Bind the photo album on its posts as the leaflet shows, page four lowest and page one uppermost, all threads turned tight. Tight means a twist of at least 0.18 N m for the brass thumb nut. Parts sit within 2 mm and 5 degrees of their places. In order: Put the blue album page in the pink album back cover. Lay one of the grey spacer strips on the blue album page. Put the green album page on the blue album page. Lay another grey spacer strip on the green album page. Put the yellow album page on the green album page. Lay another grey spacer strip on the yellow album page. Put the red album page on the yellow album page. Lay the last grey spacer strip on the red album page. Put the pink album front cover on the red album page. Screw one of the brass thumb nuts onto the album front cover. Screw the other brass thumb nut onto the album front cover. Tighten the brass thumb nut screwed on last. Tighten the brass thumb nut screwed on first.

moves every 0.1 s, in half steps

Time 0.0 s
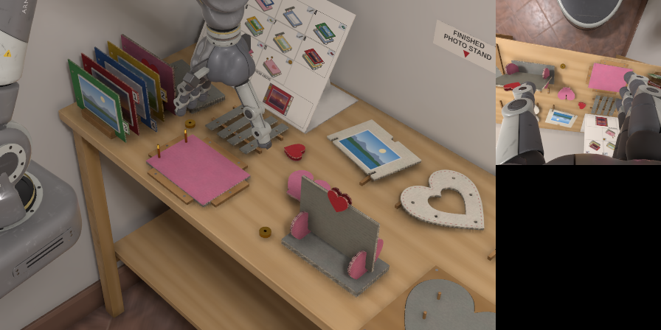C541 R485738557500600500424500564152t500408676i530590678m500590678r470590678e426604511

hold
B505500500
B517500500
B532500500
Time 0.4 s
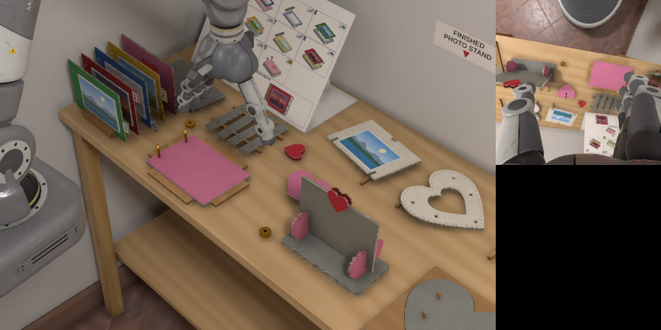C541 R488737560500600500424500564152t500408676i530590678m500590678r470590678e428604513

B544500500
B551500500
B551500501
B545500501
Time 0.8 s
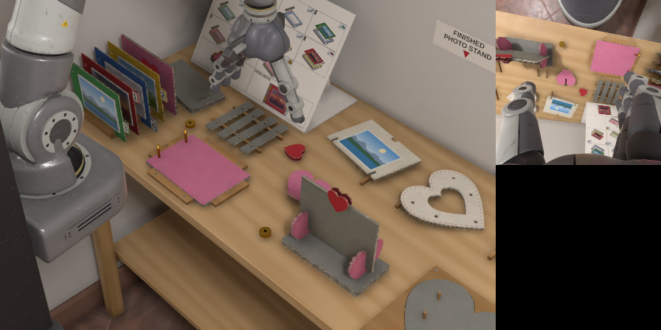C541 R503738578500600500423500564152t500408676i530590678m500590678r470590678e441604530

B534500500
B520500500
hold
hold
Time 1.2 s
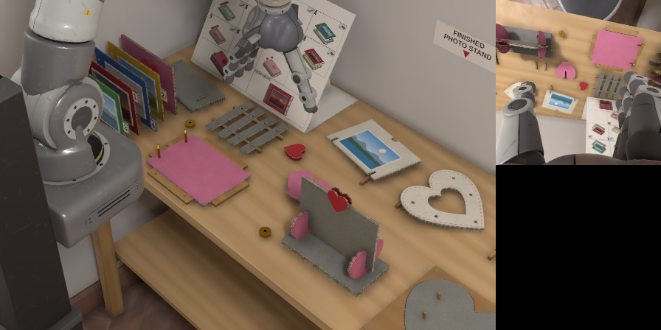C541 R507738583500600500423500564152t500408676i530590678m500590678r470590678e448604538

hold
hold
hold
hold
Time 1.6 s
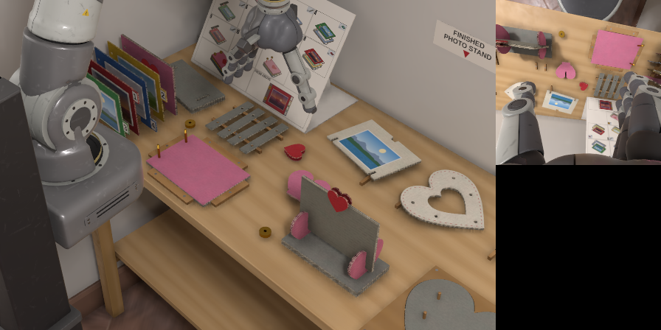C541 R507738583500600500423500564152t500408676i530590678m500590678r470590678e448604537

hold
R496500501500508500500t500507500i500493500m500493500r500493500
R489500502500518500500t500512500i500488500m500488500r500488500
R482498502500526500500t500511500i500489500m500489500r500489500
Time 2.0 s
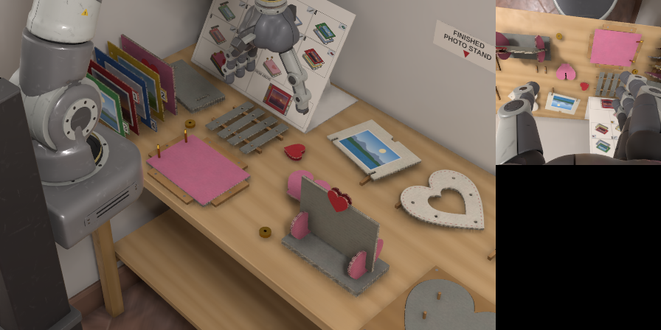C541 R505738583500600500430500571140t500417677i530580679m500580679r470580679e447604537

R480496503500532500500t500509499i500490499m500490499r500490499
R479496505500536500500t500507499i500490499m500490499r500490499
R477496505500536500500t500506500i500489500m500489500r500489500
R477496505500536500500t500507500i500488500m500488500r500488500
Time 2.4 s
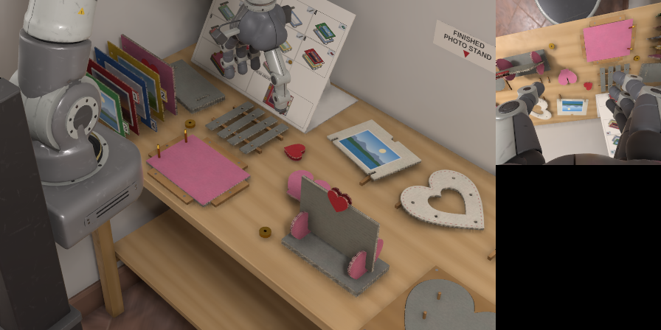C541 R501737584500600500452500588119t500425676i530567678m500567678r470567678e443603537

R477498505500536500500t500507500i500488500m500488500r500488500
R478498503500536500500t500508499i500488500m500488500r500488500
R478496503500536500500t500509499i500488500m500488500r500488500
R477496505500536500500t500509499i500488500m500488500r500488500
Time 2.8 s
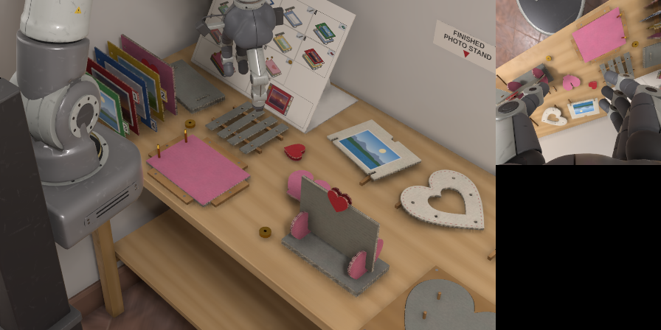C541 R496736585501600500479500598095t500434676i530552678m500552678r470552678e440602536

R477498505499536502500t500510500i500488500m500488500r500488500
R477498505499536502500t500511500i500488500m500488500r500488500
R477498505500536500500t500511500i500488500m500488500r500488500
R477496505500536500500t500511500i500488500m500488500r500488500
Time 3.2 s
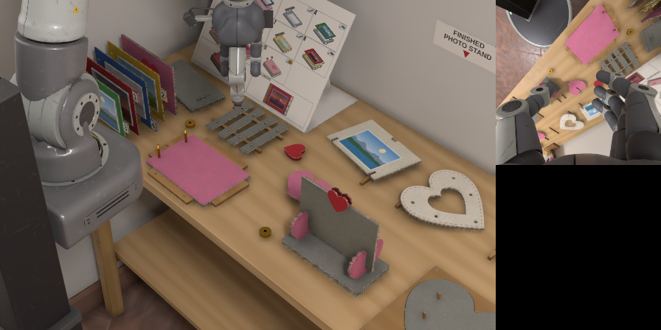C541 R490736586500600500507500600069t500446676i530538678m500538678r470538678e437601535

R477496505500536500500t500512500i500488500m500488500r500488500
R478498503500536500500t500512500i500488500m500488500r500488500
R478498503500534500500t500512500i500488500m500488500r500488500
R477496505500534500500t500512500i500488500m500488500r500488500
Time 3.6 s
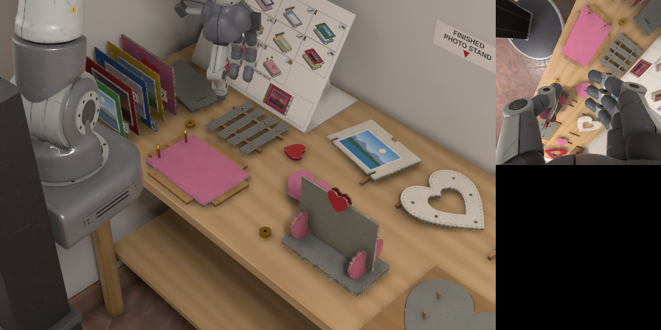C541 R485735587500600500535500594041t500459676i530523678m500523678r470523678e434600534

R477496505500536500500t500512500i500495500m500495500r500495500
R477498505500536500500t500512500i500494500m500494500r500495500
R478498503500536500500t500512500r500497500
R480498503500534500500t500512500i500497500m500497500r500497500
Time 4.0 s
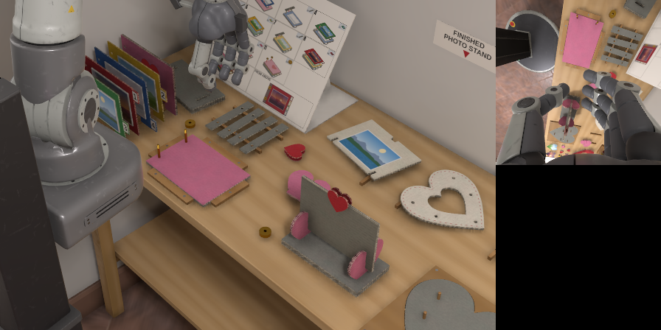C541 R480735588500600500560500580020t500473676i530517678m500517678r470517678e432599533

R482498504500532500500t500502499i500498499m500498499r500498499
R486498504500524500500t500511496i500494498m500494498r500493498
R490498503500514500500t500505500i500501500m500501500r500499500
R496498501500508500500t500503501i500502501m500502501r500501501
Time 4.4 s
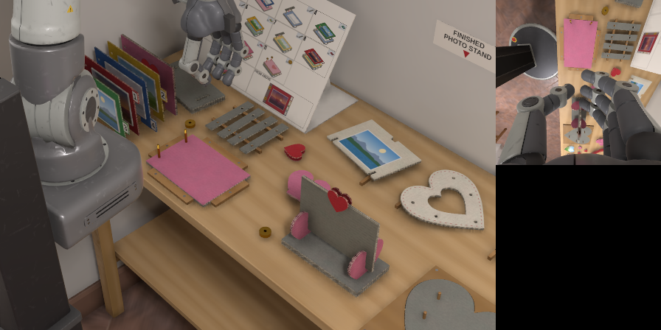C541 R477734588501600500572500570010t500481675i530514677m500514677r470514677e430599532

R498500499t500501502r500503501
Rt500506498i500496499m500496499r500497499
Rt500501500i500501500m500501500r500501500
Ri500501500m500501500
hold
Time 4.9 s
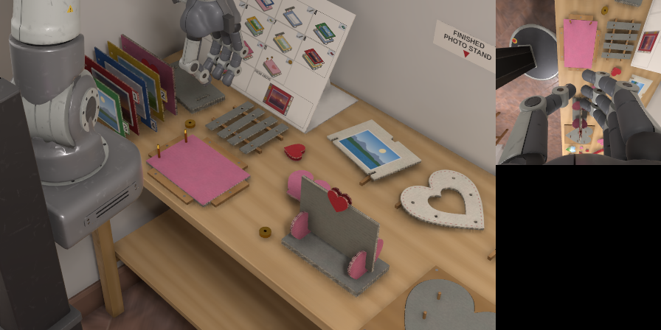C541 R477734588500600500572500569010t500483675i530516678m500516678r470515678e430599532

hold
R500504500
R500516500e497516501
R500530500e496534499
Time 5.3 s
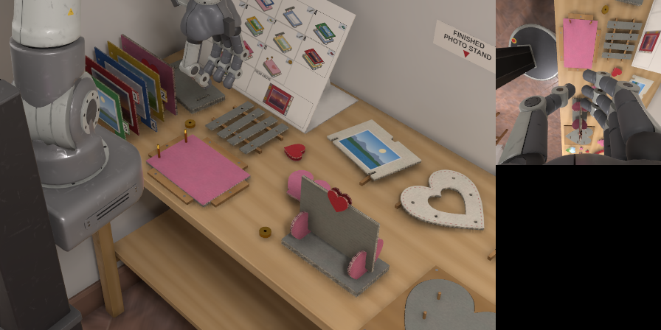C541 R477737588500600500572500569010t500482675i530516678m500516678r470516678e430600532

R498542499e498542499
R500550500e502544507
R500550500e502542507
R502542501e501540503
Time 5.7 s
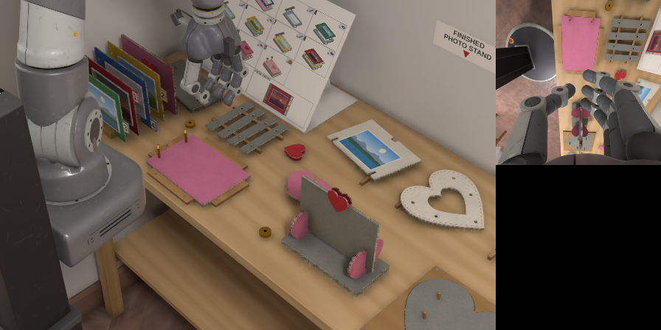C541 R477748588500600500572500569010t500482675i530516678m500516678r470516678e430610533

R501536498e501538498
R501536498e499538497
R500534500e498538495
R499524502e497534490
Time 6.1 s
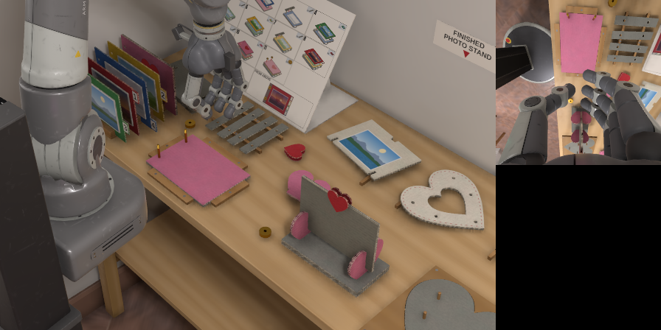C541 R477756588500600500572500569010t500482675i530516678m500516678r470516678e430619533

Re499518491
hold
hold
hold
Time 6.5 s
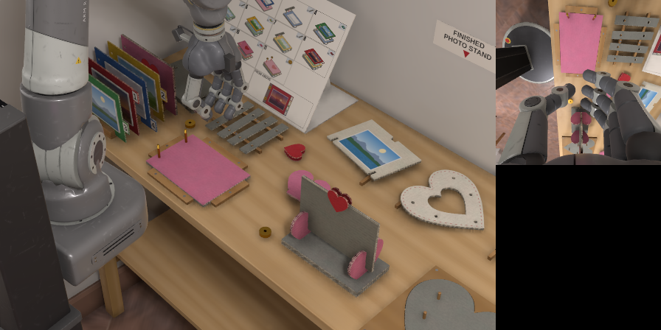C541 R477756588500600500572500569010t500482675i530516678m500516678r470516678e430621532

hold
R486504514
R469506534502500501500
R453508554503502499500
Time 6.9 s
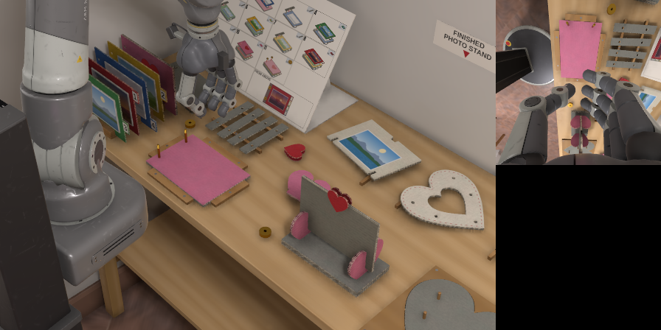C541 R474757592500600500572500569010t500482675i530516678m500516678r470516678e429621533

R445510565
R439512572503500497500
R436512573
R436512573503500497500
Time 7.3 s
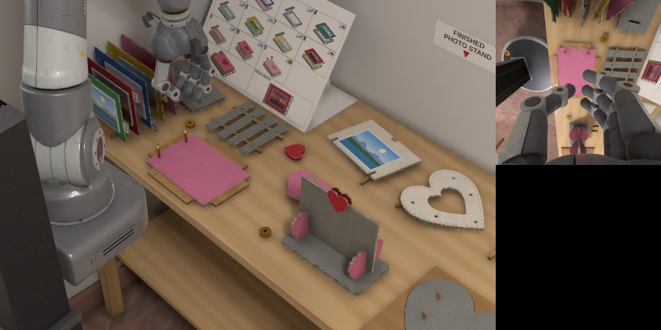C541 R459759609503600501573497569010t500482675i530516678m500516678r470516678e426624541

R436512573
R436512573503500499500
R436510573504500499500
R436510573505500498500e468522544
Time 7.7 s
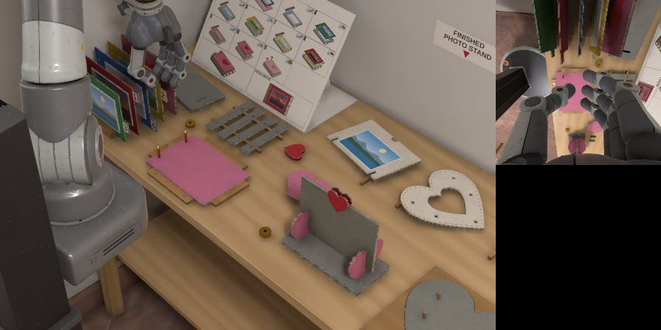C541 R444762626504600503573495568010t500482675i530516678m500516678r470516678e421628551

R436512573
R439512570503500499500
R448510562503500499500
R461506544
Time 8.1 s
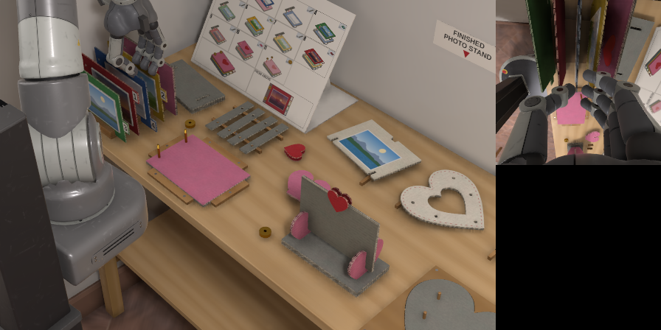C541 R431764641506600504573493568010t500482675i530516678m500516678r470516678e414634561

R476504525503500499500
R489502513
R494500506
R497500503
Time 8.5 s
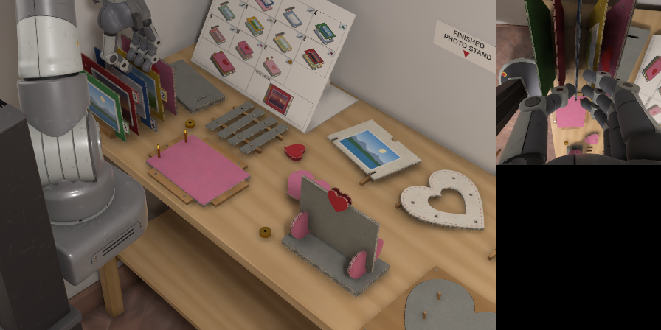C541 R429765644506600505573492568010t500482675i530516678m500516678r470516678e412635563

hold
hold
R501510498
R500520500
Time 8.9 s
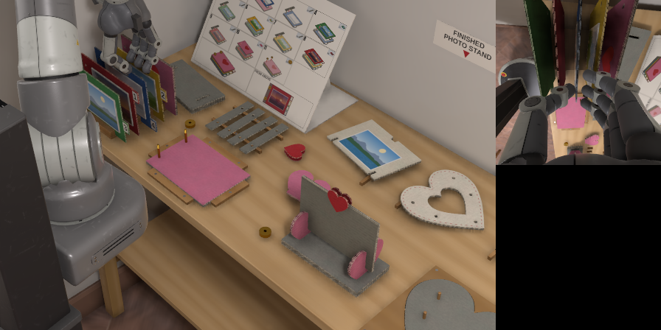C541 R429766643506600505573492568010t500482675i530516678m500516678r470516678e412636563

R500524500
R500522500
R501518498
R502516501
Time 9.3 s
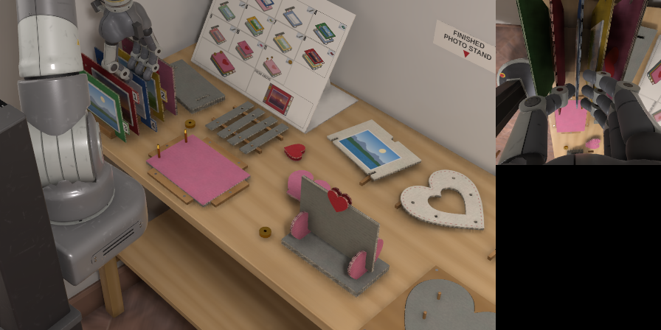C541 R429771644506600505573492568010t500482675i530516678m500516678r470516678e412637566

hold
R500502500
Rt500503500i500496500m500496500r500496500
Rt500504500i500495500m500495500r500495500
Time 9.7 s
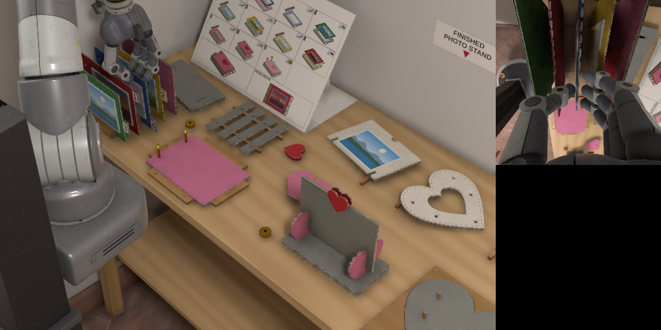C541 R429772644506600505573492568008t500483675i530514678m500514678r470514678e412638567

Ri500495500m500495500r500495500
Rt500504500i500495500m500495500r500495500
Rt500504500i500495500m500495500r500495500
Rt500499500i500499500m500499500r500499500
Rt500504498i500498499m500498499r500498499
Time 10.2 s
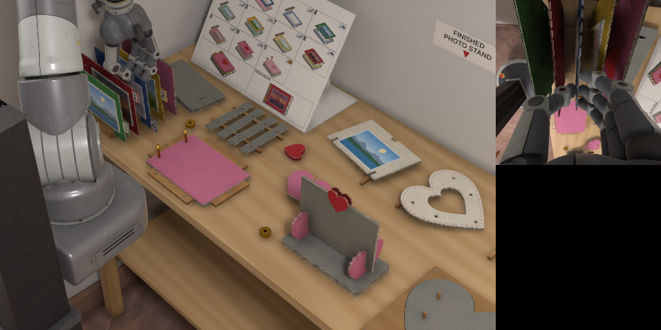C541 R429772644506600505573492568001t500485676i530510678m500510679r470510679e412638567

Rt500510495i500496497m500496497r500496497
R503500497t500513494i500495497m500495497r500494497
R514498484
R528498470i500494498m500494498
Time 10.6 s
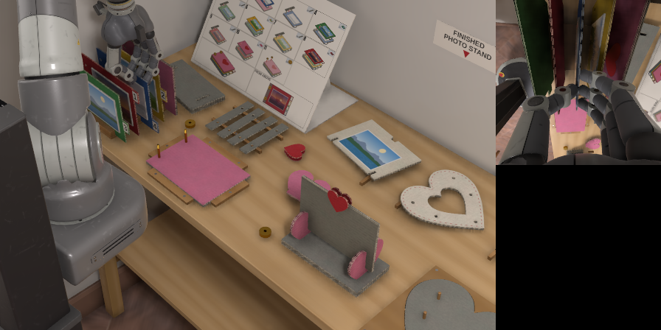C541 R430772642506600505573492568000t500488675i530509677m500509677r470509678e413637566

R531498466
R527500471t500508497i500496499m500496499r500496499
R514500484t500503499i500499499m500499499r500498499
Rt500499500i500501500m500501500r500501500
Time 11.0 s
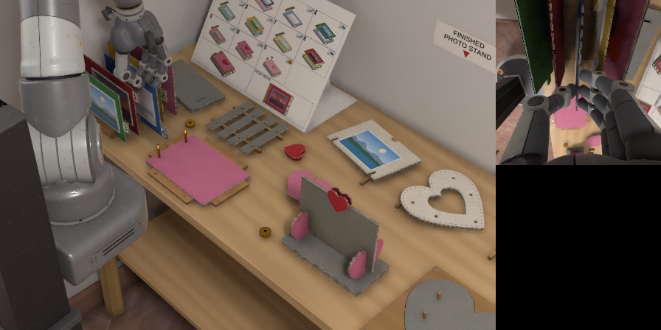C541 R435772636506600506573492568000t500487675i530510678m500510678r470510678e416635563

Rt500498500i500502500m500502500r500502500
Rt500497500i500503500m500503500r500503500
Rt500496500i500504500m500504500r500504500
Rt500495500i500506500m500506500r500506500
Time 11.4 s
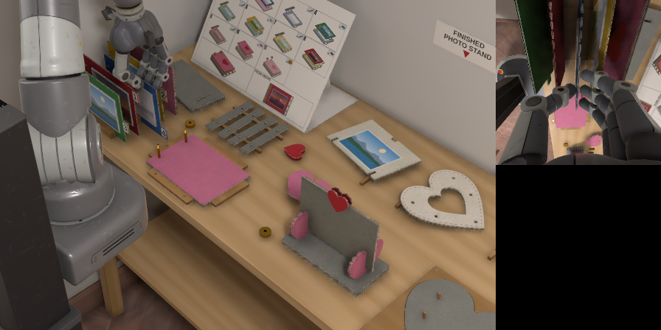C541 R435772636506600505573492568007t500483675i530513678m500513678r470513678e416635563

Rr500505500
hold
Ri500502500m500502500r500502500
R503500499502500501500t500499500
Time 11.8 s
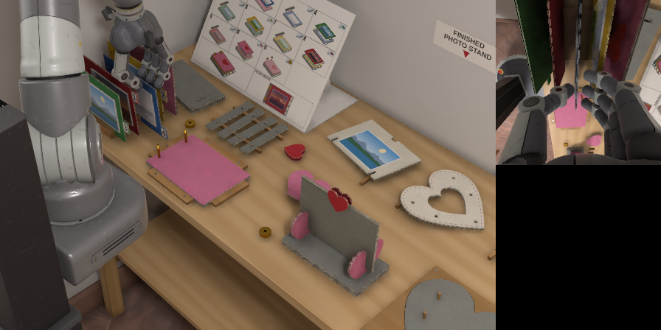C541 R435772636506600505573492568014t500480675i530517678m500517678r470518678e416635563

R506500496506498506500r500501500
R510500489511498512500
R517500483516498521500
R520500479520498526500e563482465
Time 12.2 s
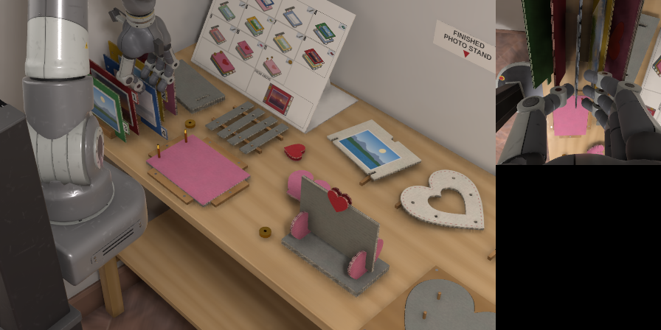C541 R438772634494599515573494569015t500480675i530518678m500518678r470518678e423632559

R521500478524498528500e561486466
R520502479524498528500e561490471
R519502481523498525500e563496478
R516506484523498525500t500497500i500503500m500503500r500502500e561502483
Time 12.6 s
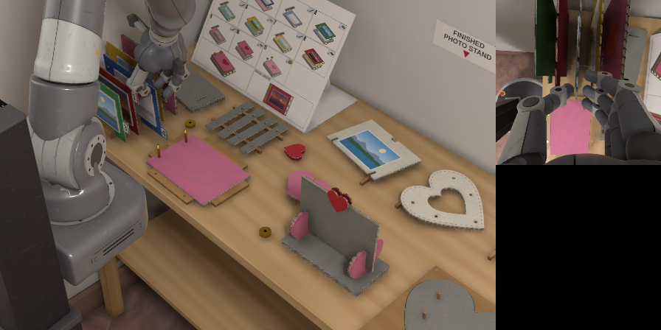C541 R442772630476592531572496569015t500480675i530518678m500518678r470518678e436630553

R513508488525500526500e565510489
R510512491525500526500e574518494
R509514493527498526500r500501500e581526499
R506516496527498526500e584536502
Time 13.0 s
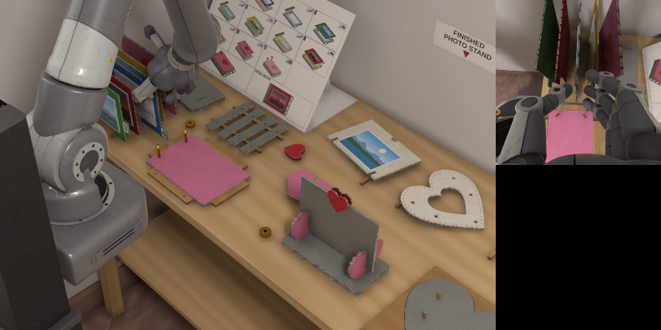C541 R443775628459578547573497569020t500477675i530521678m500521678r470520678e451634551

R503518497527498526500
R503518499529498527500
R502520501527500526500t500501500r500499500
R499522502525500526500t500505498i500497499m500497499r500497499
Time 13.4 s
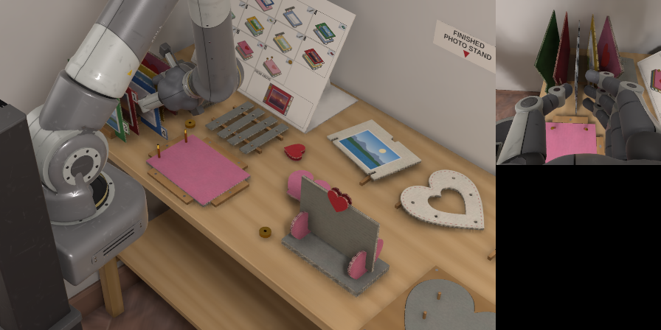C541 R443779629445558561573497569020t500477675i530521678m500521678r470520678e470645552

R497518501521500520500t500501500i500499500m500499500r500499500
R500514500516500514500t500505498i500497499m500497499r500497499
R500508500510500508500t500509497i500495499m500495499r500495499
Rt500499500i500500501m500500501r500500501
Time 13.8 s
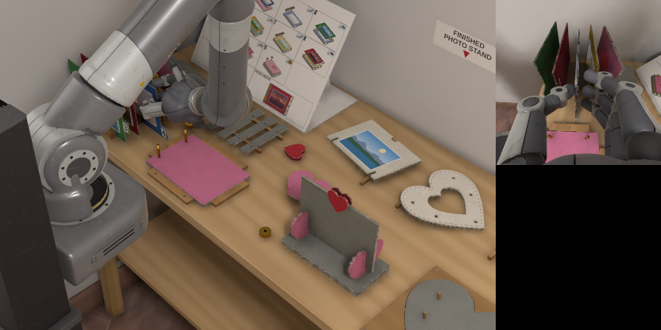C541 R443781629440546566573497568010t500484673i530517677m500517677r470516677e482655553

Rt500502500i500499500m500499500r500498500
Rt500497502i500501501m500501501r500501501
Rt500497502i500501500m500501500r500502500
hold
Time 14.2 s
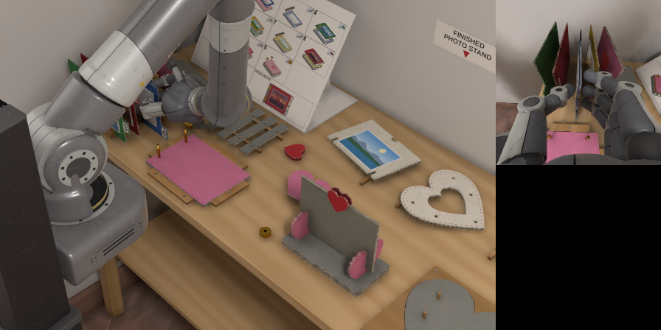C541 R443781629440546566573497568014t500481675i530518678m500518678r470517678e482655553

hold
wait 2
Rt500501500i500499500m500499500r500499500
Rt500504500i500496500m500496500r500496500
hold
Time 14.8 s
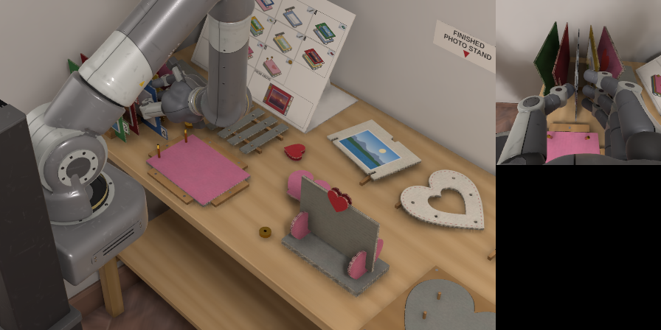C541 R443781629440546566573497568013t500481675i530517678m500517678r470517678e482655553

Rt500504500i500496500m500496500r500496500
Rt500504500i500496500m500496500r500496500
Rt500504500i500496500m500496500r500496500
Rt500504500i500496500m500496500r500496500
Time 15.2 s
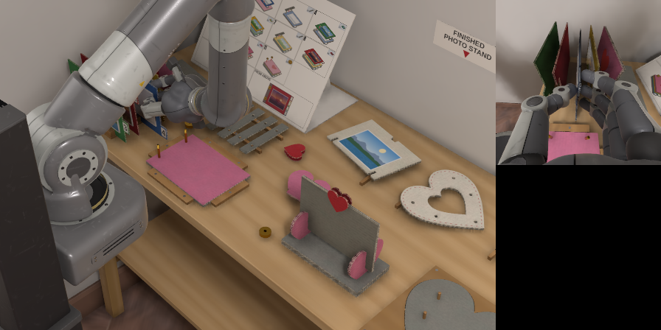C541 R443781629440546566573497568003t500486675i530512678m500512678r470512678e482655553

Rt500504500i500496500m500496500r500496500
Rt500499500i500501500m500501500r500495500
Rt500503498i500499499m500499499r500499499
Rt500510496i500496498m500496498r500497498
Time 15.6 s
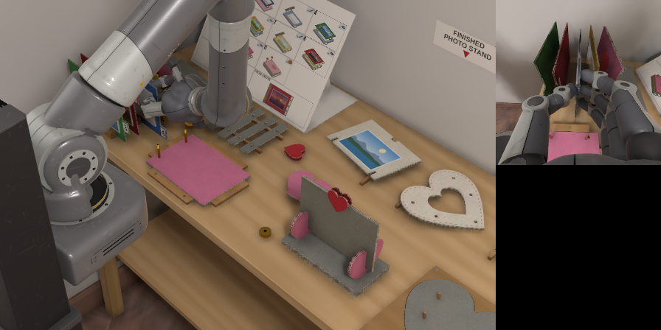C541 R443781629440546566573497568002t500486676i530512678m500511678r470510678e482655553

Rt500515493i500492497m500493497r500494497
Rm500493497
R501484498t500513494i500492497m500492497r500493497
R504462495
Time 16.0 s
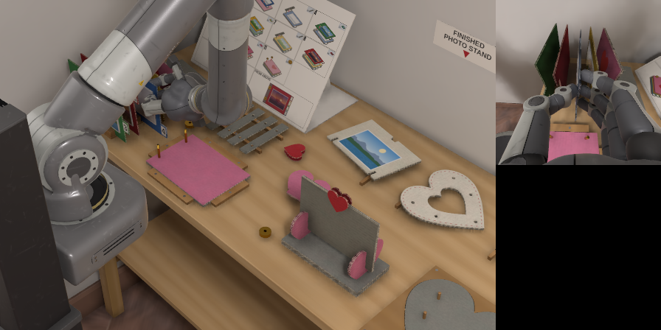C541 R443778629440546566573497568000t500489675i530511678m500510677r470510677e482654552

R514446484
R530438470
R547446451499500504500
R561460435495500507500
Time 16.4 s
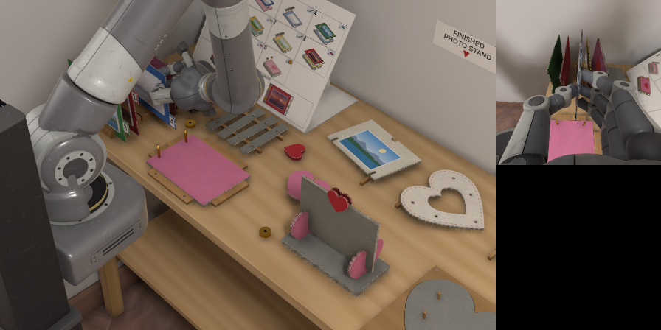C541 R450767622440546566573497568000t500489675i530511678m500510677r470509677e476644543

R570476427493500508500
R574488424493500508500
R574492422492500510500
R574494422490500511500
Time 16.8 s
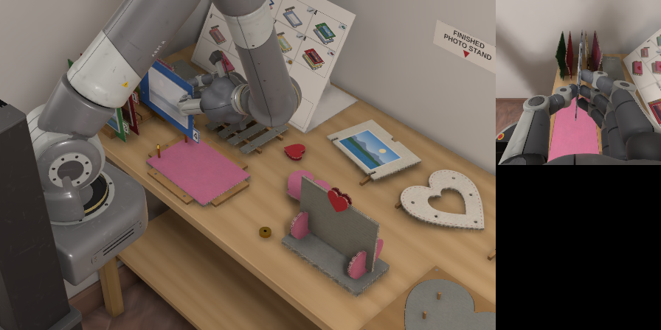C541 R468763603438546563574507567000t500489675i530511678m500510677r470509677e478641533

R572496430485500514500
R564500444479500518500
R549504469475502523500
R532506492474502525500
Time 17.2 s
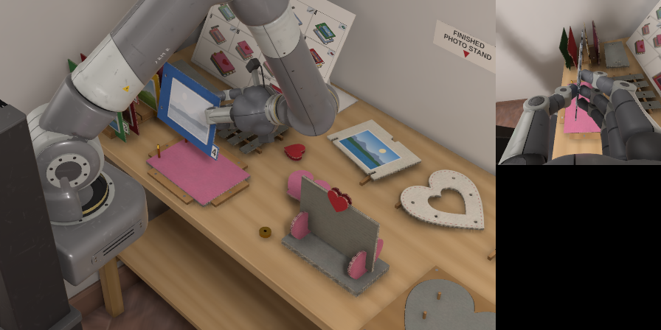C541 R480763593432547557572529563000t500489675i530511678m500510677r470509677e483644530

R522506504472502526500
R519508507472504526500
R517508506472504524500
R517506506472504524500
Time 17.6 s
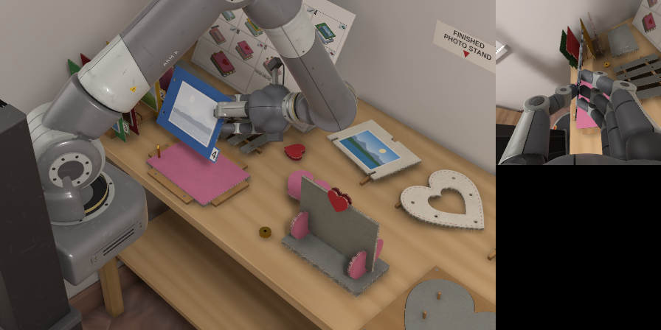C541 R484764594425545548566555552000t500489675i530511678m500510677r470509677e487650535

R519506507472504524500
R519506507474504525500
R518508504474504525500e518538528
R518510504472502524500
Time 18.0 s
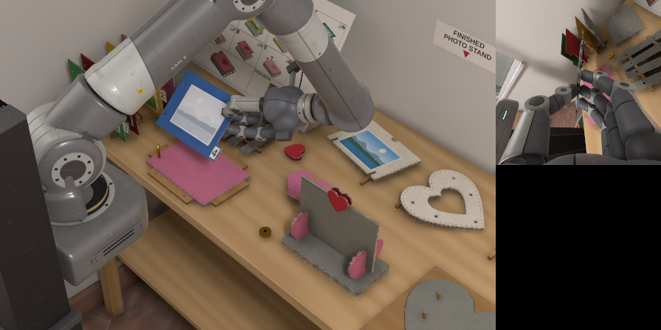C541 R488765595418539541554576536000t500489675i530511678m500510677r470509677e491658541

R516512503472502524500
R515518499474504525500
R515524493474504525500
R516530491472504524500
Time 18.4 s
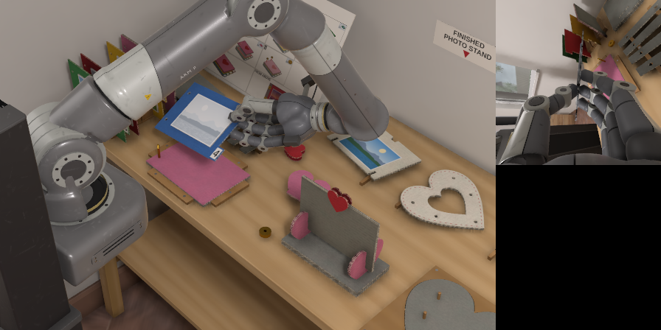C541 R492770594412531536539591517000t500489675i530511678m500510677r470509677e497668545

R515534486472504524500
R513540481474504525500
R511542481475504523500
R511542481475504523500
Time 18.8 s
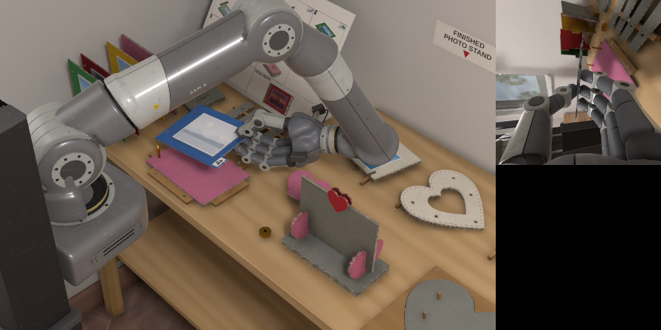C541 R494777591408523533524597498000t500489675i530511678m500510677r470509677e503682547

R509532486481502519500
R506520489488502511500
R502510494492502506500
R501506498
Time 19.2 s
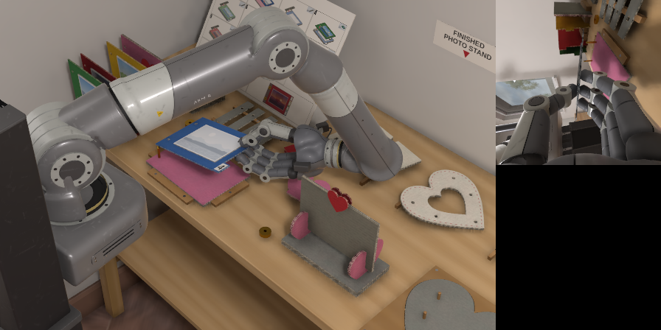C541 R496782588407517532513598486000t500489675i530511678m500510677r470509677e506690546

R500504500
hold
hold
hold
R487504502
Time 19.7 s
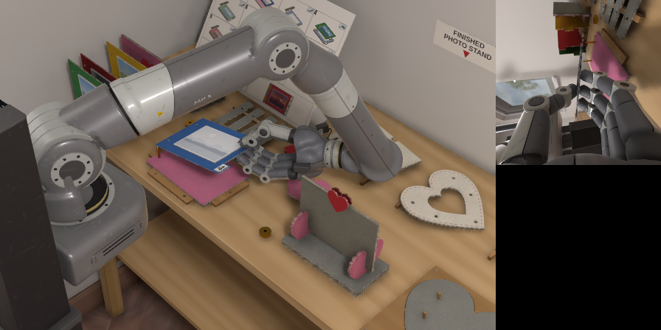C541 R496783588407517532513598486000t500489675i530511678m500510677r470509677e506691546

R473508503
R471508505
R475506504497500501500t500512495i500492496
R484504503
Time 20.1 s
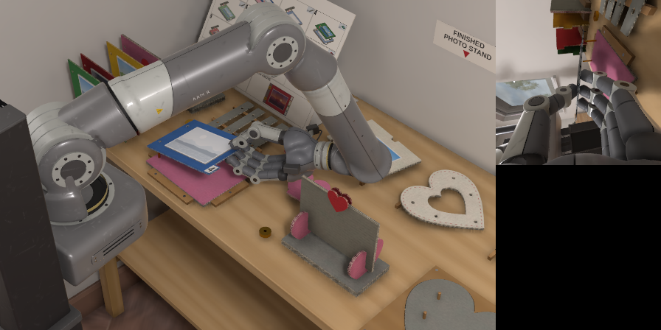C541 R490784589407517532513598485000t500488675i530511677m500510677r470509677e504689549

R493502502500500500500
R498506499
R501510498
R500510500
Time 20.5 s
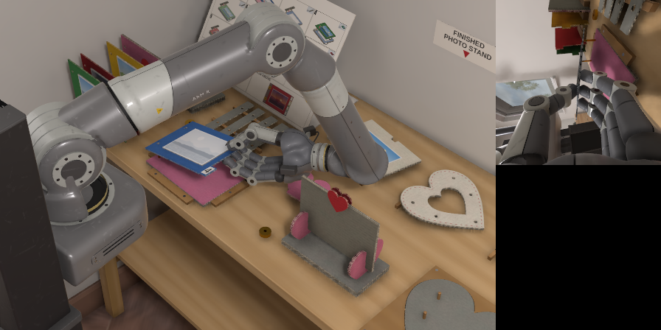C541 R489786589407517532513598485000t500488675i530510677m500510677r470509677e504690549

R500510500
R500512500
R501516498
R501520498
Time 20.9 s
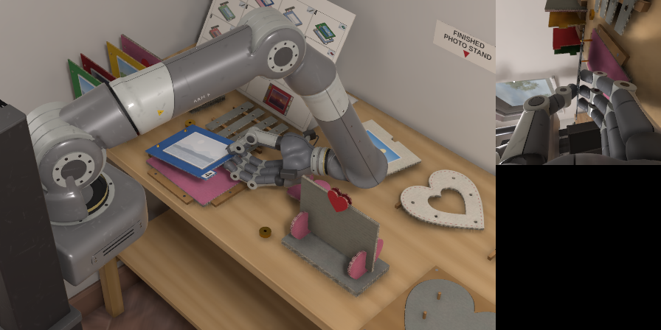C541 R489789589407517532513598486000t500488675i530510677m500510677r470510677e505693550

R500524500
R500524500
R500520500
R500510500
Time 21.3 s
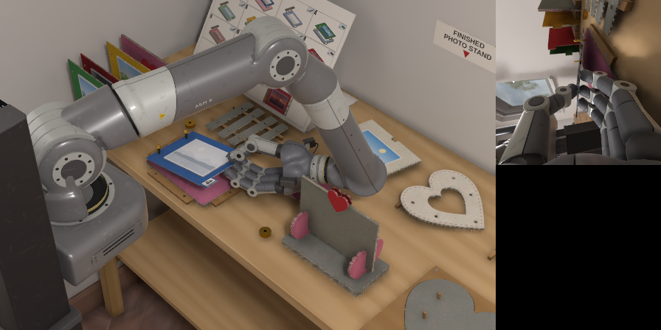C541 R489794589407517532513598486000t500488675i530510677m500510677r470510677e506698550

hold
R500500500
hold
R500500500499500497500t500509496i500495498m500494498r500495498
R498498499496500486500t500503499i500498500m500498500r500498500
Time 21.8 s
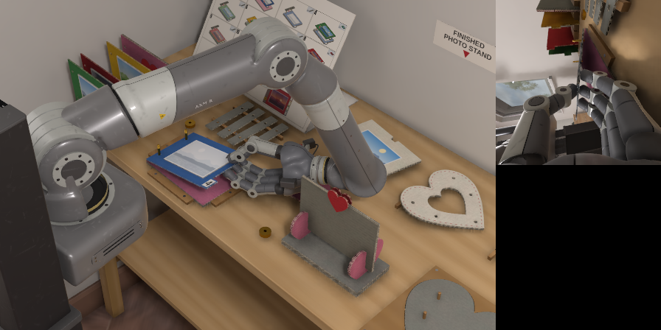C541 R489794589407518532514598485000t500488675i530510677m500510677r470510677e506697550

R496498501495498473500t500499500i500501500m500501500r500501500e468444535
R496500501494498468500t500498500i500502500m500502500r500502500
R496502501492498468500t500497499i500503499m500503499r500503499
R494502500492498468500t500495500i500503499m500504499r500504500
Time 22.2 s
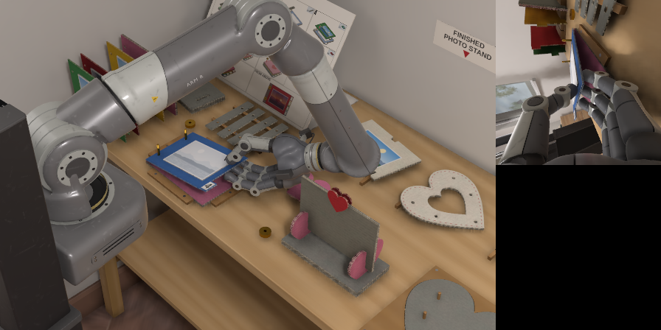C541 R489795589413539530535592481003t500486675i530513678m500513678r470512678e498684557

R493504502492496468500t500486501i500513500m500513500r500513500
R493506502492498468500t500486501
R494508500492498468500t500490501i500509501
R492508499492498468500t500496500r500504500
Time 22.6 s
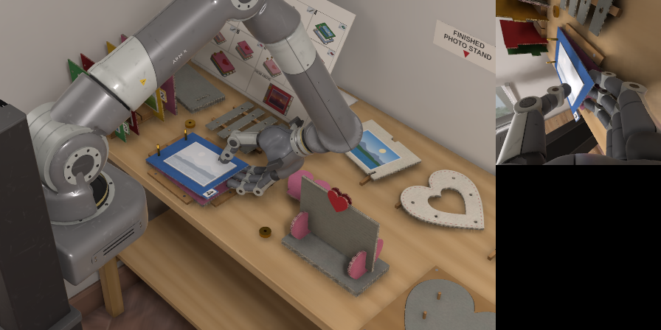C541 R487797589425561526557579477028t500473676i530525678m500525678r470523678e487672564

R496508501492498468500
R513502492490498467500
R536494483489498466500e445460519
R547492481487500466500
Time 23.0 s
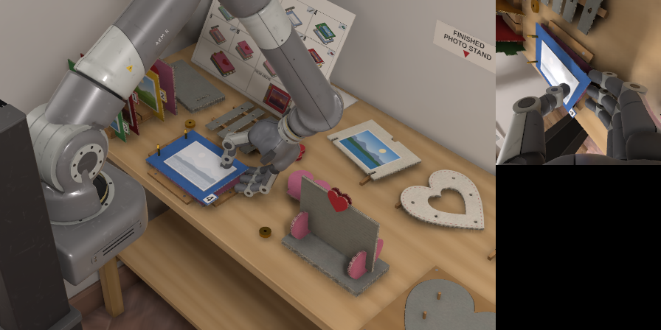C541 R490798588440577521573563474029t500473676i530526678m500525678r470525678e475662568

R544494484488500468500
R531490496490504475500
R521482512490510480500
R519472524490516480500
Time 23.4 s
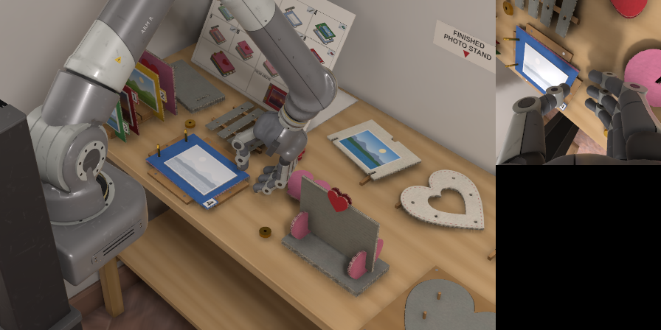C541 R499796586461591515584542466030t500473676i530526678m500526678r470525678e465656570

R521468531489522477500
R518472540485524476500
R513480553485524476500
R505494570483524475500
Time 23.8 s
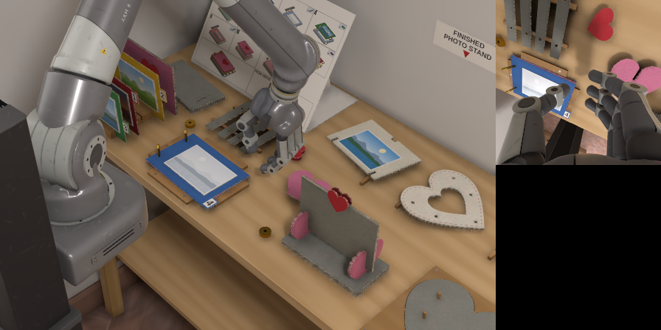C541 R504790595480597511582523448030t500473676i530526678m500526678r470525678e450651575

R498508582483524477500
R491520590484524479500
R488524589486522480500
R491520567488516485500
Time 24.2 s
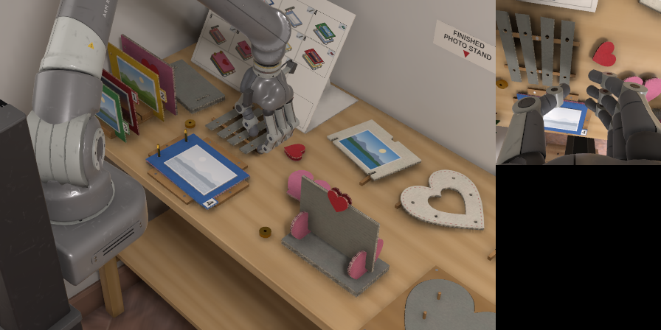C541 R503793614497600501573503432030t500473676i530526678m500526678r470525678e432661588

R494512542493512491500
R497506520498506495500
R499504510
R501502504501502498500
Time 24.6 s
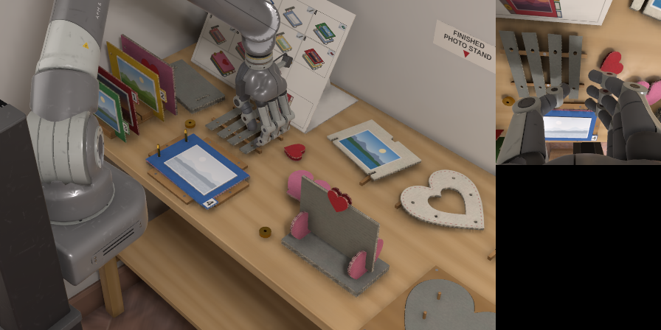C541 R502795620502600497569497428030t500473676i530526678m500526678r470525678e427667591

hold
R498500499
hold
R500500500
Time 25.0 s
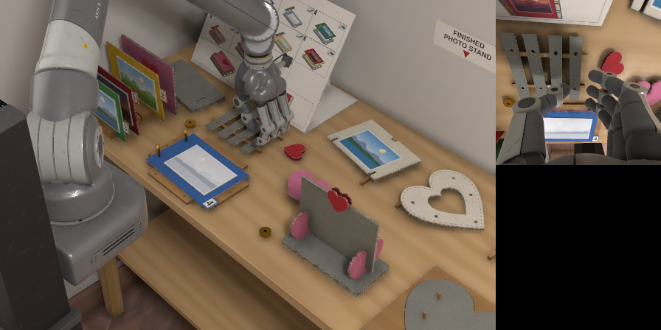C541 R502795621502600497568496427030t500473676i530526678m500526678r470525678e427667592

hold
R500502500
R500516500
R503530499
R503530499
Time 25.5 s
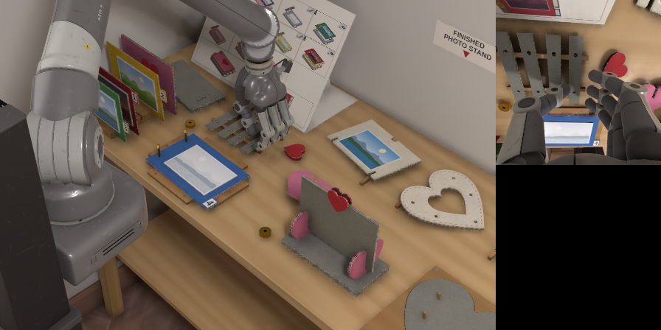C541 R502799620502600497568496427030t500473676i530526678m500526678r470525678e428669593

R503524499
R504518495
R504512495e502510505
R504508495e501508504
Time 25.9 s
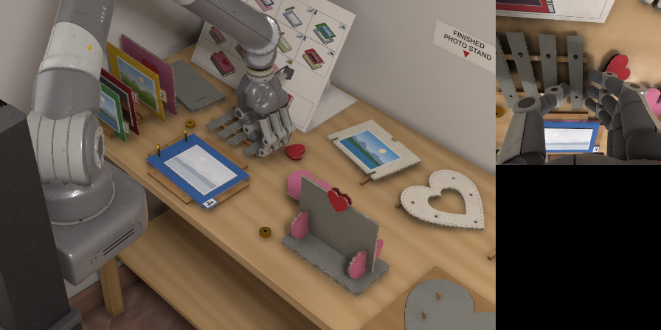C541 R503803620502600497568496427030t500473676i530526678m500526678r470525678e429672594

R504508495
hold
hold
hold
Rt500504500i500495500m500496500r500496500
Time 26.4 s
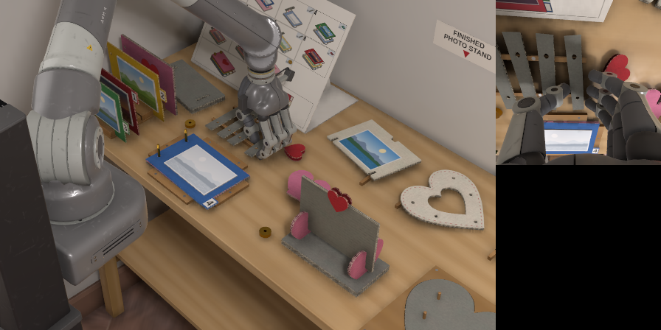C541 R503803619502600498568497427030t500473676i530526678m500526678r470525678e430672594

hold
Rt500504500i500495500m500496500r500496500
Rt500501500i500499500m500501500r500501500
Rt500504499i500498499m500499500r500499500
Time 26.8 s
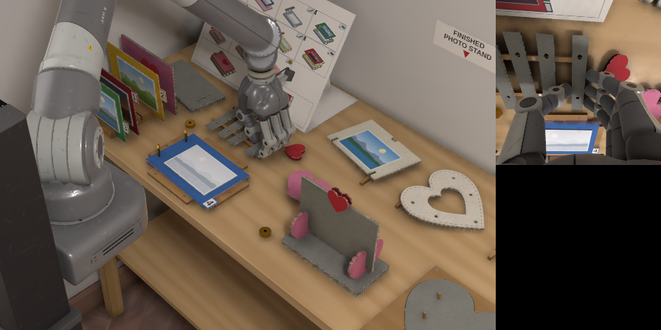C541 R503803619502600498568497427024t500475676i530521678m500522678r470522678e430672594

Rt500507498i500496499m500497499r500497499
Rt500509497i500495499m500495499r500495499
hold
R500492500r500495499
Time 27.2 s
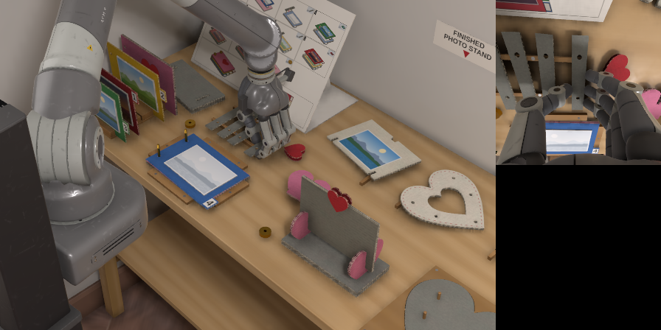C541 R503803619502600497568496427020t500477675i530520678m500521678r470521678e430672594

R498474499t500508498
R487462502i500495498m500496499
R470460506501500503500
R450466510503500503500
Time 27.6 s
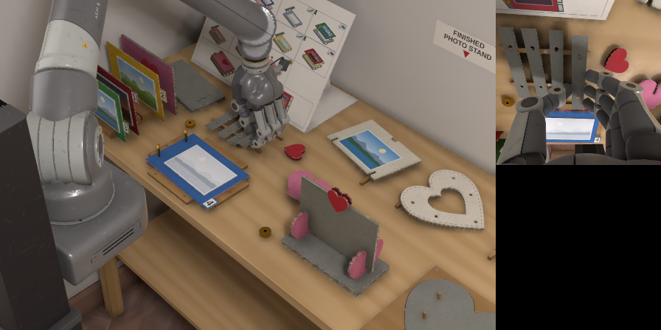C541 R500797620502600498568497427020t500478675i530520678m500520678r470521678e426667592

R430474513503500503500
R414480514503500503500
R410482515502498505500
R409484504502500505500
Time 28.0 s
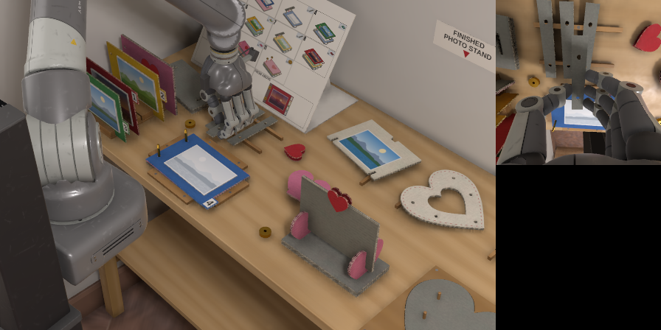C541 R482792623499600501569501427019t500477675i530520678m500520678r470521678e415659587

R410490489503500503500
R416498474e449472469
R425504465e455476471
R444506467e468482478
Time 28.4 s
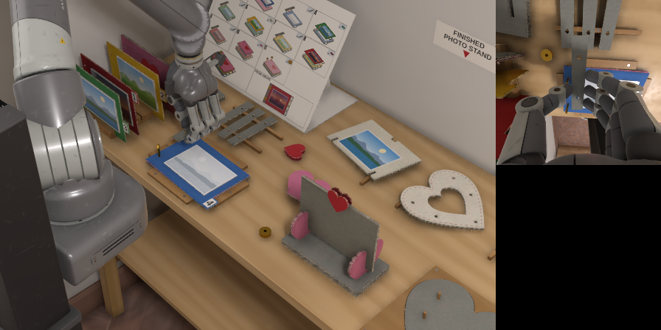C541 R461791617498600502569503427019t500477675i530520678m500520678r470521678e404653580

R462502476e480488484
R477502486499500502500e488494492
R489502494
hold
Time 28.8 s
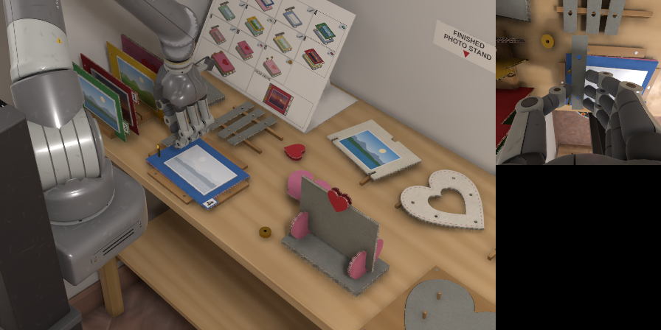C541 R457791614498600502569503427019t500477675i530520678m500520678r470521678e401651578

R500500500
hold
hold
R480502495500502500500
R460504492500504500500
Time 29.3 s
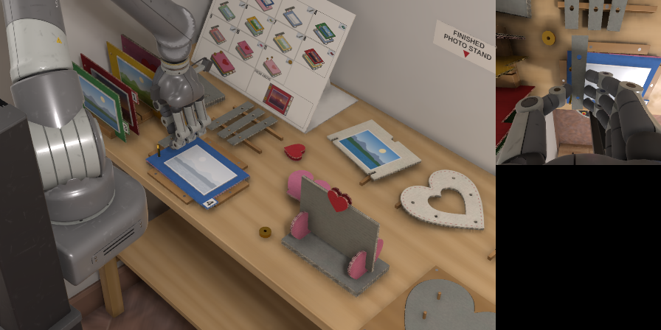C541 R454792613497600502568503427019t500477675i530520678m500520678r470521678e400650577

R458504492500504500500
R467504492500504500500
R480504495
R492502497
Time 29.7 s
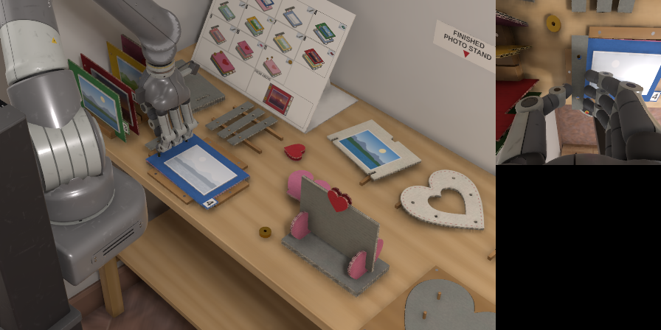C541 R448793612498600502566503425019t500477675i530520678m500520678r470521678e395649575

R498504499
R500508500
R500510500
R500512500
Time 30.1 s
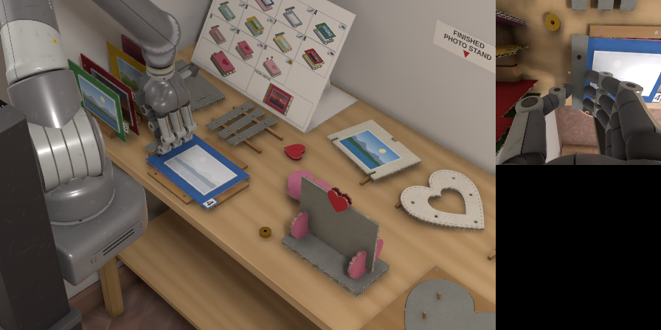C541 R448794612498600502566503425019t500477675i530520678m500520678r470521678e395650576

R500514500
R500516500
R500520500
R500522500
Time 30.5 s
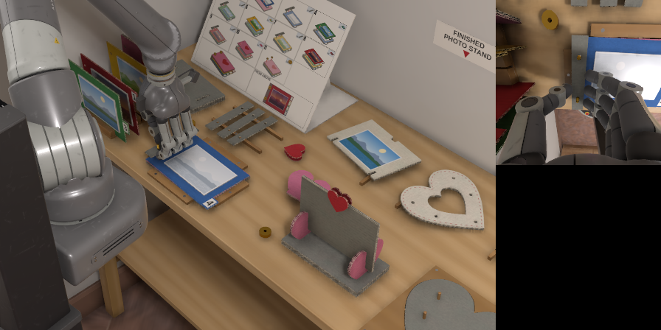C541 R448799612498600502566503425019t500477675i530520678m500520678r470521678e396653578

R500514500
hold
hold
Rt500506498i500497499m500497499r500496499
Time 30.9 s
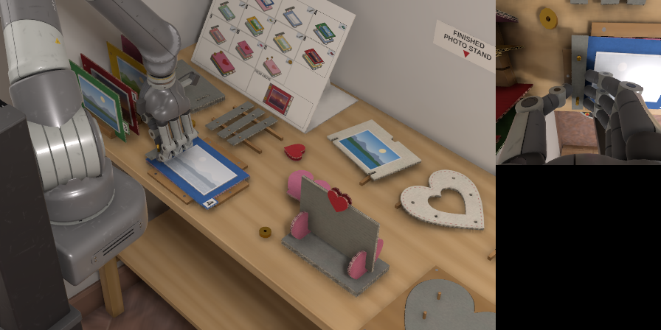C541 R448800612498600502566503425019t500477675i530520678m500520678r470521678e396654579

Rt500502500i500499500m500499500r500499500
Rt500499500i500501500m500501500r500501500
Rt500498500i500502500m500502500r500502500
Rt500497500i500503500m500504500r500504500
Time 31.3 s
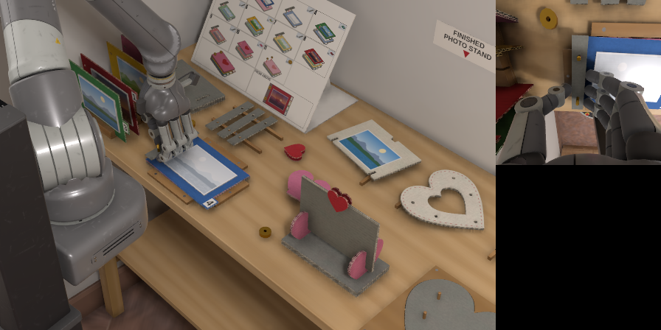C541 R448800612498600502566503425023t500475676i530521678m500522678r470522678e396654579

Ri500503500
Ri500503500
Rt500498500
R501496498i500502500m500501500
R501476498
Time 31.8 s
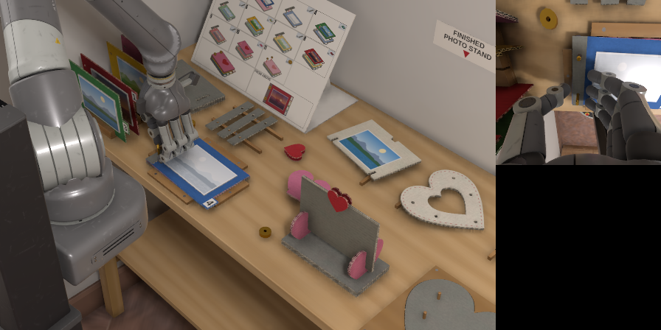C541 R448799612498600502566503425029t500473676i530525678m500525678r470525678e396653579

R501452498500496500500t500505500i500496500m500496500r500496500
R499432497500486500500r500495500
R496422499501476498500t500505500i500495500m500496500r500495500
R492432499499468497500t500505500i500495500m500496500r500495500
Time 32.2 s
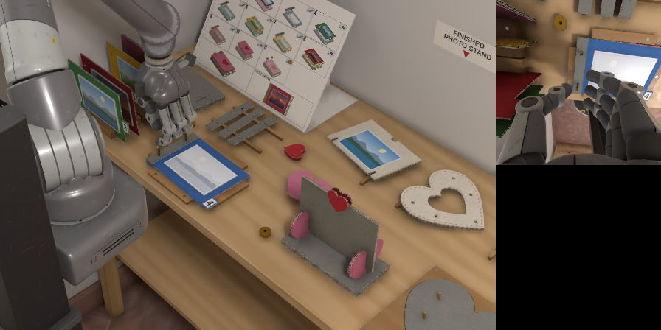C541 R448785612498600503574503432021t500477676i530521678m500521678r470521678e396644569

R491446501499464497500t500505500i500495500m500496500r500495500
R490452505499464497500t500501500i500500501m500499500r500499500
R488452504499464496500t500503499i500499500m500499500r500498500
R485456505499462496500t500501500i500498500m500498500
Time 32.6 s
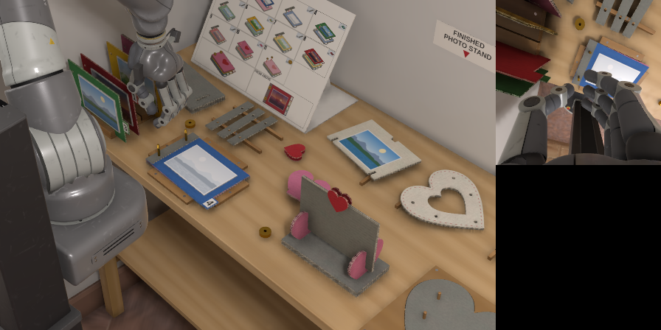C541 R445774612500600502590501455015t500481676i530518678m500519678r470517678e396636559

R485462507499462497500t500503499i500498499m500499500r500498499e498482470
R481468510499464497500t500506498i500496499m500497499r500497499
R476474513499464497500t500500501i500499500m500499500r500499500
R474482514499464497500t500499501r500501501
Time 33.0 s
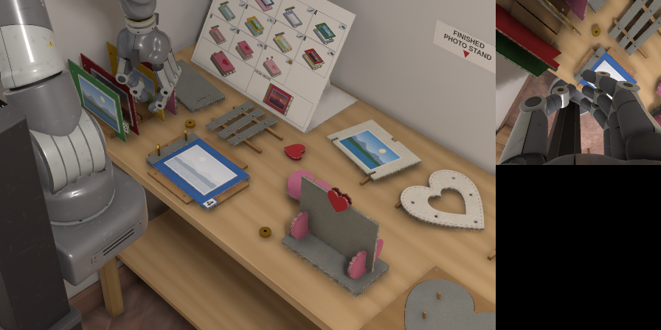C541 R441766614502600502599499483009t500484675i530515678m500516677r470515677e396632553

R471488517499464497500
R467492520499464497500
R465496521499464497500t500499500
R462500523501464496500
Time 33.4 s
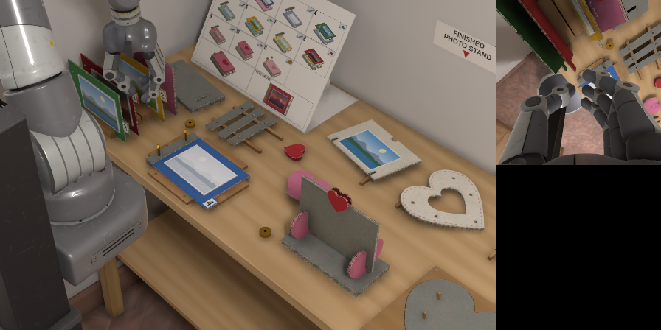C541 R434764619503600502599496512011t500482676i530516678m500517678r470516678e395631551

R462502525501464496500
R462500525501464498500
R462502525501464498500
R462502523499464497500
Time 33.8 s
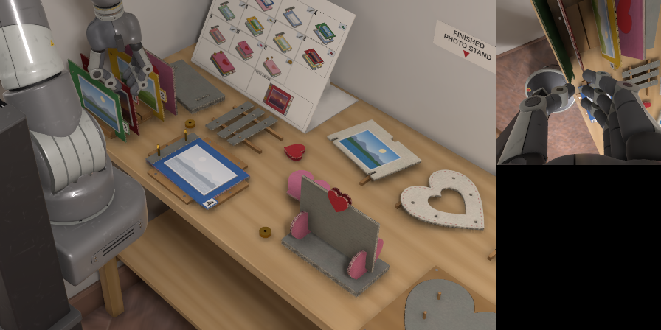C541 R425765624505600504592494539011t500482676i530516678m500517678r470516678e394632551

R462500523499464497500
R464500523501464498500
R467502520501468498500
R476500515501478498500
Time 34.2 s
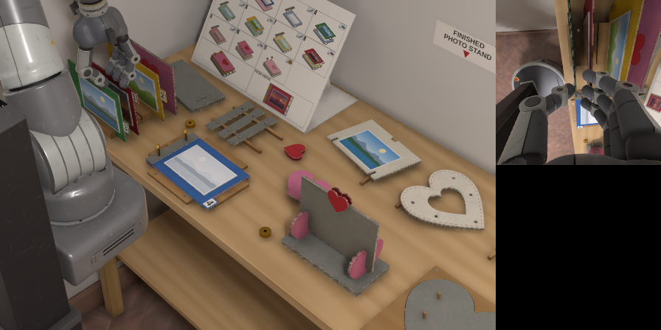C541 R417765629506600505578492563011t500482676i530516678m500517678r470516678e393633552

R486500510500486500500
R492500504500492500500
R497500501500496500500
hold
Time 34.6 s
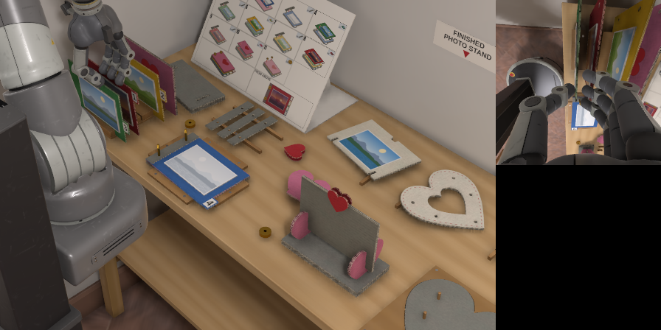C541 R415765631506600505573492568011t500482676i530516678m500517678r470516678e392633553

hold
hold
R500508500
R500518500
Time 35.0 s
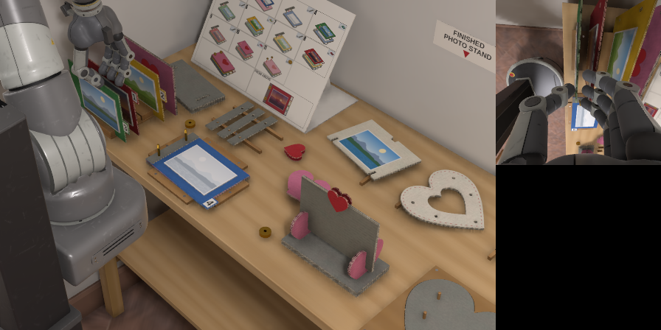C541 R415766631506600505573492568011t500482676i530516678m500517678r470516678e392634553

R502524501
R502524501
R500520500e490510511
R500516500
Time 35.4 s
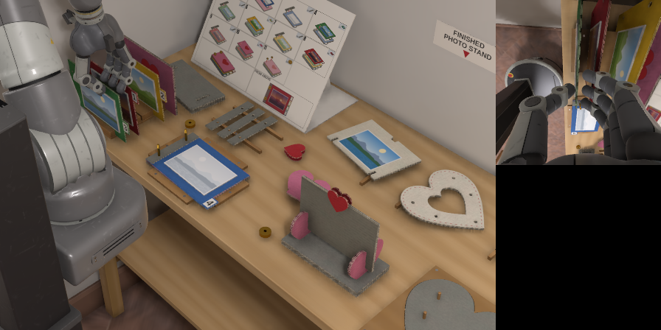C541 R415771631506600505573492568011t500482676i530516678m500517678r470516678e391636556

hold
R501502498
R501500498
Rt500505500i500495500m500496500r500494500
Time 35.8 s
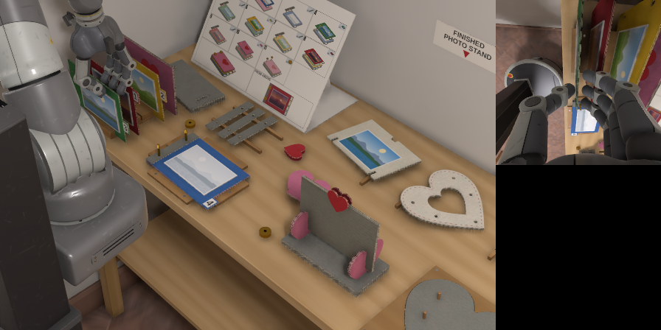C541 R415772631506600505572492568011t500482676i530515678m500516678r470516678e391636557

hold
Rt500505500i500495500m500496500r500494499
Rt500505500i500495500m500495500r500494499
Rt500502500i500495500
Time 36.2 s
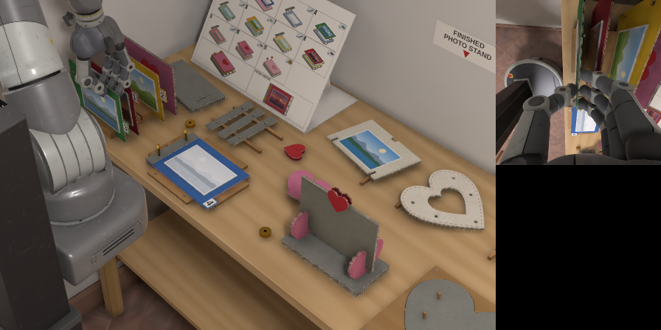C541 R415772631506600505572492568002t500486676i530510678m500512678r470510678e391636557

Rt500500499i500500499m500495500r500499500
Rt500504498i500498499m500499499r500498499
Rt500510496i500496498m500498499r500496498
Rt500514494i500493498m500496498r500494497
Rt500515494i500493497m500495498r500493497
R507500492
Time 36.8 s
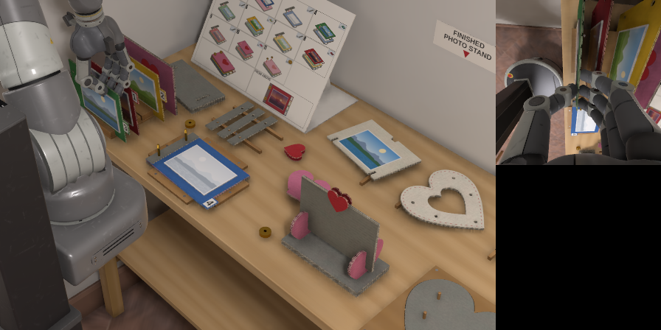C541 R415772631506600505572492568000t500488676i530509678m500510678r470509678e391636557

R521498476t500513494m500494497
R531498466
R530498468i500492497
R523498478t500507498i500496499m500497499r500496499
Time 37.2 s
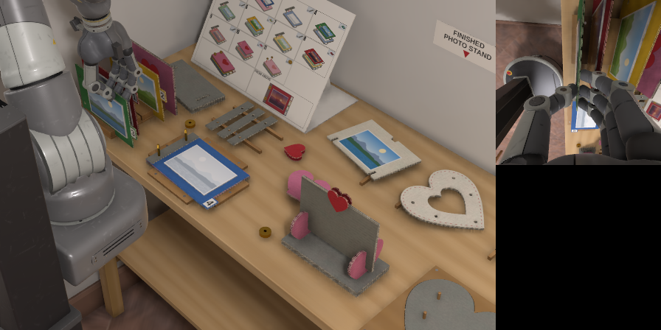C541 R420772626506600506572492568000t500488676i530509678m500510677r470509678e394633554

Rt500501500i500500501m500500501r500499500
R501500498t500499500i500501500m500501500r500501500
Rt500497499i500503499m500503499r500503499
Rt500496499i500504499m500504499r500504499
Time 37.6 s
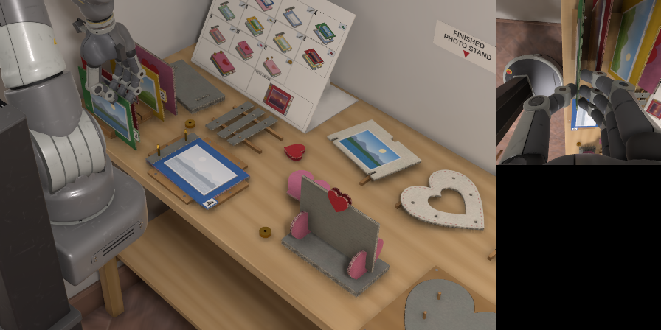C541 R422772624506600505572492568002t500486676i530511678m500511678r470511678e395633554

Rt500493500i500507500m500507500r500507500
Rt500495500
hold
hold
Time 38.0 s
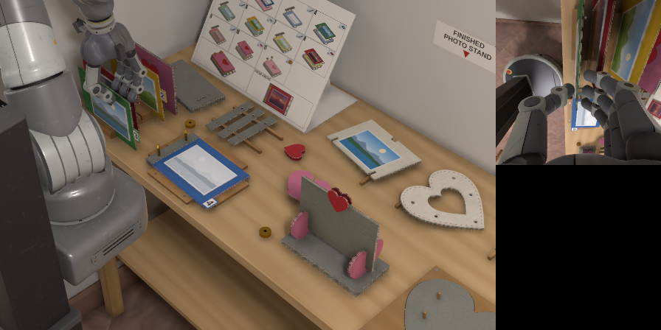C541 R422772624506600505572492568014t500480676i530518678m500518678r470518678e395633554

Rt500499500
R503500497503500503500t500499500r500501500
R509500493509500510500
R514500486516498516500
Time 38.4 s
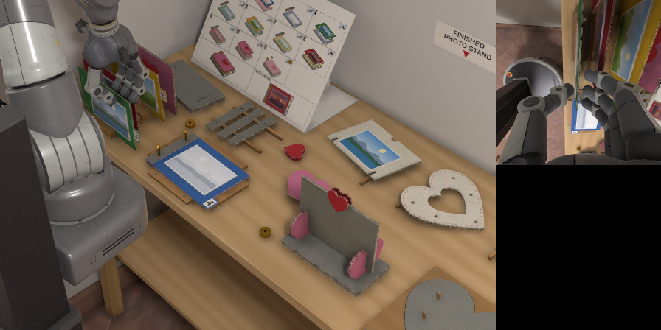C541 R423772623501599510573492568015t500480676i530518678m500518678r470518678e398632553

R520500479519498524500
R520500479521498524500e569478478
R519500481521498524500e555486483
R515500482519498524500e550490490
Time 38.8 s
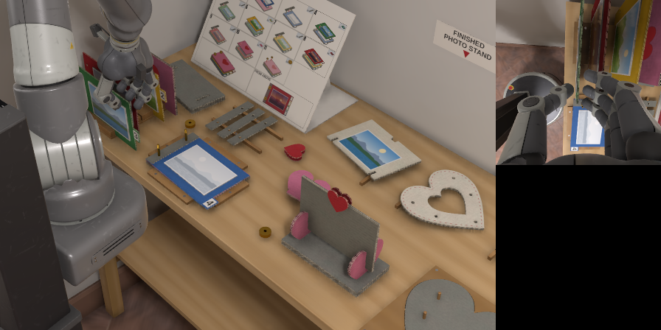C541 R426772619485596523573495569015t500480676i530518678m500518678r470519678e412627548

R516502484519500524500e553496495
R515506486522498523500t500498500i500502500m500502500r500501500e554500504
R513508488524498523500r500502500e552508514
R510510491525498526500t500498500e549516528
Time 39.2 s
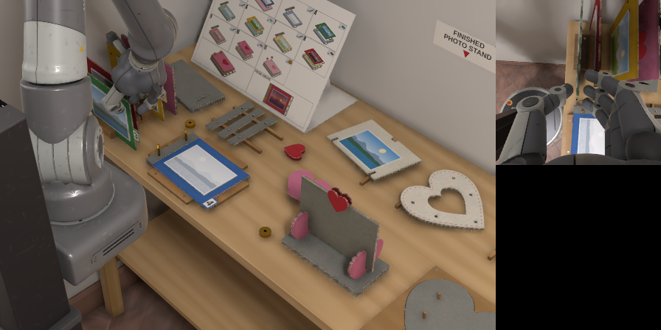C541 R429773616467586540573496569018t500478676i530520678m500520678r470520678e424627549

R508514494525498526500
R506516496527498526500
R503518497527498526500
R503520499527498526500t500501500i500499500r500499500
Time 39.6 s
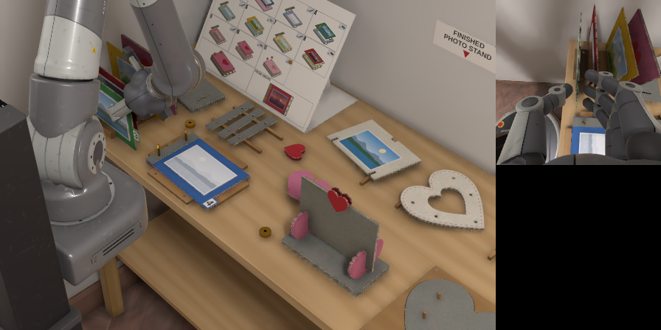C541 R429776616451568554573497569019t500477676i530520678m500520678r470520678e436634559

R501522498527498525500t500502499i500498499m500499500r500498499
R500522500525498524500t500506498i500496499m500497499r500496499
R500520500521500520500t500510496i500494498m500495498r500494498
R499514502514500514500t500511496i500494498m500495498r500494498
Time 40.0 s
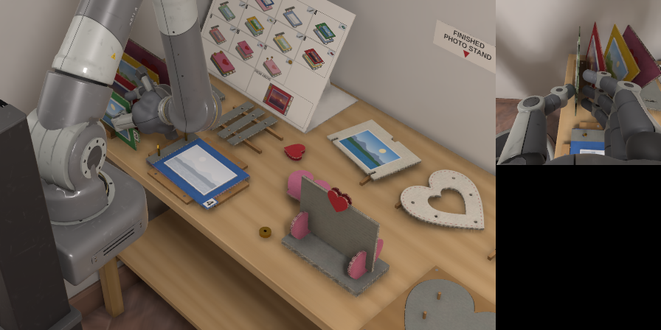C541 R430780616442549565573497568009t500484673i530515677m500517677r470516677e452648570

R498508499509498510500t500497502i500502501m500501501r500502501
R498504499
hold
hold
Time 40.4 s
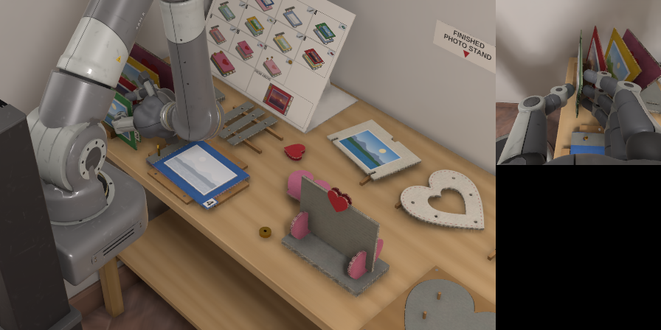C541 R429781616440546565572497569014t500480676i530517678m500518678r470518678e457652572

Ri500502500
hold
hold
R502500501
R504500501499500502500i500502500
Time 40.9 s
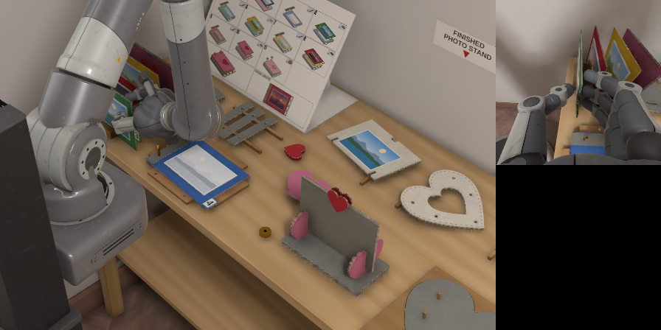C541 R429781616440546565572497569015t500480676i530518678m500518678r470518678e457652572

hold
Ri500503501
Rt500501500i500503501r500499500
Rt500505500i500497501m500496500r500495500
hold
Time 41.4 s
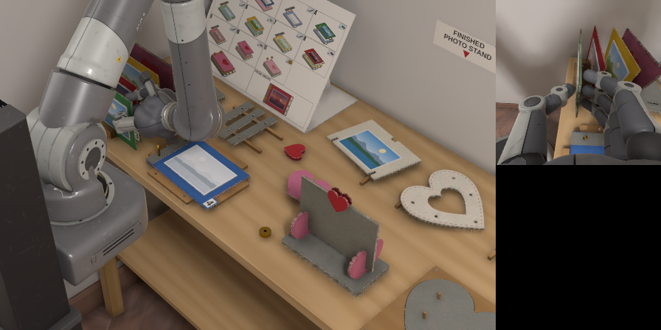C541 R430781616439545565572498569011t500482676i530516678m500516678r470516678e457652572

Rt500505500i500496500m500495500r500495500
R500500500t500505500i500495500m500495500r500495500
Rt500505500i500495500m500495500r500495500
Rt500502500i500495500m500495500r500495500
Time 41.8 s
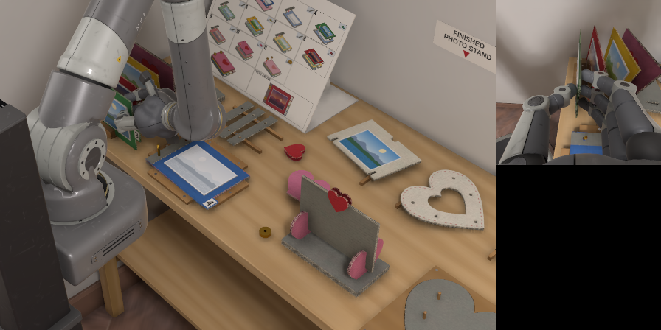C541 R430781616439545565572498569002t500486677i530512679m500511678r470511679e457652572

Rt500502499i500499499m500500499r500499499
Rt500508496i500497498m500498498r500497498
Rt500514493i500494497m500495497r500495497
Rt500516493i500492497m500493498r500492497
R501486498m500493498
R503464497t500514494
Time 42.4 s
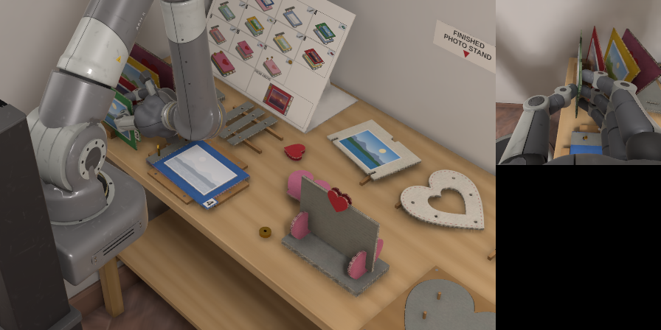C541 R430780616439545565572498569000t500488675i530512678m500511678r470510678e457651571

R514446486m500493497r500493497
R528438470i500491496
R545444452497500501500
R560458438496500505500
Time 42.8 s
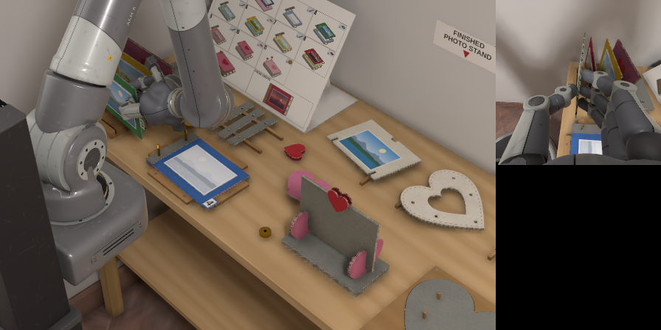C541 R436767610440546565573498569000t500488675i530512678m500511677r470509678e454640559

R570474427493500508500e529488459
R574486424492500510500
R572492424492500510500
R574494422490500509500
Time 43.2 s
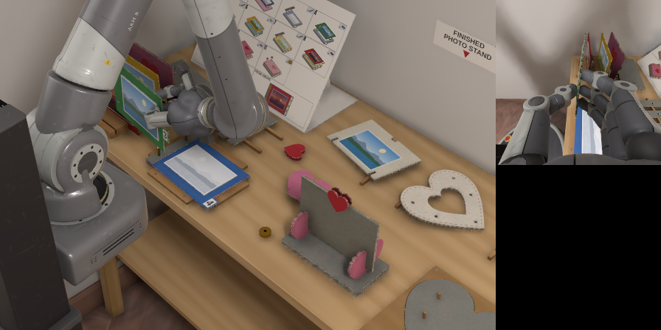C541 R452763593438546563573506568000t500488675i530511678m500510677r470509678e462638550

R575496433485500512500
R575498450479502518500
R566502477475502523500
R552504503474502525500e523534530
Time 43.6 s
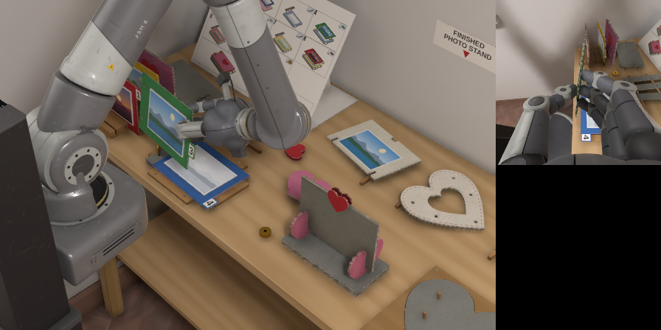C541 R466762582434547559573522565000t500488675i530511678m500510677r470509678e470641547

R540508518472504524500
R534508525472504524500
R536506523472504524500
R536506523472504524500
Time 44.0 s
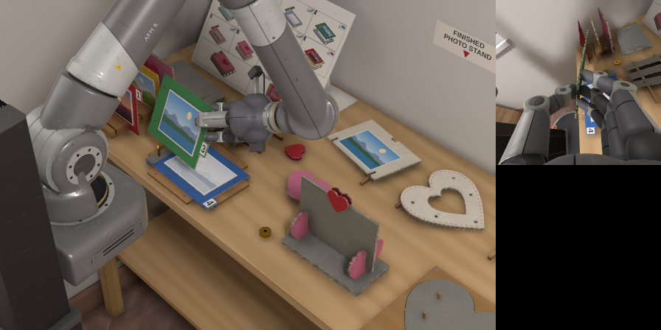C541 R476764587425545549567552554000t500488675i530511678m500510677r470509678e474649555

R536508523474504525500
R536508523474504525500
R535506521474504525500
R533508520472504524500
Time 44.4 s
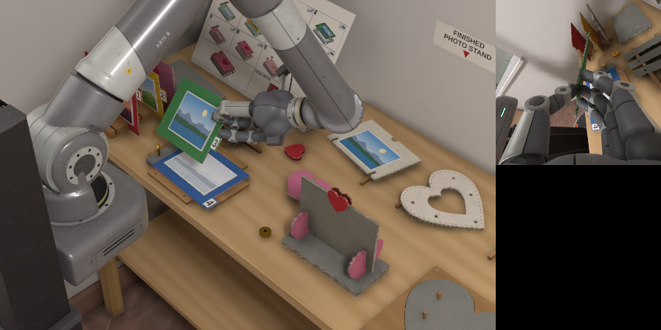C541 R484765592418540542556574539000t500488675i530511678m500510677r470509677e480659559

R533512516472504524500
R530518511475504523500
R527524503475504523500e529556513
R522528497472504524500
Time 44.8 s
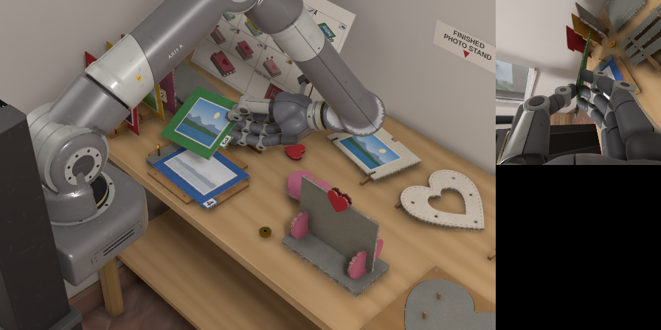C541 R491769594413533536541589520000t500488675i530511678m500510677r470509677e487671562

R518534491472506524500
R515540486474506525500
R515542482475504523500
R513542481476504521500
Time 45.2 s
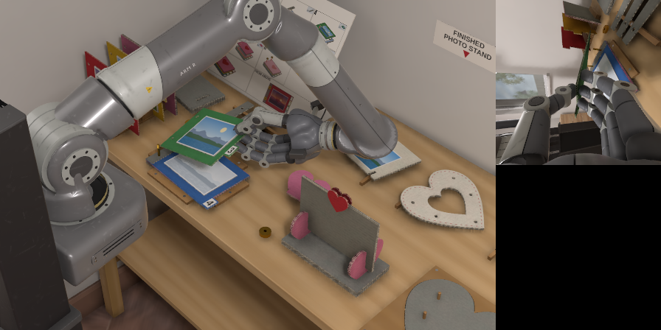C541 R494777591408523533524597498000t500488675i530511678m500510677r470509677e495685562

R510534484481504519500
R506522489487502512500
R502510494494502506500e513514488
R501506496497500503500e509504486
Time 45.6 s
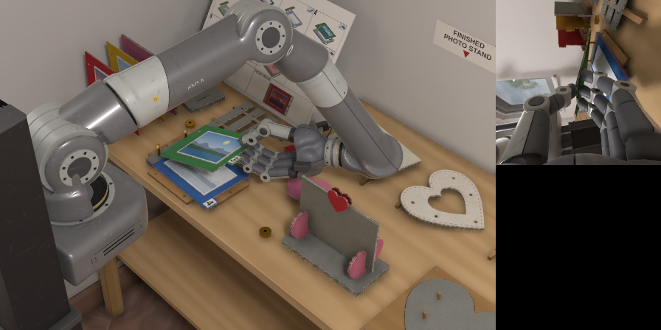C541 R496782589407517532514598487000t500488675i530511678m500510677r470509677e500693559

Re505502491
hold
hold
hold
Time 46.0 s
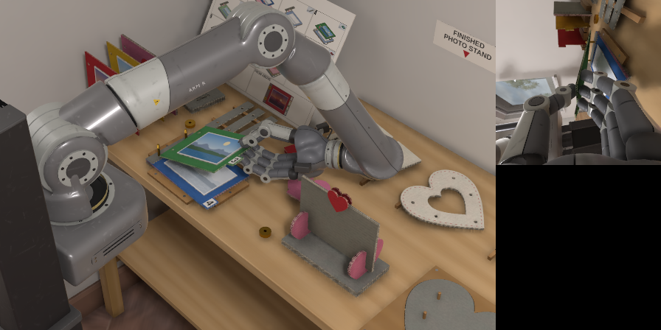C541 R496783588407517532513598487000t500488675i530511678m500510677r470509677e500693558

hold
R494504500502502507500
R488508498504504514500
R484510498505504515500
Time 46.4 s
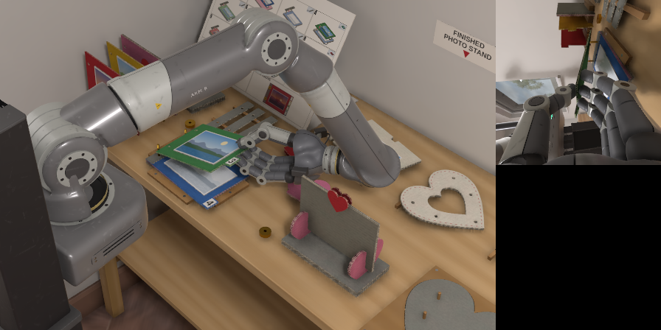C541 R494784588407510534507599488000t500488675i530511678m500510677r470509677e502696556

R478510501506504513500e517522481
R474508508503502510500e513510481
R476506508e500500500
R483504505
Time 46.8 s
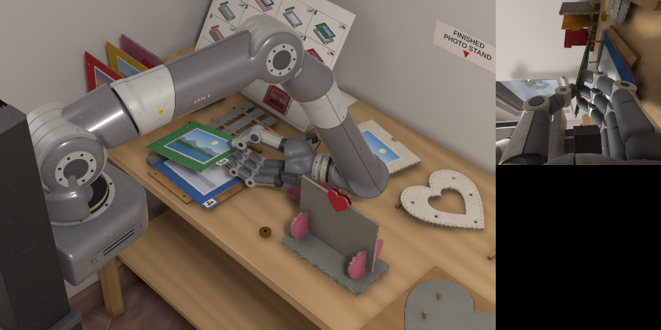C541 R489785589406504535501600490000t500488675i530511678m500510677r470509677e504698554

R492502504
R498504499
R501508498
R500508500
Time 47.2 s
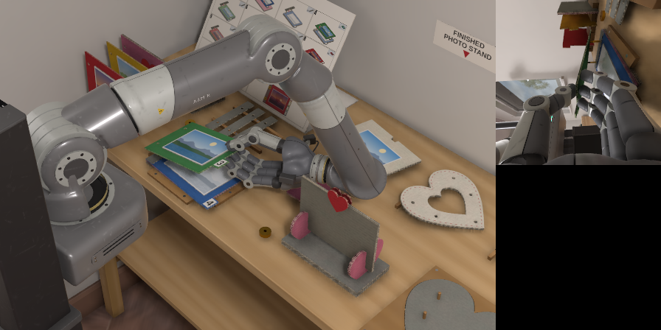C541 R489787590407505535501599490000t500488675i530511678m500510677r470509677e504699555

R500508500
R500510500
R500512500
R501516498
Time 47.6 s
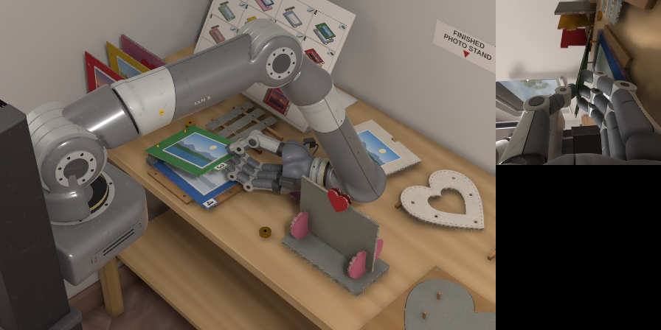C541 R489789590406504535501600490000t500488675i530511678m500510677r470509677e504701555

R501520498
R500520500
R500518500
hold
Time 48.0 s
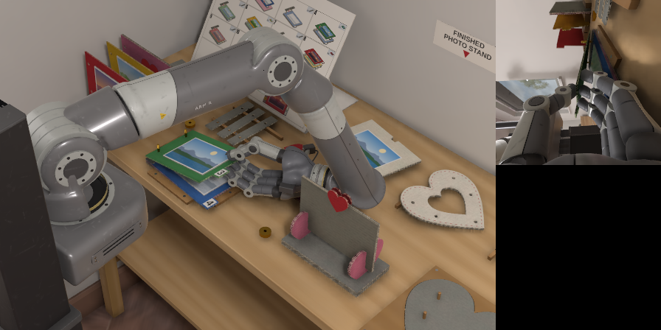C541 R489793589406504535501600490000t500488675i530511678m500510677r470509677e505705555

hold
R500500500
hold
R500500500501500498500t500511495i500494498m500495498r500496498
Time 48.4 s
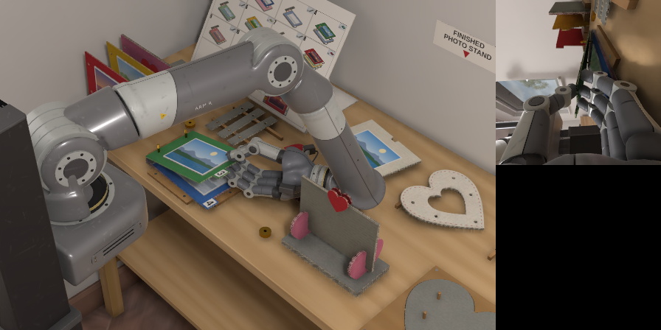C541 R489793589407505535501600490000t500488675i530511678m500510677r470509677e505705555

R498498499498498487500t500504498i500498499m500498499r500499499
R497498501494498475500t500499500i500501500m500501500r500501500
R497496501492498469500t500498500i500502500m500502500r500502500
R496498501490498467500t500497500i500503500m500503500r500503500
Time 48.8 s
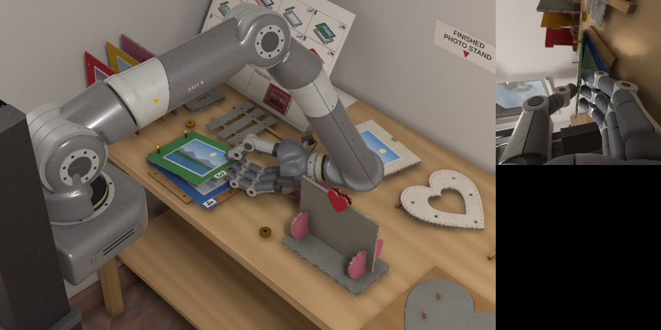C541 R488793589409524534520597486003t500486676i530513678m500513678r470512678e499696562

R496500501490496467500t500496500i500504500m500504500r500504500
R493500502492496469500t500486500i500512500m500512500r500512500
R493502502492498469500t500488500m500512500r500512500e438454548
R494504500490498467500i500508500
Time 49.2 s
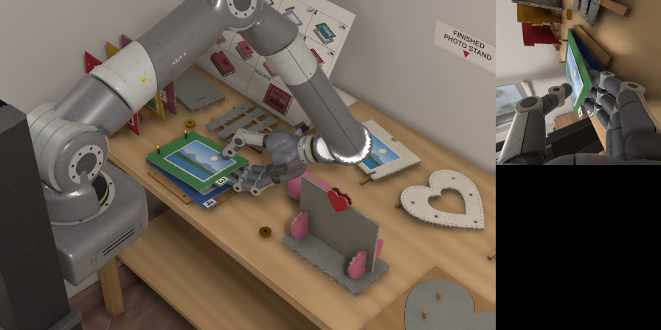C541 R487795589417548530543588480025t500475676i530524678m500524678r470523678e486685572

R493504502490496467500
R493504502492496468500
R494506500492498469500
R496508499490498469500
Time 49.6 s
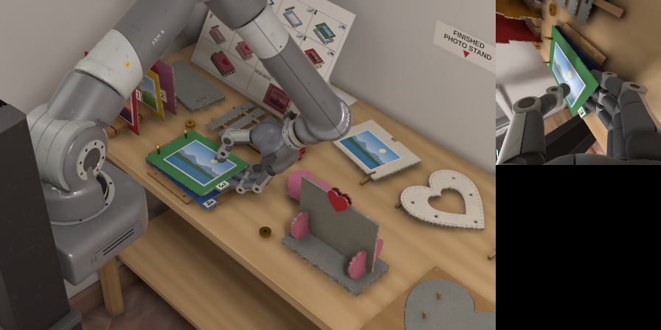C541 R486796589431568525564573476030t500473676i530526678m500526678r470525678e472676580

R513502492489498466500
R533494484489498466500
R545492480489500466500e445482519
R546494483488500468500
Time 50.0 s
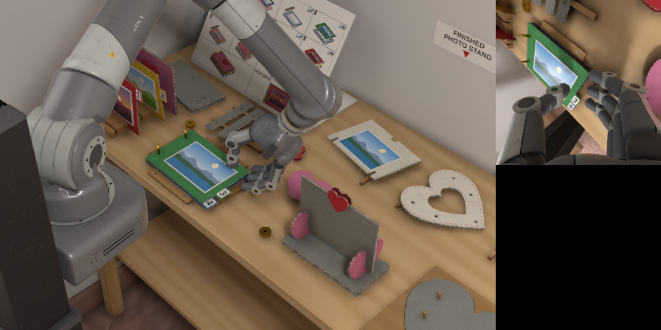C541 R493796586448583519579555472030t500472676i530526678m500526678r470525678e458670585

R532492494490504475500
R520488509491510482500
R519480519490514481500
R519476530488518479500
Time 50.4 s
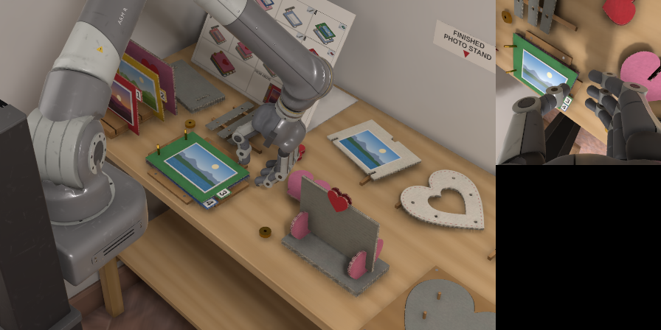C541 R500793588466593514584536461030t500472676i530526678m500526678r470525678e448668588

R516478540488522479500
R511482548486522478500
R501490562486522478500
R490500575486524478500e403544534
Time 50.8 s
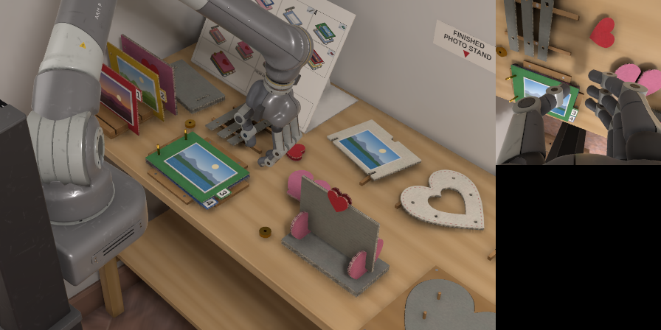C541 R502789598482598510581520445030t500472676i530526678m500526678r470525678e431670593

R482510587488524481500e401558533
R476518593487522483500
R475520589488520485500
R476518581490518486500
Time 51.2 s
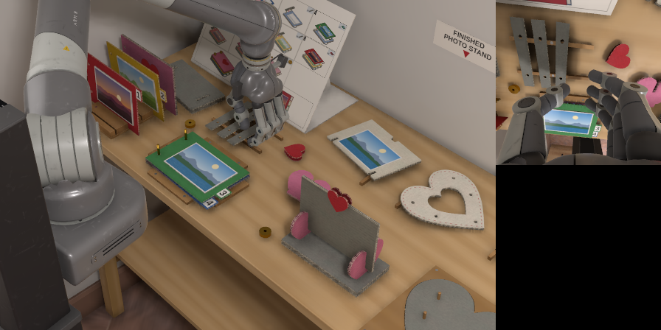C541 R497793620498600500571502429030t500472676i530526678m500526678r470525678e412683599

R481514559493514489500
R487508536496508494500
R496504518499504497500
R499502508501502498500
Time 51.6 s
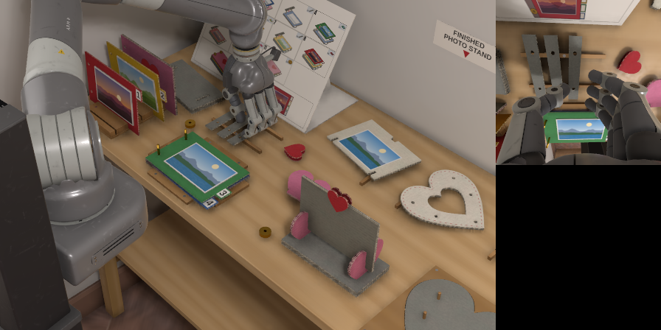C541 R495795628502600497566496425030t500472676i530526678m500526678r470525678e406691600

hold
hold
R500500500
hold
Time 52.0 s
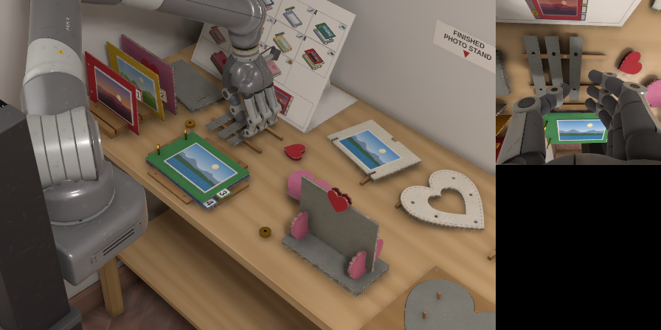C541 R495795628502600497566496425030t500472676i530526678m500526678r470525678e406691600

hold
hold
R501516498
R501530498
R503532499500502500500e504524506
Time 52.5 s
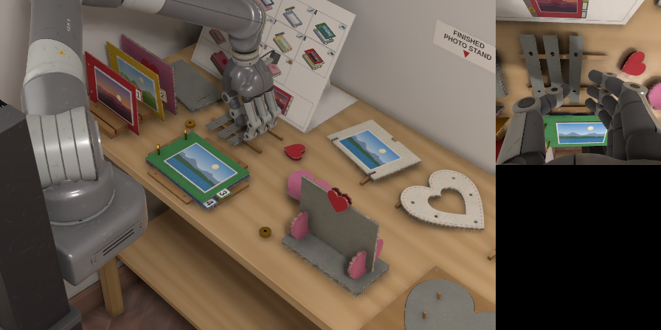C541 R495798628502600497566496425030t500472676i530526678m500526678r470525678e406693601

R503526499e502522505
R503516497e503514503
R504510495
R505510493
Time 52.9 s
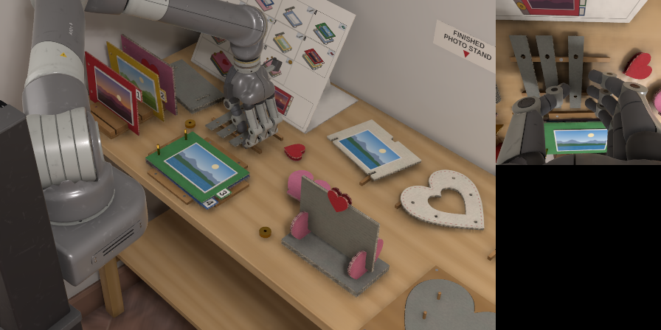C541 R496802627502600497566496425030t500473676i530526678m500526678r470525678e407696602

R505510493
hold
hold
Rt500503500i500496500m500497500r500497500
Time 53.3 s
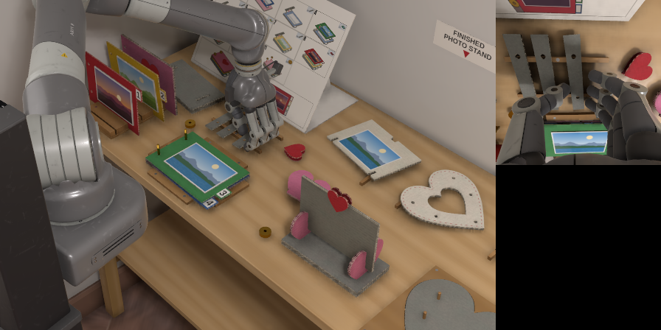C541 R496804626502600497566497425030t500472676i530526678m500526678r470525678e407696602

Rt500504500i500495500m500496500r500496500
Rt500504500i500495500r500496500
Rt500504500i500496500m500496500r500496500
Rt500502500i500499500m500499500r500499500
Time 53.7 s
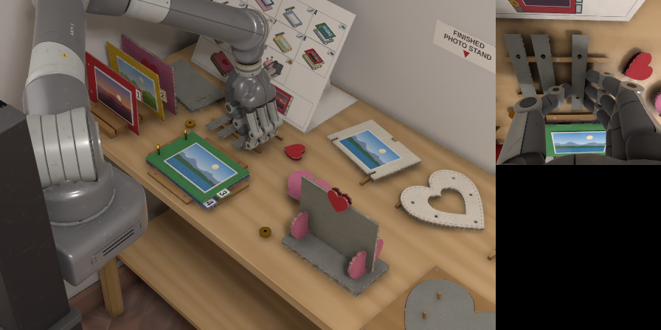C541 R496803627502600498566497425023t500476676i530521678m500521678r470521678e407696602

Rt500505498i500498499m500498499r500498499
Rt500509497i500496498m500497499r500497499
hold
R500498500i500496499r500496499
R498482499m500497499
R494464500i500495499r500495499
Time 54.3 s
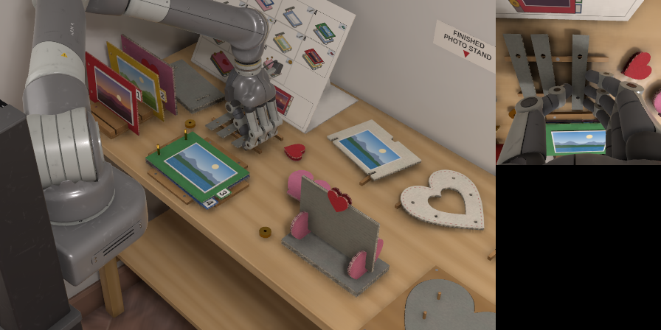C541 R496802626502600497566496425020t500478675i530520678m500521677r470521678e407695601

R475456498501498503500m500496499
R455460497503496503500
R432466493505496504500
R414472491504496506500e433464474
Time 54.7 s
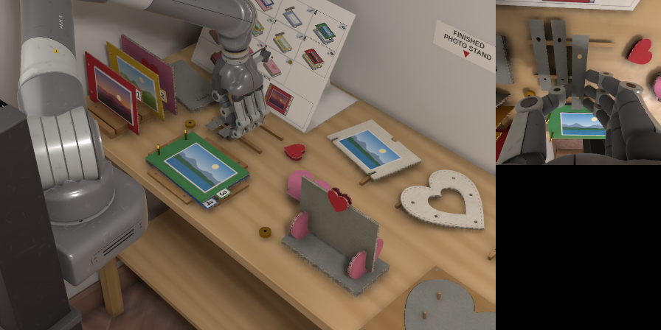C541 R486793626500600500567500426020t500477675i530520678m500520677r470520678e399686598

R407480480502498505500
R408490472503498503500
R415498464
R425502459
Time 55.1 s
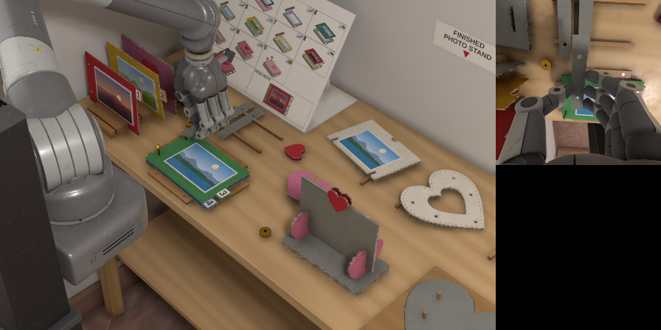C541 R466791619498600503569503427019t500477675i530520678m500520677r470520678e382679590

R447504469e456492474
R469504480e474500484
R484502490e486502493
R493500495
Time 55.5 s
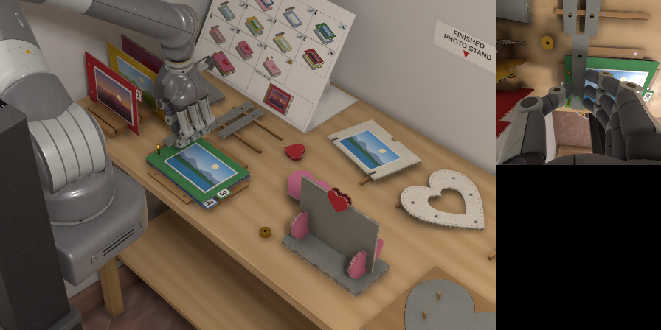C541 R458791614498600503569503427019t500477675i530520678m500520677r470520678e375678585

R497500497
hold
hold
hold
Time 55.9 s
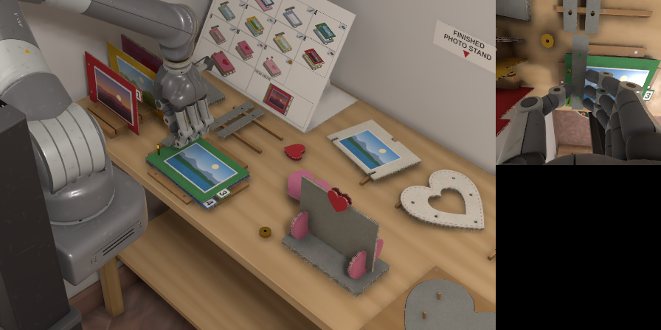C541 R457791614498600502569503427019t500477675i530520678m500520677r470520678e374678585

R480504497
R460508492500502500500
R457506491
R466504494
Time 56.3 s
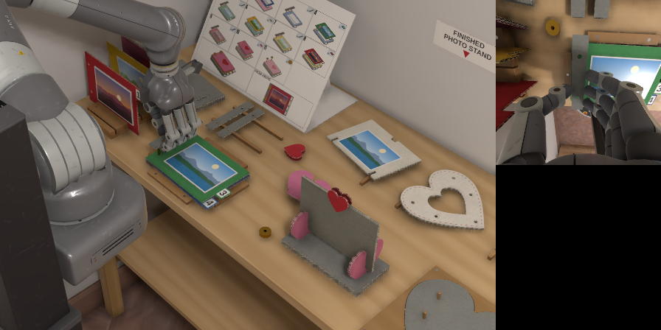C541 R449793613498600502568503427019t500477675i530520678m500520677r470520678e369678581

R480502497499502502500
R492502497
R498506499
R500508500
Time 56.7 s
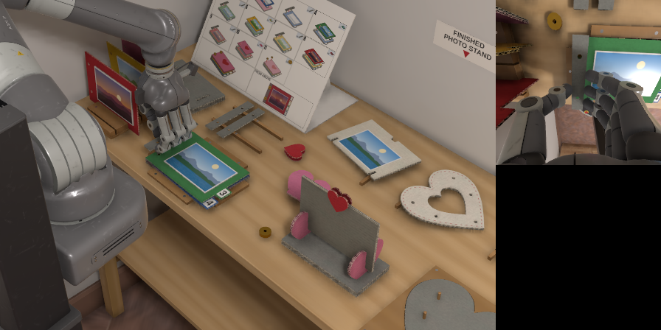C541 R447794612497600502567503426019t500477675i530520678m500520677r470520678e367679580

R500508500
R500508500
R502510501
R502512501
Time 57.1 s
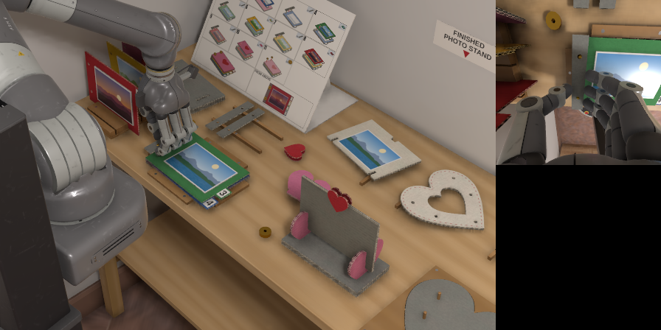C541 R448796612497600502567503426019t500477675i530520678m500520677r470520678e367680581

R500514500
R499516497
R501512498
hold
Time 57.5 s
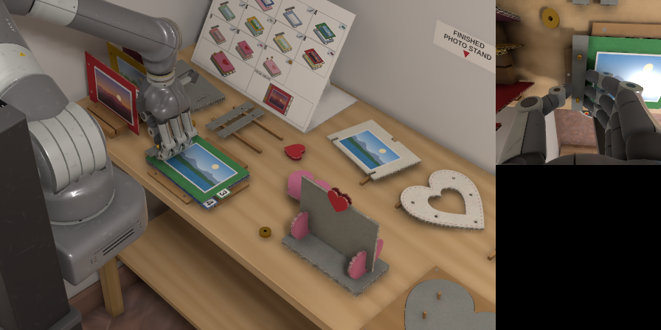C541 R448799612497600502567503426020t500477675i530520678m500520677r470520678e368682582

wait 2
Rt500504499i500498499m500498500r500497499
Rt500499500i500499500m500499500r500499500
Rt500499500i500502500m500502500r500502500
Rt500498500i500503500m500503500r500503500
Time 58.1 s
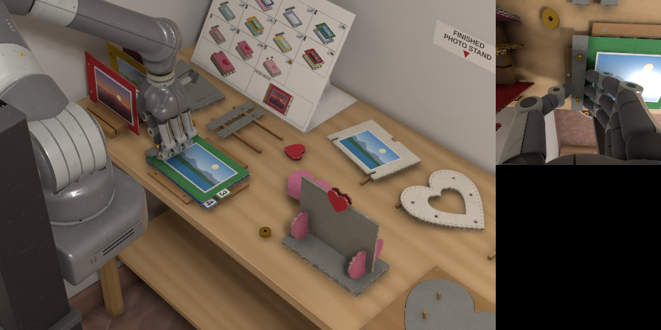C541 R448799612497600502567503426022t500476675i530521678m500521677r470521678e368682582

Rt500498500i500503500m500503500r500503500
hold
Ri500503500r500502500
Rt500499500m500502500r500502500
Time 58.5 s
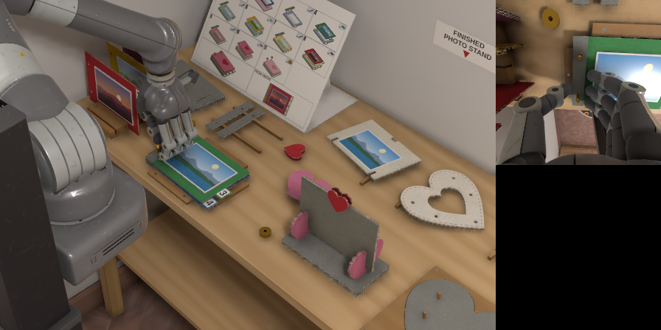C541 R448799612497600502567503426026t500474676i530524678m500524677r470524678e368682582

R500488500t500499500
R503464499500498500500t500499500
R506442502501492498500t500504500i500495500m500496500r500495500e498462480
R508426507501482498500m500491500e502452475
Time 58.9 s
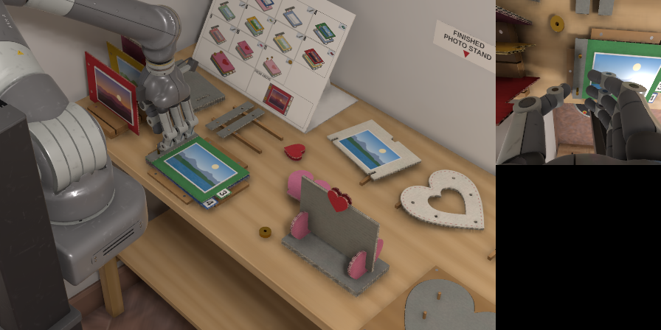C541 R448789613498600503571503429025t500475676i530523678m500523678r470523678e368677580

R510426514499472497500t500504500i500495500m500496500r500495500e512450479
R512440519499466497500t500504500i500495500m500496500r500495500e516456484
R512452521499464497500t500504500i500495500m500497500r500495500e519464490
R511456523499464497500t500501500i500499500m500501500r500499500
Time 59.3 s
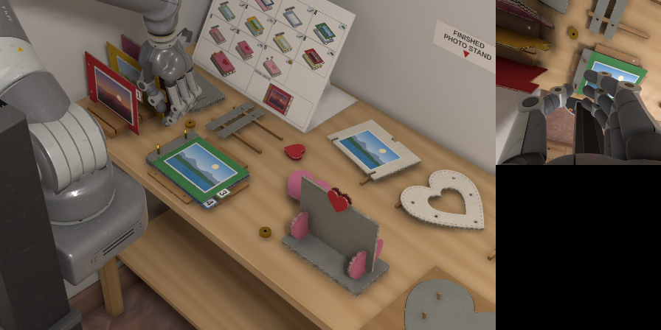C541 R451776617499600502587501450015t500479675i530517678m500518678r470517678e370666575

R508456524501464498500t500502499i500499499m500499500r500498499
R507460524501464498500t500502500i500499500m500498500r500499500
R501466526499464496500t500502500i500498500m500499500r500498500
R496472528499464496500t500505498i500497499m500498499r500497499
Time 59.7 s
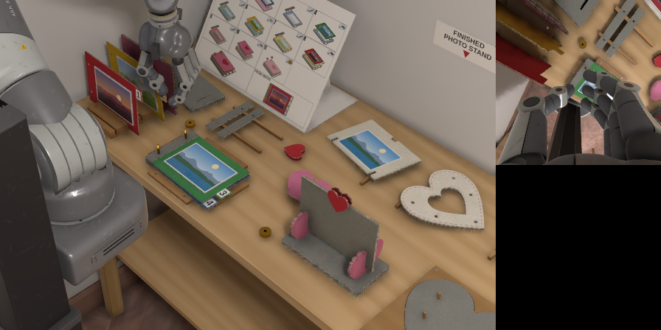C541 R452768622501600502596499473013t500481675i530517678m500517678r470516678e374659573

R492478529499464497500t500508497i500495498m500496499r500495498
R489484530499464497500t500499500i500500501m500501500r500499500
R484490533501464498500t500501500i500499500m500499500r500499500e504494495
R481496536501464496500t500503500i500498500m500498500r500498500
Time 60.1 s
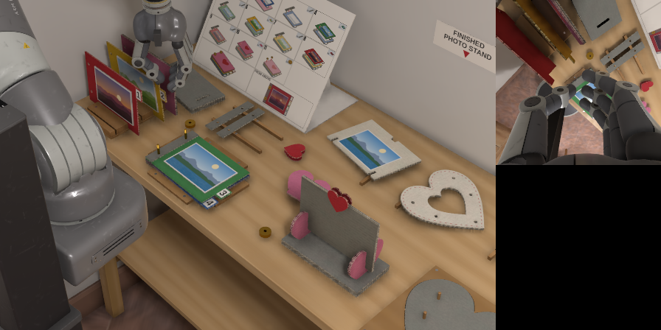C541 R449764630503600502600497505008t500484674i530514677m500515677r470513677e376656571

R478500537501464496500t500505498
R477500536501464498500t500497502i500502501m500501501r500503501
R477500536499464497500
R477502536499464497500
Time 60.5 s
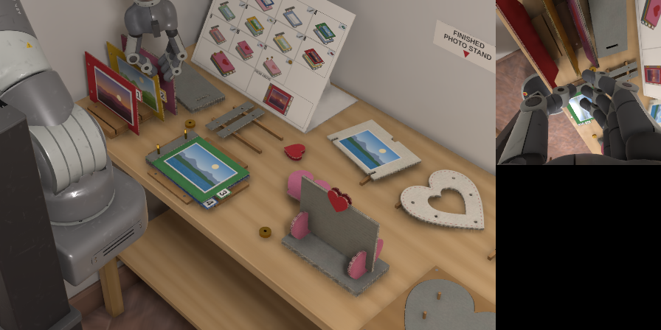C541 R444764638505600503594495533008t500484675i530515678m500515678r470515678e377656571

R475502536501464498500
R477500534501464496500i500501500
R477500534501464496500
R477502534501466498500e502504507
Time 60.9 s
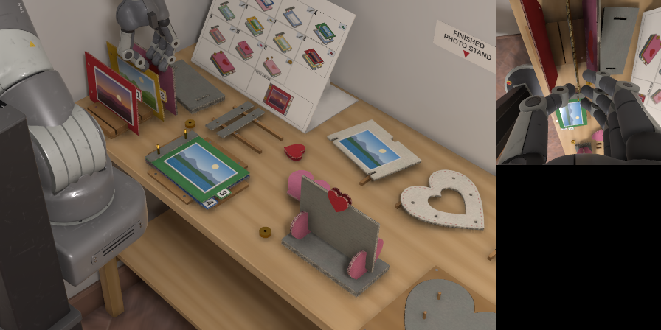C541 R438765646506600505581492558009t500483676i530516678m500515678r470516678e378655572

R482502527501472498500t500499500
R487500519501482498500
R494498511500490500500
hold
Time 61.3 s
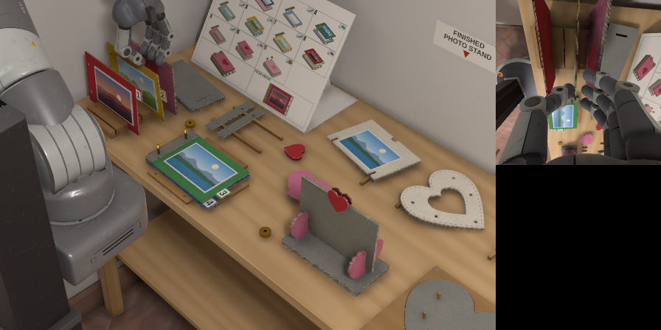C541 R436765650506600505573492568010t500482676i530516678m500515678r470516678e379656573

R497500501502498501500
R498500499
hold
hold
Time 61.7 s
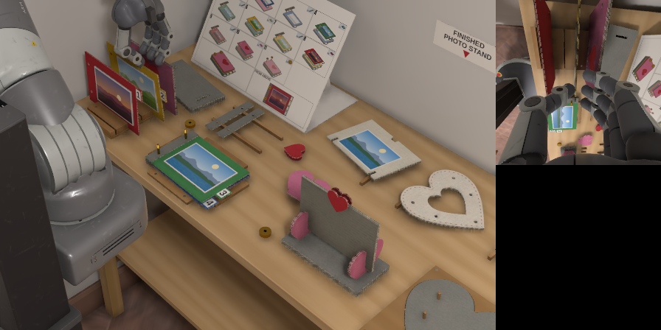C541 R436765650506600506572492568010t500482676i530516678m500515678r470516678e379656573

hold
R500500500e518486498
Re538470494
Re545466493
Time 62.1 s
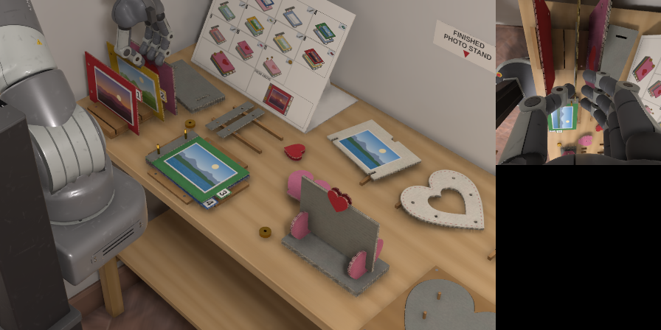C541 R436765650506600506573492568010t500482676i530516678m500515678r470516678e383652572

Re545468493
Re545472493
Re545474493
Re544476494
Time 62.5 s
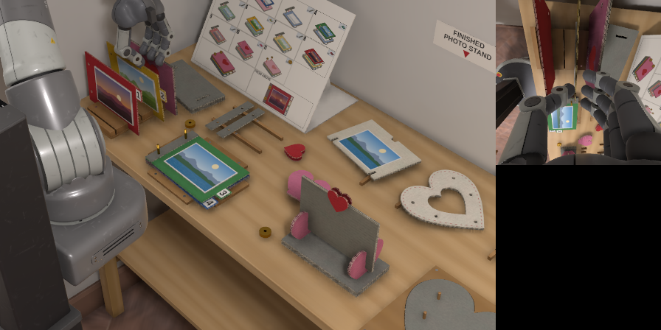C541 R436765650506600506573492568010t500482676i530516678m500515678r470516678e393646570

Re542480494
Re542482494
Re542484496
Re539486497
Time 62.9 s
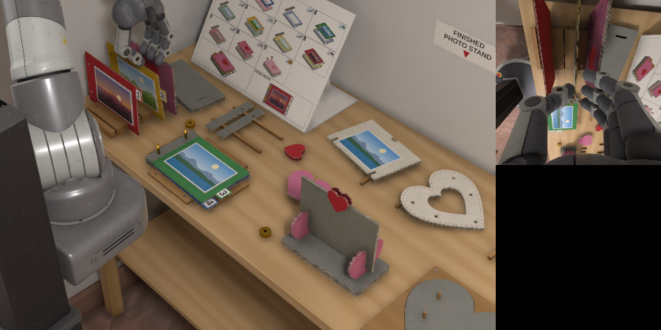C541 R436765650506600506573491568010t500482676i530516678m500515678r470516678e402642569

hold
hold
hold
hold
hold
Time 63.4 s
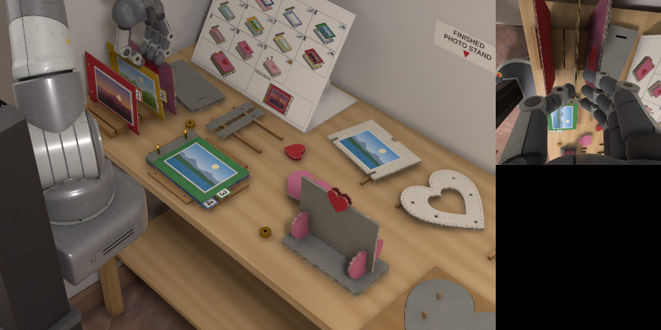C541 R436765650506600506572491568010t500482676i530516678m500515678r470516678e405641569

R500510500
R499518497501500498500
R499522497
R498522499503500499500
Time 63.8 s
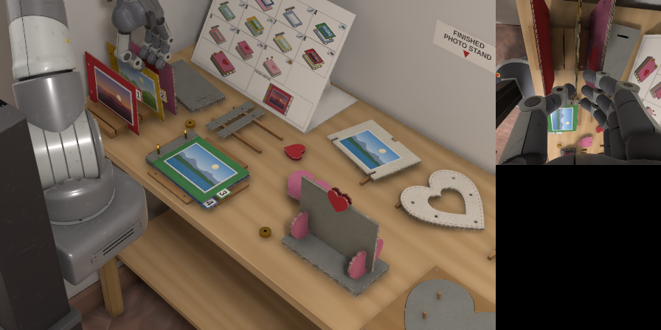C541 R435768650507600506572491568010t500482676i530516678m500515678r470516678e404642570

R501522498
R501518498501500498500
hold
hold
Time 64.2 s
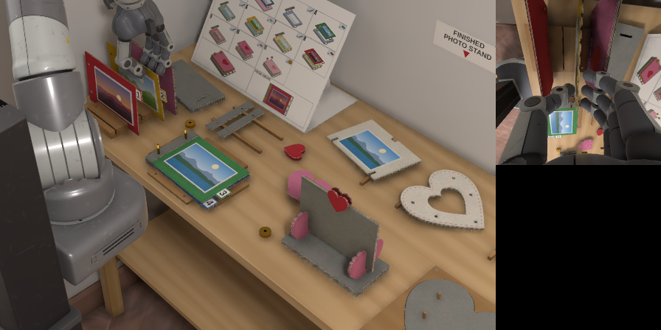C541 R435772650508599507572490568010t500482676i530516678m500515678r470516678e404643571

R500500500
R500500500t500505500i500495500m500495500r500495500
hold
Ri500495500m500495500r500495500
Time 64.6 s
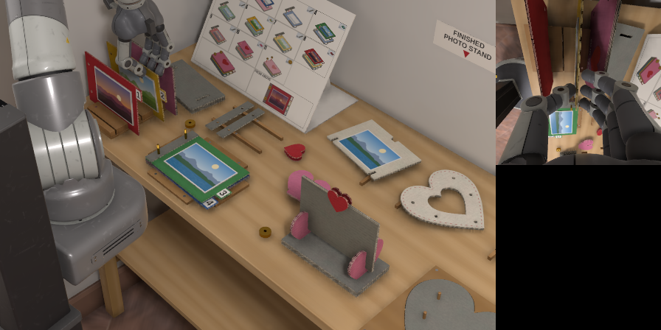C541 R435772650508599507572489568004t500485676i530513678m500512678r470512678e404643571

Rt500505500i500495500m500495500r500495500
Rt500505500i500495500m500495500r500495500
Rt500503499i500499499m500499499r500499499
Rt500507496i500497498m500497498r500497498
Rt500512494i500495497m500495497r500495497
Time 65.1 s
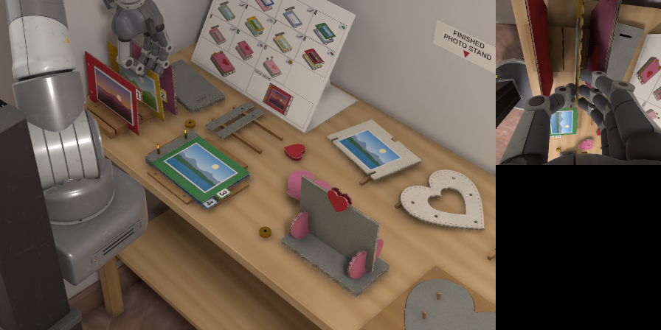C541 R435772650508599507572489568000t500487676i530510678m500510678r470510678e404643571

R507500492t500512494i500494497m500494497r500494497
R521498476t500512494i500493497m500493497r500493497
R531498466
R531498466t500512495
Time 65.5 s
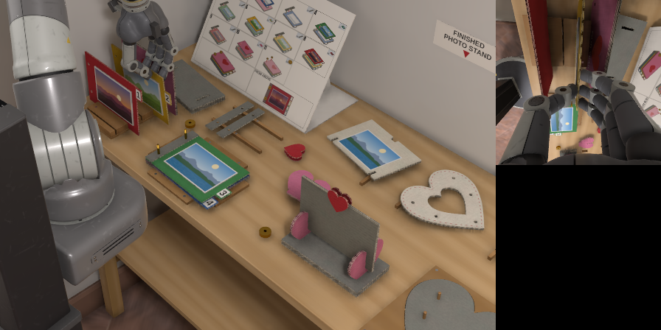C541 R439772645508599507572489568000t500488675i530509678m500509678r470509678e406641569

R521498478t500506498i500497499m500497499r500497499
R510500491t500500501i500499500m500499500r500499500
Rt500499500i500502500m500502500r500502500
R500500500t500498500i500503500m500503500r500503500
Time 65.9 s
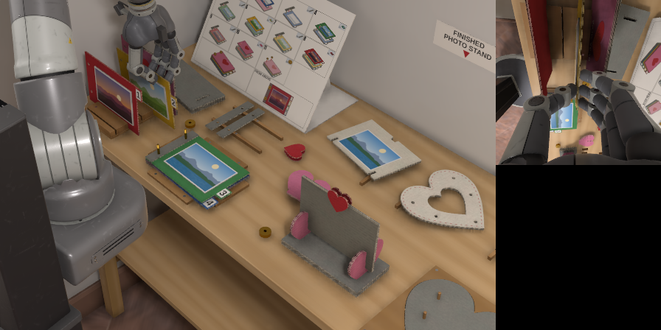C541 R442772643508599507572489568001t500486676i530510678m500510678r470510678e407639568

Rt500497499i500504500m500504500r500504500
Rt500494500i500506500m500506500r500506500
hold
Ri500504500m500504500r500504500
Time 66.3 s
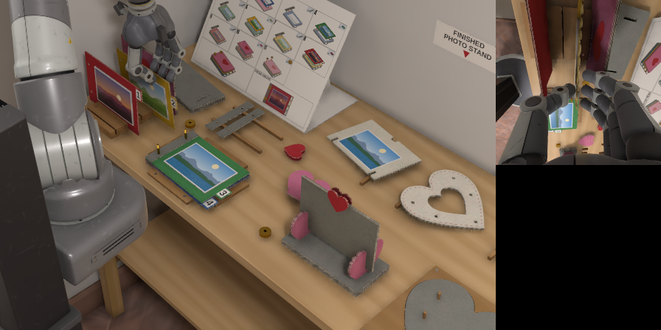C541 R442772643508599507572489568011t500482676i530516678m500516678r470516678e407639568

hold
Rt500499500
R503500497503500503500t500499500i500501500m500501500r500501500
R509500493509498510500
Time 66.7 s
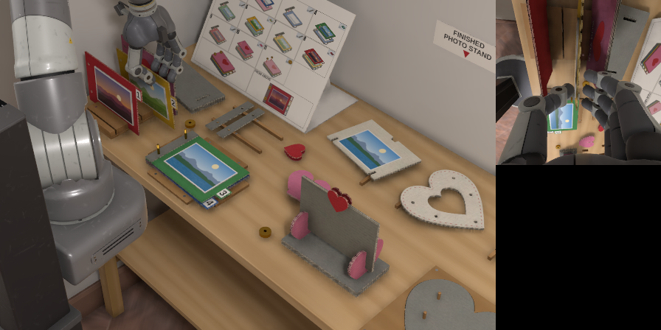C541 R442772642507599508572489568015t500480676i530518678m500518678r470518678e408639567

R514500486513498517500
R518500479519498524500
R520500479522498527500e573478468
R523500478524498528500e564486474
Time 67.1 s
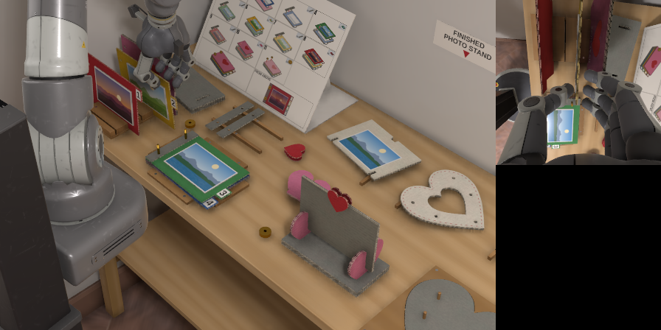C541 R446772638488597523573493568015t500480676i530518678m500518678r470518678e422634562

R520502479524496528500e562492482
R519504483524496528500e566498487
R515508486524498528500t500498500i500502500m500502500r500502500
R513512488527498526500
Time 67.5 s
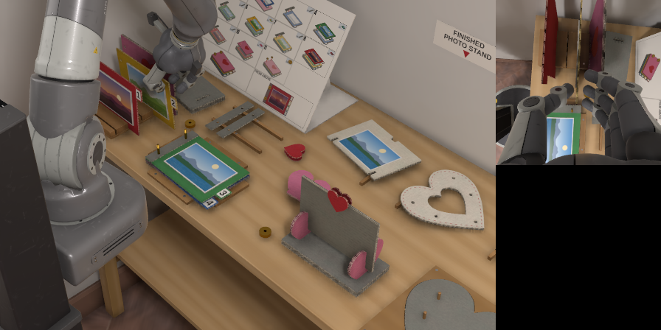C541 R449773635469587540573494569017t500479676i530519678m500519678r470519678e436634559

R508514490527498526500t500498500
R506516496527498526500
R505518498529498527500
R503520499529498527500
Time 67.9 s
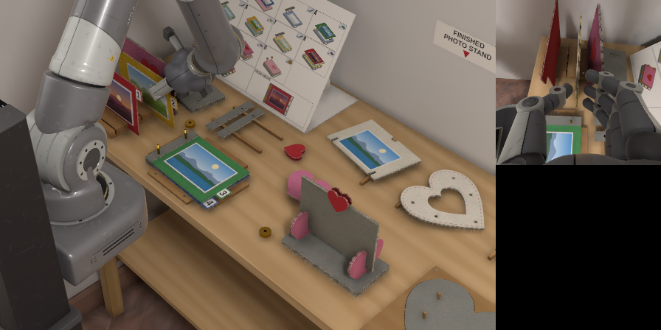C541 R450776635453569555573494569019t500478676i530520678m500520678r470520678e453640560

R503522499527498526500t500502500i500499500m500499500r500499500
R502522501525498526500t500506498i500497499m500497499r500497499
R502520501522498521500t500503499i500499500m500499500r500499500
R500514500516500514500t500499500i500499500m500499500r500499500
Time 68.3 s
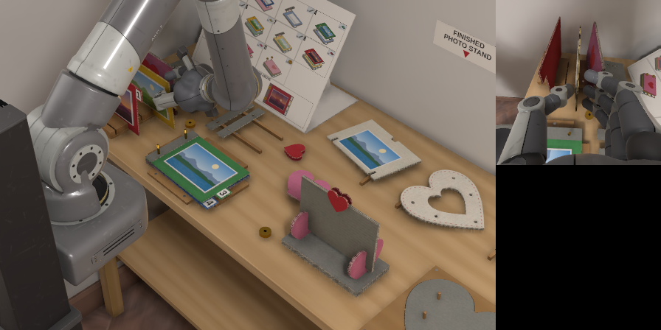C541 R450780635442550565572494569014t500481675i530519678m500519678r470519678e469652563

R500508500509500510500t500498501
R500504500504500506500
hold
hold
R498500499
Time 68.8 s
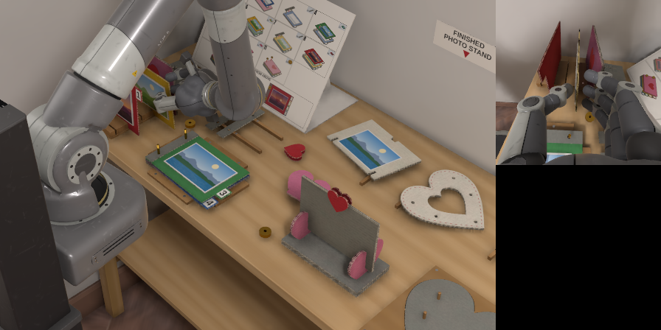C541 R450781635441546566573495569016t500479676i530519678m500519678r470519678e474656563

hold
hold
R501500498
R503500497
R503500497
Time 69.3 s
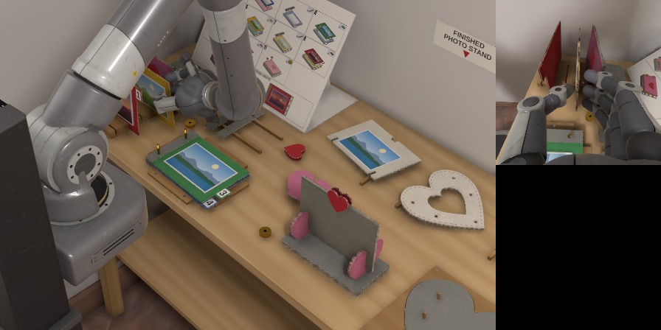C541 R450781635441546566573495568016t500479676i530519678m500519678r470519678e474656563

hold
Rt500505500i500496500m500496500r500496500
Ri500495500
Rt500505500m500495500r500495500
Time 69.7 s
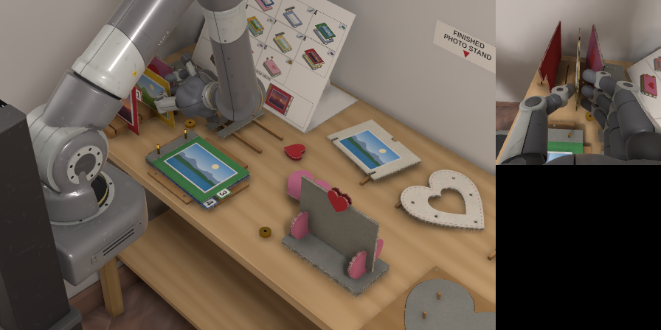C541 R450781635441546566573495569009t500483676i530515678m500515678r470515678e474656563

Rt500505500i500495500m500495500r500495500
Rt500505500i500495500m500495500r500495500
Rt500505500i500495500m500495500r500495500
R501496498t500505500i500495500m500495500r500495500
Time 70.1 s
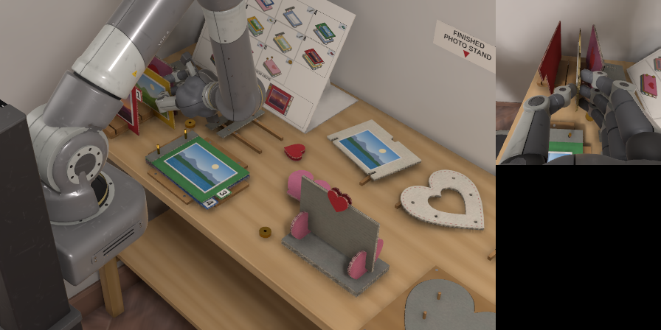C541 R450781635441546566573495569001t500487677i530511678m500511678r470510678e474656563

R503476497t500503498i500499499m500499499r500499499
R506454494t500509496i500496498m500497498r500497498
R518442479t500514493i500493497m500494497r500495497e477456469
R534440463t500515493i500492497m500493497r500493497e482456460
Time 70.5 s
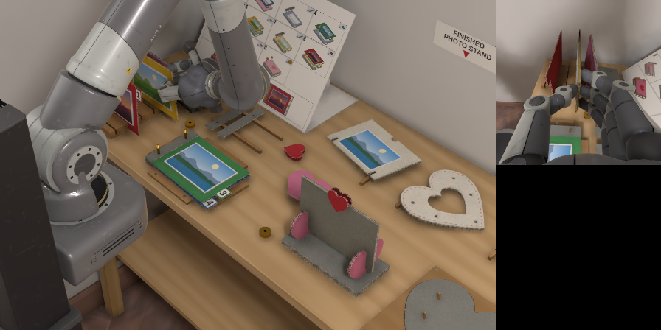C541 R454771631441546566573495568000t500488676i530510678m500510678r470510677e470649558

R552450444499500504500t500515493i500491496m500492497e499466455
R565466432495500507500
R573480426493500508500
R575488425490500509500i500492497r500493497
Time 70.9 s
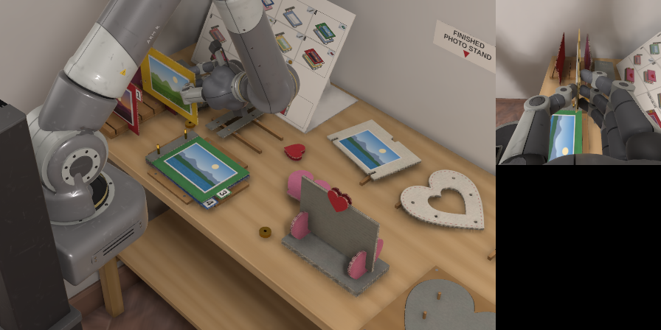C541 R468764616440546565574501568000t500489676i530510678m500510678r470510677e472643548

R574492422490500511500
R572494424490500511500
R563498435481500517500
R551500452475502523500
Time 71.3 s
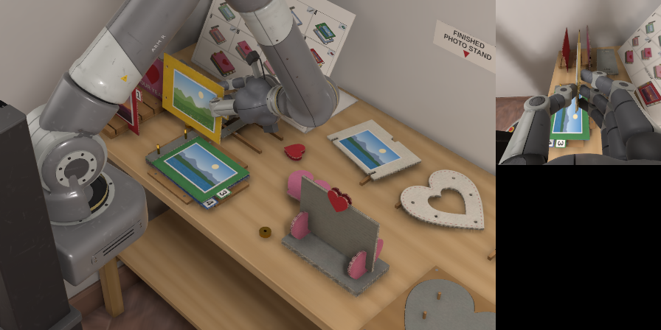C541 R483762600435547560573517566000t500489676i530510678m500510678r470510677e479645542

R532504475474502525500
R516506491474502525500
R510508497472502524500
R509508499472504524500
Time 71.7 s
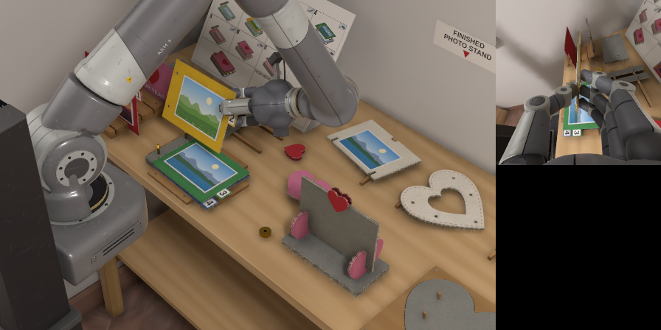C541 R487763598429546553570540559000t500489676i530510678m500510678r470510677e483650544

R509506499472504524500
R510506497472504526500e512530526
R510506497472504526500
R509508499474502525500
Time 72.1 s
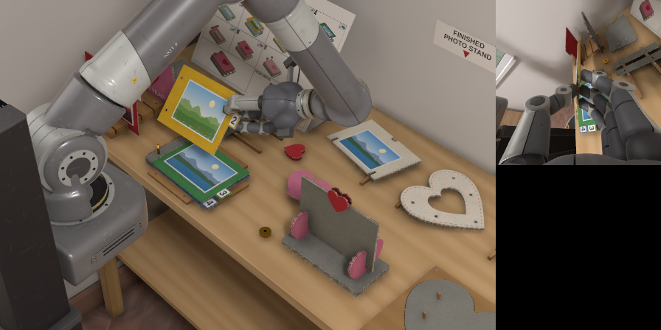C541 R489765597421542544560568543000t500489676i530510678m500510678r470510677e486656549

R510508497474504525500
R510510497472504524500
R508514494472504524500
R510520491474504525500
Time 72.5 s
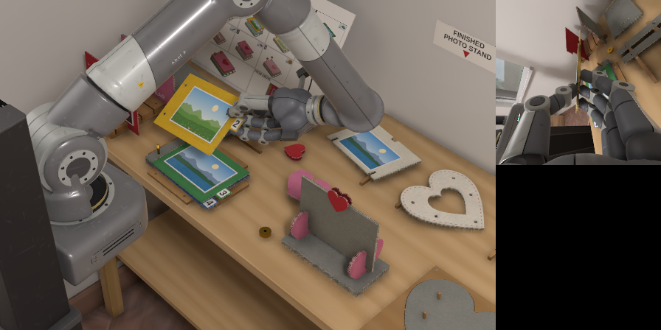C541 R491767596415535538546585525000t500489676i530510678m500510678r470510677e490664553

R513526488474504525500
R514530486472504524500
R512536483472504524500
R511540481474504525500
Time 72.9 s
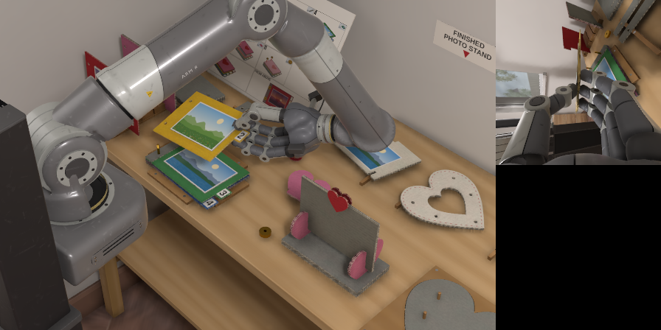C541 R494774592410526534529596504000t500489676i530510678m500510678r470510677e497676554

R511542481474504525500
R512538483477502522500
R509528486484502516500
R505518491488502509500
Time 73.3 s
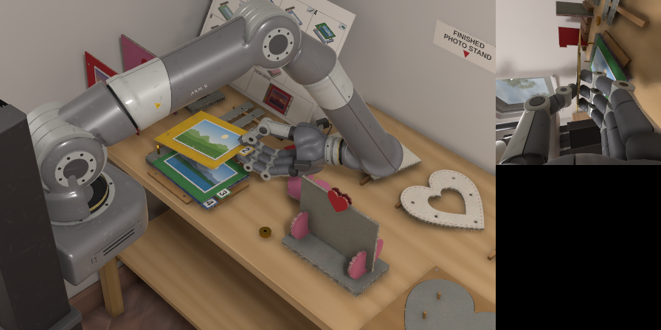C541 R496782588407518532515598488000t500489676i530510678m500510678r470510677e503690552

R501510496494502504500
R501504498497500501500
hold
R500500500500500500500
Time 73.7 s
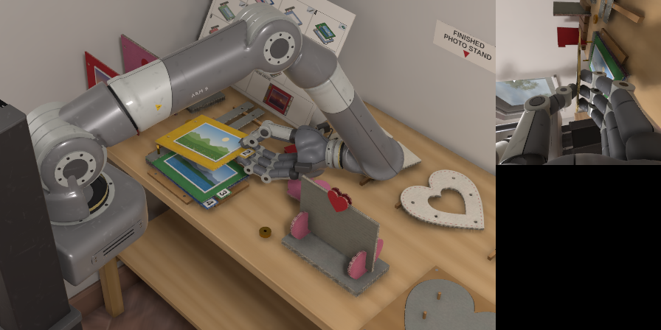C541 R496783588407518532514598486000t500489676i530510678m500510678r470510677e503691552

hold
hold
hold
R485502501498500499500e487492519
R470506502495502496500e479484531
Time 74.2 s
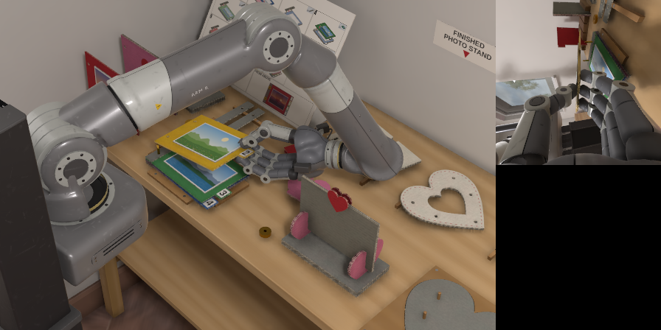C541 R495783588407518532514598485000t500489676i530510678m500510678r470510677e502691554

R466508505496502494500
R473506503498502495500
R485504501
R494502500498500499500
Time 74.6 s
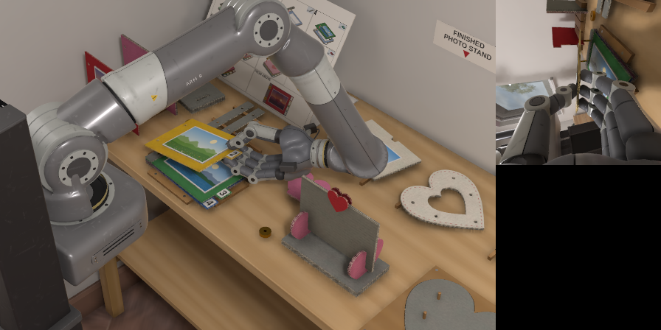C541 R489785589408522533517597483000t500489676i530510678m500510678r470510677e498688559

R498504499
R500508500
R500510500
R500510500
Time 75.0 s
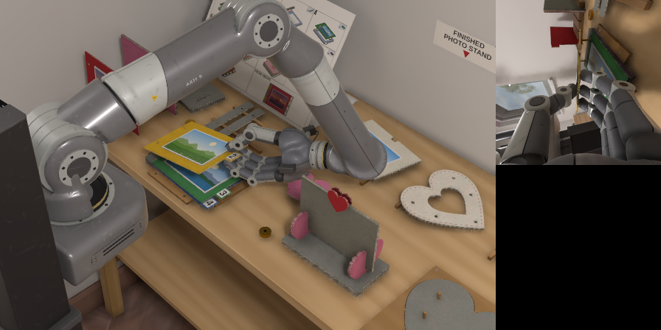C541 R489786589408522533517597482000t500489676i530510678m500510678r470510677e498689559

R500512500
R500516500
R501518498
R501518498
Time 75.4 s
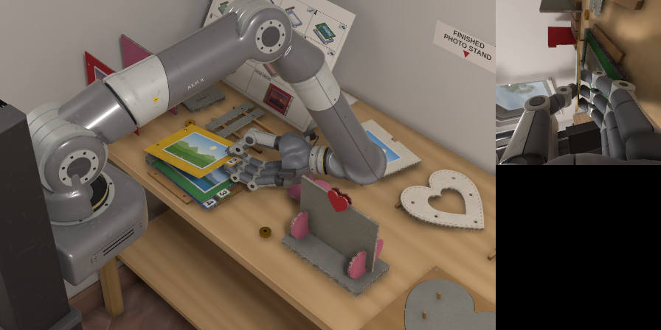C541 R489789589408522533517597482000t500489676i530510678m500510678r470510677e499692559

R500512500
hold
Rt500514494i500491496r500494498
hold
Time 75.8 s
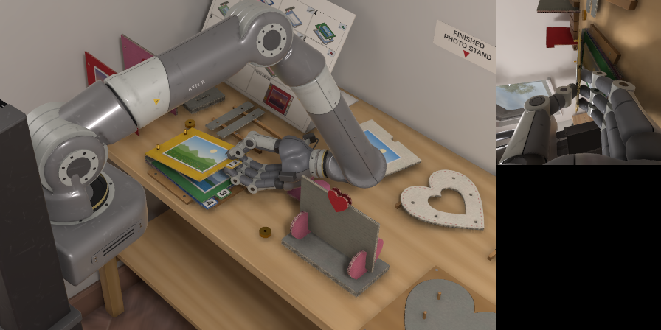C541 R489791589408522533517597482000t500489676i530510678m500510678r470510677e500693559

R500500500499500497500t500511495i500493497m500494497r500495498
R498500499498498487500t500504498i500498499m500498499r500498499
R496498501496498475500t500499500i500501500m500501500r500501500
R495500502494498470500t500498500i500503500m500502500r500502500
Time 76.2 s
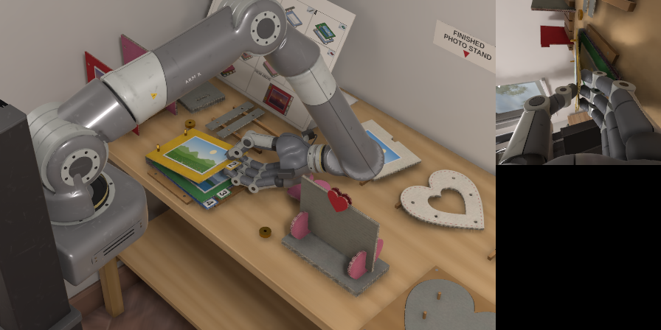C541 R489791589410528532523595482000t500488676i530510678m500510678r470511678e495688563

R496502501494496470500t500497500i500503500m500503500r500503500
R494504500494496470500t500495500i500504500m500504500r500504500e445456540
R491506501494496470500t500486500i500512500m500512500r500512500
R493506502494496470500t500484500i500512500m500512500r500512500
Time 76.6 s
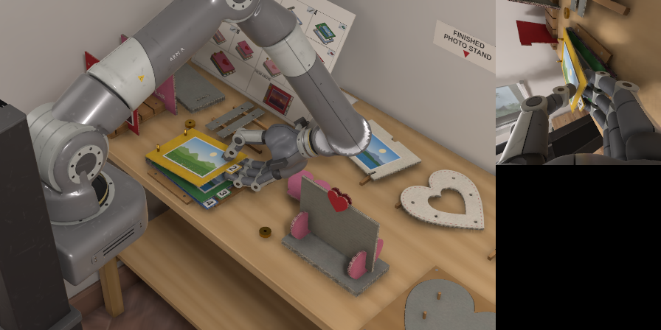C541 R488793589419552528547585478011t500482676i530517678m500517678r470517678e484678571

R494508500494496470500t500489500r500509500
R494508500494496468500t500496500
R496508499494498468500i500501500
R514502490492498469500
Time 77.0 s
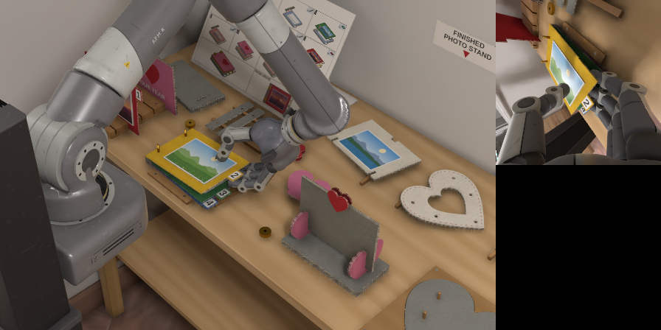C541 R487795589431569524564573476030t500472676i530526678m500526678r470525678e471669577

R534496482488500468500
R545494482487500466500e445476519
R546494484489500466500e447482519
R533492497490504475500
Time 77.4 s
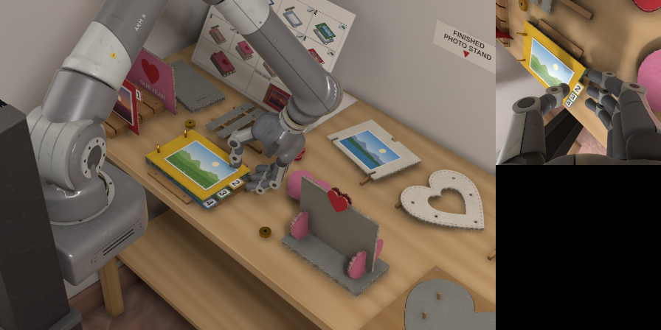C541 R496794585453587517582549471030t500472676i530526678m500526678r470525678e460664580

R519488511491510482500
R514482526490516481500
R513478541487520476500
R508482556486522474500
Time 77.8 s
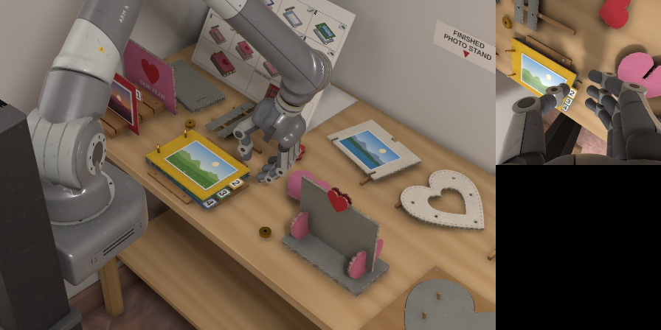C541 R501791590470594514584533457030t500472676i530526678m500526678r470525678e447661584

R499490570485522476500
R487498585487522476500
R476506598486520478500e392544540
R466512602488518481500e399558539
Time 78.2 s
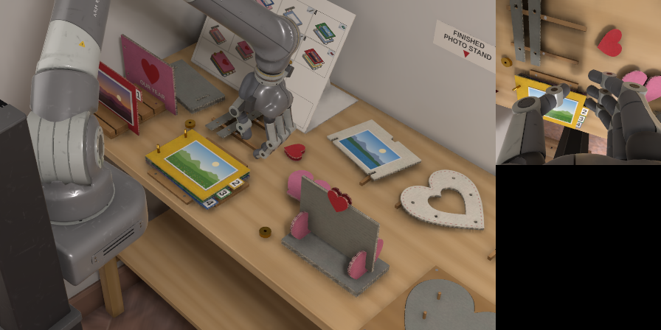C541 R499790608488599507580513441030t500472676i530526678m500526678r470525678e426667592

R460518600489516483500e413558529
R460518594490514486500e428558523
R464516585491512488500e442558520
R474512563494508492500
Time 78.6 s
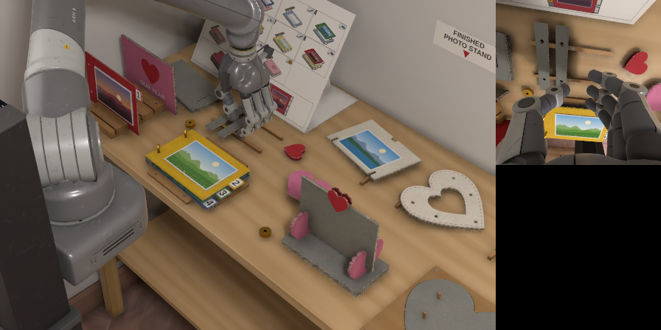C541 R491794629500600499573499432030t500472676i530526678m500526678r470525678e409680597

R485508537498506495500
R493504519
R497502509
R499500504500500500500
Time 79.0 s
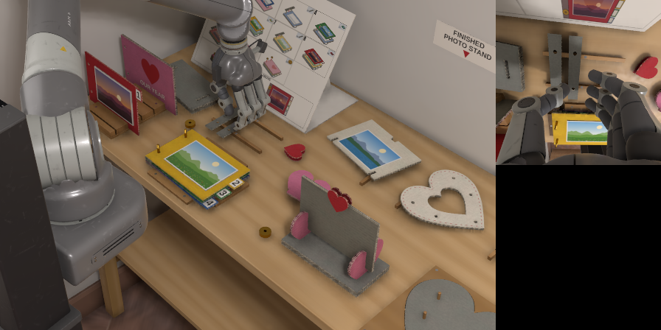C541 R488795635502600497571497430030t500472676i530526678m500526678r470525678e406684598

hold
hold
R500500500
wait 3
Re515478495
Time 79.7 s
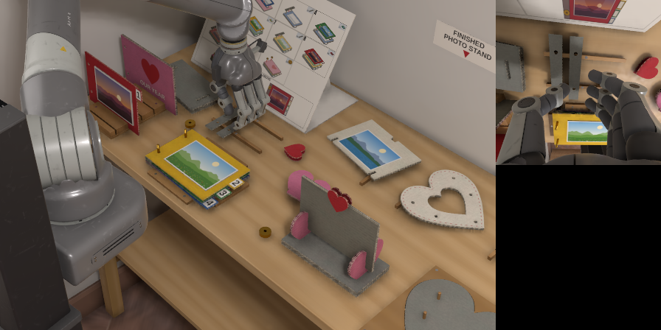C541 R488795635502600497571496430030t500472676i530526678m500526678r470525678e406684598

R501500498e530456487
Re538450484
Re540452482
Re540456482
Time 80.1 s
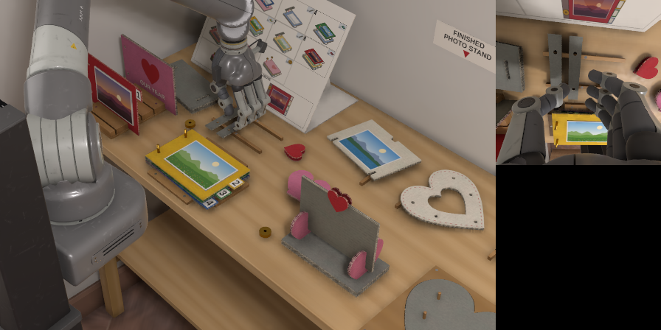C541 R488795635502600497571497430030t500472676i530526678m500526678r470525678e414674595

Re540460482
Re543462481
Re543466481
Re541470481
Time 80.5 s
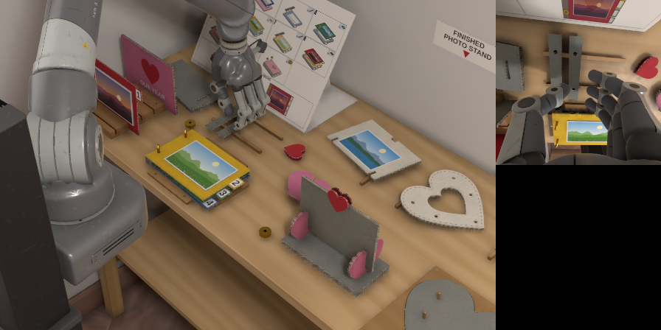C541 R488795635502600497571496430030t500472676i530526678m500526678r470525678e423665591

Re541474481
Re533480484
hold
hold
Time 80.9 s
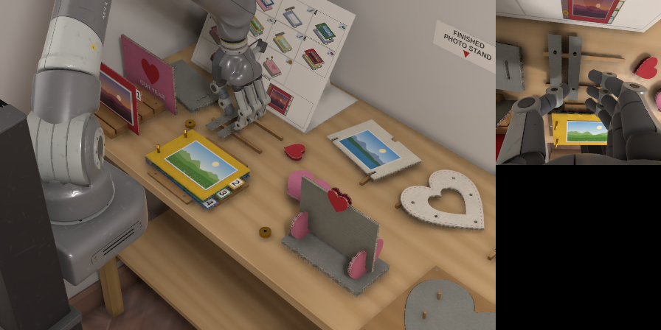C541 R488795635502600497571496430030t500472676i530526678m500526678r470525678e430661588

hold
R499516502500502500500
R501530503
R502532501500502500500
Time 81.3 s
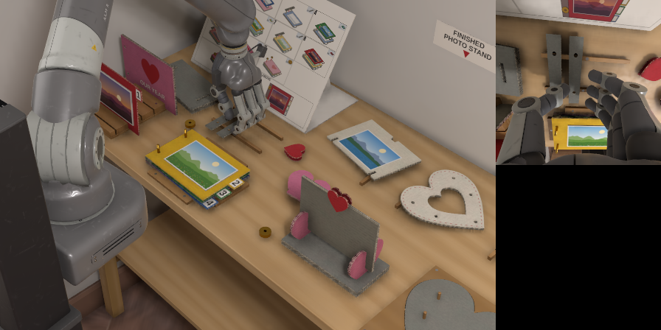C541 R488799635502600497571496429030t500472676i530526678m500526678r470525678e430664589

R503526499
R503516497
R504510495
R505510493
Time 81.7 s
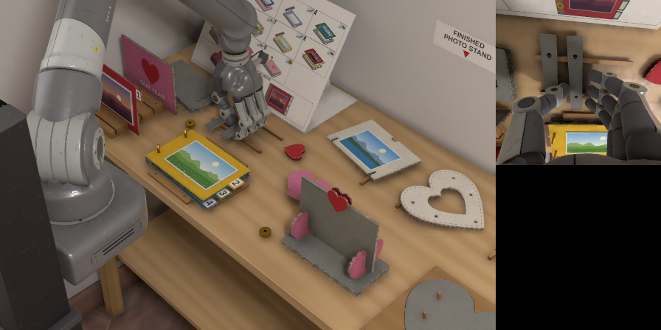C541 R489803635502600497570496429030t500472676i530526678m500526678r470525678e432666591

R505510493
hold
R503502499t500504500i500495500m500496500r500496500
Rm500495500r500495500
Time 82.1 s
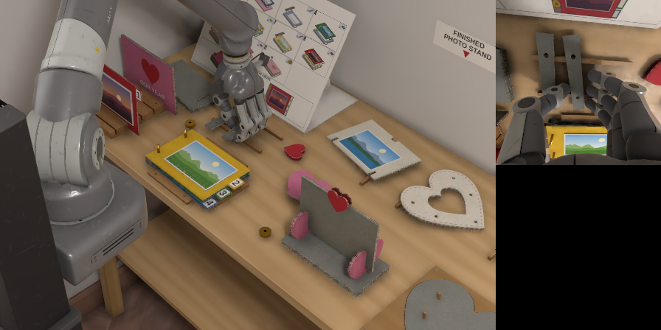C541 R490803634502600497570497429027t500473676i530524678m500524678r470524678e432666591

Rt500505500i500495500m500495500r500495500
Rt500501500i500499500m500499500r500499500
Rt500504499i500497499m500498499r500498499
Rt500508498i500496499m500497499r500497499
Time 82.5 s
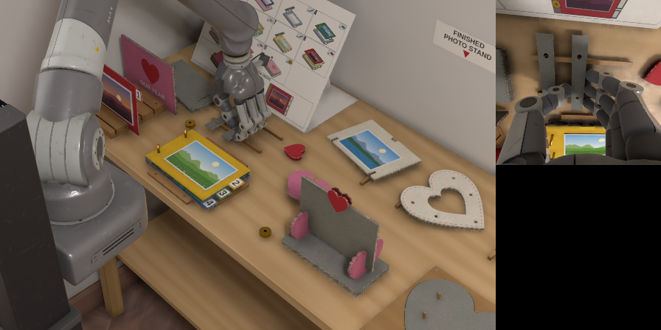C541 R490803634502600498570497429022t500476676i530520678m500521678r470521678e432666591

R500500500t500510497i500495498m500496499r500496499
R499484497r500496499
R495466496i500495499m500495499r500495499
R482456490502502501500t500507498m500496499
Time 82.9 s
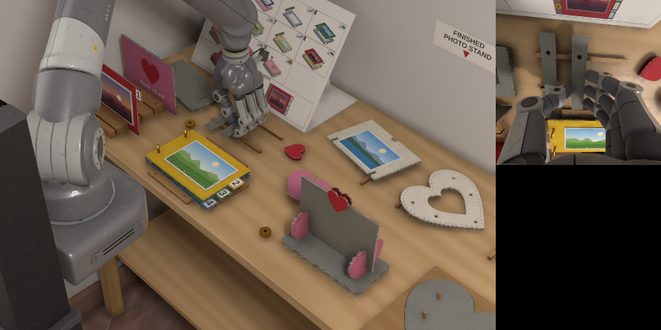C541 R489799633502600498570497429019t500477675i530520678m500520678r470520678e431664589

R468458482503502503500t500505498i500496499m500497499r500496499
R449464469504502506500
R432470459504502506500r500497499
R424480452505502504500i500497499
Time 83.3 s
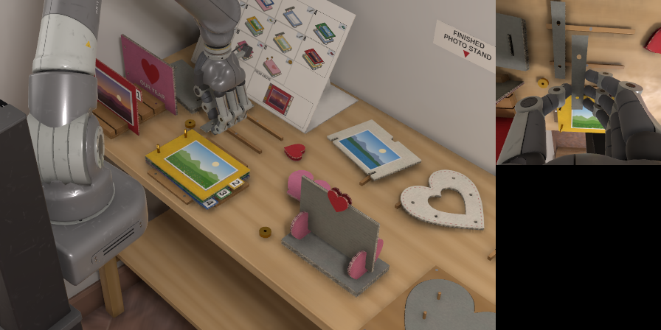C541 R476791626499600502569502428020t500477675i530519678m500520678r470520678e426652581

R422490451t500507498i500496499m500497499r500496499
R425498454499500502500t500506498i500497499r500497499
R433504461499500502500
R451504470
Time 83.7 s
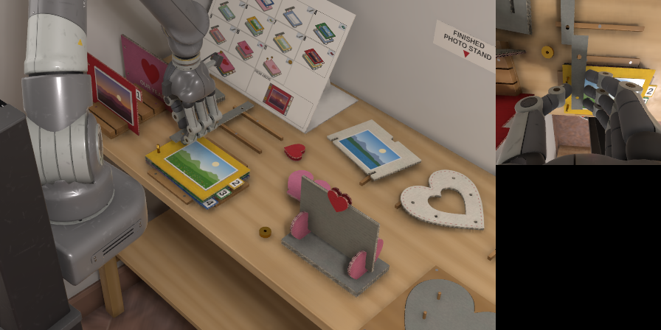C541 R460791616498600503569503427020t500477675i530519678m500520678r470520678e419643574

R471504481
R486502491
R493502495
R496500499
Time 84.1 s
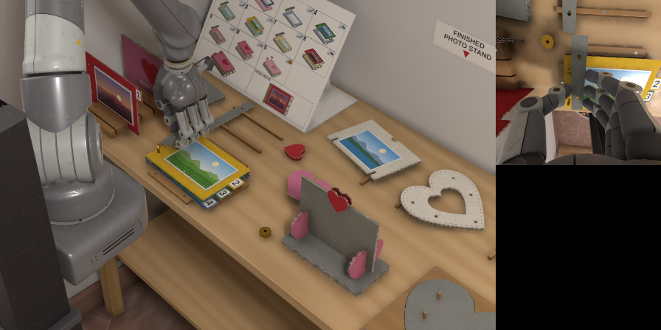C541 R457791614498600503569503427020t500477675i530519678m500520678r470520678e417642572

hold
hold
hold
R480502495499502502500
R463506491
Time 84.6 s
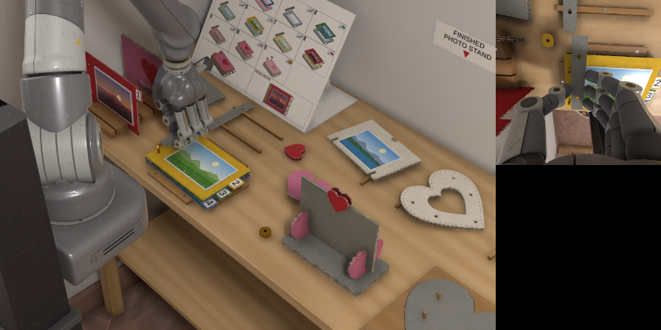C541 R455792614497600502568504427020t500477675i530519678m500520678r470520678e417642572

R458506492500502500500
R467504492500504500500
R482502496
R492502499500500500500
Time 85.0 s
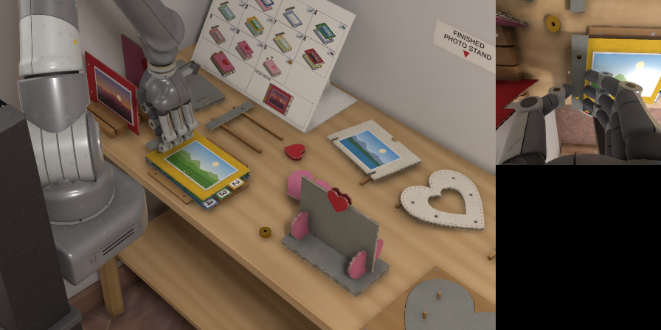C541 R448793612497600502567504426020t500477675i530519678m500520678r470520678e413641571

R498504499
R498508499
R500510500
R500512500
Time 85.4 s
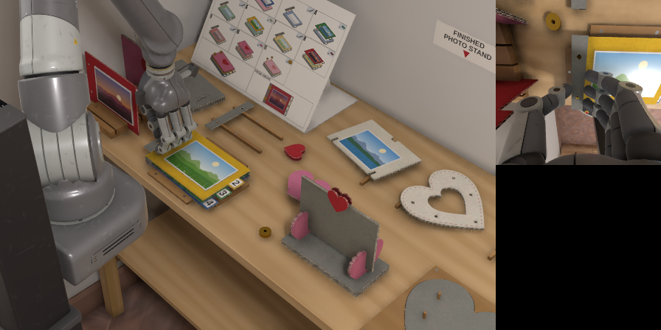C541 R448794612497600502567503426020t500477675i530519678m500520678r470520678e413642572

R500514500
R501514498
hold
hold
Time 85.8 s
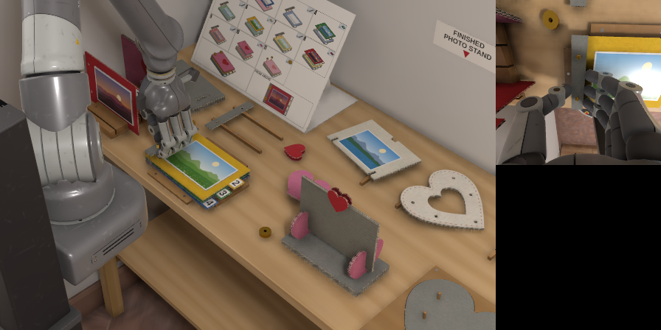C541 R448797612497600502567503426020t500477675i530519678m500520678r470520678e414643573

R500500500
hold
Rt500504498i500498499m500498499r500498499
Rt500501500i500499500m500499500r500499500
Rt500499500i500501500m500501500r500501500
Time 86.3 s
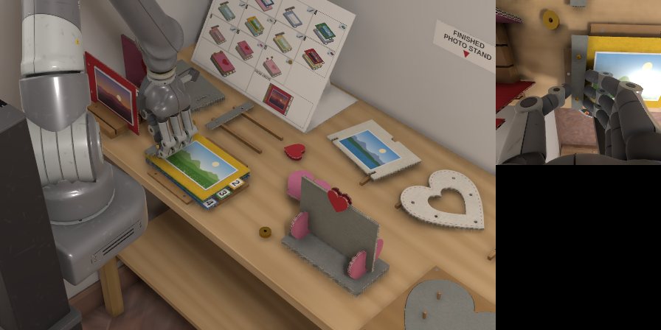C541 R448797612497600502567504426020t500476675i530520678m500520678r470520678e414643573

Rt500498500i500502500m500502500r500502500
Rt500497500i500504500m500504500r500504500
hold
Ri500504500m500503500r500503500
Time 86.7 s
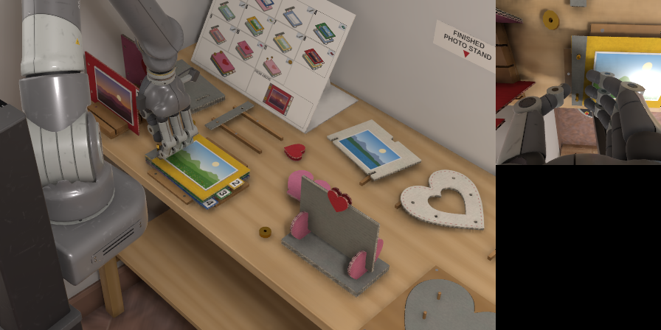C541 R448797612497600502567504426027t500473676i530523678m500523678r470524678e414643573

hold
R500496500
R503476499m500501500
R503454497503498499500t500504500i500496500m500496500r500496500
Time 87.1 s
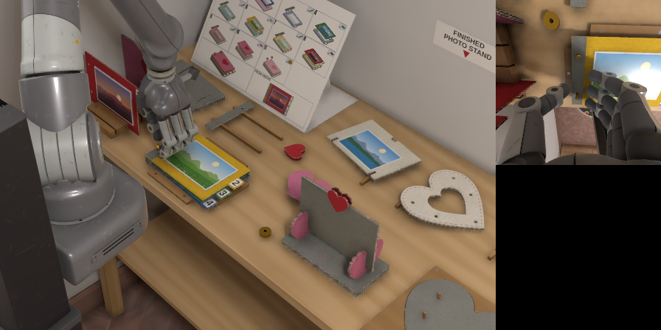C541 R448795612497600502567504426029t500473676i530525678m500525678r470525678e414642572

R504442495509488499500t500505500i500495500r500495500
R504444495517480500500i500495500m500496500
R506460496520476498500t500501500i500499500m500500501r500499500
R503476497522474497500t500503499i500498500m500498500r500498500
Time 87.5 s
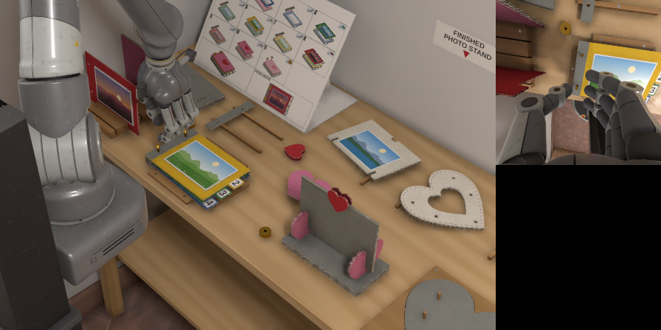C541 R449784611497599512574510434021t500477676i530521678m500521678r470521678e418632559

R500484500522474497500t500502500i500498500m500497500r500498500
R503486499522474499500t500503499m500498499e546482459
R503488497522476499500t500500501m500498500e544486465
R503488499520478498500t500502500i500499500m500499500r500499500e548488466
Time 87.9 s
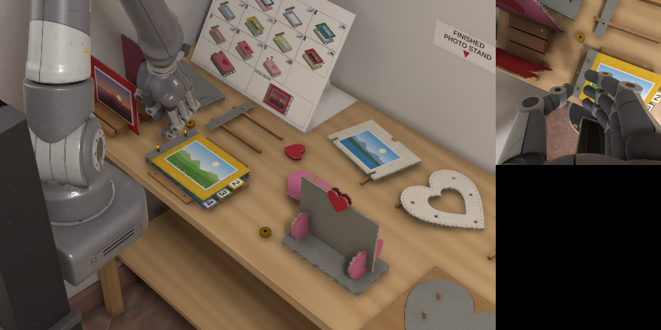C541 R449780611495595529587519455017t500479675i530519678m500519678r470519678e428628550

R503488499518480498500t500499500m500501500
R503490499517480500500t500501500m500499500
R500490500517478500500t500500501m500499500
R497492503518478498500m500499500
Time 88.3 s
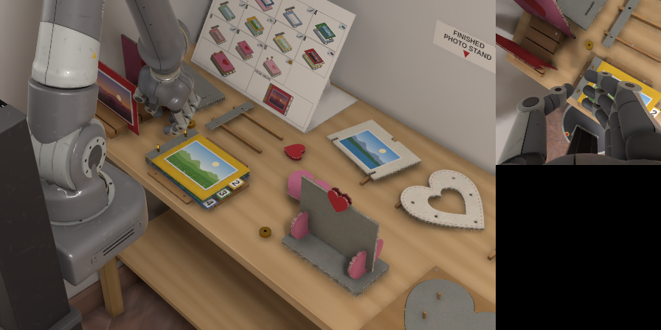C541 R450778612490591540593522472016t500479676i530518678m500518678r470518678e437626544

R497492503520478498500
R497494503522476499500
R496496505522474497500t500500499
R496496505524472498500
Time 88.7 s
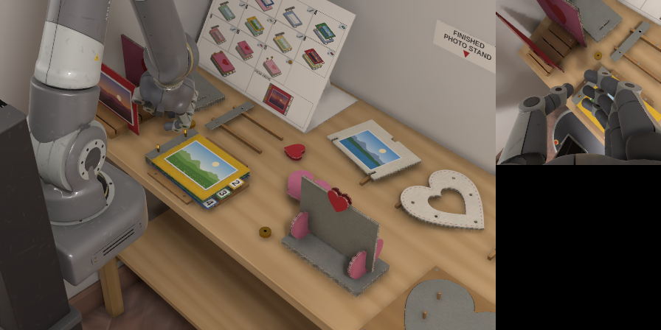C541 R448776613484584552597524493015t500479676i530518678m500518678r470518678e441627544

R494496506524472498500
R491500507524472498500
R488504509524472498500
R488504511524472498500
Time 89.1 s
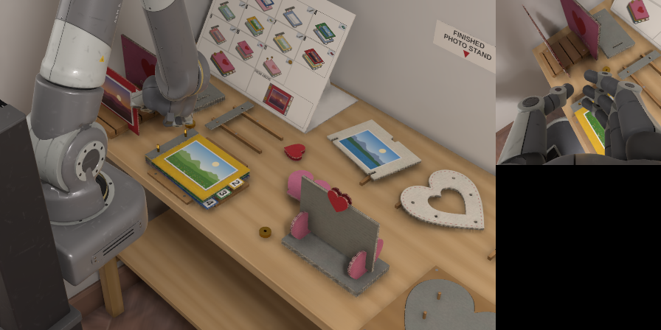C541 R446776615473574562596521518015t500479675i530518678m500518678r470518678e448631548

R487506512524472498500
R485508512524472498500
R483508511523472500500
R483510513523472500500
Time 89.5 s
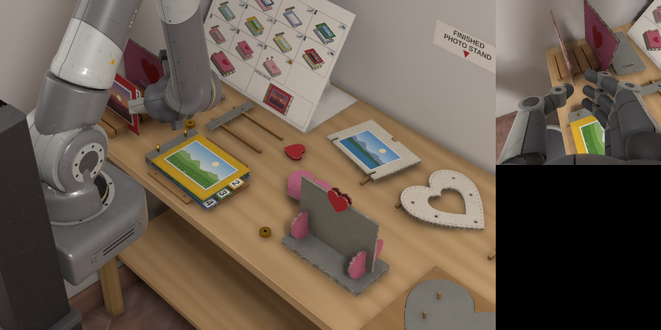C541 R442777618459562567590514542015t500479675i530518678m500518678r470518678e457638554

R485510514524472498500
R485510514524472498500
R483510513522474499500
R485508512520478498500
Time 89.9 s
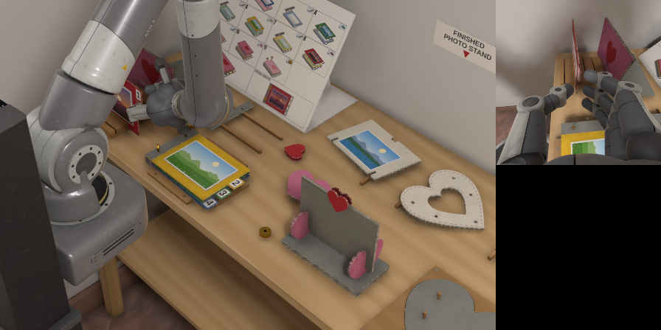C541 R438779621446551567579503561015t500479675i530518678m500518678r470518678e467646559

R490506509515484499500
R494502504508490501500
R495500502504494499500
R497502501
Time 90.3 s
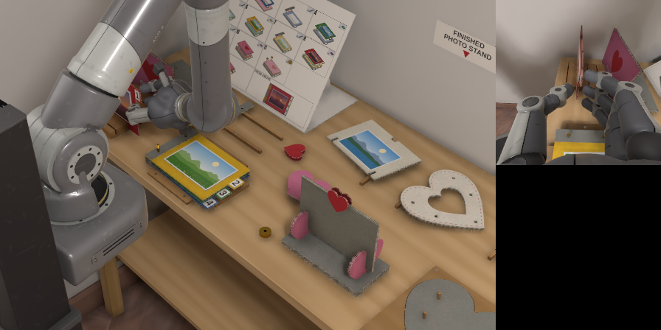C541 R437780622440546566573497568015t500479675i530518678m500518678r470518678e471651560

R500502500502500501500
R502500501
R502498501500500500500
hold
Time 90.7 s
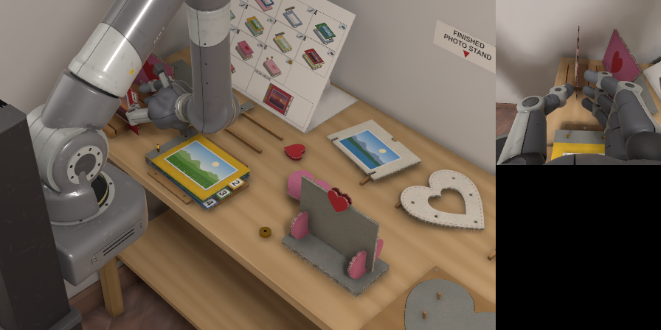C541 R437780622440545566573497569015t500479675i530518678m500518678r470518678e471651560

hold
R497500501
R490502509
R481504519
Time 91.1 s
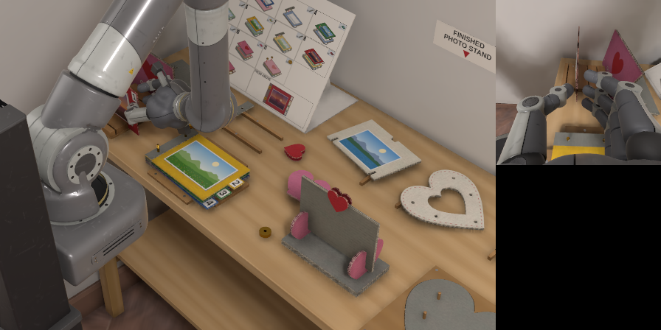C541 R435780624440545566573497568015t500479675i530518678m500518678r470518678e471651561

R477504524501500498500
R475504523
R478504520
R484502516
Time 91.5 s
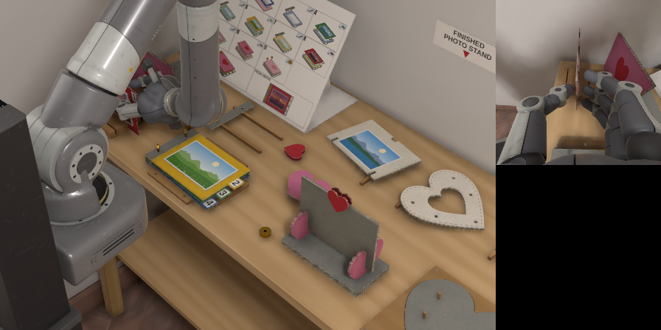C541 R430781629440546566573496569015t500479675i530518678m500518678r470518678e468652564

R493502508
R497500501
hold
Rt500503500i500496500m500496500r500496500
Rt500504500i500495500
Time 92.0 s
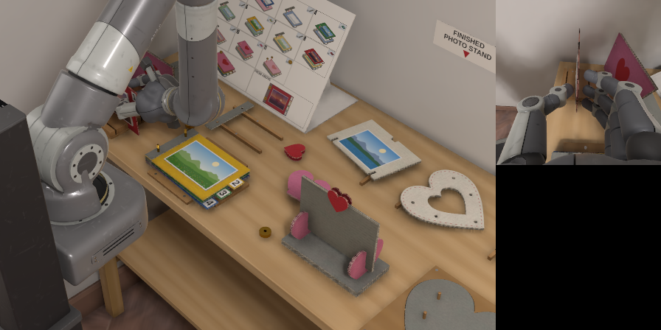C541 R429781629440546566573496568014t500480675i530518678m500517678r470518678e468652565

R500500500i500495500m500495500r500495500
Rt500504500i500495500m500495500r500495500
Rt500504500i500495500m500495500r500495500
Rt500504500i500495500m500495500r500495500
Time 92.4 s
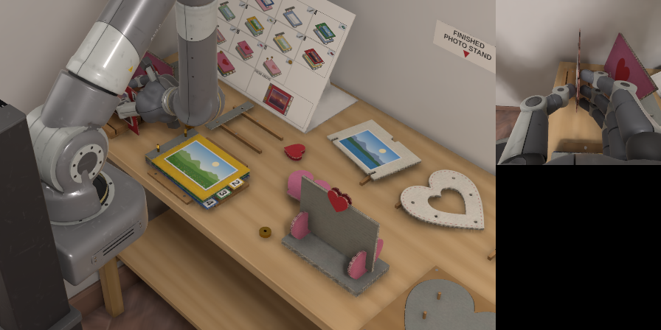C541 R429781629440546566573496568004t500484675i530511678m500511678r470512678e468652565

Rt500504500i500495500m500495500r500495500
Rt500502499i500499499m500499499r500499499
Rt500508496i500497498m500497498r500497498
Rt500513494i500494497m500495497r500495497
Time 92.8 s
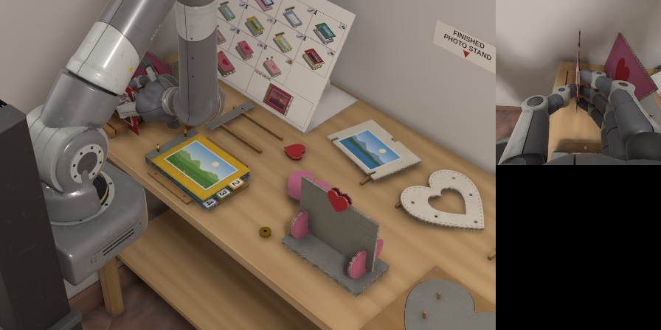C541 R429781629440546566573496568000t500486675i530509678m500509678r470509678e468652565

R500496500t500514494i500493497m500493497r500493497
R501478498i500492497m500493497
R505456493
R518442479
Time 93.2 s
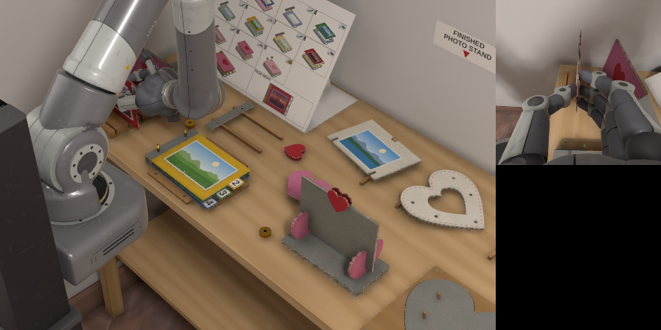C541 R430774628440546566573496568000t500487675i530509678m500509678r470509677e465648562

R536438464
R553450447499500502500
R564466433498500506500
R571482425495500507500
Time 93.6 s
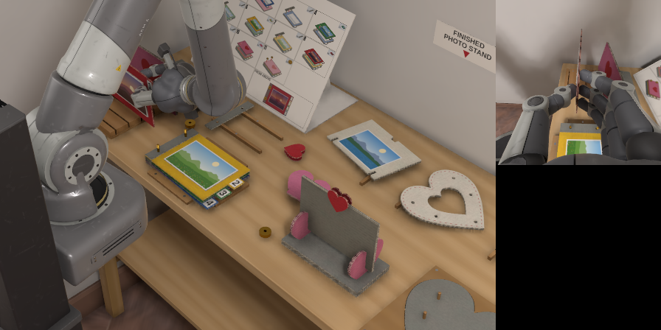C541 R443765615440546566573498568000t500487675i530509678m500509678r470509677e464639549

R572490424494498506500
R572494424493498508500
R574496422493500508500
R576496423491500507500
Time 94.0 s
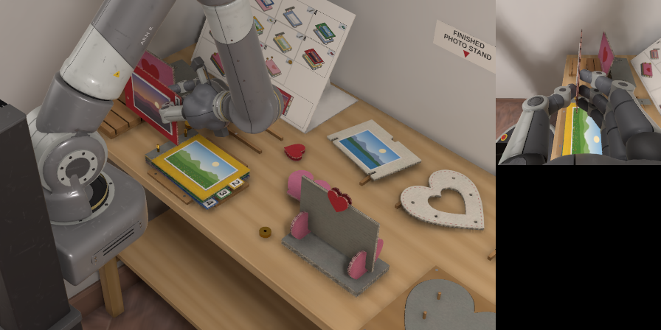C541 R459763598438546563574506567000t500487675i530509678m500509677r470509677e471638540

R574494429490500509500
R568498446484502516500
R563502465476502521500
R548506489472502524500
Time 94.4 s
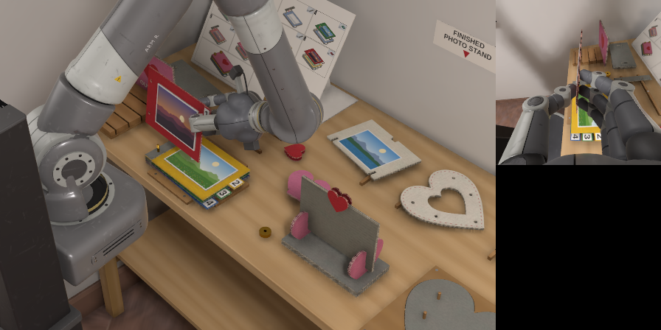C541 R474762587433547558573525564000t500487675i530509678m500509677r470509677e476640536

R533506508472502526500
R526506516474502527500
R528508516474504525500
R529508514472504524500
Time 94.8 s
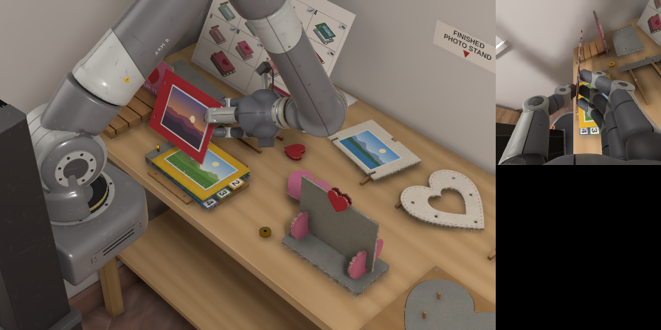C541 R480764590425545549567552554000t500487675i530509678m500509677r470509677e482647541

R526506516472504524500
R526506516473504522500
R527506514475504523500
R527506514474504525500e522544527
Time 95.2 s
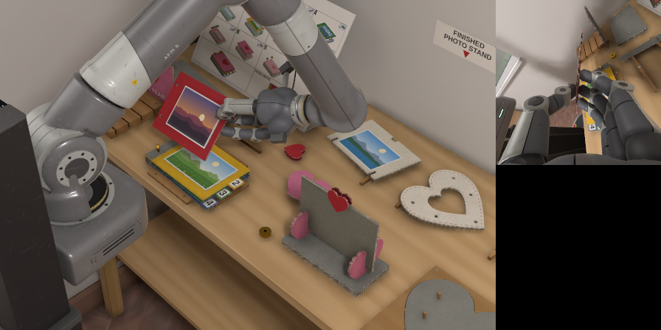C541 R486765593419540542556573539000t500487675i530509678m500509677r470509677e486655547

R526510511472504524500
R523516508472504524500
R521520501474504525500
R521526495474504525500
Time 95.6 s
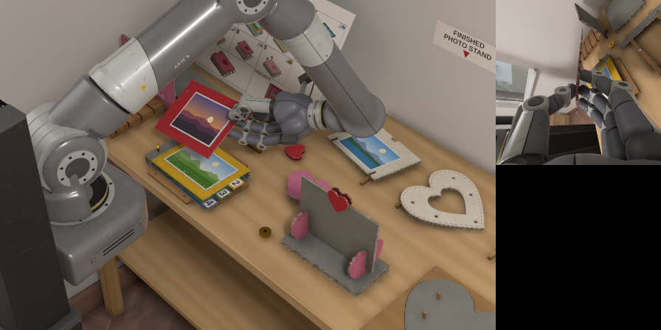C541 R491769594413533536542589520000t500487675i530509678m500509677r470509677e492666552

R518530491474504525500
R515536486474504525500
R515540482472504524500
R513542481475504523500
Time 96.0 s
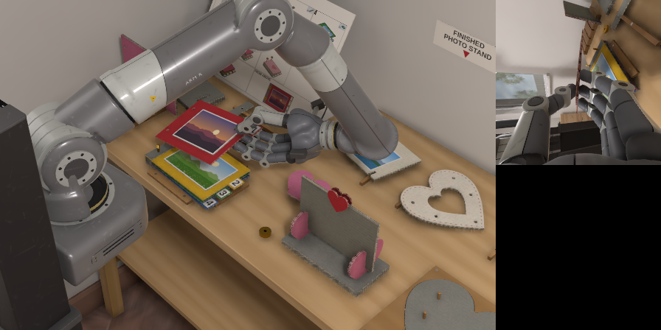C541 R495777591408523533524597499000t500487675i530509678m500509677r470509677e499680552

R510538482478504520500
R509528486482502515500
R505518491488502509500
R502510494494502504500
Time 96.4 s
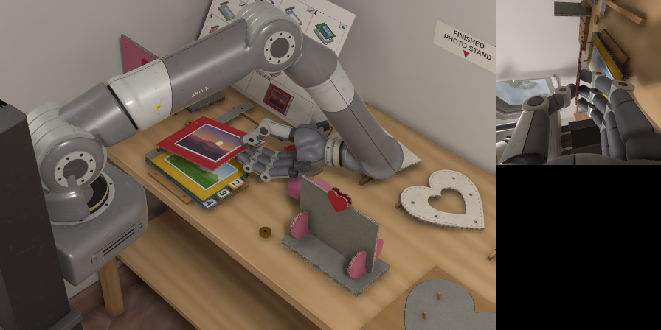C541 R496782588407518532514598486000t500487675i530509678m500509677r470509677e503690552

hold
R501500498500500500500
R500500500
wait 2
R484506503499500502500
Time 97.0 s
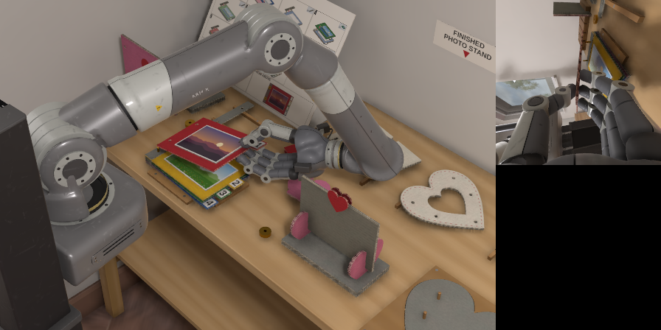C541 R496783588407517532514598486000t500487675i530509678m500509677r470509677e504691551

R470510506497500503500
R468510508
R473508505497502501500e488498521
R484506503
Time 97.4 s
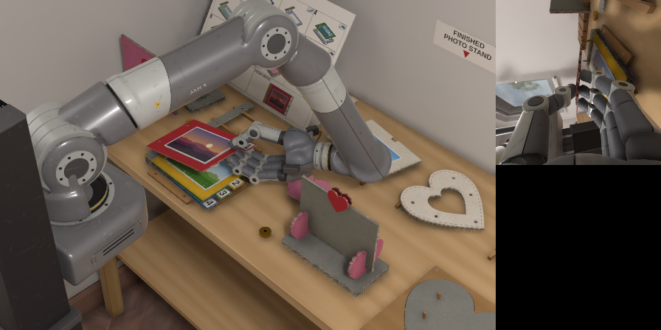C541 R490785589407516533512598484000t500487675i530509678m500509677r470509677e501691555

R493502502
R500504500
R500506500
R500508500
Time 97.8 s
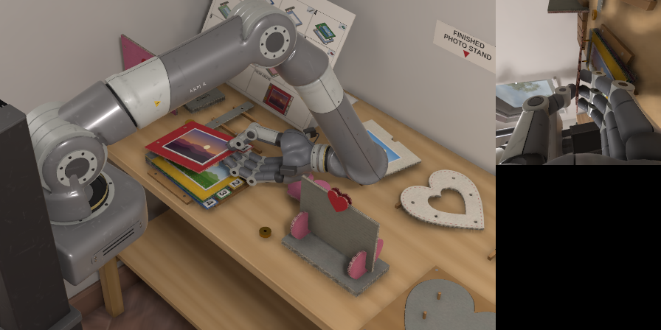C541 R489786590407517533512598484000t500487675i530509678m500509677r470509677e501691556

R500508500i500491496
R500510500
R500510500
R501512498
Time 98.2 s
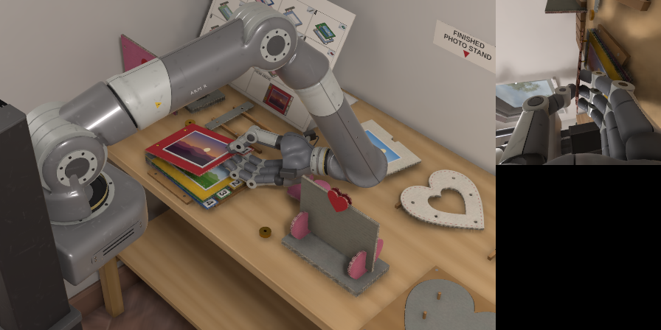C541 R489788590407516533512598484000t500487675i530509678m500509677r470509677e501693556

R501514498
R501510498
hold
hold
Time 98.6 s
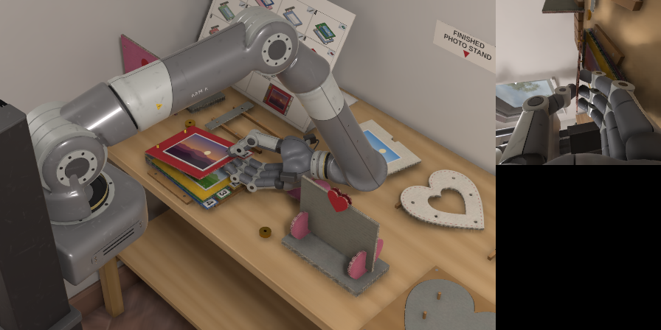C541 R489790589407516533512598484000t500487675i530509678m500509677r470509677e502695556

R497498501496498486500t500509496i500494497m500495498r500495498
R496498501495496473500t500503498i500498499m500498499r500498499
R495498502495496466500t500499500i500501500m500501500r500501500
R496500501493498466500t500498500i500502500m500502500r500502500
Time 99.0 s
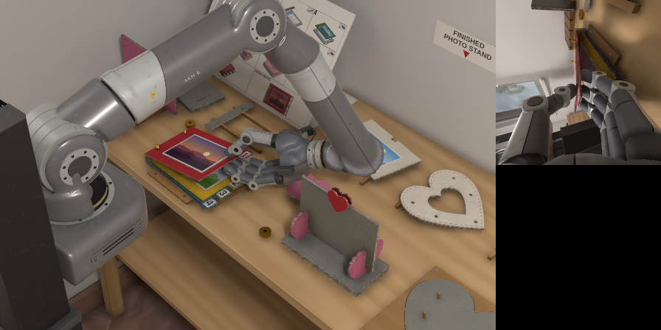C541 R489790589411533530528594482000t500487675i530510678m500510678r470510678e495686562

R493502502493498466500t500497500i500503500m500503500r500504500
R491504501492498468500t500495501i500503500m500504500r500504500e439450542
R491506501492496468500t500486501i500514500m500514500r500514500
R493506502495496466500t500486501i500514500
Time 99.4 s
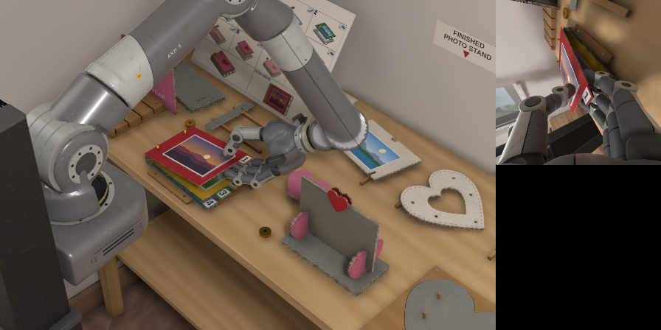C541 R487792589421556527551583477013t500481675i530516678m500517678r470516678e482675571

R493508502495496466500t500491500i500510500m500509500
R496508499492498468500t500497500i500503500
R513502492490498467500
R534494482489498466500
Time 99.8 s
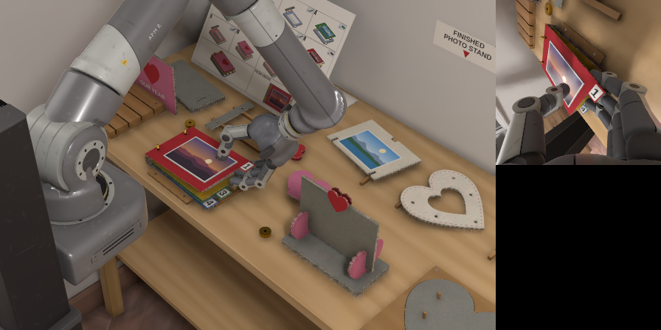C541 R488794589438575522571566475030t500472676i530526678m500525678r470525678e469666576

R545492480487500466500
R546494483487502466500
R532494494490504475500e454486516
R518490510491508482500
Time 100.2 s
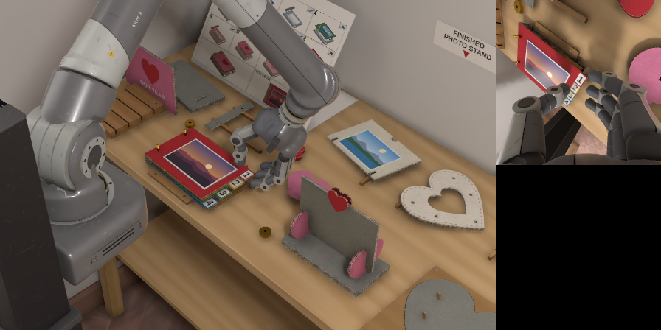C541 R498792585457589516583546469030t500472676i530526678m500526678r470526678e459660578

R515488524490516481500
R515484537488520479500
R507486551487522476500
R496492564487522476500
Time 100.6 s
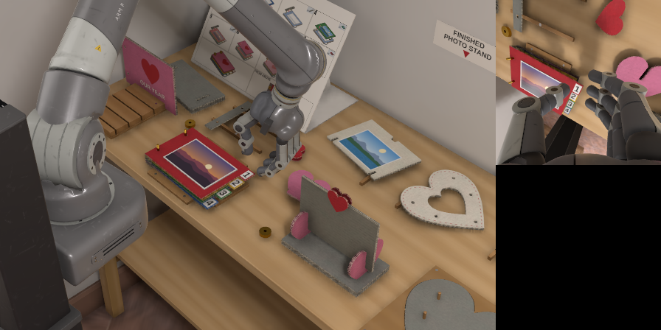C541 R501790593474596513583529453030t500472676i530526678m500526678r470526678e445659583

R482498581486520478500
R472504592488520481500e397534540
R463508597489518483500
R457512593490514486500
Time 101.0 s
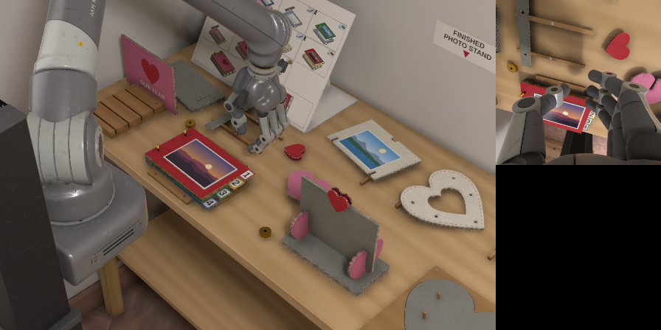C541 R497790610488599507579514440030t500472676i530526678m500526678r470526678e424665591

R455514592491514488500
R455516590493514489500
R459514587493512489500
R462512578494510492500e452552517
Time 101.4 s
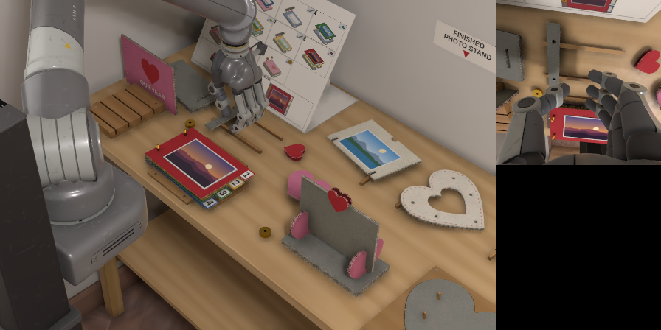C541 R487793630498600501573502431030t500472676i530526678m500526678r470526678e409676596

R472510556496508494500
R484506534498506495500
R491502518
R495500509
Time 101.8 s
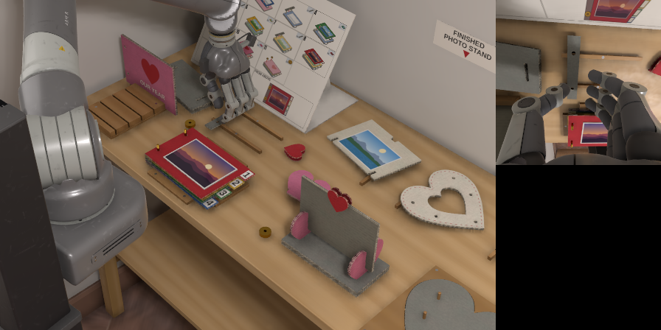C541 R482795641502600497569496427030t500472676i530526678m500526678r470526678e404683598

hold
R500500500
hold
hold
R502516501500502500500
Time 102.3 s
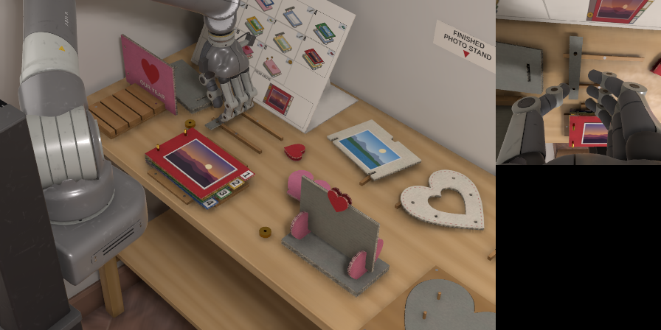C541 R481795642502600497569497427030t500472676i530526678m500526678r470526678e404683598

R502532501
R502532501
R500524500500502500500
R503516497
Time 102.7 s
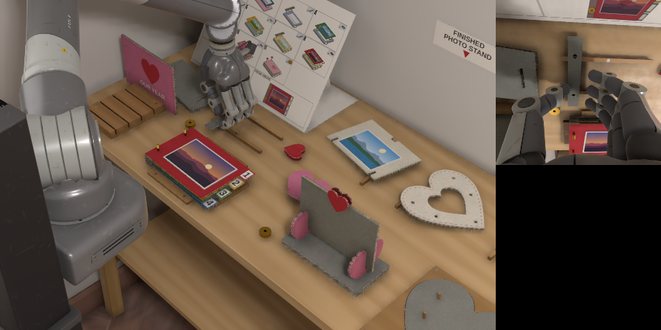C541 R481801642502600497568496426030t500472676i530526678m500526678r470526678e405687599

R506512496
R506510494
R505508493
R501504496
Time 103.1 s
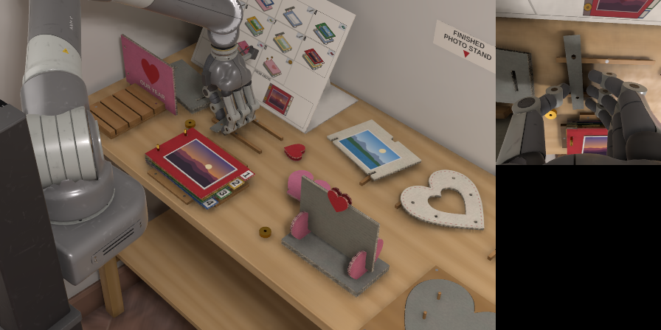C541 R483803641502600497567496426030t500472676i530526678m500526678r470526678e406688600

hold
hold
Rt500505500i500494500m500495500r500496500
hold
Rm500495500r500496500
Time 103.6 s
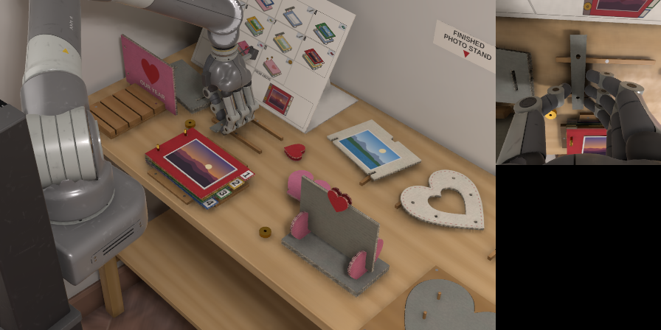C541 R482803641502600497567497426023t500475676i530521678m500522678r470522678e406688600

Rt500501500m500499500r500500501
Rt500505499i500497499m500498500r500498500
Rt500508497i500496498m500496499r500497499
R501492498t500510496i500495498m500496498r500496498
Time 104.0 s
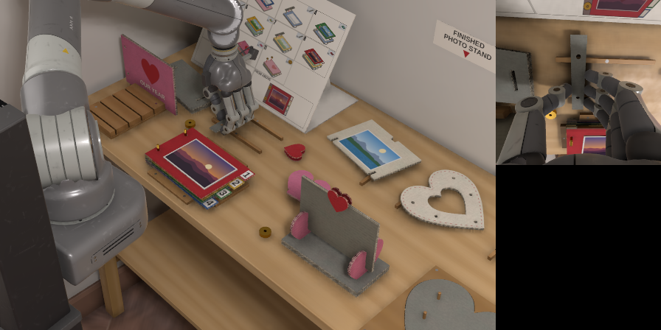C541 R483803641502600497567496426020t500477675i530519678m500520678r470522678e406688600

R499474497t500509497m500495498r500495498
R493460489502500501500i500495499
R488458474
R479462457503498503500e476452477
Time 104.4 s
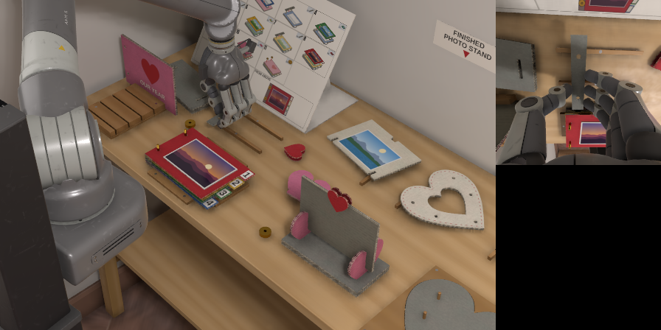C541 R480795637502600499568498426019t500477675i530519678m500520678r470521677e403681597

R466466439504498506500e470444470
R453474430504498506500e466442465
R440484430505498504500e458446462
R435494439
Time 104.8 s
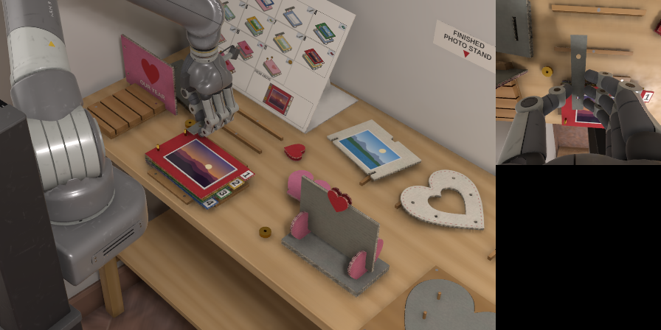C541 R471791624498600503569503427019t500477675i530519678m500520678r470521677e395669589

R433502451499500502500
R443506463
R462504476
R479502488
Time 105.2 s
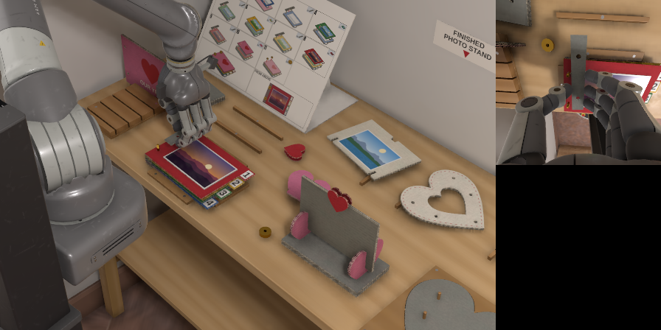C541 R458791615498600503569504427019t500477675i530519678m500520678r470521677e387663583

R489502494
R495500496
hold
R500500500
hold
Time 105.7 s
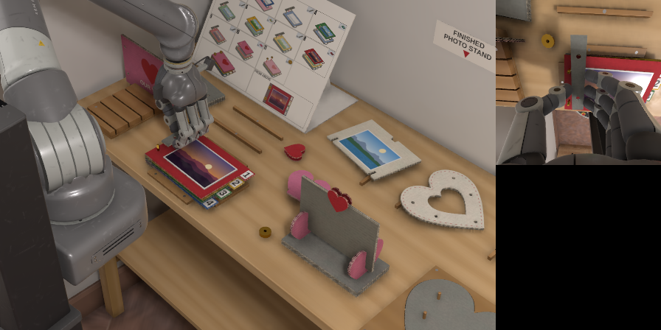C541 R457791614498600502569504427019t500477675i530519678m500520678r470521677e386663582

hold
hold
R480502495500502500500
R460506492500504500500
R457506491500504500500
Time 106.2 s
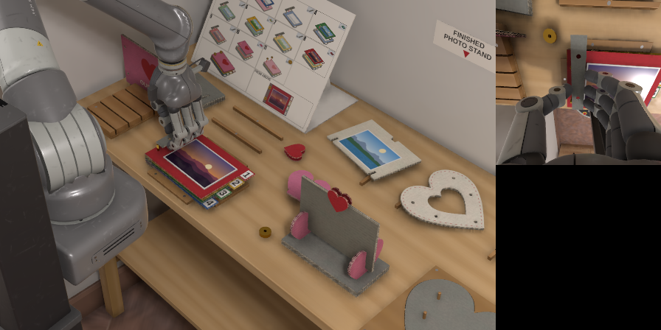C541 R453792613497600502568504426019t500477675i530519678m500520678r470521677e382663580

R465506492500504500500
R480504495
R492502497500502500500
R498504499
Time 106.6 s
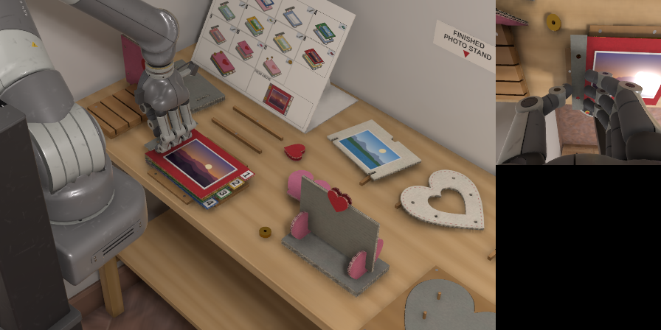C541 R448793612498600503566503425019t500477675i530519678m500520678r470521677e379663578

R500506500
R500508500
R500508500e496512505
R500508500
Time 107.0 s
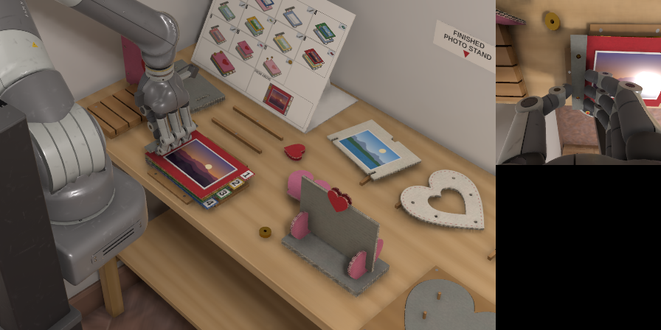C541 R448795612498600503566503425019t500477675i530519678m500520678r470521677e378664579

R500508500
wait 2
R500500500
hold
Rt500506498i500496498m500496499r500497499
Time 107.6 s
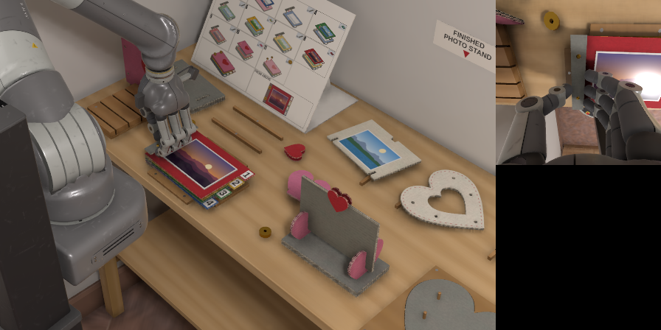C541 R448796612498600503566503425019t500477675i530519678m500520678r470521677e378665580

Rt500502500i500499500m500499500r500499500
Rt500499500i500501500m500501500r500501500
Rt500498500i500502500m500502500r500502500
Rt500497500i500503500m500503500r500503500
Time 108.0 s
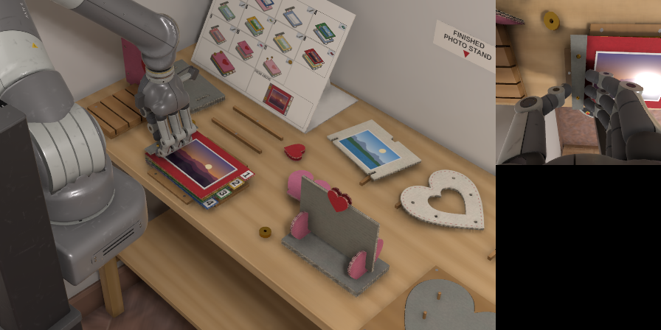C541 R448796612498600503566503425022t500476676i530520678m500522678r470523678e378665580

Rm500503500r500503500
Ri500504500r500501500
Rt500499500m500502500r500501500
R500496500t500499500i500503500
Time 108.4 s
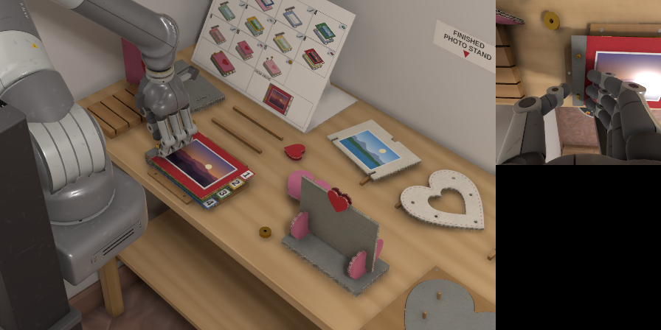C541 R448796612498600503566503425028t500474676i530525678m500525678r470525678e378665580

R503476499t500499500
R505454498502498501500t500504500i500495500m500496500r500496500
R509444499509488499500t500505500m500495500
R515446505516480497500t500505500i500495500r500496500
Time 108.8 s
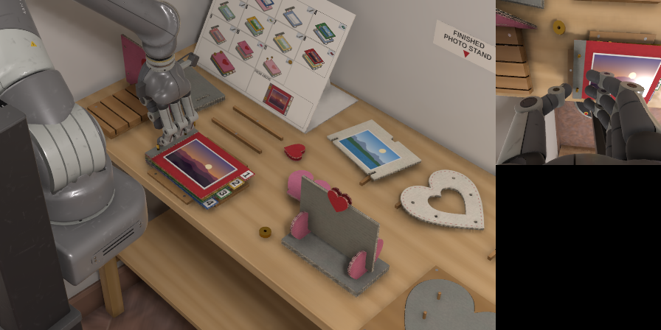C541 R449787612498600506569506428023t500476676i530522678m500522678r470522678e379658575

R516460508520476498500t500501500i500499500m500499500r500501500
R519476511523474500500t500503499i500498500m500498500r500499500
R519486513524472498500t500502500m500498500r500497500
R517486512524472498500t500503500m500499500r500499500e547466487
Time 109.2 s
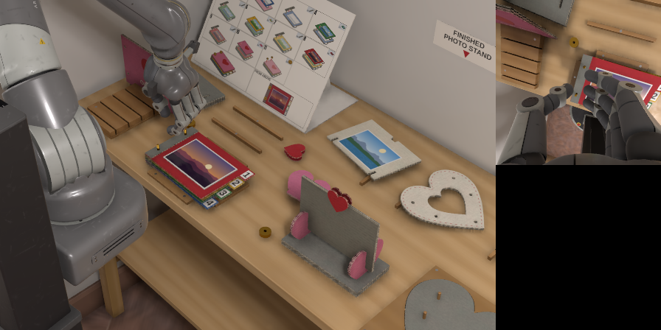C541 R453780615496597524583517447017t500479675i530519678m500519678r470520678e389647569

R517486512524474498500t500506498i500497499m500497499r500497499
R518486510522474497500t500501500i500499500m500499500r500499500
R517488512524472498500t500499500
R514490514523472500500t500497501i500501500
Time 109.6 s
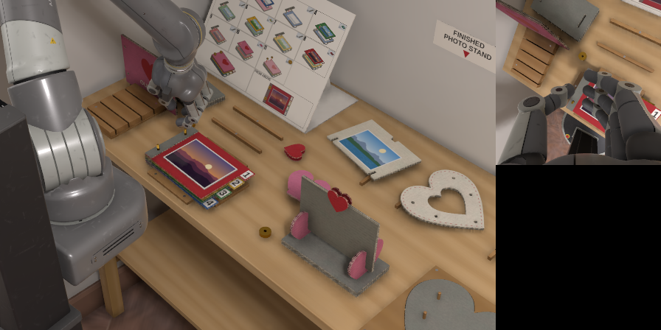C541 R457777618490591540592523470014t500481675i530518678m500518678r470519678e400641568

R514490515524472498500
R513492517524472498500
R510496519524472498500
R508498520523472500500
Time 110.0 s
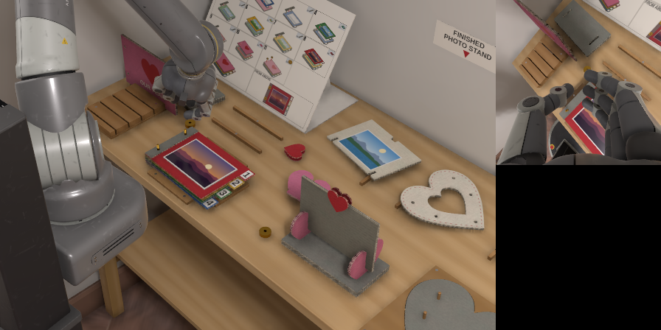C541 R459776623481583553597525495016t500479676i530518678m500518678r470519678e411641570

R506498519523472500500
R505500521524472498500
R503502522524472498500
R502504524524474498500
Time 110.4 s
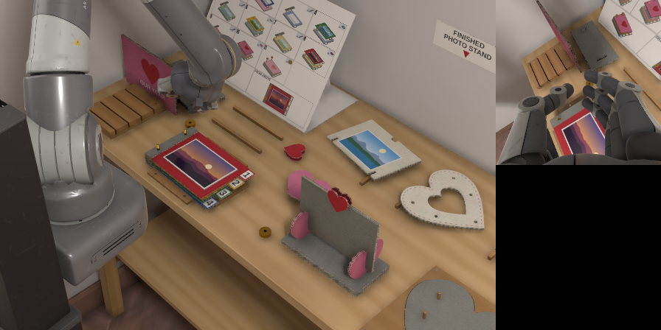C541 R459776628470573562595522520016t500479676i530519678m500518678r470519678e423644574

R500506525523474500500e546532527
R499508527523472500500
R497508527524472498500
R497508527524472498500
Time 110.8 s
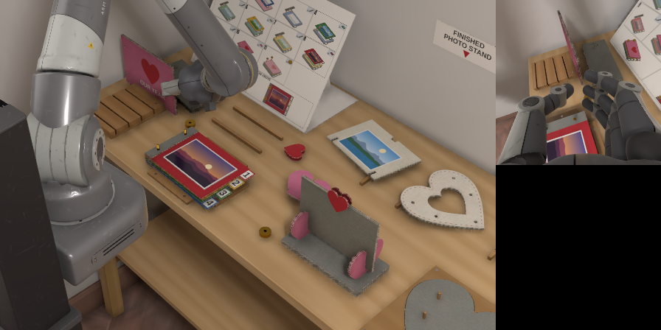C541 R459777634457561566589515543016t500479676i530519678m500518678r470519678e433651580

R497510527523472500500
R496510528523474500500
R496510528522474497500
R498508525520476498500
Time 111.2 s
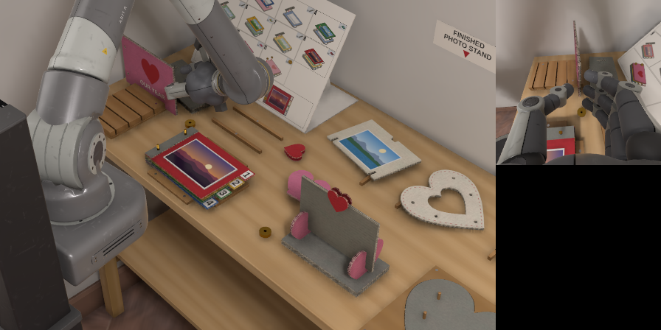C541 R457779641444550566578505563016t500479676i530519678m500518678r470519678e444659583

R498506518515484499500
R499504510511490500500
R498500506506494500500
hold
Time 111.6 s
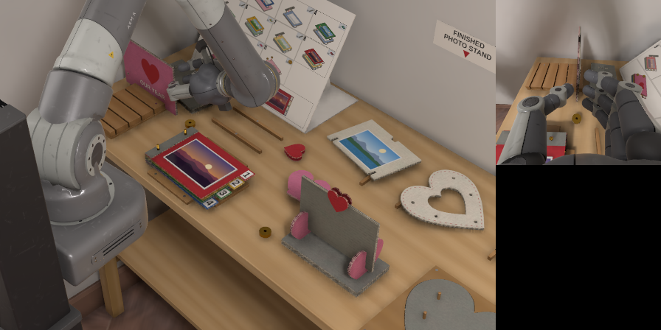C541 R457780643439546565573500568016t500479676i530519678m500518678r470519678e449664585

hold
R500500500500500500500
hold
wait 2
R486502514
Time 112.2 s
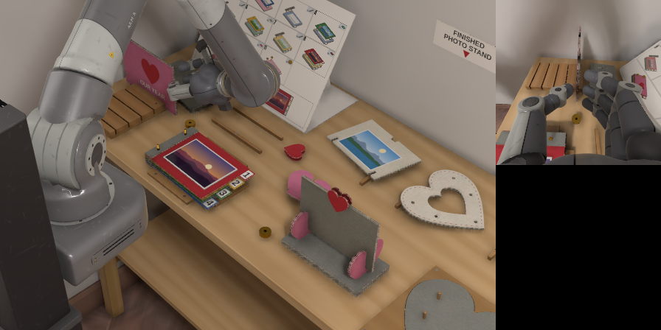C541 R457780643439546565573500568016t500479676i530519678m500518678r470519678e450664585

R472506530e476508515
R469506534e473510516
R475504527e477506511
R486502516
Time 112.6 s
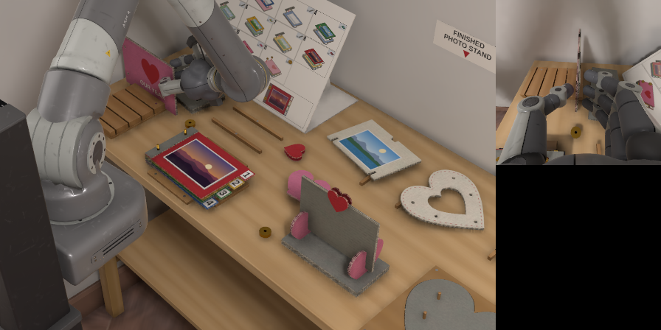C541 R451781650439546565573500569016t500479676i530519678m500518678r470519678e444665587

hold
hold
R500498500t500503500i500496500m500496500r500497500
Rt500504500r500496500
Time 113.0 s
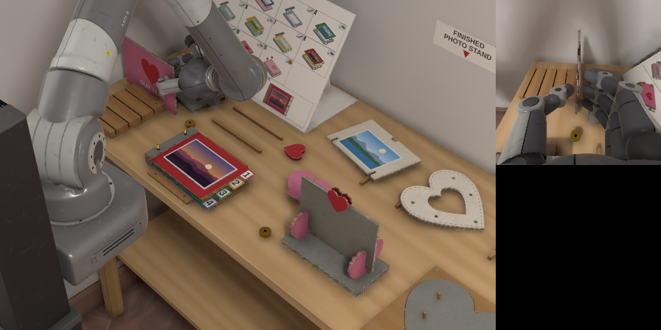C541 R450781651439546565573500568015t500479676i530518678m500518678r470519678e444665588

Rt500504500i500496500m500495500r500496500
Rt500504500i500496500m500495500r500496500
Rt500504500i500496500m500495500r500496500
R500500500t500504500i500496500m500495500r500496500
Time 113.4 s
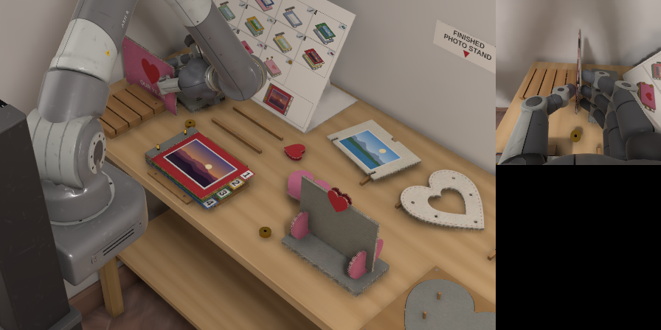C541 R450781651439546565573500568005t500484676i530513678m500512678r470514678e444665588

Rt500499500i500495500m500499500r500496500
Rt500499500i500499500r500496500
Rt500501500m500499500r500501500
Rt500508497i500498499m500496498r500499499
Rt500513495i500494498m500493498r500496498
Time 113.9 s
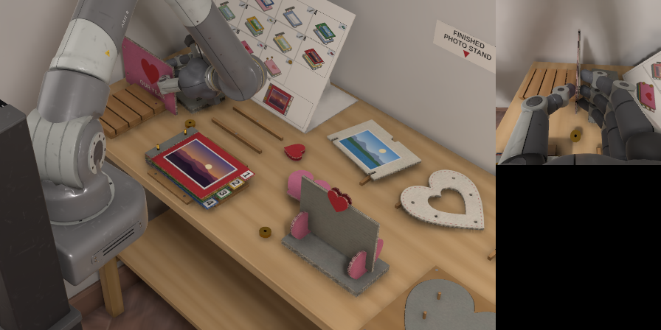C541 R450781651439546565573500568003t500484676i530511678m500511678r470511678e444665588

Rt500516493i500492497m500491497r500493497
R500496500r500493497
R503478497m500491496
R507456492i500492497
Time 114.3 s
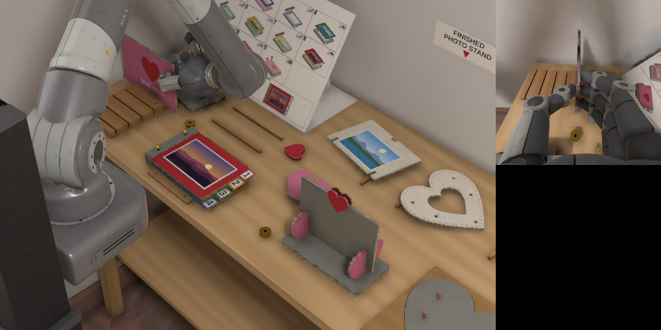C541 R451778650439546565573500568001t500486675i530510678m500510678r470510677e443664587

R517442481
R532440465
R550450448499498502500
R564466433496498505500e539480469
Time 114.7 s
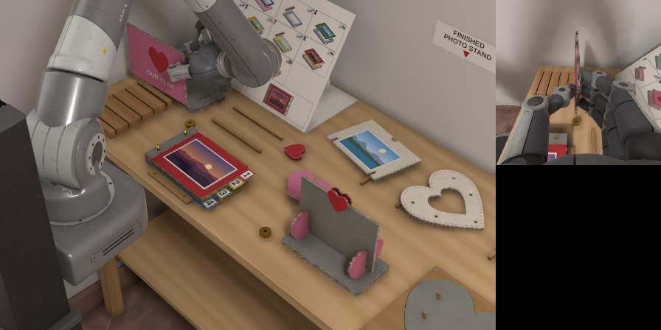C541 R459766641439546565573501568001t500486675i530510678m500510678r470510677e446654579

R570480427494500506500e547492474
R571490425494500506500e555500475
R574494424494500506500e558506474
R574496422493500508500e559508472
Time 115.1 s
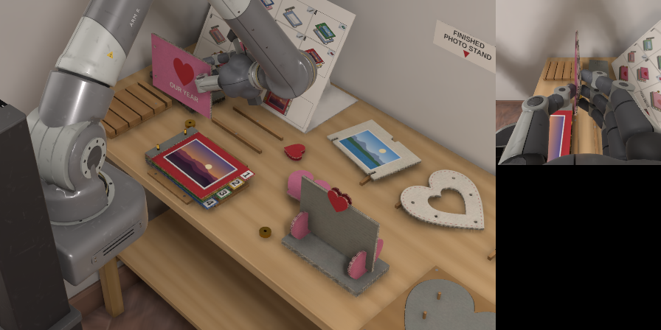C541 R476763624438547563573507567001t500486675i530510678m500510678r470510677e457653573

R572496422493500508500e559510472
R569496425491500507500
R560496432485502514500
R549498441478502520500
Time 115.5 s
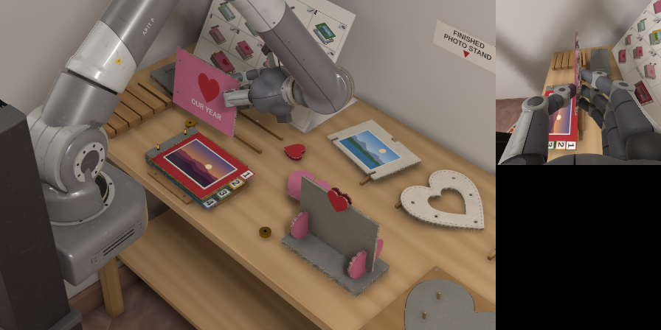C541 R490762608434547559573521565001t500486675i530510678m500510678r470510677e469655567

R527502461475502523500
R509506480473504522500
R500506489473504522500e507524515
R498506489472504524500e509526516
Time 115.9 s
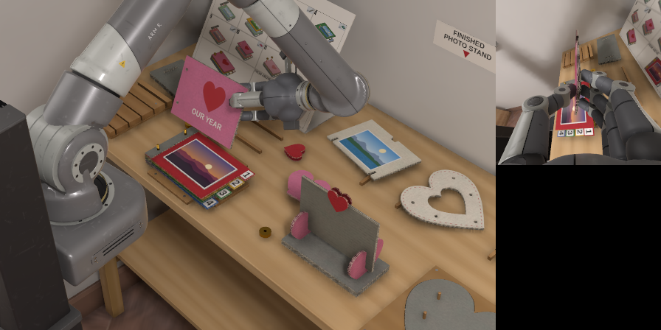C541 R492763603428546551569546556001t500486675i530510678m500510678r470510677e473660567

R498506489472504524500e513524511
R498506487474504525500e514524507
R498506489474504525500
R498506489472502524500
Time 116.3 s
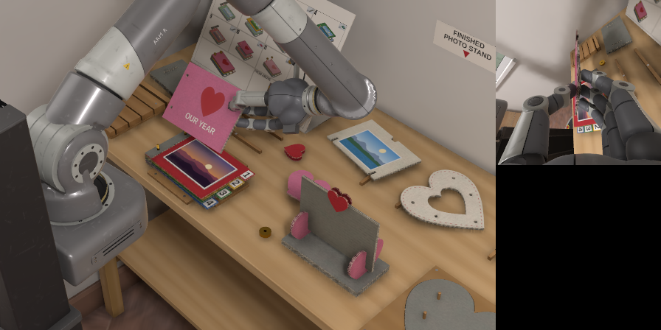C541 R492765600421542544560569541001t500486675i530510678m500510678r470510677e476665569

R498506487472502524500
R500510487473504522500
R503516486475504523500
R503522484474504525500
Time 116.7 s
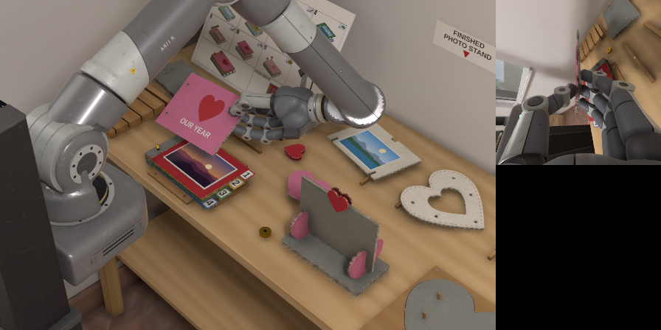C541 R492767597415537538548584526001t500486675i530510678m500510678r470510677e481671569

R505528485472504524500
R506536483472504524500
R509542482475504523500
R512546479473504522500e542556483
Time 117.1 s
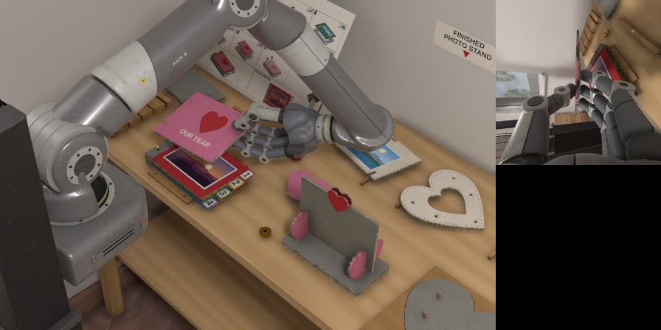C541 R493776592410527533530595503001t500486675i530510678m500510678r470510677e488682568

R512548479473504522500e545554474
R510544482476504519500e542550470
R508532488485504514500e530538477
R505520491490502509500e519524483
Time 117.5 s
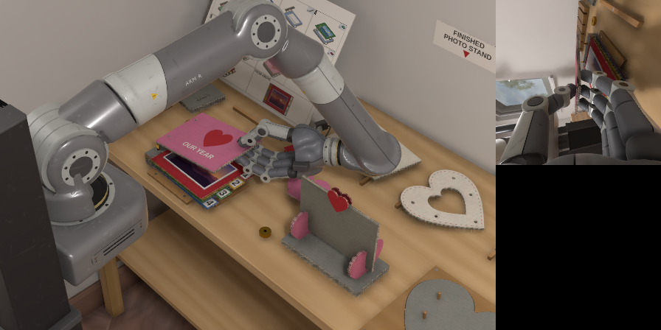C541 R496784589407520532516598487001t500486675i530510678m500510678r470510677e497693563

R502510494494502504500e511508487
R501504498497502501500e508502490
Re504500495
R500500500
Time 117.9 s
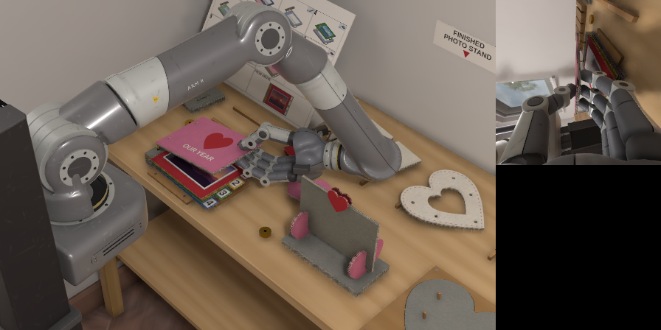C541 R496785589407519532515598485001t500486675i530510678m500510678r470510677e499694560

hold
Rt500514494i500491496r500494498
hold
hold
R486504504498500499500
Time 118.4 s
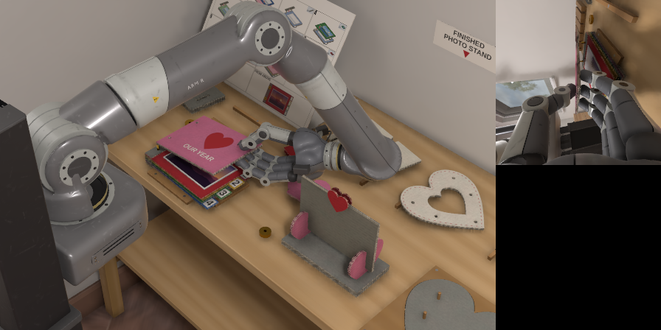C541 R496785589407519532515598485001t500486675i530509678m500510678r470511678e499694560

R470510506
R466510507499500497500
R473508505
R484504503
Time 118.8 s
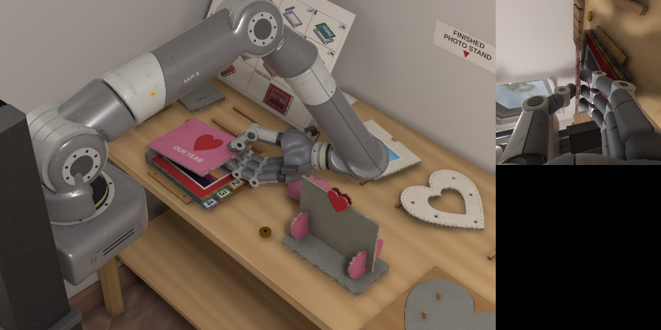C541 R489787590408521532516597484001t500486675i530509678m500510678r470511678e495693565

R493502502
R498504499
R500508500
R502510501
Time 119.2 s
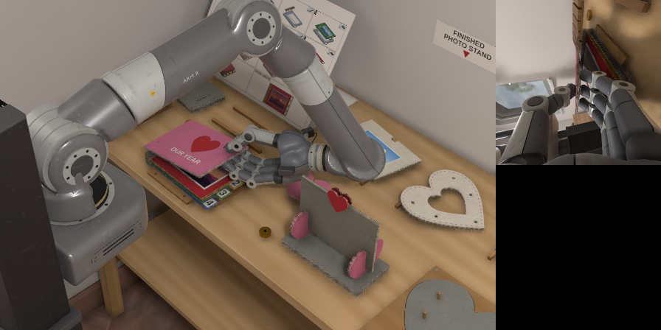C541 R488788590408521532516597484001t500486675i530509678m500510678r470511678e495694566

R501510498
R501510498
R501510498
R500506500
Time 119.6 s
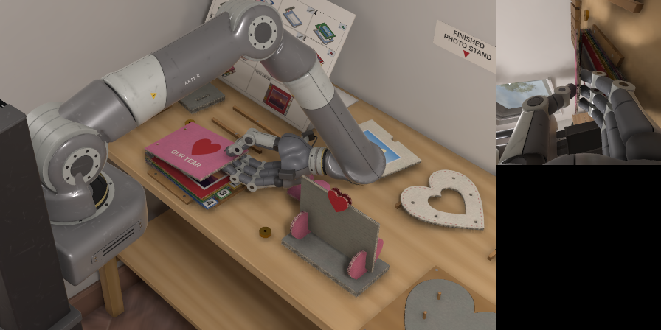C541 R489791590408521532516597484001t500486675i530509678m500510678r470511678e496696566

R500502500
hold
hold
R498498499498500487500t500510496i500494498m500493497r500495498
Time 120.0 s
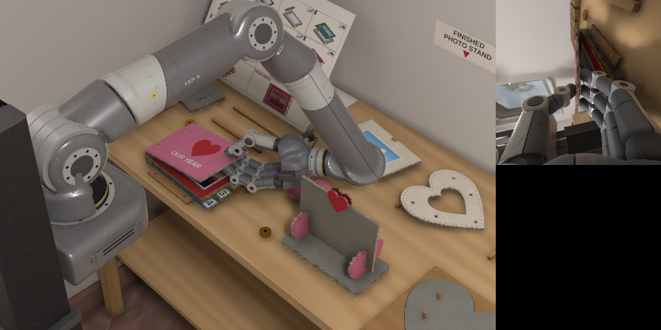C541 R489791590408522532518597483001t500486675i530509678m500510678r470511678e496696566

R497496501494498475500t500503499i500498499m500498499r500498499
R495494502494496470500t500499500i500501500m500501500r500501500
R496498501494498468500t500498500i500502500m500502500r500502500e437458548
R494500500494498468500t500496500i500503500m500503500r500503500
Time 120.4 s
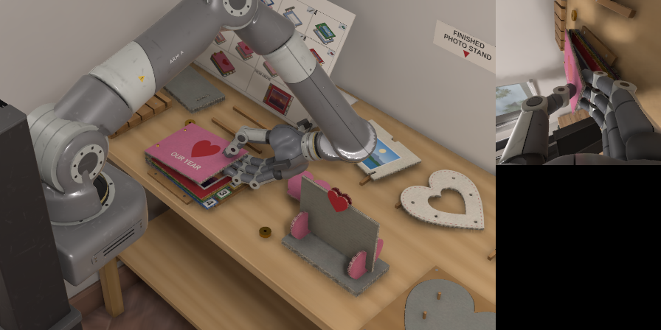C541 R488791590415544529540589480005t500484676i530512678m500512679r470513678e484687575

R491498501494496470500t500496500i500504500m500504500r500504500
R494500500494496470500t500487500i500514500m500513500r500512500
R494502500494498470500t500490500i500512500
R491502501494498470500
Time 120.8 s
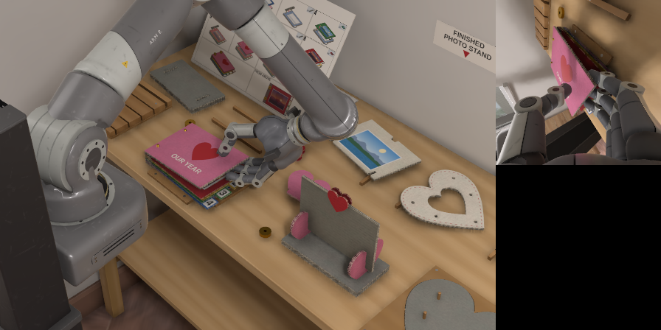C541 R487792590427564526560577477026t500474676i530524678m500524679r470524678e470679583

R496502499492498469500
R516500491490498467500
R535494485489498466500e438488525
R545494480489500466500e443496522
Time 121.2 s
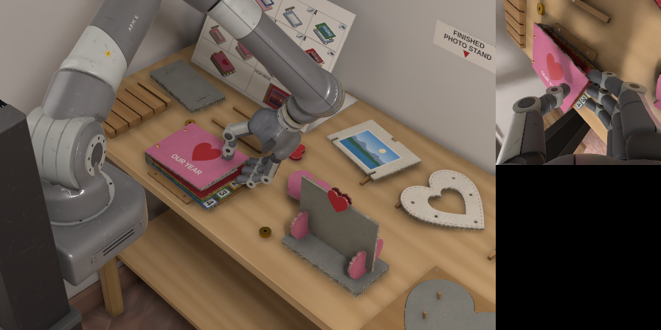C541 R492792587446582519577558473030t500473676i530526678m500526679r470525678e455674589

R543496481488500468500
R531494485490502475500
R515488493491508482500
R508482494490512480500
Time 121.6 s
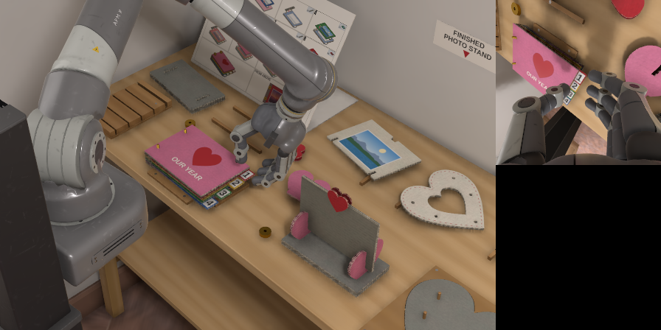C541 R498790584462591515585540466030t500473676i530526678m500526679r470525678e445673592

R505478493487514476500
R498476495488516474500
R489474496488518474500
R473474499486520478500e389514514
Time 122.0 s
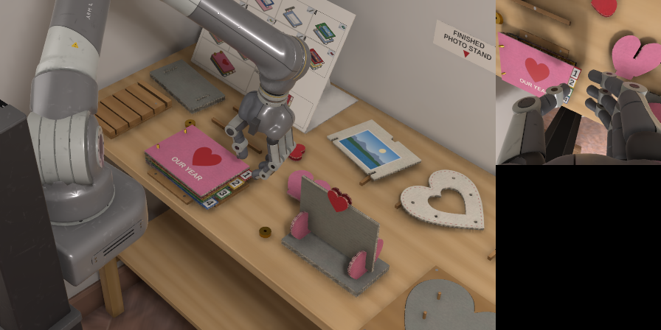C541 R497784583482598510585520451030t500473676i530526678m500526679r470525678e426672594

R461476501486522480500
R459478502486522480500
R461478503487522483500
R470484502491516488500
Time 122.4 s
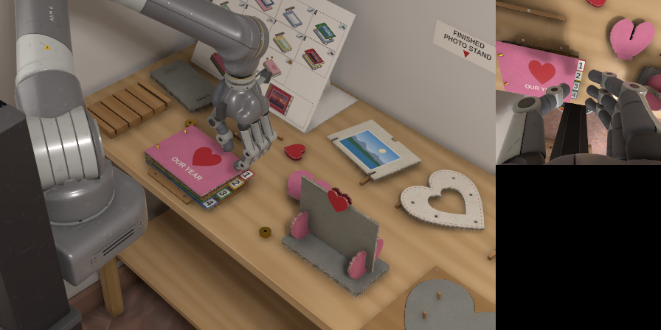C541 R489779584497600502577503436030t500473676i530526678m500526679r470525678e400678595

R478490501494510492500
R489496500
hold
hold
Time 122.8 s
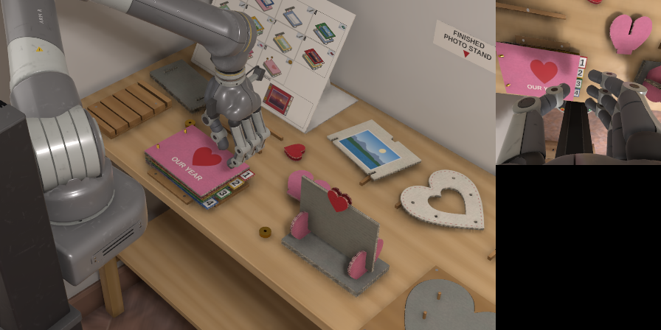C541 R487778584500600500575500434030t500473676i530526678m500526679r470525678e393680594

hold
Rt500499501i500501500r500501500
Rt500490504i500514503m500509503r500514503
Rt500469507i500539506m500530505r500540506
Rt500449503i500570495m500551502r500571495
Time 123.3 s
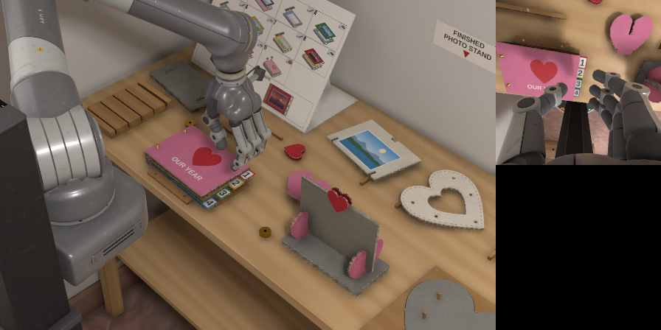C541 R487778584500600500575500434051t500462680i530542683m500537682r470542682e393680594

Rt500447497i500572482m500553497r500573483
Rt500462494i500549481m500536494
Ri500524487r500523487
Rt500490496i500514490r500512491
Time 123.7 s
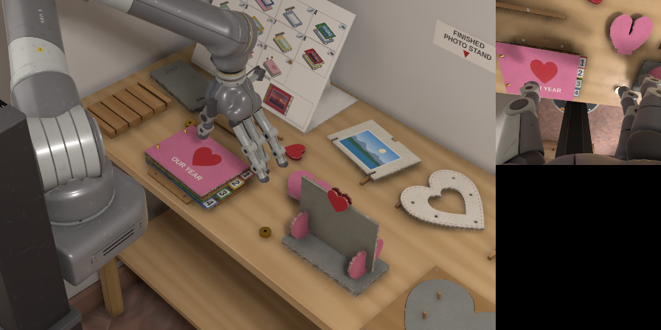C541 R487778584500600500575500434152t500412678i530613666m500589679r470613666e393680594

Ri500512491r500509493
R501500498500502500500t500501499m500496500r500509492
R499502496500510500500t500511499m500488500
R499502491500518500500r500503497
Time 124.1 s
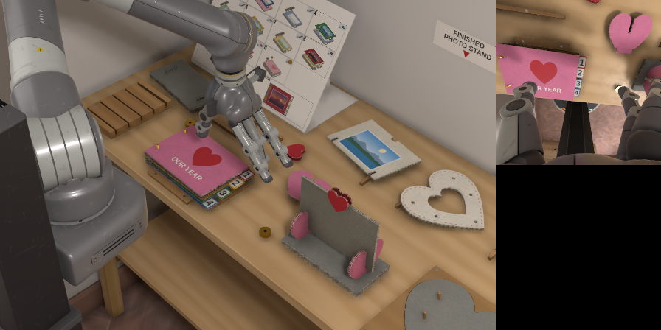C541 R487779583500600500573500431148t500413677i530625657m500584679r470623658e393680594

R500504489500524500500t500510499m500490499
R499506485500530500500t500508499m500490499
R498506482498536499500t500507500m500489500
R498504482498536499500t500507500m500488500
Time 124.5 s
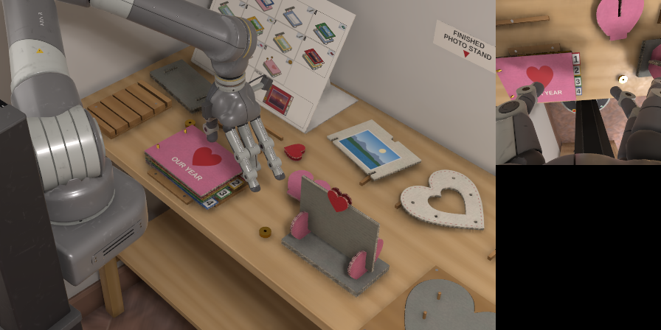C541 R487780580500600499555499416122t500424676i530625657m500570678r470624657e392684595

R499504485500536500500t500507500m500488500e499528508
R499506485500536500500t500507500m500488500e499528508
R500506483500536500500t500508500m500488500e499528508
R500506483500536500500t500508500m500488500e502524507
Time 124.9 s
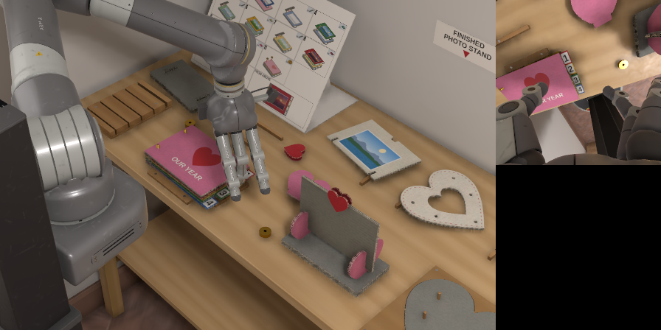C541 R486781576500600499529499404100t500432676i530625657m500555678r470624657e392691597

R500506483499534502500t500509500m500488495e504522508
R498506482499534502500t500509500m500488490e502522507
R498506482498536499500t500510499m500486483e501522504
R500506483498536499500t500510500m500489487e502524505
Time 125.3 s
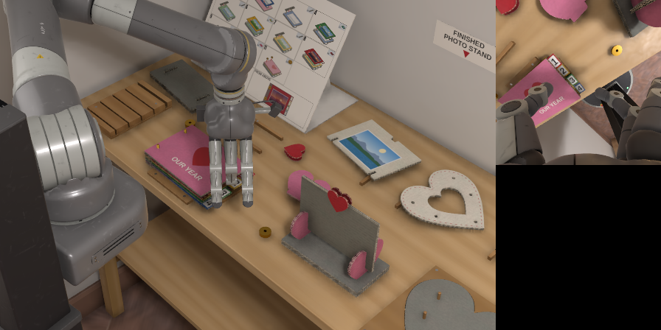C541 R486782573499600499505499400076t500441676i530625657m500540671r470624657e392696598

R502506484500536500500t500510499m500491492
R505506480500536500500t500512492m500498498
R508508477500534500500t500512488m500497500
R511512476500534500500t500512484m500498500
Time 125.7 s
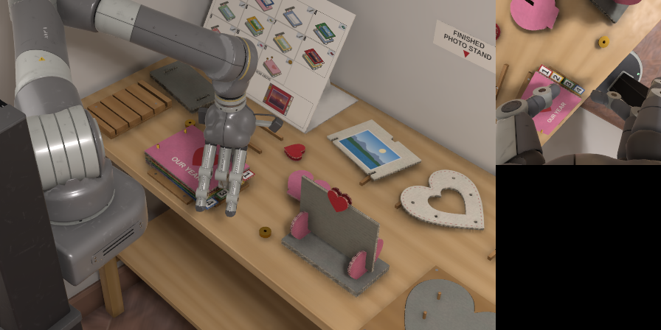C541 R487784568499600499473498404050t500457670i530625657m500530660r470624657e395701600

R516514472500536500500t500511488
R521516471500536500500t500508495
R524518468497536501500t500498504i500499501m500495498r500498502
R527518465497534501500t500494505i500500499m500499500r500501500
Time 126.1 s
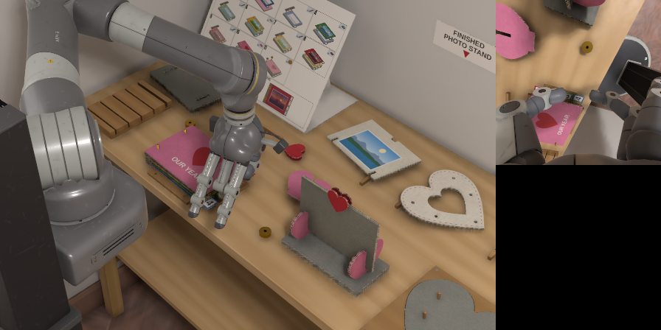C541 R491787562498600498447498415038t500467659i530625657m500528660r470624657e403707602

R527518465500534500500t500500498m500501500
R528520468500530500500t500503496i500500499m500502501e546534508
R532524469500520500500
R533526472500510500500t500503499
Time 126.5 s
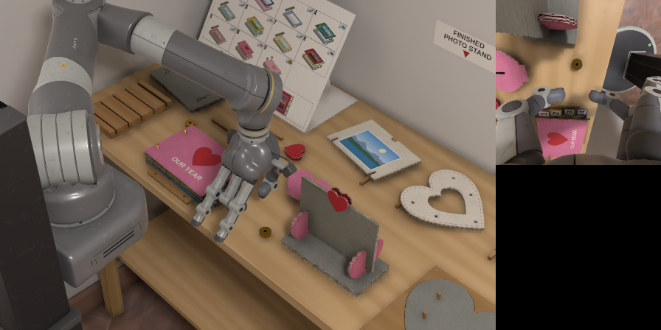C541 R498792554498600498430497429039t500466658i530620661m500528660r470624658e414713604

R530522477t500503500i500503497
R523518483i500503497
R514510490i500503497
R506504496i500507494
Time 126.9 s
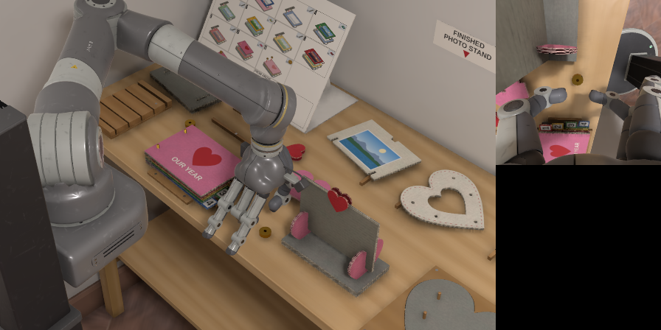C541 R503796550497600499429497430036t500469658i530618663m500528660r470624658e423715604

R503502499
Ri500508493
Ri500503497
hold
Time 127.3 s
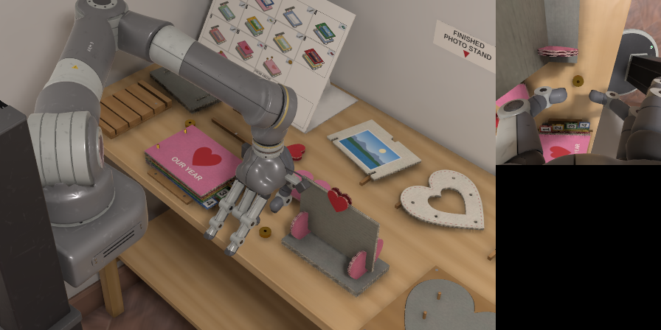C541 R504796550498600498429497430036t500469658i530625657m500528660r470624658e423716604

hold
Re500490500
Re504462499
R500500500500502500500e510440497
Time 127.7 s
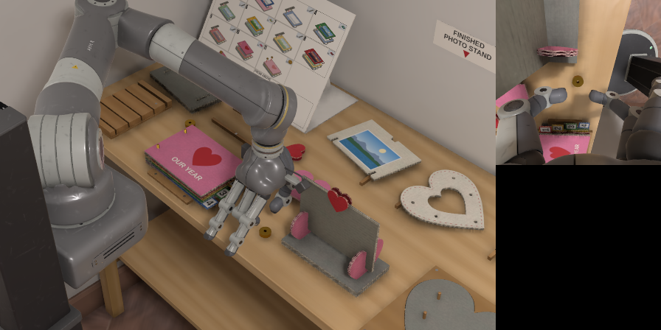C541 R504796550498600498429497430036t500469658i530625657m500528660r470624658e423712604

Re510434495
Re509436493
R500498500e510440491
Re510440489
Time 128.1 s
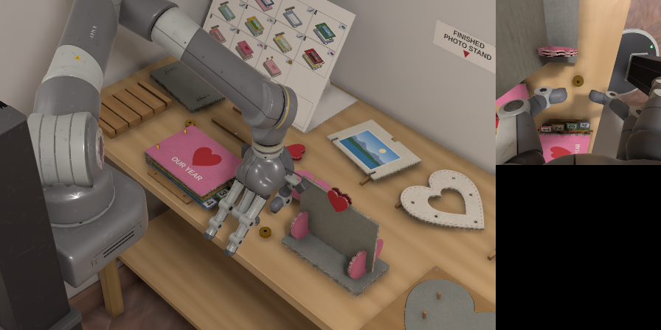C541 R504796550498600499428497430036t500469658i530625657m500528660r470624658e426698602

Re514438486
Re515438482
Re516440480
Re516442478
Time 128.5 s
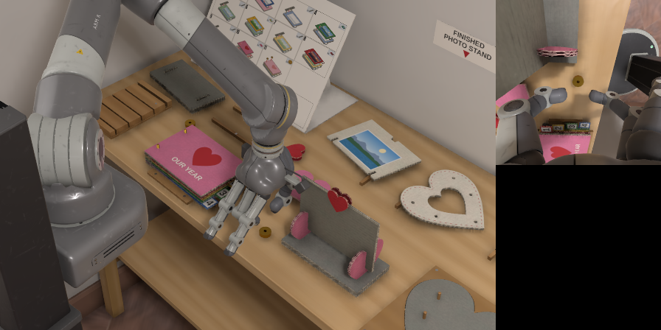C541 R504796550498600499428497430036t500469658i530625657m500528660r470624658e430684598

Re519444475
Re520446473
Re520448473
Re521450471
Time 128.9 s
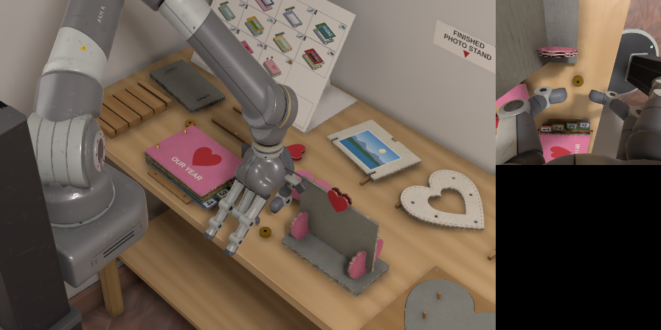C541 R504796550498600499428497430036t500469658i530625657m500528660r470624658e435671592

Re519456471
hold
hold
hold
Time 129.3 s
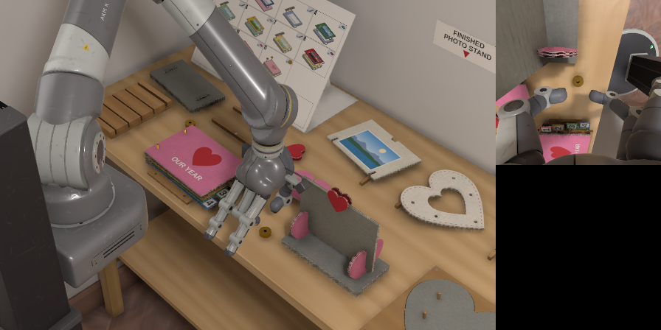C541 R504796550498600498428497430036t500469658i530625657m500528660r470624658e437666589

hold
hold
R501518498
R501536498
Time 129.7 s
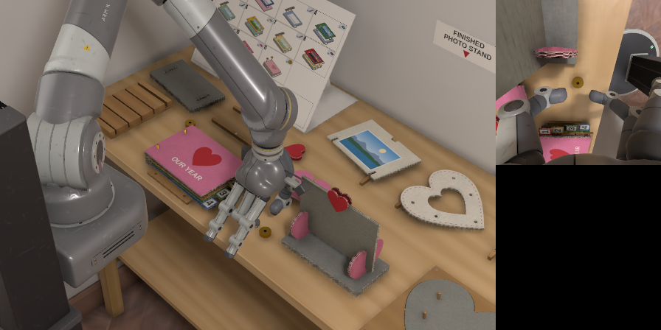C541 R504799550498600498429497430036t500469658i530625657m500528660r470624658e438667589

R501538498
R501532498
R501526498
R500520500
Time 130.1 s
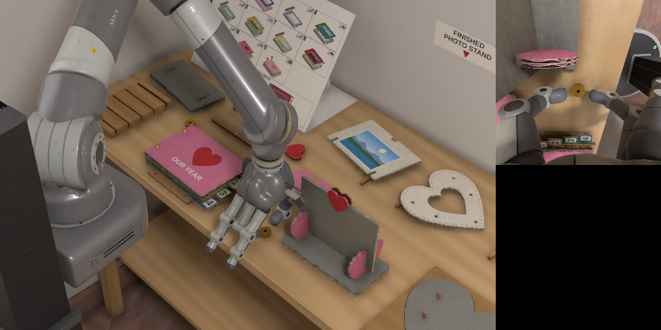C541 R504806550498600498429497430036t500469658i530625657m500528660r470624658e442672591

R501518498
R500516500
R500508500
R500502500t500504500m500496500r500501499
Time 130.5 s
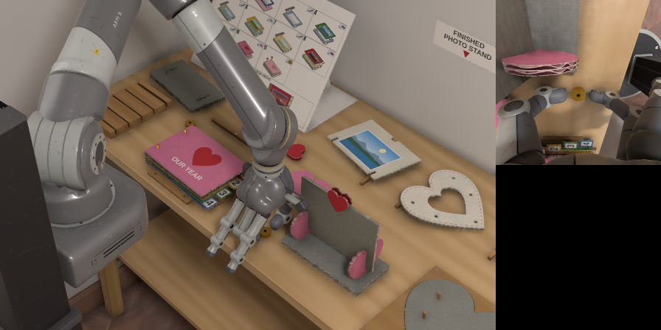C541 R504809550498600499428497430035t500469658i530625657m500528660r470624658e443674592

Rt500510500m500495500
Rt500506500m500495500
Rt500503500m500495500
Rt500501500m500495500
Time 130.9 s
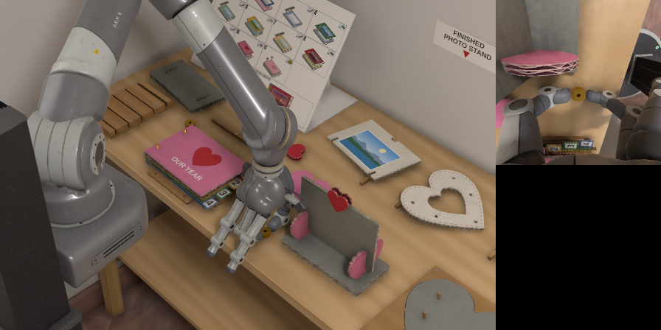C541 R504809550498600499428497430024t500476658i530625657m500523660r470623658e443675592

Rt500497500m500499500
R500502500t500499499i500497503m500498498r500499500
Rt500501498i500493506m500496497r500495504
R500500500t500502499i500493506r500492507
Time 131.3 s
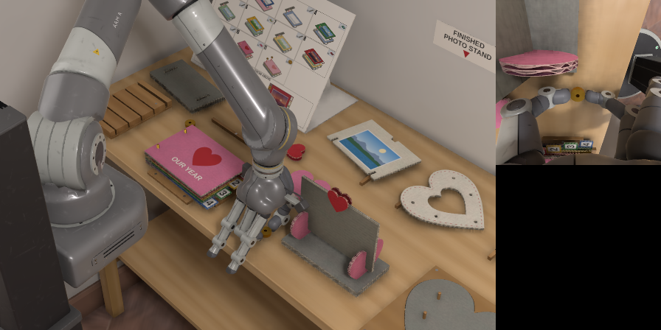C541 R504809550498600498428497430023t500475657i530621661m500521659r470617664e444675592

R500494500t500503500i500492506m500495499r500493505
R500490500i500492506r500495504
R500488500t500503499i500492506r500495503
R500488500t500504499i500492505m500495499r500494504
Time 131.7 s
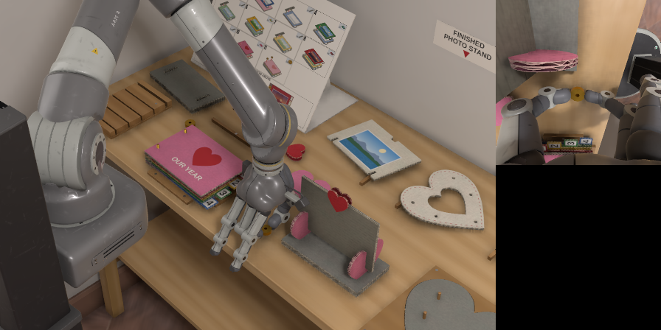C541 R504807550498600498428497430021t500475657i530611668m500520660r470609669e443673592

R500488500i500492505r500495503
R500484500i500492505m500495498r500494503
R494470504t500504499i500492505m500494498
R487454512i500493504r500495503
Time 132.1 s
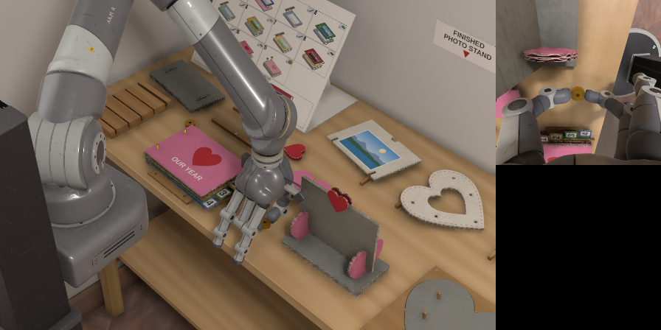C541 R503801551498600498428497430021t500476658i530602674m500520660r470603673e440670590

R472442530i500496502r500494503
R457440549
R445454565
R440472579t500504498i500498500r500497501
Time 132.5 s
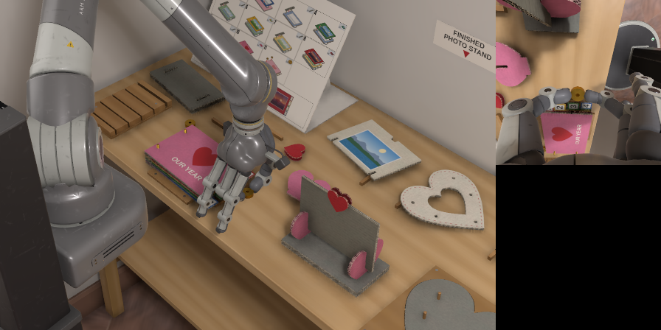C541 R493790562498600499428498430021t500476658i530598675m500520660r470597675e422661587

R444486586
R446496591500496500500i500497501r500498501
R450500595500484500500
R450500593500468500500
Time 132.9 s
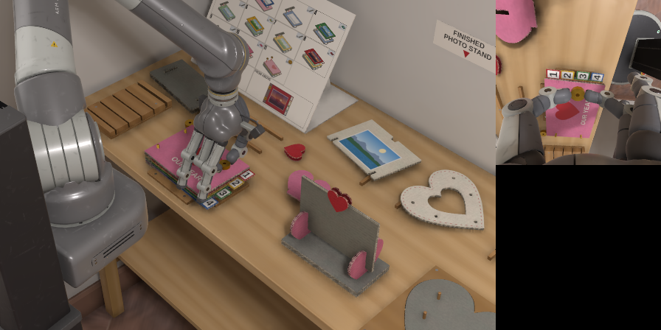C541 R481789583499600498435497424021t500476658i530595676m500520660r470595676e403662586

R450500593502448501500
R450500593501432503500
R452500593501420503500
R452500593502412501500
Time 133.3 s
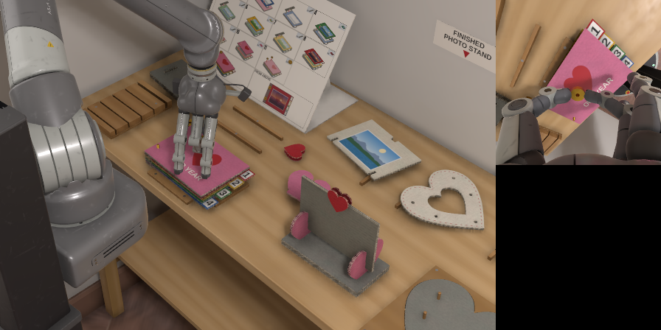C541 R470789604499600497485497401021t500476658i530595676m500520660r470595677e396660583

R450500593502410501500
R453500585500410500500
R469500557500410500500
R486500527502410501500
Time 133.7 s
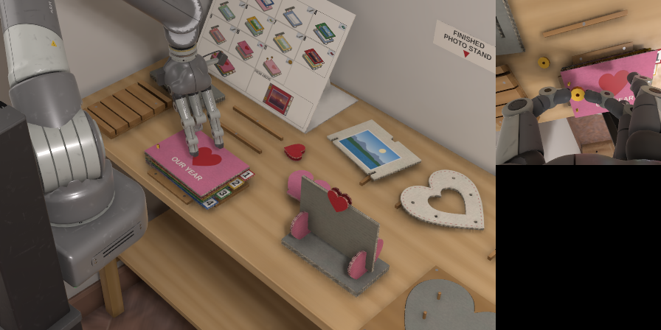C541 R461789619502600497554496416021t500476658i530595676m500520660r470595677e396657581

R494500511502410501500
R495500509502412501500e534472487
R494500511501410503500e534476489
R495500509499410502500e538478488
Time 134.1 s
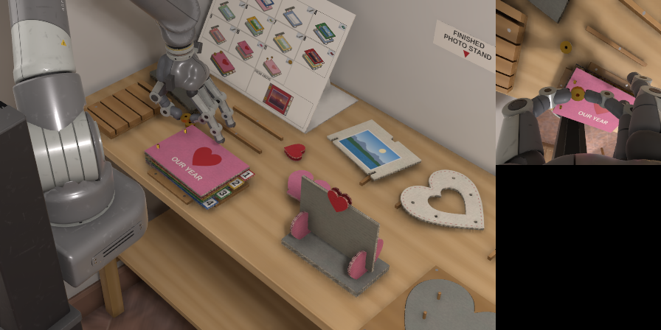C541 R460789622502600499596497471021t500476658i530595676m500520660r470595677e404651578

R495500509500410500500
R494500511500410500500
R494500511500410500500
R495500513500410500500
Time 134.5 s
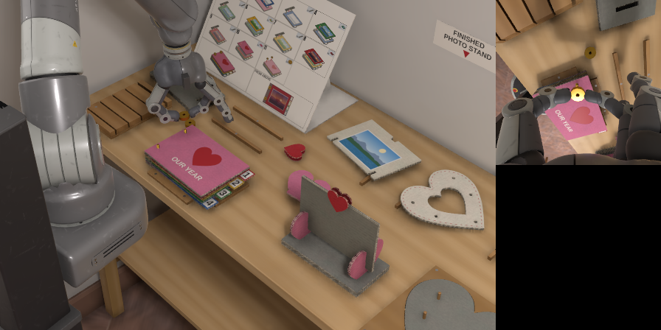C541 R458789624503600501591497540021t500476658i530595676m500520660r470595677e413646575

R494500511500410500500
R494500511499410502500
R494500511499410502500
R496500511502410501500e534494493
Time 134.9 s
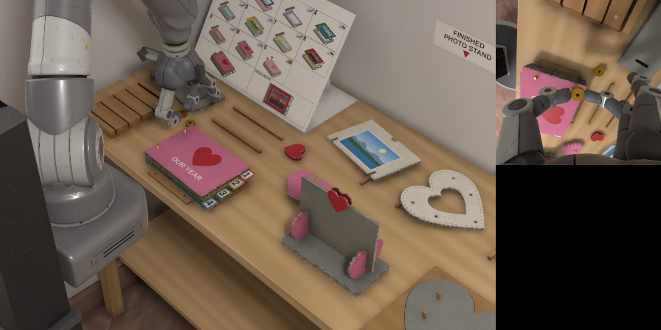C541 R457790627501600502543497590021t500476658i530595676m500520660r470595677e422644573

R496502505502410501500
R497506501500410500500
R502506501500410500500
R500504500499410502500
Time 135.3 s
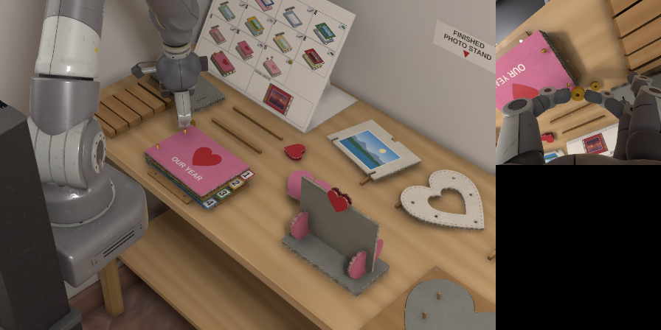C541 R457791628500600503473497596021t500476658i530595676m500520660r470595677e431643571

R500504500500410500500
R500506500500410500500
R500506500500412500500
R502506501500412500500
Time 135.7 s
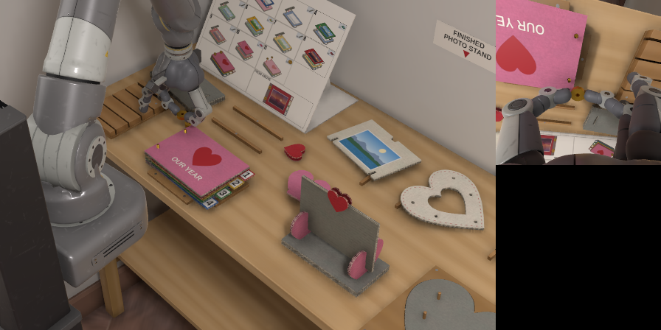C541 R457792628498600502417497556021t500476658i530595676m500520660r470595677e440644570

R500506500500410500500
R500506500500412500500e529508497
R500504500500418500500
R497504501500428500500
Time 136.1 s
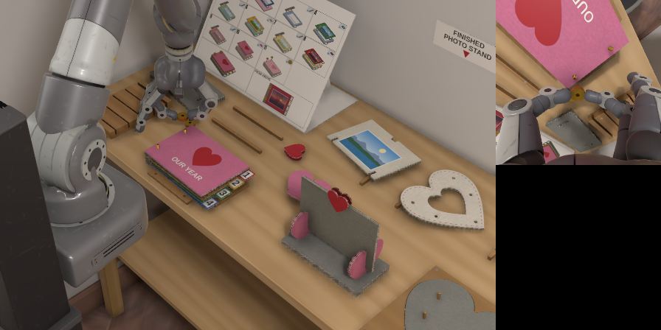C541 R457793628498600500400498493021t500476658i530595676m500520660r470595677e447645569

R499504502500446500500
R500504500500466500500
R500504500500482500500
R500502500500492500500
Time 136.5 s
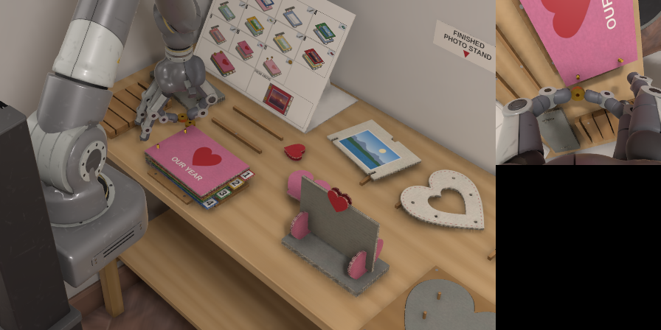C541 R457794628498600500405498470021t500476658i530595676m500520660r470595677e450647569

R500500500500496500500
hold
hold
R502502488500500500500
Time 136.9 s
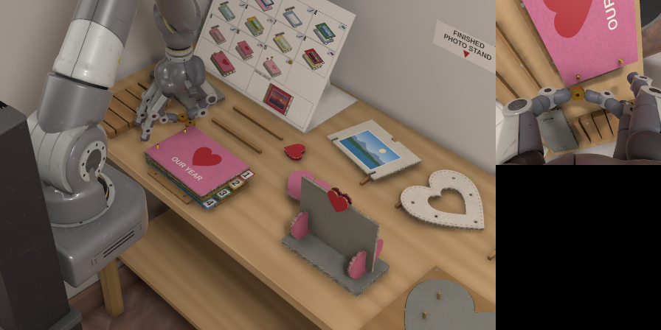C541 R457794628498600500405498468021t500476658i530595676m500520660r470595677e451647569

R506506477
R509506475
R507504481
R502502488
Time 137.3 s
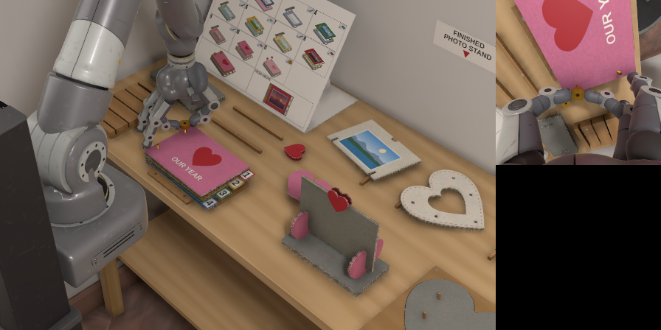C541 R458795623498600500405498468021t500476658i530595676m500520660r470595677e452646567

R500502494
R501504498
R502506501
R500506500
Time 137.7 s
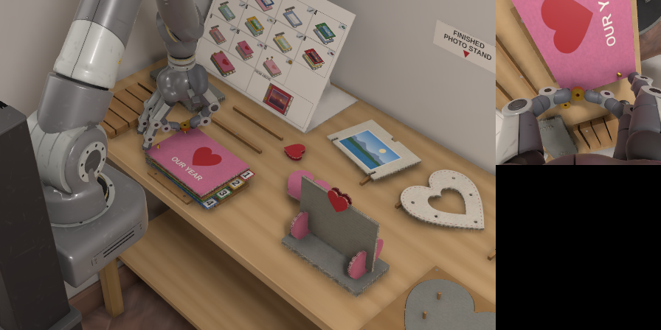C541 R458796623497600499405497468021t500476658i530596676m500520660r470595677e452646567

R500508500500498500500
R500510500
R500510500
hold
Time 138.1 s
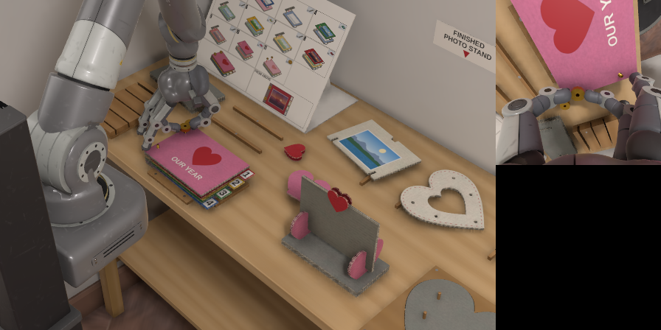C541 R458797623496600498406496467021t500476658i530598675m500520660r470595677e453647568

hold
R499506497
hold
hold
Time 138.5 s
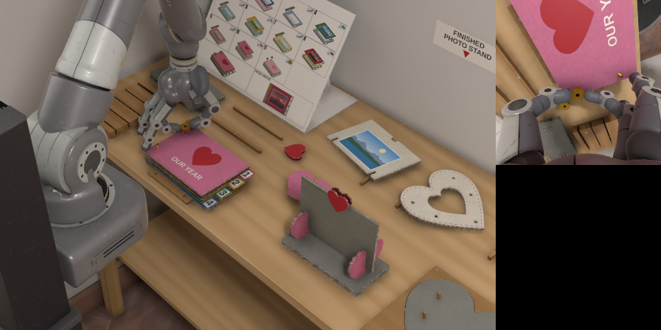C541 R458797623496600498406495468021t500476658i530598675m500520660r470595677e454647568

R498502499
R498498499
R500496500
R500494500
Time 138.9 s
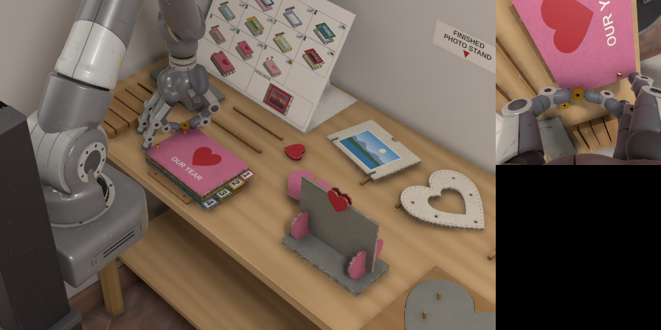C541 R458796623496600499405496468021t500476658i530596675m500520660r470595677e453647567

R500498500
R499502502
R499506502
R500508500
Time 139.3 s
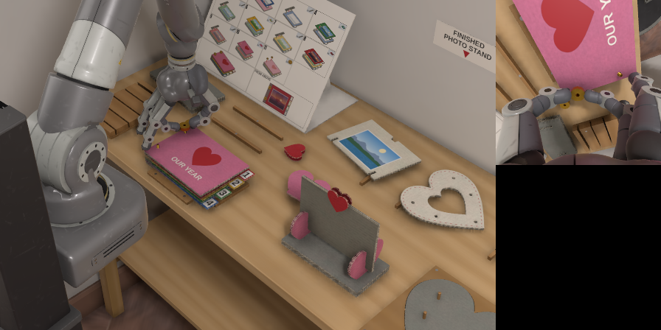C541 R458797623497600499406497467021t500476658i530597675m500520660r470595677e453647567

R500508500
R500508500
R500508500
hold
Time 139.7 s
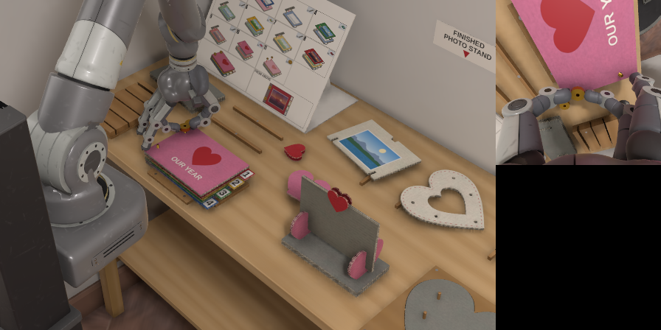C541 R458797623496600498406496467021t500476658i530598675m500520660r470595677e453647568

hold
R498504499503508497500
R498502499504516495500
R500500500502526494500
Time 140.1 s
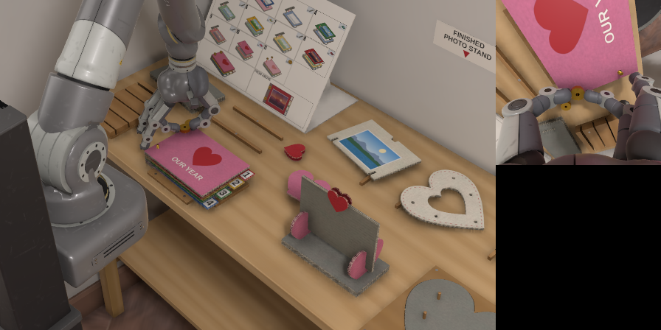C541 R458798623497600499403497475020t500476658i530596675m500520660r470595677e453647568

R500498500501534496500
R500500500501542498500
R500500500500548500500
R500500500500548500500e478498507
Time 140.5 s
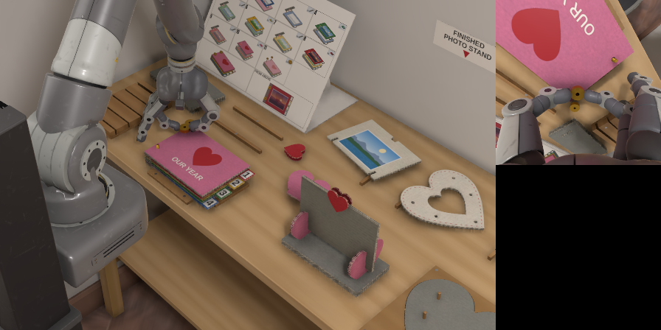C541 R458797623497600500400497509020t500476658i530595676m500520660r470595677e449646569

R501502498501544498500
R501502498501536498500
R501502498500528500500
R500502500500516500500
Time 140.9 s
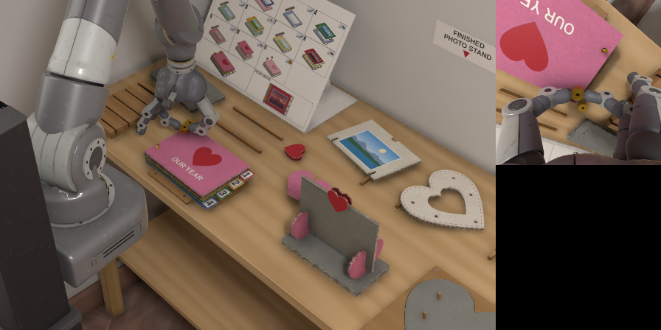C541 R458798623498600501406498533020t500476658i530595676m500520660r470595677e445646570

R500502500500508500500
hold
hold
R501502498500518500500
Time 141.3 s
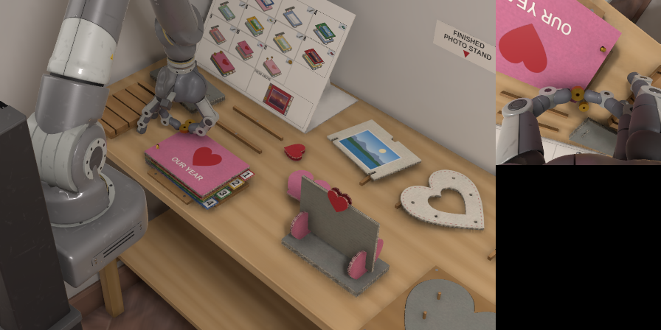C541 R458798623498600501408498538020t500476657i530595676m500520660r470595677e445646570

R500502500500536500500
R500502500502552501500
R500502500502562501500
R500500500500566500500
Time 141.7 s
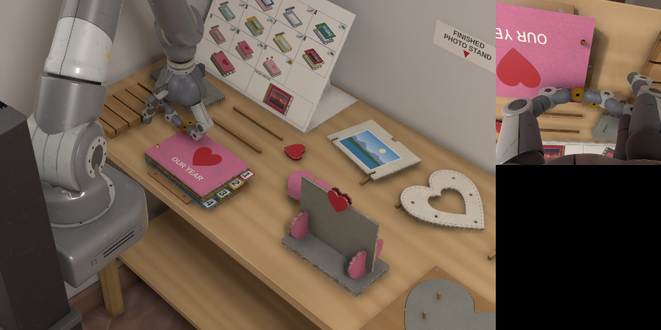C541 R458798623499600502431497573020t500476657i530595676m500520660r470595677e441646571

R500500500500568500500
R498502499500568500500e466502513
R498502499500568500500
R500502500500568500500
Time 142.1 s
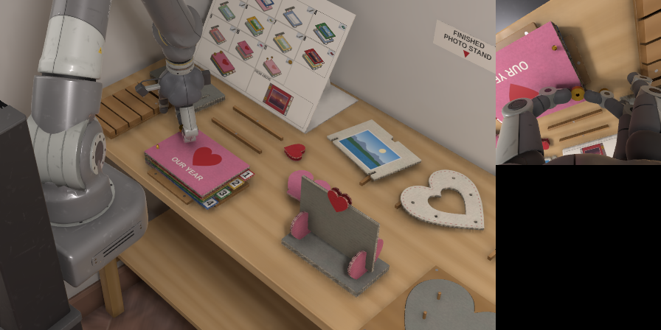C541 R458798623500600503478497598020t500476657i530595676m500520660r470595677e434646573

R500500500500566500500
R500500500500566500500
R500502500500566500500
R500502500500566500500
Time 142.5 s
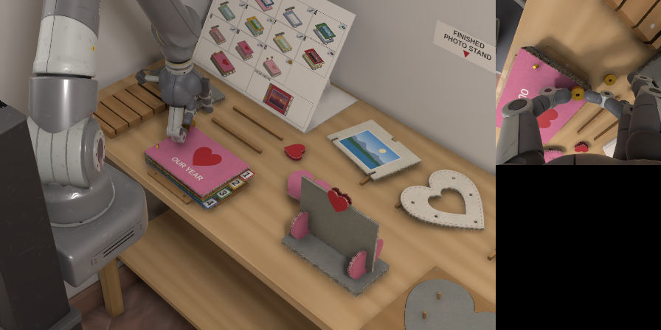C541 R458798623501600502530497595020t500476657i530595676m500520660r470595677e427647575

R500500500500566500500e462510512
R499500502500556500500
R499502502500542500500t500502499m500496498
R500502500500522500500t500501500m500499500
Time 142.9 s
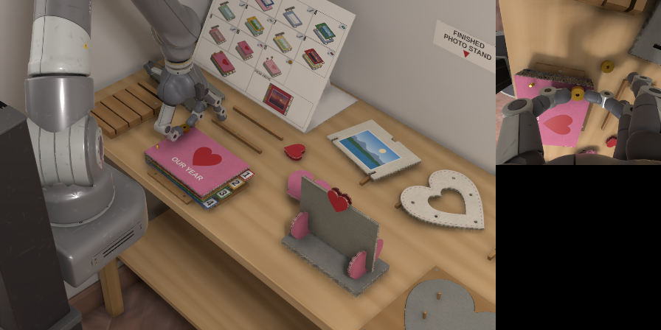C541 R459798623502600502564498577020t500476657i530595676m500520660r470595677e421648577

Rt500499500m500501500
Rt500498500m500502500
Rt500496500m500503500
Rt500495500m500504500
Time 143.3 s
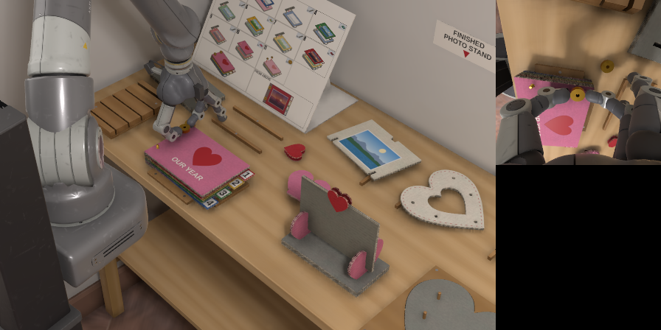C541 R458798623502600502564498576025t500474658i530595676m500522660r470595677e420648577

Rt500495500i500514492m500506500r500515492
Rt500498500i500517491r500520488
Ri500517490r500520487
Ri500515490r500515489
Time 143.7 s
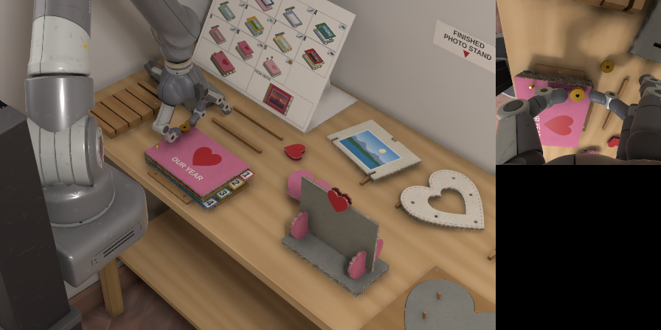C541 R458798623502600502564498577034t500470657i530613666m500528660r470615665e420649578

R500496500t500499501i500512490m500501500r500511492
R500478500i500509493r500507494
R500458500t500499500
R501454498i500505496r500501499
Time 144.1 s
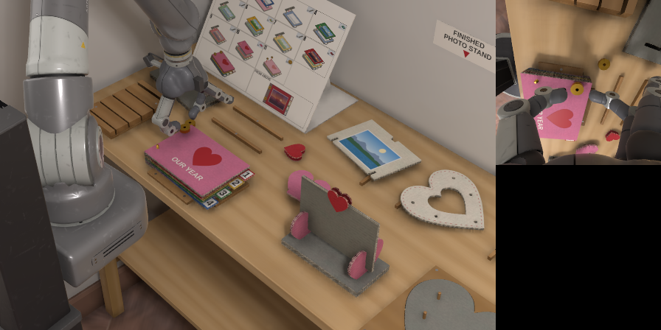C541 R458792623502600502564497577035t500469658i530622659m500528660r470620661e419646575

R500462500500498500500r500503497
R501478509500484500500i500502498r500503497
R502490513498468499500r500505496
R503496516498448499500
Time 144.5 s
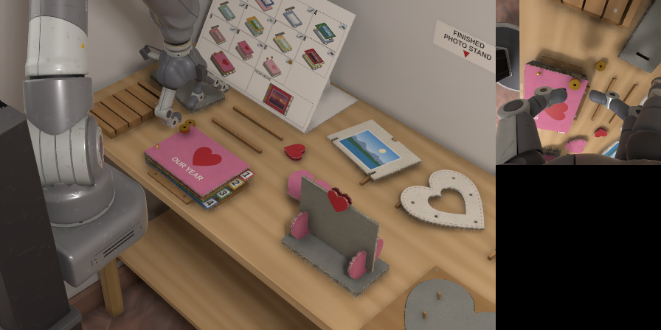C541 R459787625502600502549498587036t500469658i530625657m500528660r470621660e420643572

R500498519500430500500r500505496
R503498522500416500500r500504497
R503500529500410500500r500501498e537506503
R503500533499408502500e537510504
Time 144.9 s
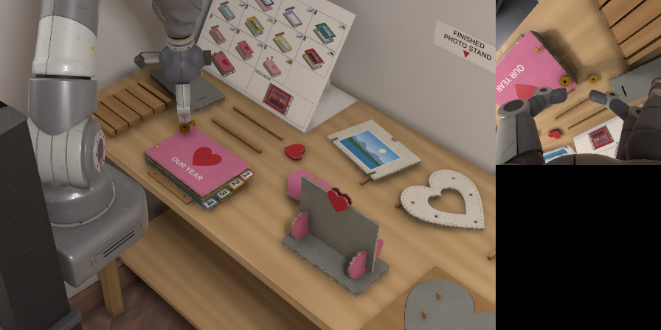C541 R459787631500600502485498599036t500469658i530625657m500528660r470623659e427643572

R503502533499406502500r500501499e540512506
R504506531502406501500r500505496e542514508
R503512527502406501500r500505496
R501516522500406500500r500502498
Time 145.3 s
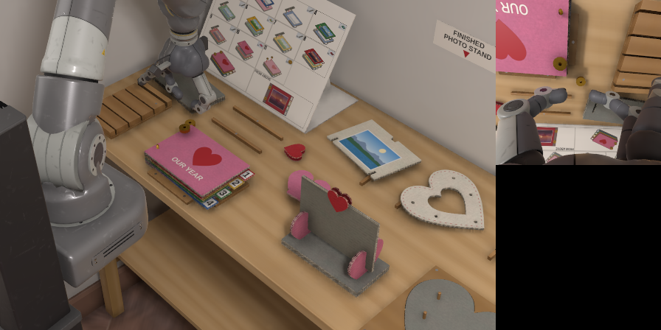C541 R459789637498600502422498563036t500469658i530625657m500528660r470625657e437646573

R502520520500406500500
R501520515502406501500r500501499
R502518511502408501500
R502516507500416500500
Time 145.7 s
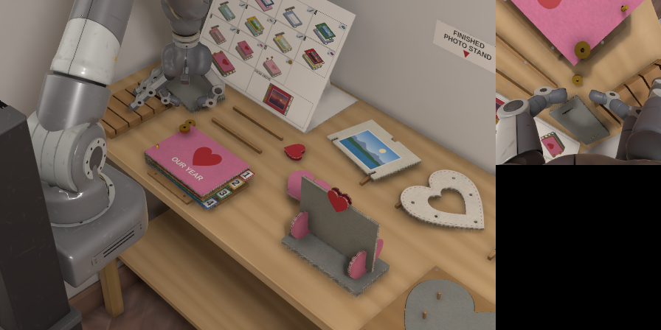C541 R460793640497600500400497495036t500469658i530625657m500528660r470623659e446651575

R499516502500426500500e522514504
R499512502500444500500
R500510500500464500500
R500508500500480500500
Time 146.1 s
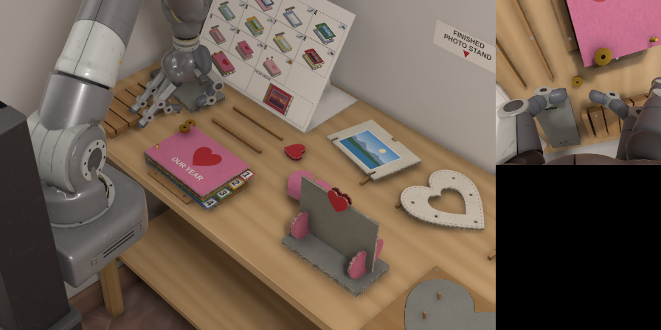C541 R460796640498600499409497458036t500469658i530625657m500528660r470623658e450654576

R500504500500492500500
hold
R501500498500498500500
hold
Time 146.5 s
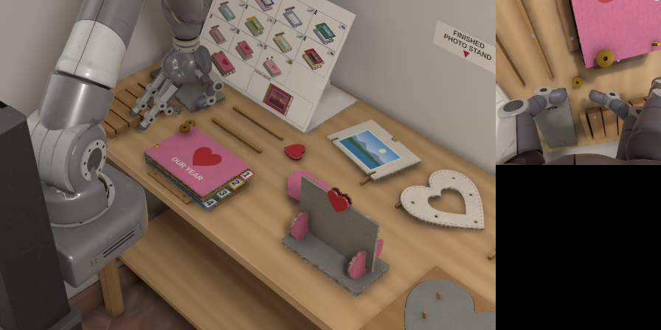C541 R460797640498600499411497455036t500469658i530625657m500528660r470623658e451654576

hold
hold
R500518500
R500534500
R502538501
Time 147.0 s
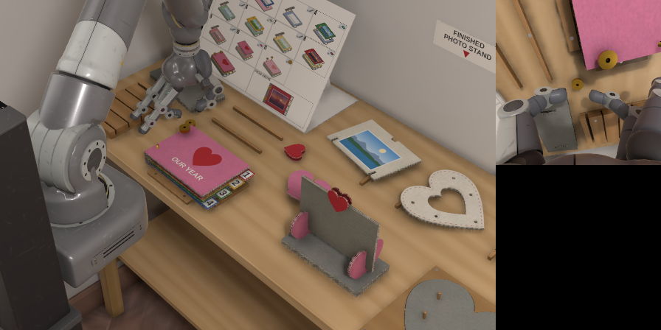C541 R460800640498600498411497455036t500469658i530625657m500528660r470623658e452656578

R503532499
R501526498
R500522500
R500518500
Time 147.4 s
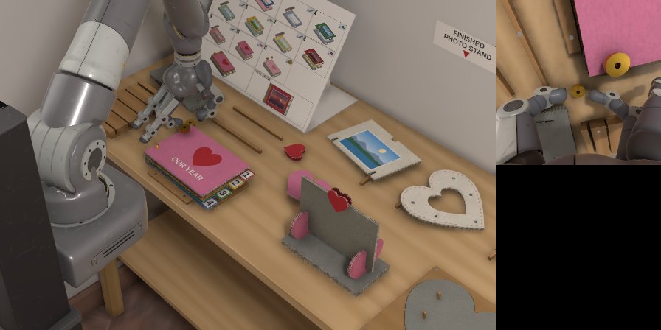C541 R460807640498600498411497455036t500469658i530625657m500528660r470623658e453660580

R501514498
R501510498
hold
Rt500505501m500495500r500501499
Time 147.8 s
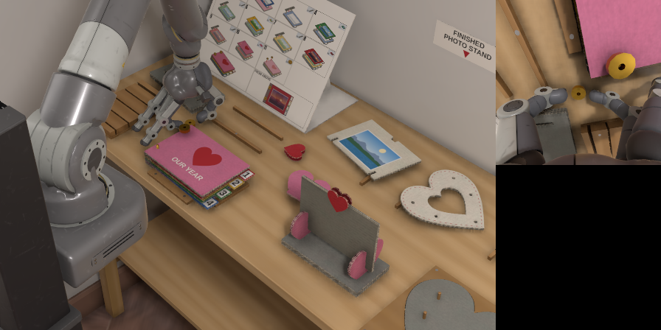C541 R460808641499600499411499455035t500470657i530625657m500528660r470623658e452661581

hold
Rm500495500
R498508495499502504500t500504500m500494499r500502498
Rm500495500
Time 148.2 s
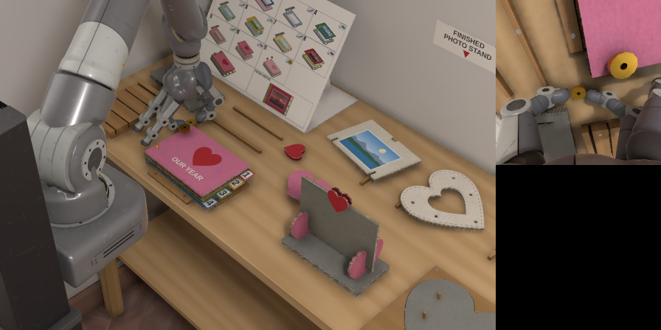C541 R460808641499600500411499455026t500473658i530625657m500522660r470622659e452661581

Rt500504500m500496500
Rt500504500m500499500
Rt500500499i500499501m500498499
Rt500501498i500495504m500495497r500499500
Rt500502498i500493506m500494497r500495504
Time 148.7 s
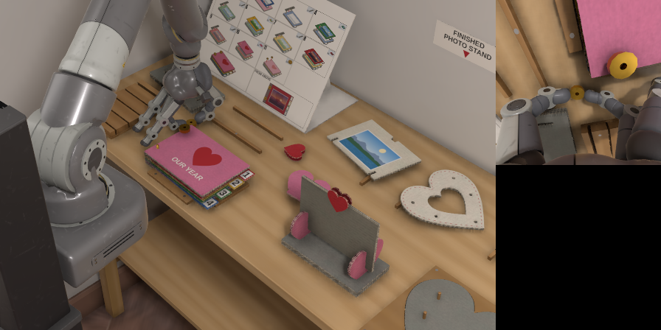C541 R460808641499600499411499455022t500475658i530624657m500520660r470622660e452661581

R501500496t500504499i500493506m500494498r500492506
R501494496i500492506r500494505
R503488497i500492506r500495504
R501484498i500492506
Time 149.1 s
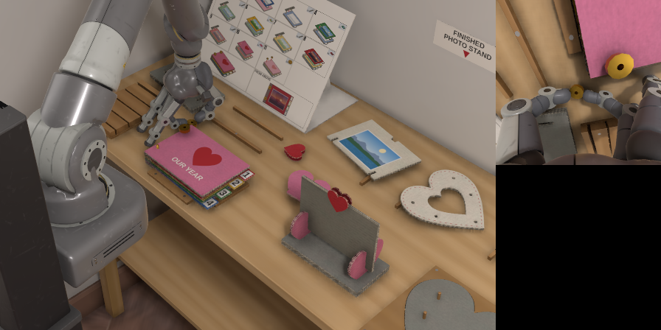C541 R460807640498600499411497455019t500475657i530615665m500518659r470612668e453660580

R498478499t500502500i500492505m500498500r500500499
R500468500i500497502r500503497
R499452497t500502499i500500499r500506496
R496432494t500503499i500501499r500508494
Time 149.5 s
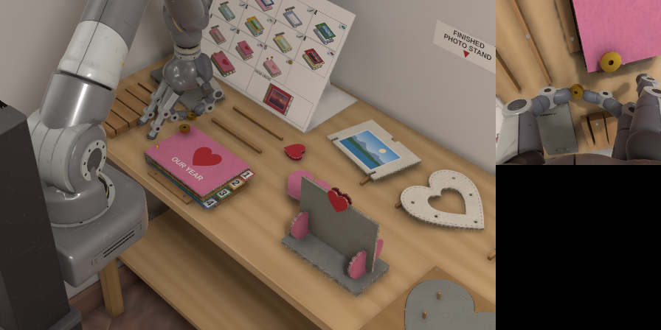C541 R460800640498600499410497456018t500475658i530608670m500517660r470608670e452656577

R483432477
R463454449i500501499r500506496e470446460
R449478427
R441492420t500503498m500496499r500504497
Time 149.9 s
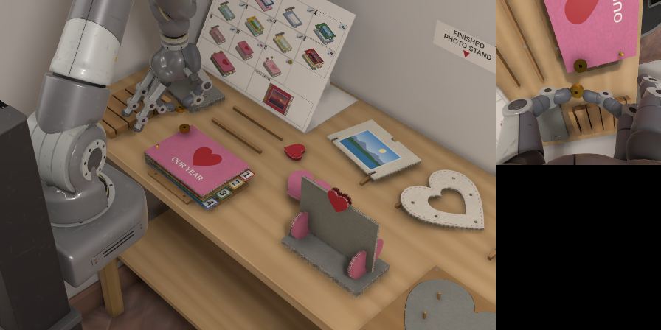C541 R453789630498600499410498456018t500476658i530609669m500517660r470614666e446644567

R445500421i500500501m500497499r500501499
R451506428i500500501
R463514449t500503499i500501500
R483524477i500501499r500499501
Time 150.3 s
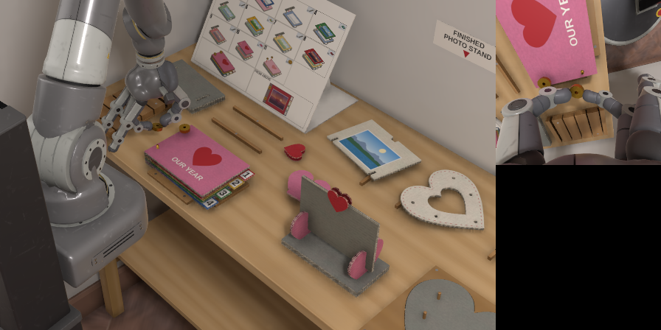C541 R442790615498600500410498456018t500476658i530610669m500517660r470615665e441638562

R496524494
R501514498
R500504500r500502498
R500502500t500502499i500502499m500498500
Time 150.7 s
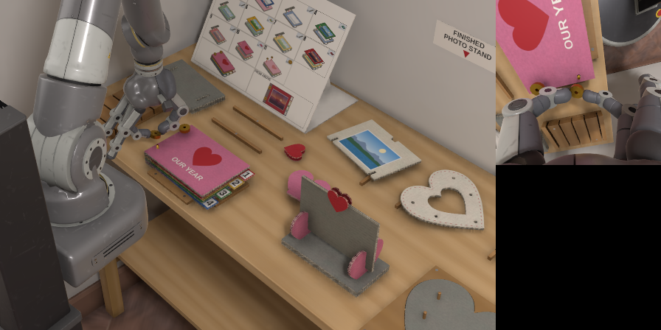C541 R441794614498600499410497456018t500476658i530610668m500517660r470614666e442640564

Ri500503498r500504497
Ri500504497r500506495
Ri500504497
R500500500t500501499i500504497m500498499r500505496
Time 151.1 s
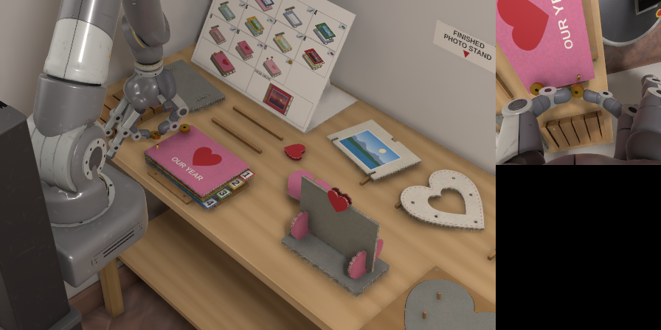C541 R441794614498600499410497456018t500476658i530614665m500518661r470616665e442640564

Ri500504497
R506496496i500504497m500499499r500505495
R519490488
R530488481r500503498
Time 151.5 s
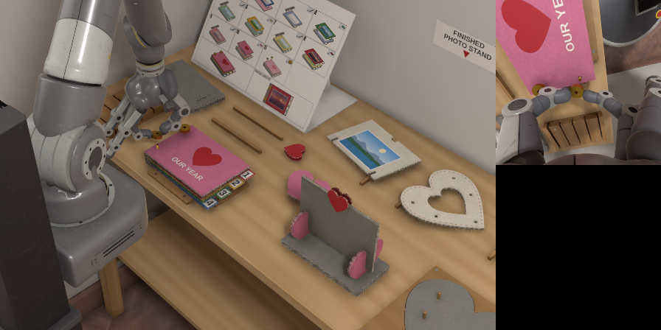C541 R443793613498600499410497456019t500476658i530619662m500518660r470618663e443639563

R533492480t500503499i500499500m500497499r500503497
R533500480i500497502r500502498
R531504479i500495504r500497502
R525508483i500495504r500493505
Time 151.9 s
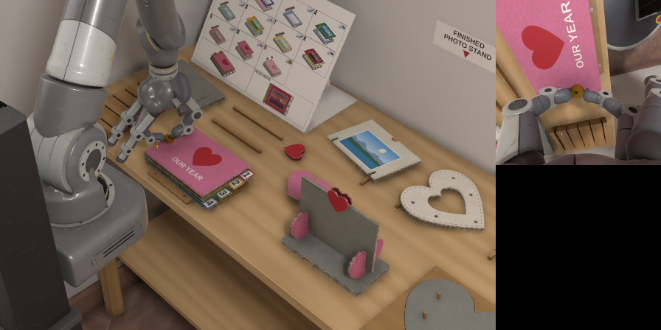C541 R450793608497600499410497456018t500476658i530617663m500517660r470619662e447638560

R513510492i500495504r500493505
R505512498r500494504
R503514499r500497502
R501514498i500500499r500500501
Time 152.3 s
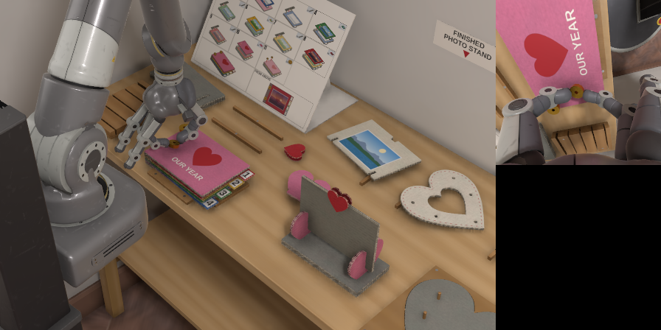C541 R452795607497600499410497456018t500476659i530612667m500517660r470612667e448640561

R500512500i500502499r500502499
R500508500t500502499i500503498m500498500r500502498
R500504500i500503498r500505496
Rt500501500i500502498m500499500r500506496
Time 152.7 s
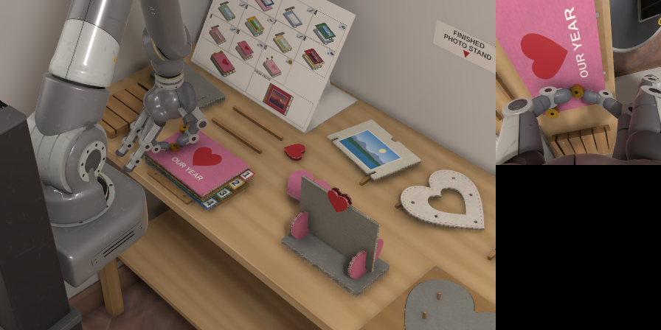C541 R453797607498600499410497456018t500476658i530613667m500518660r470611668e449641562

Rt500500501i500504497m500500499r500503498
Rt500498500i500504497m500501500
Rt500497500i500504497m500503500
Rt500495499m500504500
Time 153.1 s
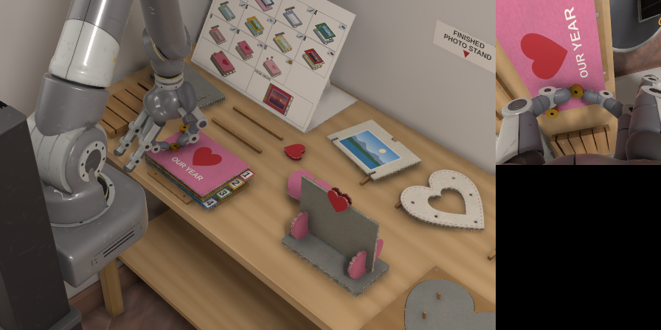C541 R452797607498600499410497456021t500475659i530614666m500519660r470615666e449641562

Rt500493500i500504496m500509500r500503498
Rt500496500i500505496r500506495
Ri500508493r500506495
hold
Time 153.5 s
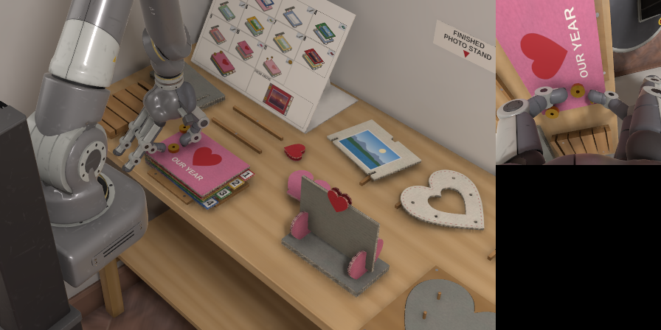C541 R452798607498600499410497456034t500470658i530618663m500527660r470617664e449641562

Rt500501500i500505496r500505496
Ri500505496r500505496
Ri500505496r500505496
Rr500504496
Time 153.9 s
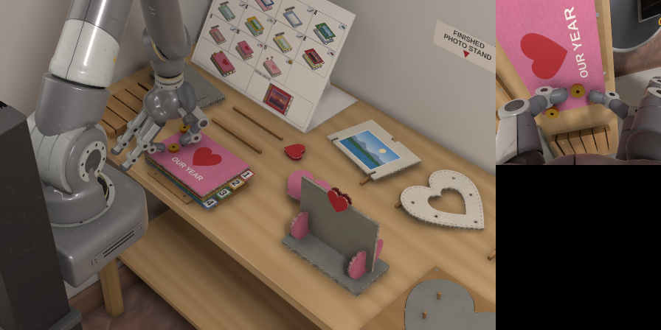C541 R452797607498600499410497456034t500470658i530623659m500528660r470622659e449641562

hold
Rr500503497
R501502498r500505496
R504506495
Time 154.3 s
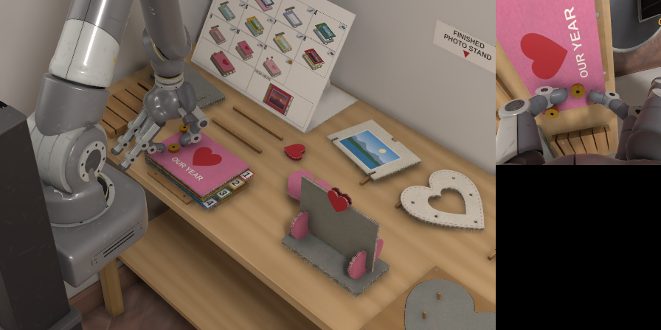C541 R452798607498600499410497456034t500470658i530625657m500528660r470622659e449641562

R504508495r500502498
R503506499
R500506500
hold
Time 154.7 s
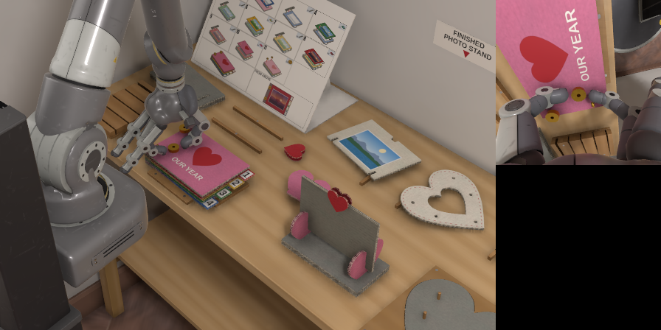C541 R453799606498600499410498456033t500471658i530625657m500528660r470624657e449642563

Rt500499500
hold
Rt500503500m500496500
Rt500504500m500495500
Rm500495500
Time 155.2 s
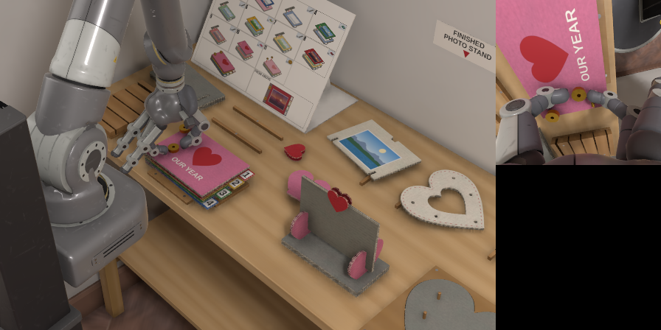C541 R453799606498600499410498456028t500473657i530625657m500524660r470624657e449642563

Rt500503501m500495500
Rt500503501m500495500
hold
Rt500499500m500499499
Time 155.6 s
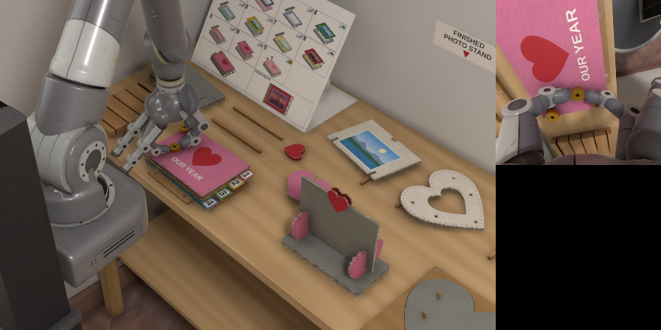C541 R453799606498600499410498456023t500475658i530625657m500521661r470624657e449641563

Rt500501499i500496503m500496498r500496503
R499502497t500502498i500493506m500494497r500493506
R499494497i500493506r500492506
R499486497t500504499i500492506m500494498r500492506e492492493
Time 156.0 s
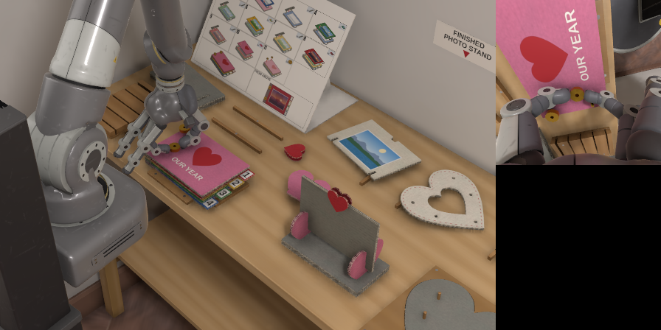C541 R453798606498600499410497456021t500474657i530618663m500519660r470617663e449641563

R500482500i500492506r500492506
R499480502i500492506r500492505
R491482507i500492505r500492505
R478484514i500492505r500492505
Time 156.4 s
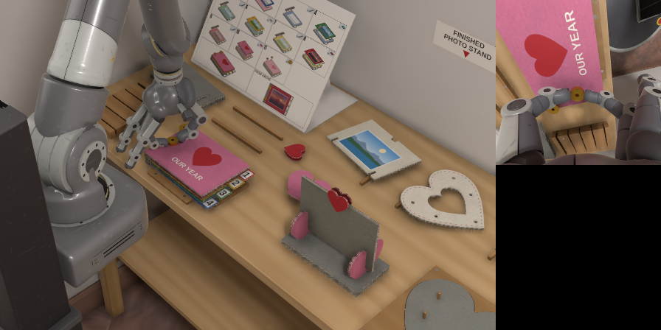C541 R452794607498600499410497456021t500475658i530608670m500519660r470607670e447639560

R465490521i500492505r500492505
R458498528i500492504r500492505
R463502527r500492504
R472502520
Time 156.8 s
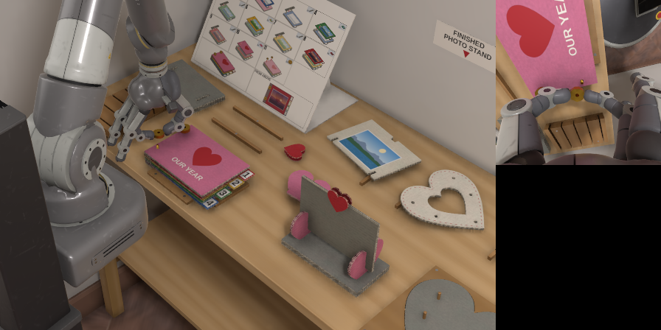C541 R443794613498600499410497456021t500475658i530599675m500519660r470598675e443639563

R483500511i500496502
R492500506
hold
R497500501
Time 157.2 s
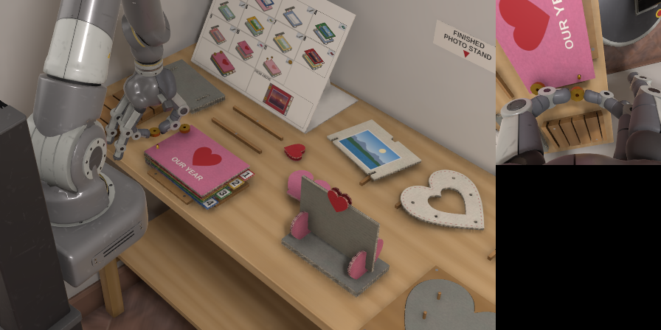C541 R442794614498600499410497456021t500475658i530595676m500519660r470596676e442640564

hold
hold
hold
R505504487
R508508477
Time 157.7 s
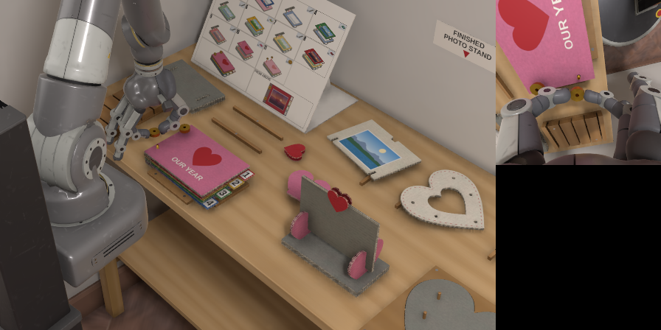C541 R442794613498600499410497456021t500475658i530595676m500519660r470596676e442640564

R510508478
R507506479
R504504489
R502502494
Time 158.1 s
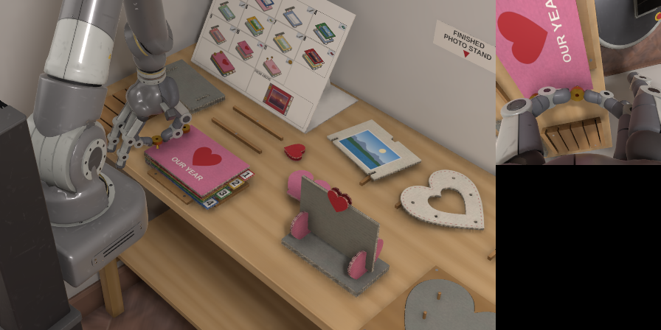C541 R443796609498600499410497456021t500475658i530595676m500519660r470596676e443639563

R501504498
R500506500
R500506500
R500506500
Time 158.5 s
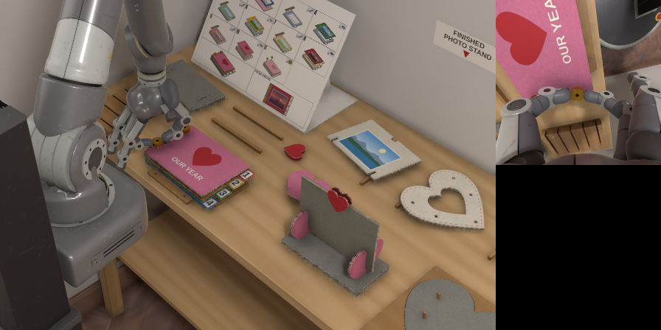C541 R443797609498600499410497456021t500475658i530595676m500519660r470596676e443640564

R500508500
R500506500
R500504500
hold
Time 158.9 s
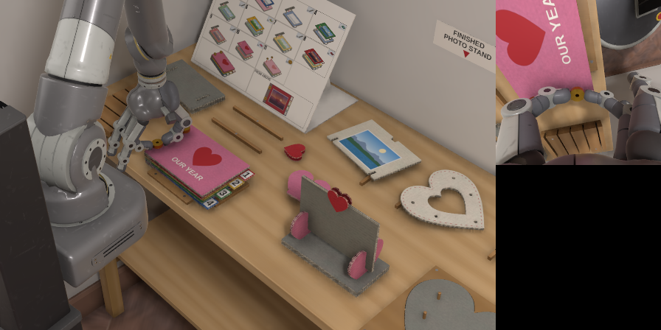C541 R443798609498600499410497456021t500475657i530595676m500519660r470596676e443641565

hold
R500500500500518500500
R500500500500538500500
R500500500500554500500
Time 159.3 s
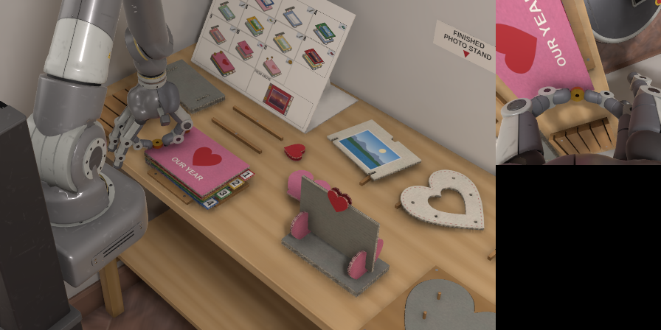C541 R443798609498600500403497474021t500475657i530595676m500519660r470596676e442641565

R500500500500566500500
R500502500500570500500e470498506
R500502500500572500500
R500500500500572500500
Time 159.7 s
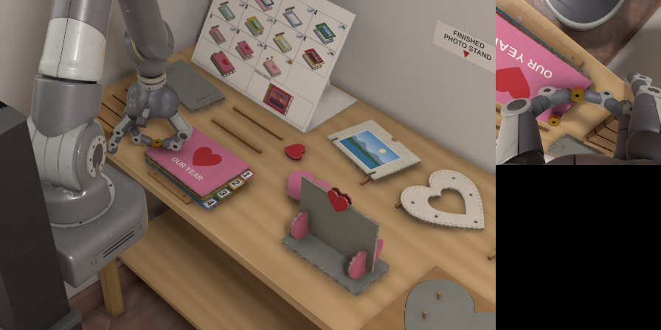C541 R443798609498600501404497529021t500475657i530595676m500519660r470596676e436640566

R500500500500570500500
R499500502500570500500
R499500502500570500500
R500502500500570500500
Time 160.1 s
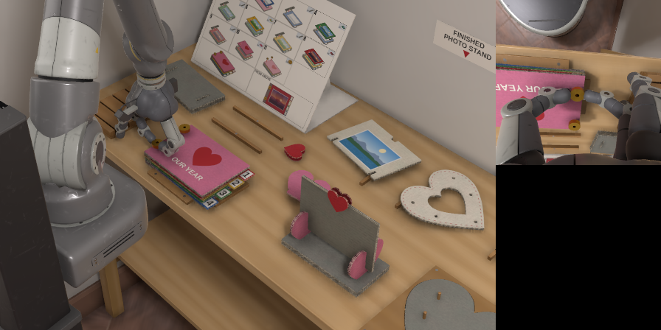C541 R443798609498600502434497575021t500475657i530595676m500519660r470596676e431640567

R500502500500570500500
R499500502500570500500
R499500502500568500500e463504508
R500502500500558500500
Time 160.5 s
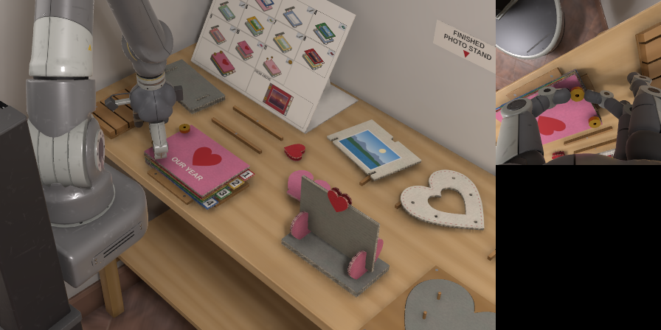C541 R444798609499600502482498598021t500475657i530595676m500519660r470596676e424641569

R500502500500544500500t500503499i500499500m500496498r500499500
R500500500500524500500t500501500i500499500m500498500
Rt500499500i500501500m500501500r500501500
Rt500498500i500501500m500502500r500501500
Rt500496500m500503500
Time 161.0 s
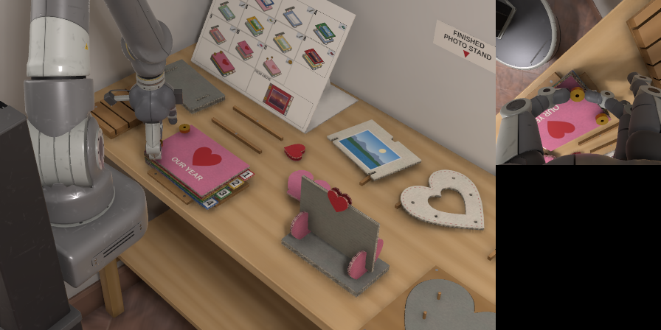C541 R443798609500600502497498600024t500474658i530596676m500521661r470596676e421641569

Rt500495500m500504500
Rt500495500i500514492m500506500r500514492
Rt500499500i500517490r500517490
Ri500516490r500519488
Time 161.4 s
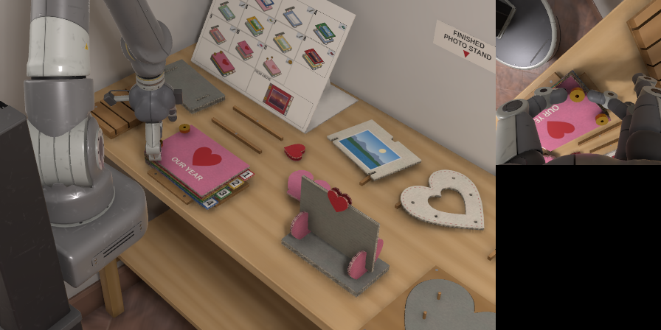C541 R443798609500600502497498600033t500469657i530606671m500526661r470607670e421641569

Ri500516489r500515490
R500496500t500499500i500513491m500502499r500511491
R500478500i500509493r500507494
R500460500m500501500
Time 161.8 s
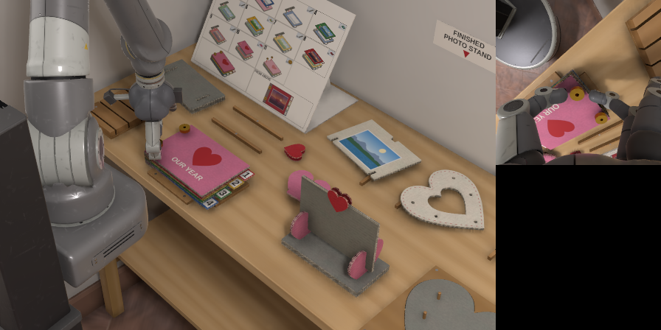C541 R444796610500600503497497600035t500470657i530623659m500528660r470622659e421640568

R500456500i500502498
R500462500r500501499
R500478500r500501499
Ri500503497
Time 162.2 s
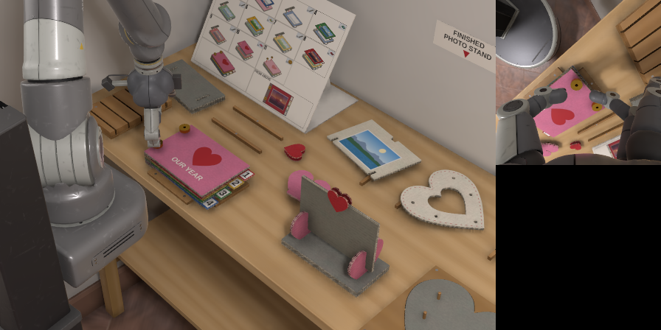C541 R443788610500600503497497600036t500469657i530622659m500529660r470624657e419635562

hold
hold
Rt500498503m500502502
Rt500487513m500515512
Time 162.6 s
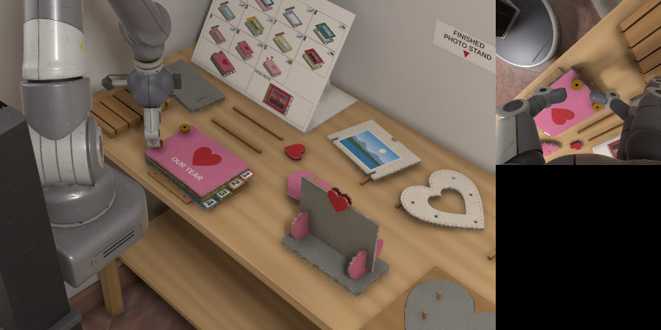C541 R443788609500600502497498600039t500468659i530622659m500530662r470624657e419635562

Rt500465521m500538519
Rt500451516m500547515
Rt500456507m500539506
Rm500526499
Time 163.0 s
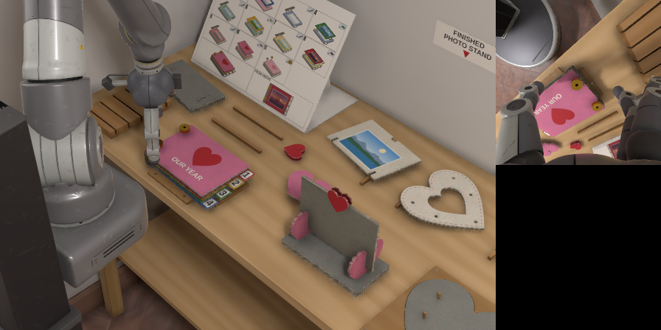C541 R443788610500600502497498600141t500417679i530622659m500582680r470624657e419635562

Rt500485497m500513498
hold
hold
R500500500500486500500t500506499i500502498m500492500
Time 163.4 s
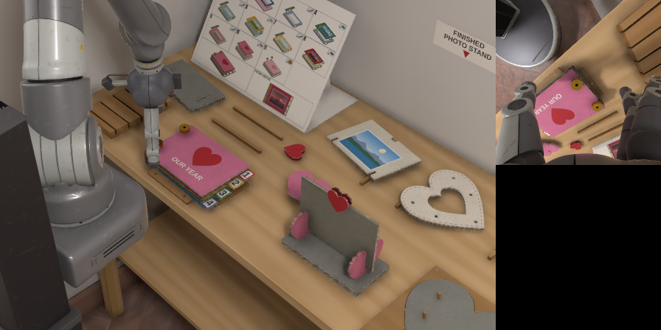C541 R443788610500600502495498600152t500409677i530622659m500590678r470624657e419635562

R500498500500468500500t500511499m500488500
R501498498500450500500t500510499m500489499
R501500498500436500500t500509499i500503497m500490499
R500500500500428500500t500507500m500489500
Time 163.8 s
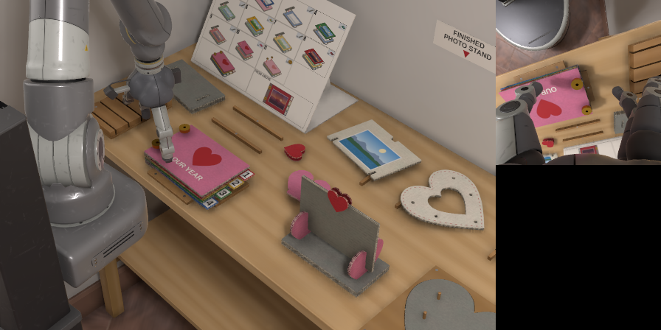C541 R443788609499600502454498589129t500422676i530621660m500574678r470624657e423635561

R500498500498420499500t500507500m500488500e522498497
R501498498498416499500t500507500m500488500
R500500500500416500500t500507500m500489500
R502500501500418500500t500507500m500488500
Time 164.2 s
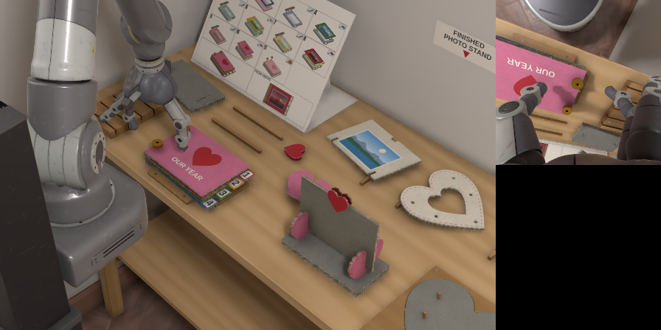C541 R443788609499600501410498543106t500430676i530621660m500559678r470625657e429634560

R502500501501416498500t500508499m500488500
R500498500501416498500t500509499m500488500
R500498500500418500500t500509500m500488500e519500494
R500500500500418500500t500509500m500488500
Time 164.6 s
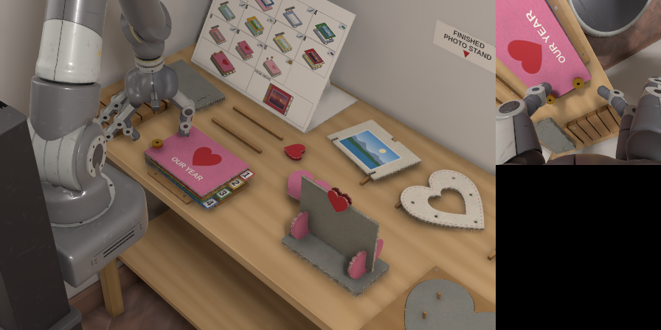C541 R444788609499600500402499479082t500439676i530621660m500545678r470625657e434634558

R498500499500418500500t500510500m500488500
R501498498500424500500t500510500m500488500
R501498498501432498500t500509500m500488500
R500500500501448498500t500512500m500495500
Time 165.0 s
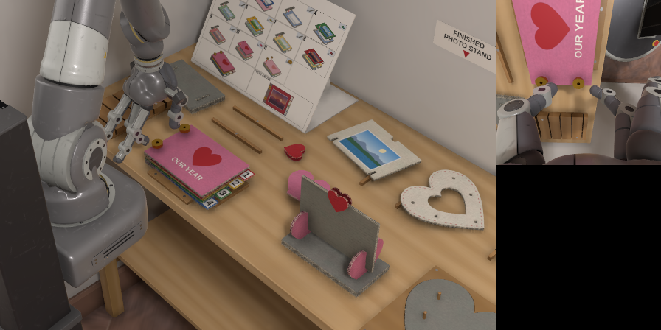C541 R444788609500600500429500429057t500450676i530621660m500530678r470625657e440634557

R500500500500464500500t500512500m500495500
R500500500500482500500t500512500m500496500
R500500500500496500500t500512500
Rt500512500
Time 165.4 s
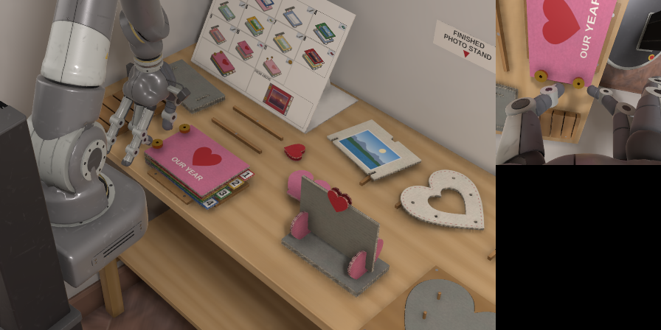C541 R444788609500600500439500421039t500464676i530621660m500526678r470625657e441635557

Rt500502499m500496499r500499501
Rt500503499i500501499m500492498r500495504
Rt500503500i500505496m500502500r500501500
hold
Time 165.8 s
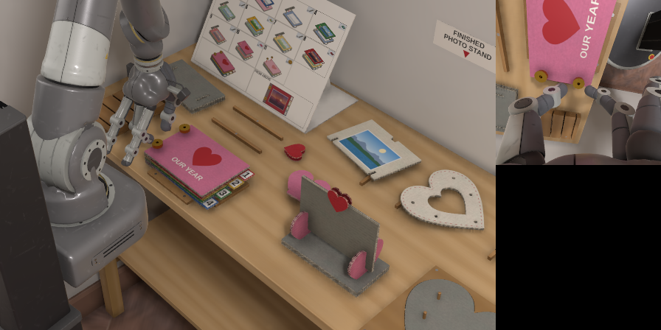C541 R444788609500600500438500421032t500468676i530622659m500523677r470623658e441635557

R501502498i500504496
R501512498
R500524500
R499528502
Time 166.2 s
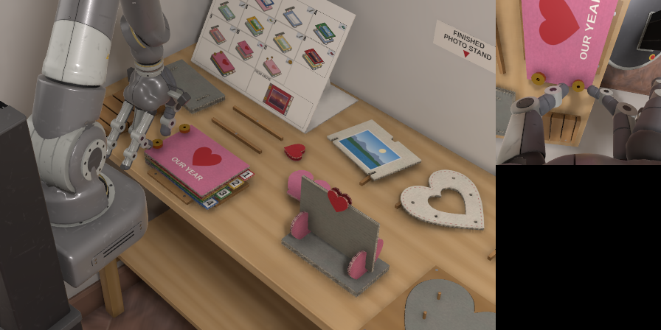C541 R444791609500600500438500421034t500470676i530625657m500527678r470625656e442636559

R500524500
R501514498
hold
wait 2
Rt500508500m500495500
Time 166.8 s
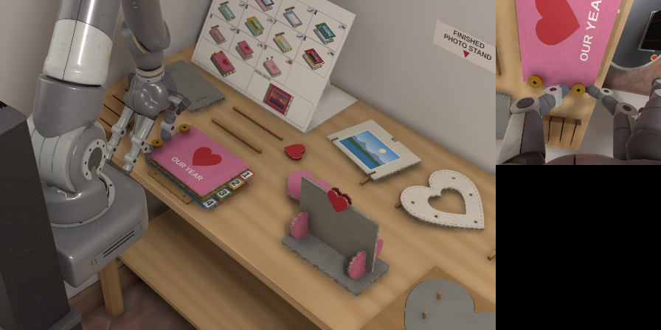C541 R444794609500600500438500421034t500470676i530625657m500527678r470625656e442638561

Rt500510500
Rt500505500m500495500
Rt500502500m500495500
Rt500503499m500497499r500499501
Rt500508497i500495504m500489496r500495504
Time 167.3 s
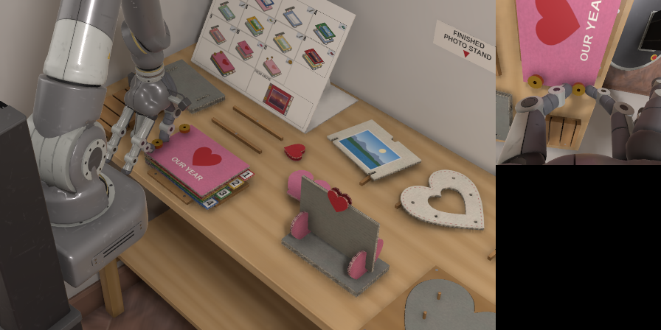C541 R444794609500600500438500421023t500476676i530625657m500522678r470625656e442638561

Rt500513495i500493506m500482493r500493506
Rt500514494i500492506m500481492r500493506
R500500500500512500500t500514495i500492506m500481493r500492506
R500498500500536500500i500492506r500492506
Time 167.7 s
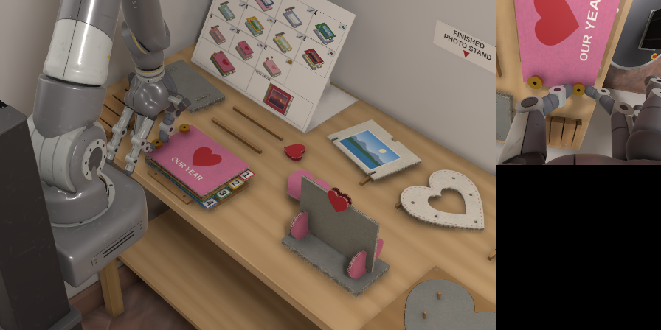C541 R444794609500600500435500424020t500478675i530616663m500521677r470617664e442638562

R500498500500556500500i500492505r500492506e475498506
R498500499500570500500i500492505r500492505
R498498499500578500500i500492505r500492505
R500498500500580500500i500492505r500492505
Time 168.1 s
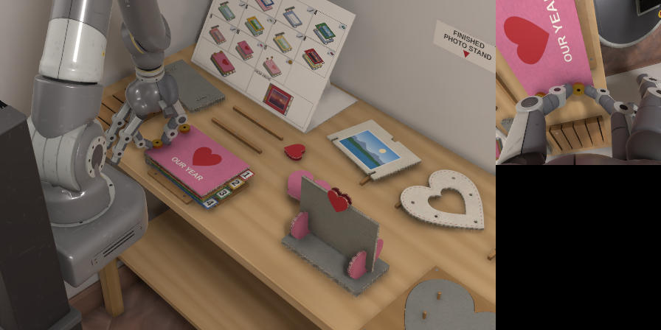C541 R444794609500600500406500466019t500478675i530606670m500521677r470607670e436638563

R500500500500578500500i500492504r500492504
R498500499500578500500i500492504
R498498499500578500500i500493503
R498498499500578500500r500496502e466500507
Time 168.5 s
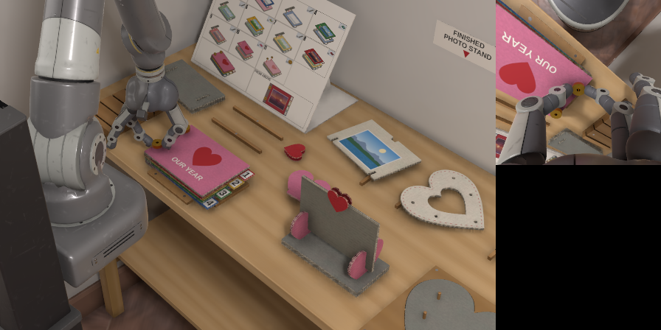C541 R444794609500600500402500519019t500478675i530598674m500520677r470599675e431638564

R498500499500578500500
R498500499500578500500
R498498499500578500500
R498498499500578500500
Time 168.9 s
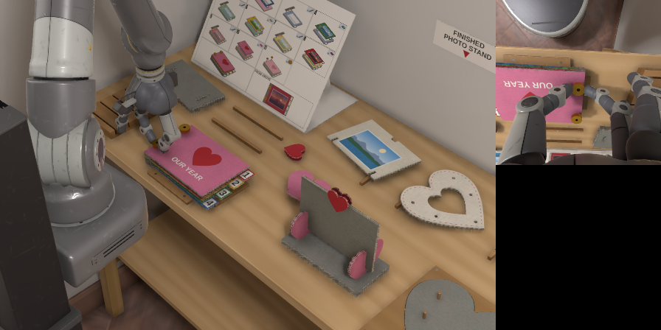C541 R444794609500600500431500573019t500478676i530595676m500520677r470595676e424638566

R498500499500578500500
R497500501500578500500
R497498501500578500500e459508507
R499498502500578500500
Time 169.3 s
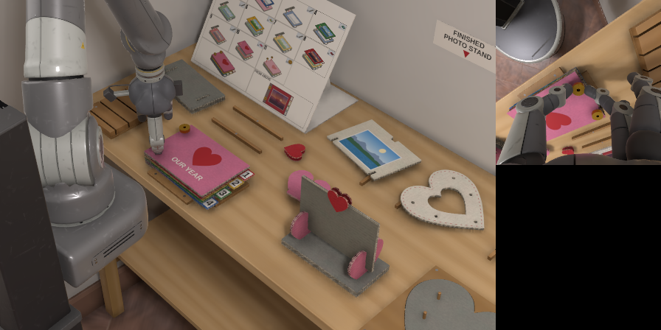C541 R444794609500600500494500600019t500478676i530595676m500520677r470595676e417639567

R499500502500580500500
R499500502500580500500
R499498502500578500500
R499498502500578500500
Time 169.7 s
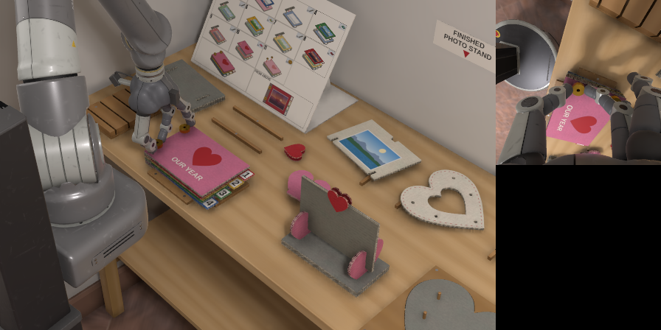C541 R444794609500600500553500585019t500478676i530595676m500520677r470597675e410641569

R500500500500578500500
R500500500501578498500e457516508
R499500502501578498500
R500500500500578500500
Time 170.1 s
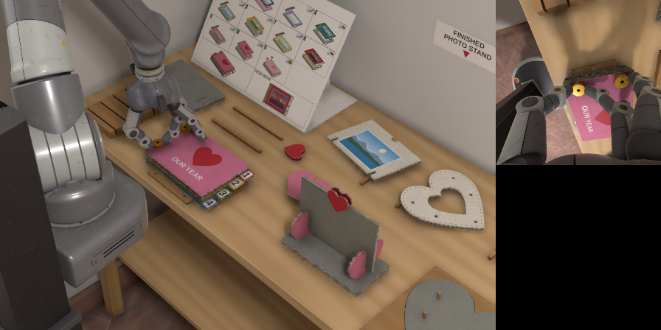C541 R444794609500600500592500539019t500478675i530597675m500521678r470596676e401644570

R500500500500580500500
R500500500500580500500
R498500499500578500500e457524508
R498500499500578500500
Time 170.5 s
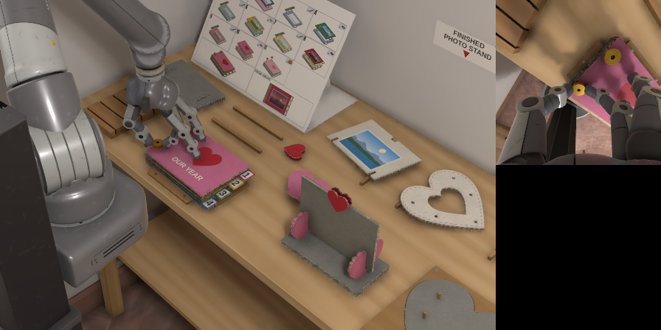C541 R444794609500600500597500477019t500479675i530595676m500521678r470596676e392649572

R500500500500578500500
R501500498500578500500m500480492r500499500
R500500500500578500500
R500500500500578500500
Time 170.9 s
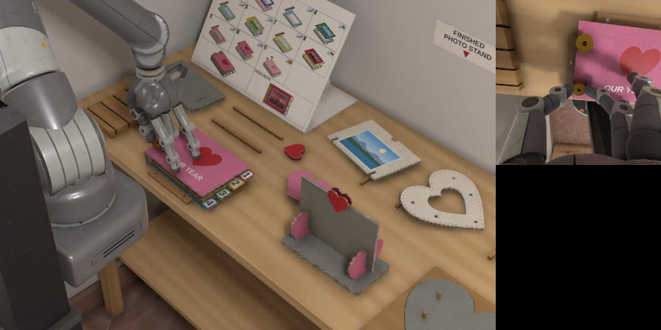C541 R444794609499600500566500425019t500479675i530595676m500521678r470594676e384655574

R500500500501578498500e456536506
R500500500501578498500
R500498500500578500500
R500500500499578502500
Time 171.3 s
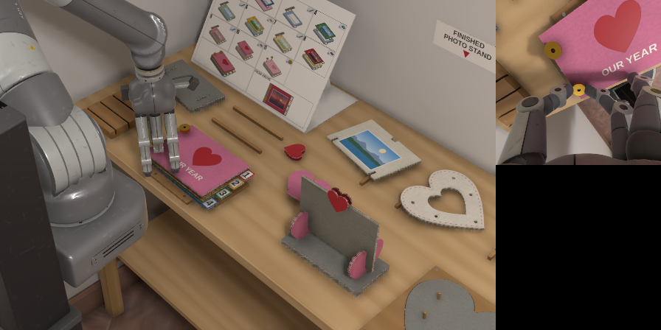C541 R444794609500600500511500401019t500479675i530595676m500521678r470594676e375662575

R500500500500580500500
R498498499500580500500
R498500499500578500500t500506498m500490496e465542503
R500500500500578500500t500501500m500500501
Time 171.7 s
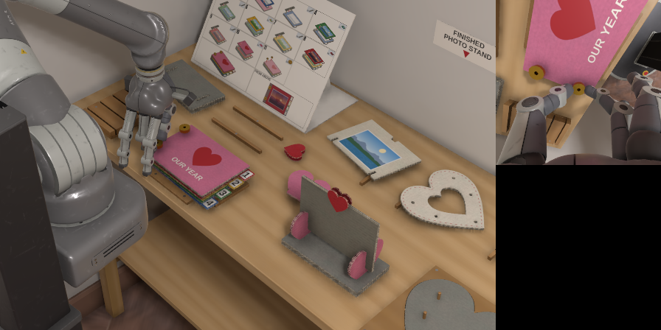C541 R444794609500600500451500413019t500479675i530595676m500521678r470594676e368671576

R500496500500568500500t500499500m500502500
R500492500500550500500t500497500m500502500
R501492498500530500500t500496499m500503499
R501496498500512500500t500494500i500509496m500504500r500509496
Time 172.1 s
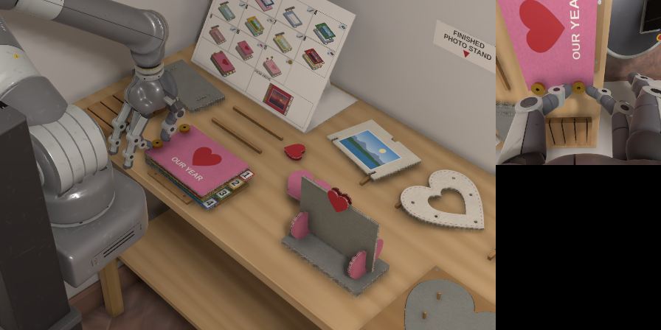C541 R444793609500600500420500439025t500476675i530595676m500524678r470594676e364676575

Ri500516492r500517491
Ri500521488m500502500r500517490
Ri500518488r500516489
R500500500500482500500i500513490r500514489
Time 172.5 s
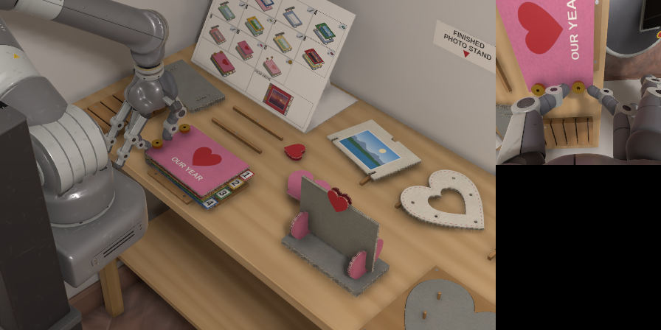C541 R444793609500600500420500440032t500471676i530616664m500527678r470613666e363676575

R500500500500452500500t500499500i500508493r500511492
R500500500500426500500i500505496r500507495
R501500498500408500500
R500498500500398500500i500501499
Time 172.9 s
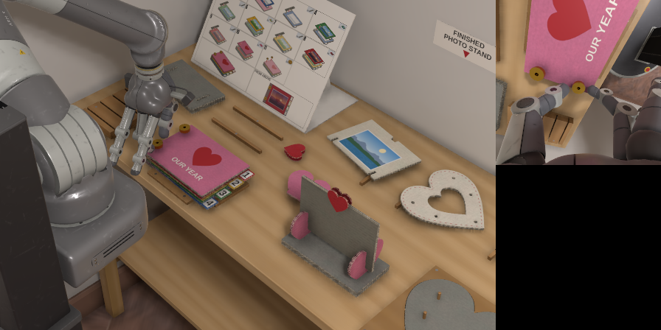C541 R443793609500600500461500408033t500471676i530625657m500527678r470624657e369668575

R502498501500396500500r500500499
R500500500498396499500e540458495
R500500500500396500500i500504497r500503497
R500500500500396500500i500503497r500503497
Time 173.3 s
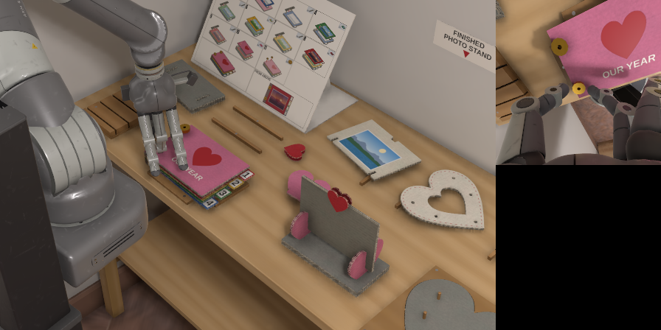C541 R443793609500600500541500409033t500471676i530622660m500527678r470620661e380657574

R501498498500398500500i500503497r500503497
R500498500500398500500r500503497e546464491
R500500500500396500500r500503497
R500500500500396500500r500503497
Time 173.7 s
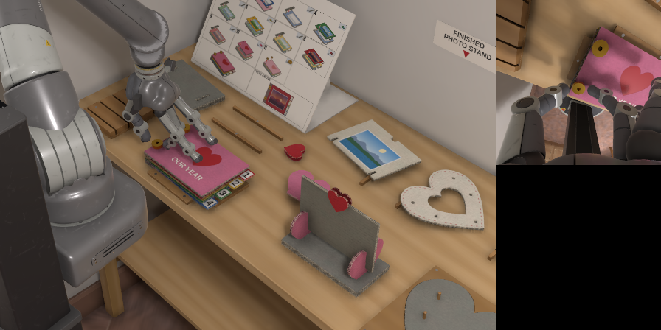C541 R444793609500600500595500467033t500471676i530625657m500527678r470619662e391649572

R501500498500396500500
R499500497500396500500r500506494
R500498500500398500500
R500498500498398499500e541484491
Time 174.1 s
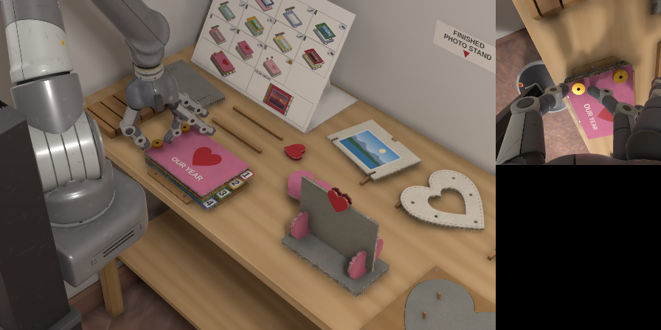C541 R444793609500600500588499547033t500471676i530625657m500527678r470618662e403642569

R500500500497396501500
R500500500499396502500
R503500499500396500500
R501500498500398500500e538490490
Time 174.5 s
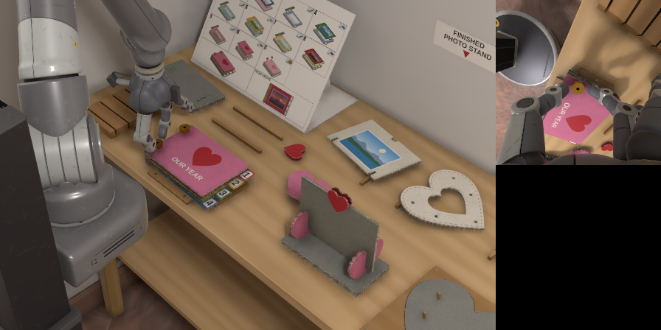C541 R444793609500600500526500597033t500471676i530625657m500527678r470619662e413639567

R498500499500398500500
R500500500500396500500
R502498501500396500500
R500500500499398502500
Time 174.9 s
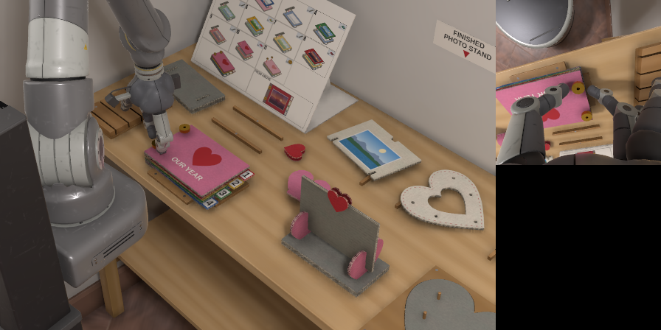C541 R444793609501600500448500585033t500471676i530625657m500527678r470619662e422637565

R500500500500398500500e534496495
R500500500500396500500
R498500499500396500500
R502500501500398500500
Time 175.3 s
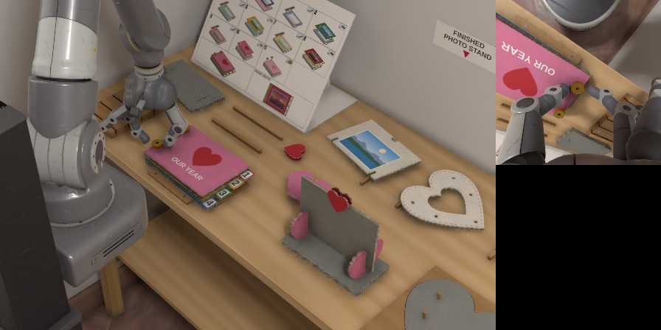C541 R443793609500600500405500530033t500471676i530625657m500527678r470619662e431637563

R503500499500396500500
R500500500500396500500e531502492
R500500500500398500500
R498502499500414500500
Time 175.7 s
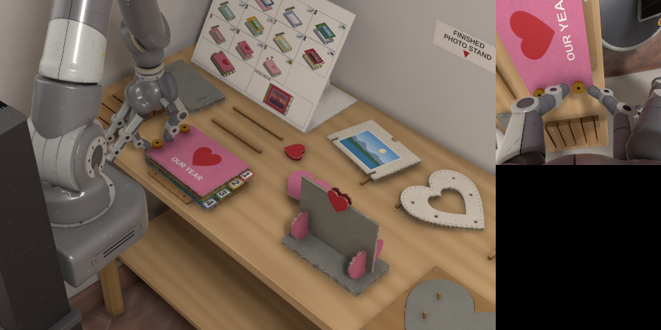C541 R444793609500600500418500443033t500471676i530625657m500527678r470619662e438637561

R500508500500440500500
R500508500500468500500
hold
hold
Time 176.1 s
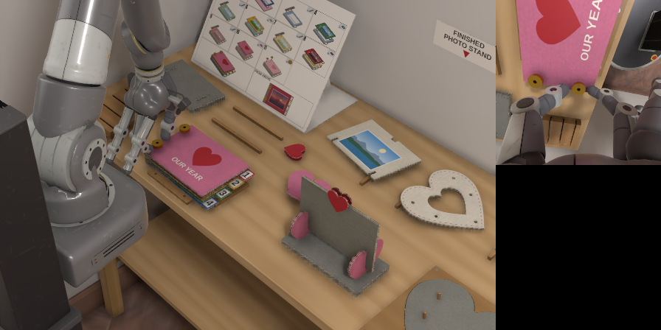C541 R444794609500600500439500421033t500471676i530625657m500527678r470619662e442638561

R501500498500500500500t500504500m500496500
Rt500510500m500495500
Rt500504500m500495500
R500500500t500505500m500495500
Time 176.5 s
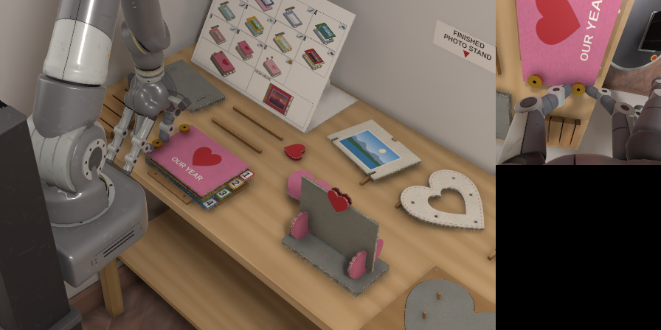C541 R444794609500600500439500421024t500476676i530625657m500523678r470619662e442638561

Rt500499500m500495500
Rt500502499m500497499
Rt500507498i500495504m500490496r500503497
Rt500512496i500493506m500483493r500499501
R500500500500504500500t500514495i500493506m500481492r500496503
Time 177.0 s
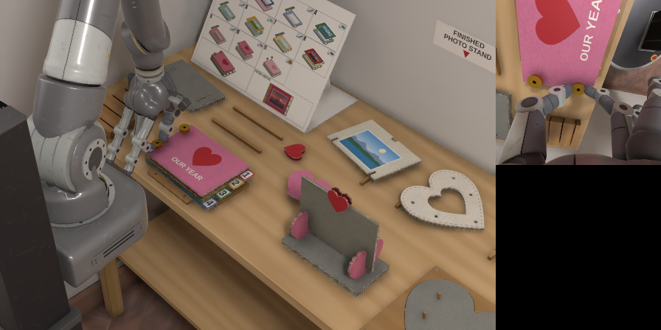C541 R444794609500600500438500421020t500477675i530620661m500521678r470617664e442638562

R500500500500524500500i500492506m500480492r500494504
R500500500500548500500i500492506r500494505
R500500500500564500500i500492505r500492505
R500500500500574500500i500492505r500492505e472498507
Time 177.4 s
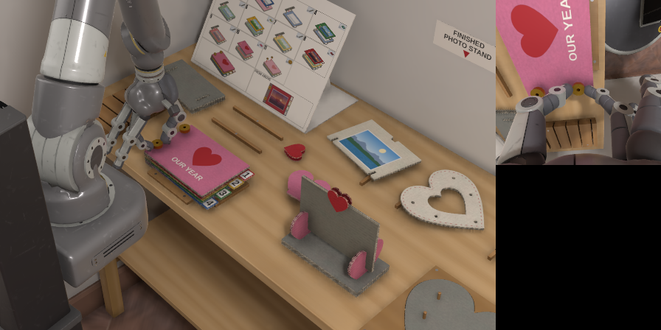C541 R444794609500600500413500452019t500478675i530610668m500520677r470608670e439638562

R500500500500578500500i500492505r500493504
R500498500500580500500i500492505r500493504
R500498500500580500500i500492505r500494503
R500500500500578500500i500492504r500495502
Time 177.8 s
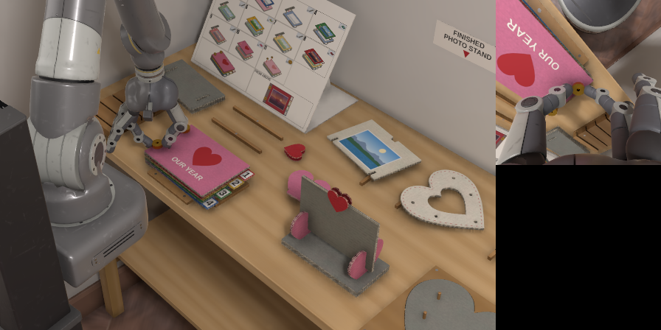C541 R444794609500600500401500512019t500478675i530601674m500520677r470600674e433638564

R500500500500578500500e468502508
R500500500500578500500r500496502
R498500499500578500500i500497501r500496502
R498498499500578500500
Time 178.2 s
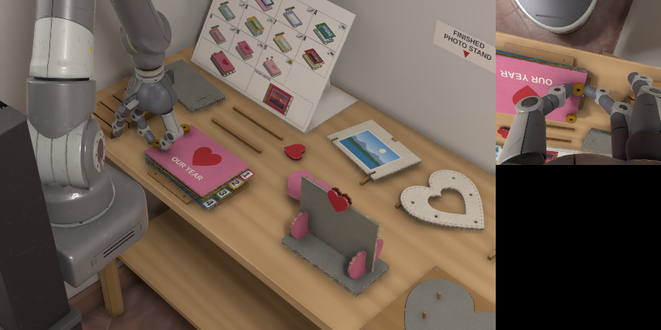C541 R444794609500600500426500567019t500478675i530595676m500520677r470595676e426638565

R500500500500578500500
R500500500500578500500
R498498499500578500500e466504507
R498500499500578500500
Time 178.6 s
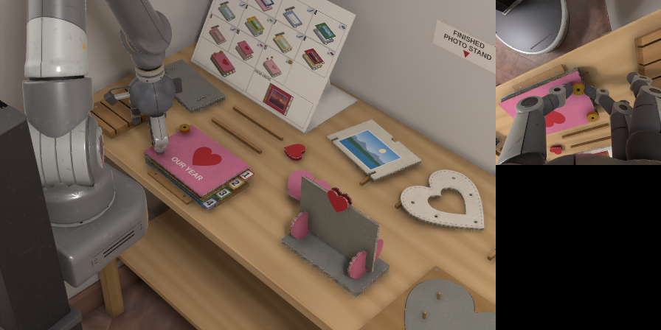C541 R444794609500600500479500598019t500478675i530594676m500520677r470595676e419639567

R497500501500578500500
R500498500500578500500
R500500500502578501500e464508506
R497500501502578501500
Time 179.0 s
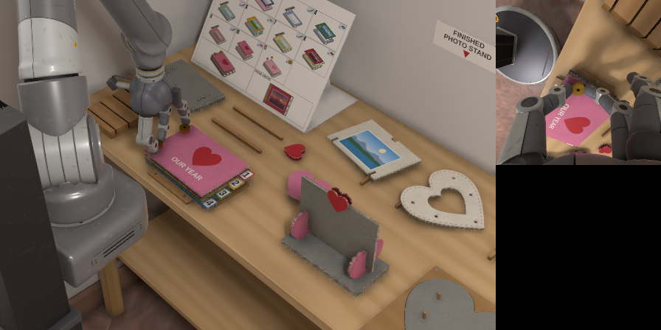C541 R444794609500600500539500592019t500478675i530594676m500520677r470595676e412641568

R497498501500578500500
R500500500500580500500
R499500502500580500500
R497498501500578500500
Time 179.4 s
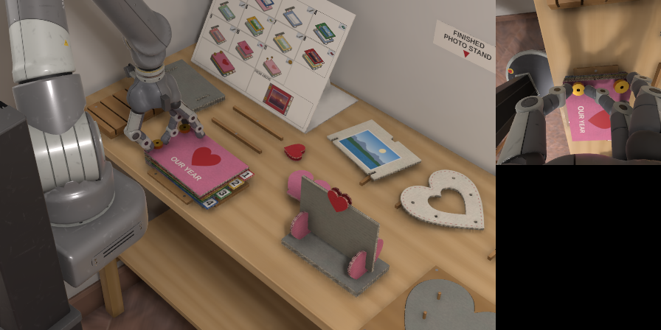C541 R444794609500600500586500552019t500478675i530595676m500520677r470595676e404643570

R499500502500578500500
R500500500500578500500
R498500499500578500500e453522507
R498500499500578500500
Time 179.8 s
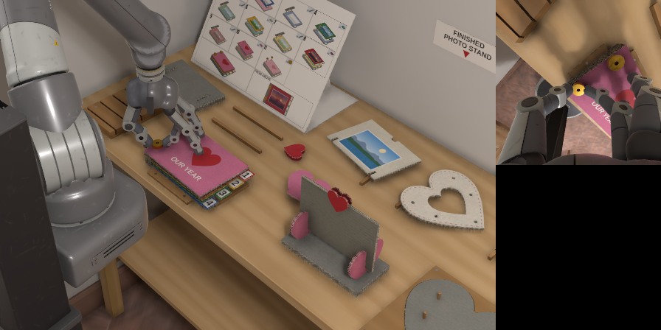C541 R444794609500600500600500493019t500478675i530595676m500520678r470595677e395647572

R498500499498578499500
R500500500498580499500
R500500500501580498500
R498500499501578498500
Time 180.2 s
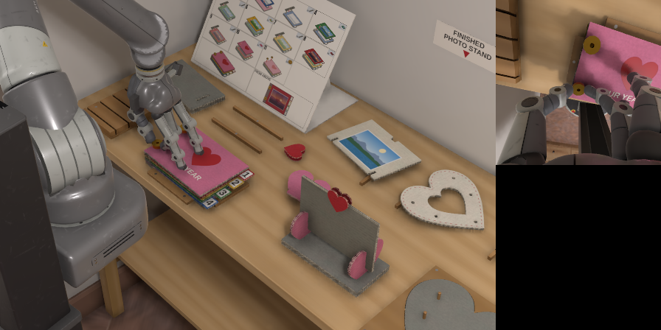C541 R444794609500600500581500442019t500479675i530595676m500521678r470595677e386653573

R499502497500578500500
R500502500500578500500
R498500499500578500500e459538507
R498500499500578500500
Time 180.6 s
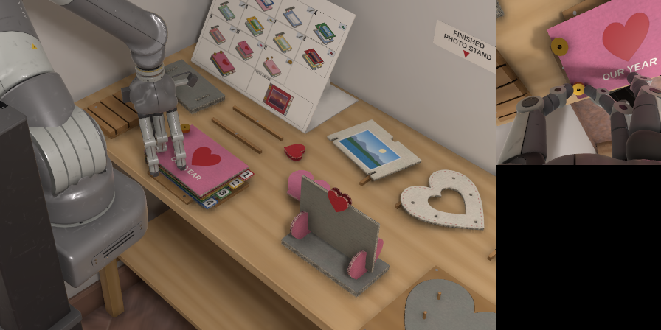C541 R444794609500600500526500403018t500479675i530595676m500521678r470595677e378660574

R500502500500578500500
R500502500499578502500
R498502499499578502500
R498502499498578499500t500508497m500484494
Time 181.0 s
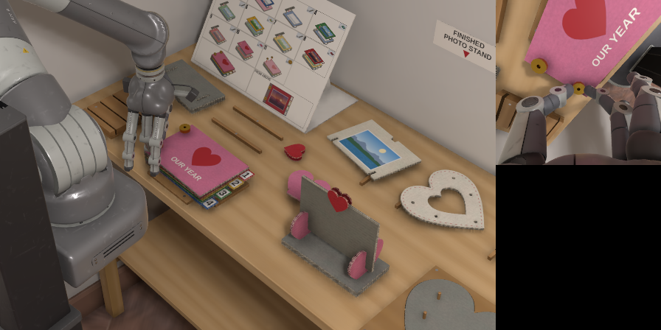C541 R444793609500600501465500406018t500480675i530595676m500520678r470595677e370667575

R500502500498580499500t500503499m500495498
R500504500500576500500t500499500m500501500
R501500498500560500500t500497500m500503500
R499496497499540502500t500496500m500503500e485522501
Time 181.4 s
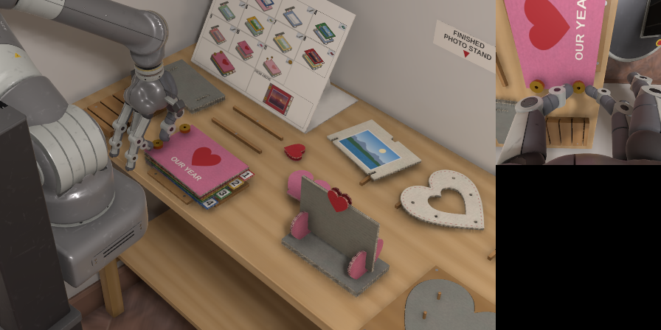C541 R443793609500600501423500436022t500478675i530595676m500523678r470595677e364675575

R501496498499520502500t500495500m500504500
Rt500494500i500514493m500504500r500515492
Rt500495501i500517491r500517491
Ri500517490r500517490
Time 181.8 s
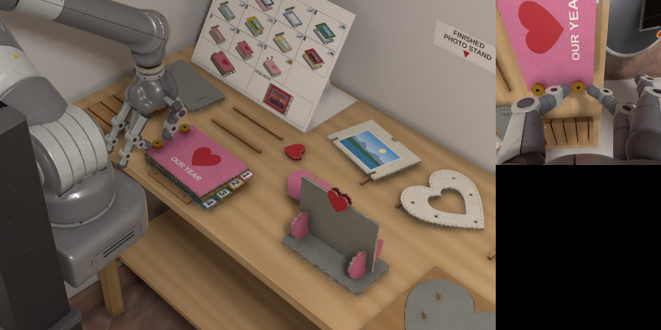C541 R444793609499600500420500440032t500472675i530608669m500527678r470609669e363677576

R501500498500494500500i500516489r500515489
R501500498500468500500i500513490r500513490
R500500500500438500500i500509493r500510492
R500500500500416500500i500505496
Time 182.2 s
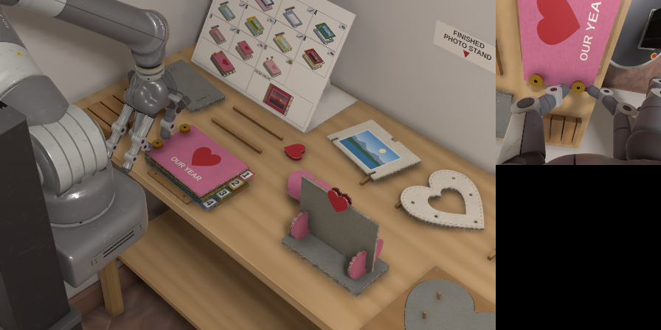C541 R444793609499600500444500417033t500471676i530623658m500527678r470624658e366673576

R501500498500402500500t500499500
R501498498501396498500
R500498500501396498500
R500500500500396500500i500501499
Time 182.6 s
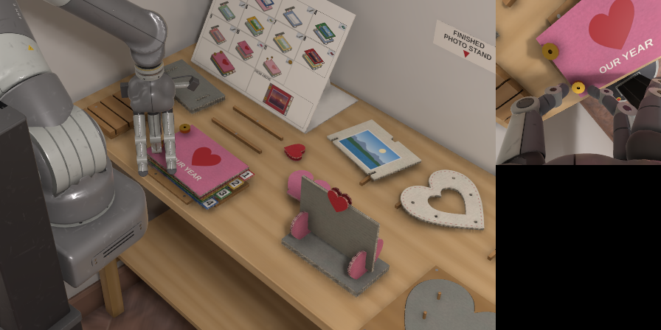C541 R443793609500600500521500402033t500470676i530624658m500527678r470624657e375662574

R502500501500396500500
R502500501500396500500
R500498500498396499500i500502498e543466492
R498498499500396500500
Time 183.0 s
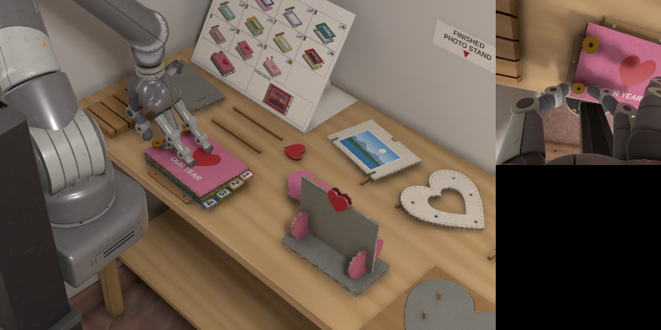C541 R444793609500600500586500449033t500470676i530623658m500527678r470624657e386652572

R499500497500398500500
R503500499500398500500
R500500500500396500500
R500500500500396500500e546478491
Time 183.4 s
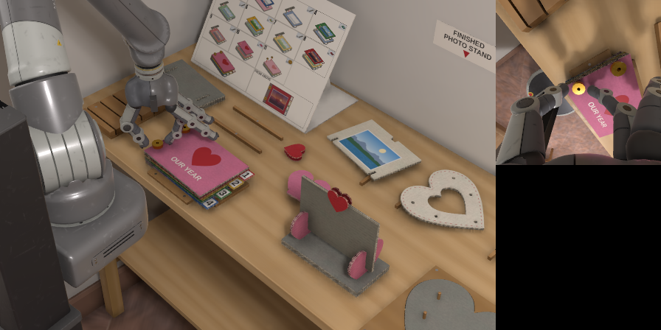C541 R443793609500600500596500528033t500470676i530623659m500527678r470624657e398645570

R501498498500396500500
R500498500500396500500
R500500500498398499500
R500500500498398499500
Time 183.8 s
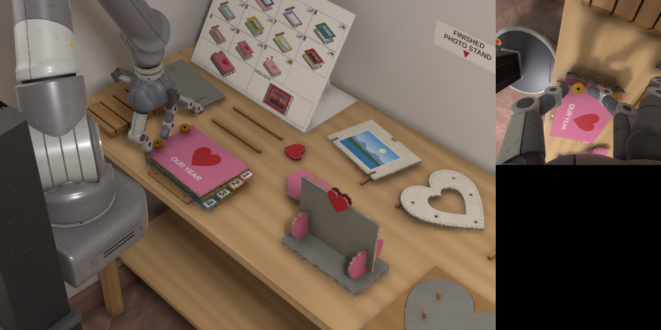C541 R444793609501600500546500589033t500470676i530623659m500527678r470624657e409641568

R500500500499396502500
R501500498499396502500e541490493
R501500498500398500500
R498500499500396500500
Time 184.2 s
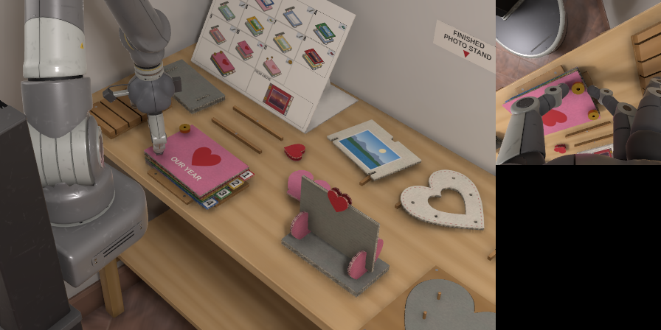C541 R443793609501600500466500594033t500470676i530623659m500527678r470624657e418638566

R500500500500396500500
R502500501500398500500
R500500500500398500500
R500498500500396500500e534498493
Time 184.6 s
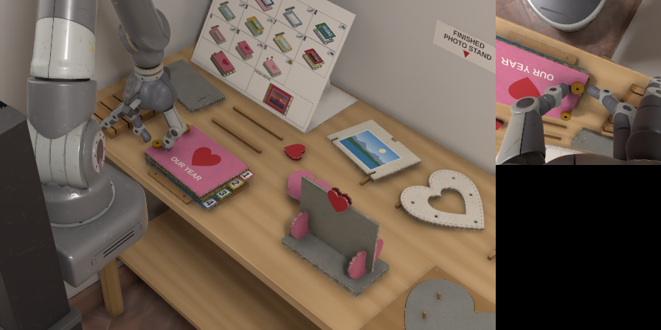C541 R443793609500600500408500540033t500470676i530623659m500527678r470624657e427637564

R503498499499396502500
R500500500499398502500
R500502500500398500500
R500500500500396500500e528502493
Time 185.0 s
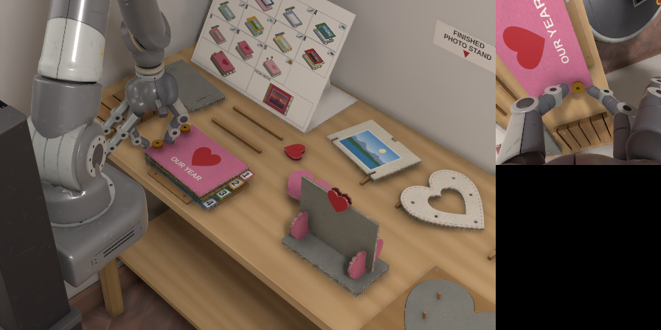C541 R444793609500600500408500460033t500470676i530623659m500527678r470624657e436637562

R500500500500402500500
R500506500500426500500
R501510498500456500500
R500506500500480500500
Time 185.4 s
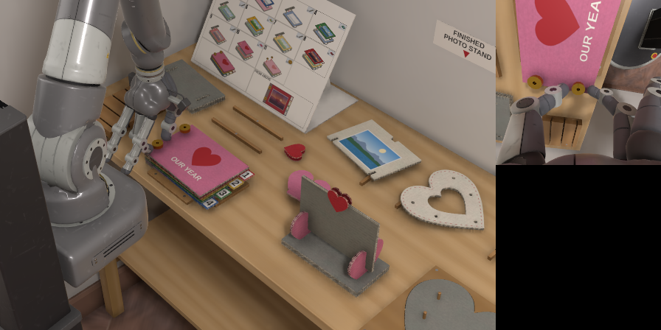C541 R444794609500600500438500422033t500470676i530623659m500527678r470624657e441638562

hold
hold
Rt500504500i500502498m500497500
Rt500507500m500494500
Rt500503499i500501499m500495499r500499500
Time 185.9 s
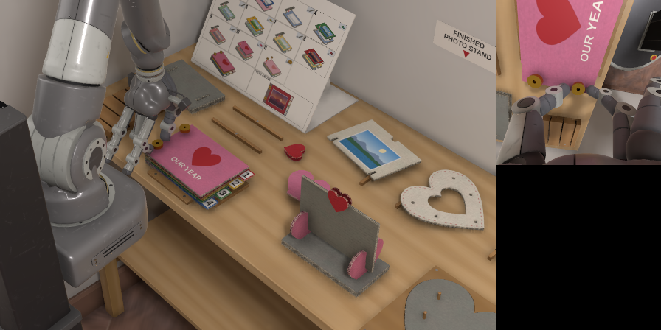C541 R444794609500600500439500421028t500473676i530622659m500525678r470624657e441638562

Rt500508498i500498501m500488497r500496503
Rt500512496i500495504m500481493r500493506
Rt500512496i500493506m500482493r500492506
R500500500500504500500t500512496i500494504m500483493r500492506
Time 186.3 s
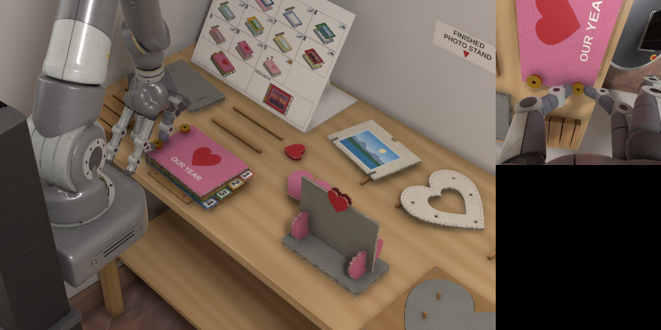C541 R443794609500600500438500421019t500477675i530615665m500520677r470620661e441638562

R500500500500524500500i500495503r500492506
R500500500500546500500i500496503m500483494r500492505
R500500500500564500500i500492505r500492505
R500500500500576500500i500494504r500492505
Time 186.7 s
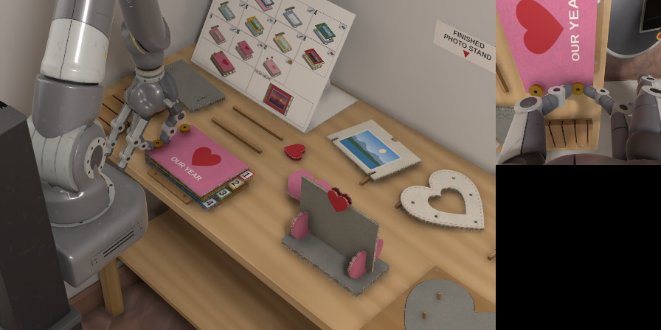C541 R444794609500600500417500445019t500477675i530608670m500519677r470608669e438638563

R500500500500580500500i500498501r500492505
R500500500500578500500i500498501r500492505
R501500498500578500500e468500508
R501500498500578500500
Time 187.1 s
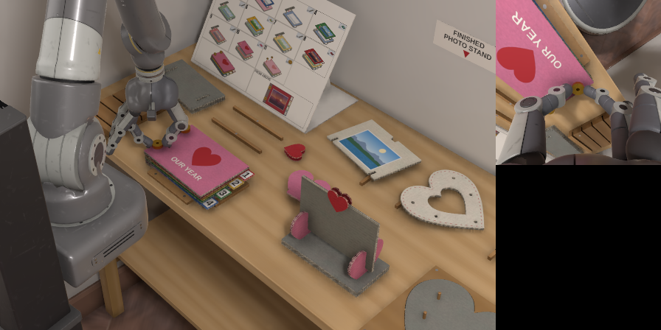C541 R444794609500600500400500504019t500477675i530604673m500519677r470599675e432638564

R500500500500578500500i500497501r500499500
R500500500500578500500
R500500500500578500500i500497501
R500500500500578500500i500496502r500498501
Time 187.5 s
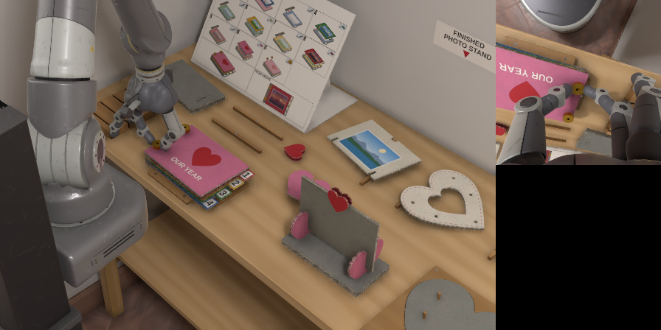C541 R444794609500600500416500555019t500477675i530601674m500519677r470598675e426638565

R500500500500578500500i500495502r500497501
R498500499500578500500e463506508
R498500499500578500500
R498500499500578500500
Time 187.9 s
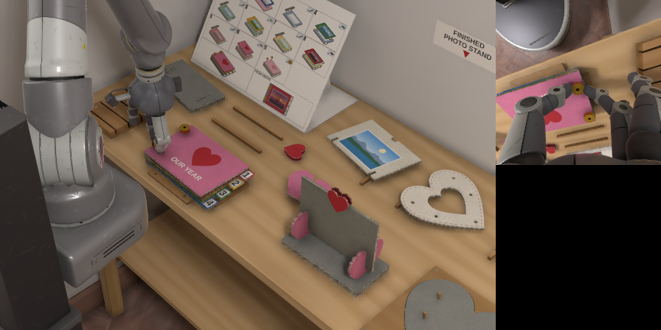C541 R444794609500600500471500596019t500477675i530595676m500519677r470595676e419639567

R498502499500578500500
R498502499500578500500
R498500499500578500500
R498500499500578500500e461512508
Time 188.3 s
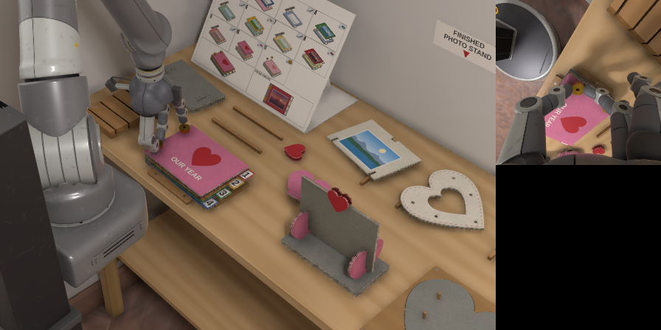C541 R444794609500600500532500595019t500477675i530595676m500519677r470595676e412640568

R498500499500578500500
R498502499500580500500
R498502499500580500500
R498502499500578500500
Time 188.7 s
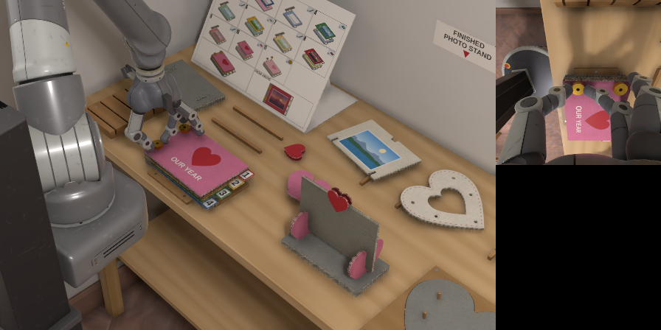C541 R444794609500600500581500558018t500478675i530595676m500519677r470595676e404643570

R498502499500578500500e458518511
R498502499500578500500
R497502501500578500500
R499502502500578500500
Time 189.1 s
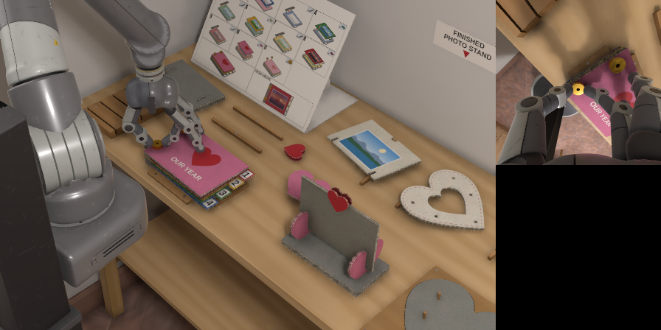C541 R444794609500600500600500500018t500478674i530596676m500520677r470595676e395647572

R500502500500578500500
R498504499500578500500t500509497i500499501
R498504499500578500500t500504499i500501500m500489496r500502499e454534509
R498504499500578500500t500500501i500506497m500495498r500506497
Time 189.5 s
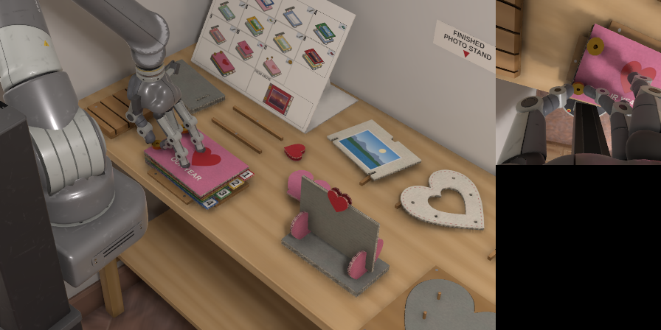C541 R444793609500600500582500443017t500479674i530596676m500519677r470595676e386653573

R497504501500580500500i500510494r500511494
R500504500500578500500i500512493r500512494
R500504500500578500500i500510494r500510494
R498504499500578500500i500507496r500507496
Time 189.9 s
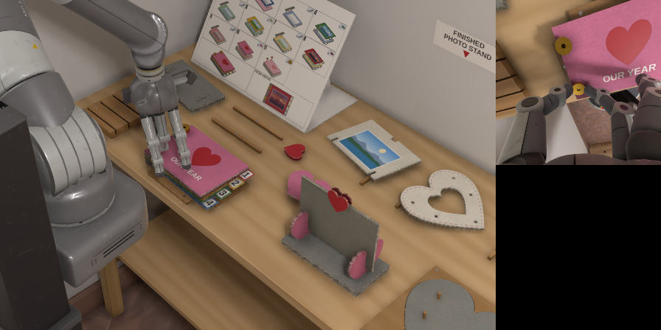C541 R444794609500600501533501406019t500478675i530608669m500521677r470608669e377660574

R500504500499578502500i500504497
R500504500499580502500i500503498r500503498e465544509
R498504499498578499500
R498504499498578499500m500495499
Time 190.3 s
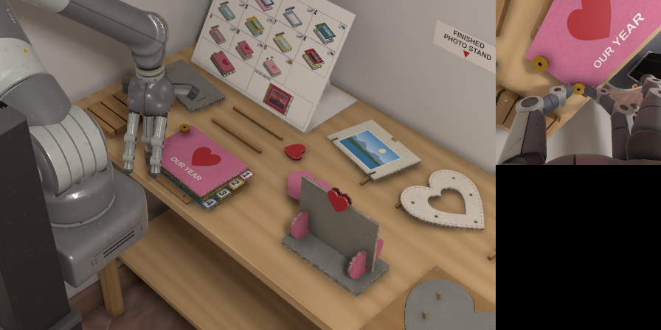C541 R444794609500600500472500404019t500478675i530612666m500521677r470612667e369669575

R500504500500578500500t500501500i500499501m500498500
R500504500500576500500t500499500m500501500r500499501
R498500499499560502500t500498500m500502500
R500496500499540502500t500496500m500503500
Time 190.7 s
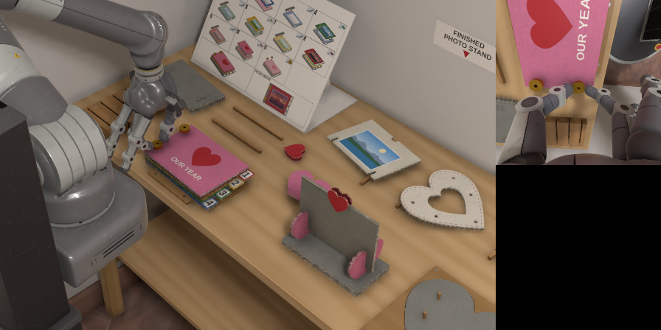C541 R443793609500600500426500433022t500477675i530612667m500522677r470612667e364676576

R503496497500520500500t500496500m500504500
R501498498500506500500t500495500i500503497m500503500r500504497
Rt500496500i500508494m500502500r500508494
Rt500497500i500510493r500510492
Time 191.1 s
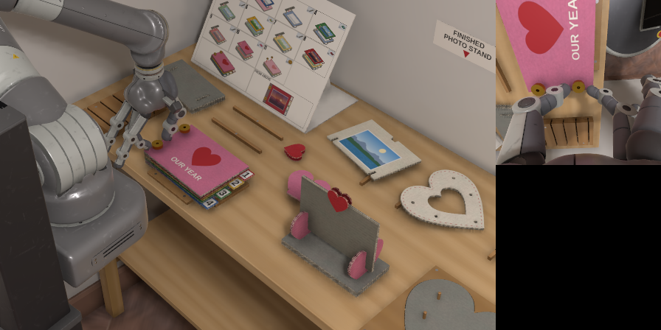C541 R443793609500600500420500440029t500473675i530613666m500526678r470614666e363677576

R501500498500494500500i500508494m500501500r500508493
R501500498500468500500i500505496r500505495
R501500498500438500500r500503497
R502500501500414500500i500502498
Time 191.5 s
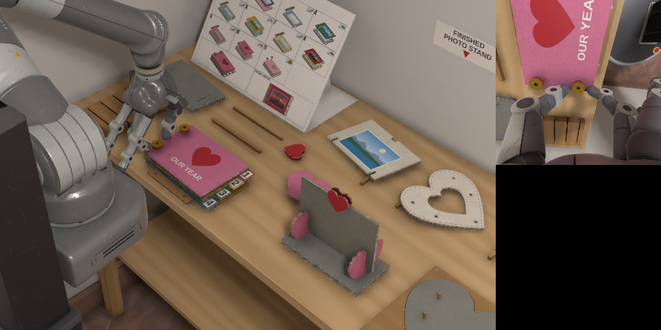C541 R444793609500600500437500422032t500471675i530624658m500527678r470623658e366673575

R500500500500402500500t500499500
R500498500500396500500r500501500
R501498498500396500500e538456494
R500500500500396500500
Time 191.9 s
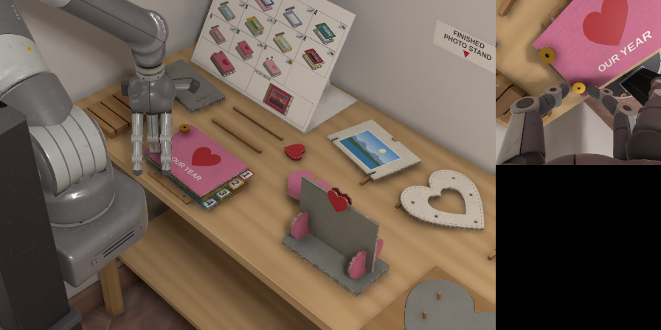C541 R444793609499600500512500401033t500470675i530624657m500527678r470625656e375662574

R500500500500396500500
R500500500500396500500
R501500498500396500500
R500498500500398500500
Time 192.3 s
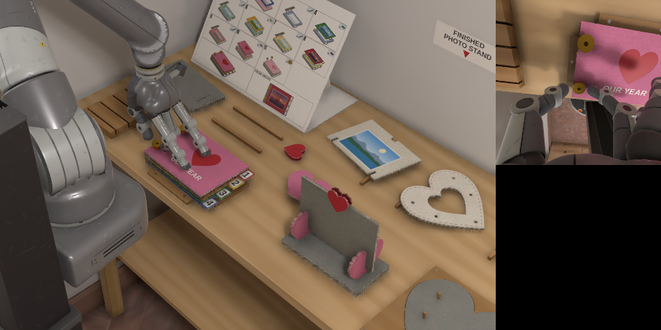C541 R444793609500600500581500441033t500470675i530624657m500527678r470625657e386653573

R500498500500398500500
R500500500500396500500
R501500498500396500500e546476491
R500500500500398500500
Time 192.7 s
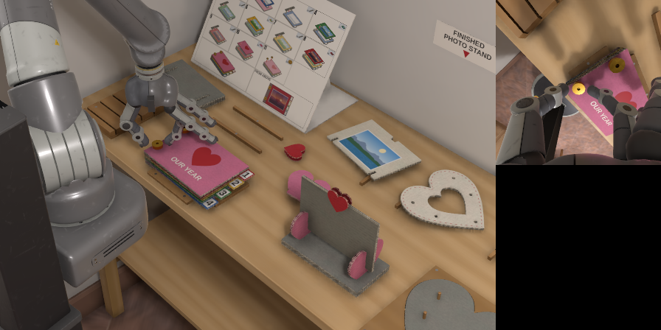C541 R444793609500600500598500518033t500470675i530624657m500527678r470625657e397645570

R500500500500398500500
R501498498500396500500
R501498498500396500500
R500500500500396500500
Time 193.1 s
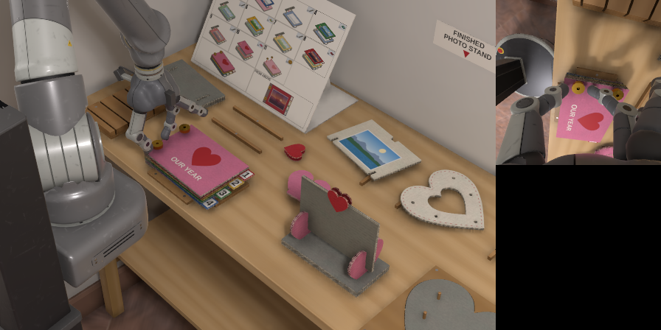C541 R444793609500600500554500584033t500470675i530624657m500527678r470625657e409641568

R500500500500396500500e541490493
R500500500500398500500
R500500500498398499500
R502500501500396500500
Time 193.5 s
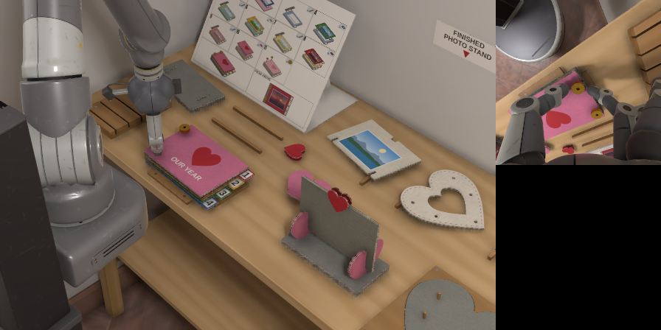C541 R444793609501600500476500597033t500470675i530624657m500527678r470625657e418638566

R500500500499396502500
R501500498499398502500
R500500500500398500500e532498492
R500500500500398500500
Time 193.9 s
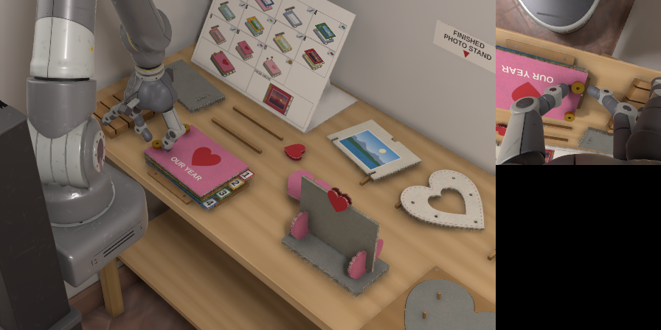C541 R444793609500600500413500549033t500470675i530624657m500527678r470625657e427637564

R500498500500396500500
R503498499500396500500
R501500498500398500500
R498502499500398500500e530502494
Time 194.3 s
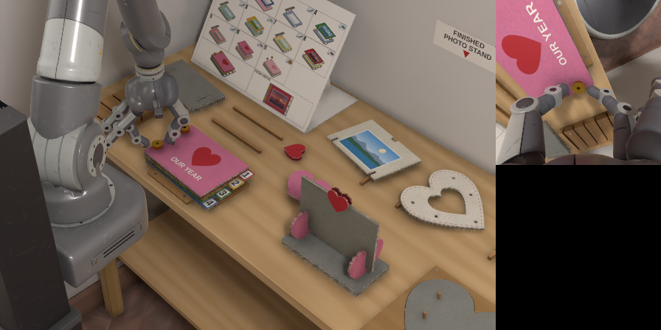C541 R444793609500600500405500470033t500470675i530624657m500527678r470625657e436637562

R500502500500402500500
R500504500500426500500
R500508500500454500500
R500508500500480500500
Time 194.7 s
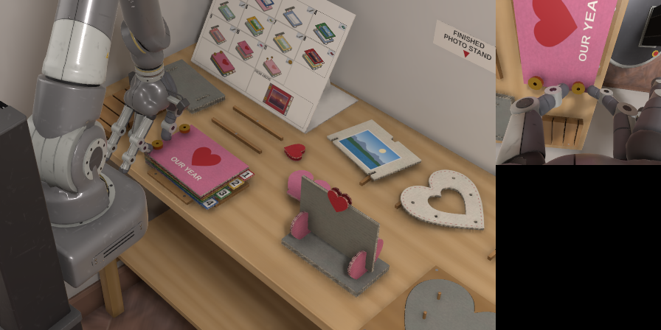C541 R444794609500600500437500422033t500470675i530624657m500527678r470625657e441638562

hold
Rt500500501m500501501
Rt500503501m500497501
Rt500507500m500494500
R500502500t500505499i500498502m500492498r500499501
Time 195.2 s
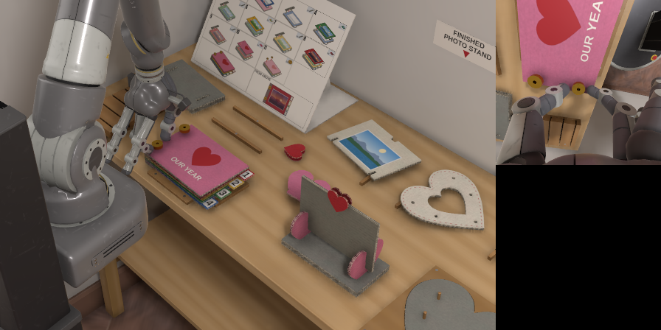C541 R444794609500600500439500421029t500472676i530624657m500525678r470625657e441638562

R500502500t500511497i500493506m500484495r500495504
R500502500499504502500t500514495i500493506m500480492r500491507
R500500500500524500500t500512496i500492506r500492506
R500500500500548500500i500492506m500481493r500492506
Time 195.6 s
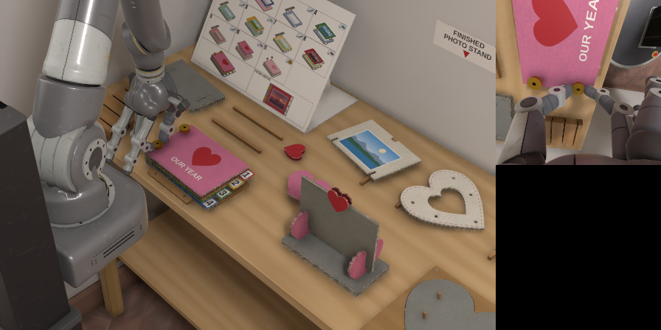C541 R444794609500600500432500426019t500478675i530617663m500520677r470617663e441638562

R500500500500564500500i500492506r500492505
R500500500500574500500i500492505r500492505e469500508
R500500500500578500500i500492505r500492505
R500500500500580500500i500492505m500482493r500492505
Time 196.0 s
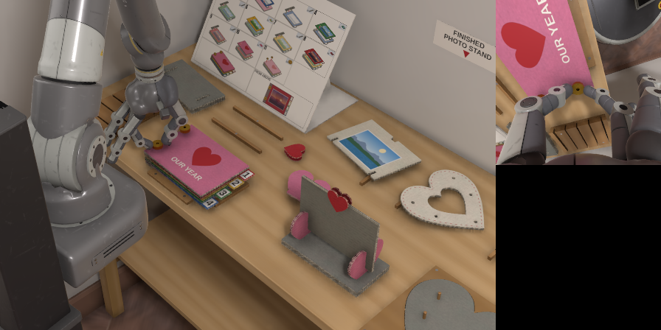C541 R444794609500600500404500473019t500477675i530607670m500519677r470607670e435638563

R500502500500580500500t500511496i500492505r500492505
R500502500500578500500i500493504r500492504
R500500500500578500500
R500500500500578500500r500496502e469502510
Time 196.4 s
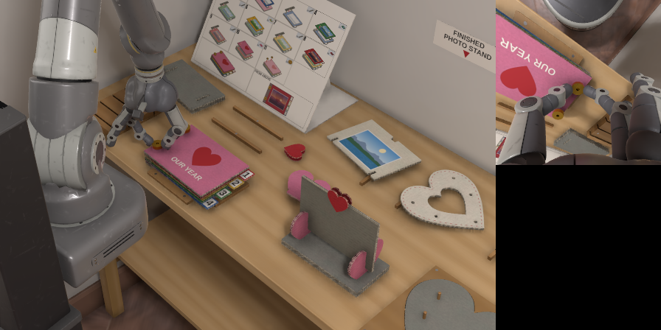C541 R444794609500600500406500535018t500477675i530599675m500519677r470598675e429638564

R501502498500578500500i500498500r500497501
R501502498500578500500
R501502498499578502500i500498501
R499502497499578502500e468508508
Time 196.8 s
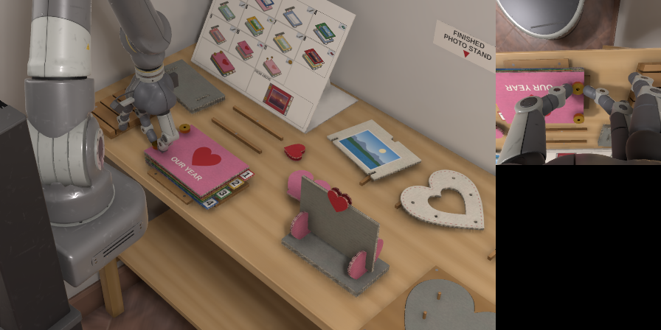C541 R444794609500600500443500582018t500478675i530597675m500519677r470595676e423638566

R498502499500578500500
R498502499500578500500
R499502497500578500500
R499502497500578500500t500509497m500486495
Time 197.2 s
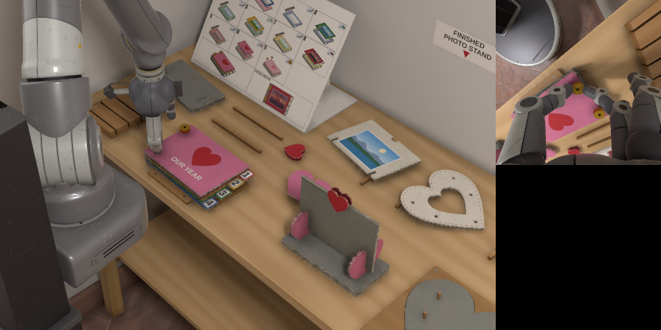C541 R444794609500600500502500600017t500478675i530596676m500518676r470595676e415640567

R498504499498578499500t500505499i500502498m500492498r500503499
R498504499498578499500t500502500i500507496m500497500r500509496
R498504499500578500500i500511494r500512494e462514510
R499504497500578500500i500512494r500511494
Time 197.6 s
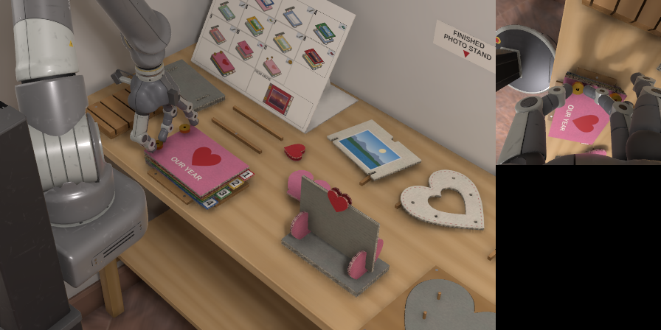C541 R444794609500600500559500581019t500477675i530602673m500519677r470602673e407642569

R498504499500578500500i500509495r500509495
R498504499500580500500i500506496m500496498r500506496
R498504499500578500500
R498504499500578500500i500503498r500502498e458522511
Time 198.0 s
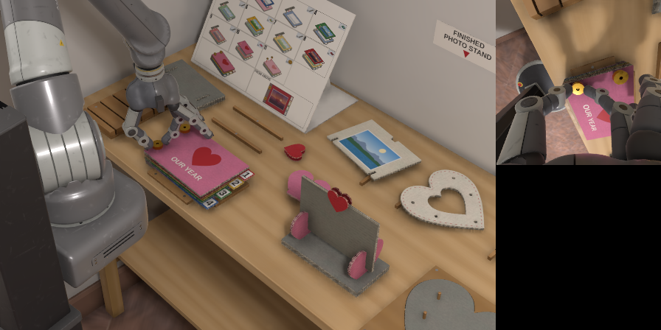C541 R444794609500600500595500531019t500477675i530611667m500519677r470611667e399645571

R498504499500578500500
R498504499500578500500
R498504499500578500500
R499504497500580500500e458530511
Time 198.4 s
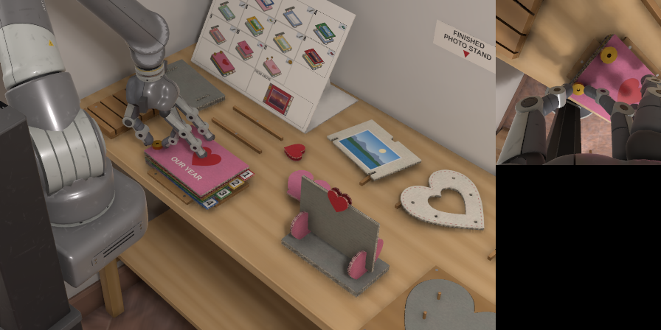C541 R444794609500600500597500478019t500478675i530613666m500520677r470612666e390650572

R499504497499578502500
R499504497499578502500m500494499r500501500
R499504497500578500500
R497504497500578500500e458538506
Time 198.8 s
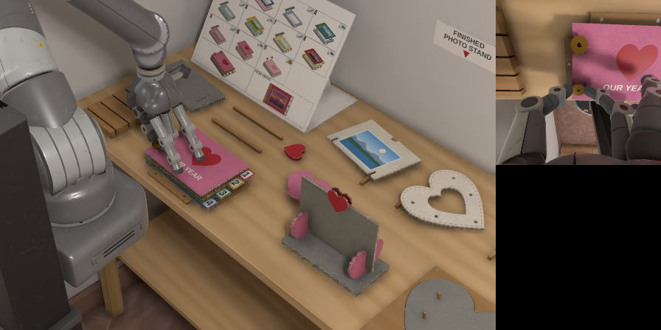C541 R444794609500600500560500420019t500478675i530613666m500520677r470614666e382657574

R496504499500578500500
R496504499499578502500
R496504499499578502500
R498504499500580500500
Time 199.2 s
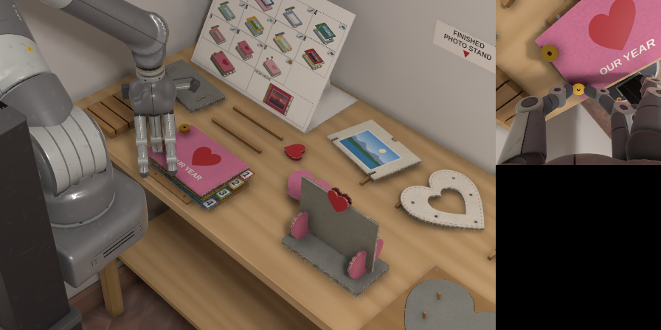C541 R444794609500600500503500400019t500478675i530613666m500521677r470614666e373664575

R498504499500580500500
R497504501499578502500t500501500m500495499
R497504501499578502500m500498500
R500504500500576500500t500499500m500501500
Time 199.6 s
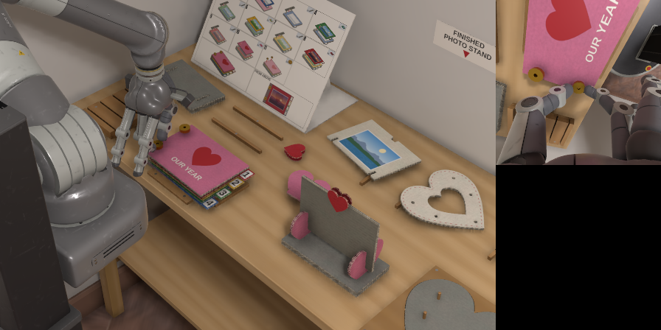C541 R444794609500600500444500417019t500478675i530613666m500521678r470614666e366673576

R501498498500560500500t500497500m500502500e476536502
R501494498500540500500t500496500m500503500
R501496498500520500500t500495500m500504500
Rt500495500i500505496r500505496
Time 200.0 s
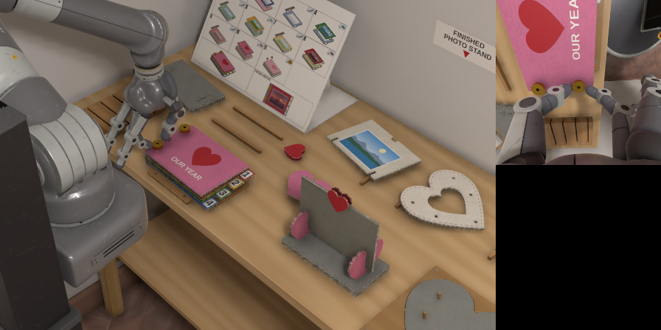C541 R443793609500600501420501440026t500475675i530613666m500524678r470614666e362678575

R501502498497500501500i500508494m500503500r500508494
Ri500509493r500509493
R500500500500500500500t500498501i500506495r500506495
R501500498500496500500t500497501i500503497m500503500r500503497
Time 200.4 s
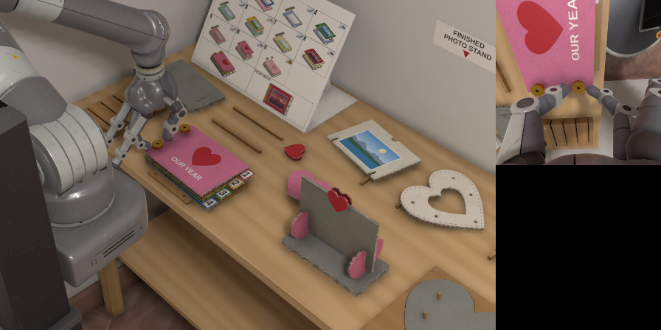C541 R444793609500600500420500440033t500471675i530622659m500527678r470623659e363678576

R501500498500480500500i500502498
R500500500500460500500t500498500r500502498
R500498500500440500500r500504496
R500498500500424500500
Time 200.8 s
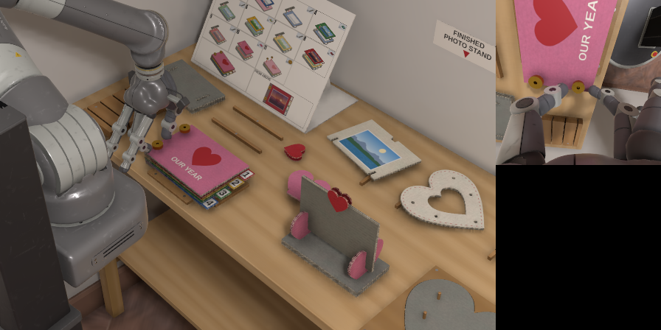C541 R443793609500600500441500419037t500469676i530624657m500530678r470622660e366673575

R500500500500418500500
R500500500500418500500
R502502501496418501500r500503497
R500502500490418499500
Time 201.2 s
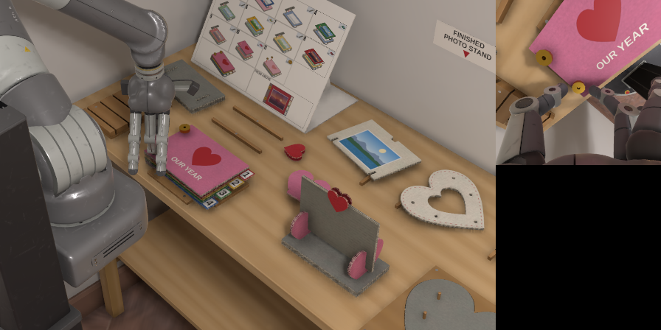C541 R444793609500600499501499400038t500468676i530624657m500530678r470622660e373665575

R499504502486418497500
R497504503485418495500
R497504501486418493500e494498494
R497504501489418490500
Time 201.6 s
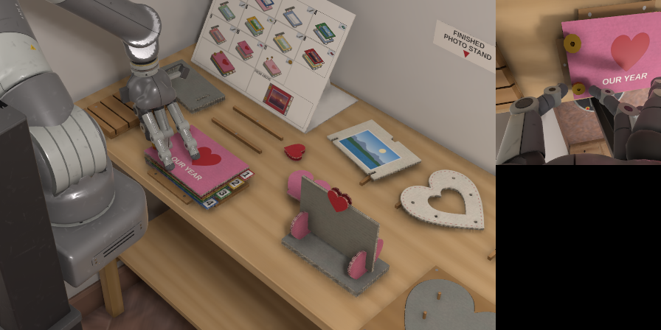C541 R443794609508599490561487422038t500468676i530624657m500530678r470621660e375662574

R496506499489418488500r500503497
R497506497492422487500
R499504497493436489500
R498502499497452490500t500504500m500496500r500504496
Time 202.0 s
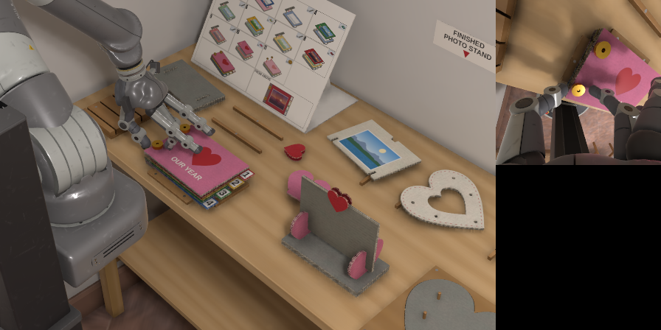C541 R443795609522597492592476470038t500468676i530624657m500530678r470620661e373659570

R498502499499474496500t500505500m500495500
Rt500505500m500495500
Rt500499500m500495500
Rt500499500m500495500
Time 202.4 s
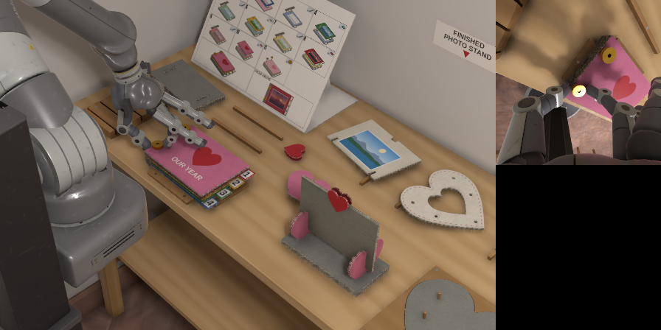C541 R443795609525597495595474481029t500471676i530624657m500524678r470620661e373658569

Rm500495500
Rt500505499m500495498
Rt500514495i500495504m500481492r500502498
Rt500525491i500493506m500467484r500499501
Rt500529487i500492506m500458476r500495504
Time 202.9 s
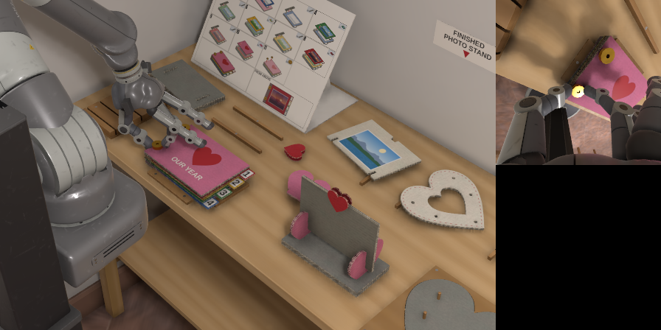C541 R443795610525597495595475481018t500478674i530619662m500519676r470618663e373658569

R499502497500502500500t500525489i500492506m500459477r500494505
R499504497500518500500t500525489i500492506m500461480r500493505
R499506496498532499500t500525489i500492505m500465482
R499506496497538501500i500492505m500464480r500497502
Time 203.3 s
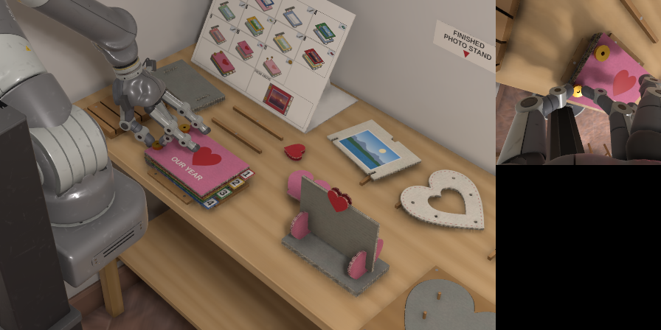C541 R443794610525596491590473466012t500480674i530609669m500515675r470607671e370661569

R499508496499540502500t500525489i500492505m500462479
R500508494501540503500i500492505m500462478r500501499
R499508496499540502500i500492505
R499508496499542502500
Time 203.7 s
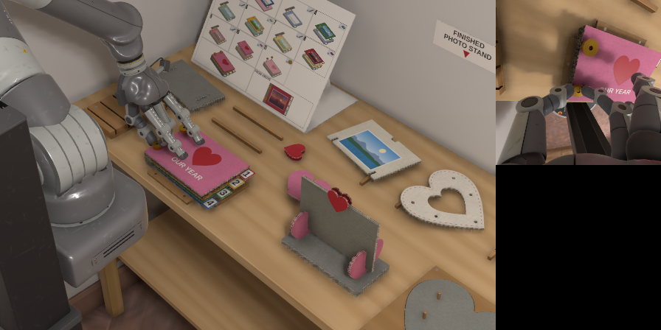C541 R444794610521596484575473440012t500480674i530600674m500515675r470604673e367667572

R498508495501542503500
R498508495501540503500
R498508495499540504500
R496508494501542504500
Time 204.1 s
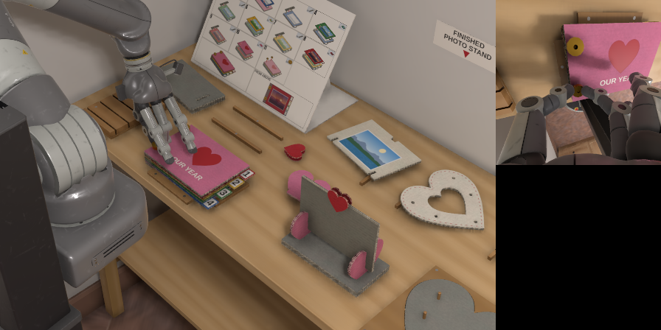C541 R444794610515596478554473420012t500480674i530598676m500516675r470603673e368672576

R496508494501542503500e503522516
R496508494501540503500e503524516
R495508496501540503500
R493508495501542503500
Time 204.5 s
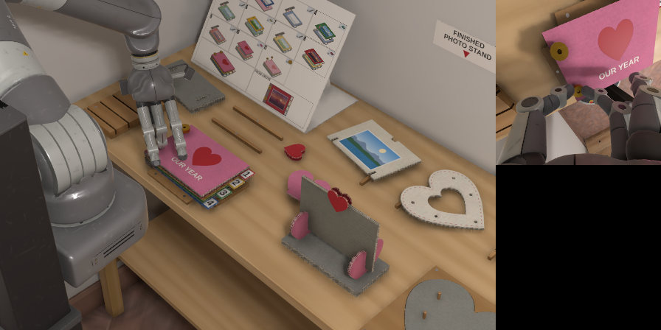C541 R445794610508596475528474408012t500481674i530598676m500516675r470603673e369676579

R493508495501540503500
R493508495501526503500
Rt500525488
hold
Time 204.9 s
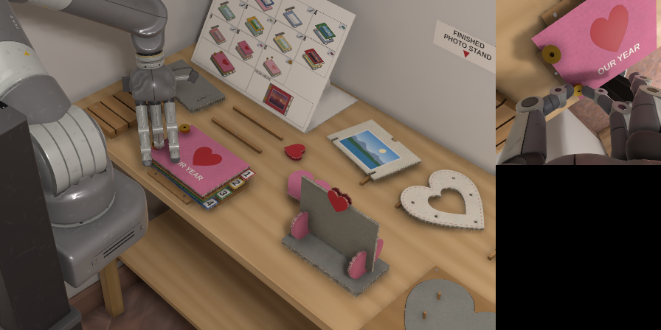C541 R444794610504597475516474405013t500480674i530598676m500516676r470603673e370677581

hold
hold
Rt500522490i500502498m500465481r500504498
Rt500509496i500513492m500483492r500513491
Rt500494501i500520487m500505501r500519486
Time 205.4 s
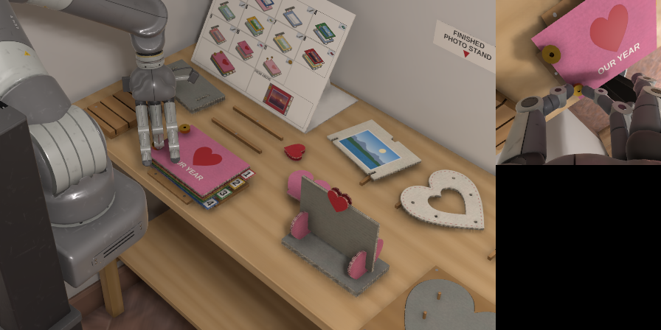C541 R444794610504597474516474405013t500479674i530605671m500516676r470610669e370677581

Rt500489502i500523484m500514503r500513490
Rt500487502i500515489m500516503r500508494
Ri500508493m500517504r500506495
Rt500496500m500507501
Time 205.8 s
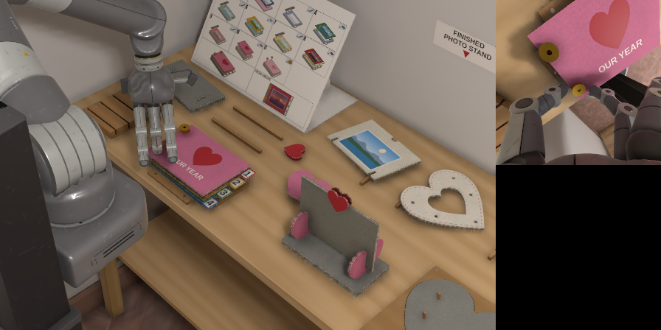C541 R443795610504597474514474404041t500468676i530623659m500532679r470622659e370678581

Ri500501499m500501500r500503497
R500500500500490500500t500501500i500503497m500497499
R500500500500472500500i500503497r500502498
R498500499500454500500i500504496m500498500r500504497
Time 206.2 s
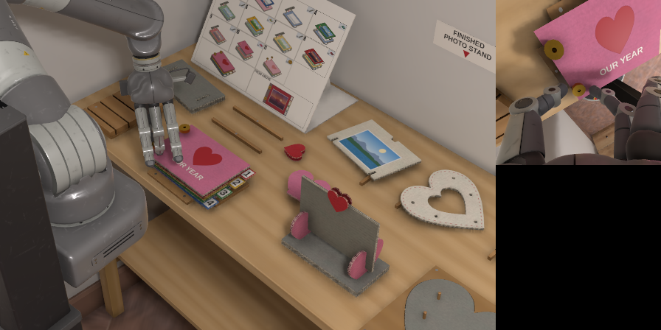C541 R444795610507597475528474408039t500468676i530620661m500530678r470622659e369677580

R496500499500436500500i500503497
R496500499500426500500i500503497r500502498
R499500497501424498500
R499498497501424498500i500503497
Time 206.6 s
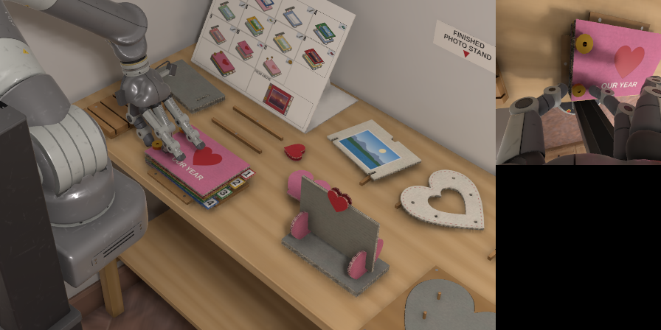C541 R443796609518597482569474432038t500468676i530619662m500530678r470625656e368669574

R497498497500426500500i500503497
R497500497500434500500i500503497
R501500498501448498500i500507494
R501500498501466498500t500505500m500495500
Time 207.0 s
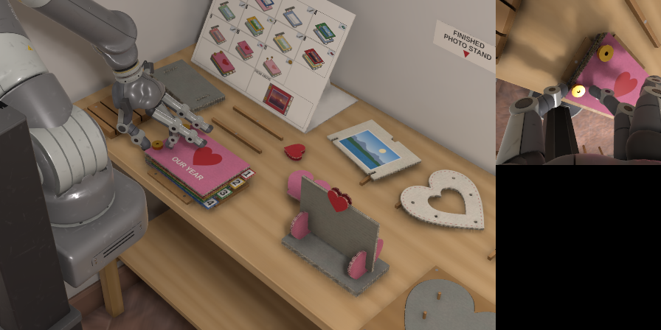C541 R443795609525597494594474478038t500468676i530620661m500530678r470625657e371659569

R498500499500486500500
Rt500505500m500495500
R500500500t500505500m500495500
Rt500505500m500495500
Rt500499500m500495500
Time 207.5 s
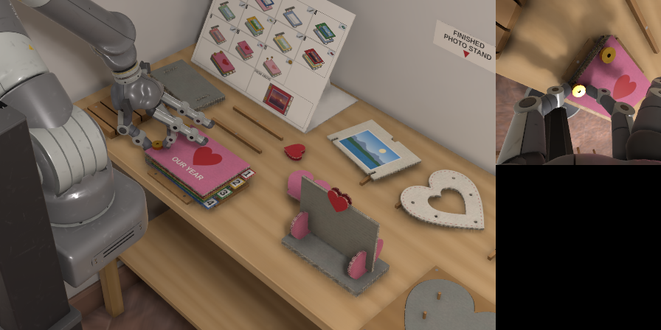C541 R443795609525597495595474481025t500474676i530625657m500523679r470625657e372658569

Rt500503499i500499500m500495498r500499501
Rt500513495i500497503m500481492r500495505
Rt500524490i500494505m500467483r500493506
Rt500526489i500493506m500462481r500493506
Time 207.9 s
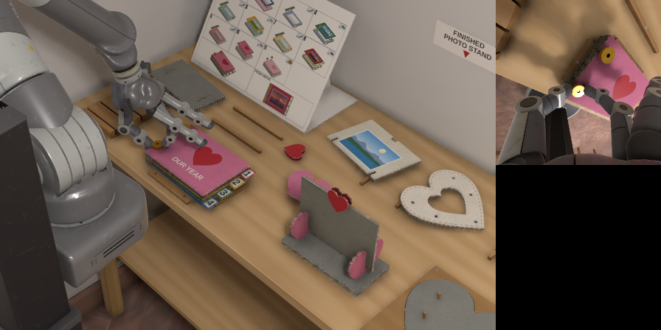C541 R443795609525597495595474480019t500478674i530620661m500520677r470620661e372658569

R500500500500508500500t500526488i500490508m500460478r500492506
R500500500500526500500t500526488i500493505m500458477r500492506
R500502500500536500500i500495503r500492506e477534511
R501504498500540500500i500498501m500461478r500492505
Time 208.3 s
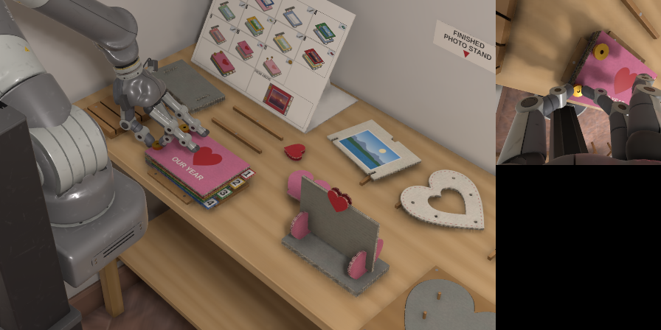C541 R443794610524596490589474462012t500480674i530606672m500515675r470611668e369662570

R501508496499540502500t500526488i500501499m500462479r500493505
R499508496499540502500
R499508496499540502500r500496502
R500508494499540502500t500524489m500461478r500501499
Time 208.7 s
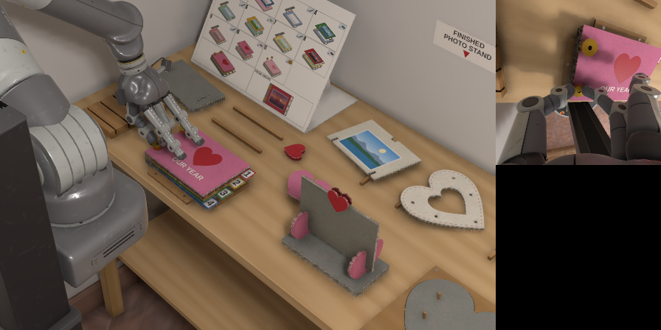C541 R444794610521596483573473438011t500482673i530603673m500516676r470604673e367668573

R498508493499542502500
R498510493501542503500t500523489i500505497m500461477r500498501
R498510493501542504500
R496510492501542504500
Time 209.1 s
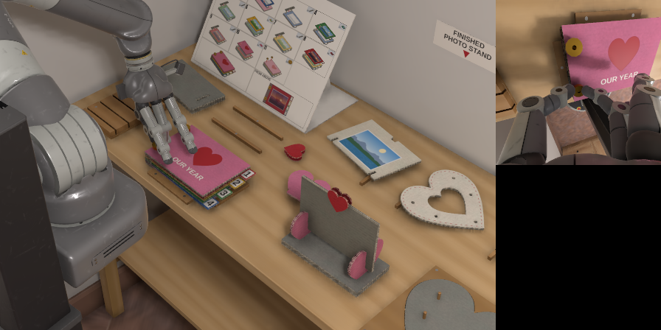C541 R444794610514596478551474418011t500482673i530607671m500516676r470603673e367673576

R496510494499542502500r500497501
R494510494499542502500
R494510494501542503500m500460476r500497501
R492510493501542503500t500523489m500461477r500496502
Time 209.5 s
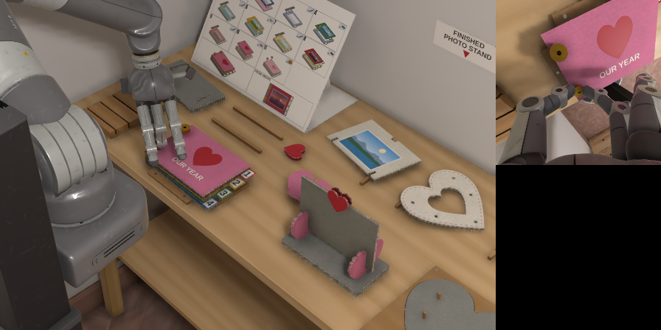C541 R445794610508597475524474407011t500482673i530608671m500516676r470599674e369676580

R492510493501532504500r500495502
R494510494501518503500
hold
hold
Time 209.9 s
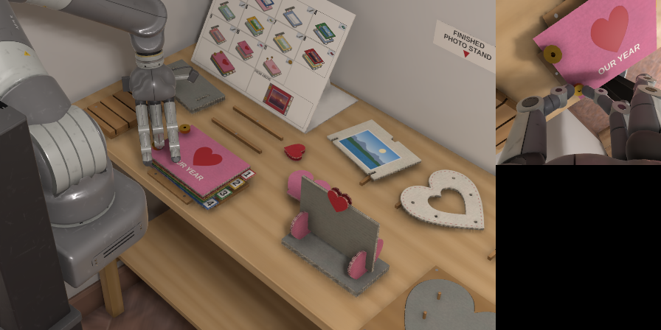C541 R444794610505597475516475405012t500481674i530608670m500516676r470595676e370677581

Rt500521490i500502499m500465480r500503499
Rt500508496i500505496m500482492r500514493
Rt500493501i500513490m500505500r500517491
R493512495t500487502i500513490m500513502r500520487
Rt500486503i500512491m500516503r500515489
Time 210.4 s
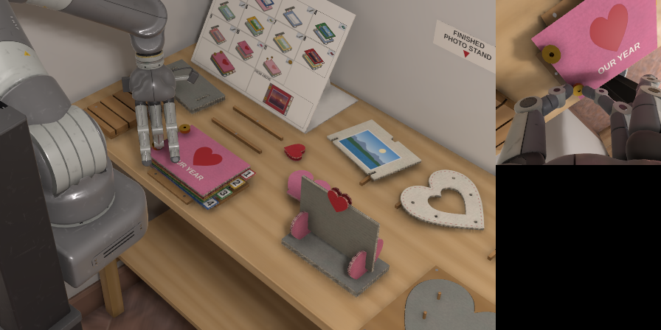C541 R444794610504597475515475404018t500476674i530615665m500517675r470612667e370677581

Rt500490502i500506495m500517504r500513490
Rt500496501i500505496
Rt500499500i500504496m500501500
R500492500t500501500i500503497m500497500
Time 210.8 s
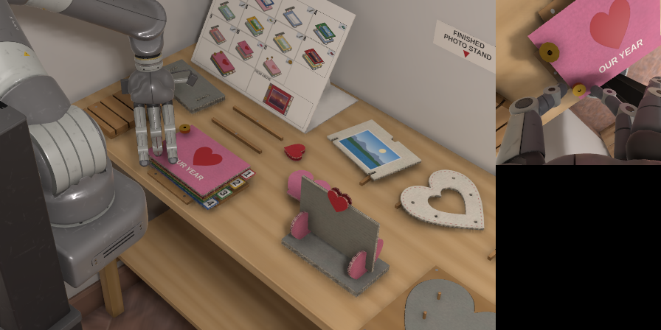C541 R443795610504597475514474404042t500467676i530622659m500533678r470624657e370678581

R500482500i500503497
R501482498i500505496
R501490498
Ri500503498
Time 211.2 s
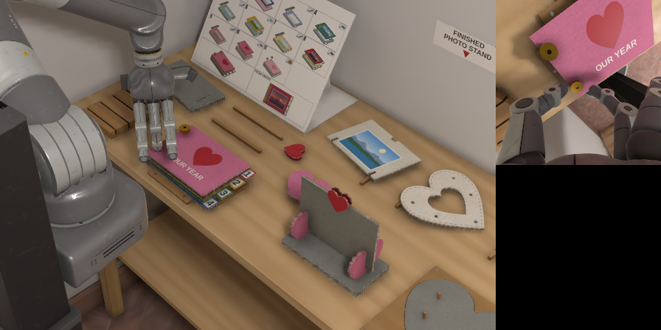C541 R444792609504597475514475404038t500468676i530624657m500530678r470625657e370676580

R499500502
hold
hold
R502496501500484500500t500501500m500499500
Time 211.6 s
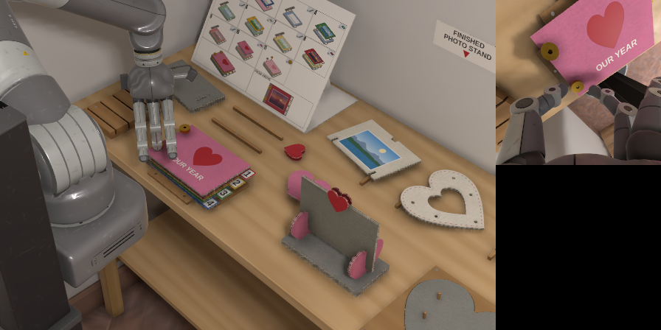C541 R443792610504597475514474404038t500468676i530624658m500530678r470625657e370676580

R502492501500466500500t500505499i500499500m500493498r500499501
R500492500502450501500t500501500i500501499m500499500r500500499e490478480
R500492500504434501500t500501500i500503497m500499500e492468474
R500492500503422503500m500501501r500501499
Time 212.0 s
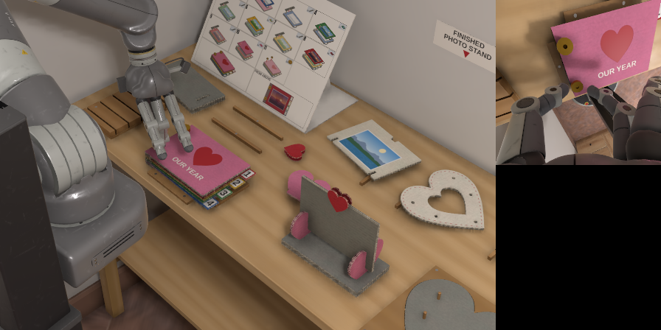C541 R444791610512597479549476416033t500470676i530622660m500527678r470623657e369670576

R500492500503414503500
R503490499504412501500
R503490499503414503500
R506494502501414503500
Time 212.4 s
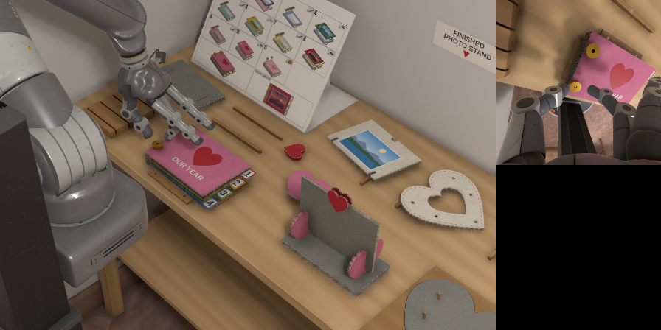C541 R444789610519598492592480465034t500470676i530622659m500527678r470625656e375655568

R511496506501412503500
R510496508501412504500
R512498508498412506500
R516498510499414504500
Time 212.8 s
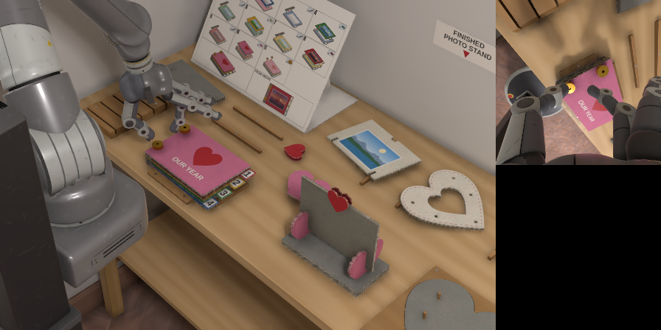C541 R447788612517598505593483532034t500470676i530622659m500527678r470625657e393642565

R516498510499416504500
R514496509497416503500
R514496509497414503500
R514498509496412505500e583488493
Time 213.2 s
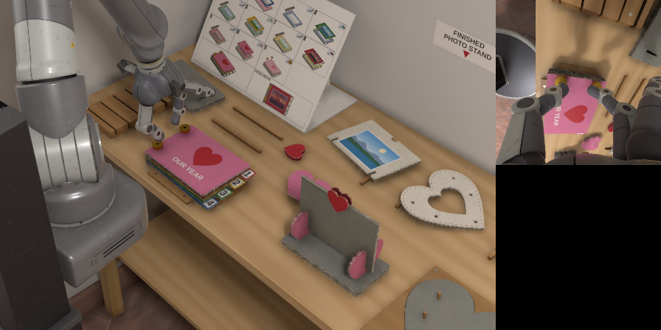C541 R449788615509599512553486584034t500470676i530622659m500527678r470625657e413636563

R516498510497412503500
R513500511495412502500
R511500510495412502500
R511500510496412501500
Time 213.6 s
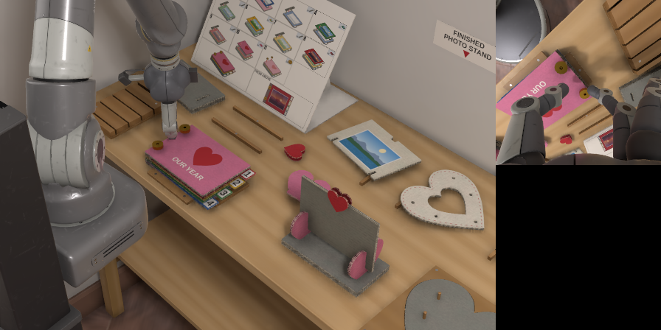C541 R452788617499599510487490599034t500470676i530622659m500527678r470625657e429636562

R513500511496412499500
R511500510496414499500
R512500508496412499500
R512500508497412497500e528510506
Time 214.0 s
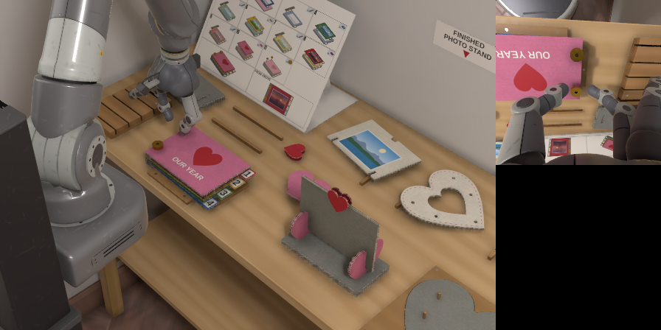C541 R455788619495600505426493567034t500470676i530622659m500527678r470625657e438638562

R509500510499412497500e521510505
R506500508499412497500
R506500506499412496500
R507500505499412496500
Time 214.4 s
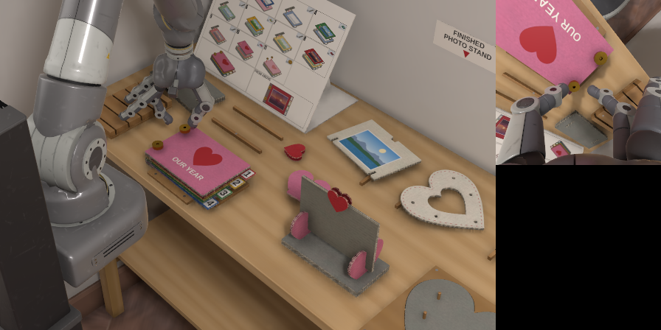C541 R457788621496600501400496505034t500470676i530622659m500527678r470625657e444640563

R504500506499414496500
R503500503501420496500
R503500503503428497500
R505500504503444497500
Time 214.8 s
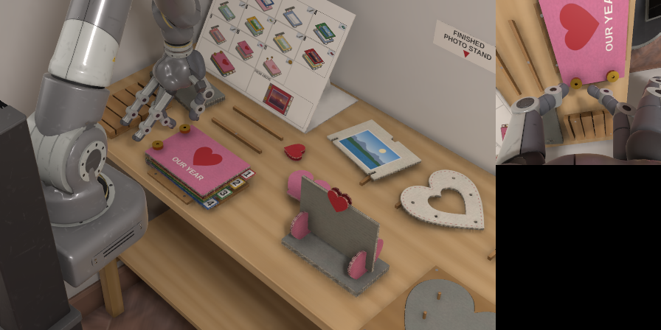C541 R458787622499600500417499444034t500470676i530622659m500527678r470625657e449641562

R505502504501460498500
R503512503500480500500
R502524501500494500500
R500528500
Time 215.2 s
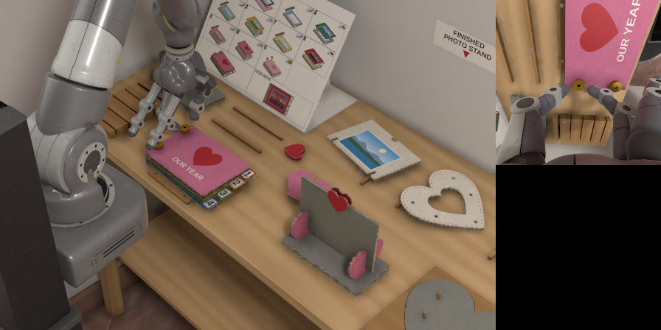C541 R458790623500600500429500429034t500470676i530622659m500527678r470625657e451643563

R498524499
R500514500
hold
hold
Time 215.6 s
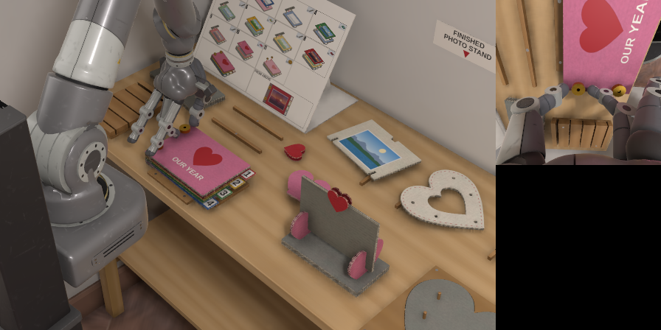C541 R458794623500600500429500429034t500470676i530622659m500527678r470625657e452644565

hold
R500500500t500505500i500503498m500494500
hold
Rt500505500m500494500
Rt500505500m500494500
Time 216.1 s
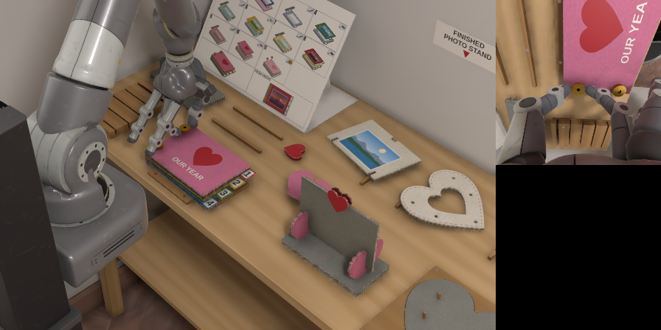C541 R458794623500600500429500430025t500474676i530624657m500522679r470625657e452644565

Rt500505500m500499500
Rt500502499m500495498
Rt500507497i500495504m500487495r500495504
Rt500511496i500493506m500480492r500493506
R500500500500512500500t500513495i500492506m500478491r500493506
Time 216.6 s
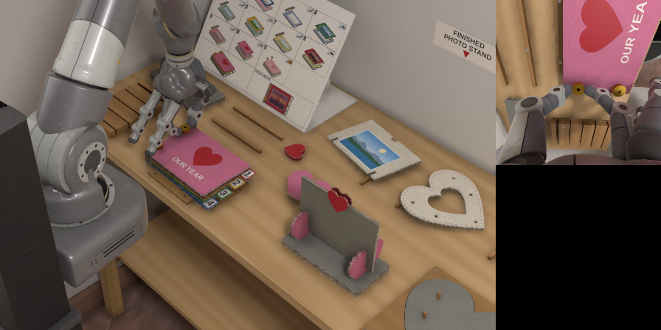C541 R458794623500600500429500430021t500477676i530621660m500520678r470621660e452644565

R500500500500534500500t500513495i500492506r500492506e481496506
R500498500500554500500i500492506r500492506
R500498500500570500500i500492505r500492506
R500500500500578500500i500492505r500492505
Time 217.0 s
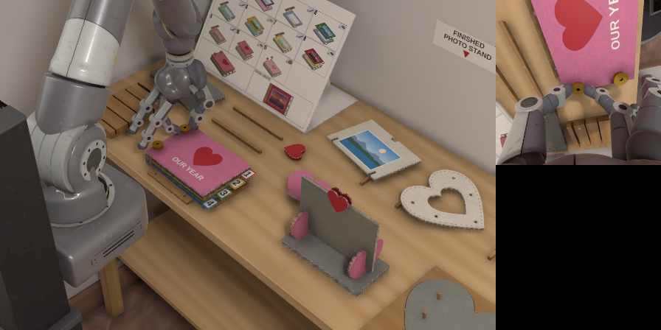C541 R458794623500600500407500462020t500477675i530611667m500520678r470612667e447644567

R500500500500578500500i500492505r500492505
R500498500500578500500i500492505r500492505
R501498498500578500500i500492504r500492505
R501498498500578500500i500491504e462500512
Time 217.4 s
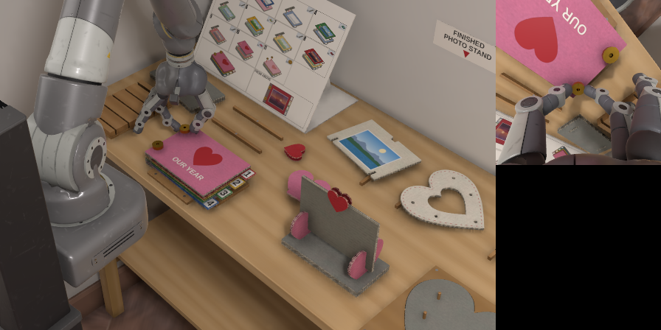C541 R458794623500600500403499523020t500477675i530601673m500520678r470602673e442644569

R498500499500578500500
R498500499498578499500
R501500498498578499500
R498498499500580500500
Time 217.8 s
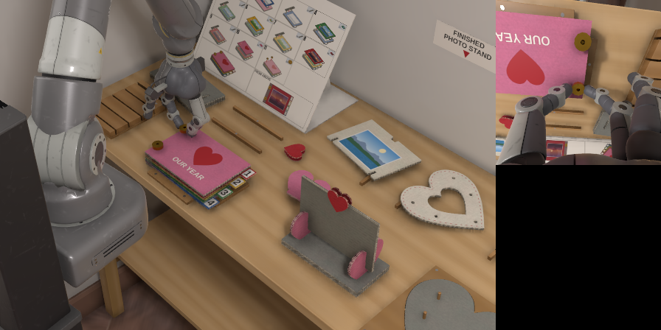C541 R459794623500600500434500575020t500477675i530595675m500520678r470599675e434644572

R498498499500580500500
R498500499500578500500
R500500500500578500500
R498500499500578500500
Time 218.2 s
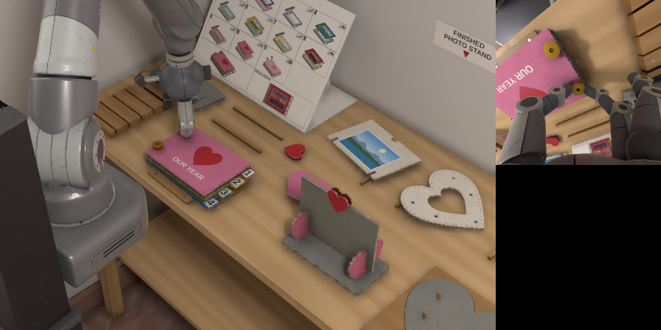C541 R458794623500600500482500598020t500477675i530595675m500520678r470599675e427645573

R498500499500578500500
R497498501500578500500
R497498501500578500500e457512513
R497500501500578500500
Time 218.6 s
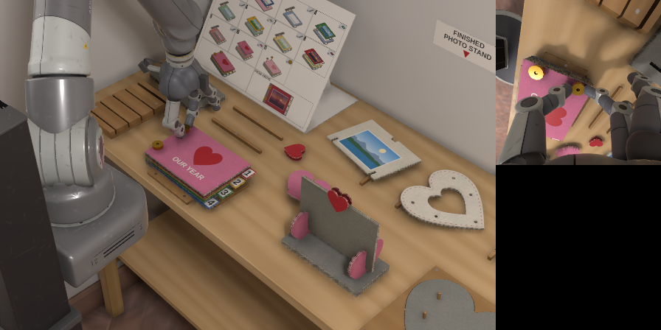C541 R458794622500600500549500587020t500477675i530595675m500520678r470599675e420647576

R499498502500578500500
R500498500500578500500
R500500500500578500500
R500500500500580500500
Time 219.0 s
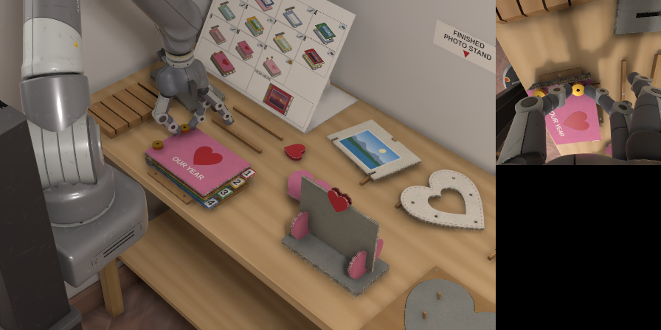C541 R458794623500600500591500542019t500477675i530595676m500520678r470599675e412650578

R500500500500578500500
R500498500500578500500
R498498499500578500500e456524512
R499498502500578500500
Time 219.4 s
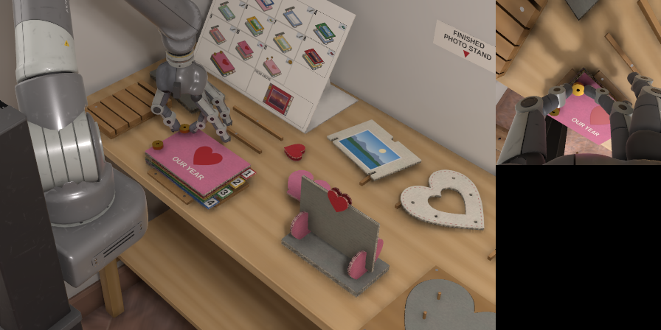C541 R458794623499600500598501482019t500477675i530595676m500520678r470599675e404654581

R499500502498578499500
R500500500500578500500
R500500500501578498500
R500500500501578498500
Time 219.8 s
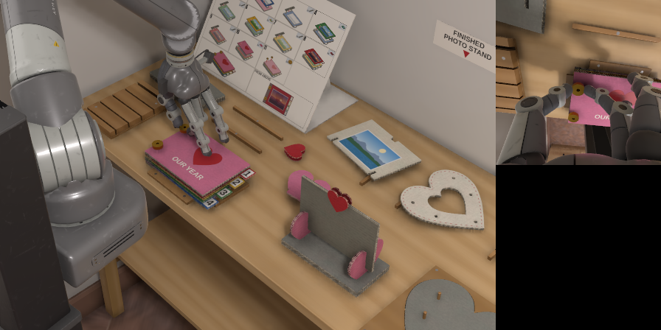C541 R458794623500600500570500428019t500477675i530595676m500520678r470599675e395660583

R500500500500580500500
R500498500500580500500
R500498500500578500500e462538510
R500500500500578500500
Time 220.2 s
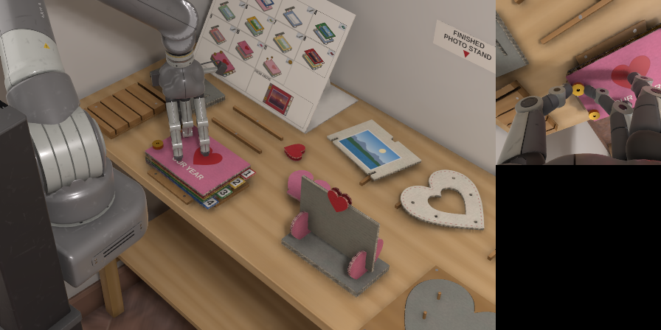C541 R458794623500600500522500402019t500477675i530595676m500520678r470599675e387668585

R500500500500578500500
R500500500500578500500
R498498499500580500500
R498498499500578500500t500507498m500489496
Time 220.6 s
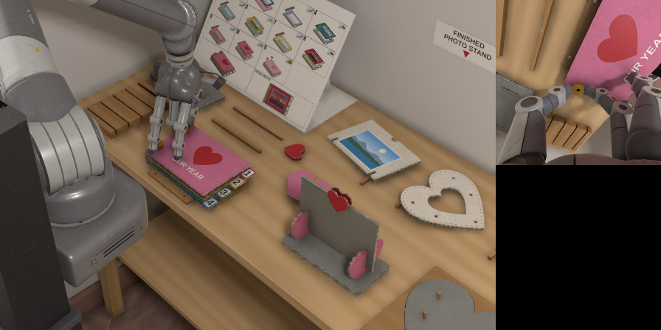C541 R458794623500600500454500411019t500477675i530595676m500520678r470599675e380676586

R500500500500578500500t500501500m500499500
R500498500500570500500t500499500m500501500
R500492500500554500500t500497500m500502500
R501490498500534500500t500496500m500503500
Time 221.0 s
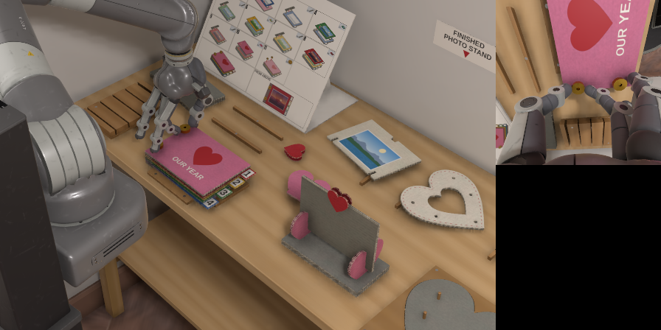C541 R458793623500600500416500446023t500475676i530595676m500522678r470599675e376683587

Rt500495500i500507497m500505500r500506497
Rt500497500i500518490r500514491
Rt500498500i500520489r500518488
R500500500500500500500i500519488r500516488
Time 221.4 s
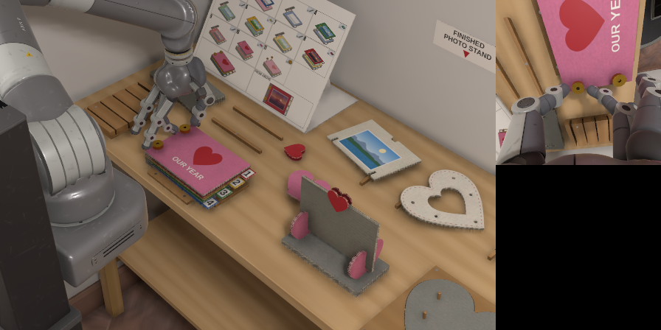C541 R458793623500600500413500451031t500472676i530607670m500526678r470608670e375683587

Rt500499500i500512491r500512490
Ri500507494r500508494
R500500500500486500500i500504496r500505496
R500500500500456500500e511482498
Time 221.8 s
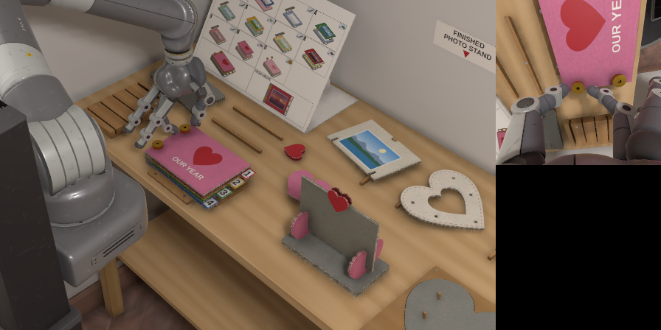C541 R458793623500600500415500447033t500471676i530623659m500527678r470624658e376682587

R500500500500428500500i500502498
R503500499500408500500
R503498499500398500500
R500498500500396500500
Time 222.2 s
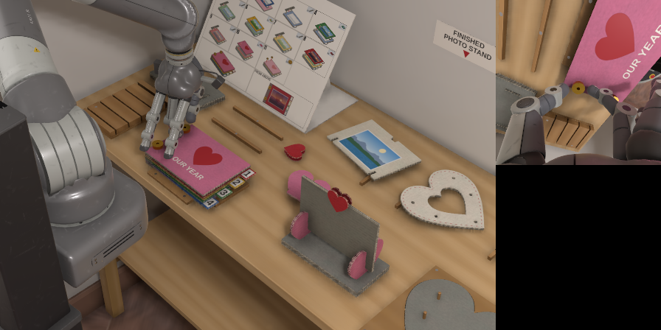C541 R458793623500600500467500406033t500471676i530624657m500527678r470624657e382673586

R500500500498396499500
R500500500498396499500e537460492
R500498500500396500500
R501498498500396500500
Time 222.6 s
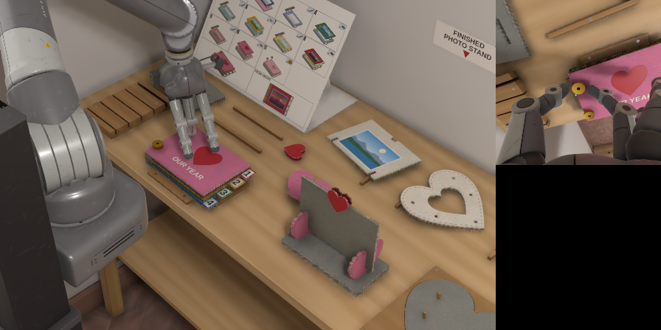C541 R458793623500600500546500411033t500471676i530624657m500527678r470624657e391663583

R501500498500398500500
R500500500499398502500
R500500500499396502500e544470488
R500498500500396500500
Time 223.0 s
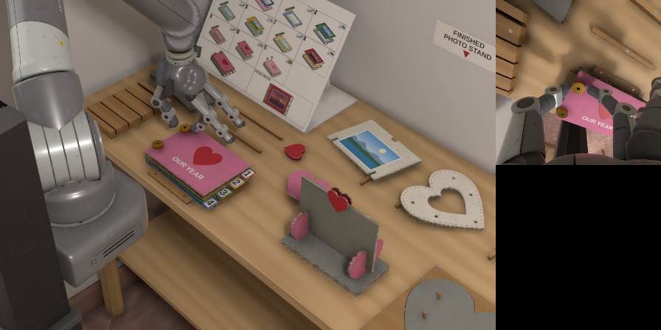C541 R458793623500600500596500473033t500471676i530624657m500527678r470624657e402654581

R498498499500396500500
R500500500500396500500
R503500499500398500500
R500500500500398500500
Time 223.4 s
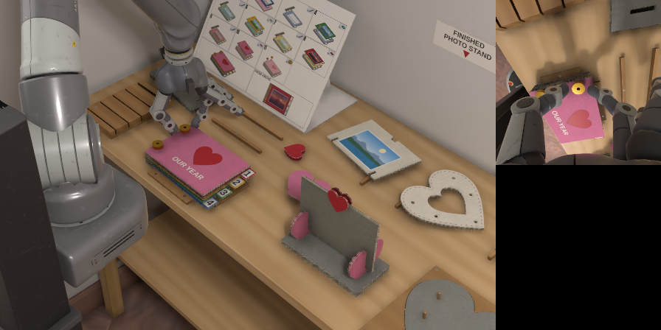C541 R458793623500600500586500551033t500471676i530624657m500527678r470624657e413648577

R500500500500396500500
R501500498500396500500e541486487
R501498498499398502500
R500500500499398502500
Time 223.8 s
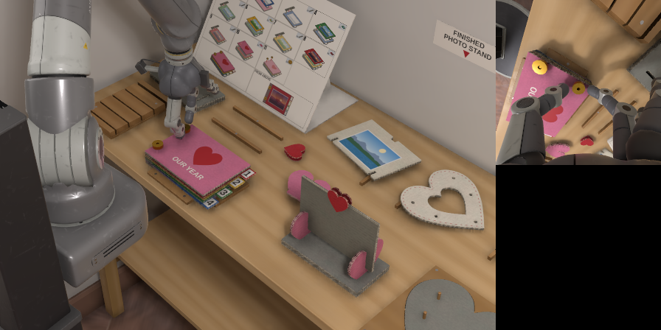C541 R458793623500600500521500598033t500471676i530624657m500527678r470624657e423645574

R500500500500396500500
R500500500500396500500
R500500500500398500500
R502500501500398500500e534496489
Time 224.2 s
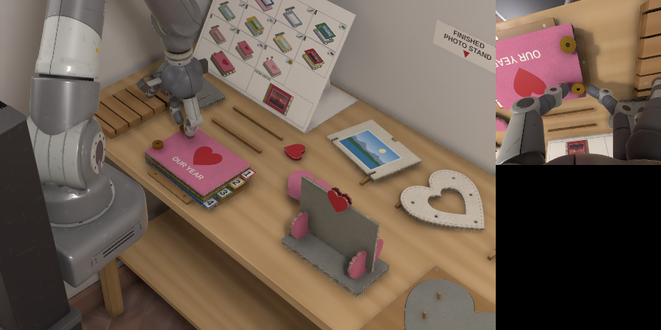C541 R458793623500600500443500582033t500471676i530624657m500527678r470624657e433643571

R501498498500396500500
R498498499500396500500
R500500500500398500500
R500502500500398500500
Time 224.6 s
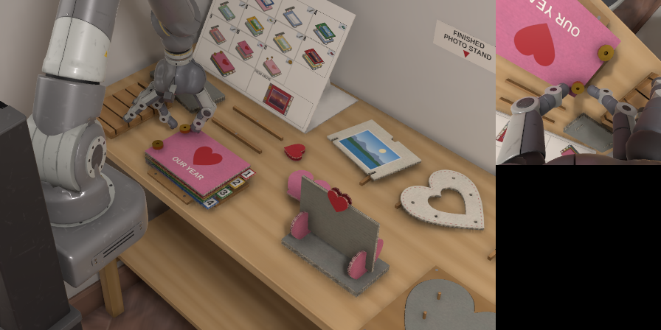C541 R458792623500600500401500515033t500471676i530624657m500527678r470624657e441643568

R500500500500398500500e534502489
R501500498500396500500
R500502500500410500500
R500508500499438502500
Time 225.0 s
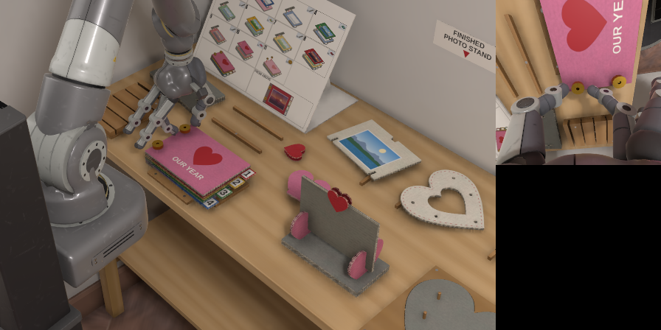C541 R458793623500600501419500442033t500471676i530624657m500527678r470624657e449643565

R500508500500466500500
R500504500500486500500
hold
hold
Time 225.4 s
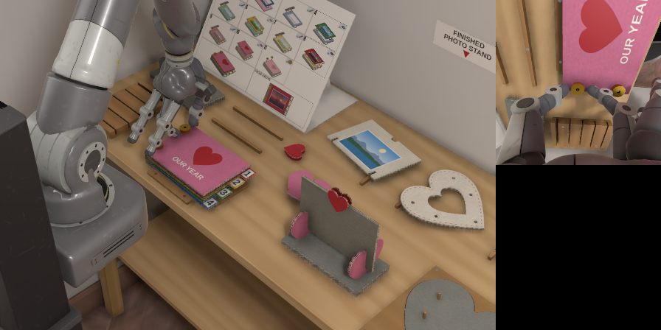C541 R458794623500600500429500429033t500471676i530624657m500527678r470624657e451644565

Rt500505500m500494500
hold
Rt500505500m500494500
Rt500505500m500494500
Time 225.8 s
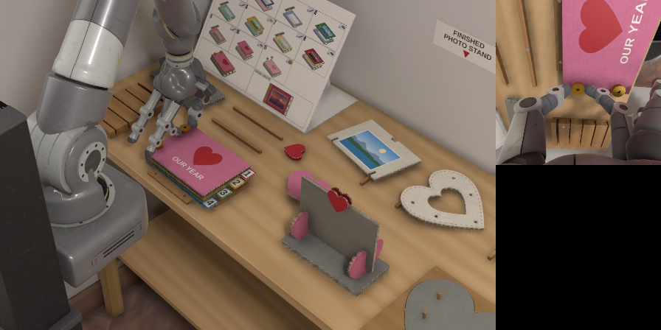C541 R458794623500600500429500430024t500475676i530624657m500522678r470624657e451644565

Rt500501500m500497499
Rt500506498i500496503m500490496r500497503
Rt500511496i500493506m500483493r500493506
Rt500513495i500492506m500480492r500493506
R502500501500512500500t500514495i500492506m500479492r500492506
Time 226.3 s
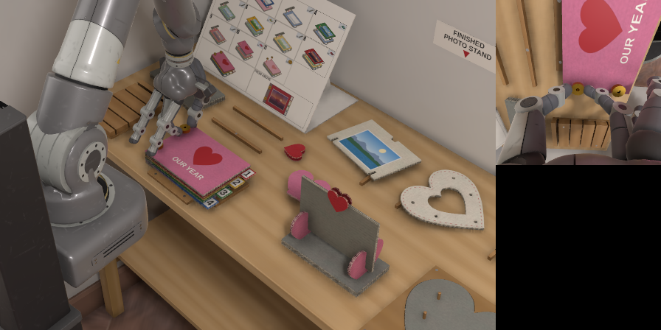C541 R458794623500600500429500430020t500476675i530618662m500519678r470619662e451644565

R500500500500534500500i500492506r500492506
R500500500500554500500i500492505m500480492r500492506
R500500500500570500500i500492505r500492505e468496512
R500500500500576500500i500492505r500492505
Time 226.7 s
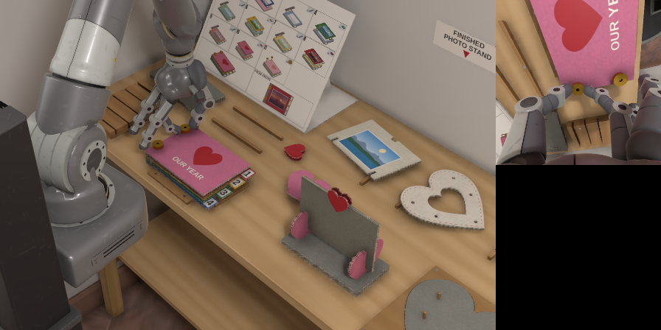C541 R458794623500600501407500462019t500477675i530609668m500519678r470610669e447644567

R501500498500578500500i500493504
R501500498500578500500i500493504r500494504
R500500500498578499500i500493504r500495503
R498500499498580499500
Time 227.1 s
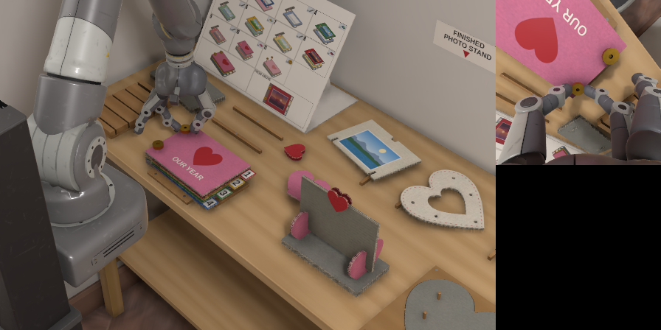C541 R458794623500600500403500523019t500477675i530600673m500519678r470602674e440644569

R498500499500580500500i500494503r500499500
R501500498500578500500
R501500498500578500500r500499500e466502511
R500500500500578500500r500497501
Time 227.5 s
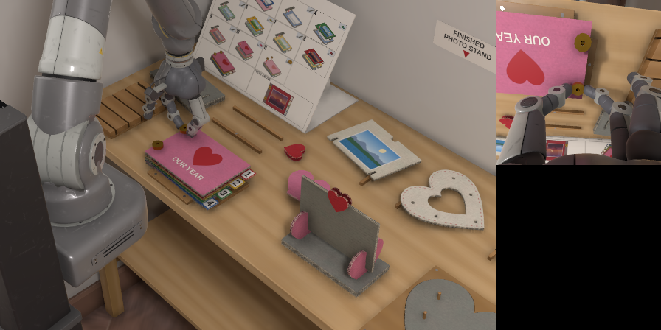C541 R458794623500600500434500575019t500477675i530595676m500519678r470600674e434644572

R498500499500578500500
R500500500500578500500r500496501
R500500500500578500500
R498498499500578500500
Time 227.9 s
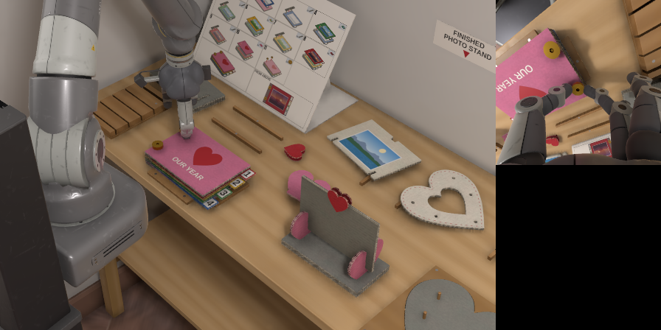C541 R458794623500600500490500599019t500477675i530595676m500519678r470595676e427645574

R498500499500578500500e461508509
R500500500500580500500
R500500500500578500500
R498500499500578500500
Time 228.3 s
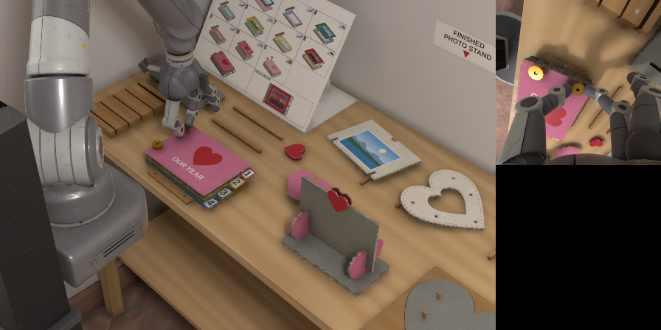C541 R458794623500600500549500587019t500477675i530595676m500519678r470595676e419647576

R498500499501578498500
R500500500501578498500
R500498500500578500500
R500500500500578500500e460518511
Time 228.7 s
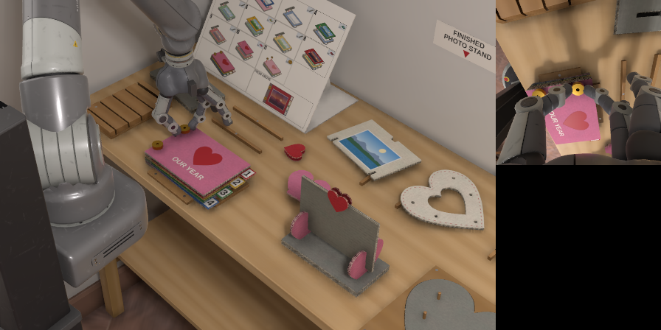C541 R458794623500600500591500542019t500477675i530595676m500519678r470595676e412650578

R500500500500580500500
R499498502500580500500
R499500502500578500500
R500500500500578500500
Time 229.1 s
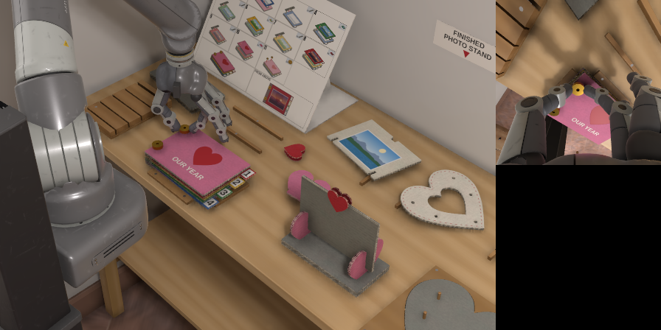C541 R458794623500600499598500482019t500477675i530595676m500519678r470595676e403655581

R500500500501578498500e458526511
R499500502501578498500
R499500502500578500500
R500500500500580500500
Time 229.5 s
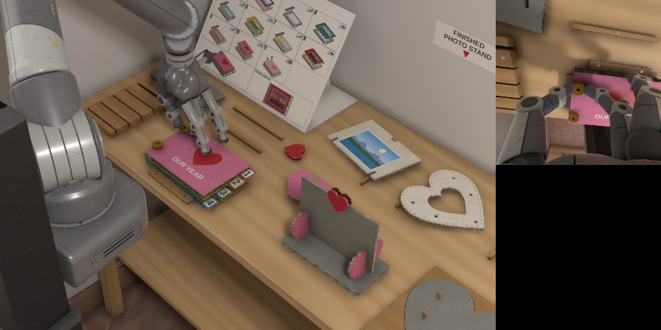C541 R458794623500600500570500428019t500478675i530595676m500520678r470595676e395660583

R500500500500580500500
R500500500500578500500e461536509
R500500500500578500500
R500500500500578500500
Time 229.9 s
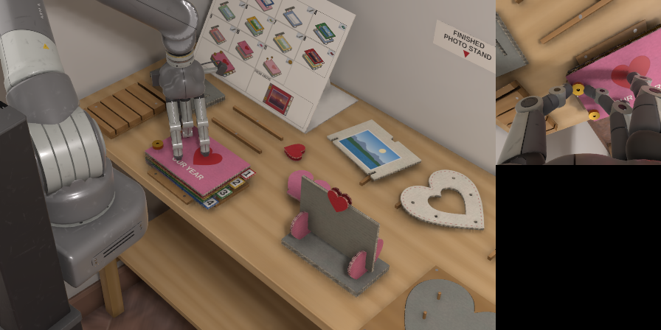C541 R458794623500600500515500401019t500478675i530594676m500520678r470595676e387668585

R500500500500578500500
R500500500500578500500
R500500500500580500500
R500500500500580500500t500506498m500488496
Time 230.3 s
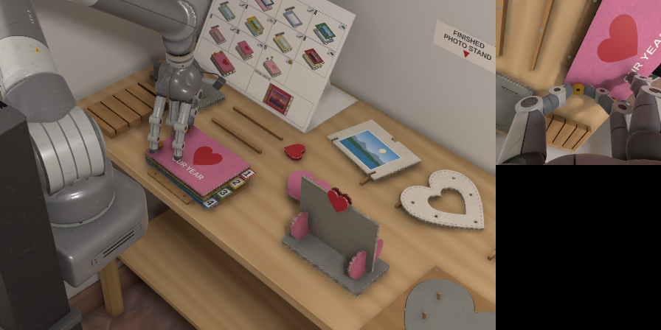C541 R458794623500600500454500411019t500477675i530595676m500520678r470596675e381676586

R500500500500578500500t500501500m500499500
R500496500498570499500t500499500m500501500e475540504
R500494500500552500500t500497500m500502500
R500492500500532500500t500496499m500503499
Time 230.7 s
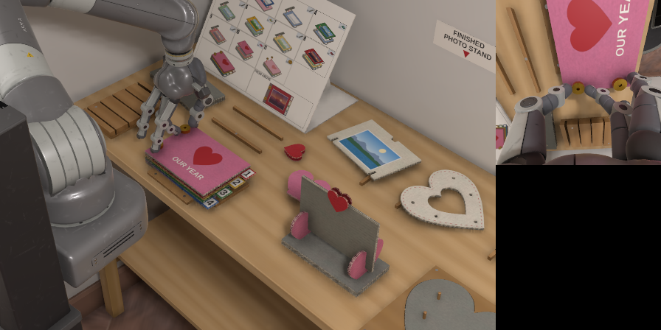C541 R458793623500600500416500446023t500476676i530594676m500522679r470595675e375684587

R501494498500514500500t500494500i500507497m500506500r500507497
Rt500496500i500518490r500518491
Ri500520488m500503500r500520488
Ri500518488r500516489
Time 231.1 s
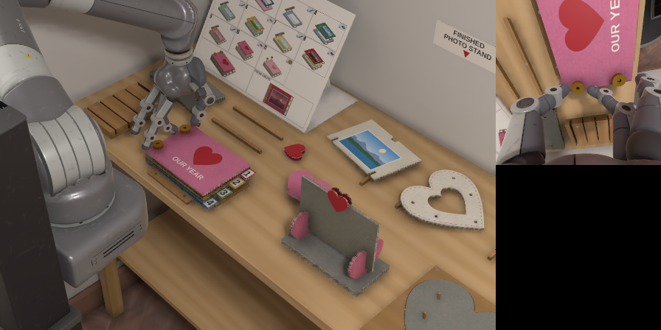C541 R458793623500600500413500451033t500471675i530609668m500527679r470611668e375684587

R500500500500484500500i500513491r500512491
R500500500500456500500i500509493r500509493
R502500501500428500500i500505496
R502500501500408500500i500502498
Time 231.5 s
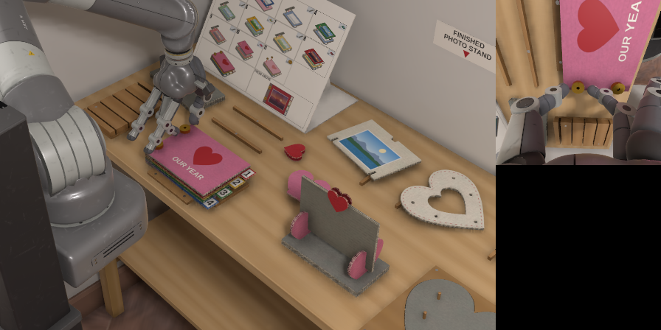C541 R458793623500600500433500426033t500471675i530622659m500527678r470623659e378679587

R501500498500398500500i500503497r500502498
R500498500500396500500i500502498
R500498500500396500500i500503497r500503497
R500500500500396500500e535460491
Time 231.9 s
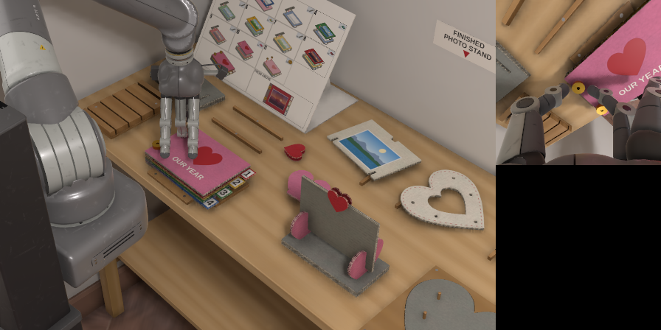C541 R458793623500600500507500400033t500471675i530622659m500527678r470622659e387667585

R500500500500398500500
R500498500500398500500
R501498498500396500500
R501500498500396500500r500504496
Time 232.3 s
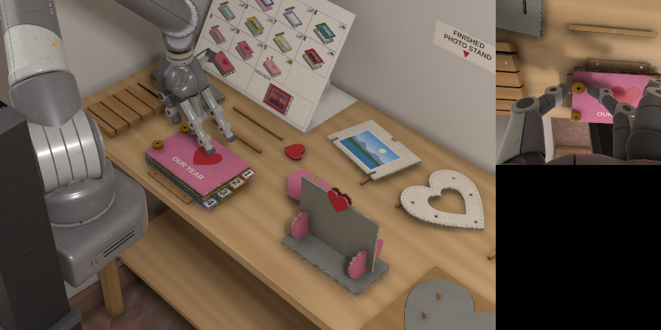C541 R458793623500600500577500436033t500471675i530622659m500527678r470622659e396658582

R500500500500396500500
R500500500500396500500
R500498500500396500500
R501498498500396500500e541478487
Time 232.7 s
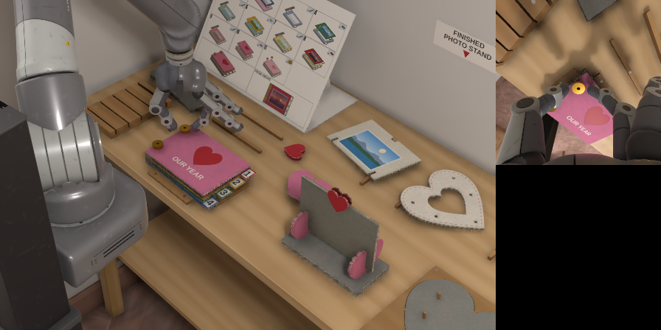C541 R458793623500600500599500513033t500471675i530622659m500527678r470622659e408651579

R500500500500398500500
R498500499500398500500
R501500498500396500500
R501500498500396500500
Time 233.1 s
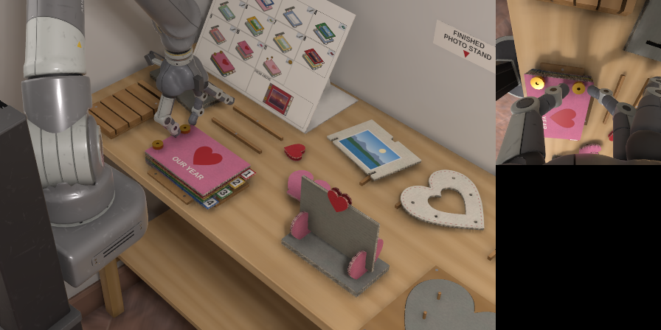C541 R458793623500600500558500581033t500471675i530622659m500527678r470622659e418647576

R500500500500396500500
R500500500500396500500
R500500500498398499500
R500498500498398499500e536494489
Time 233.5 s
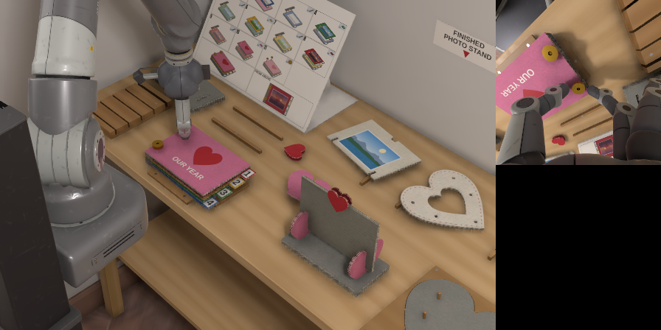C541 R458793623501600500481500598033t500471675i530622659m500527678r470622659e428644572

R500500500499396502500
R501500498499396502500
R503500499500398500500e534496489
R500500500500398500500
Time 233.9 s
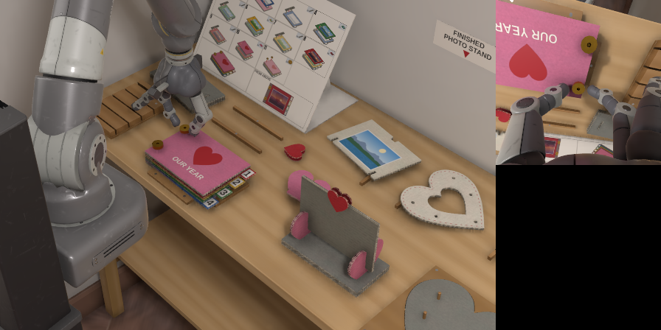C541 R458793623500600500415500553033t500471675i530622659m500527678r470622659e436643570

R500500500500396500500
R502500501500396500500
R500500500499398502500e534502489
R498500499499398502500
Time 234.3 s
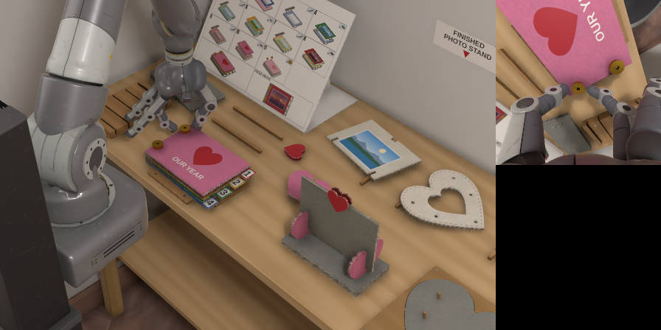C541 R458793623500600500403500475033t500471675i530622659m500527678r470622659e445643567

R500502500500410500500
R502506501502438501500
R500508500502466501500
R498506499500486500500
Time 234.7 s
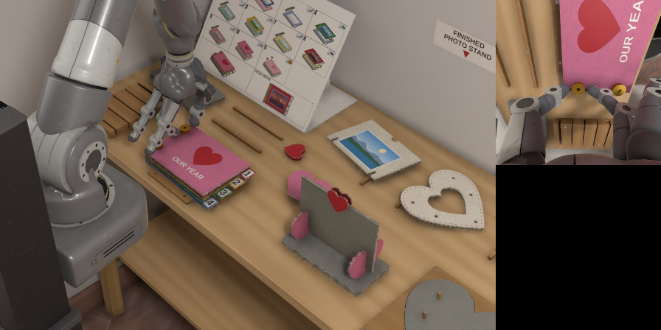C541 R458794623500600500428500430033t500471675i530622659m500527678r470622659e450644566

hold
hold
Rt500507500i500502498m500495500r500502498
Rt500510500
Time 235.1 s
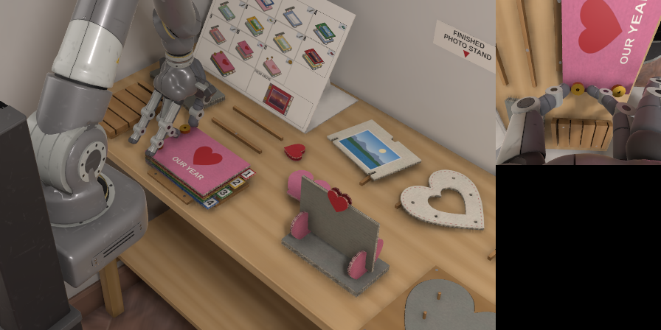C541 R458794623500600500429500430028t500474675i530622660m500525678r470622660e451644566

Rt500504500m500495500
Rt500499500m500495500
Rt500501500m500499500
Rt500506498i500502498m500493497r500502498
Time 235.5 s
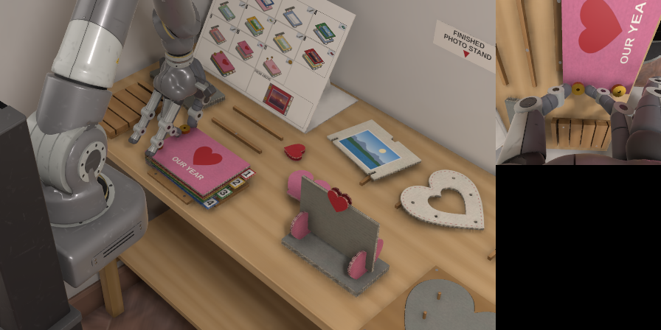C541 R458794623500600500429500430023t500475676i530621660m500522678r470621660e450644566

Rt500512496i500498501m500486494r500499501
Rt500514495i500494504m500481492r500495504
R500500500500510500500i500493505r500493506
R500500500500534500500i500495503r500492506
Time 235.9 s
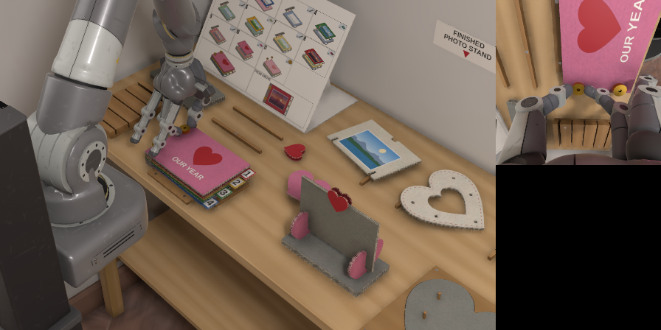C541 R458794623500600500424500435019t500478675i530609669m500520677r470615665e450644566

R500500500500556500500i500499501r500493505
R500500500500570500500i500501499r500496503
R500500500500576500500
R500500500500578500500e468498512
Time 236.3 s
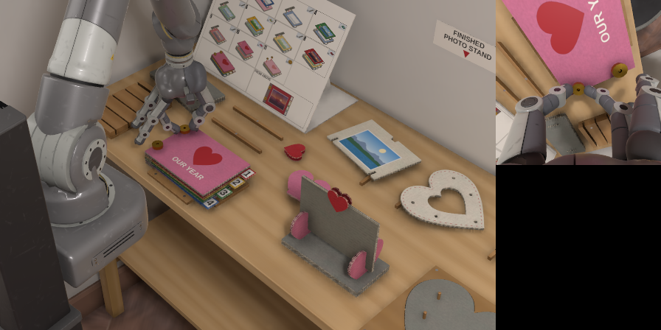C541 R458794623500600500401500484019t500478675i530608670m500520677r470608670e445644568

R500500500500578500500i500496502r500500499
R500500500500578500500i500494503r500499500
R500500500500580500500
R500500500500580500500i500494503r500494503
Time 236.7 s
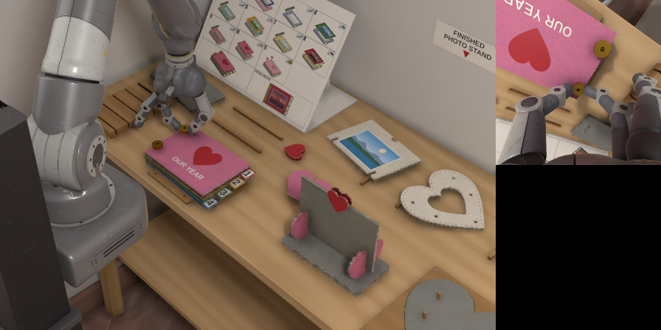C541 R458794623500600500411500545019t500478675i530602673m500520677r470607670e439644570

R500500500500578500500i500494503r500493504e467502510
R500500500500578500500i500494503r500493504
R500500500500578500500r500494503
R500500500500578500500
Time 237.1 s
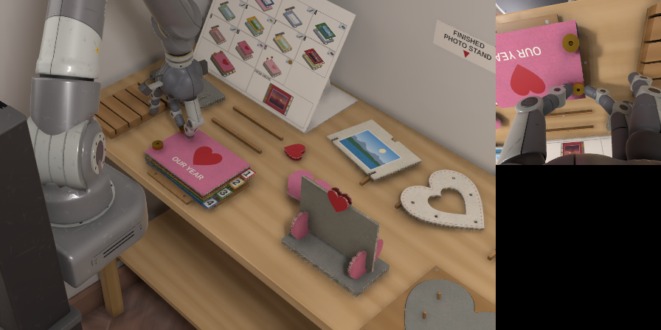C541 R458794623500600500453500588019t500478675i530596676m500520677r470599675e432644572

R500500500500578500500
R500500500500580500500i500498500r500497501e466506511
R500500500500580500500
R500500500500578500500
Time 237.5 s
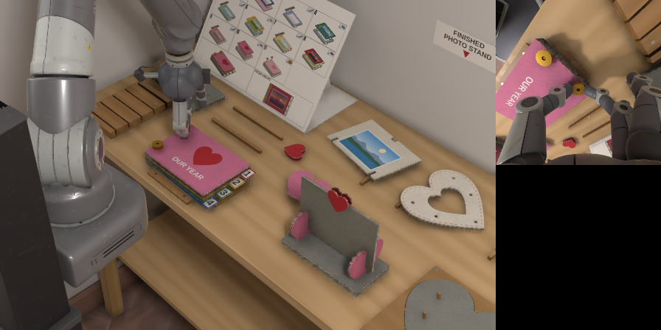C541 R458794623500600499513501599019t500478675i530594676m500520677r470595676e424646575

R500500500502578501500
R500500500502578501500e462510510
R498500499500578500500
R498500499498578499500
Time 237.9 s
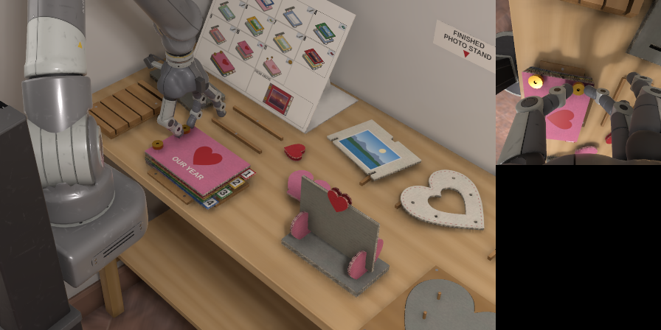C541 R458794623500600500568500573019t500478675i530594676m500521677r470595676e417648577

R500500500500578500500
R500500500501578498500
R500500500501578498500
R500500500500578500500
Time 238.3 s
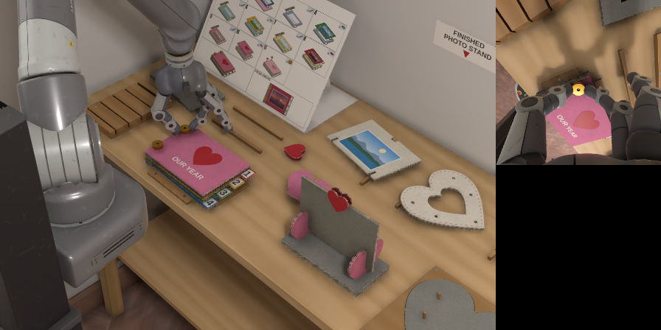C541 R458794623500600500598500520019t500478675i530594676m500520677r470595676e409651579

R500500500500578500500
R500500500500578500500
R500500500500578500500e457526513
R500500500500580500500
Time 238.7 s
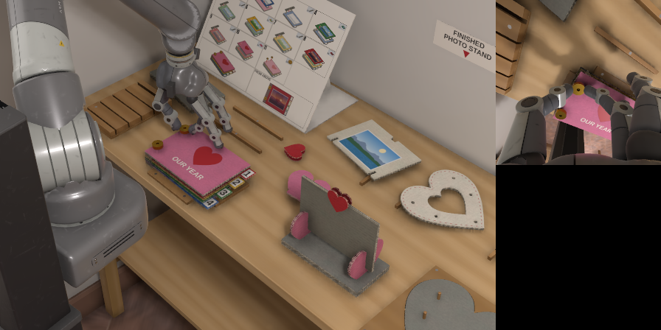C541 R458794623499600500591500460019t500478675i530594676m500520677r470595676e401656582

R500500500501580498500
R500500500501578498500
R500498500500578500500
R500500500500578500500
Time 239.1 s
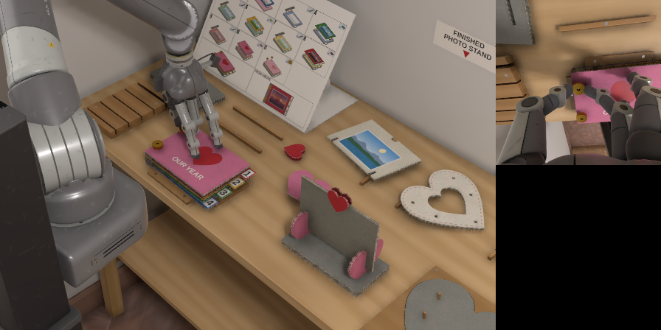C541 R458794623500600500551500414018t500479675i530594676m500520677r470595676e392662584

R500500500500578500500
R500500500500578500500e463536508
R500502500500578500500
R500504500500578500500t500508497i500501500m500486495
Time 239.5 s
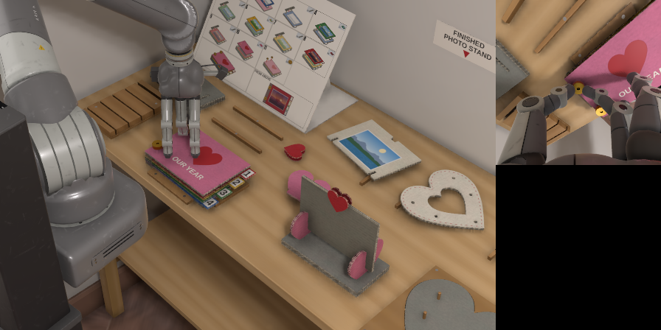C541 R458793623500600500492500400009t500483673i530594676m500516675r470595676e385670585

R500506500500578500500t500502500i500504499m500495500r500504498
R499508502500580500500i500507497m500495500r500507497
R500510500499580502500t500499501i500508496m500496500r500508496
R500510500499578502500t500495502i500514492m500502501r500514492e475550510
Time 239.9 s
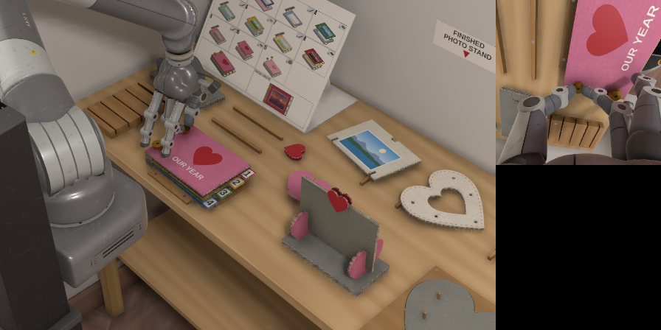C541 R458793623500600501441500419008t500484673i530601673m500515676r470601673e379678587

R499508502498570499500t500489502i500519488m500509502r500516490
R499502502498552499500t500487502i500519487m500512502r500516489
R500500500500532500500t500488502i500513490m500513503r500514489
Ri500507494
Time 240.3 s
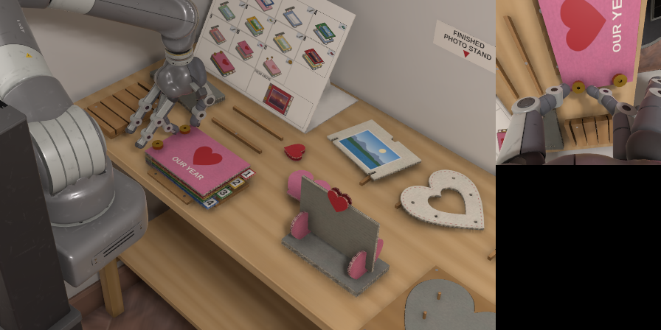C541 R458793623500600500413500451032t500471675i530623659m500527678r470621660e375685587

R501500498500502500500t500497501m500502501
hold
Rm500499500
R500500500500486500500t500501500
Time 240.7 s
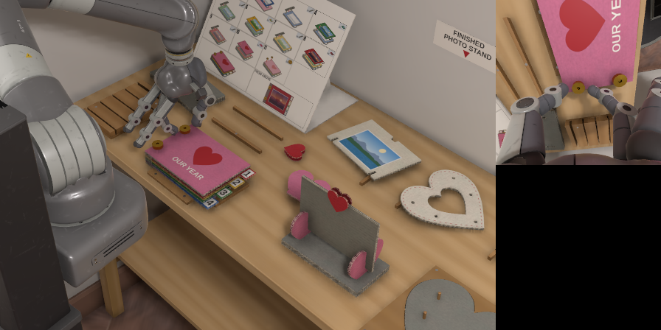C541 R458793623500600500414500450035t500470676i530625657m500528679r470624657e375685587

R500500500500456500500
R501500498500426500500
R501498498500408500500
R500498500500400500500
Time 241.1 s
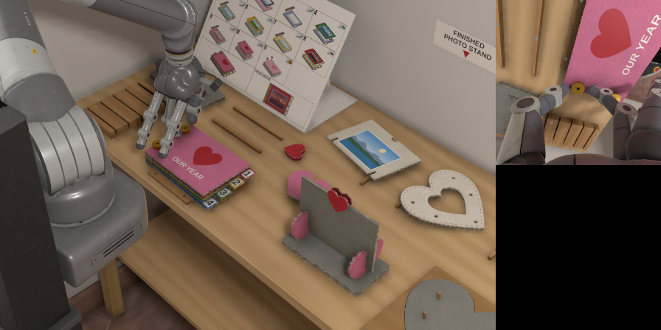C541 R458793623500600500457500410034t500470676i530625657m500528679r470624657e379677586

R500500500500396500500
R500500500500396500500
R500498500500396500500
R500498500500396500500e538460488
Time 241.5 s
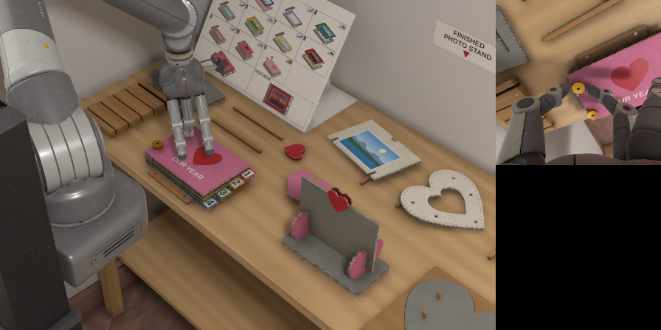C541 R458793623500600500537500407034t500470676i530625657m500528679r470624657e389665584

R500500500500396500500
R501500498500396500500
R501498498500396500500
R500500500500398500500
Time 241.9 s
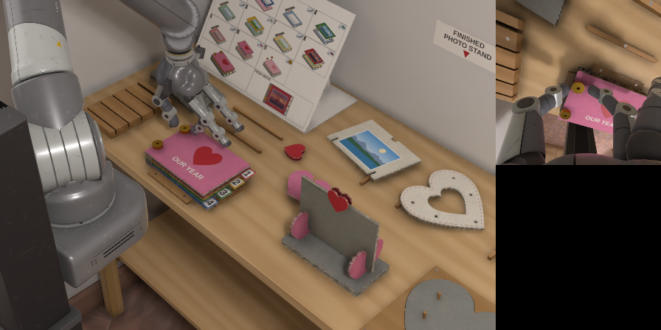C541 R458793623500600500593500463034t500470676i530625657m500528679r470624657e399657581

R500500500498398499500
R500500500498396499500
R500500500500396500500e544476488
R501498498500398500500
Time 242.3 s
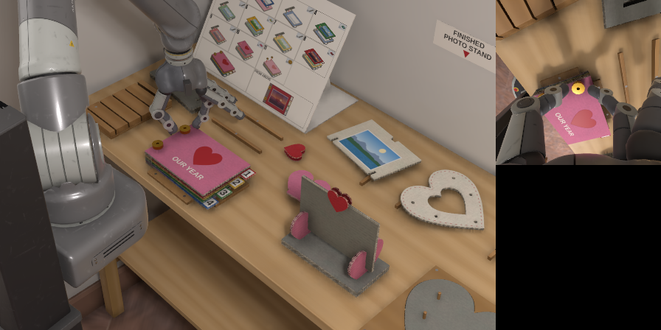C541 R458793623501600500591500543034t500470676i530625657m500528679r470624657e409650578

R501498498499396502500
R500500500499396502500
R500500500500398500500
R500500500500398500500e538488488
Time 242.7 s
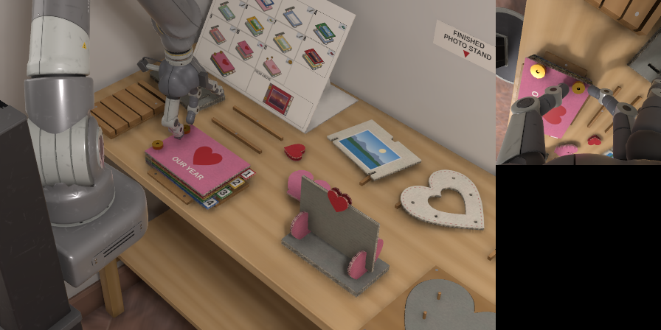C541 R458793623501600500531500595034t500470676i530625657m500528679r470624657e420646575

R500500500500396500500
R501500498500396500500
R501500498500396500500
R500500500499396502500
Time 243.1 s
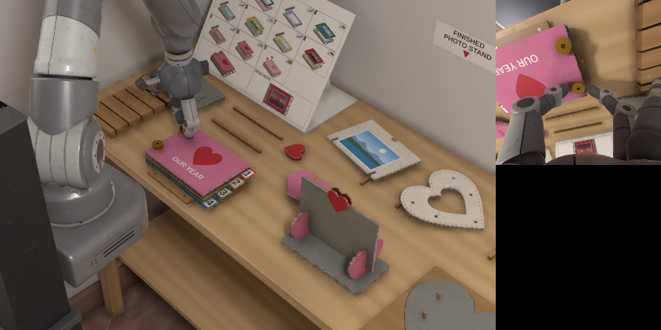C541 R458793623500600500452500588034t500470676i530625657m500528679r470624657e430644572

R500500500499398502500e536496489
R500500500500398500500
R500500500500396500500
R502498501500396500500
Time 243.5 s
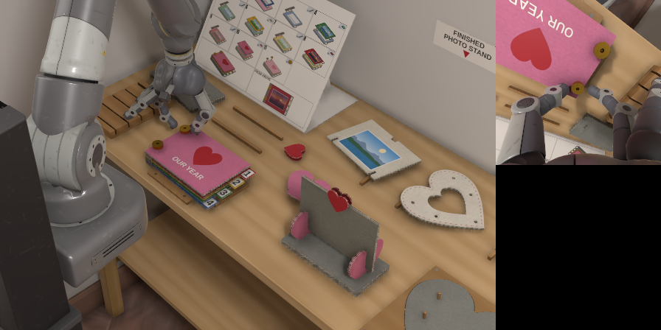C541 R458793623500600500403500525034t500470676i530625657m500528679r470624657e438643569

R502500501500396500500
R498500499500396500500
R498500499500398500500
R501502498500412500500e529504491
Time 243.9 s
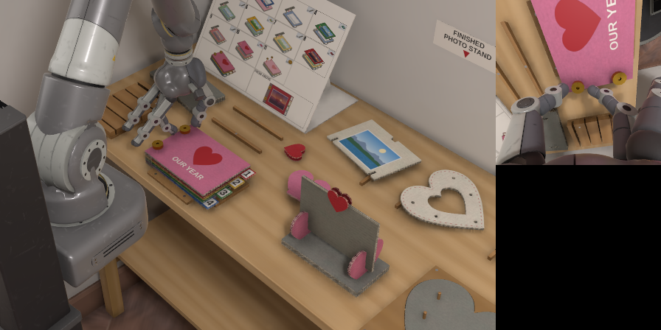C541 R458793623500600500415500448034t500470676i530625657m500528679r470624657e447643566

R503508499500438500500
R500508500500466500500
R499504502499486502500
R500502500
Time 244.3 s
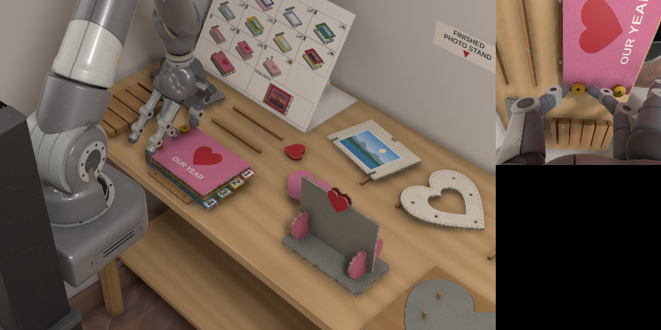C541 R458794623500600500429500429034t500470676i530625657m500528678r470624657e451644566

R500502500500502500500
Rt500505500m500494500
hold
Rt500505500
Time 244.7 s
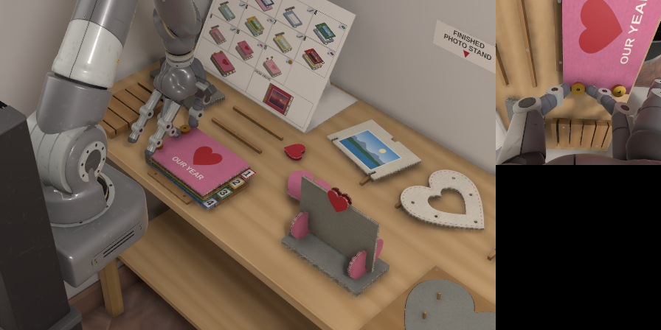C541 R458794623500600500429500430028t500473676i530625657m500524678r470624657e451644566

Rt500500499m500494500
Rt500502499m500498499
Rt500507498i500499501m500492497r500498502
Rt500512496i500495504m500485494r500493506
Rt500516495i500492507m500480492
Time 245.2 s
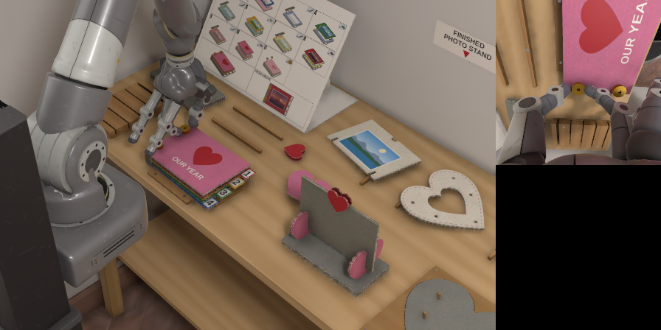C541 R458794623500600500429500430024t500473676i530623658m500521678r470622659e451644566

R499500497500510500500i500493506r500492506
R501500498500534500500i500492506r500492506
R501500498500556500500i500492506r500492506
R501500498499570502500i500492506r500492505
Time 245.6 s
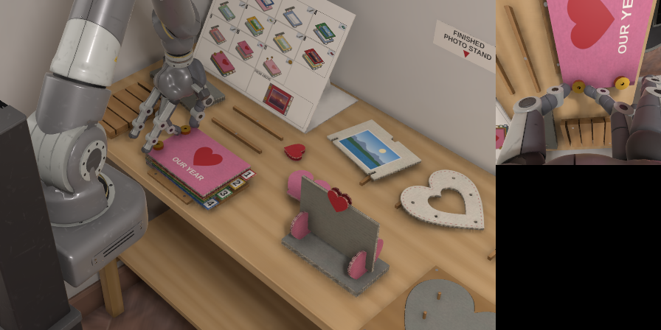C541 R458794624500600501414501448023t500473676i530613666m500520677r470612667e448644567

R503500492497578501500i500492505r500492505e468498512
R503502486496582501500i500495503r500492505
R500502483496584501500m500485494r500492505
R504504489497584501500t500506498i500497502m500493498r500494503
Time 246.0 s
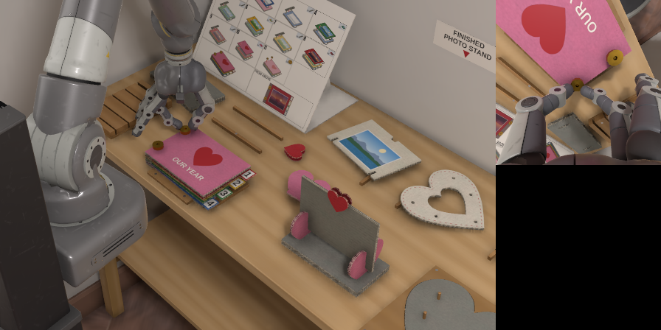C541 R458793624500600501400500506011t500479674i530606671m500514675r470603673e441643569

R501508490497582501500t500501500i500499501m500500501r500499500
R499508491498580499500t500499501i500502498r500506496
R498508493498580499500i500506495r500509495
R498508495499580502500i500506495r500509495e467508514
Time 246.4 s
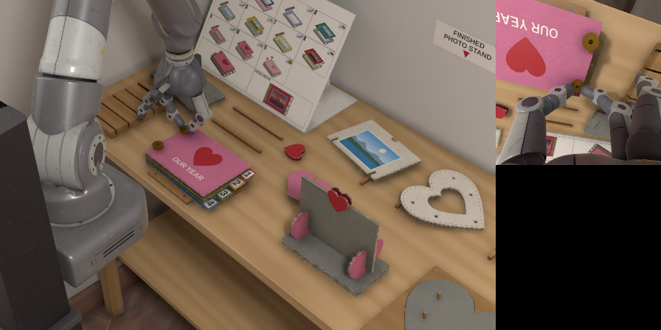C541 R459793623501600501423500563012t500480674i530607670m500515676r470605671e435643571

R498508495499580502500r500507496
R496508494497580501500
R495508496497580501500i500502499m500498500r500503498
R494508498500582500500
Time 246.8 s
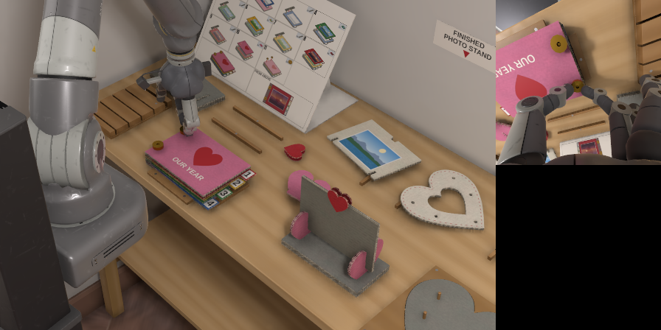C541 R459793623500600500474500596013t500479675i530612667m500515676r470612667e428645573

R492508497500580500500
R492508497499580502500
R494508498499580502500e462514516
R496508499500580500500
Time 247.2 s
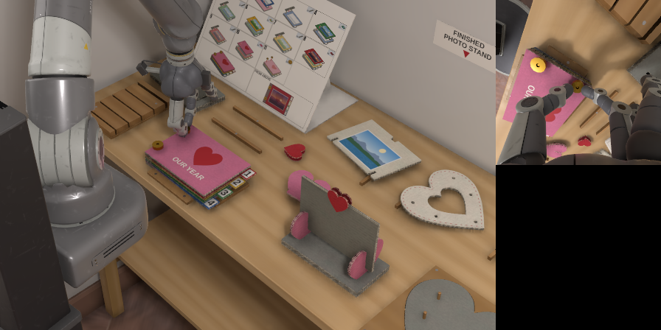C541 R459793623500600500535500594014t500479675i530613666m500515676r470613667e420646575

R496508501500580500500
R496508501500580500500
R496508501499580502500
R496508501499580502500
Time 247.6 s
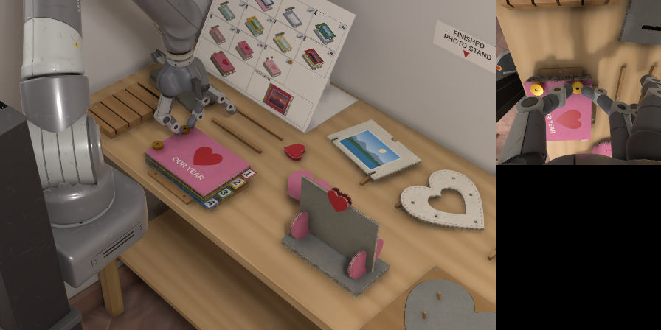C541 R459793623500600500583500556014t500478675i530613666m500516676r470613667e413649578

R497508501500580500500
R496508501500580500500e459524515
R496508501500580500500e458528517
R497508501500580500500m500497499e460528516
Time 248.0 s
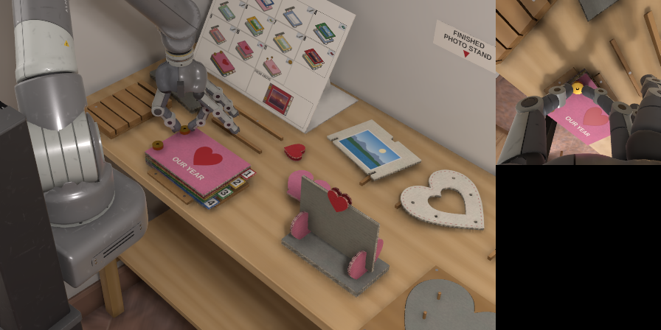C541 R459793623500600500600500497015t500478675i530613666m500516676r470613667e404653580

R497508501500580500500e463528515
R497508501499578502500e464530513
R497508501499578502500e464532513
R497506501500580500500e464534513
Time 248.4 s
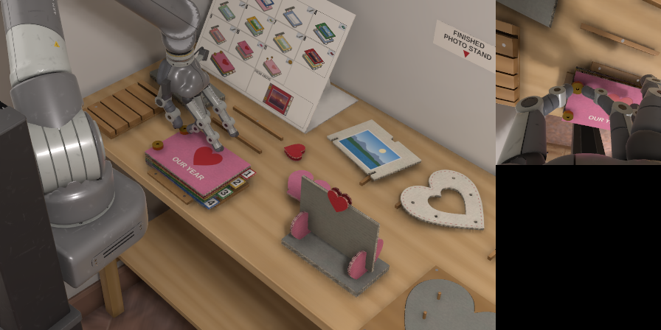C541 R459793622500600499580500440015t500478675i530613666m500516675r470613667e396659582

R497506503500580500500
R497508503500580500500
R499508502500580500500
R497506501502580501500
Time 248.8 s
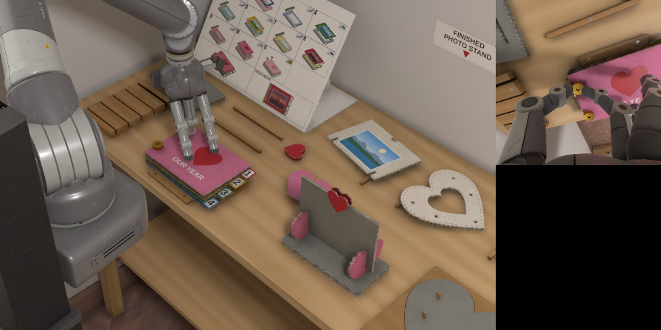C541 R459793622500600499530499405015t500478675i530613666m500516675r470613667e388666585

R495506502502580501500
R495506502500580500500
R497508503500580500500e466548511
R497508503502580501500t500502499m500498500e469548510
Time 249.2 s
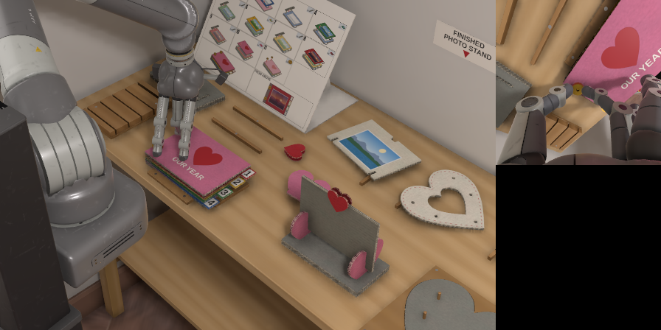C541 R459793622501600500477500403015t500478675i530613666m500516675r470613667e381675586

R494508504502580501500i500501499m500499501r500501499e472544507
R494508506501580503500t500498500i500505496m500503502r500505496e476544507
R493506508501572503500t500493501i500510492m500509503r500510492
R498502506500554500500t500491501i500509493m500511503r500510492
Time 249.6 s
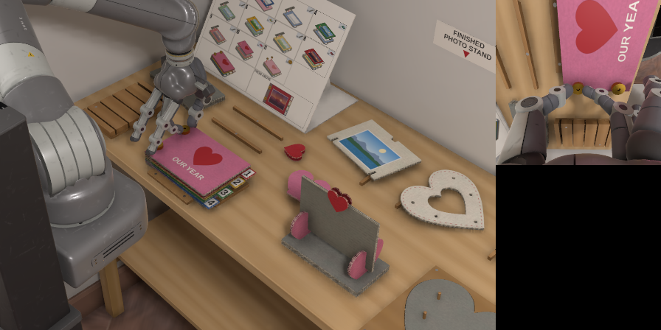C541 R458793622500600500421500438018t500477675i530617663m500519676r470618663e376683587

R499498502500534500500i500507495m500510502r500507494
R500496500i500504497
Rm500502500
hold
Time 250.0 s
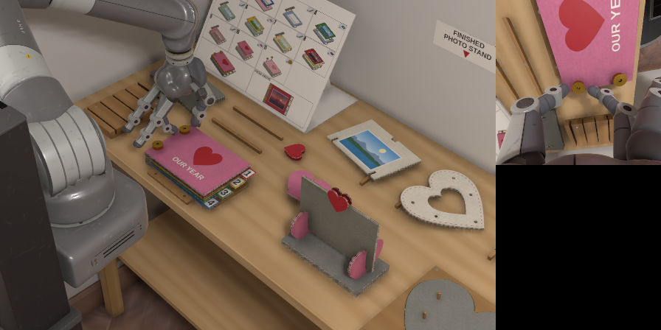C541 R458793623500600500413500451034t500470676i530624658m500528678r470624657e375685587

Ri500501499
R500500500500490500500t500498500m500502500
R500500500500472500500
R500500500500450500500m500501500
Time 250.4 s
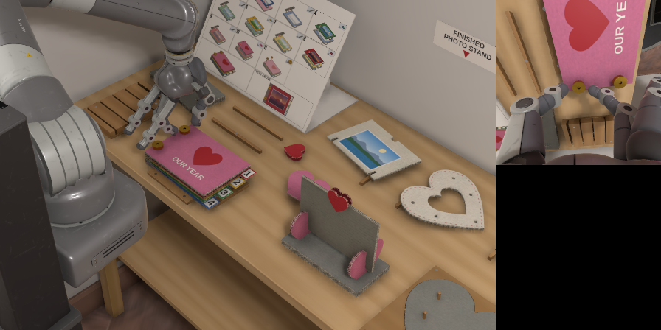C541 R458793623500600500418500442037t500469676i530623658m500529678r470624657e376684587

R501500498500428500500
R501500498500416500500
R500498500500414500500
R500500500500414500500
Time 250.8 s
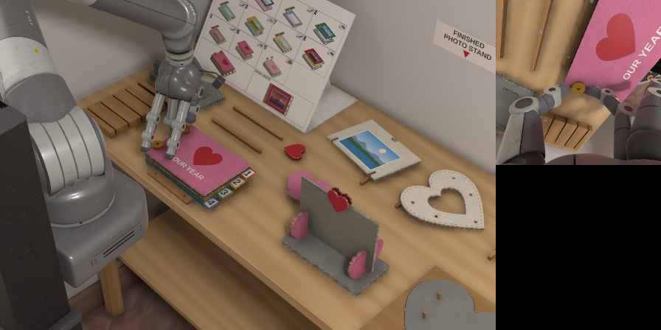C541 R458793623500600500467500406038t500468676i530623658m500529678r470624657e381674586

R500502500496414501500e527470497
R499502502490412499500
R499504504486412497500
R497504501485414495500
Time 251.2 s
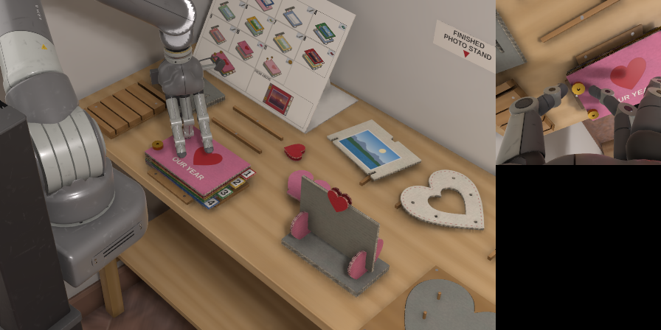C541 R458794623503600494534493406038t500468676i530623658m500529678r470624657e387669585

R498504499486414493500
R497504501487414489500
R496506501490414486500
R496506499492422487500e477486481
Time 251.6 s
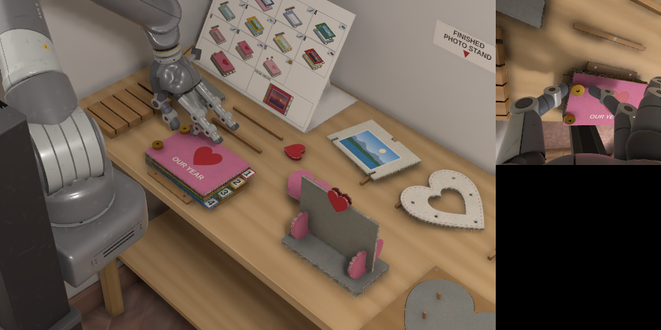C541 R458795623517598490584480450038t500468676i530623658m500529678r470624657e385665583

R497504497495438490500
R499504497496460492500t500505500m500495500
R500500500499482496500
Rm500495500
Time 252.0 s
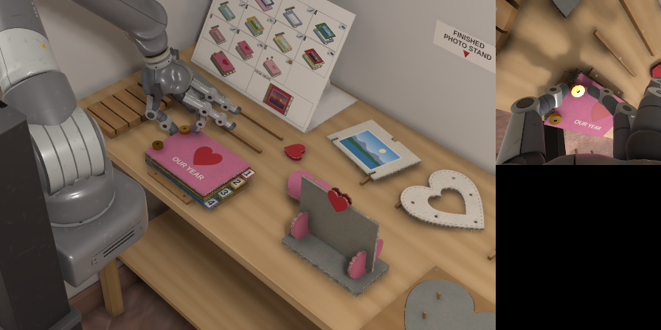C541 R458795623525597494595474481034t500470676i530623658m500527678r470624657e383663580

Rt500499500m500495500
Rt500499500m500495500
Rm500495500
Rm500495500
Rt500506498i500500499m500491497r500498502
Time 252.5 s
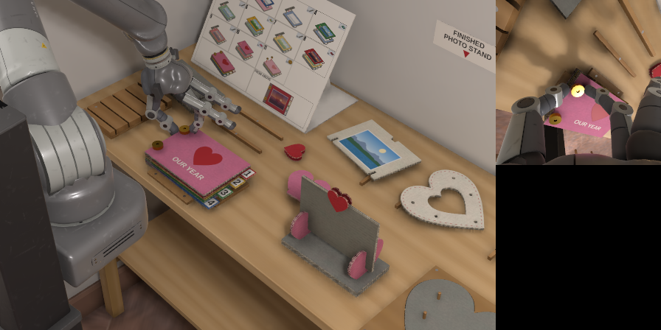C541 R458795623525597495595474481026t500471676i530623659m500521678r470624657e383663580

Rt500517494i500497502m500476489r500494505
Rt500527489i500495504m500462479r500493506
Rt500528488i500494505m500458475r500492506
Ri500495504m500458475r500492506
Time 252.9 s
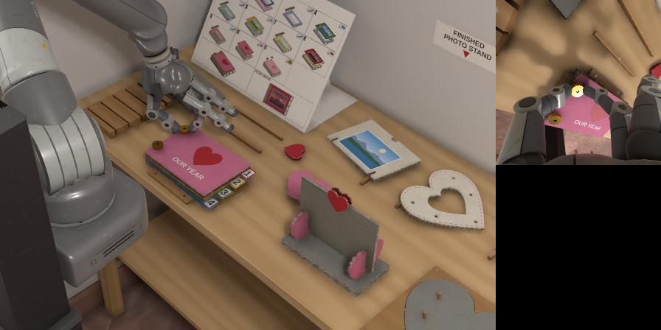C541 R458795623525597495595474481018t500477674i530613667m500518677r470616664e383663580

R498502499500508500500t500526489i500496503r500492506
R498502499500524500500i500496502m500459477r500492505
R500508500500536500500i500497502m500465481r500492505
R501508498499540502500i500498501m500463480r500492505
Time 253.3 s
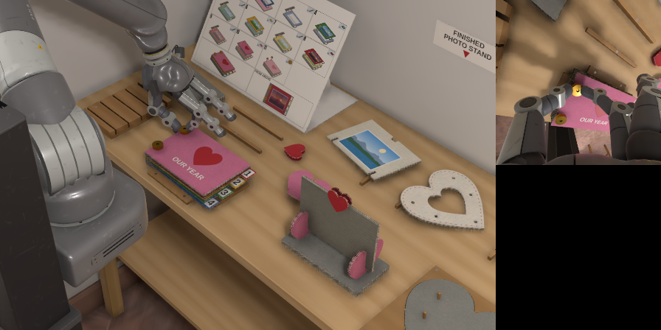C541 R458794623525596490589473463013t500478674i530609670m500514675r470607670e380666581

R501508498499542502500i500495503m500463479r500492505
R501508498501542503500i500496503r500492504
R501508498501540503500i500496502
R501508498501540503500i500498501r500496502
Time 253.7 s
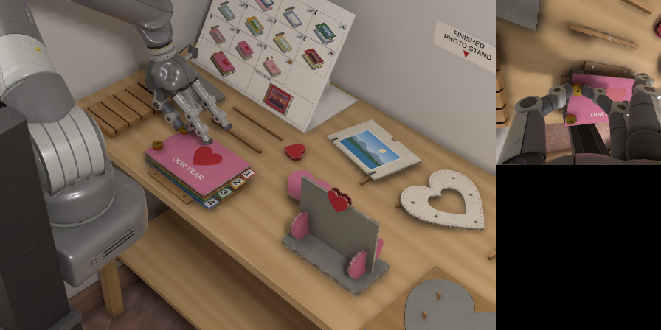C541 R458794624521596483574473438012t500479674i530603673m500514675r470598675e379672584

R501508498501542503500i500502499m500462478r500497501
R499508496499542504500
R498508495499540504500
R498510495501542503500
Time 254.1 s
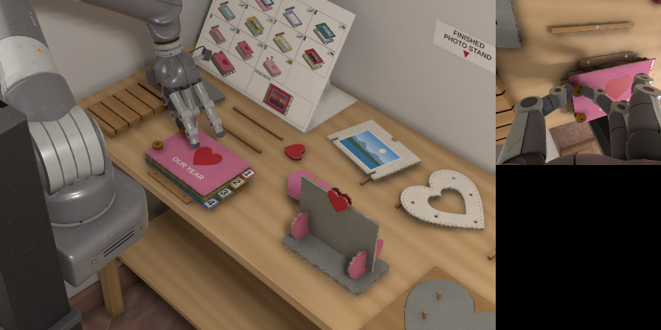C541 R459794624515596478552473419011t500480673i530605672m500514676r470595676e381677587

R496510494501542503500
R496510494501542503500
R496510494501542503500
R493510495501542503500e508524513
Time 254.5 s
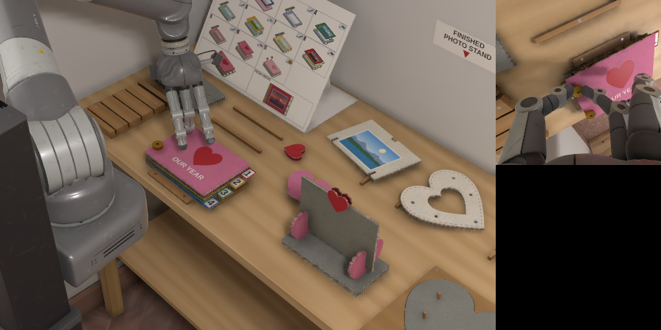C541 R459794624508596475526474407012t500480673i530606672m500515676r470595676e383681590

R493510495501534503500
R495510496499520502500
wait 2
Ri500503498m500462478
Rt500518492i500505496m500471485r500506497
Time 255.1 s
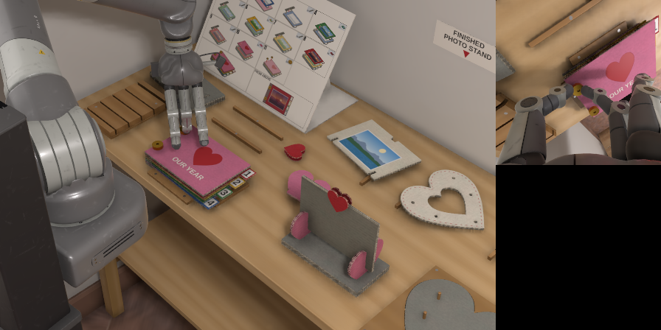C541 R459794624505596474517474405012t500479674i530606672m500515676r470595676e384683591

Rt500503498i500510493m500493496r500519489
Rt500491502i500517487m500512502r500521487
R495512496502506501500t500489502m500516502r500521486
Rt500488503i500508493m500518504r500514490
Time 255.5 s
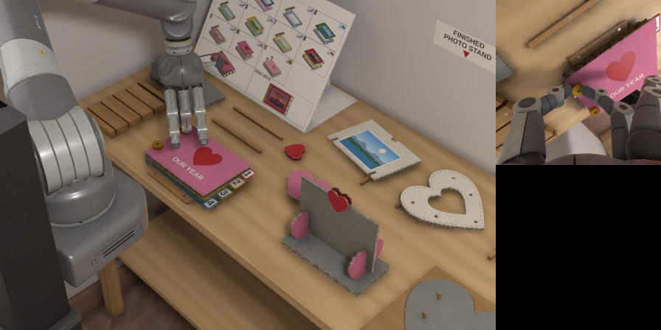C541 R459794624504597474515474405022t500473675i530620661m500519675r470616663e384683591

Rt500494501i500505496m500517504
Rt500498500m500504501r500503497
R500498500500500500500m500498500
R500498500500484500500
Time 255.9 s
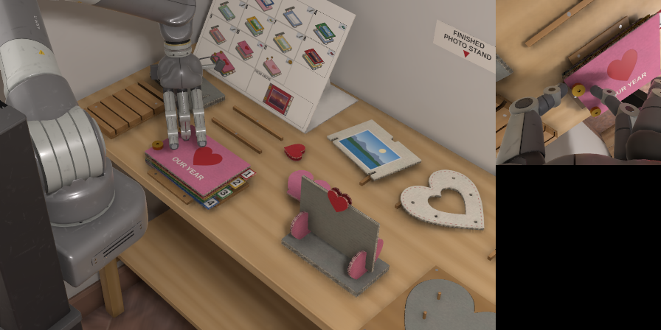C541 R458795623504597474515474405041t500468676i530624657m500532678r470624657e383683591

R498500499500466500500
R498500499500446500500
R498500499500430500500
R496498499500424500500
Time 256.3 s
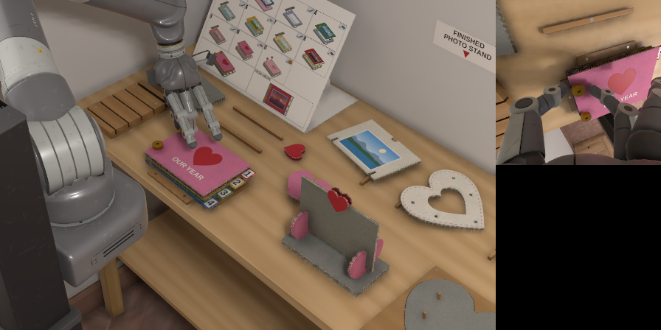C541 R458796623513597478551474418039t500468676i530624657m500530678r470624657e381678588

R496498499501424498500
R499500497501426498500
R499500496500428500500
R499500497500438500500
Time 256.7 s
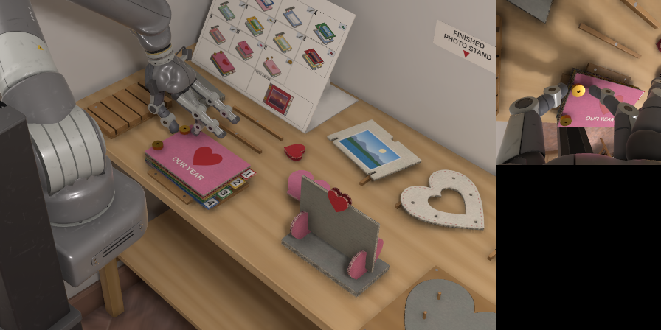C541 R458795623523597489588474460039t500468676i530624657m500530678r470624657e381668582

R499498497500454500500t500503500m500496500
R498500499500474500500t500505500m500494500
hold
Rt500505500m500494500
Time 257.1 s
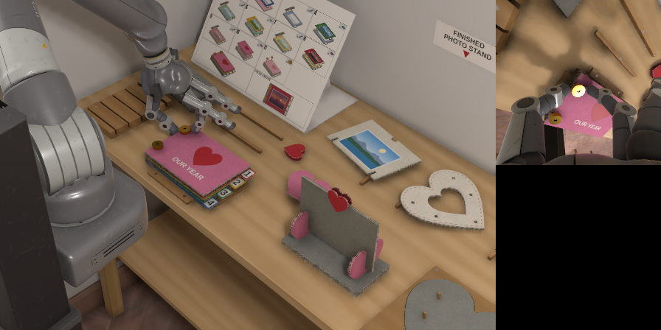C541 R458795623525597494595474481032t500471676i530624657m500526678r470624657e384663580

Rt500501500m500494500
Rt500499500m500494500
Rt500503499m500495498r500500501
Rt500513496i500496503m500482493r500497503
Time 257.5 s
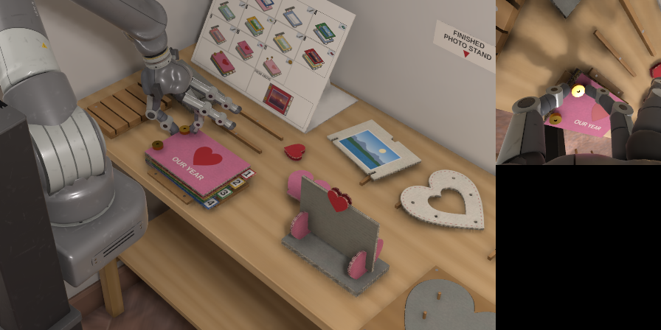C541 R458795623525597494595474481025t500473676i530624657m500521678r470625657e383663580

R500500500t500524491i500493506m500468484r500493506
Rt500530486i500493506m500457475r500493506
R499500497500502500500t500527488i500492506r500492506
R501502498500514500500t500527488i500492506m500457475r500492506e486518504
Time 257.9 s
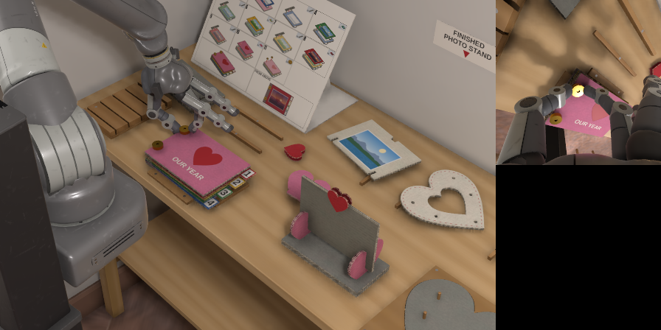C541 R458795623525597494594474478017t500478674i530615665m500518676r470616664e383663580

R500502500500530500500i500492506r500492506
R500504500500538500500i500492505m500462480r500492505
R503508499500540500500t500525489i500492505r500492505
R501508498499540502500t500525488i500494504m500462478r500492505
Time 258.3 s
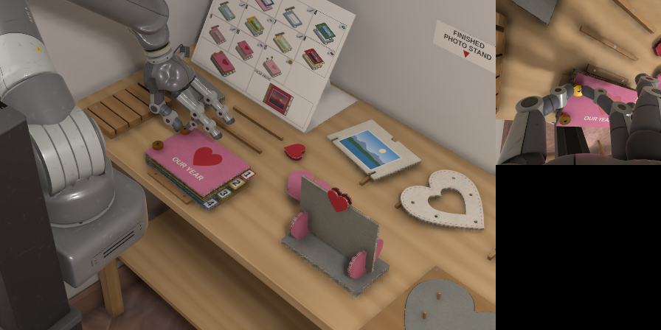C541 R458794624524596488584473453012t500480674i530605671m500516676r470606671e379669582

R501508496499542502500t500525488i500493504r500492505
R500510494499542502500i500496502r500493504
R498510493501542503500
R499510491501542503500t500520491i500498501
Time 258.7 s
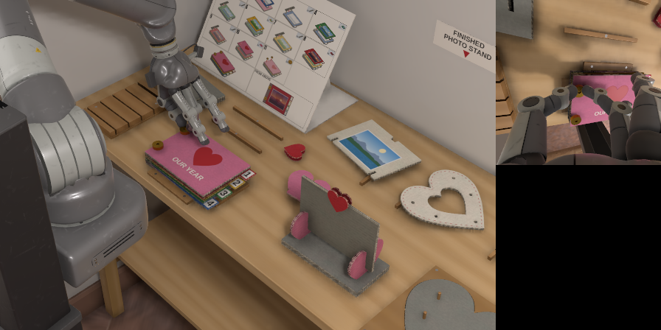C541 R459794625519597482566474430004t500489669i530600674m500516677r470599675e379675585

R498510489499542504500
R495512490497542503500
R494514492497542501500
R494514492499542502500
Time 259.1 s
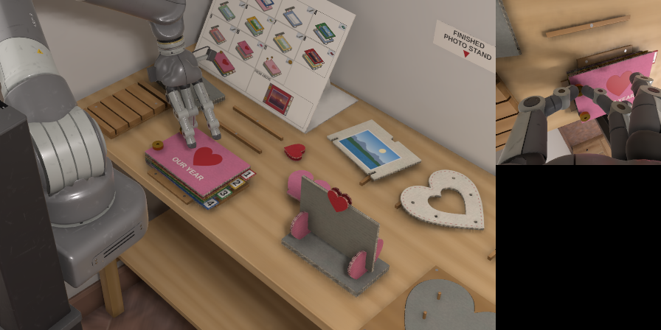C541 R459794624512597477543474413004t500488670i530599675m500516677r470598675e381678588

R494514492499544502500
R494514494497544501500
R494514494497542501500
R492514493499528502500
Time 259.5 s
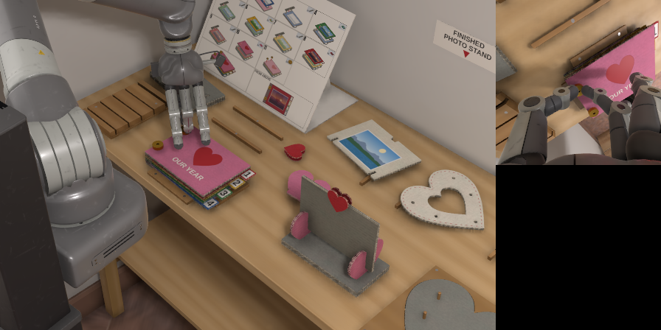C541 R459794624506597475517475405004t500488670i530599675m500516677r470598675e383682590

hold
hold
Rt500513494i500501499m500464478r500501499
Rt500502500i500511494m500480490r500511494
Rt500487505i500516490m500503499r500516490
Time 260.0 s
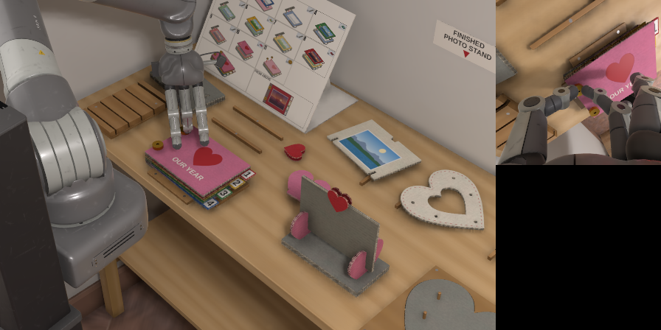C541 R459793624505597475516475404004t500488670i530602673m500516677r470601674e383682590

Rt500481506i500516489m500514501r500516490
Rt500478507i500512491m500516502r500514490
Rt500476507i500512490m500512502r500512490
Rt500487503m500504501r500507494
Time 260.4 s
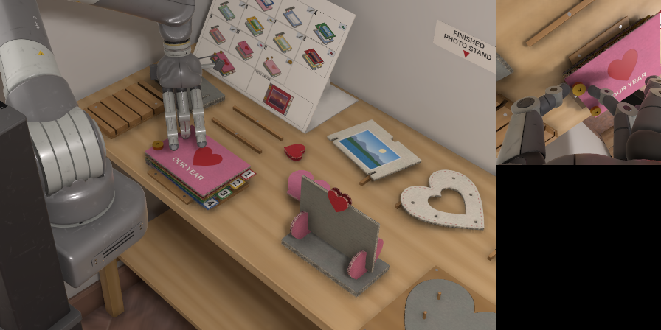C541 R458795623504597475515474404037t500469676i530620661m500529678r470620661e383683591

Rt500498500r500505496
R500488500t500497499m500506500
R497468501t500498499r500502498
R487444502504502501500t500495500m500507500r500502498
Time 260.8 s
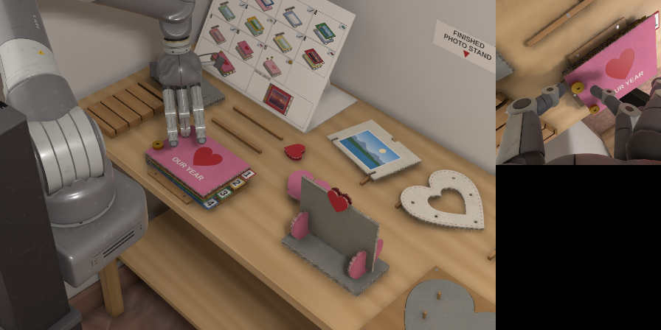C541 R458792623504597475514474404047t500463676i530625657m500534678r470623659e383681590

R468424499510500501500t500494500m500507500e473446463
R449418499514500503500r500503497
R436422501518500504500
R432428501520500503500
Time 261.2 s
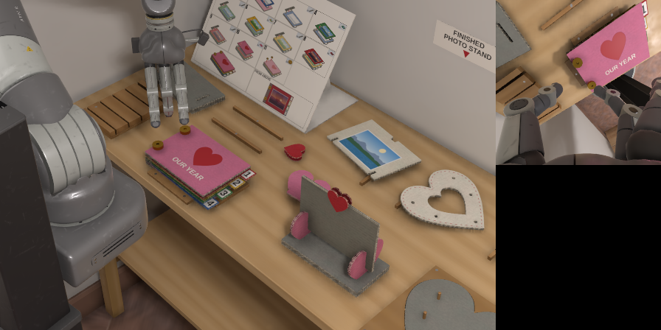C541 R448775624502599486514485402059t500458676i530625657m500540678r470623659e375667578

R432432499520500503500
R439442500516500503500
R458460500512500502500
R476476502
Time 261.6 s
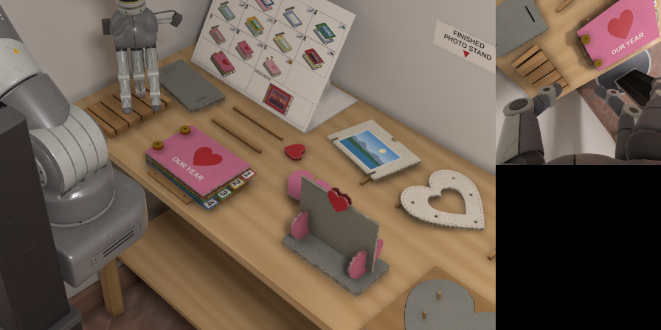C541 R435762624500600499515499401059t500458676i530625657m500540678r470622659e367656562

R489490500501500503500
hold
R502502501500500500500
hold
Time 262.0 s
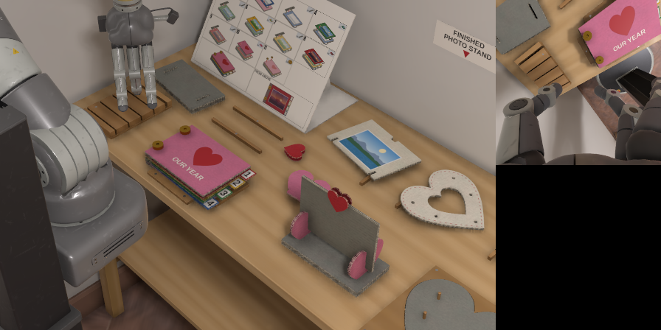C541 R433761624500600500515500401059t500458676i530625657m500541678r470622659e367655561

hold
hold
hold
hold
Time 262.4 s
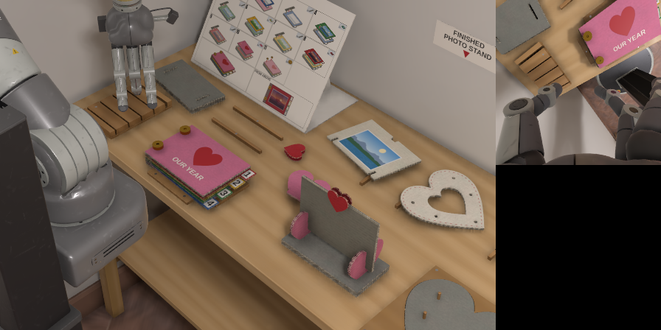C541 R433761624500600500515500401059t500458676i530625657m500541678r470622659e367655561

hold
hold
hold
hold
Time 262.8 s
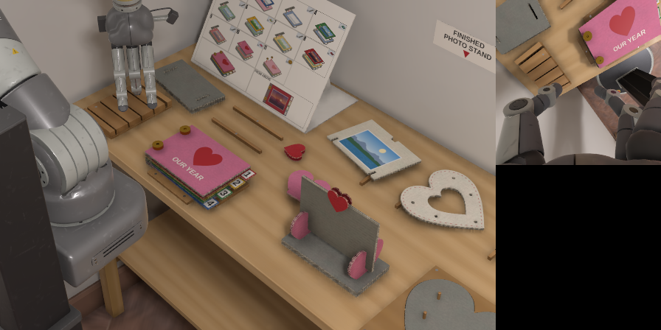C541 R433761624500600500515500401059t500458676i530625657m500541678r470622659e367655561

done
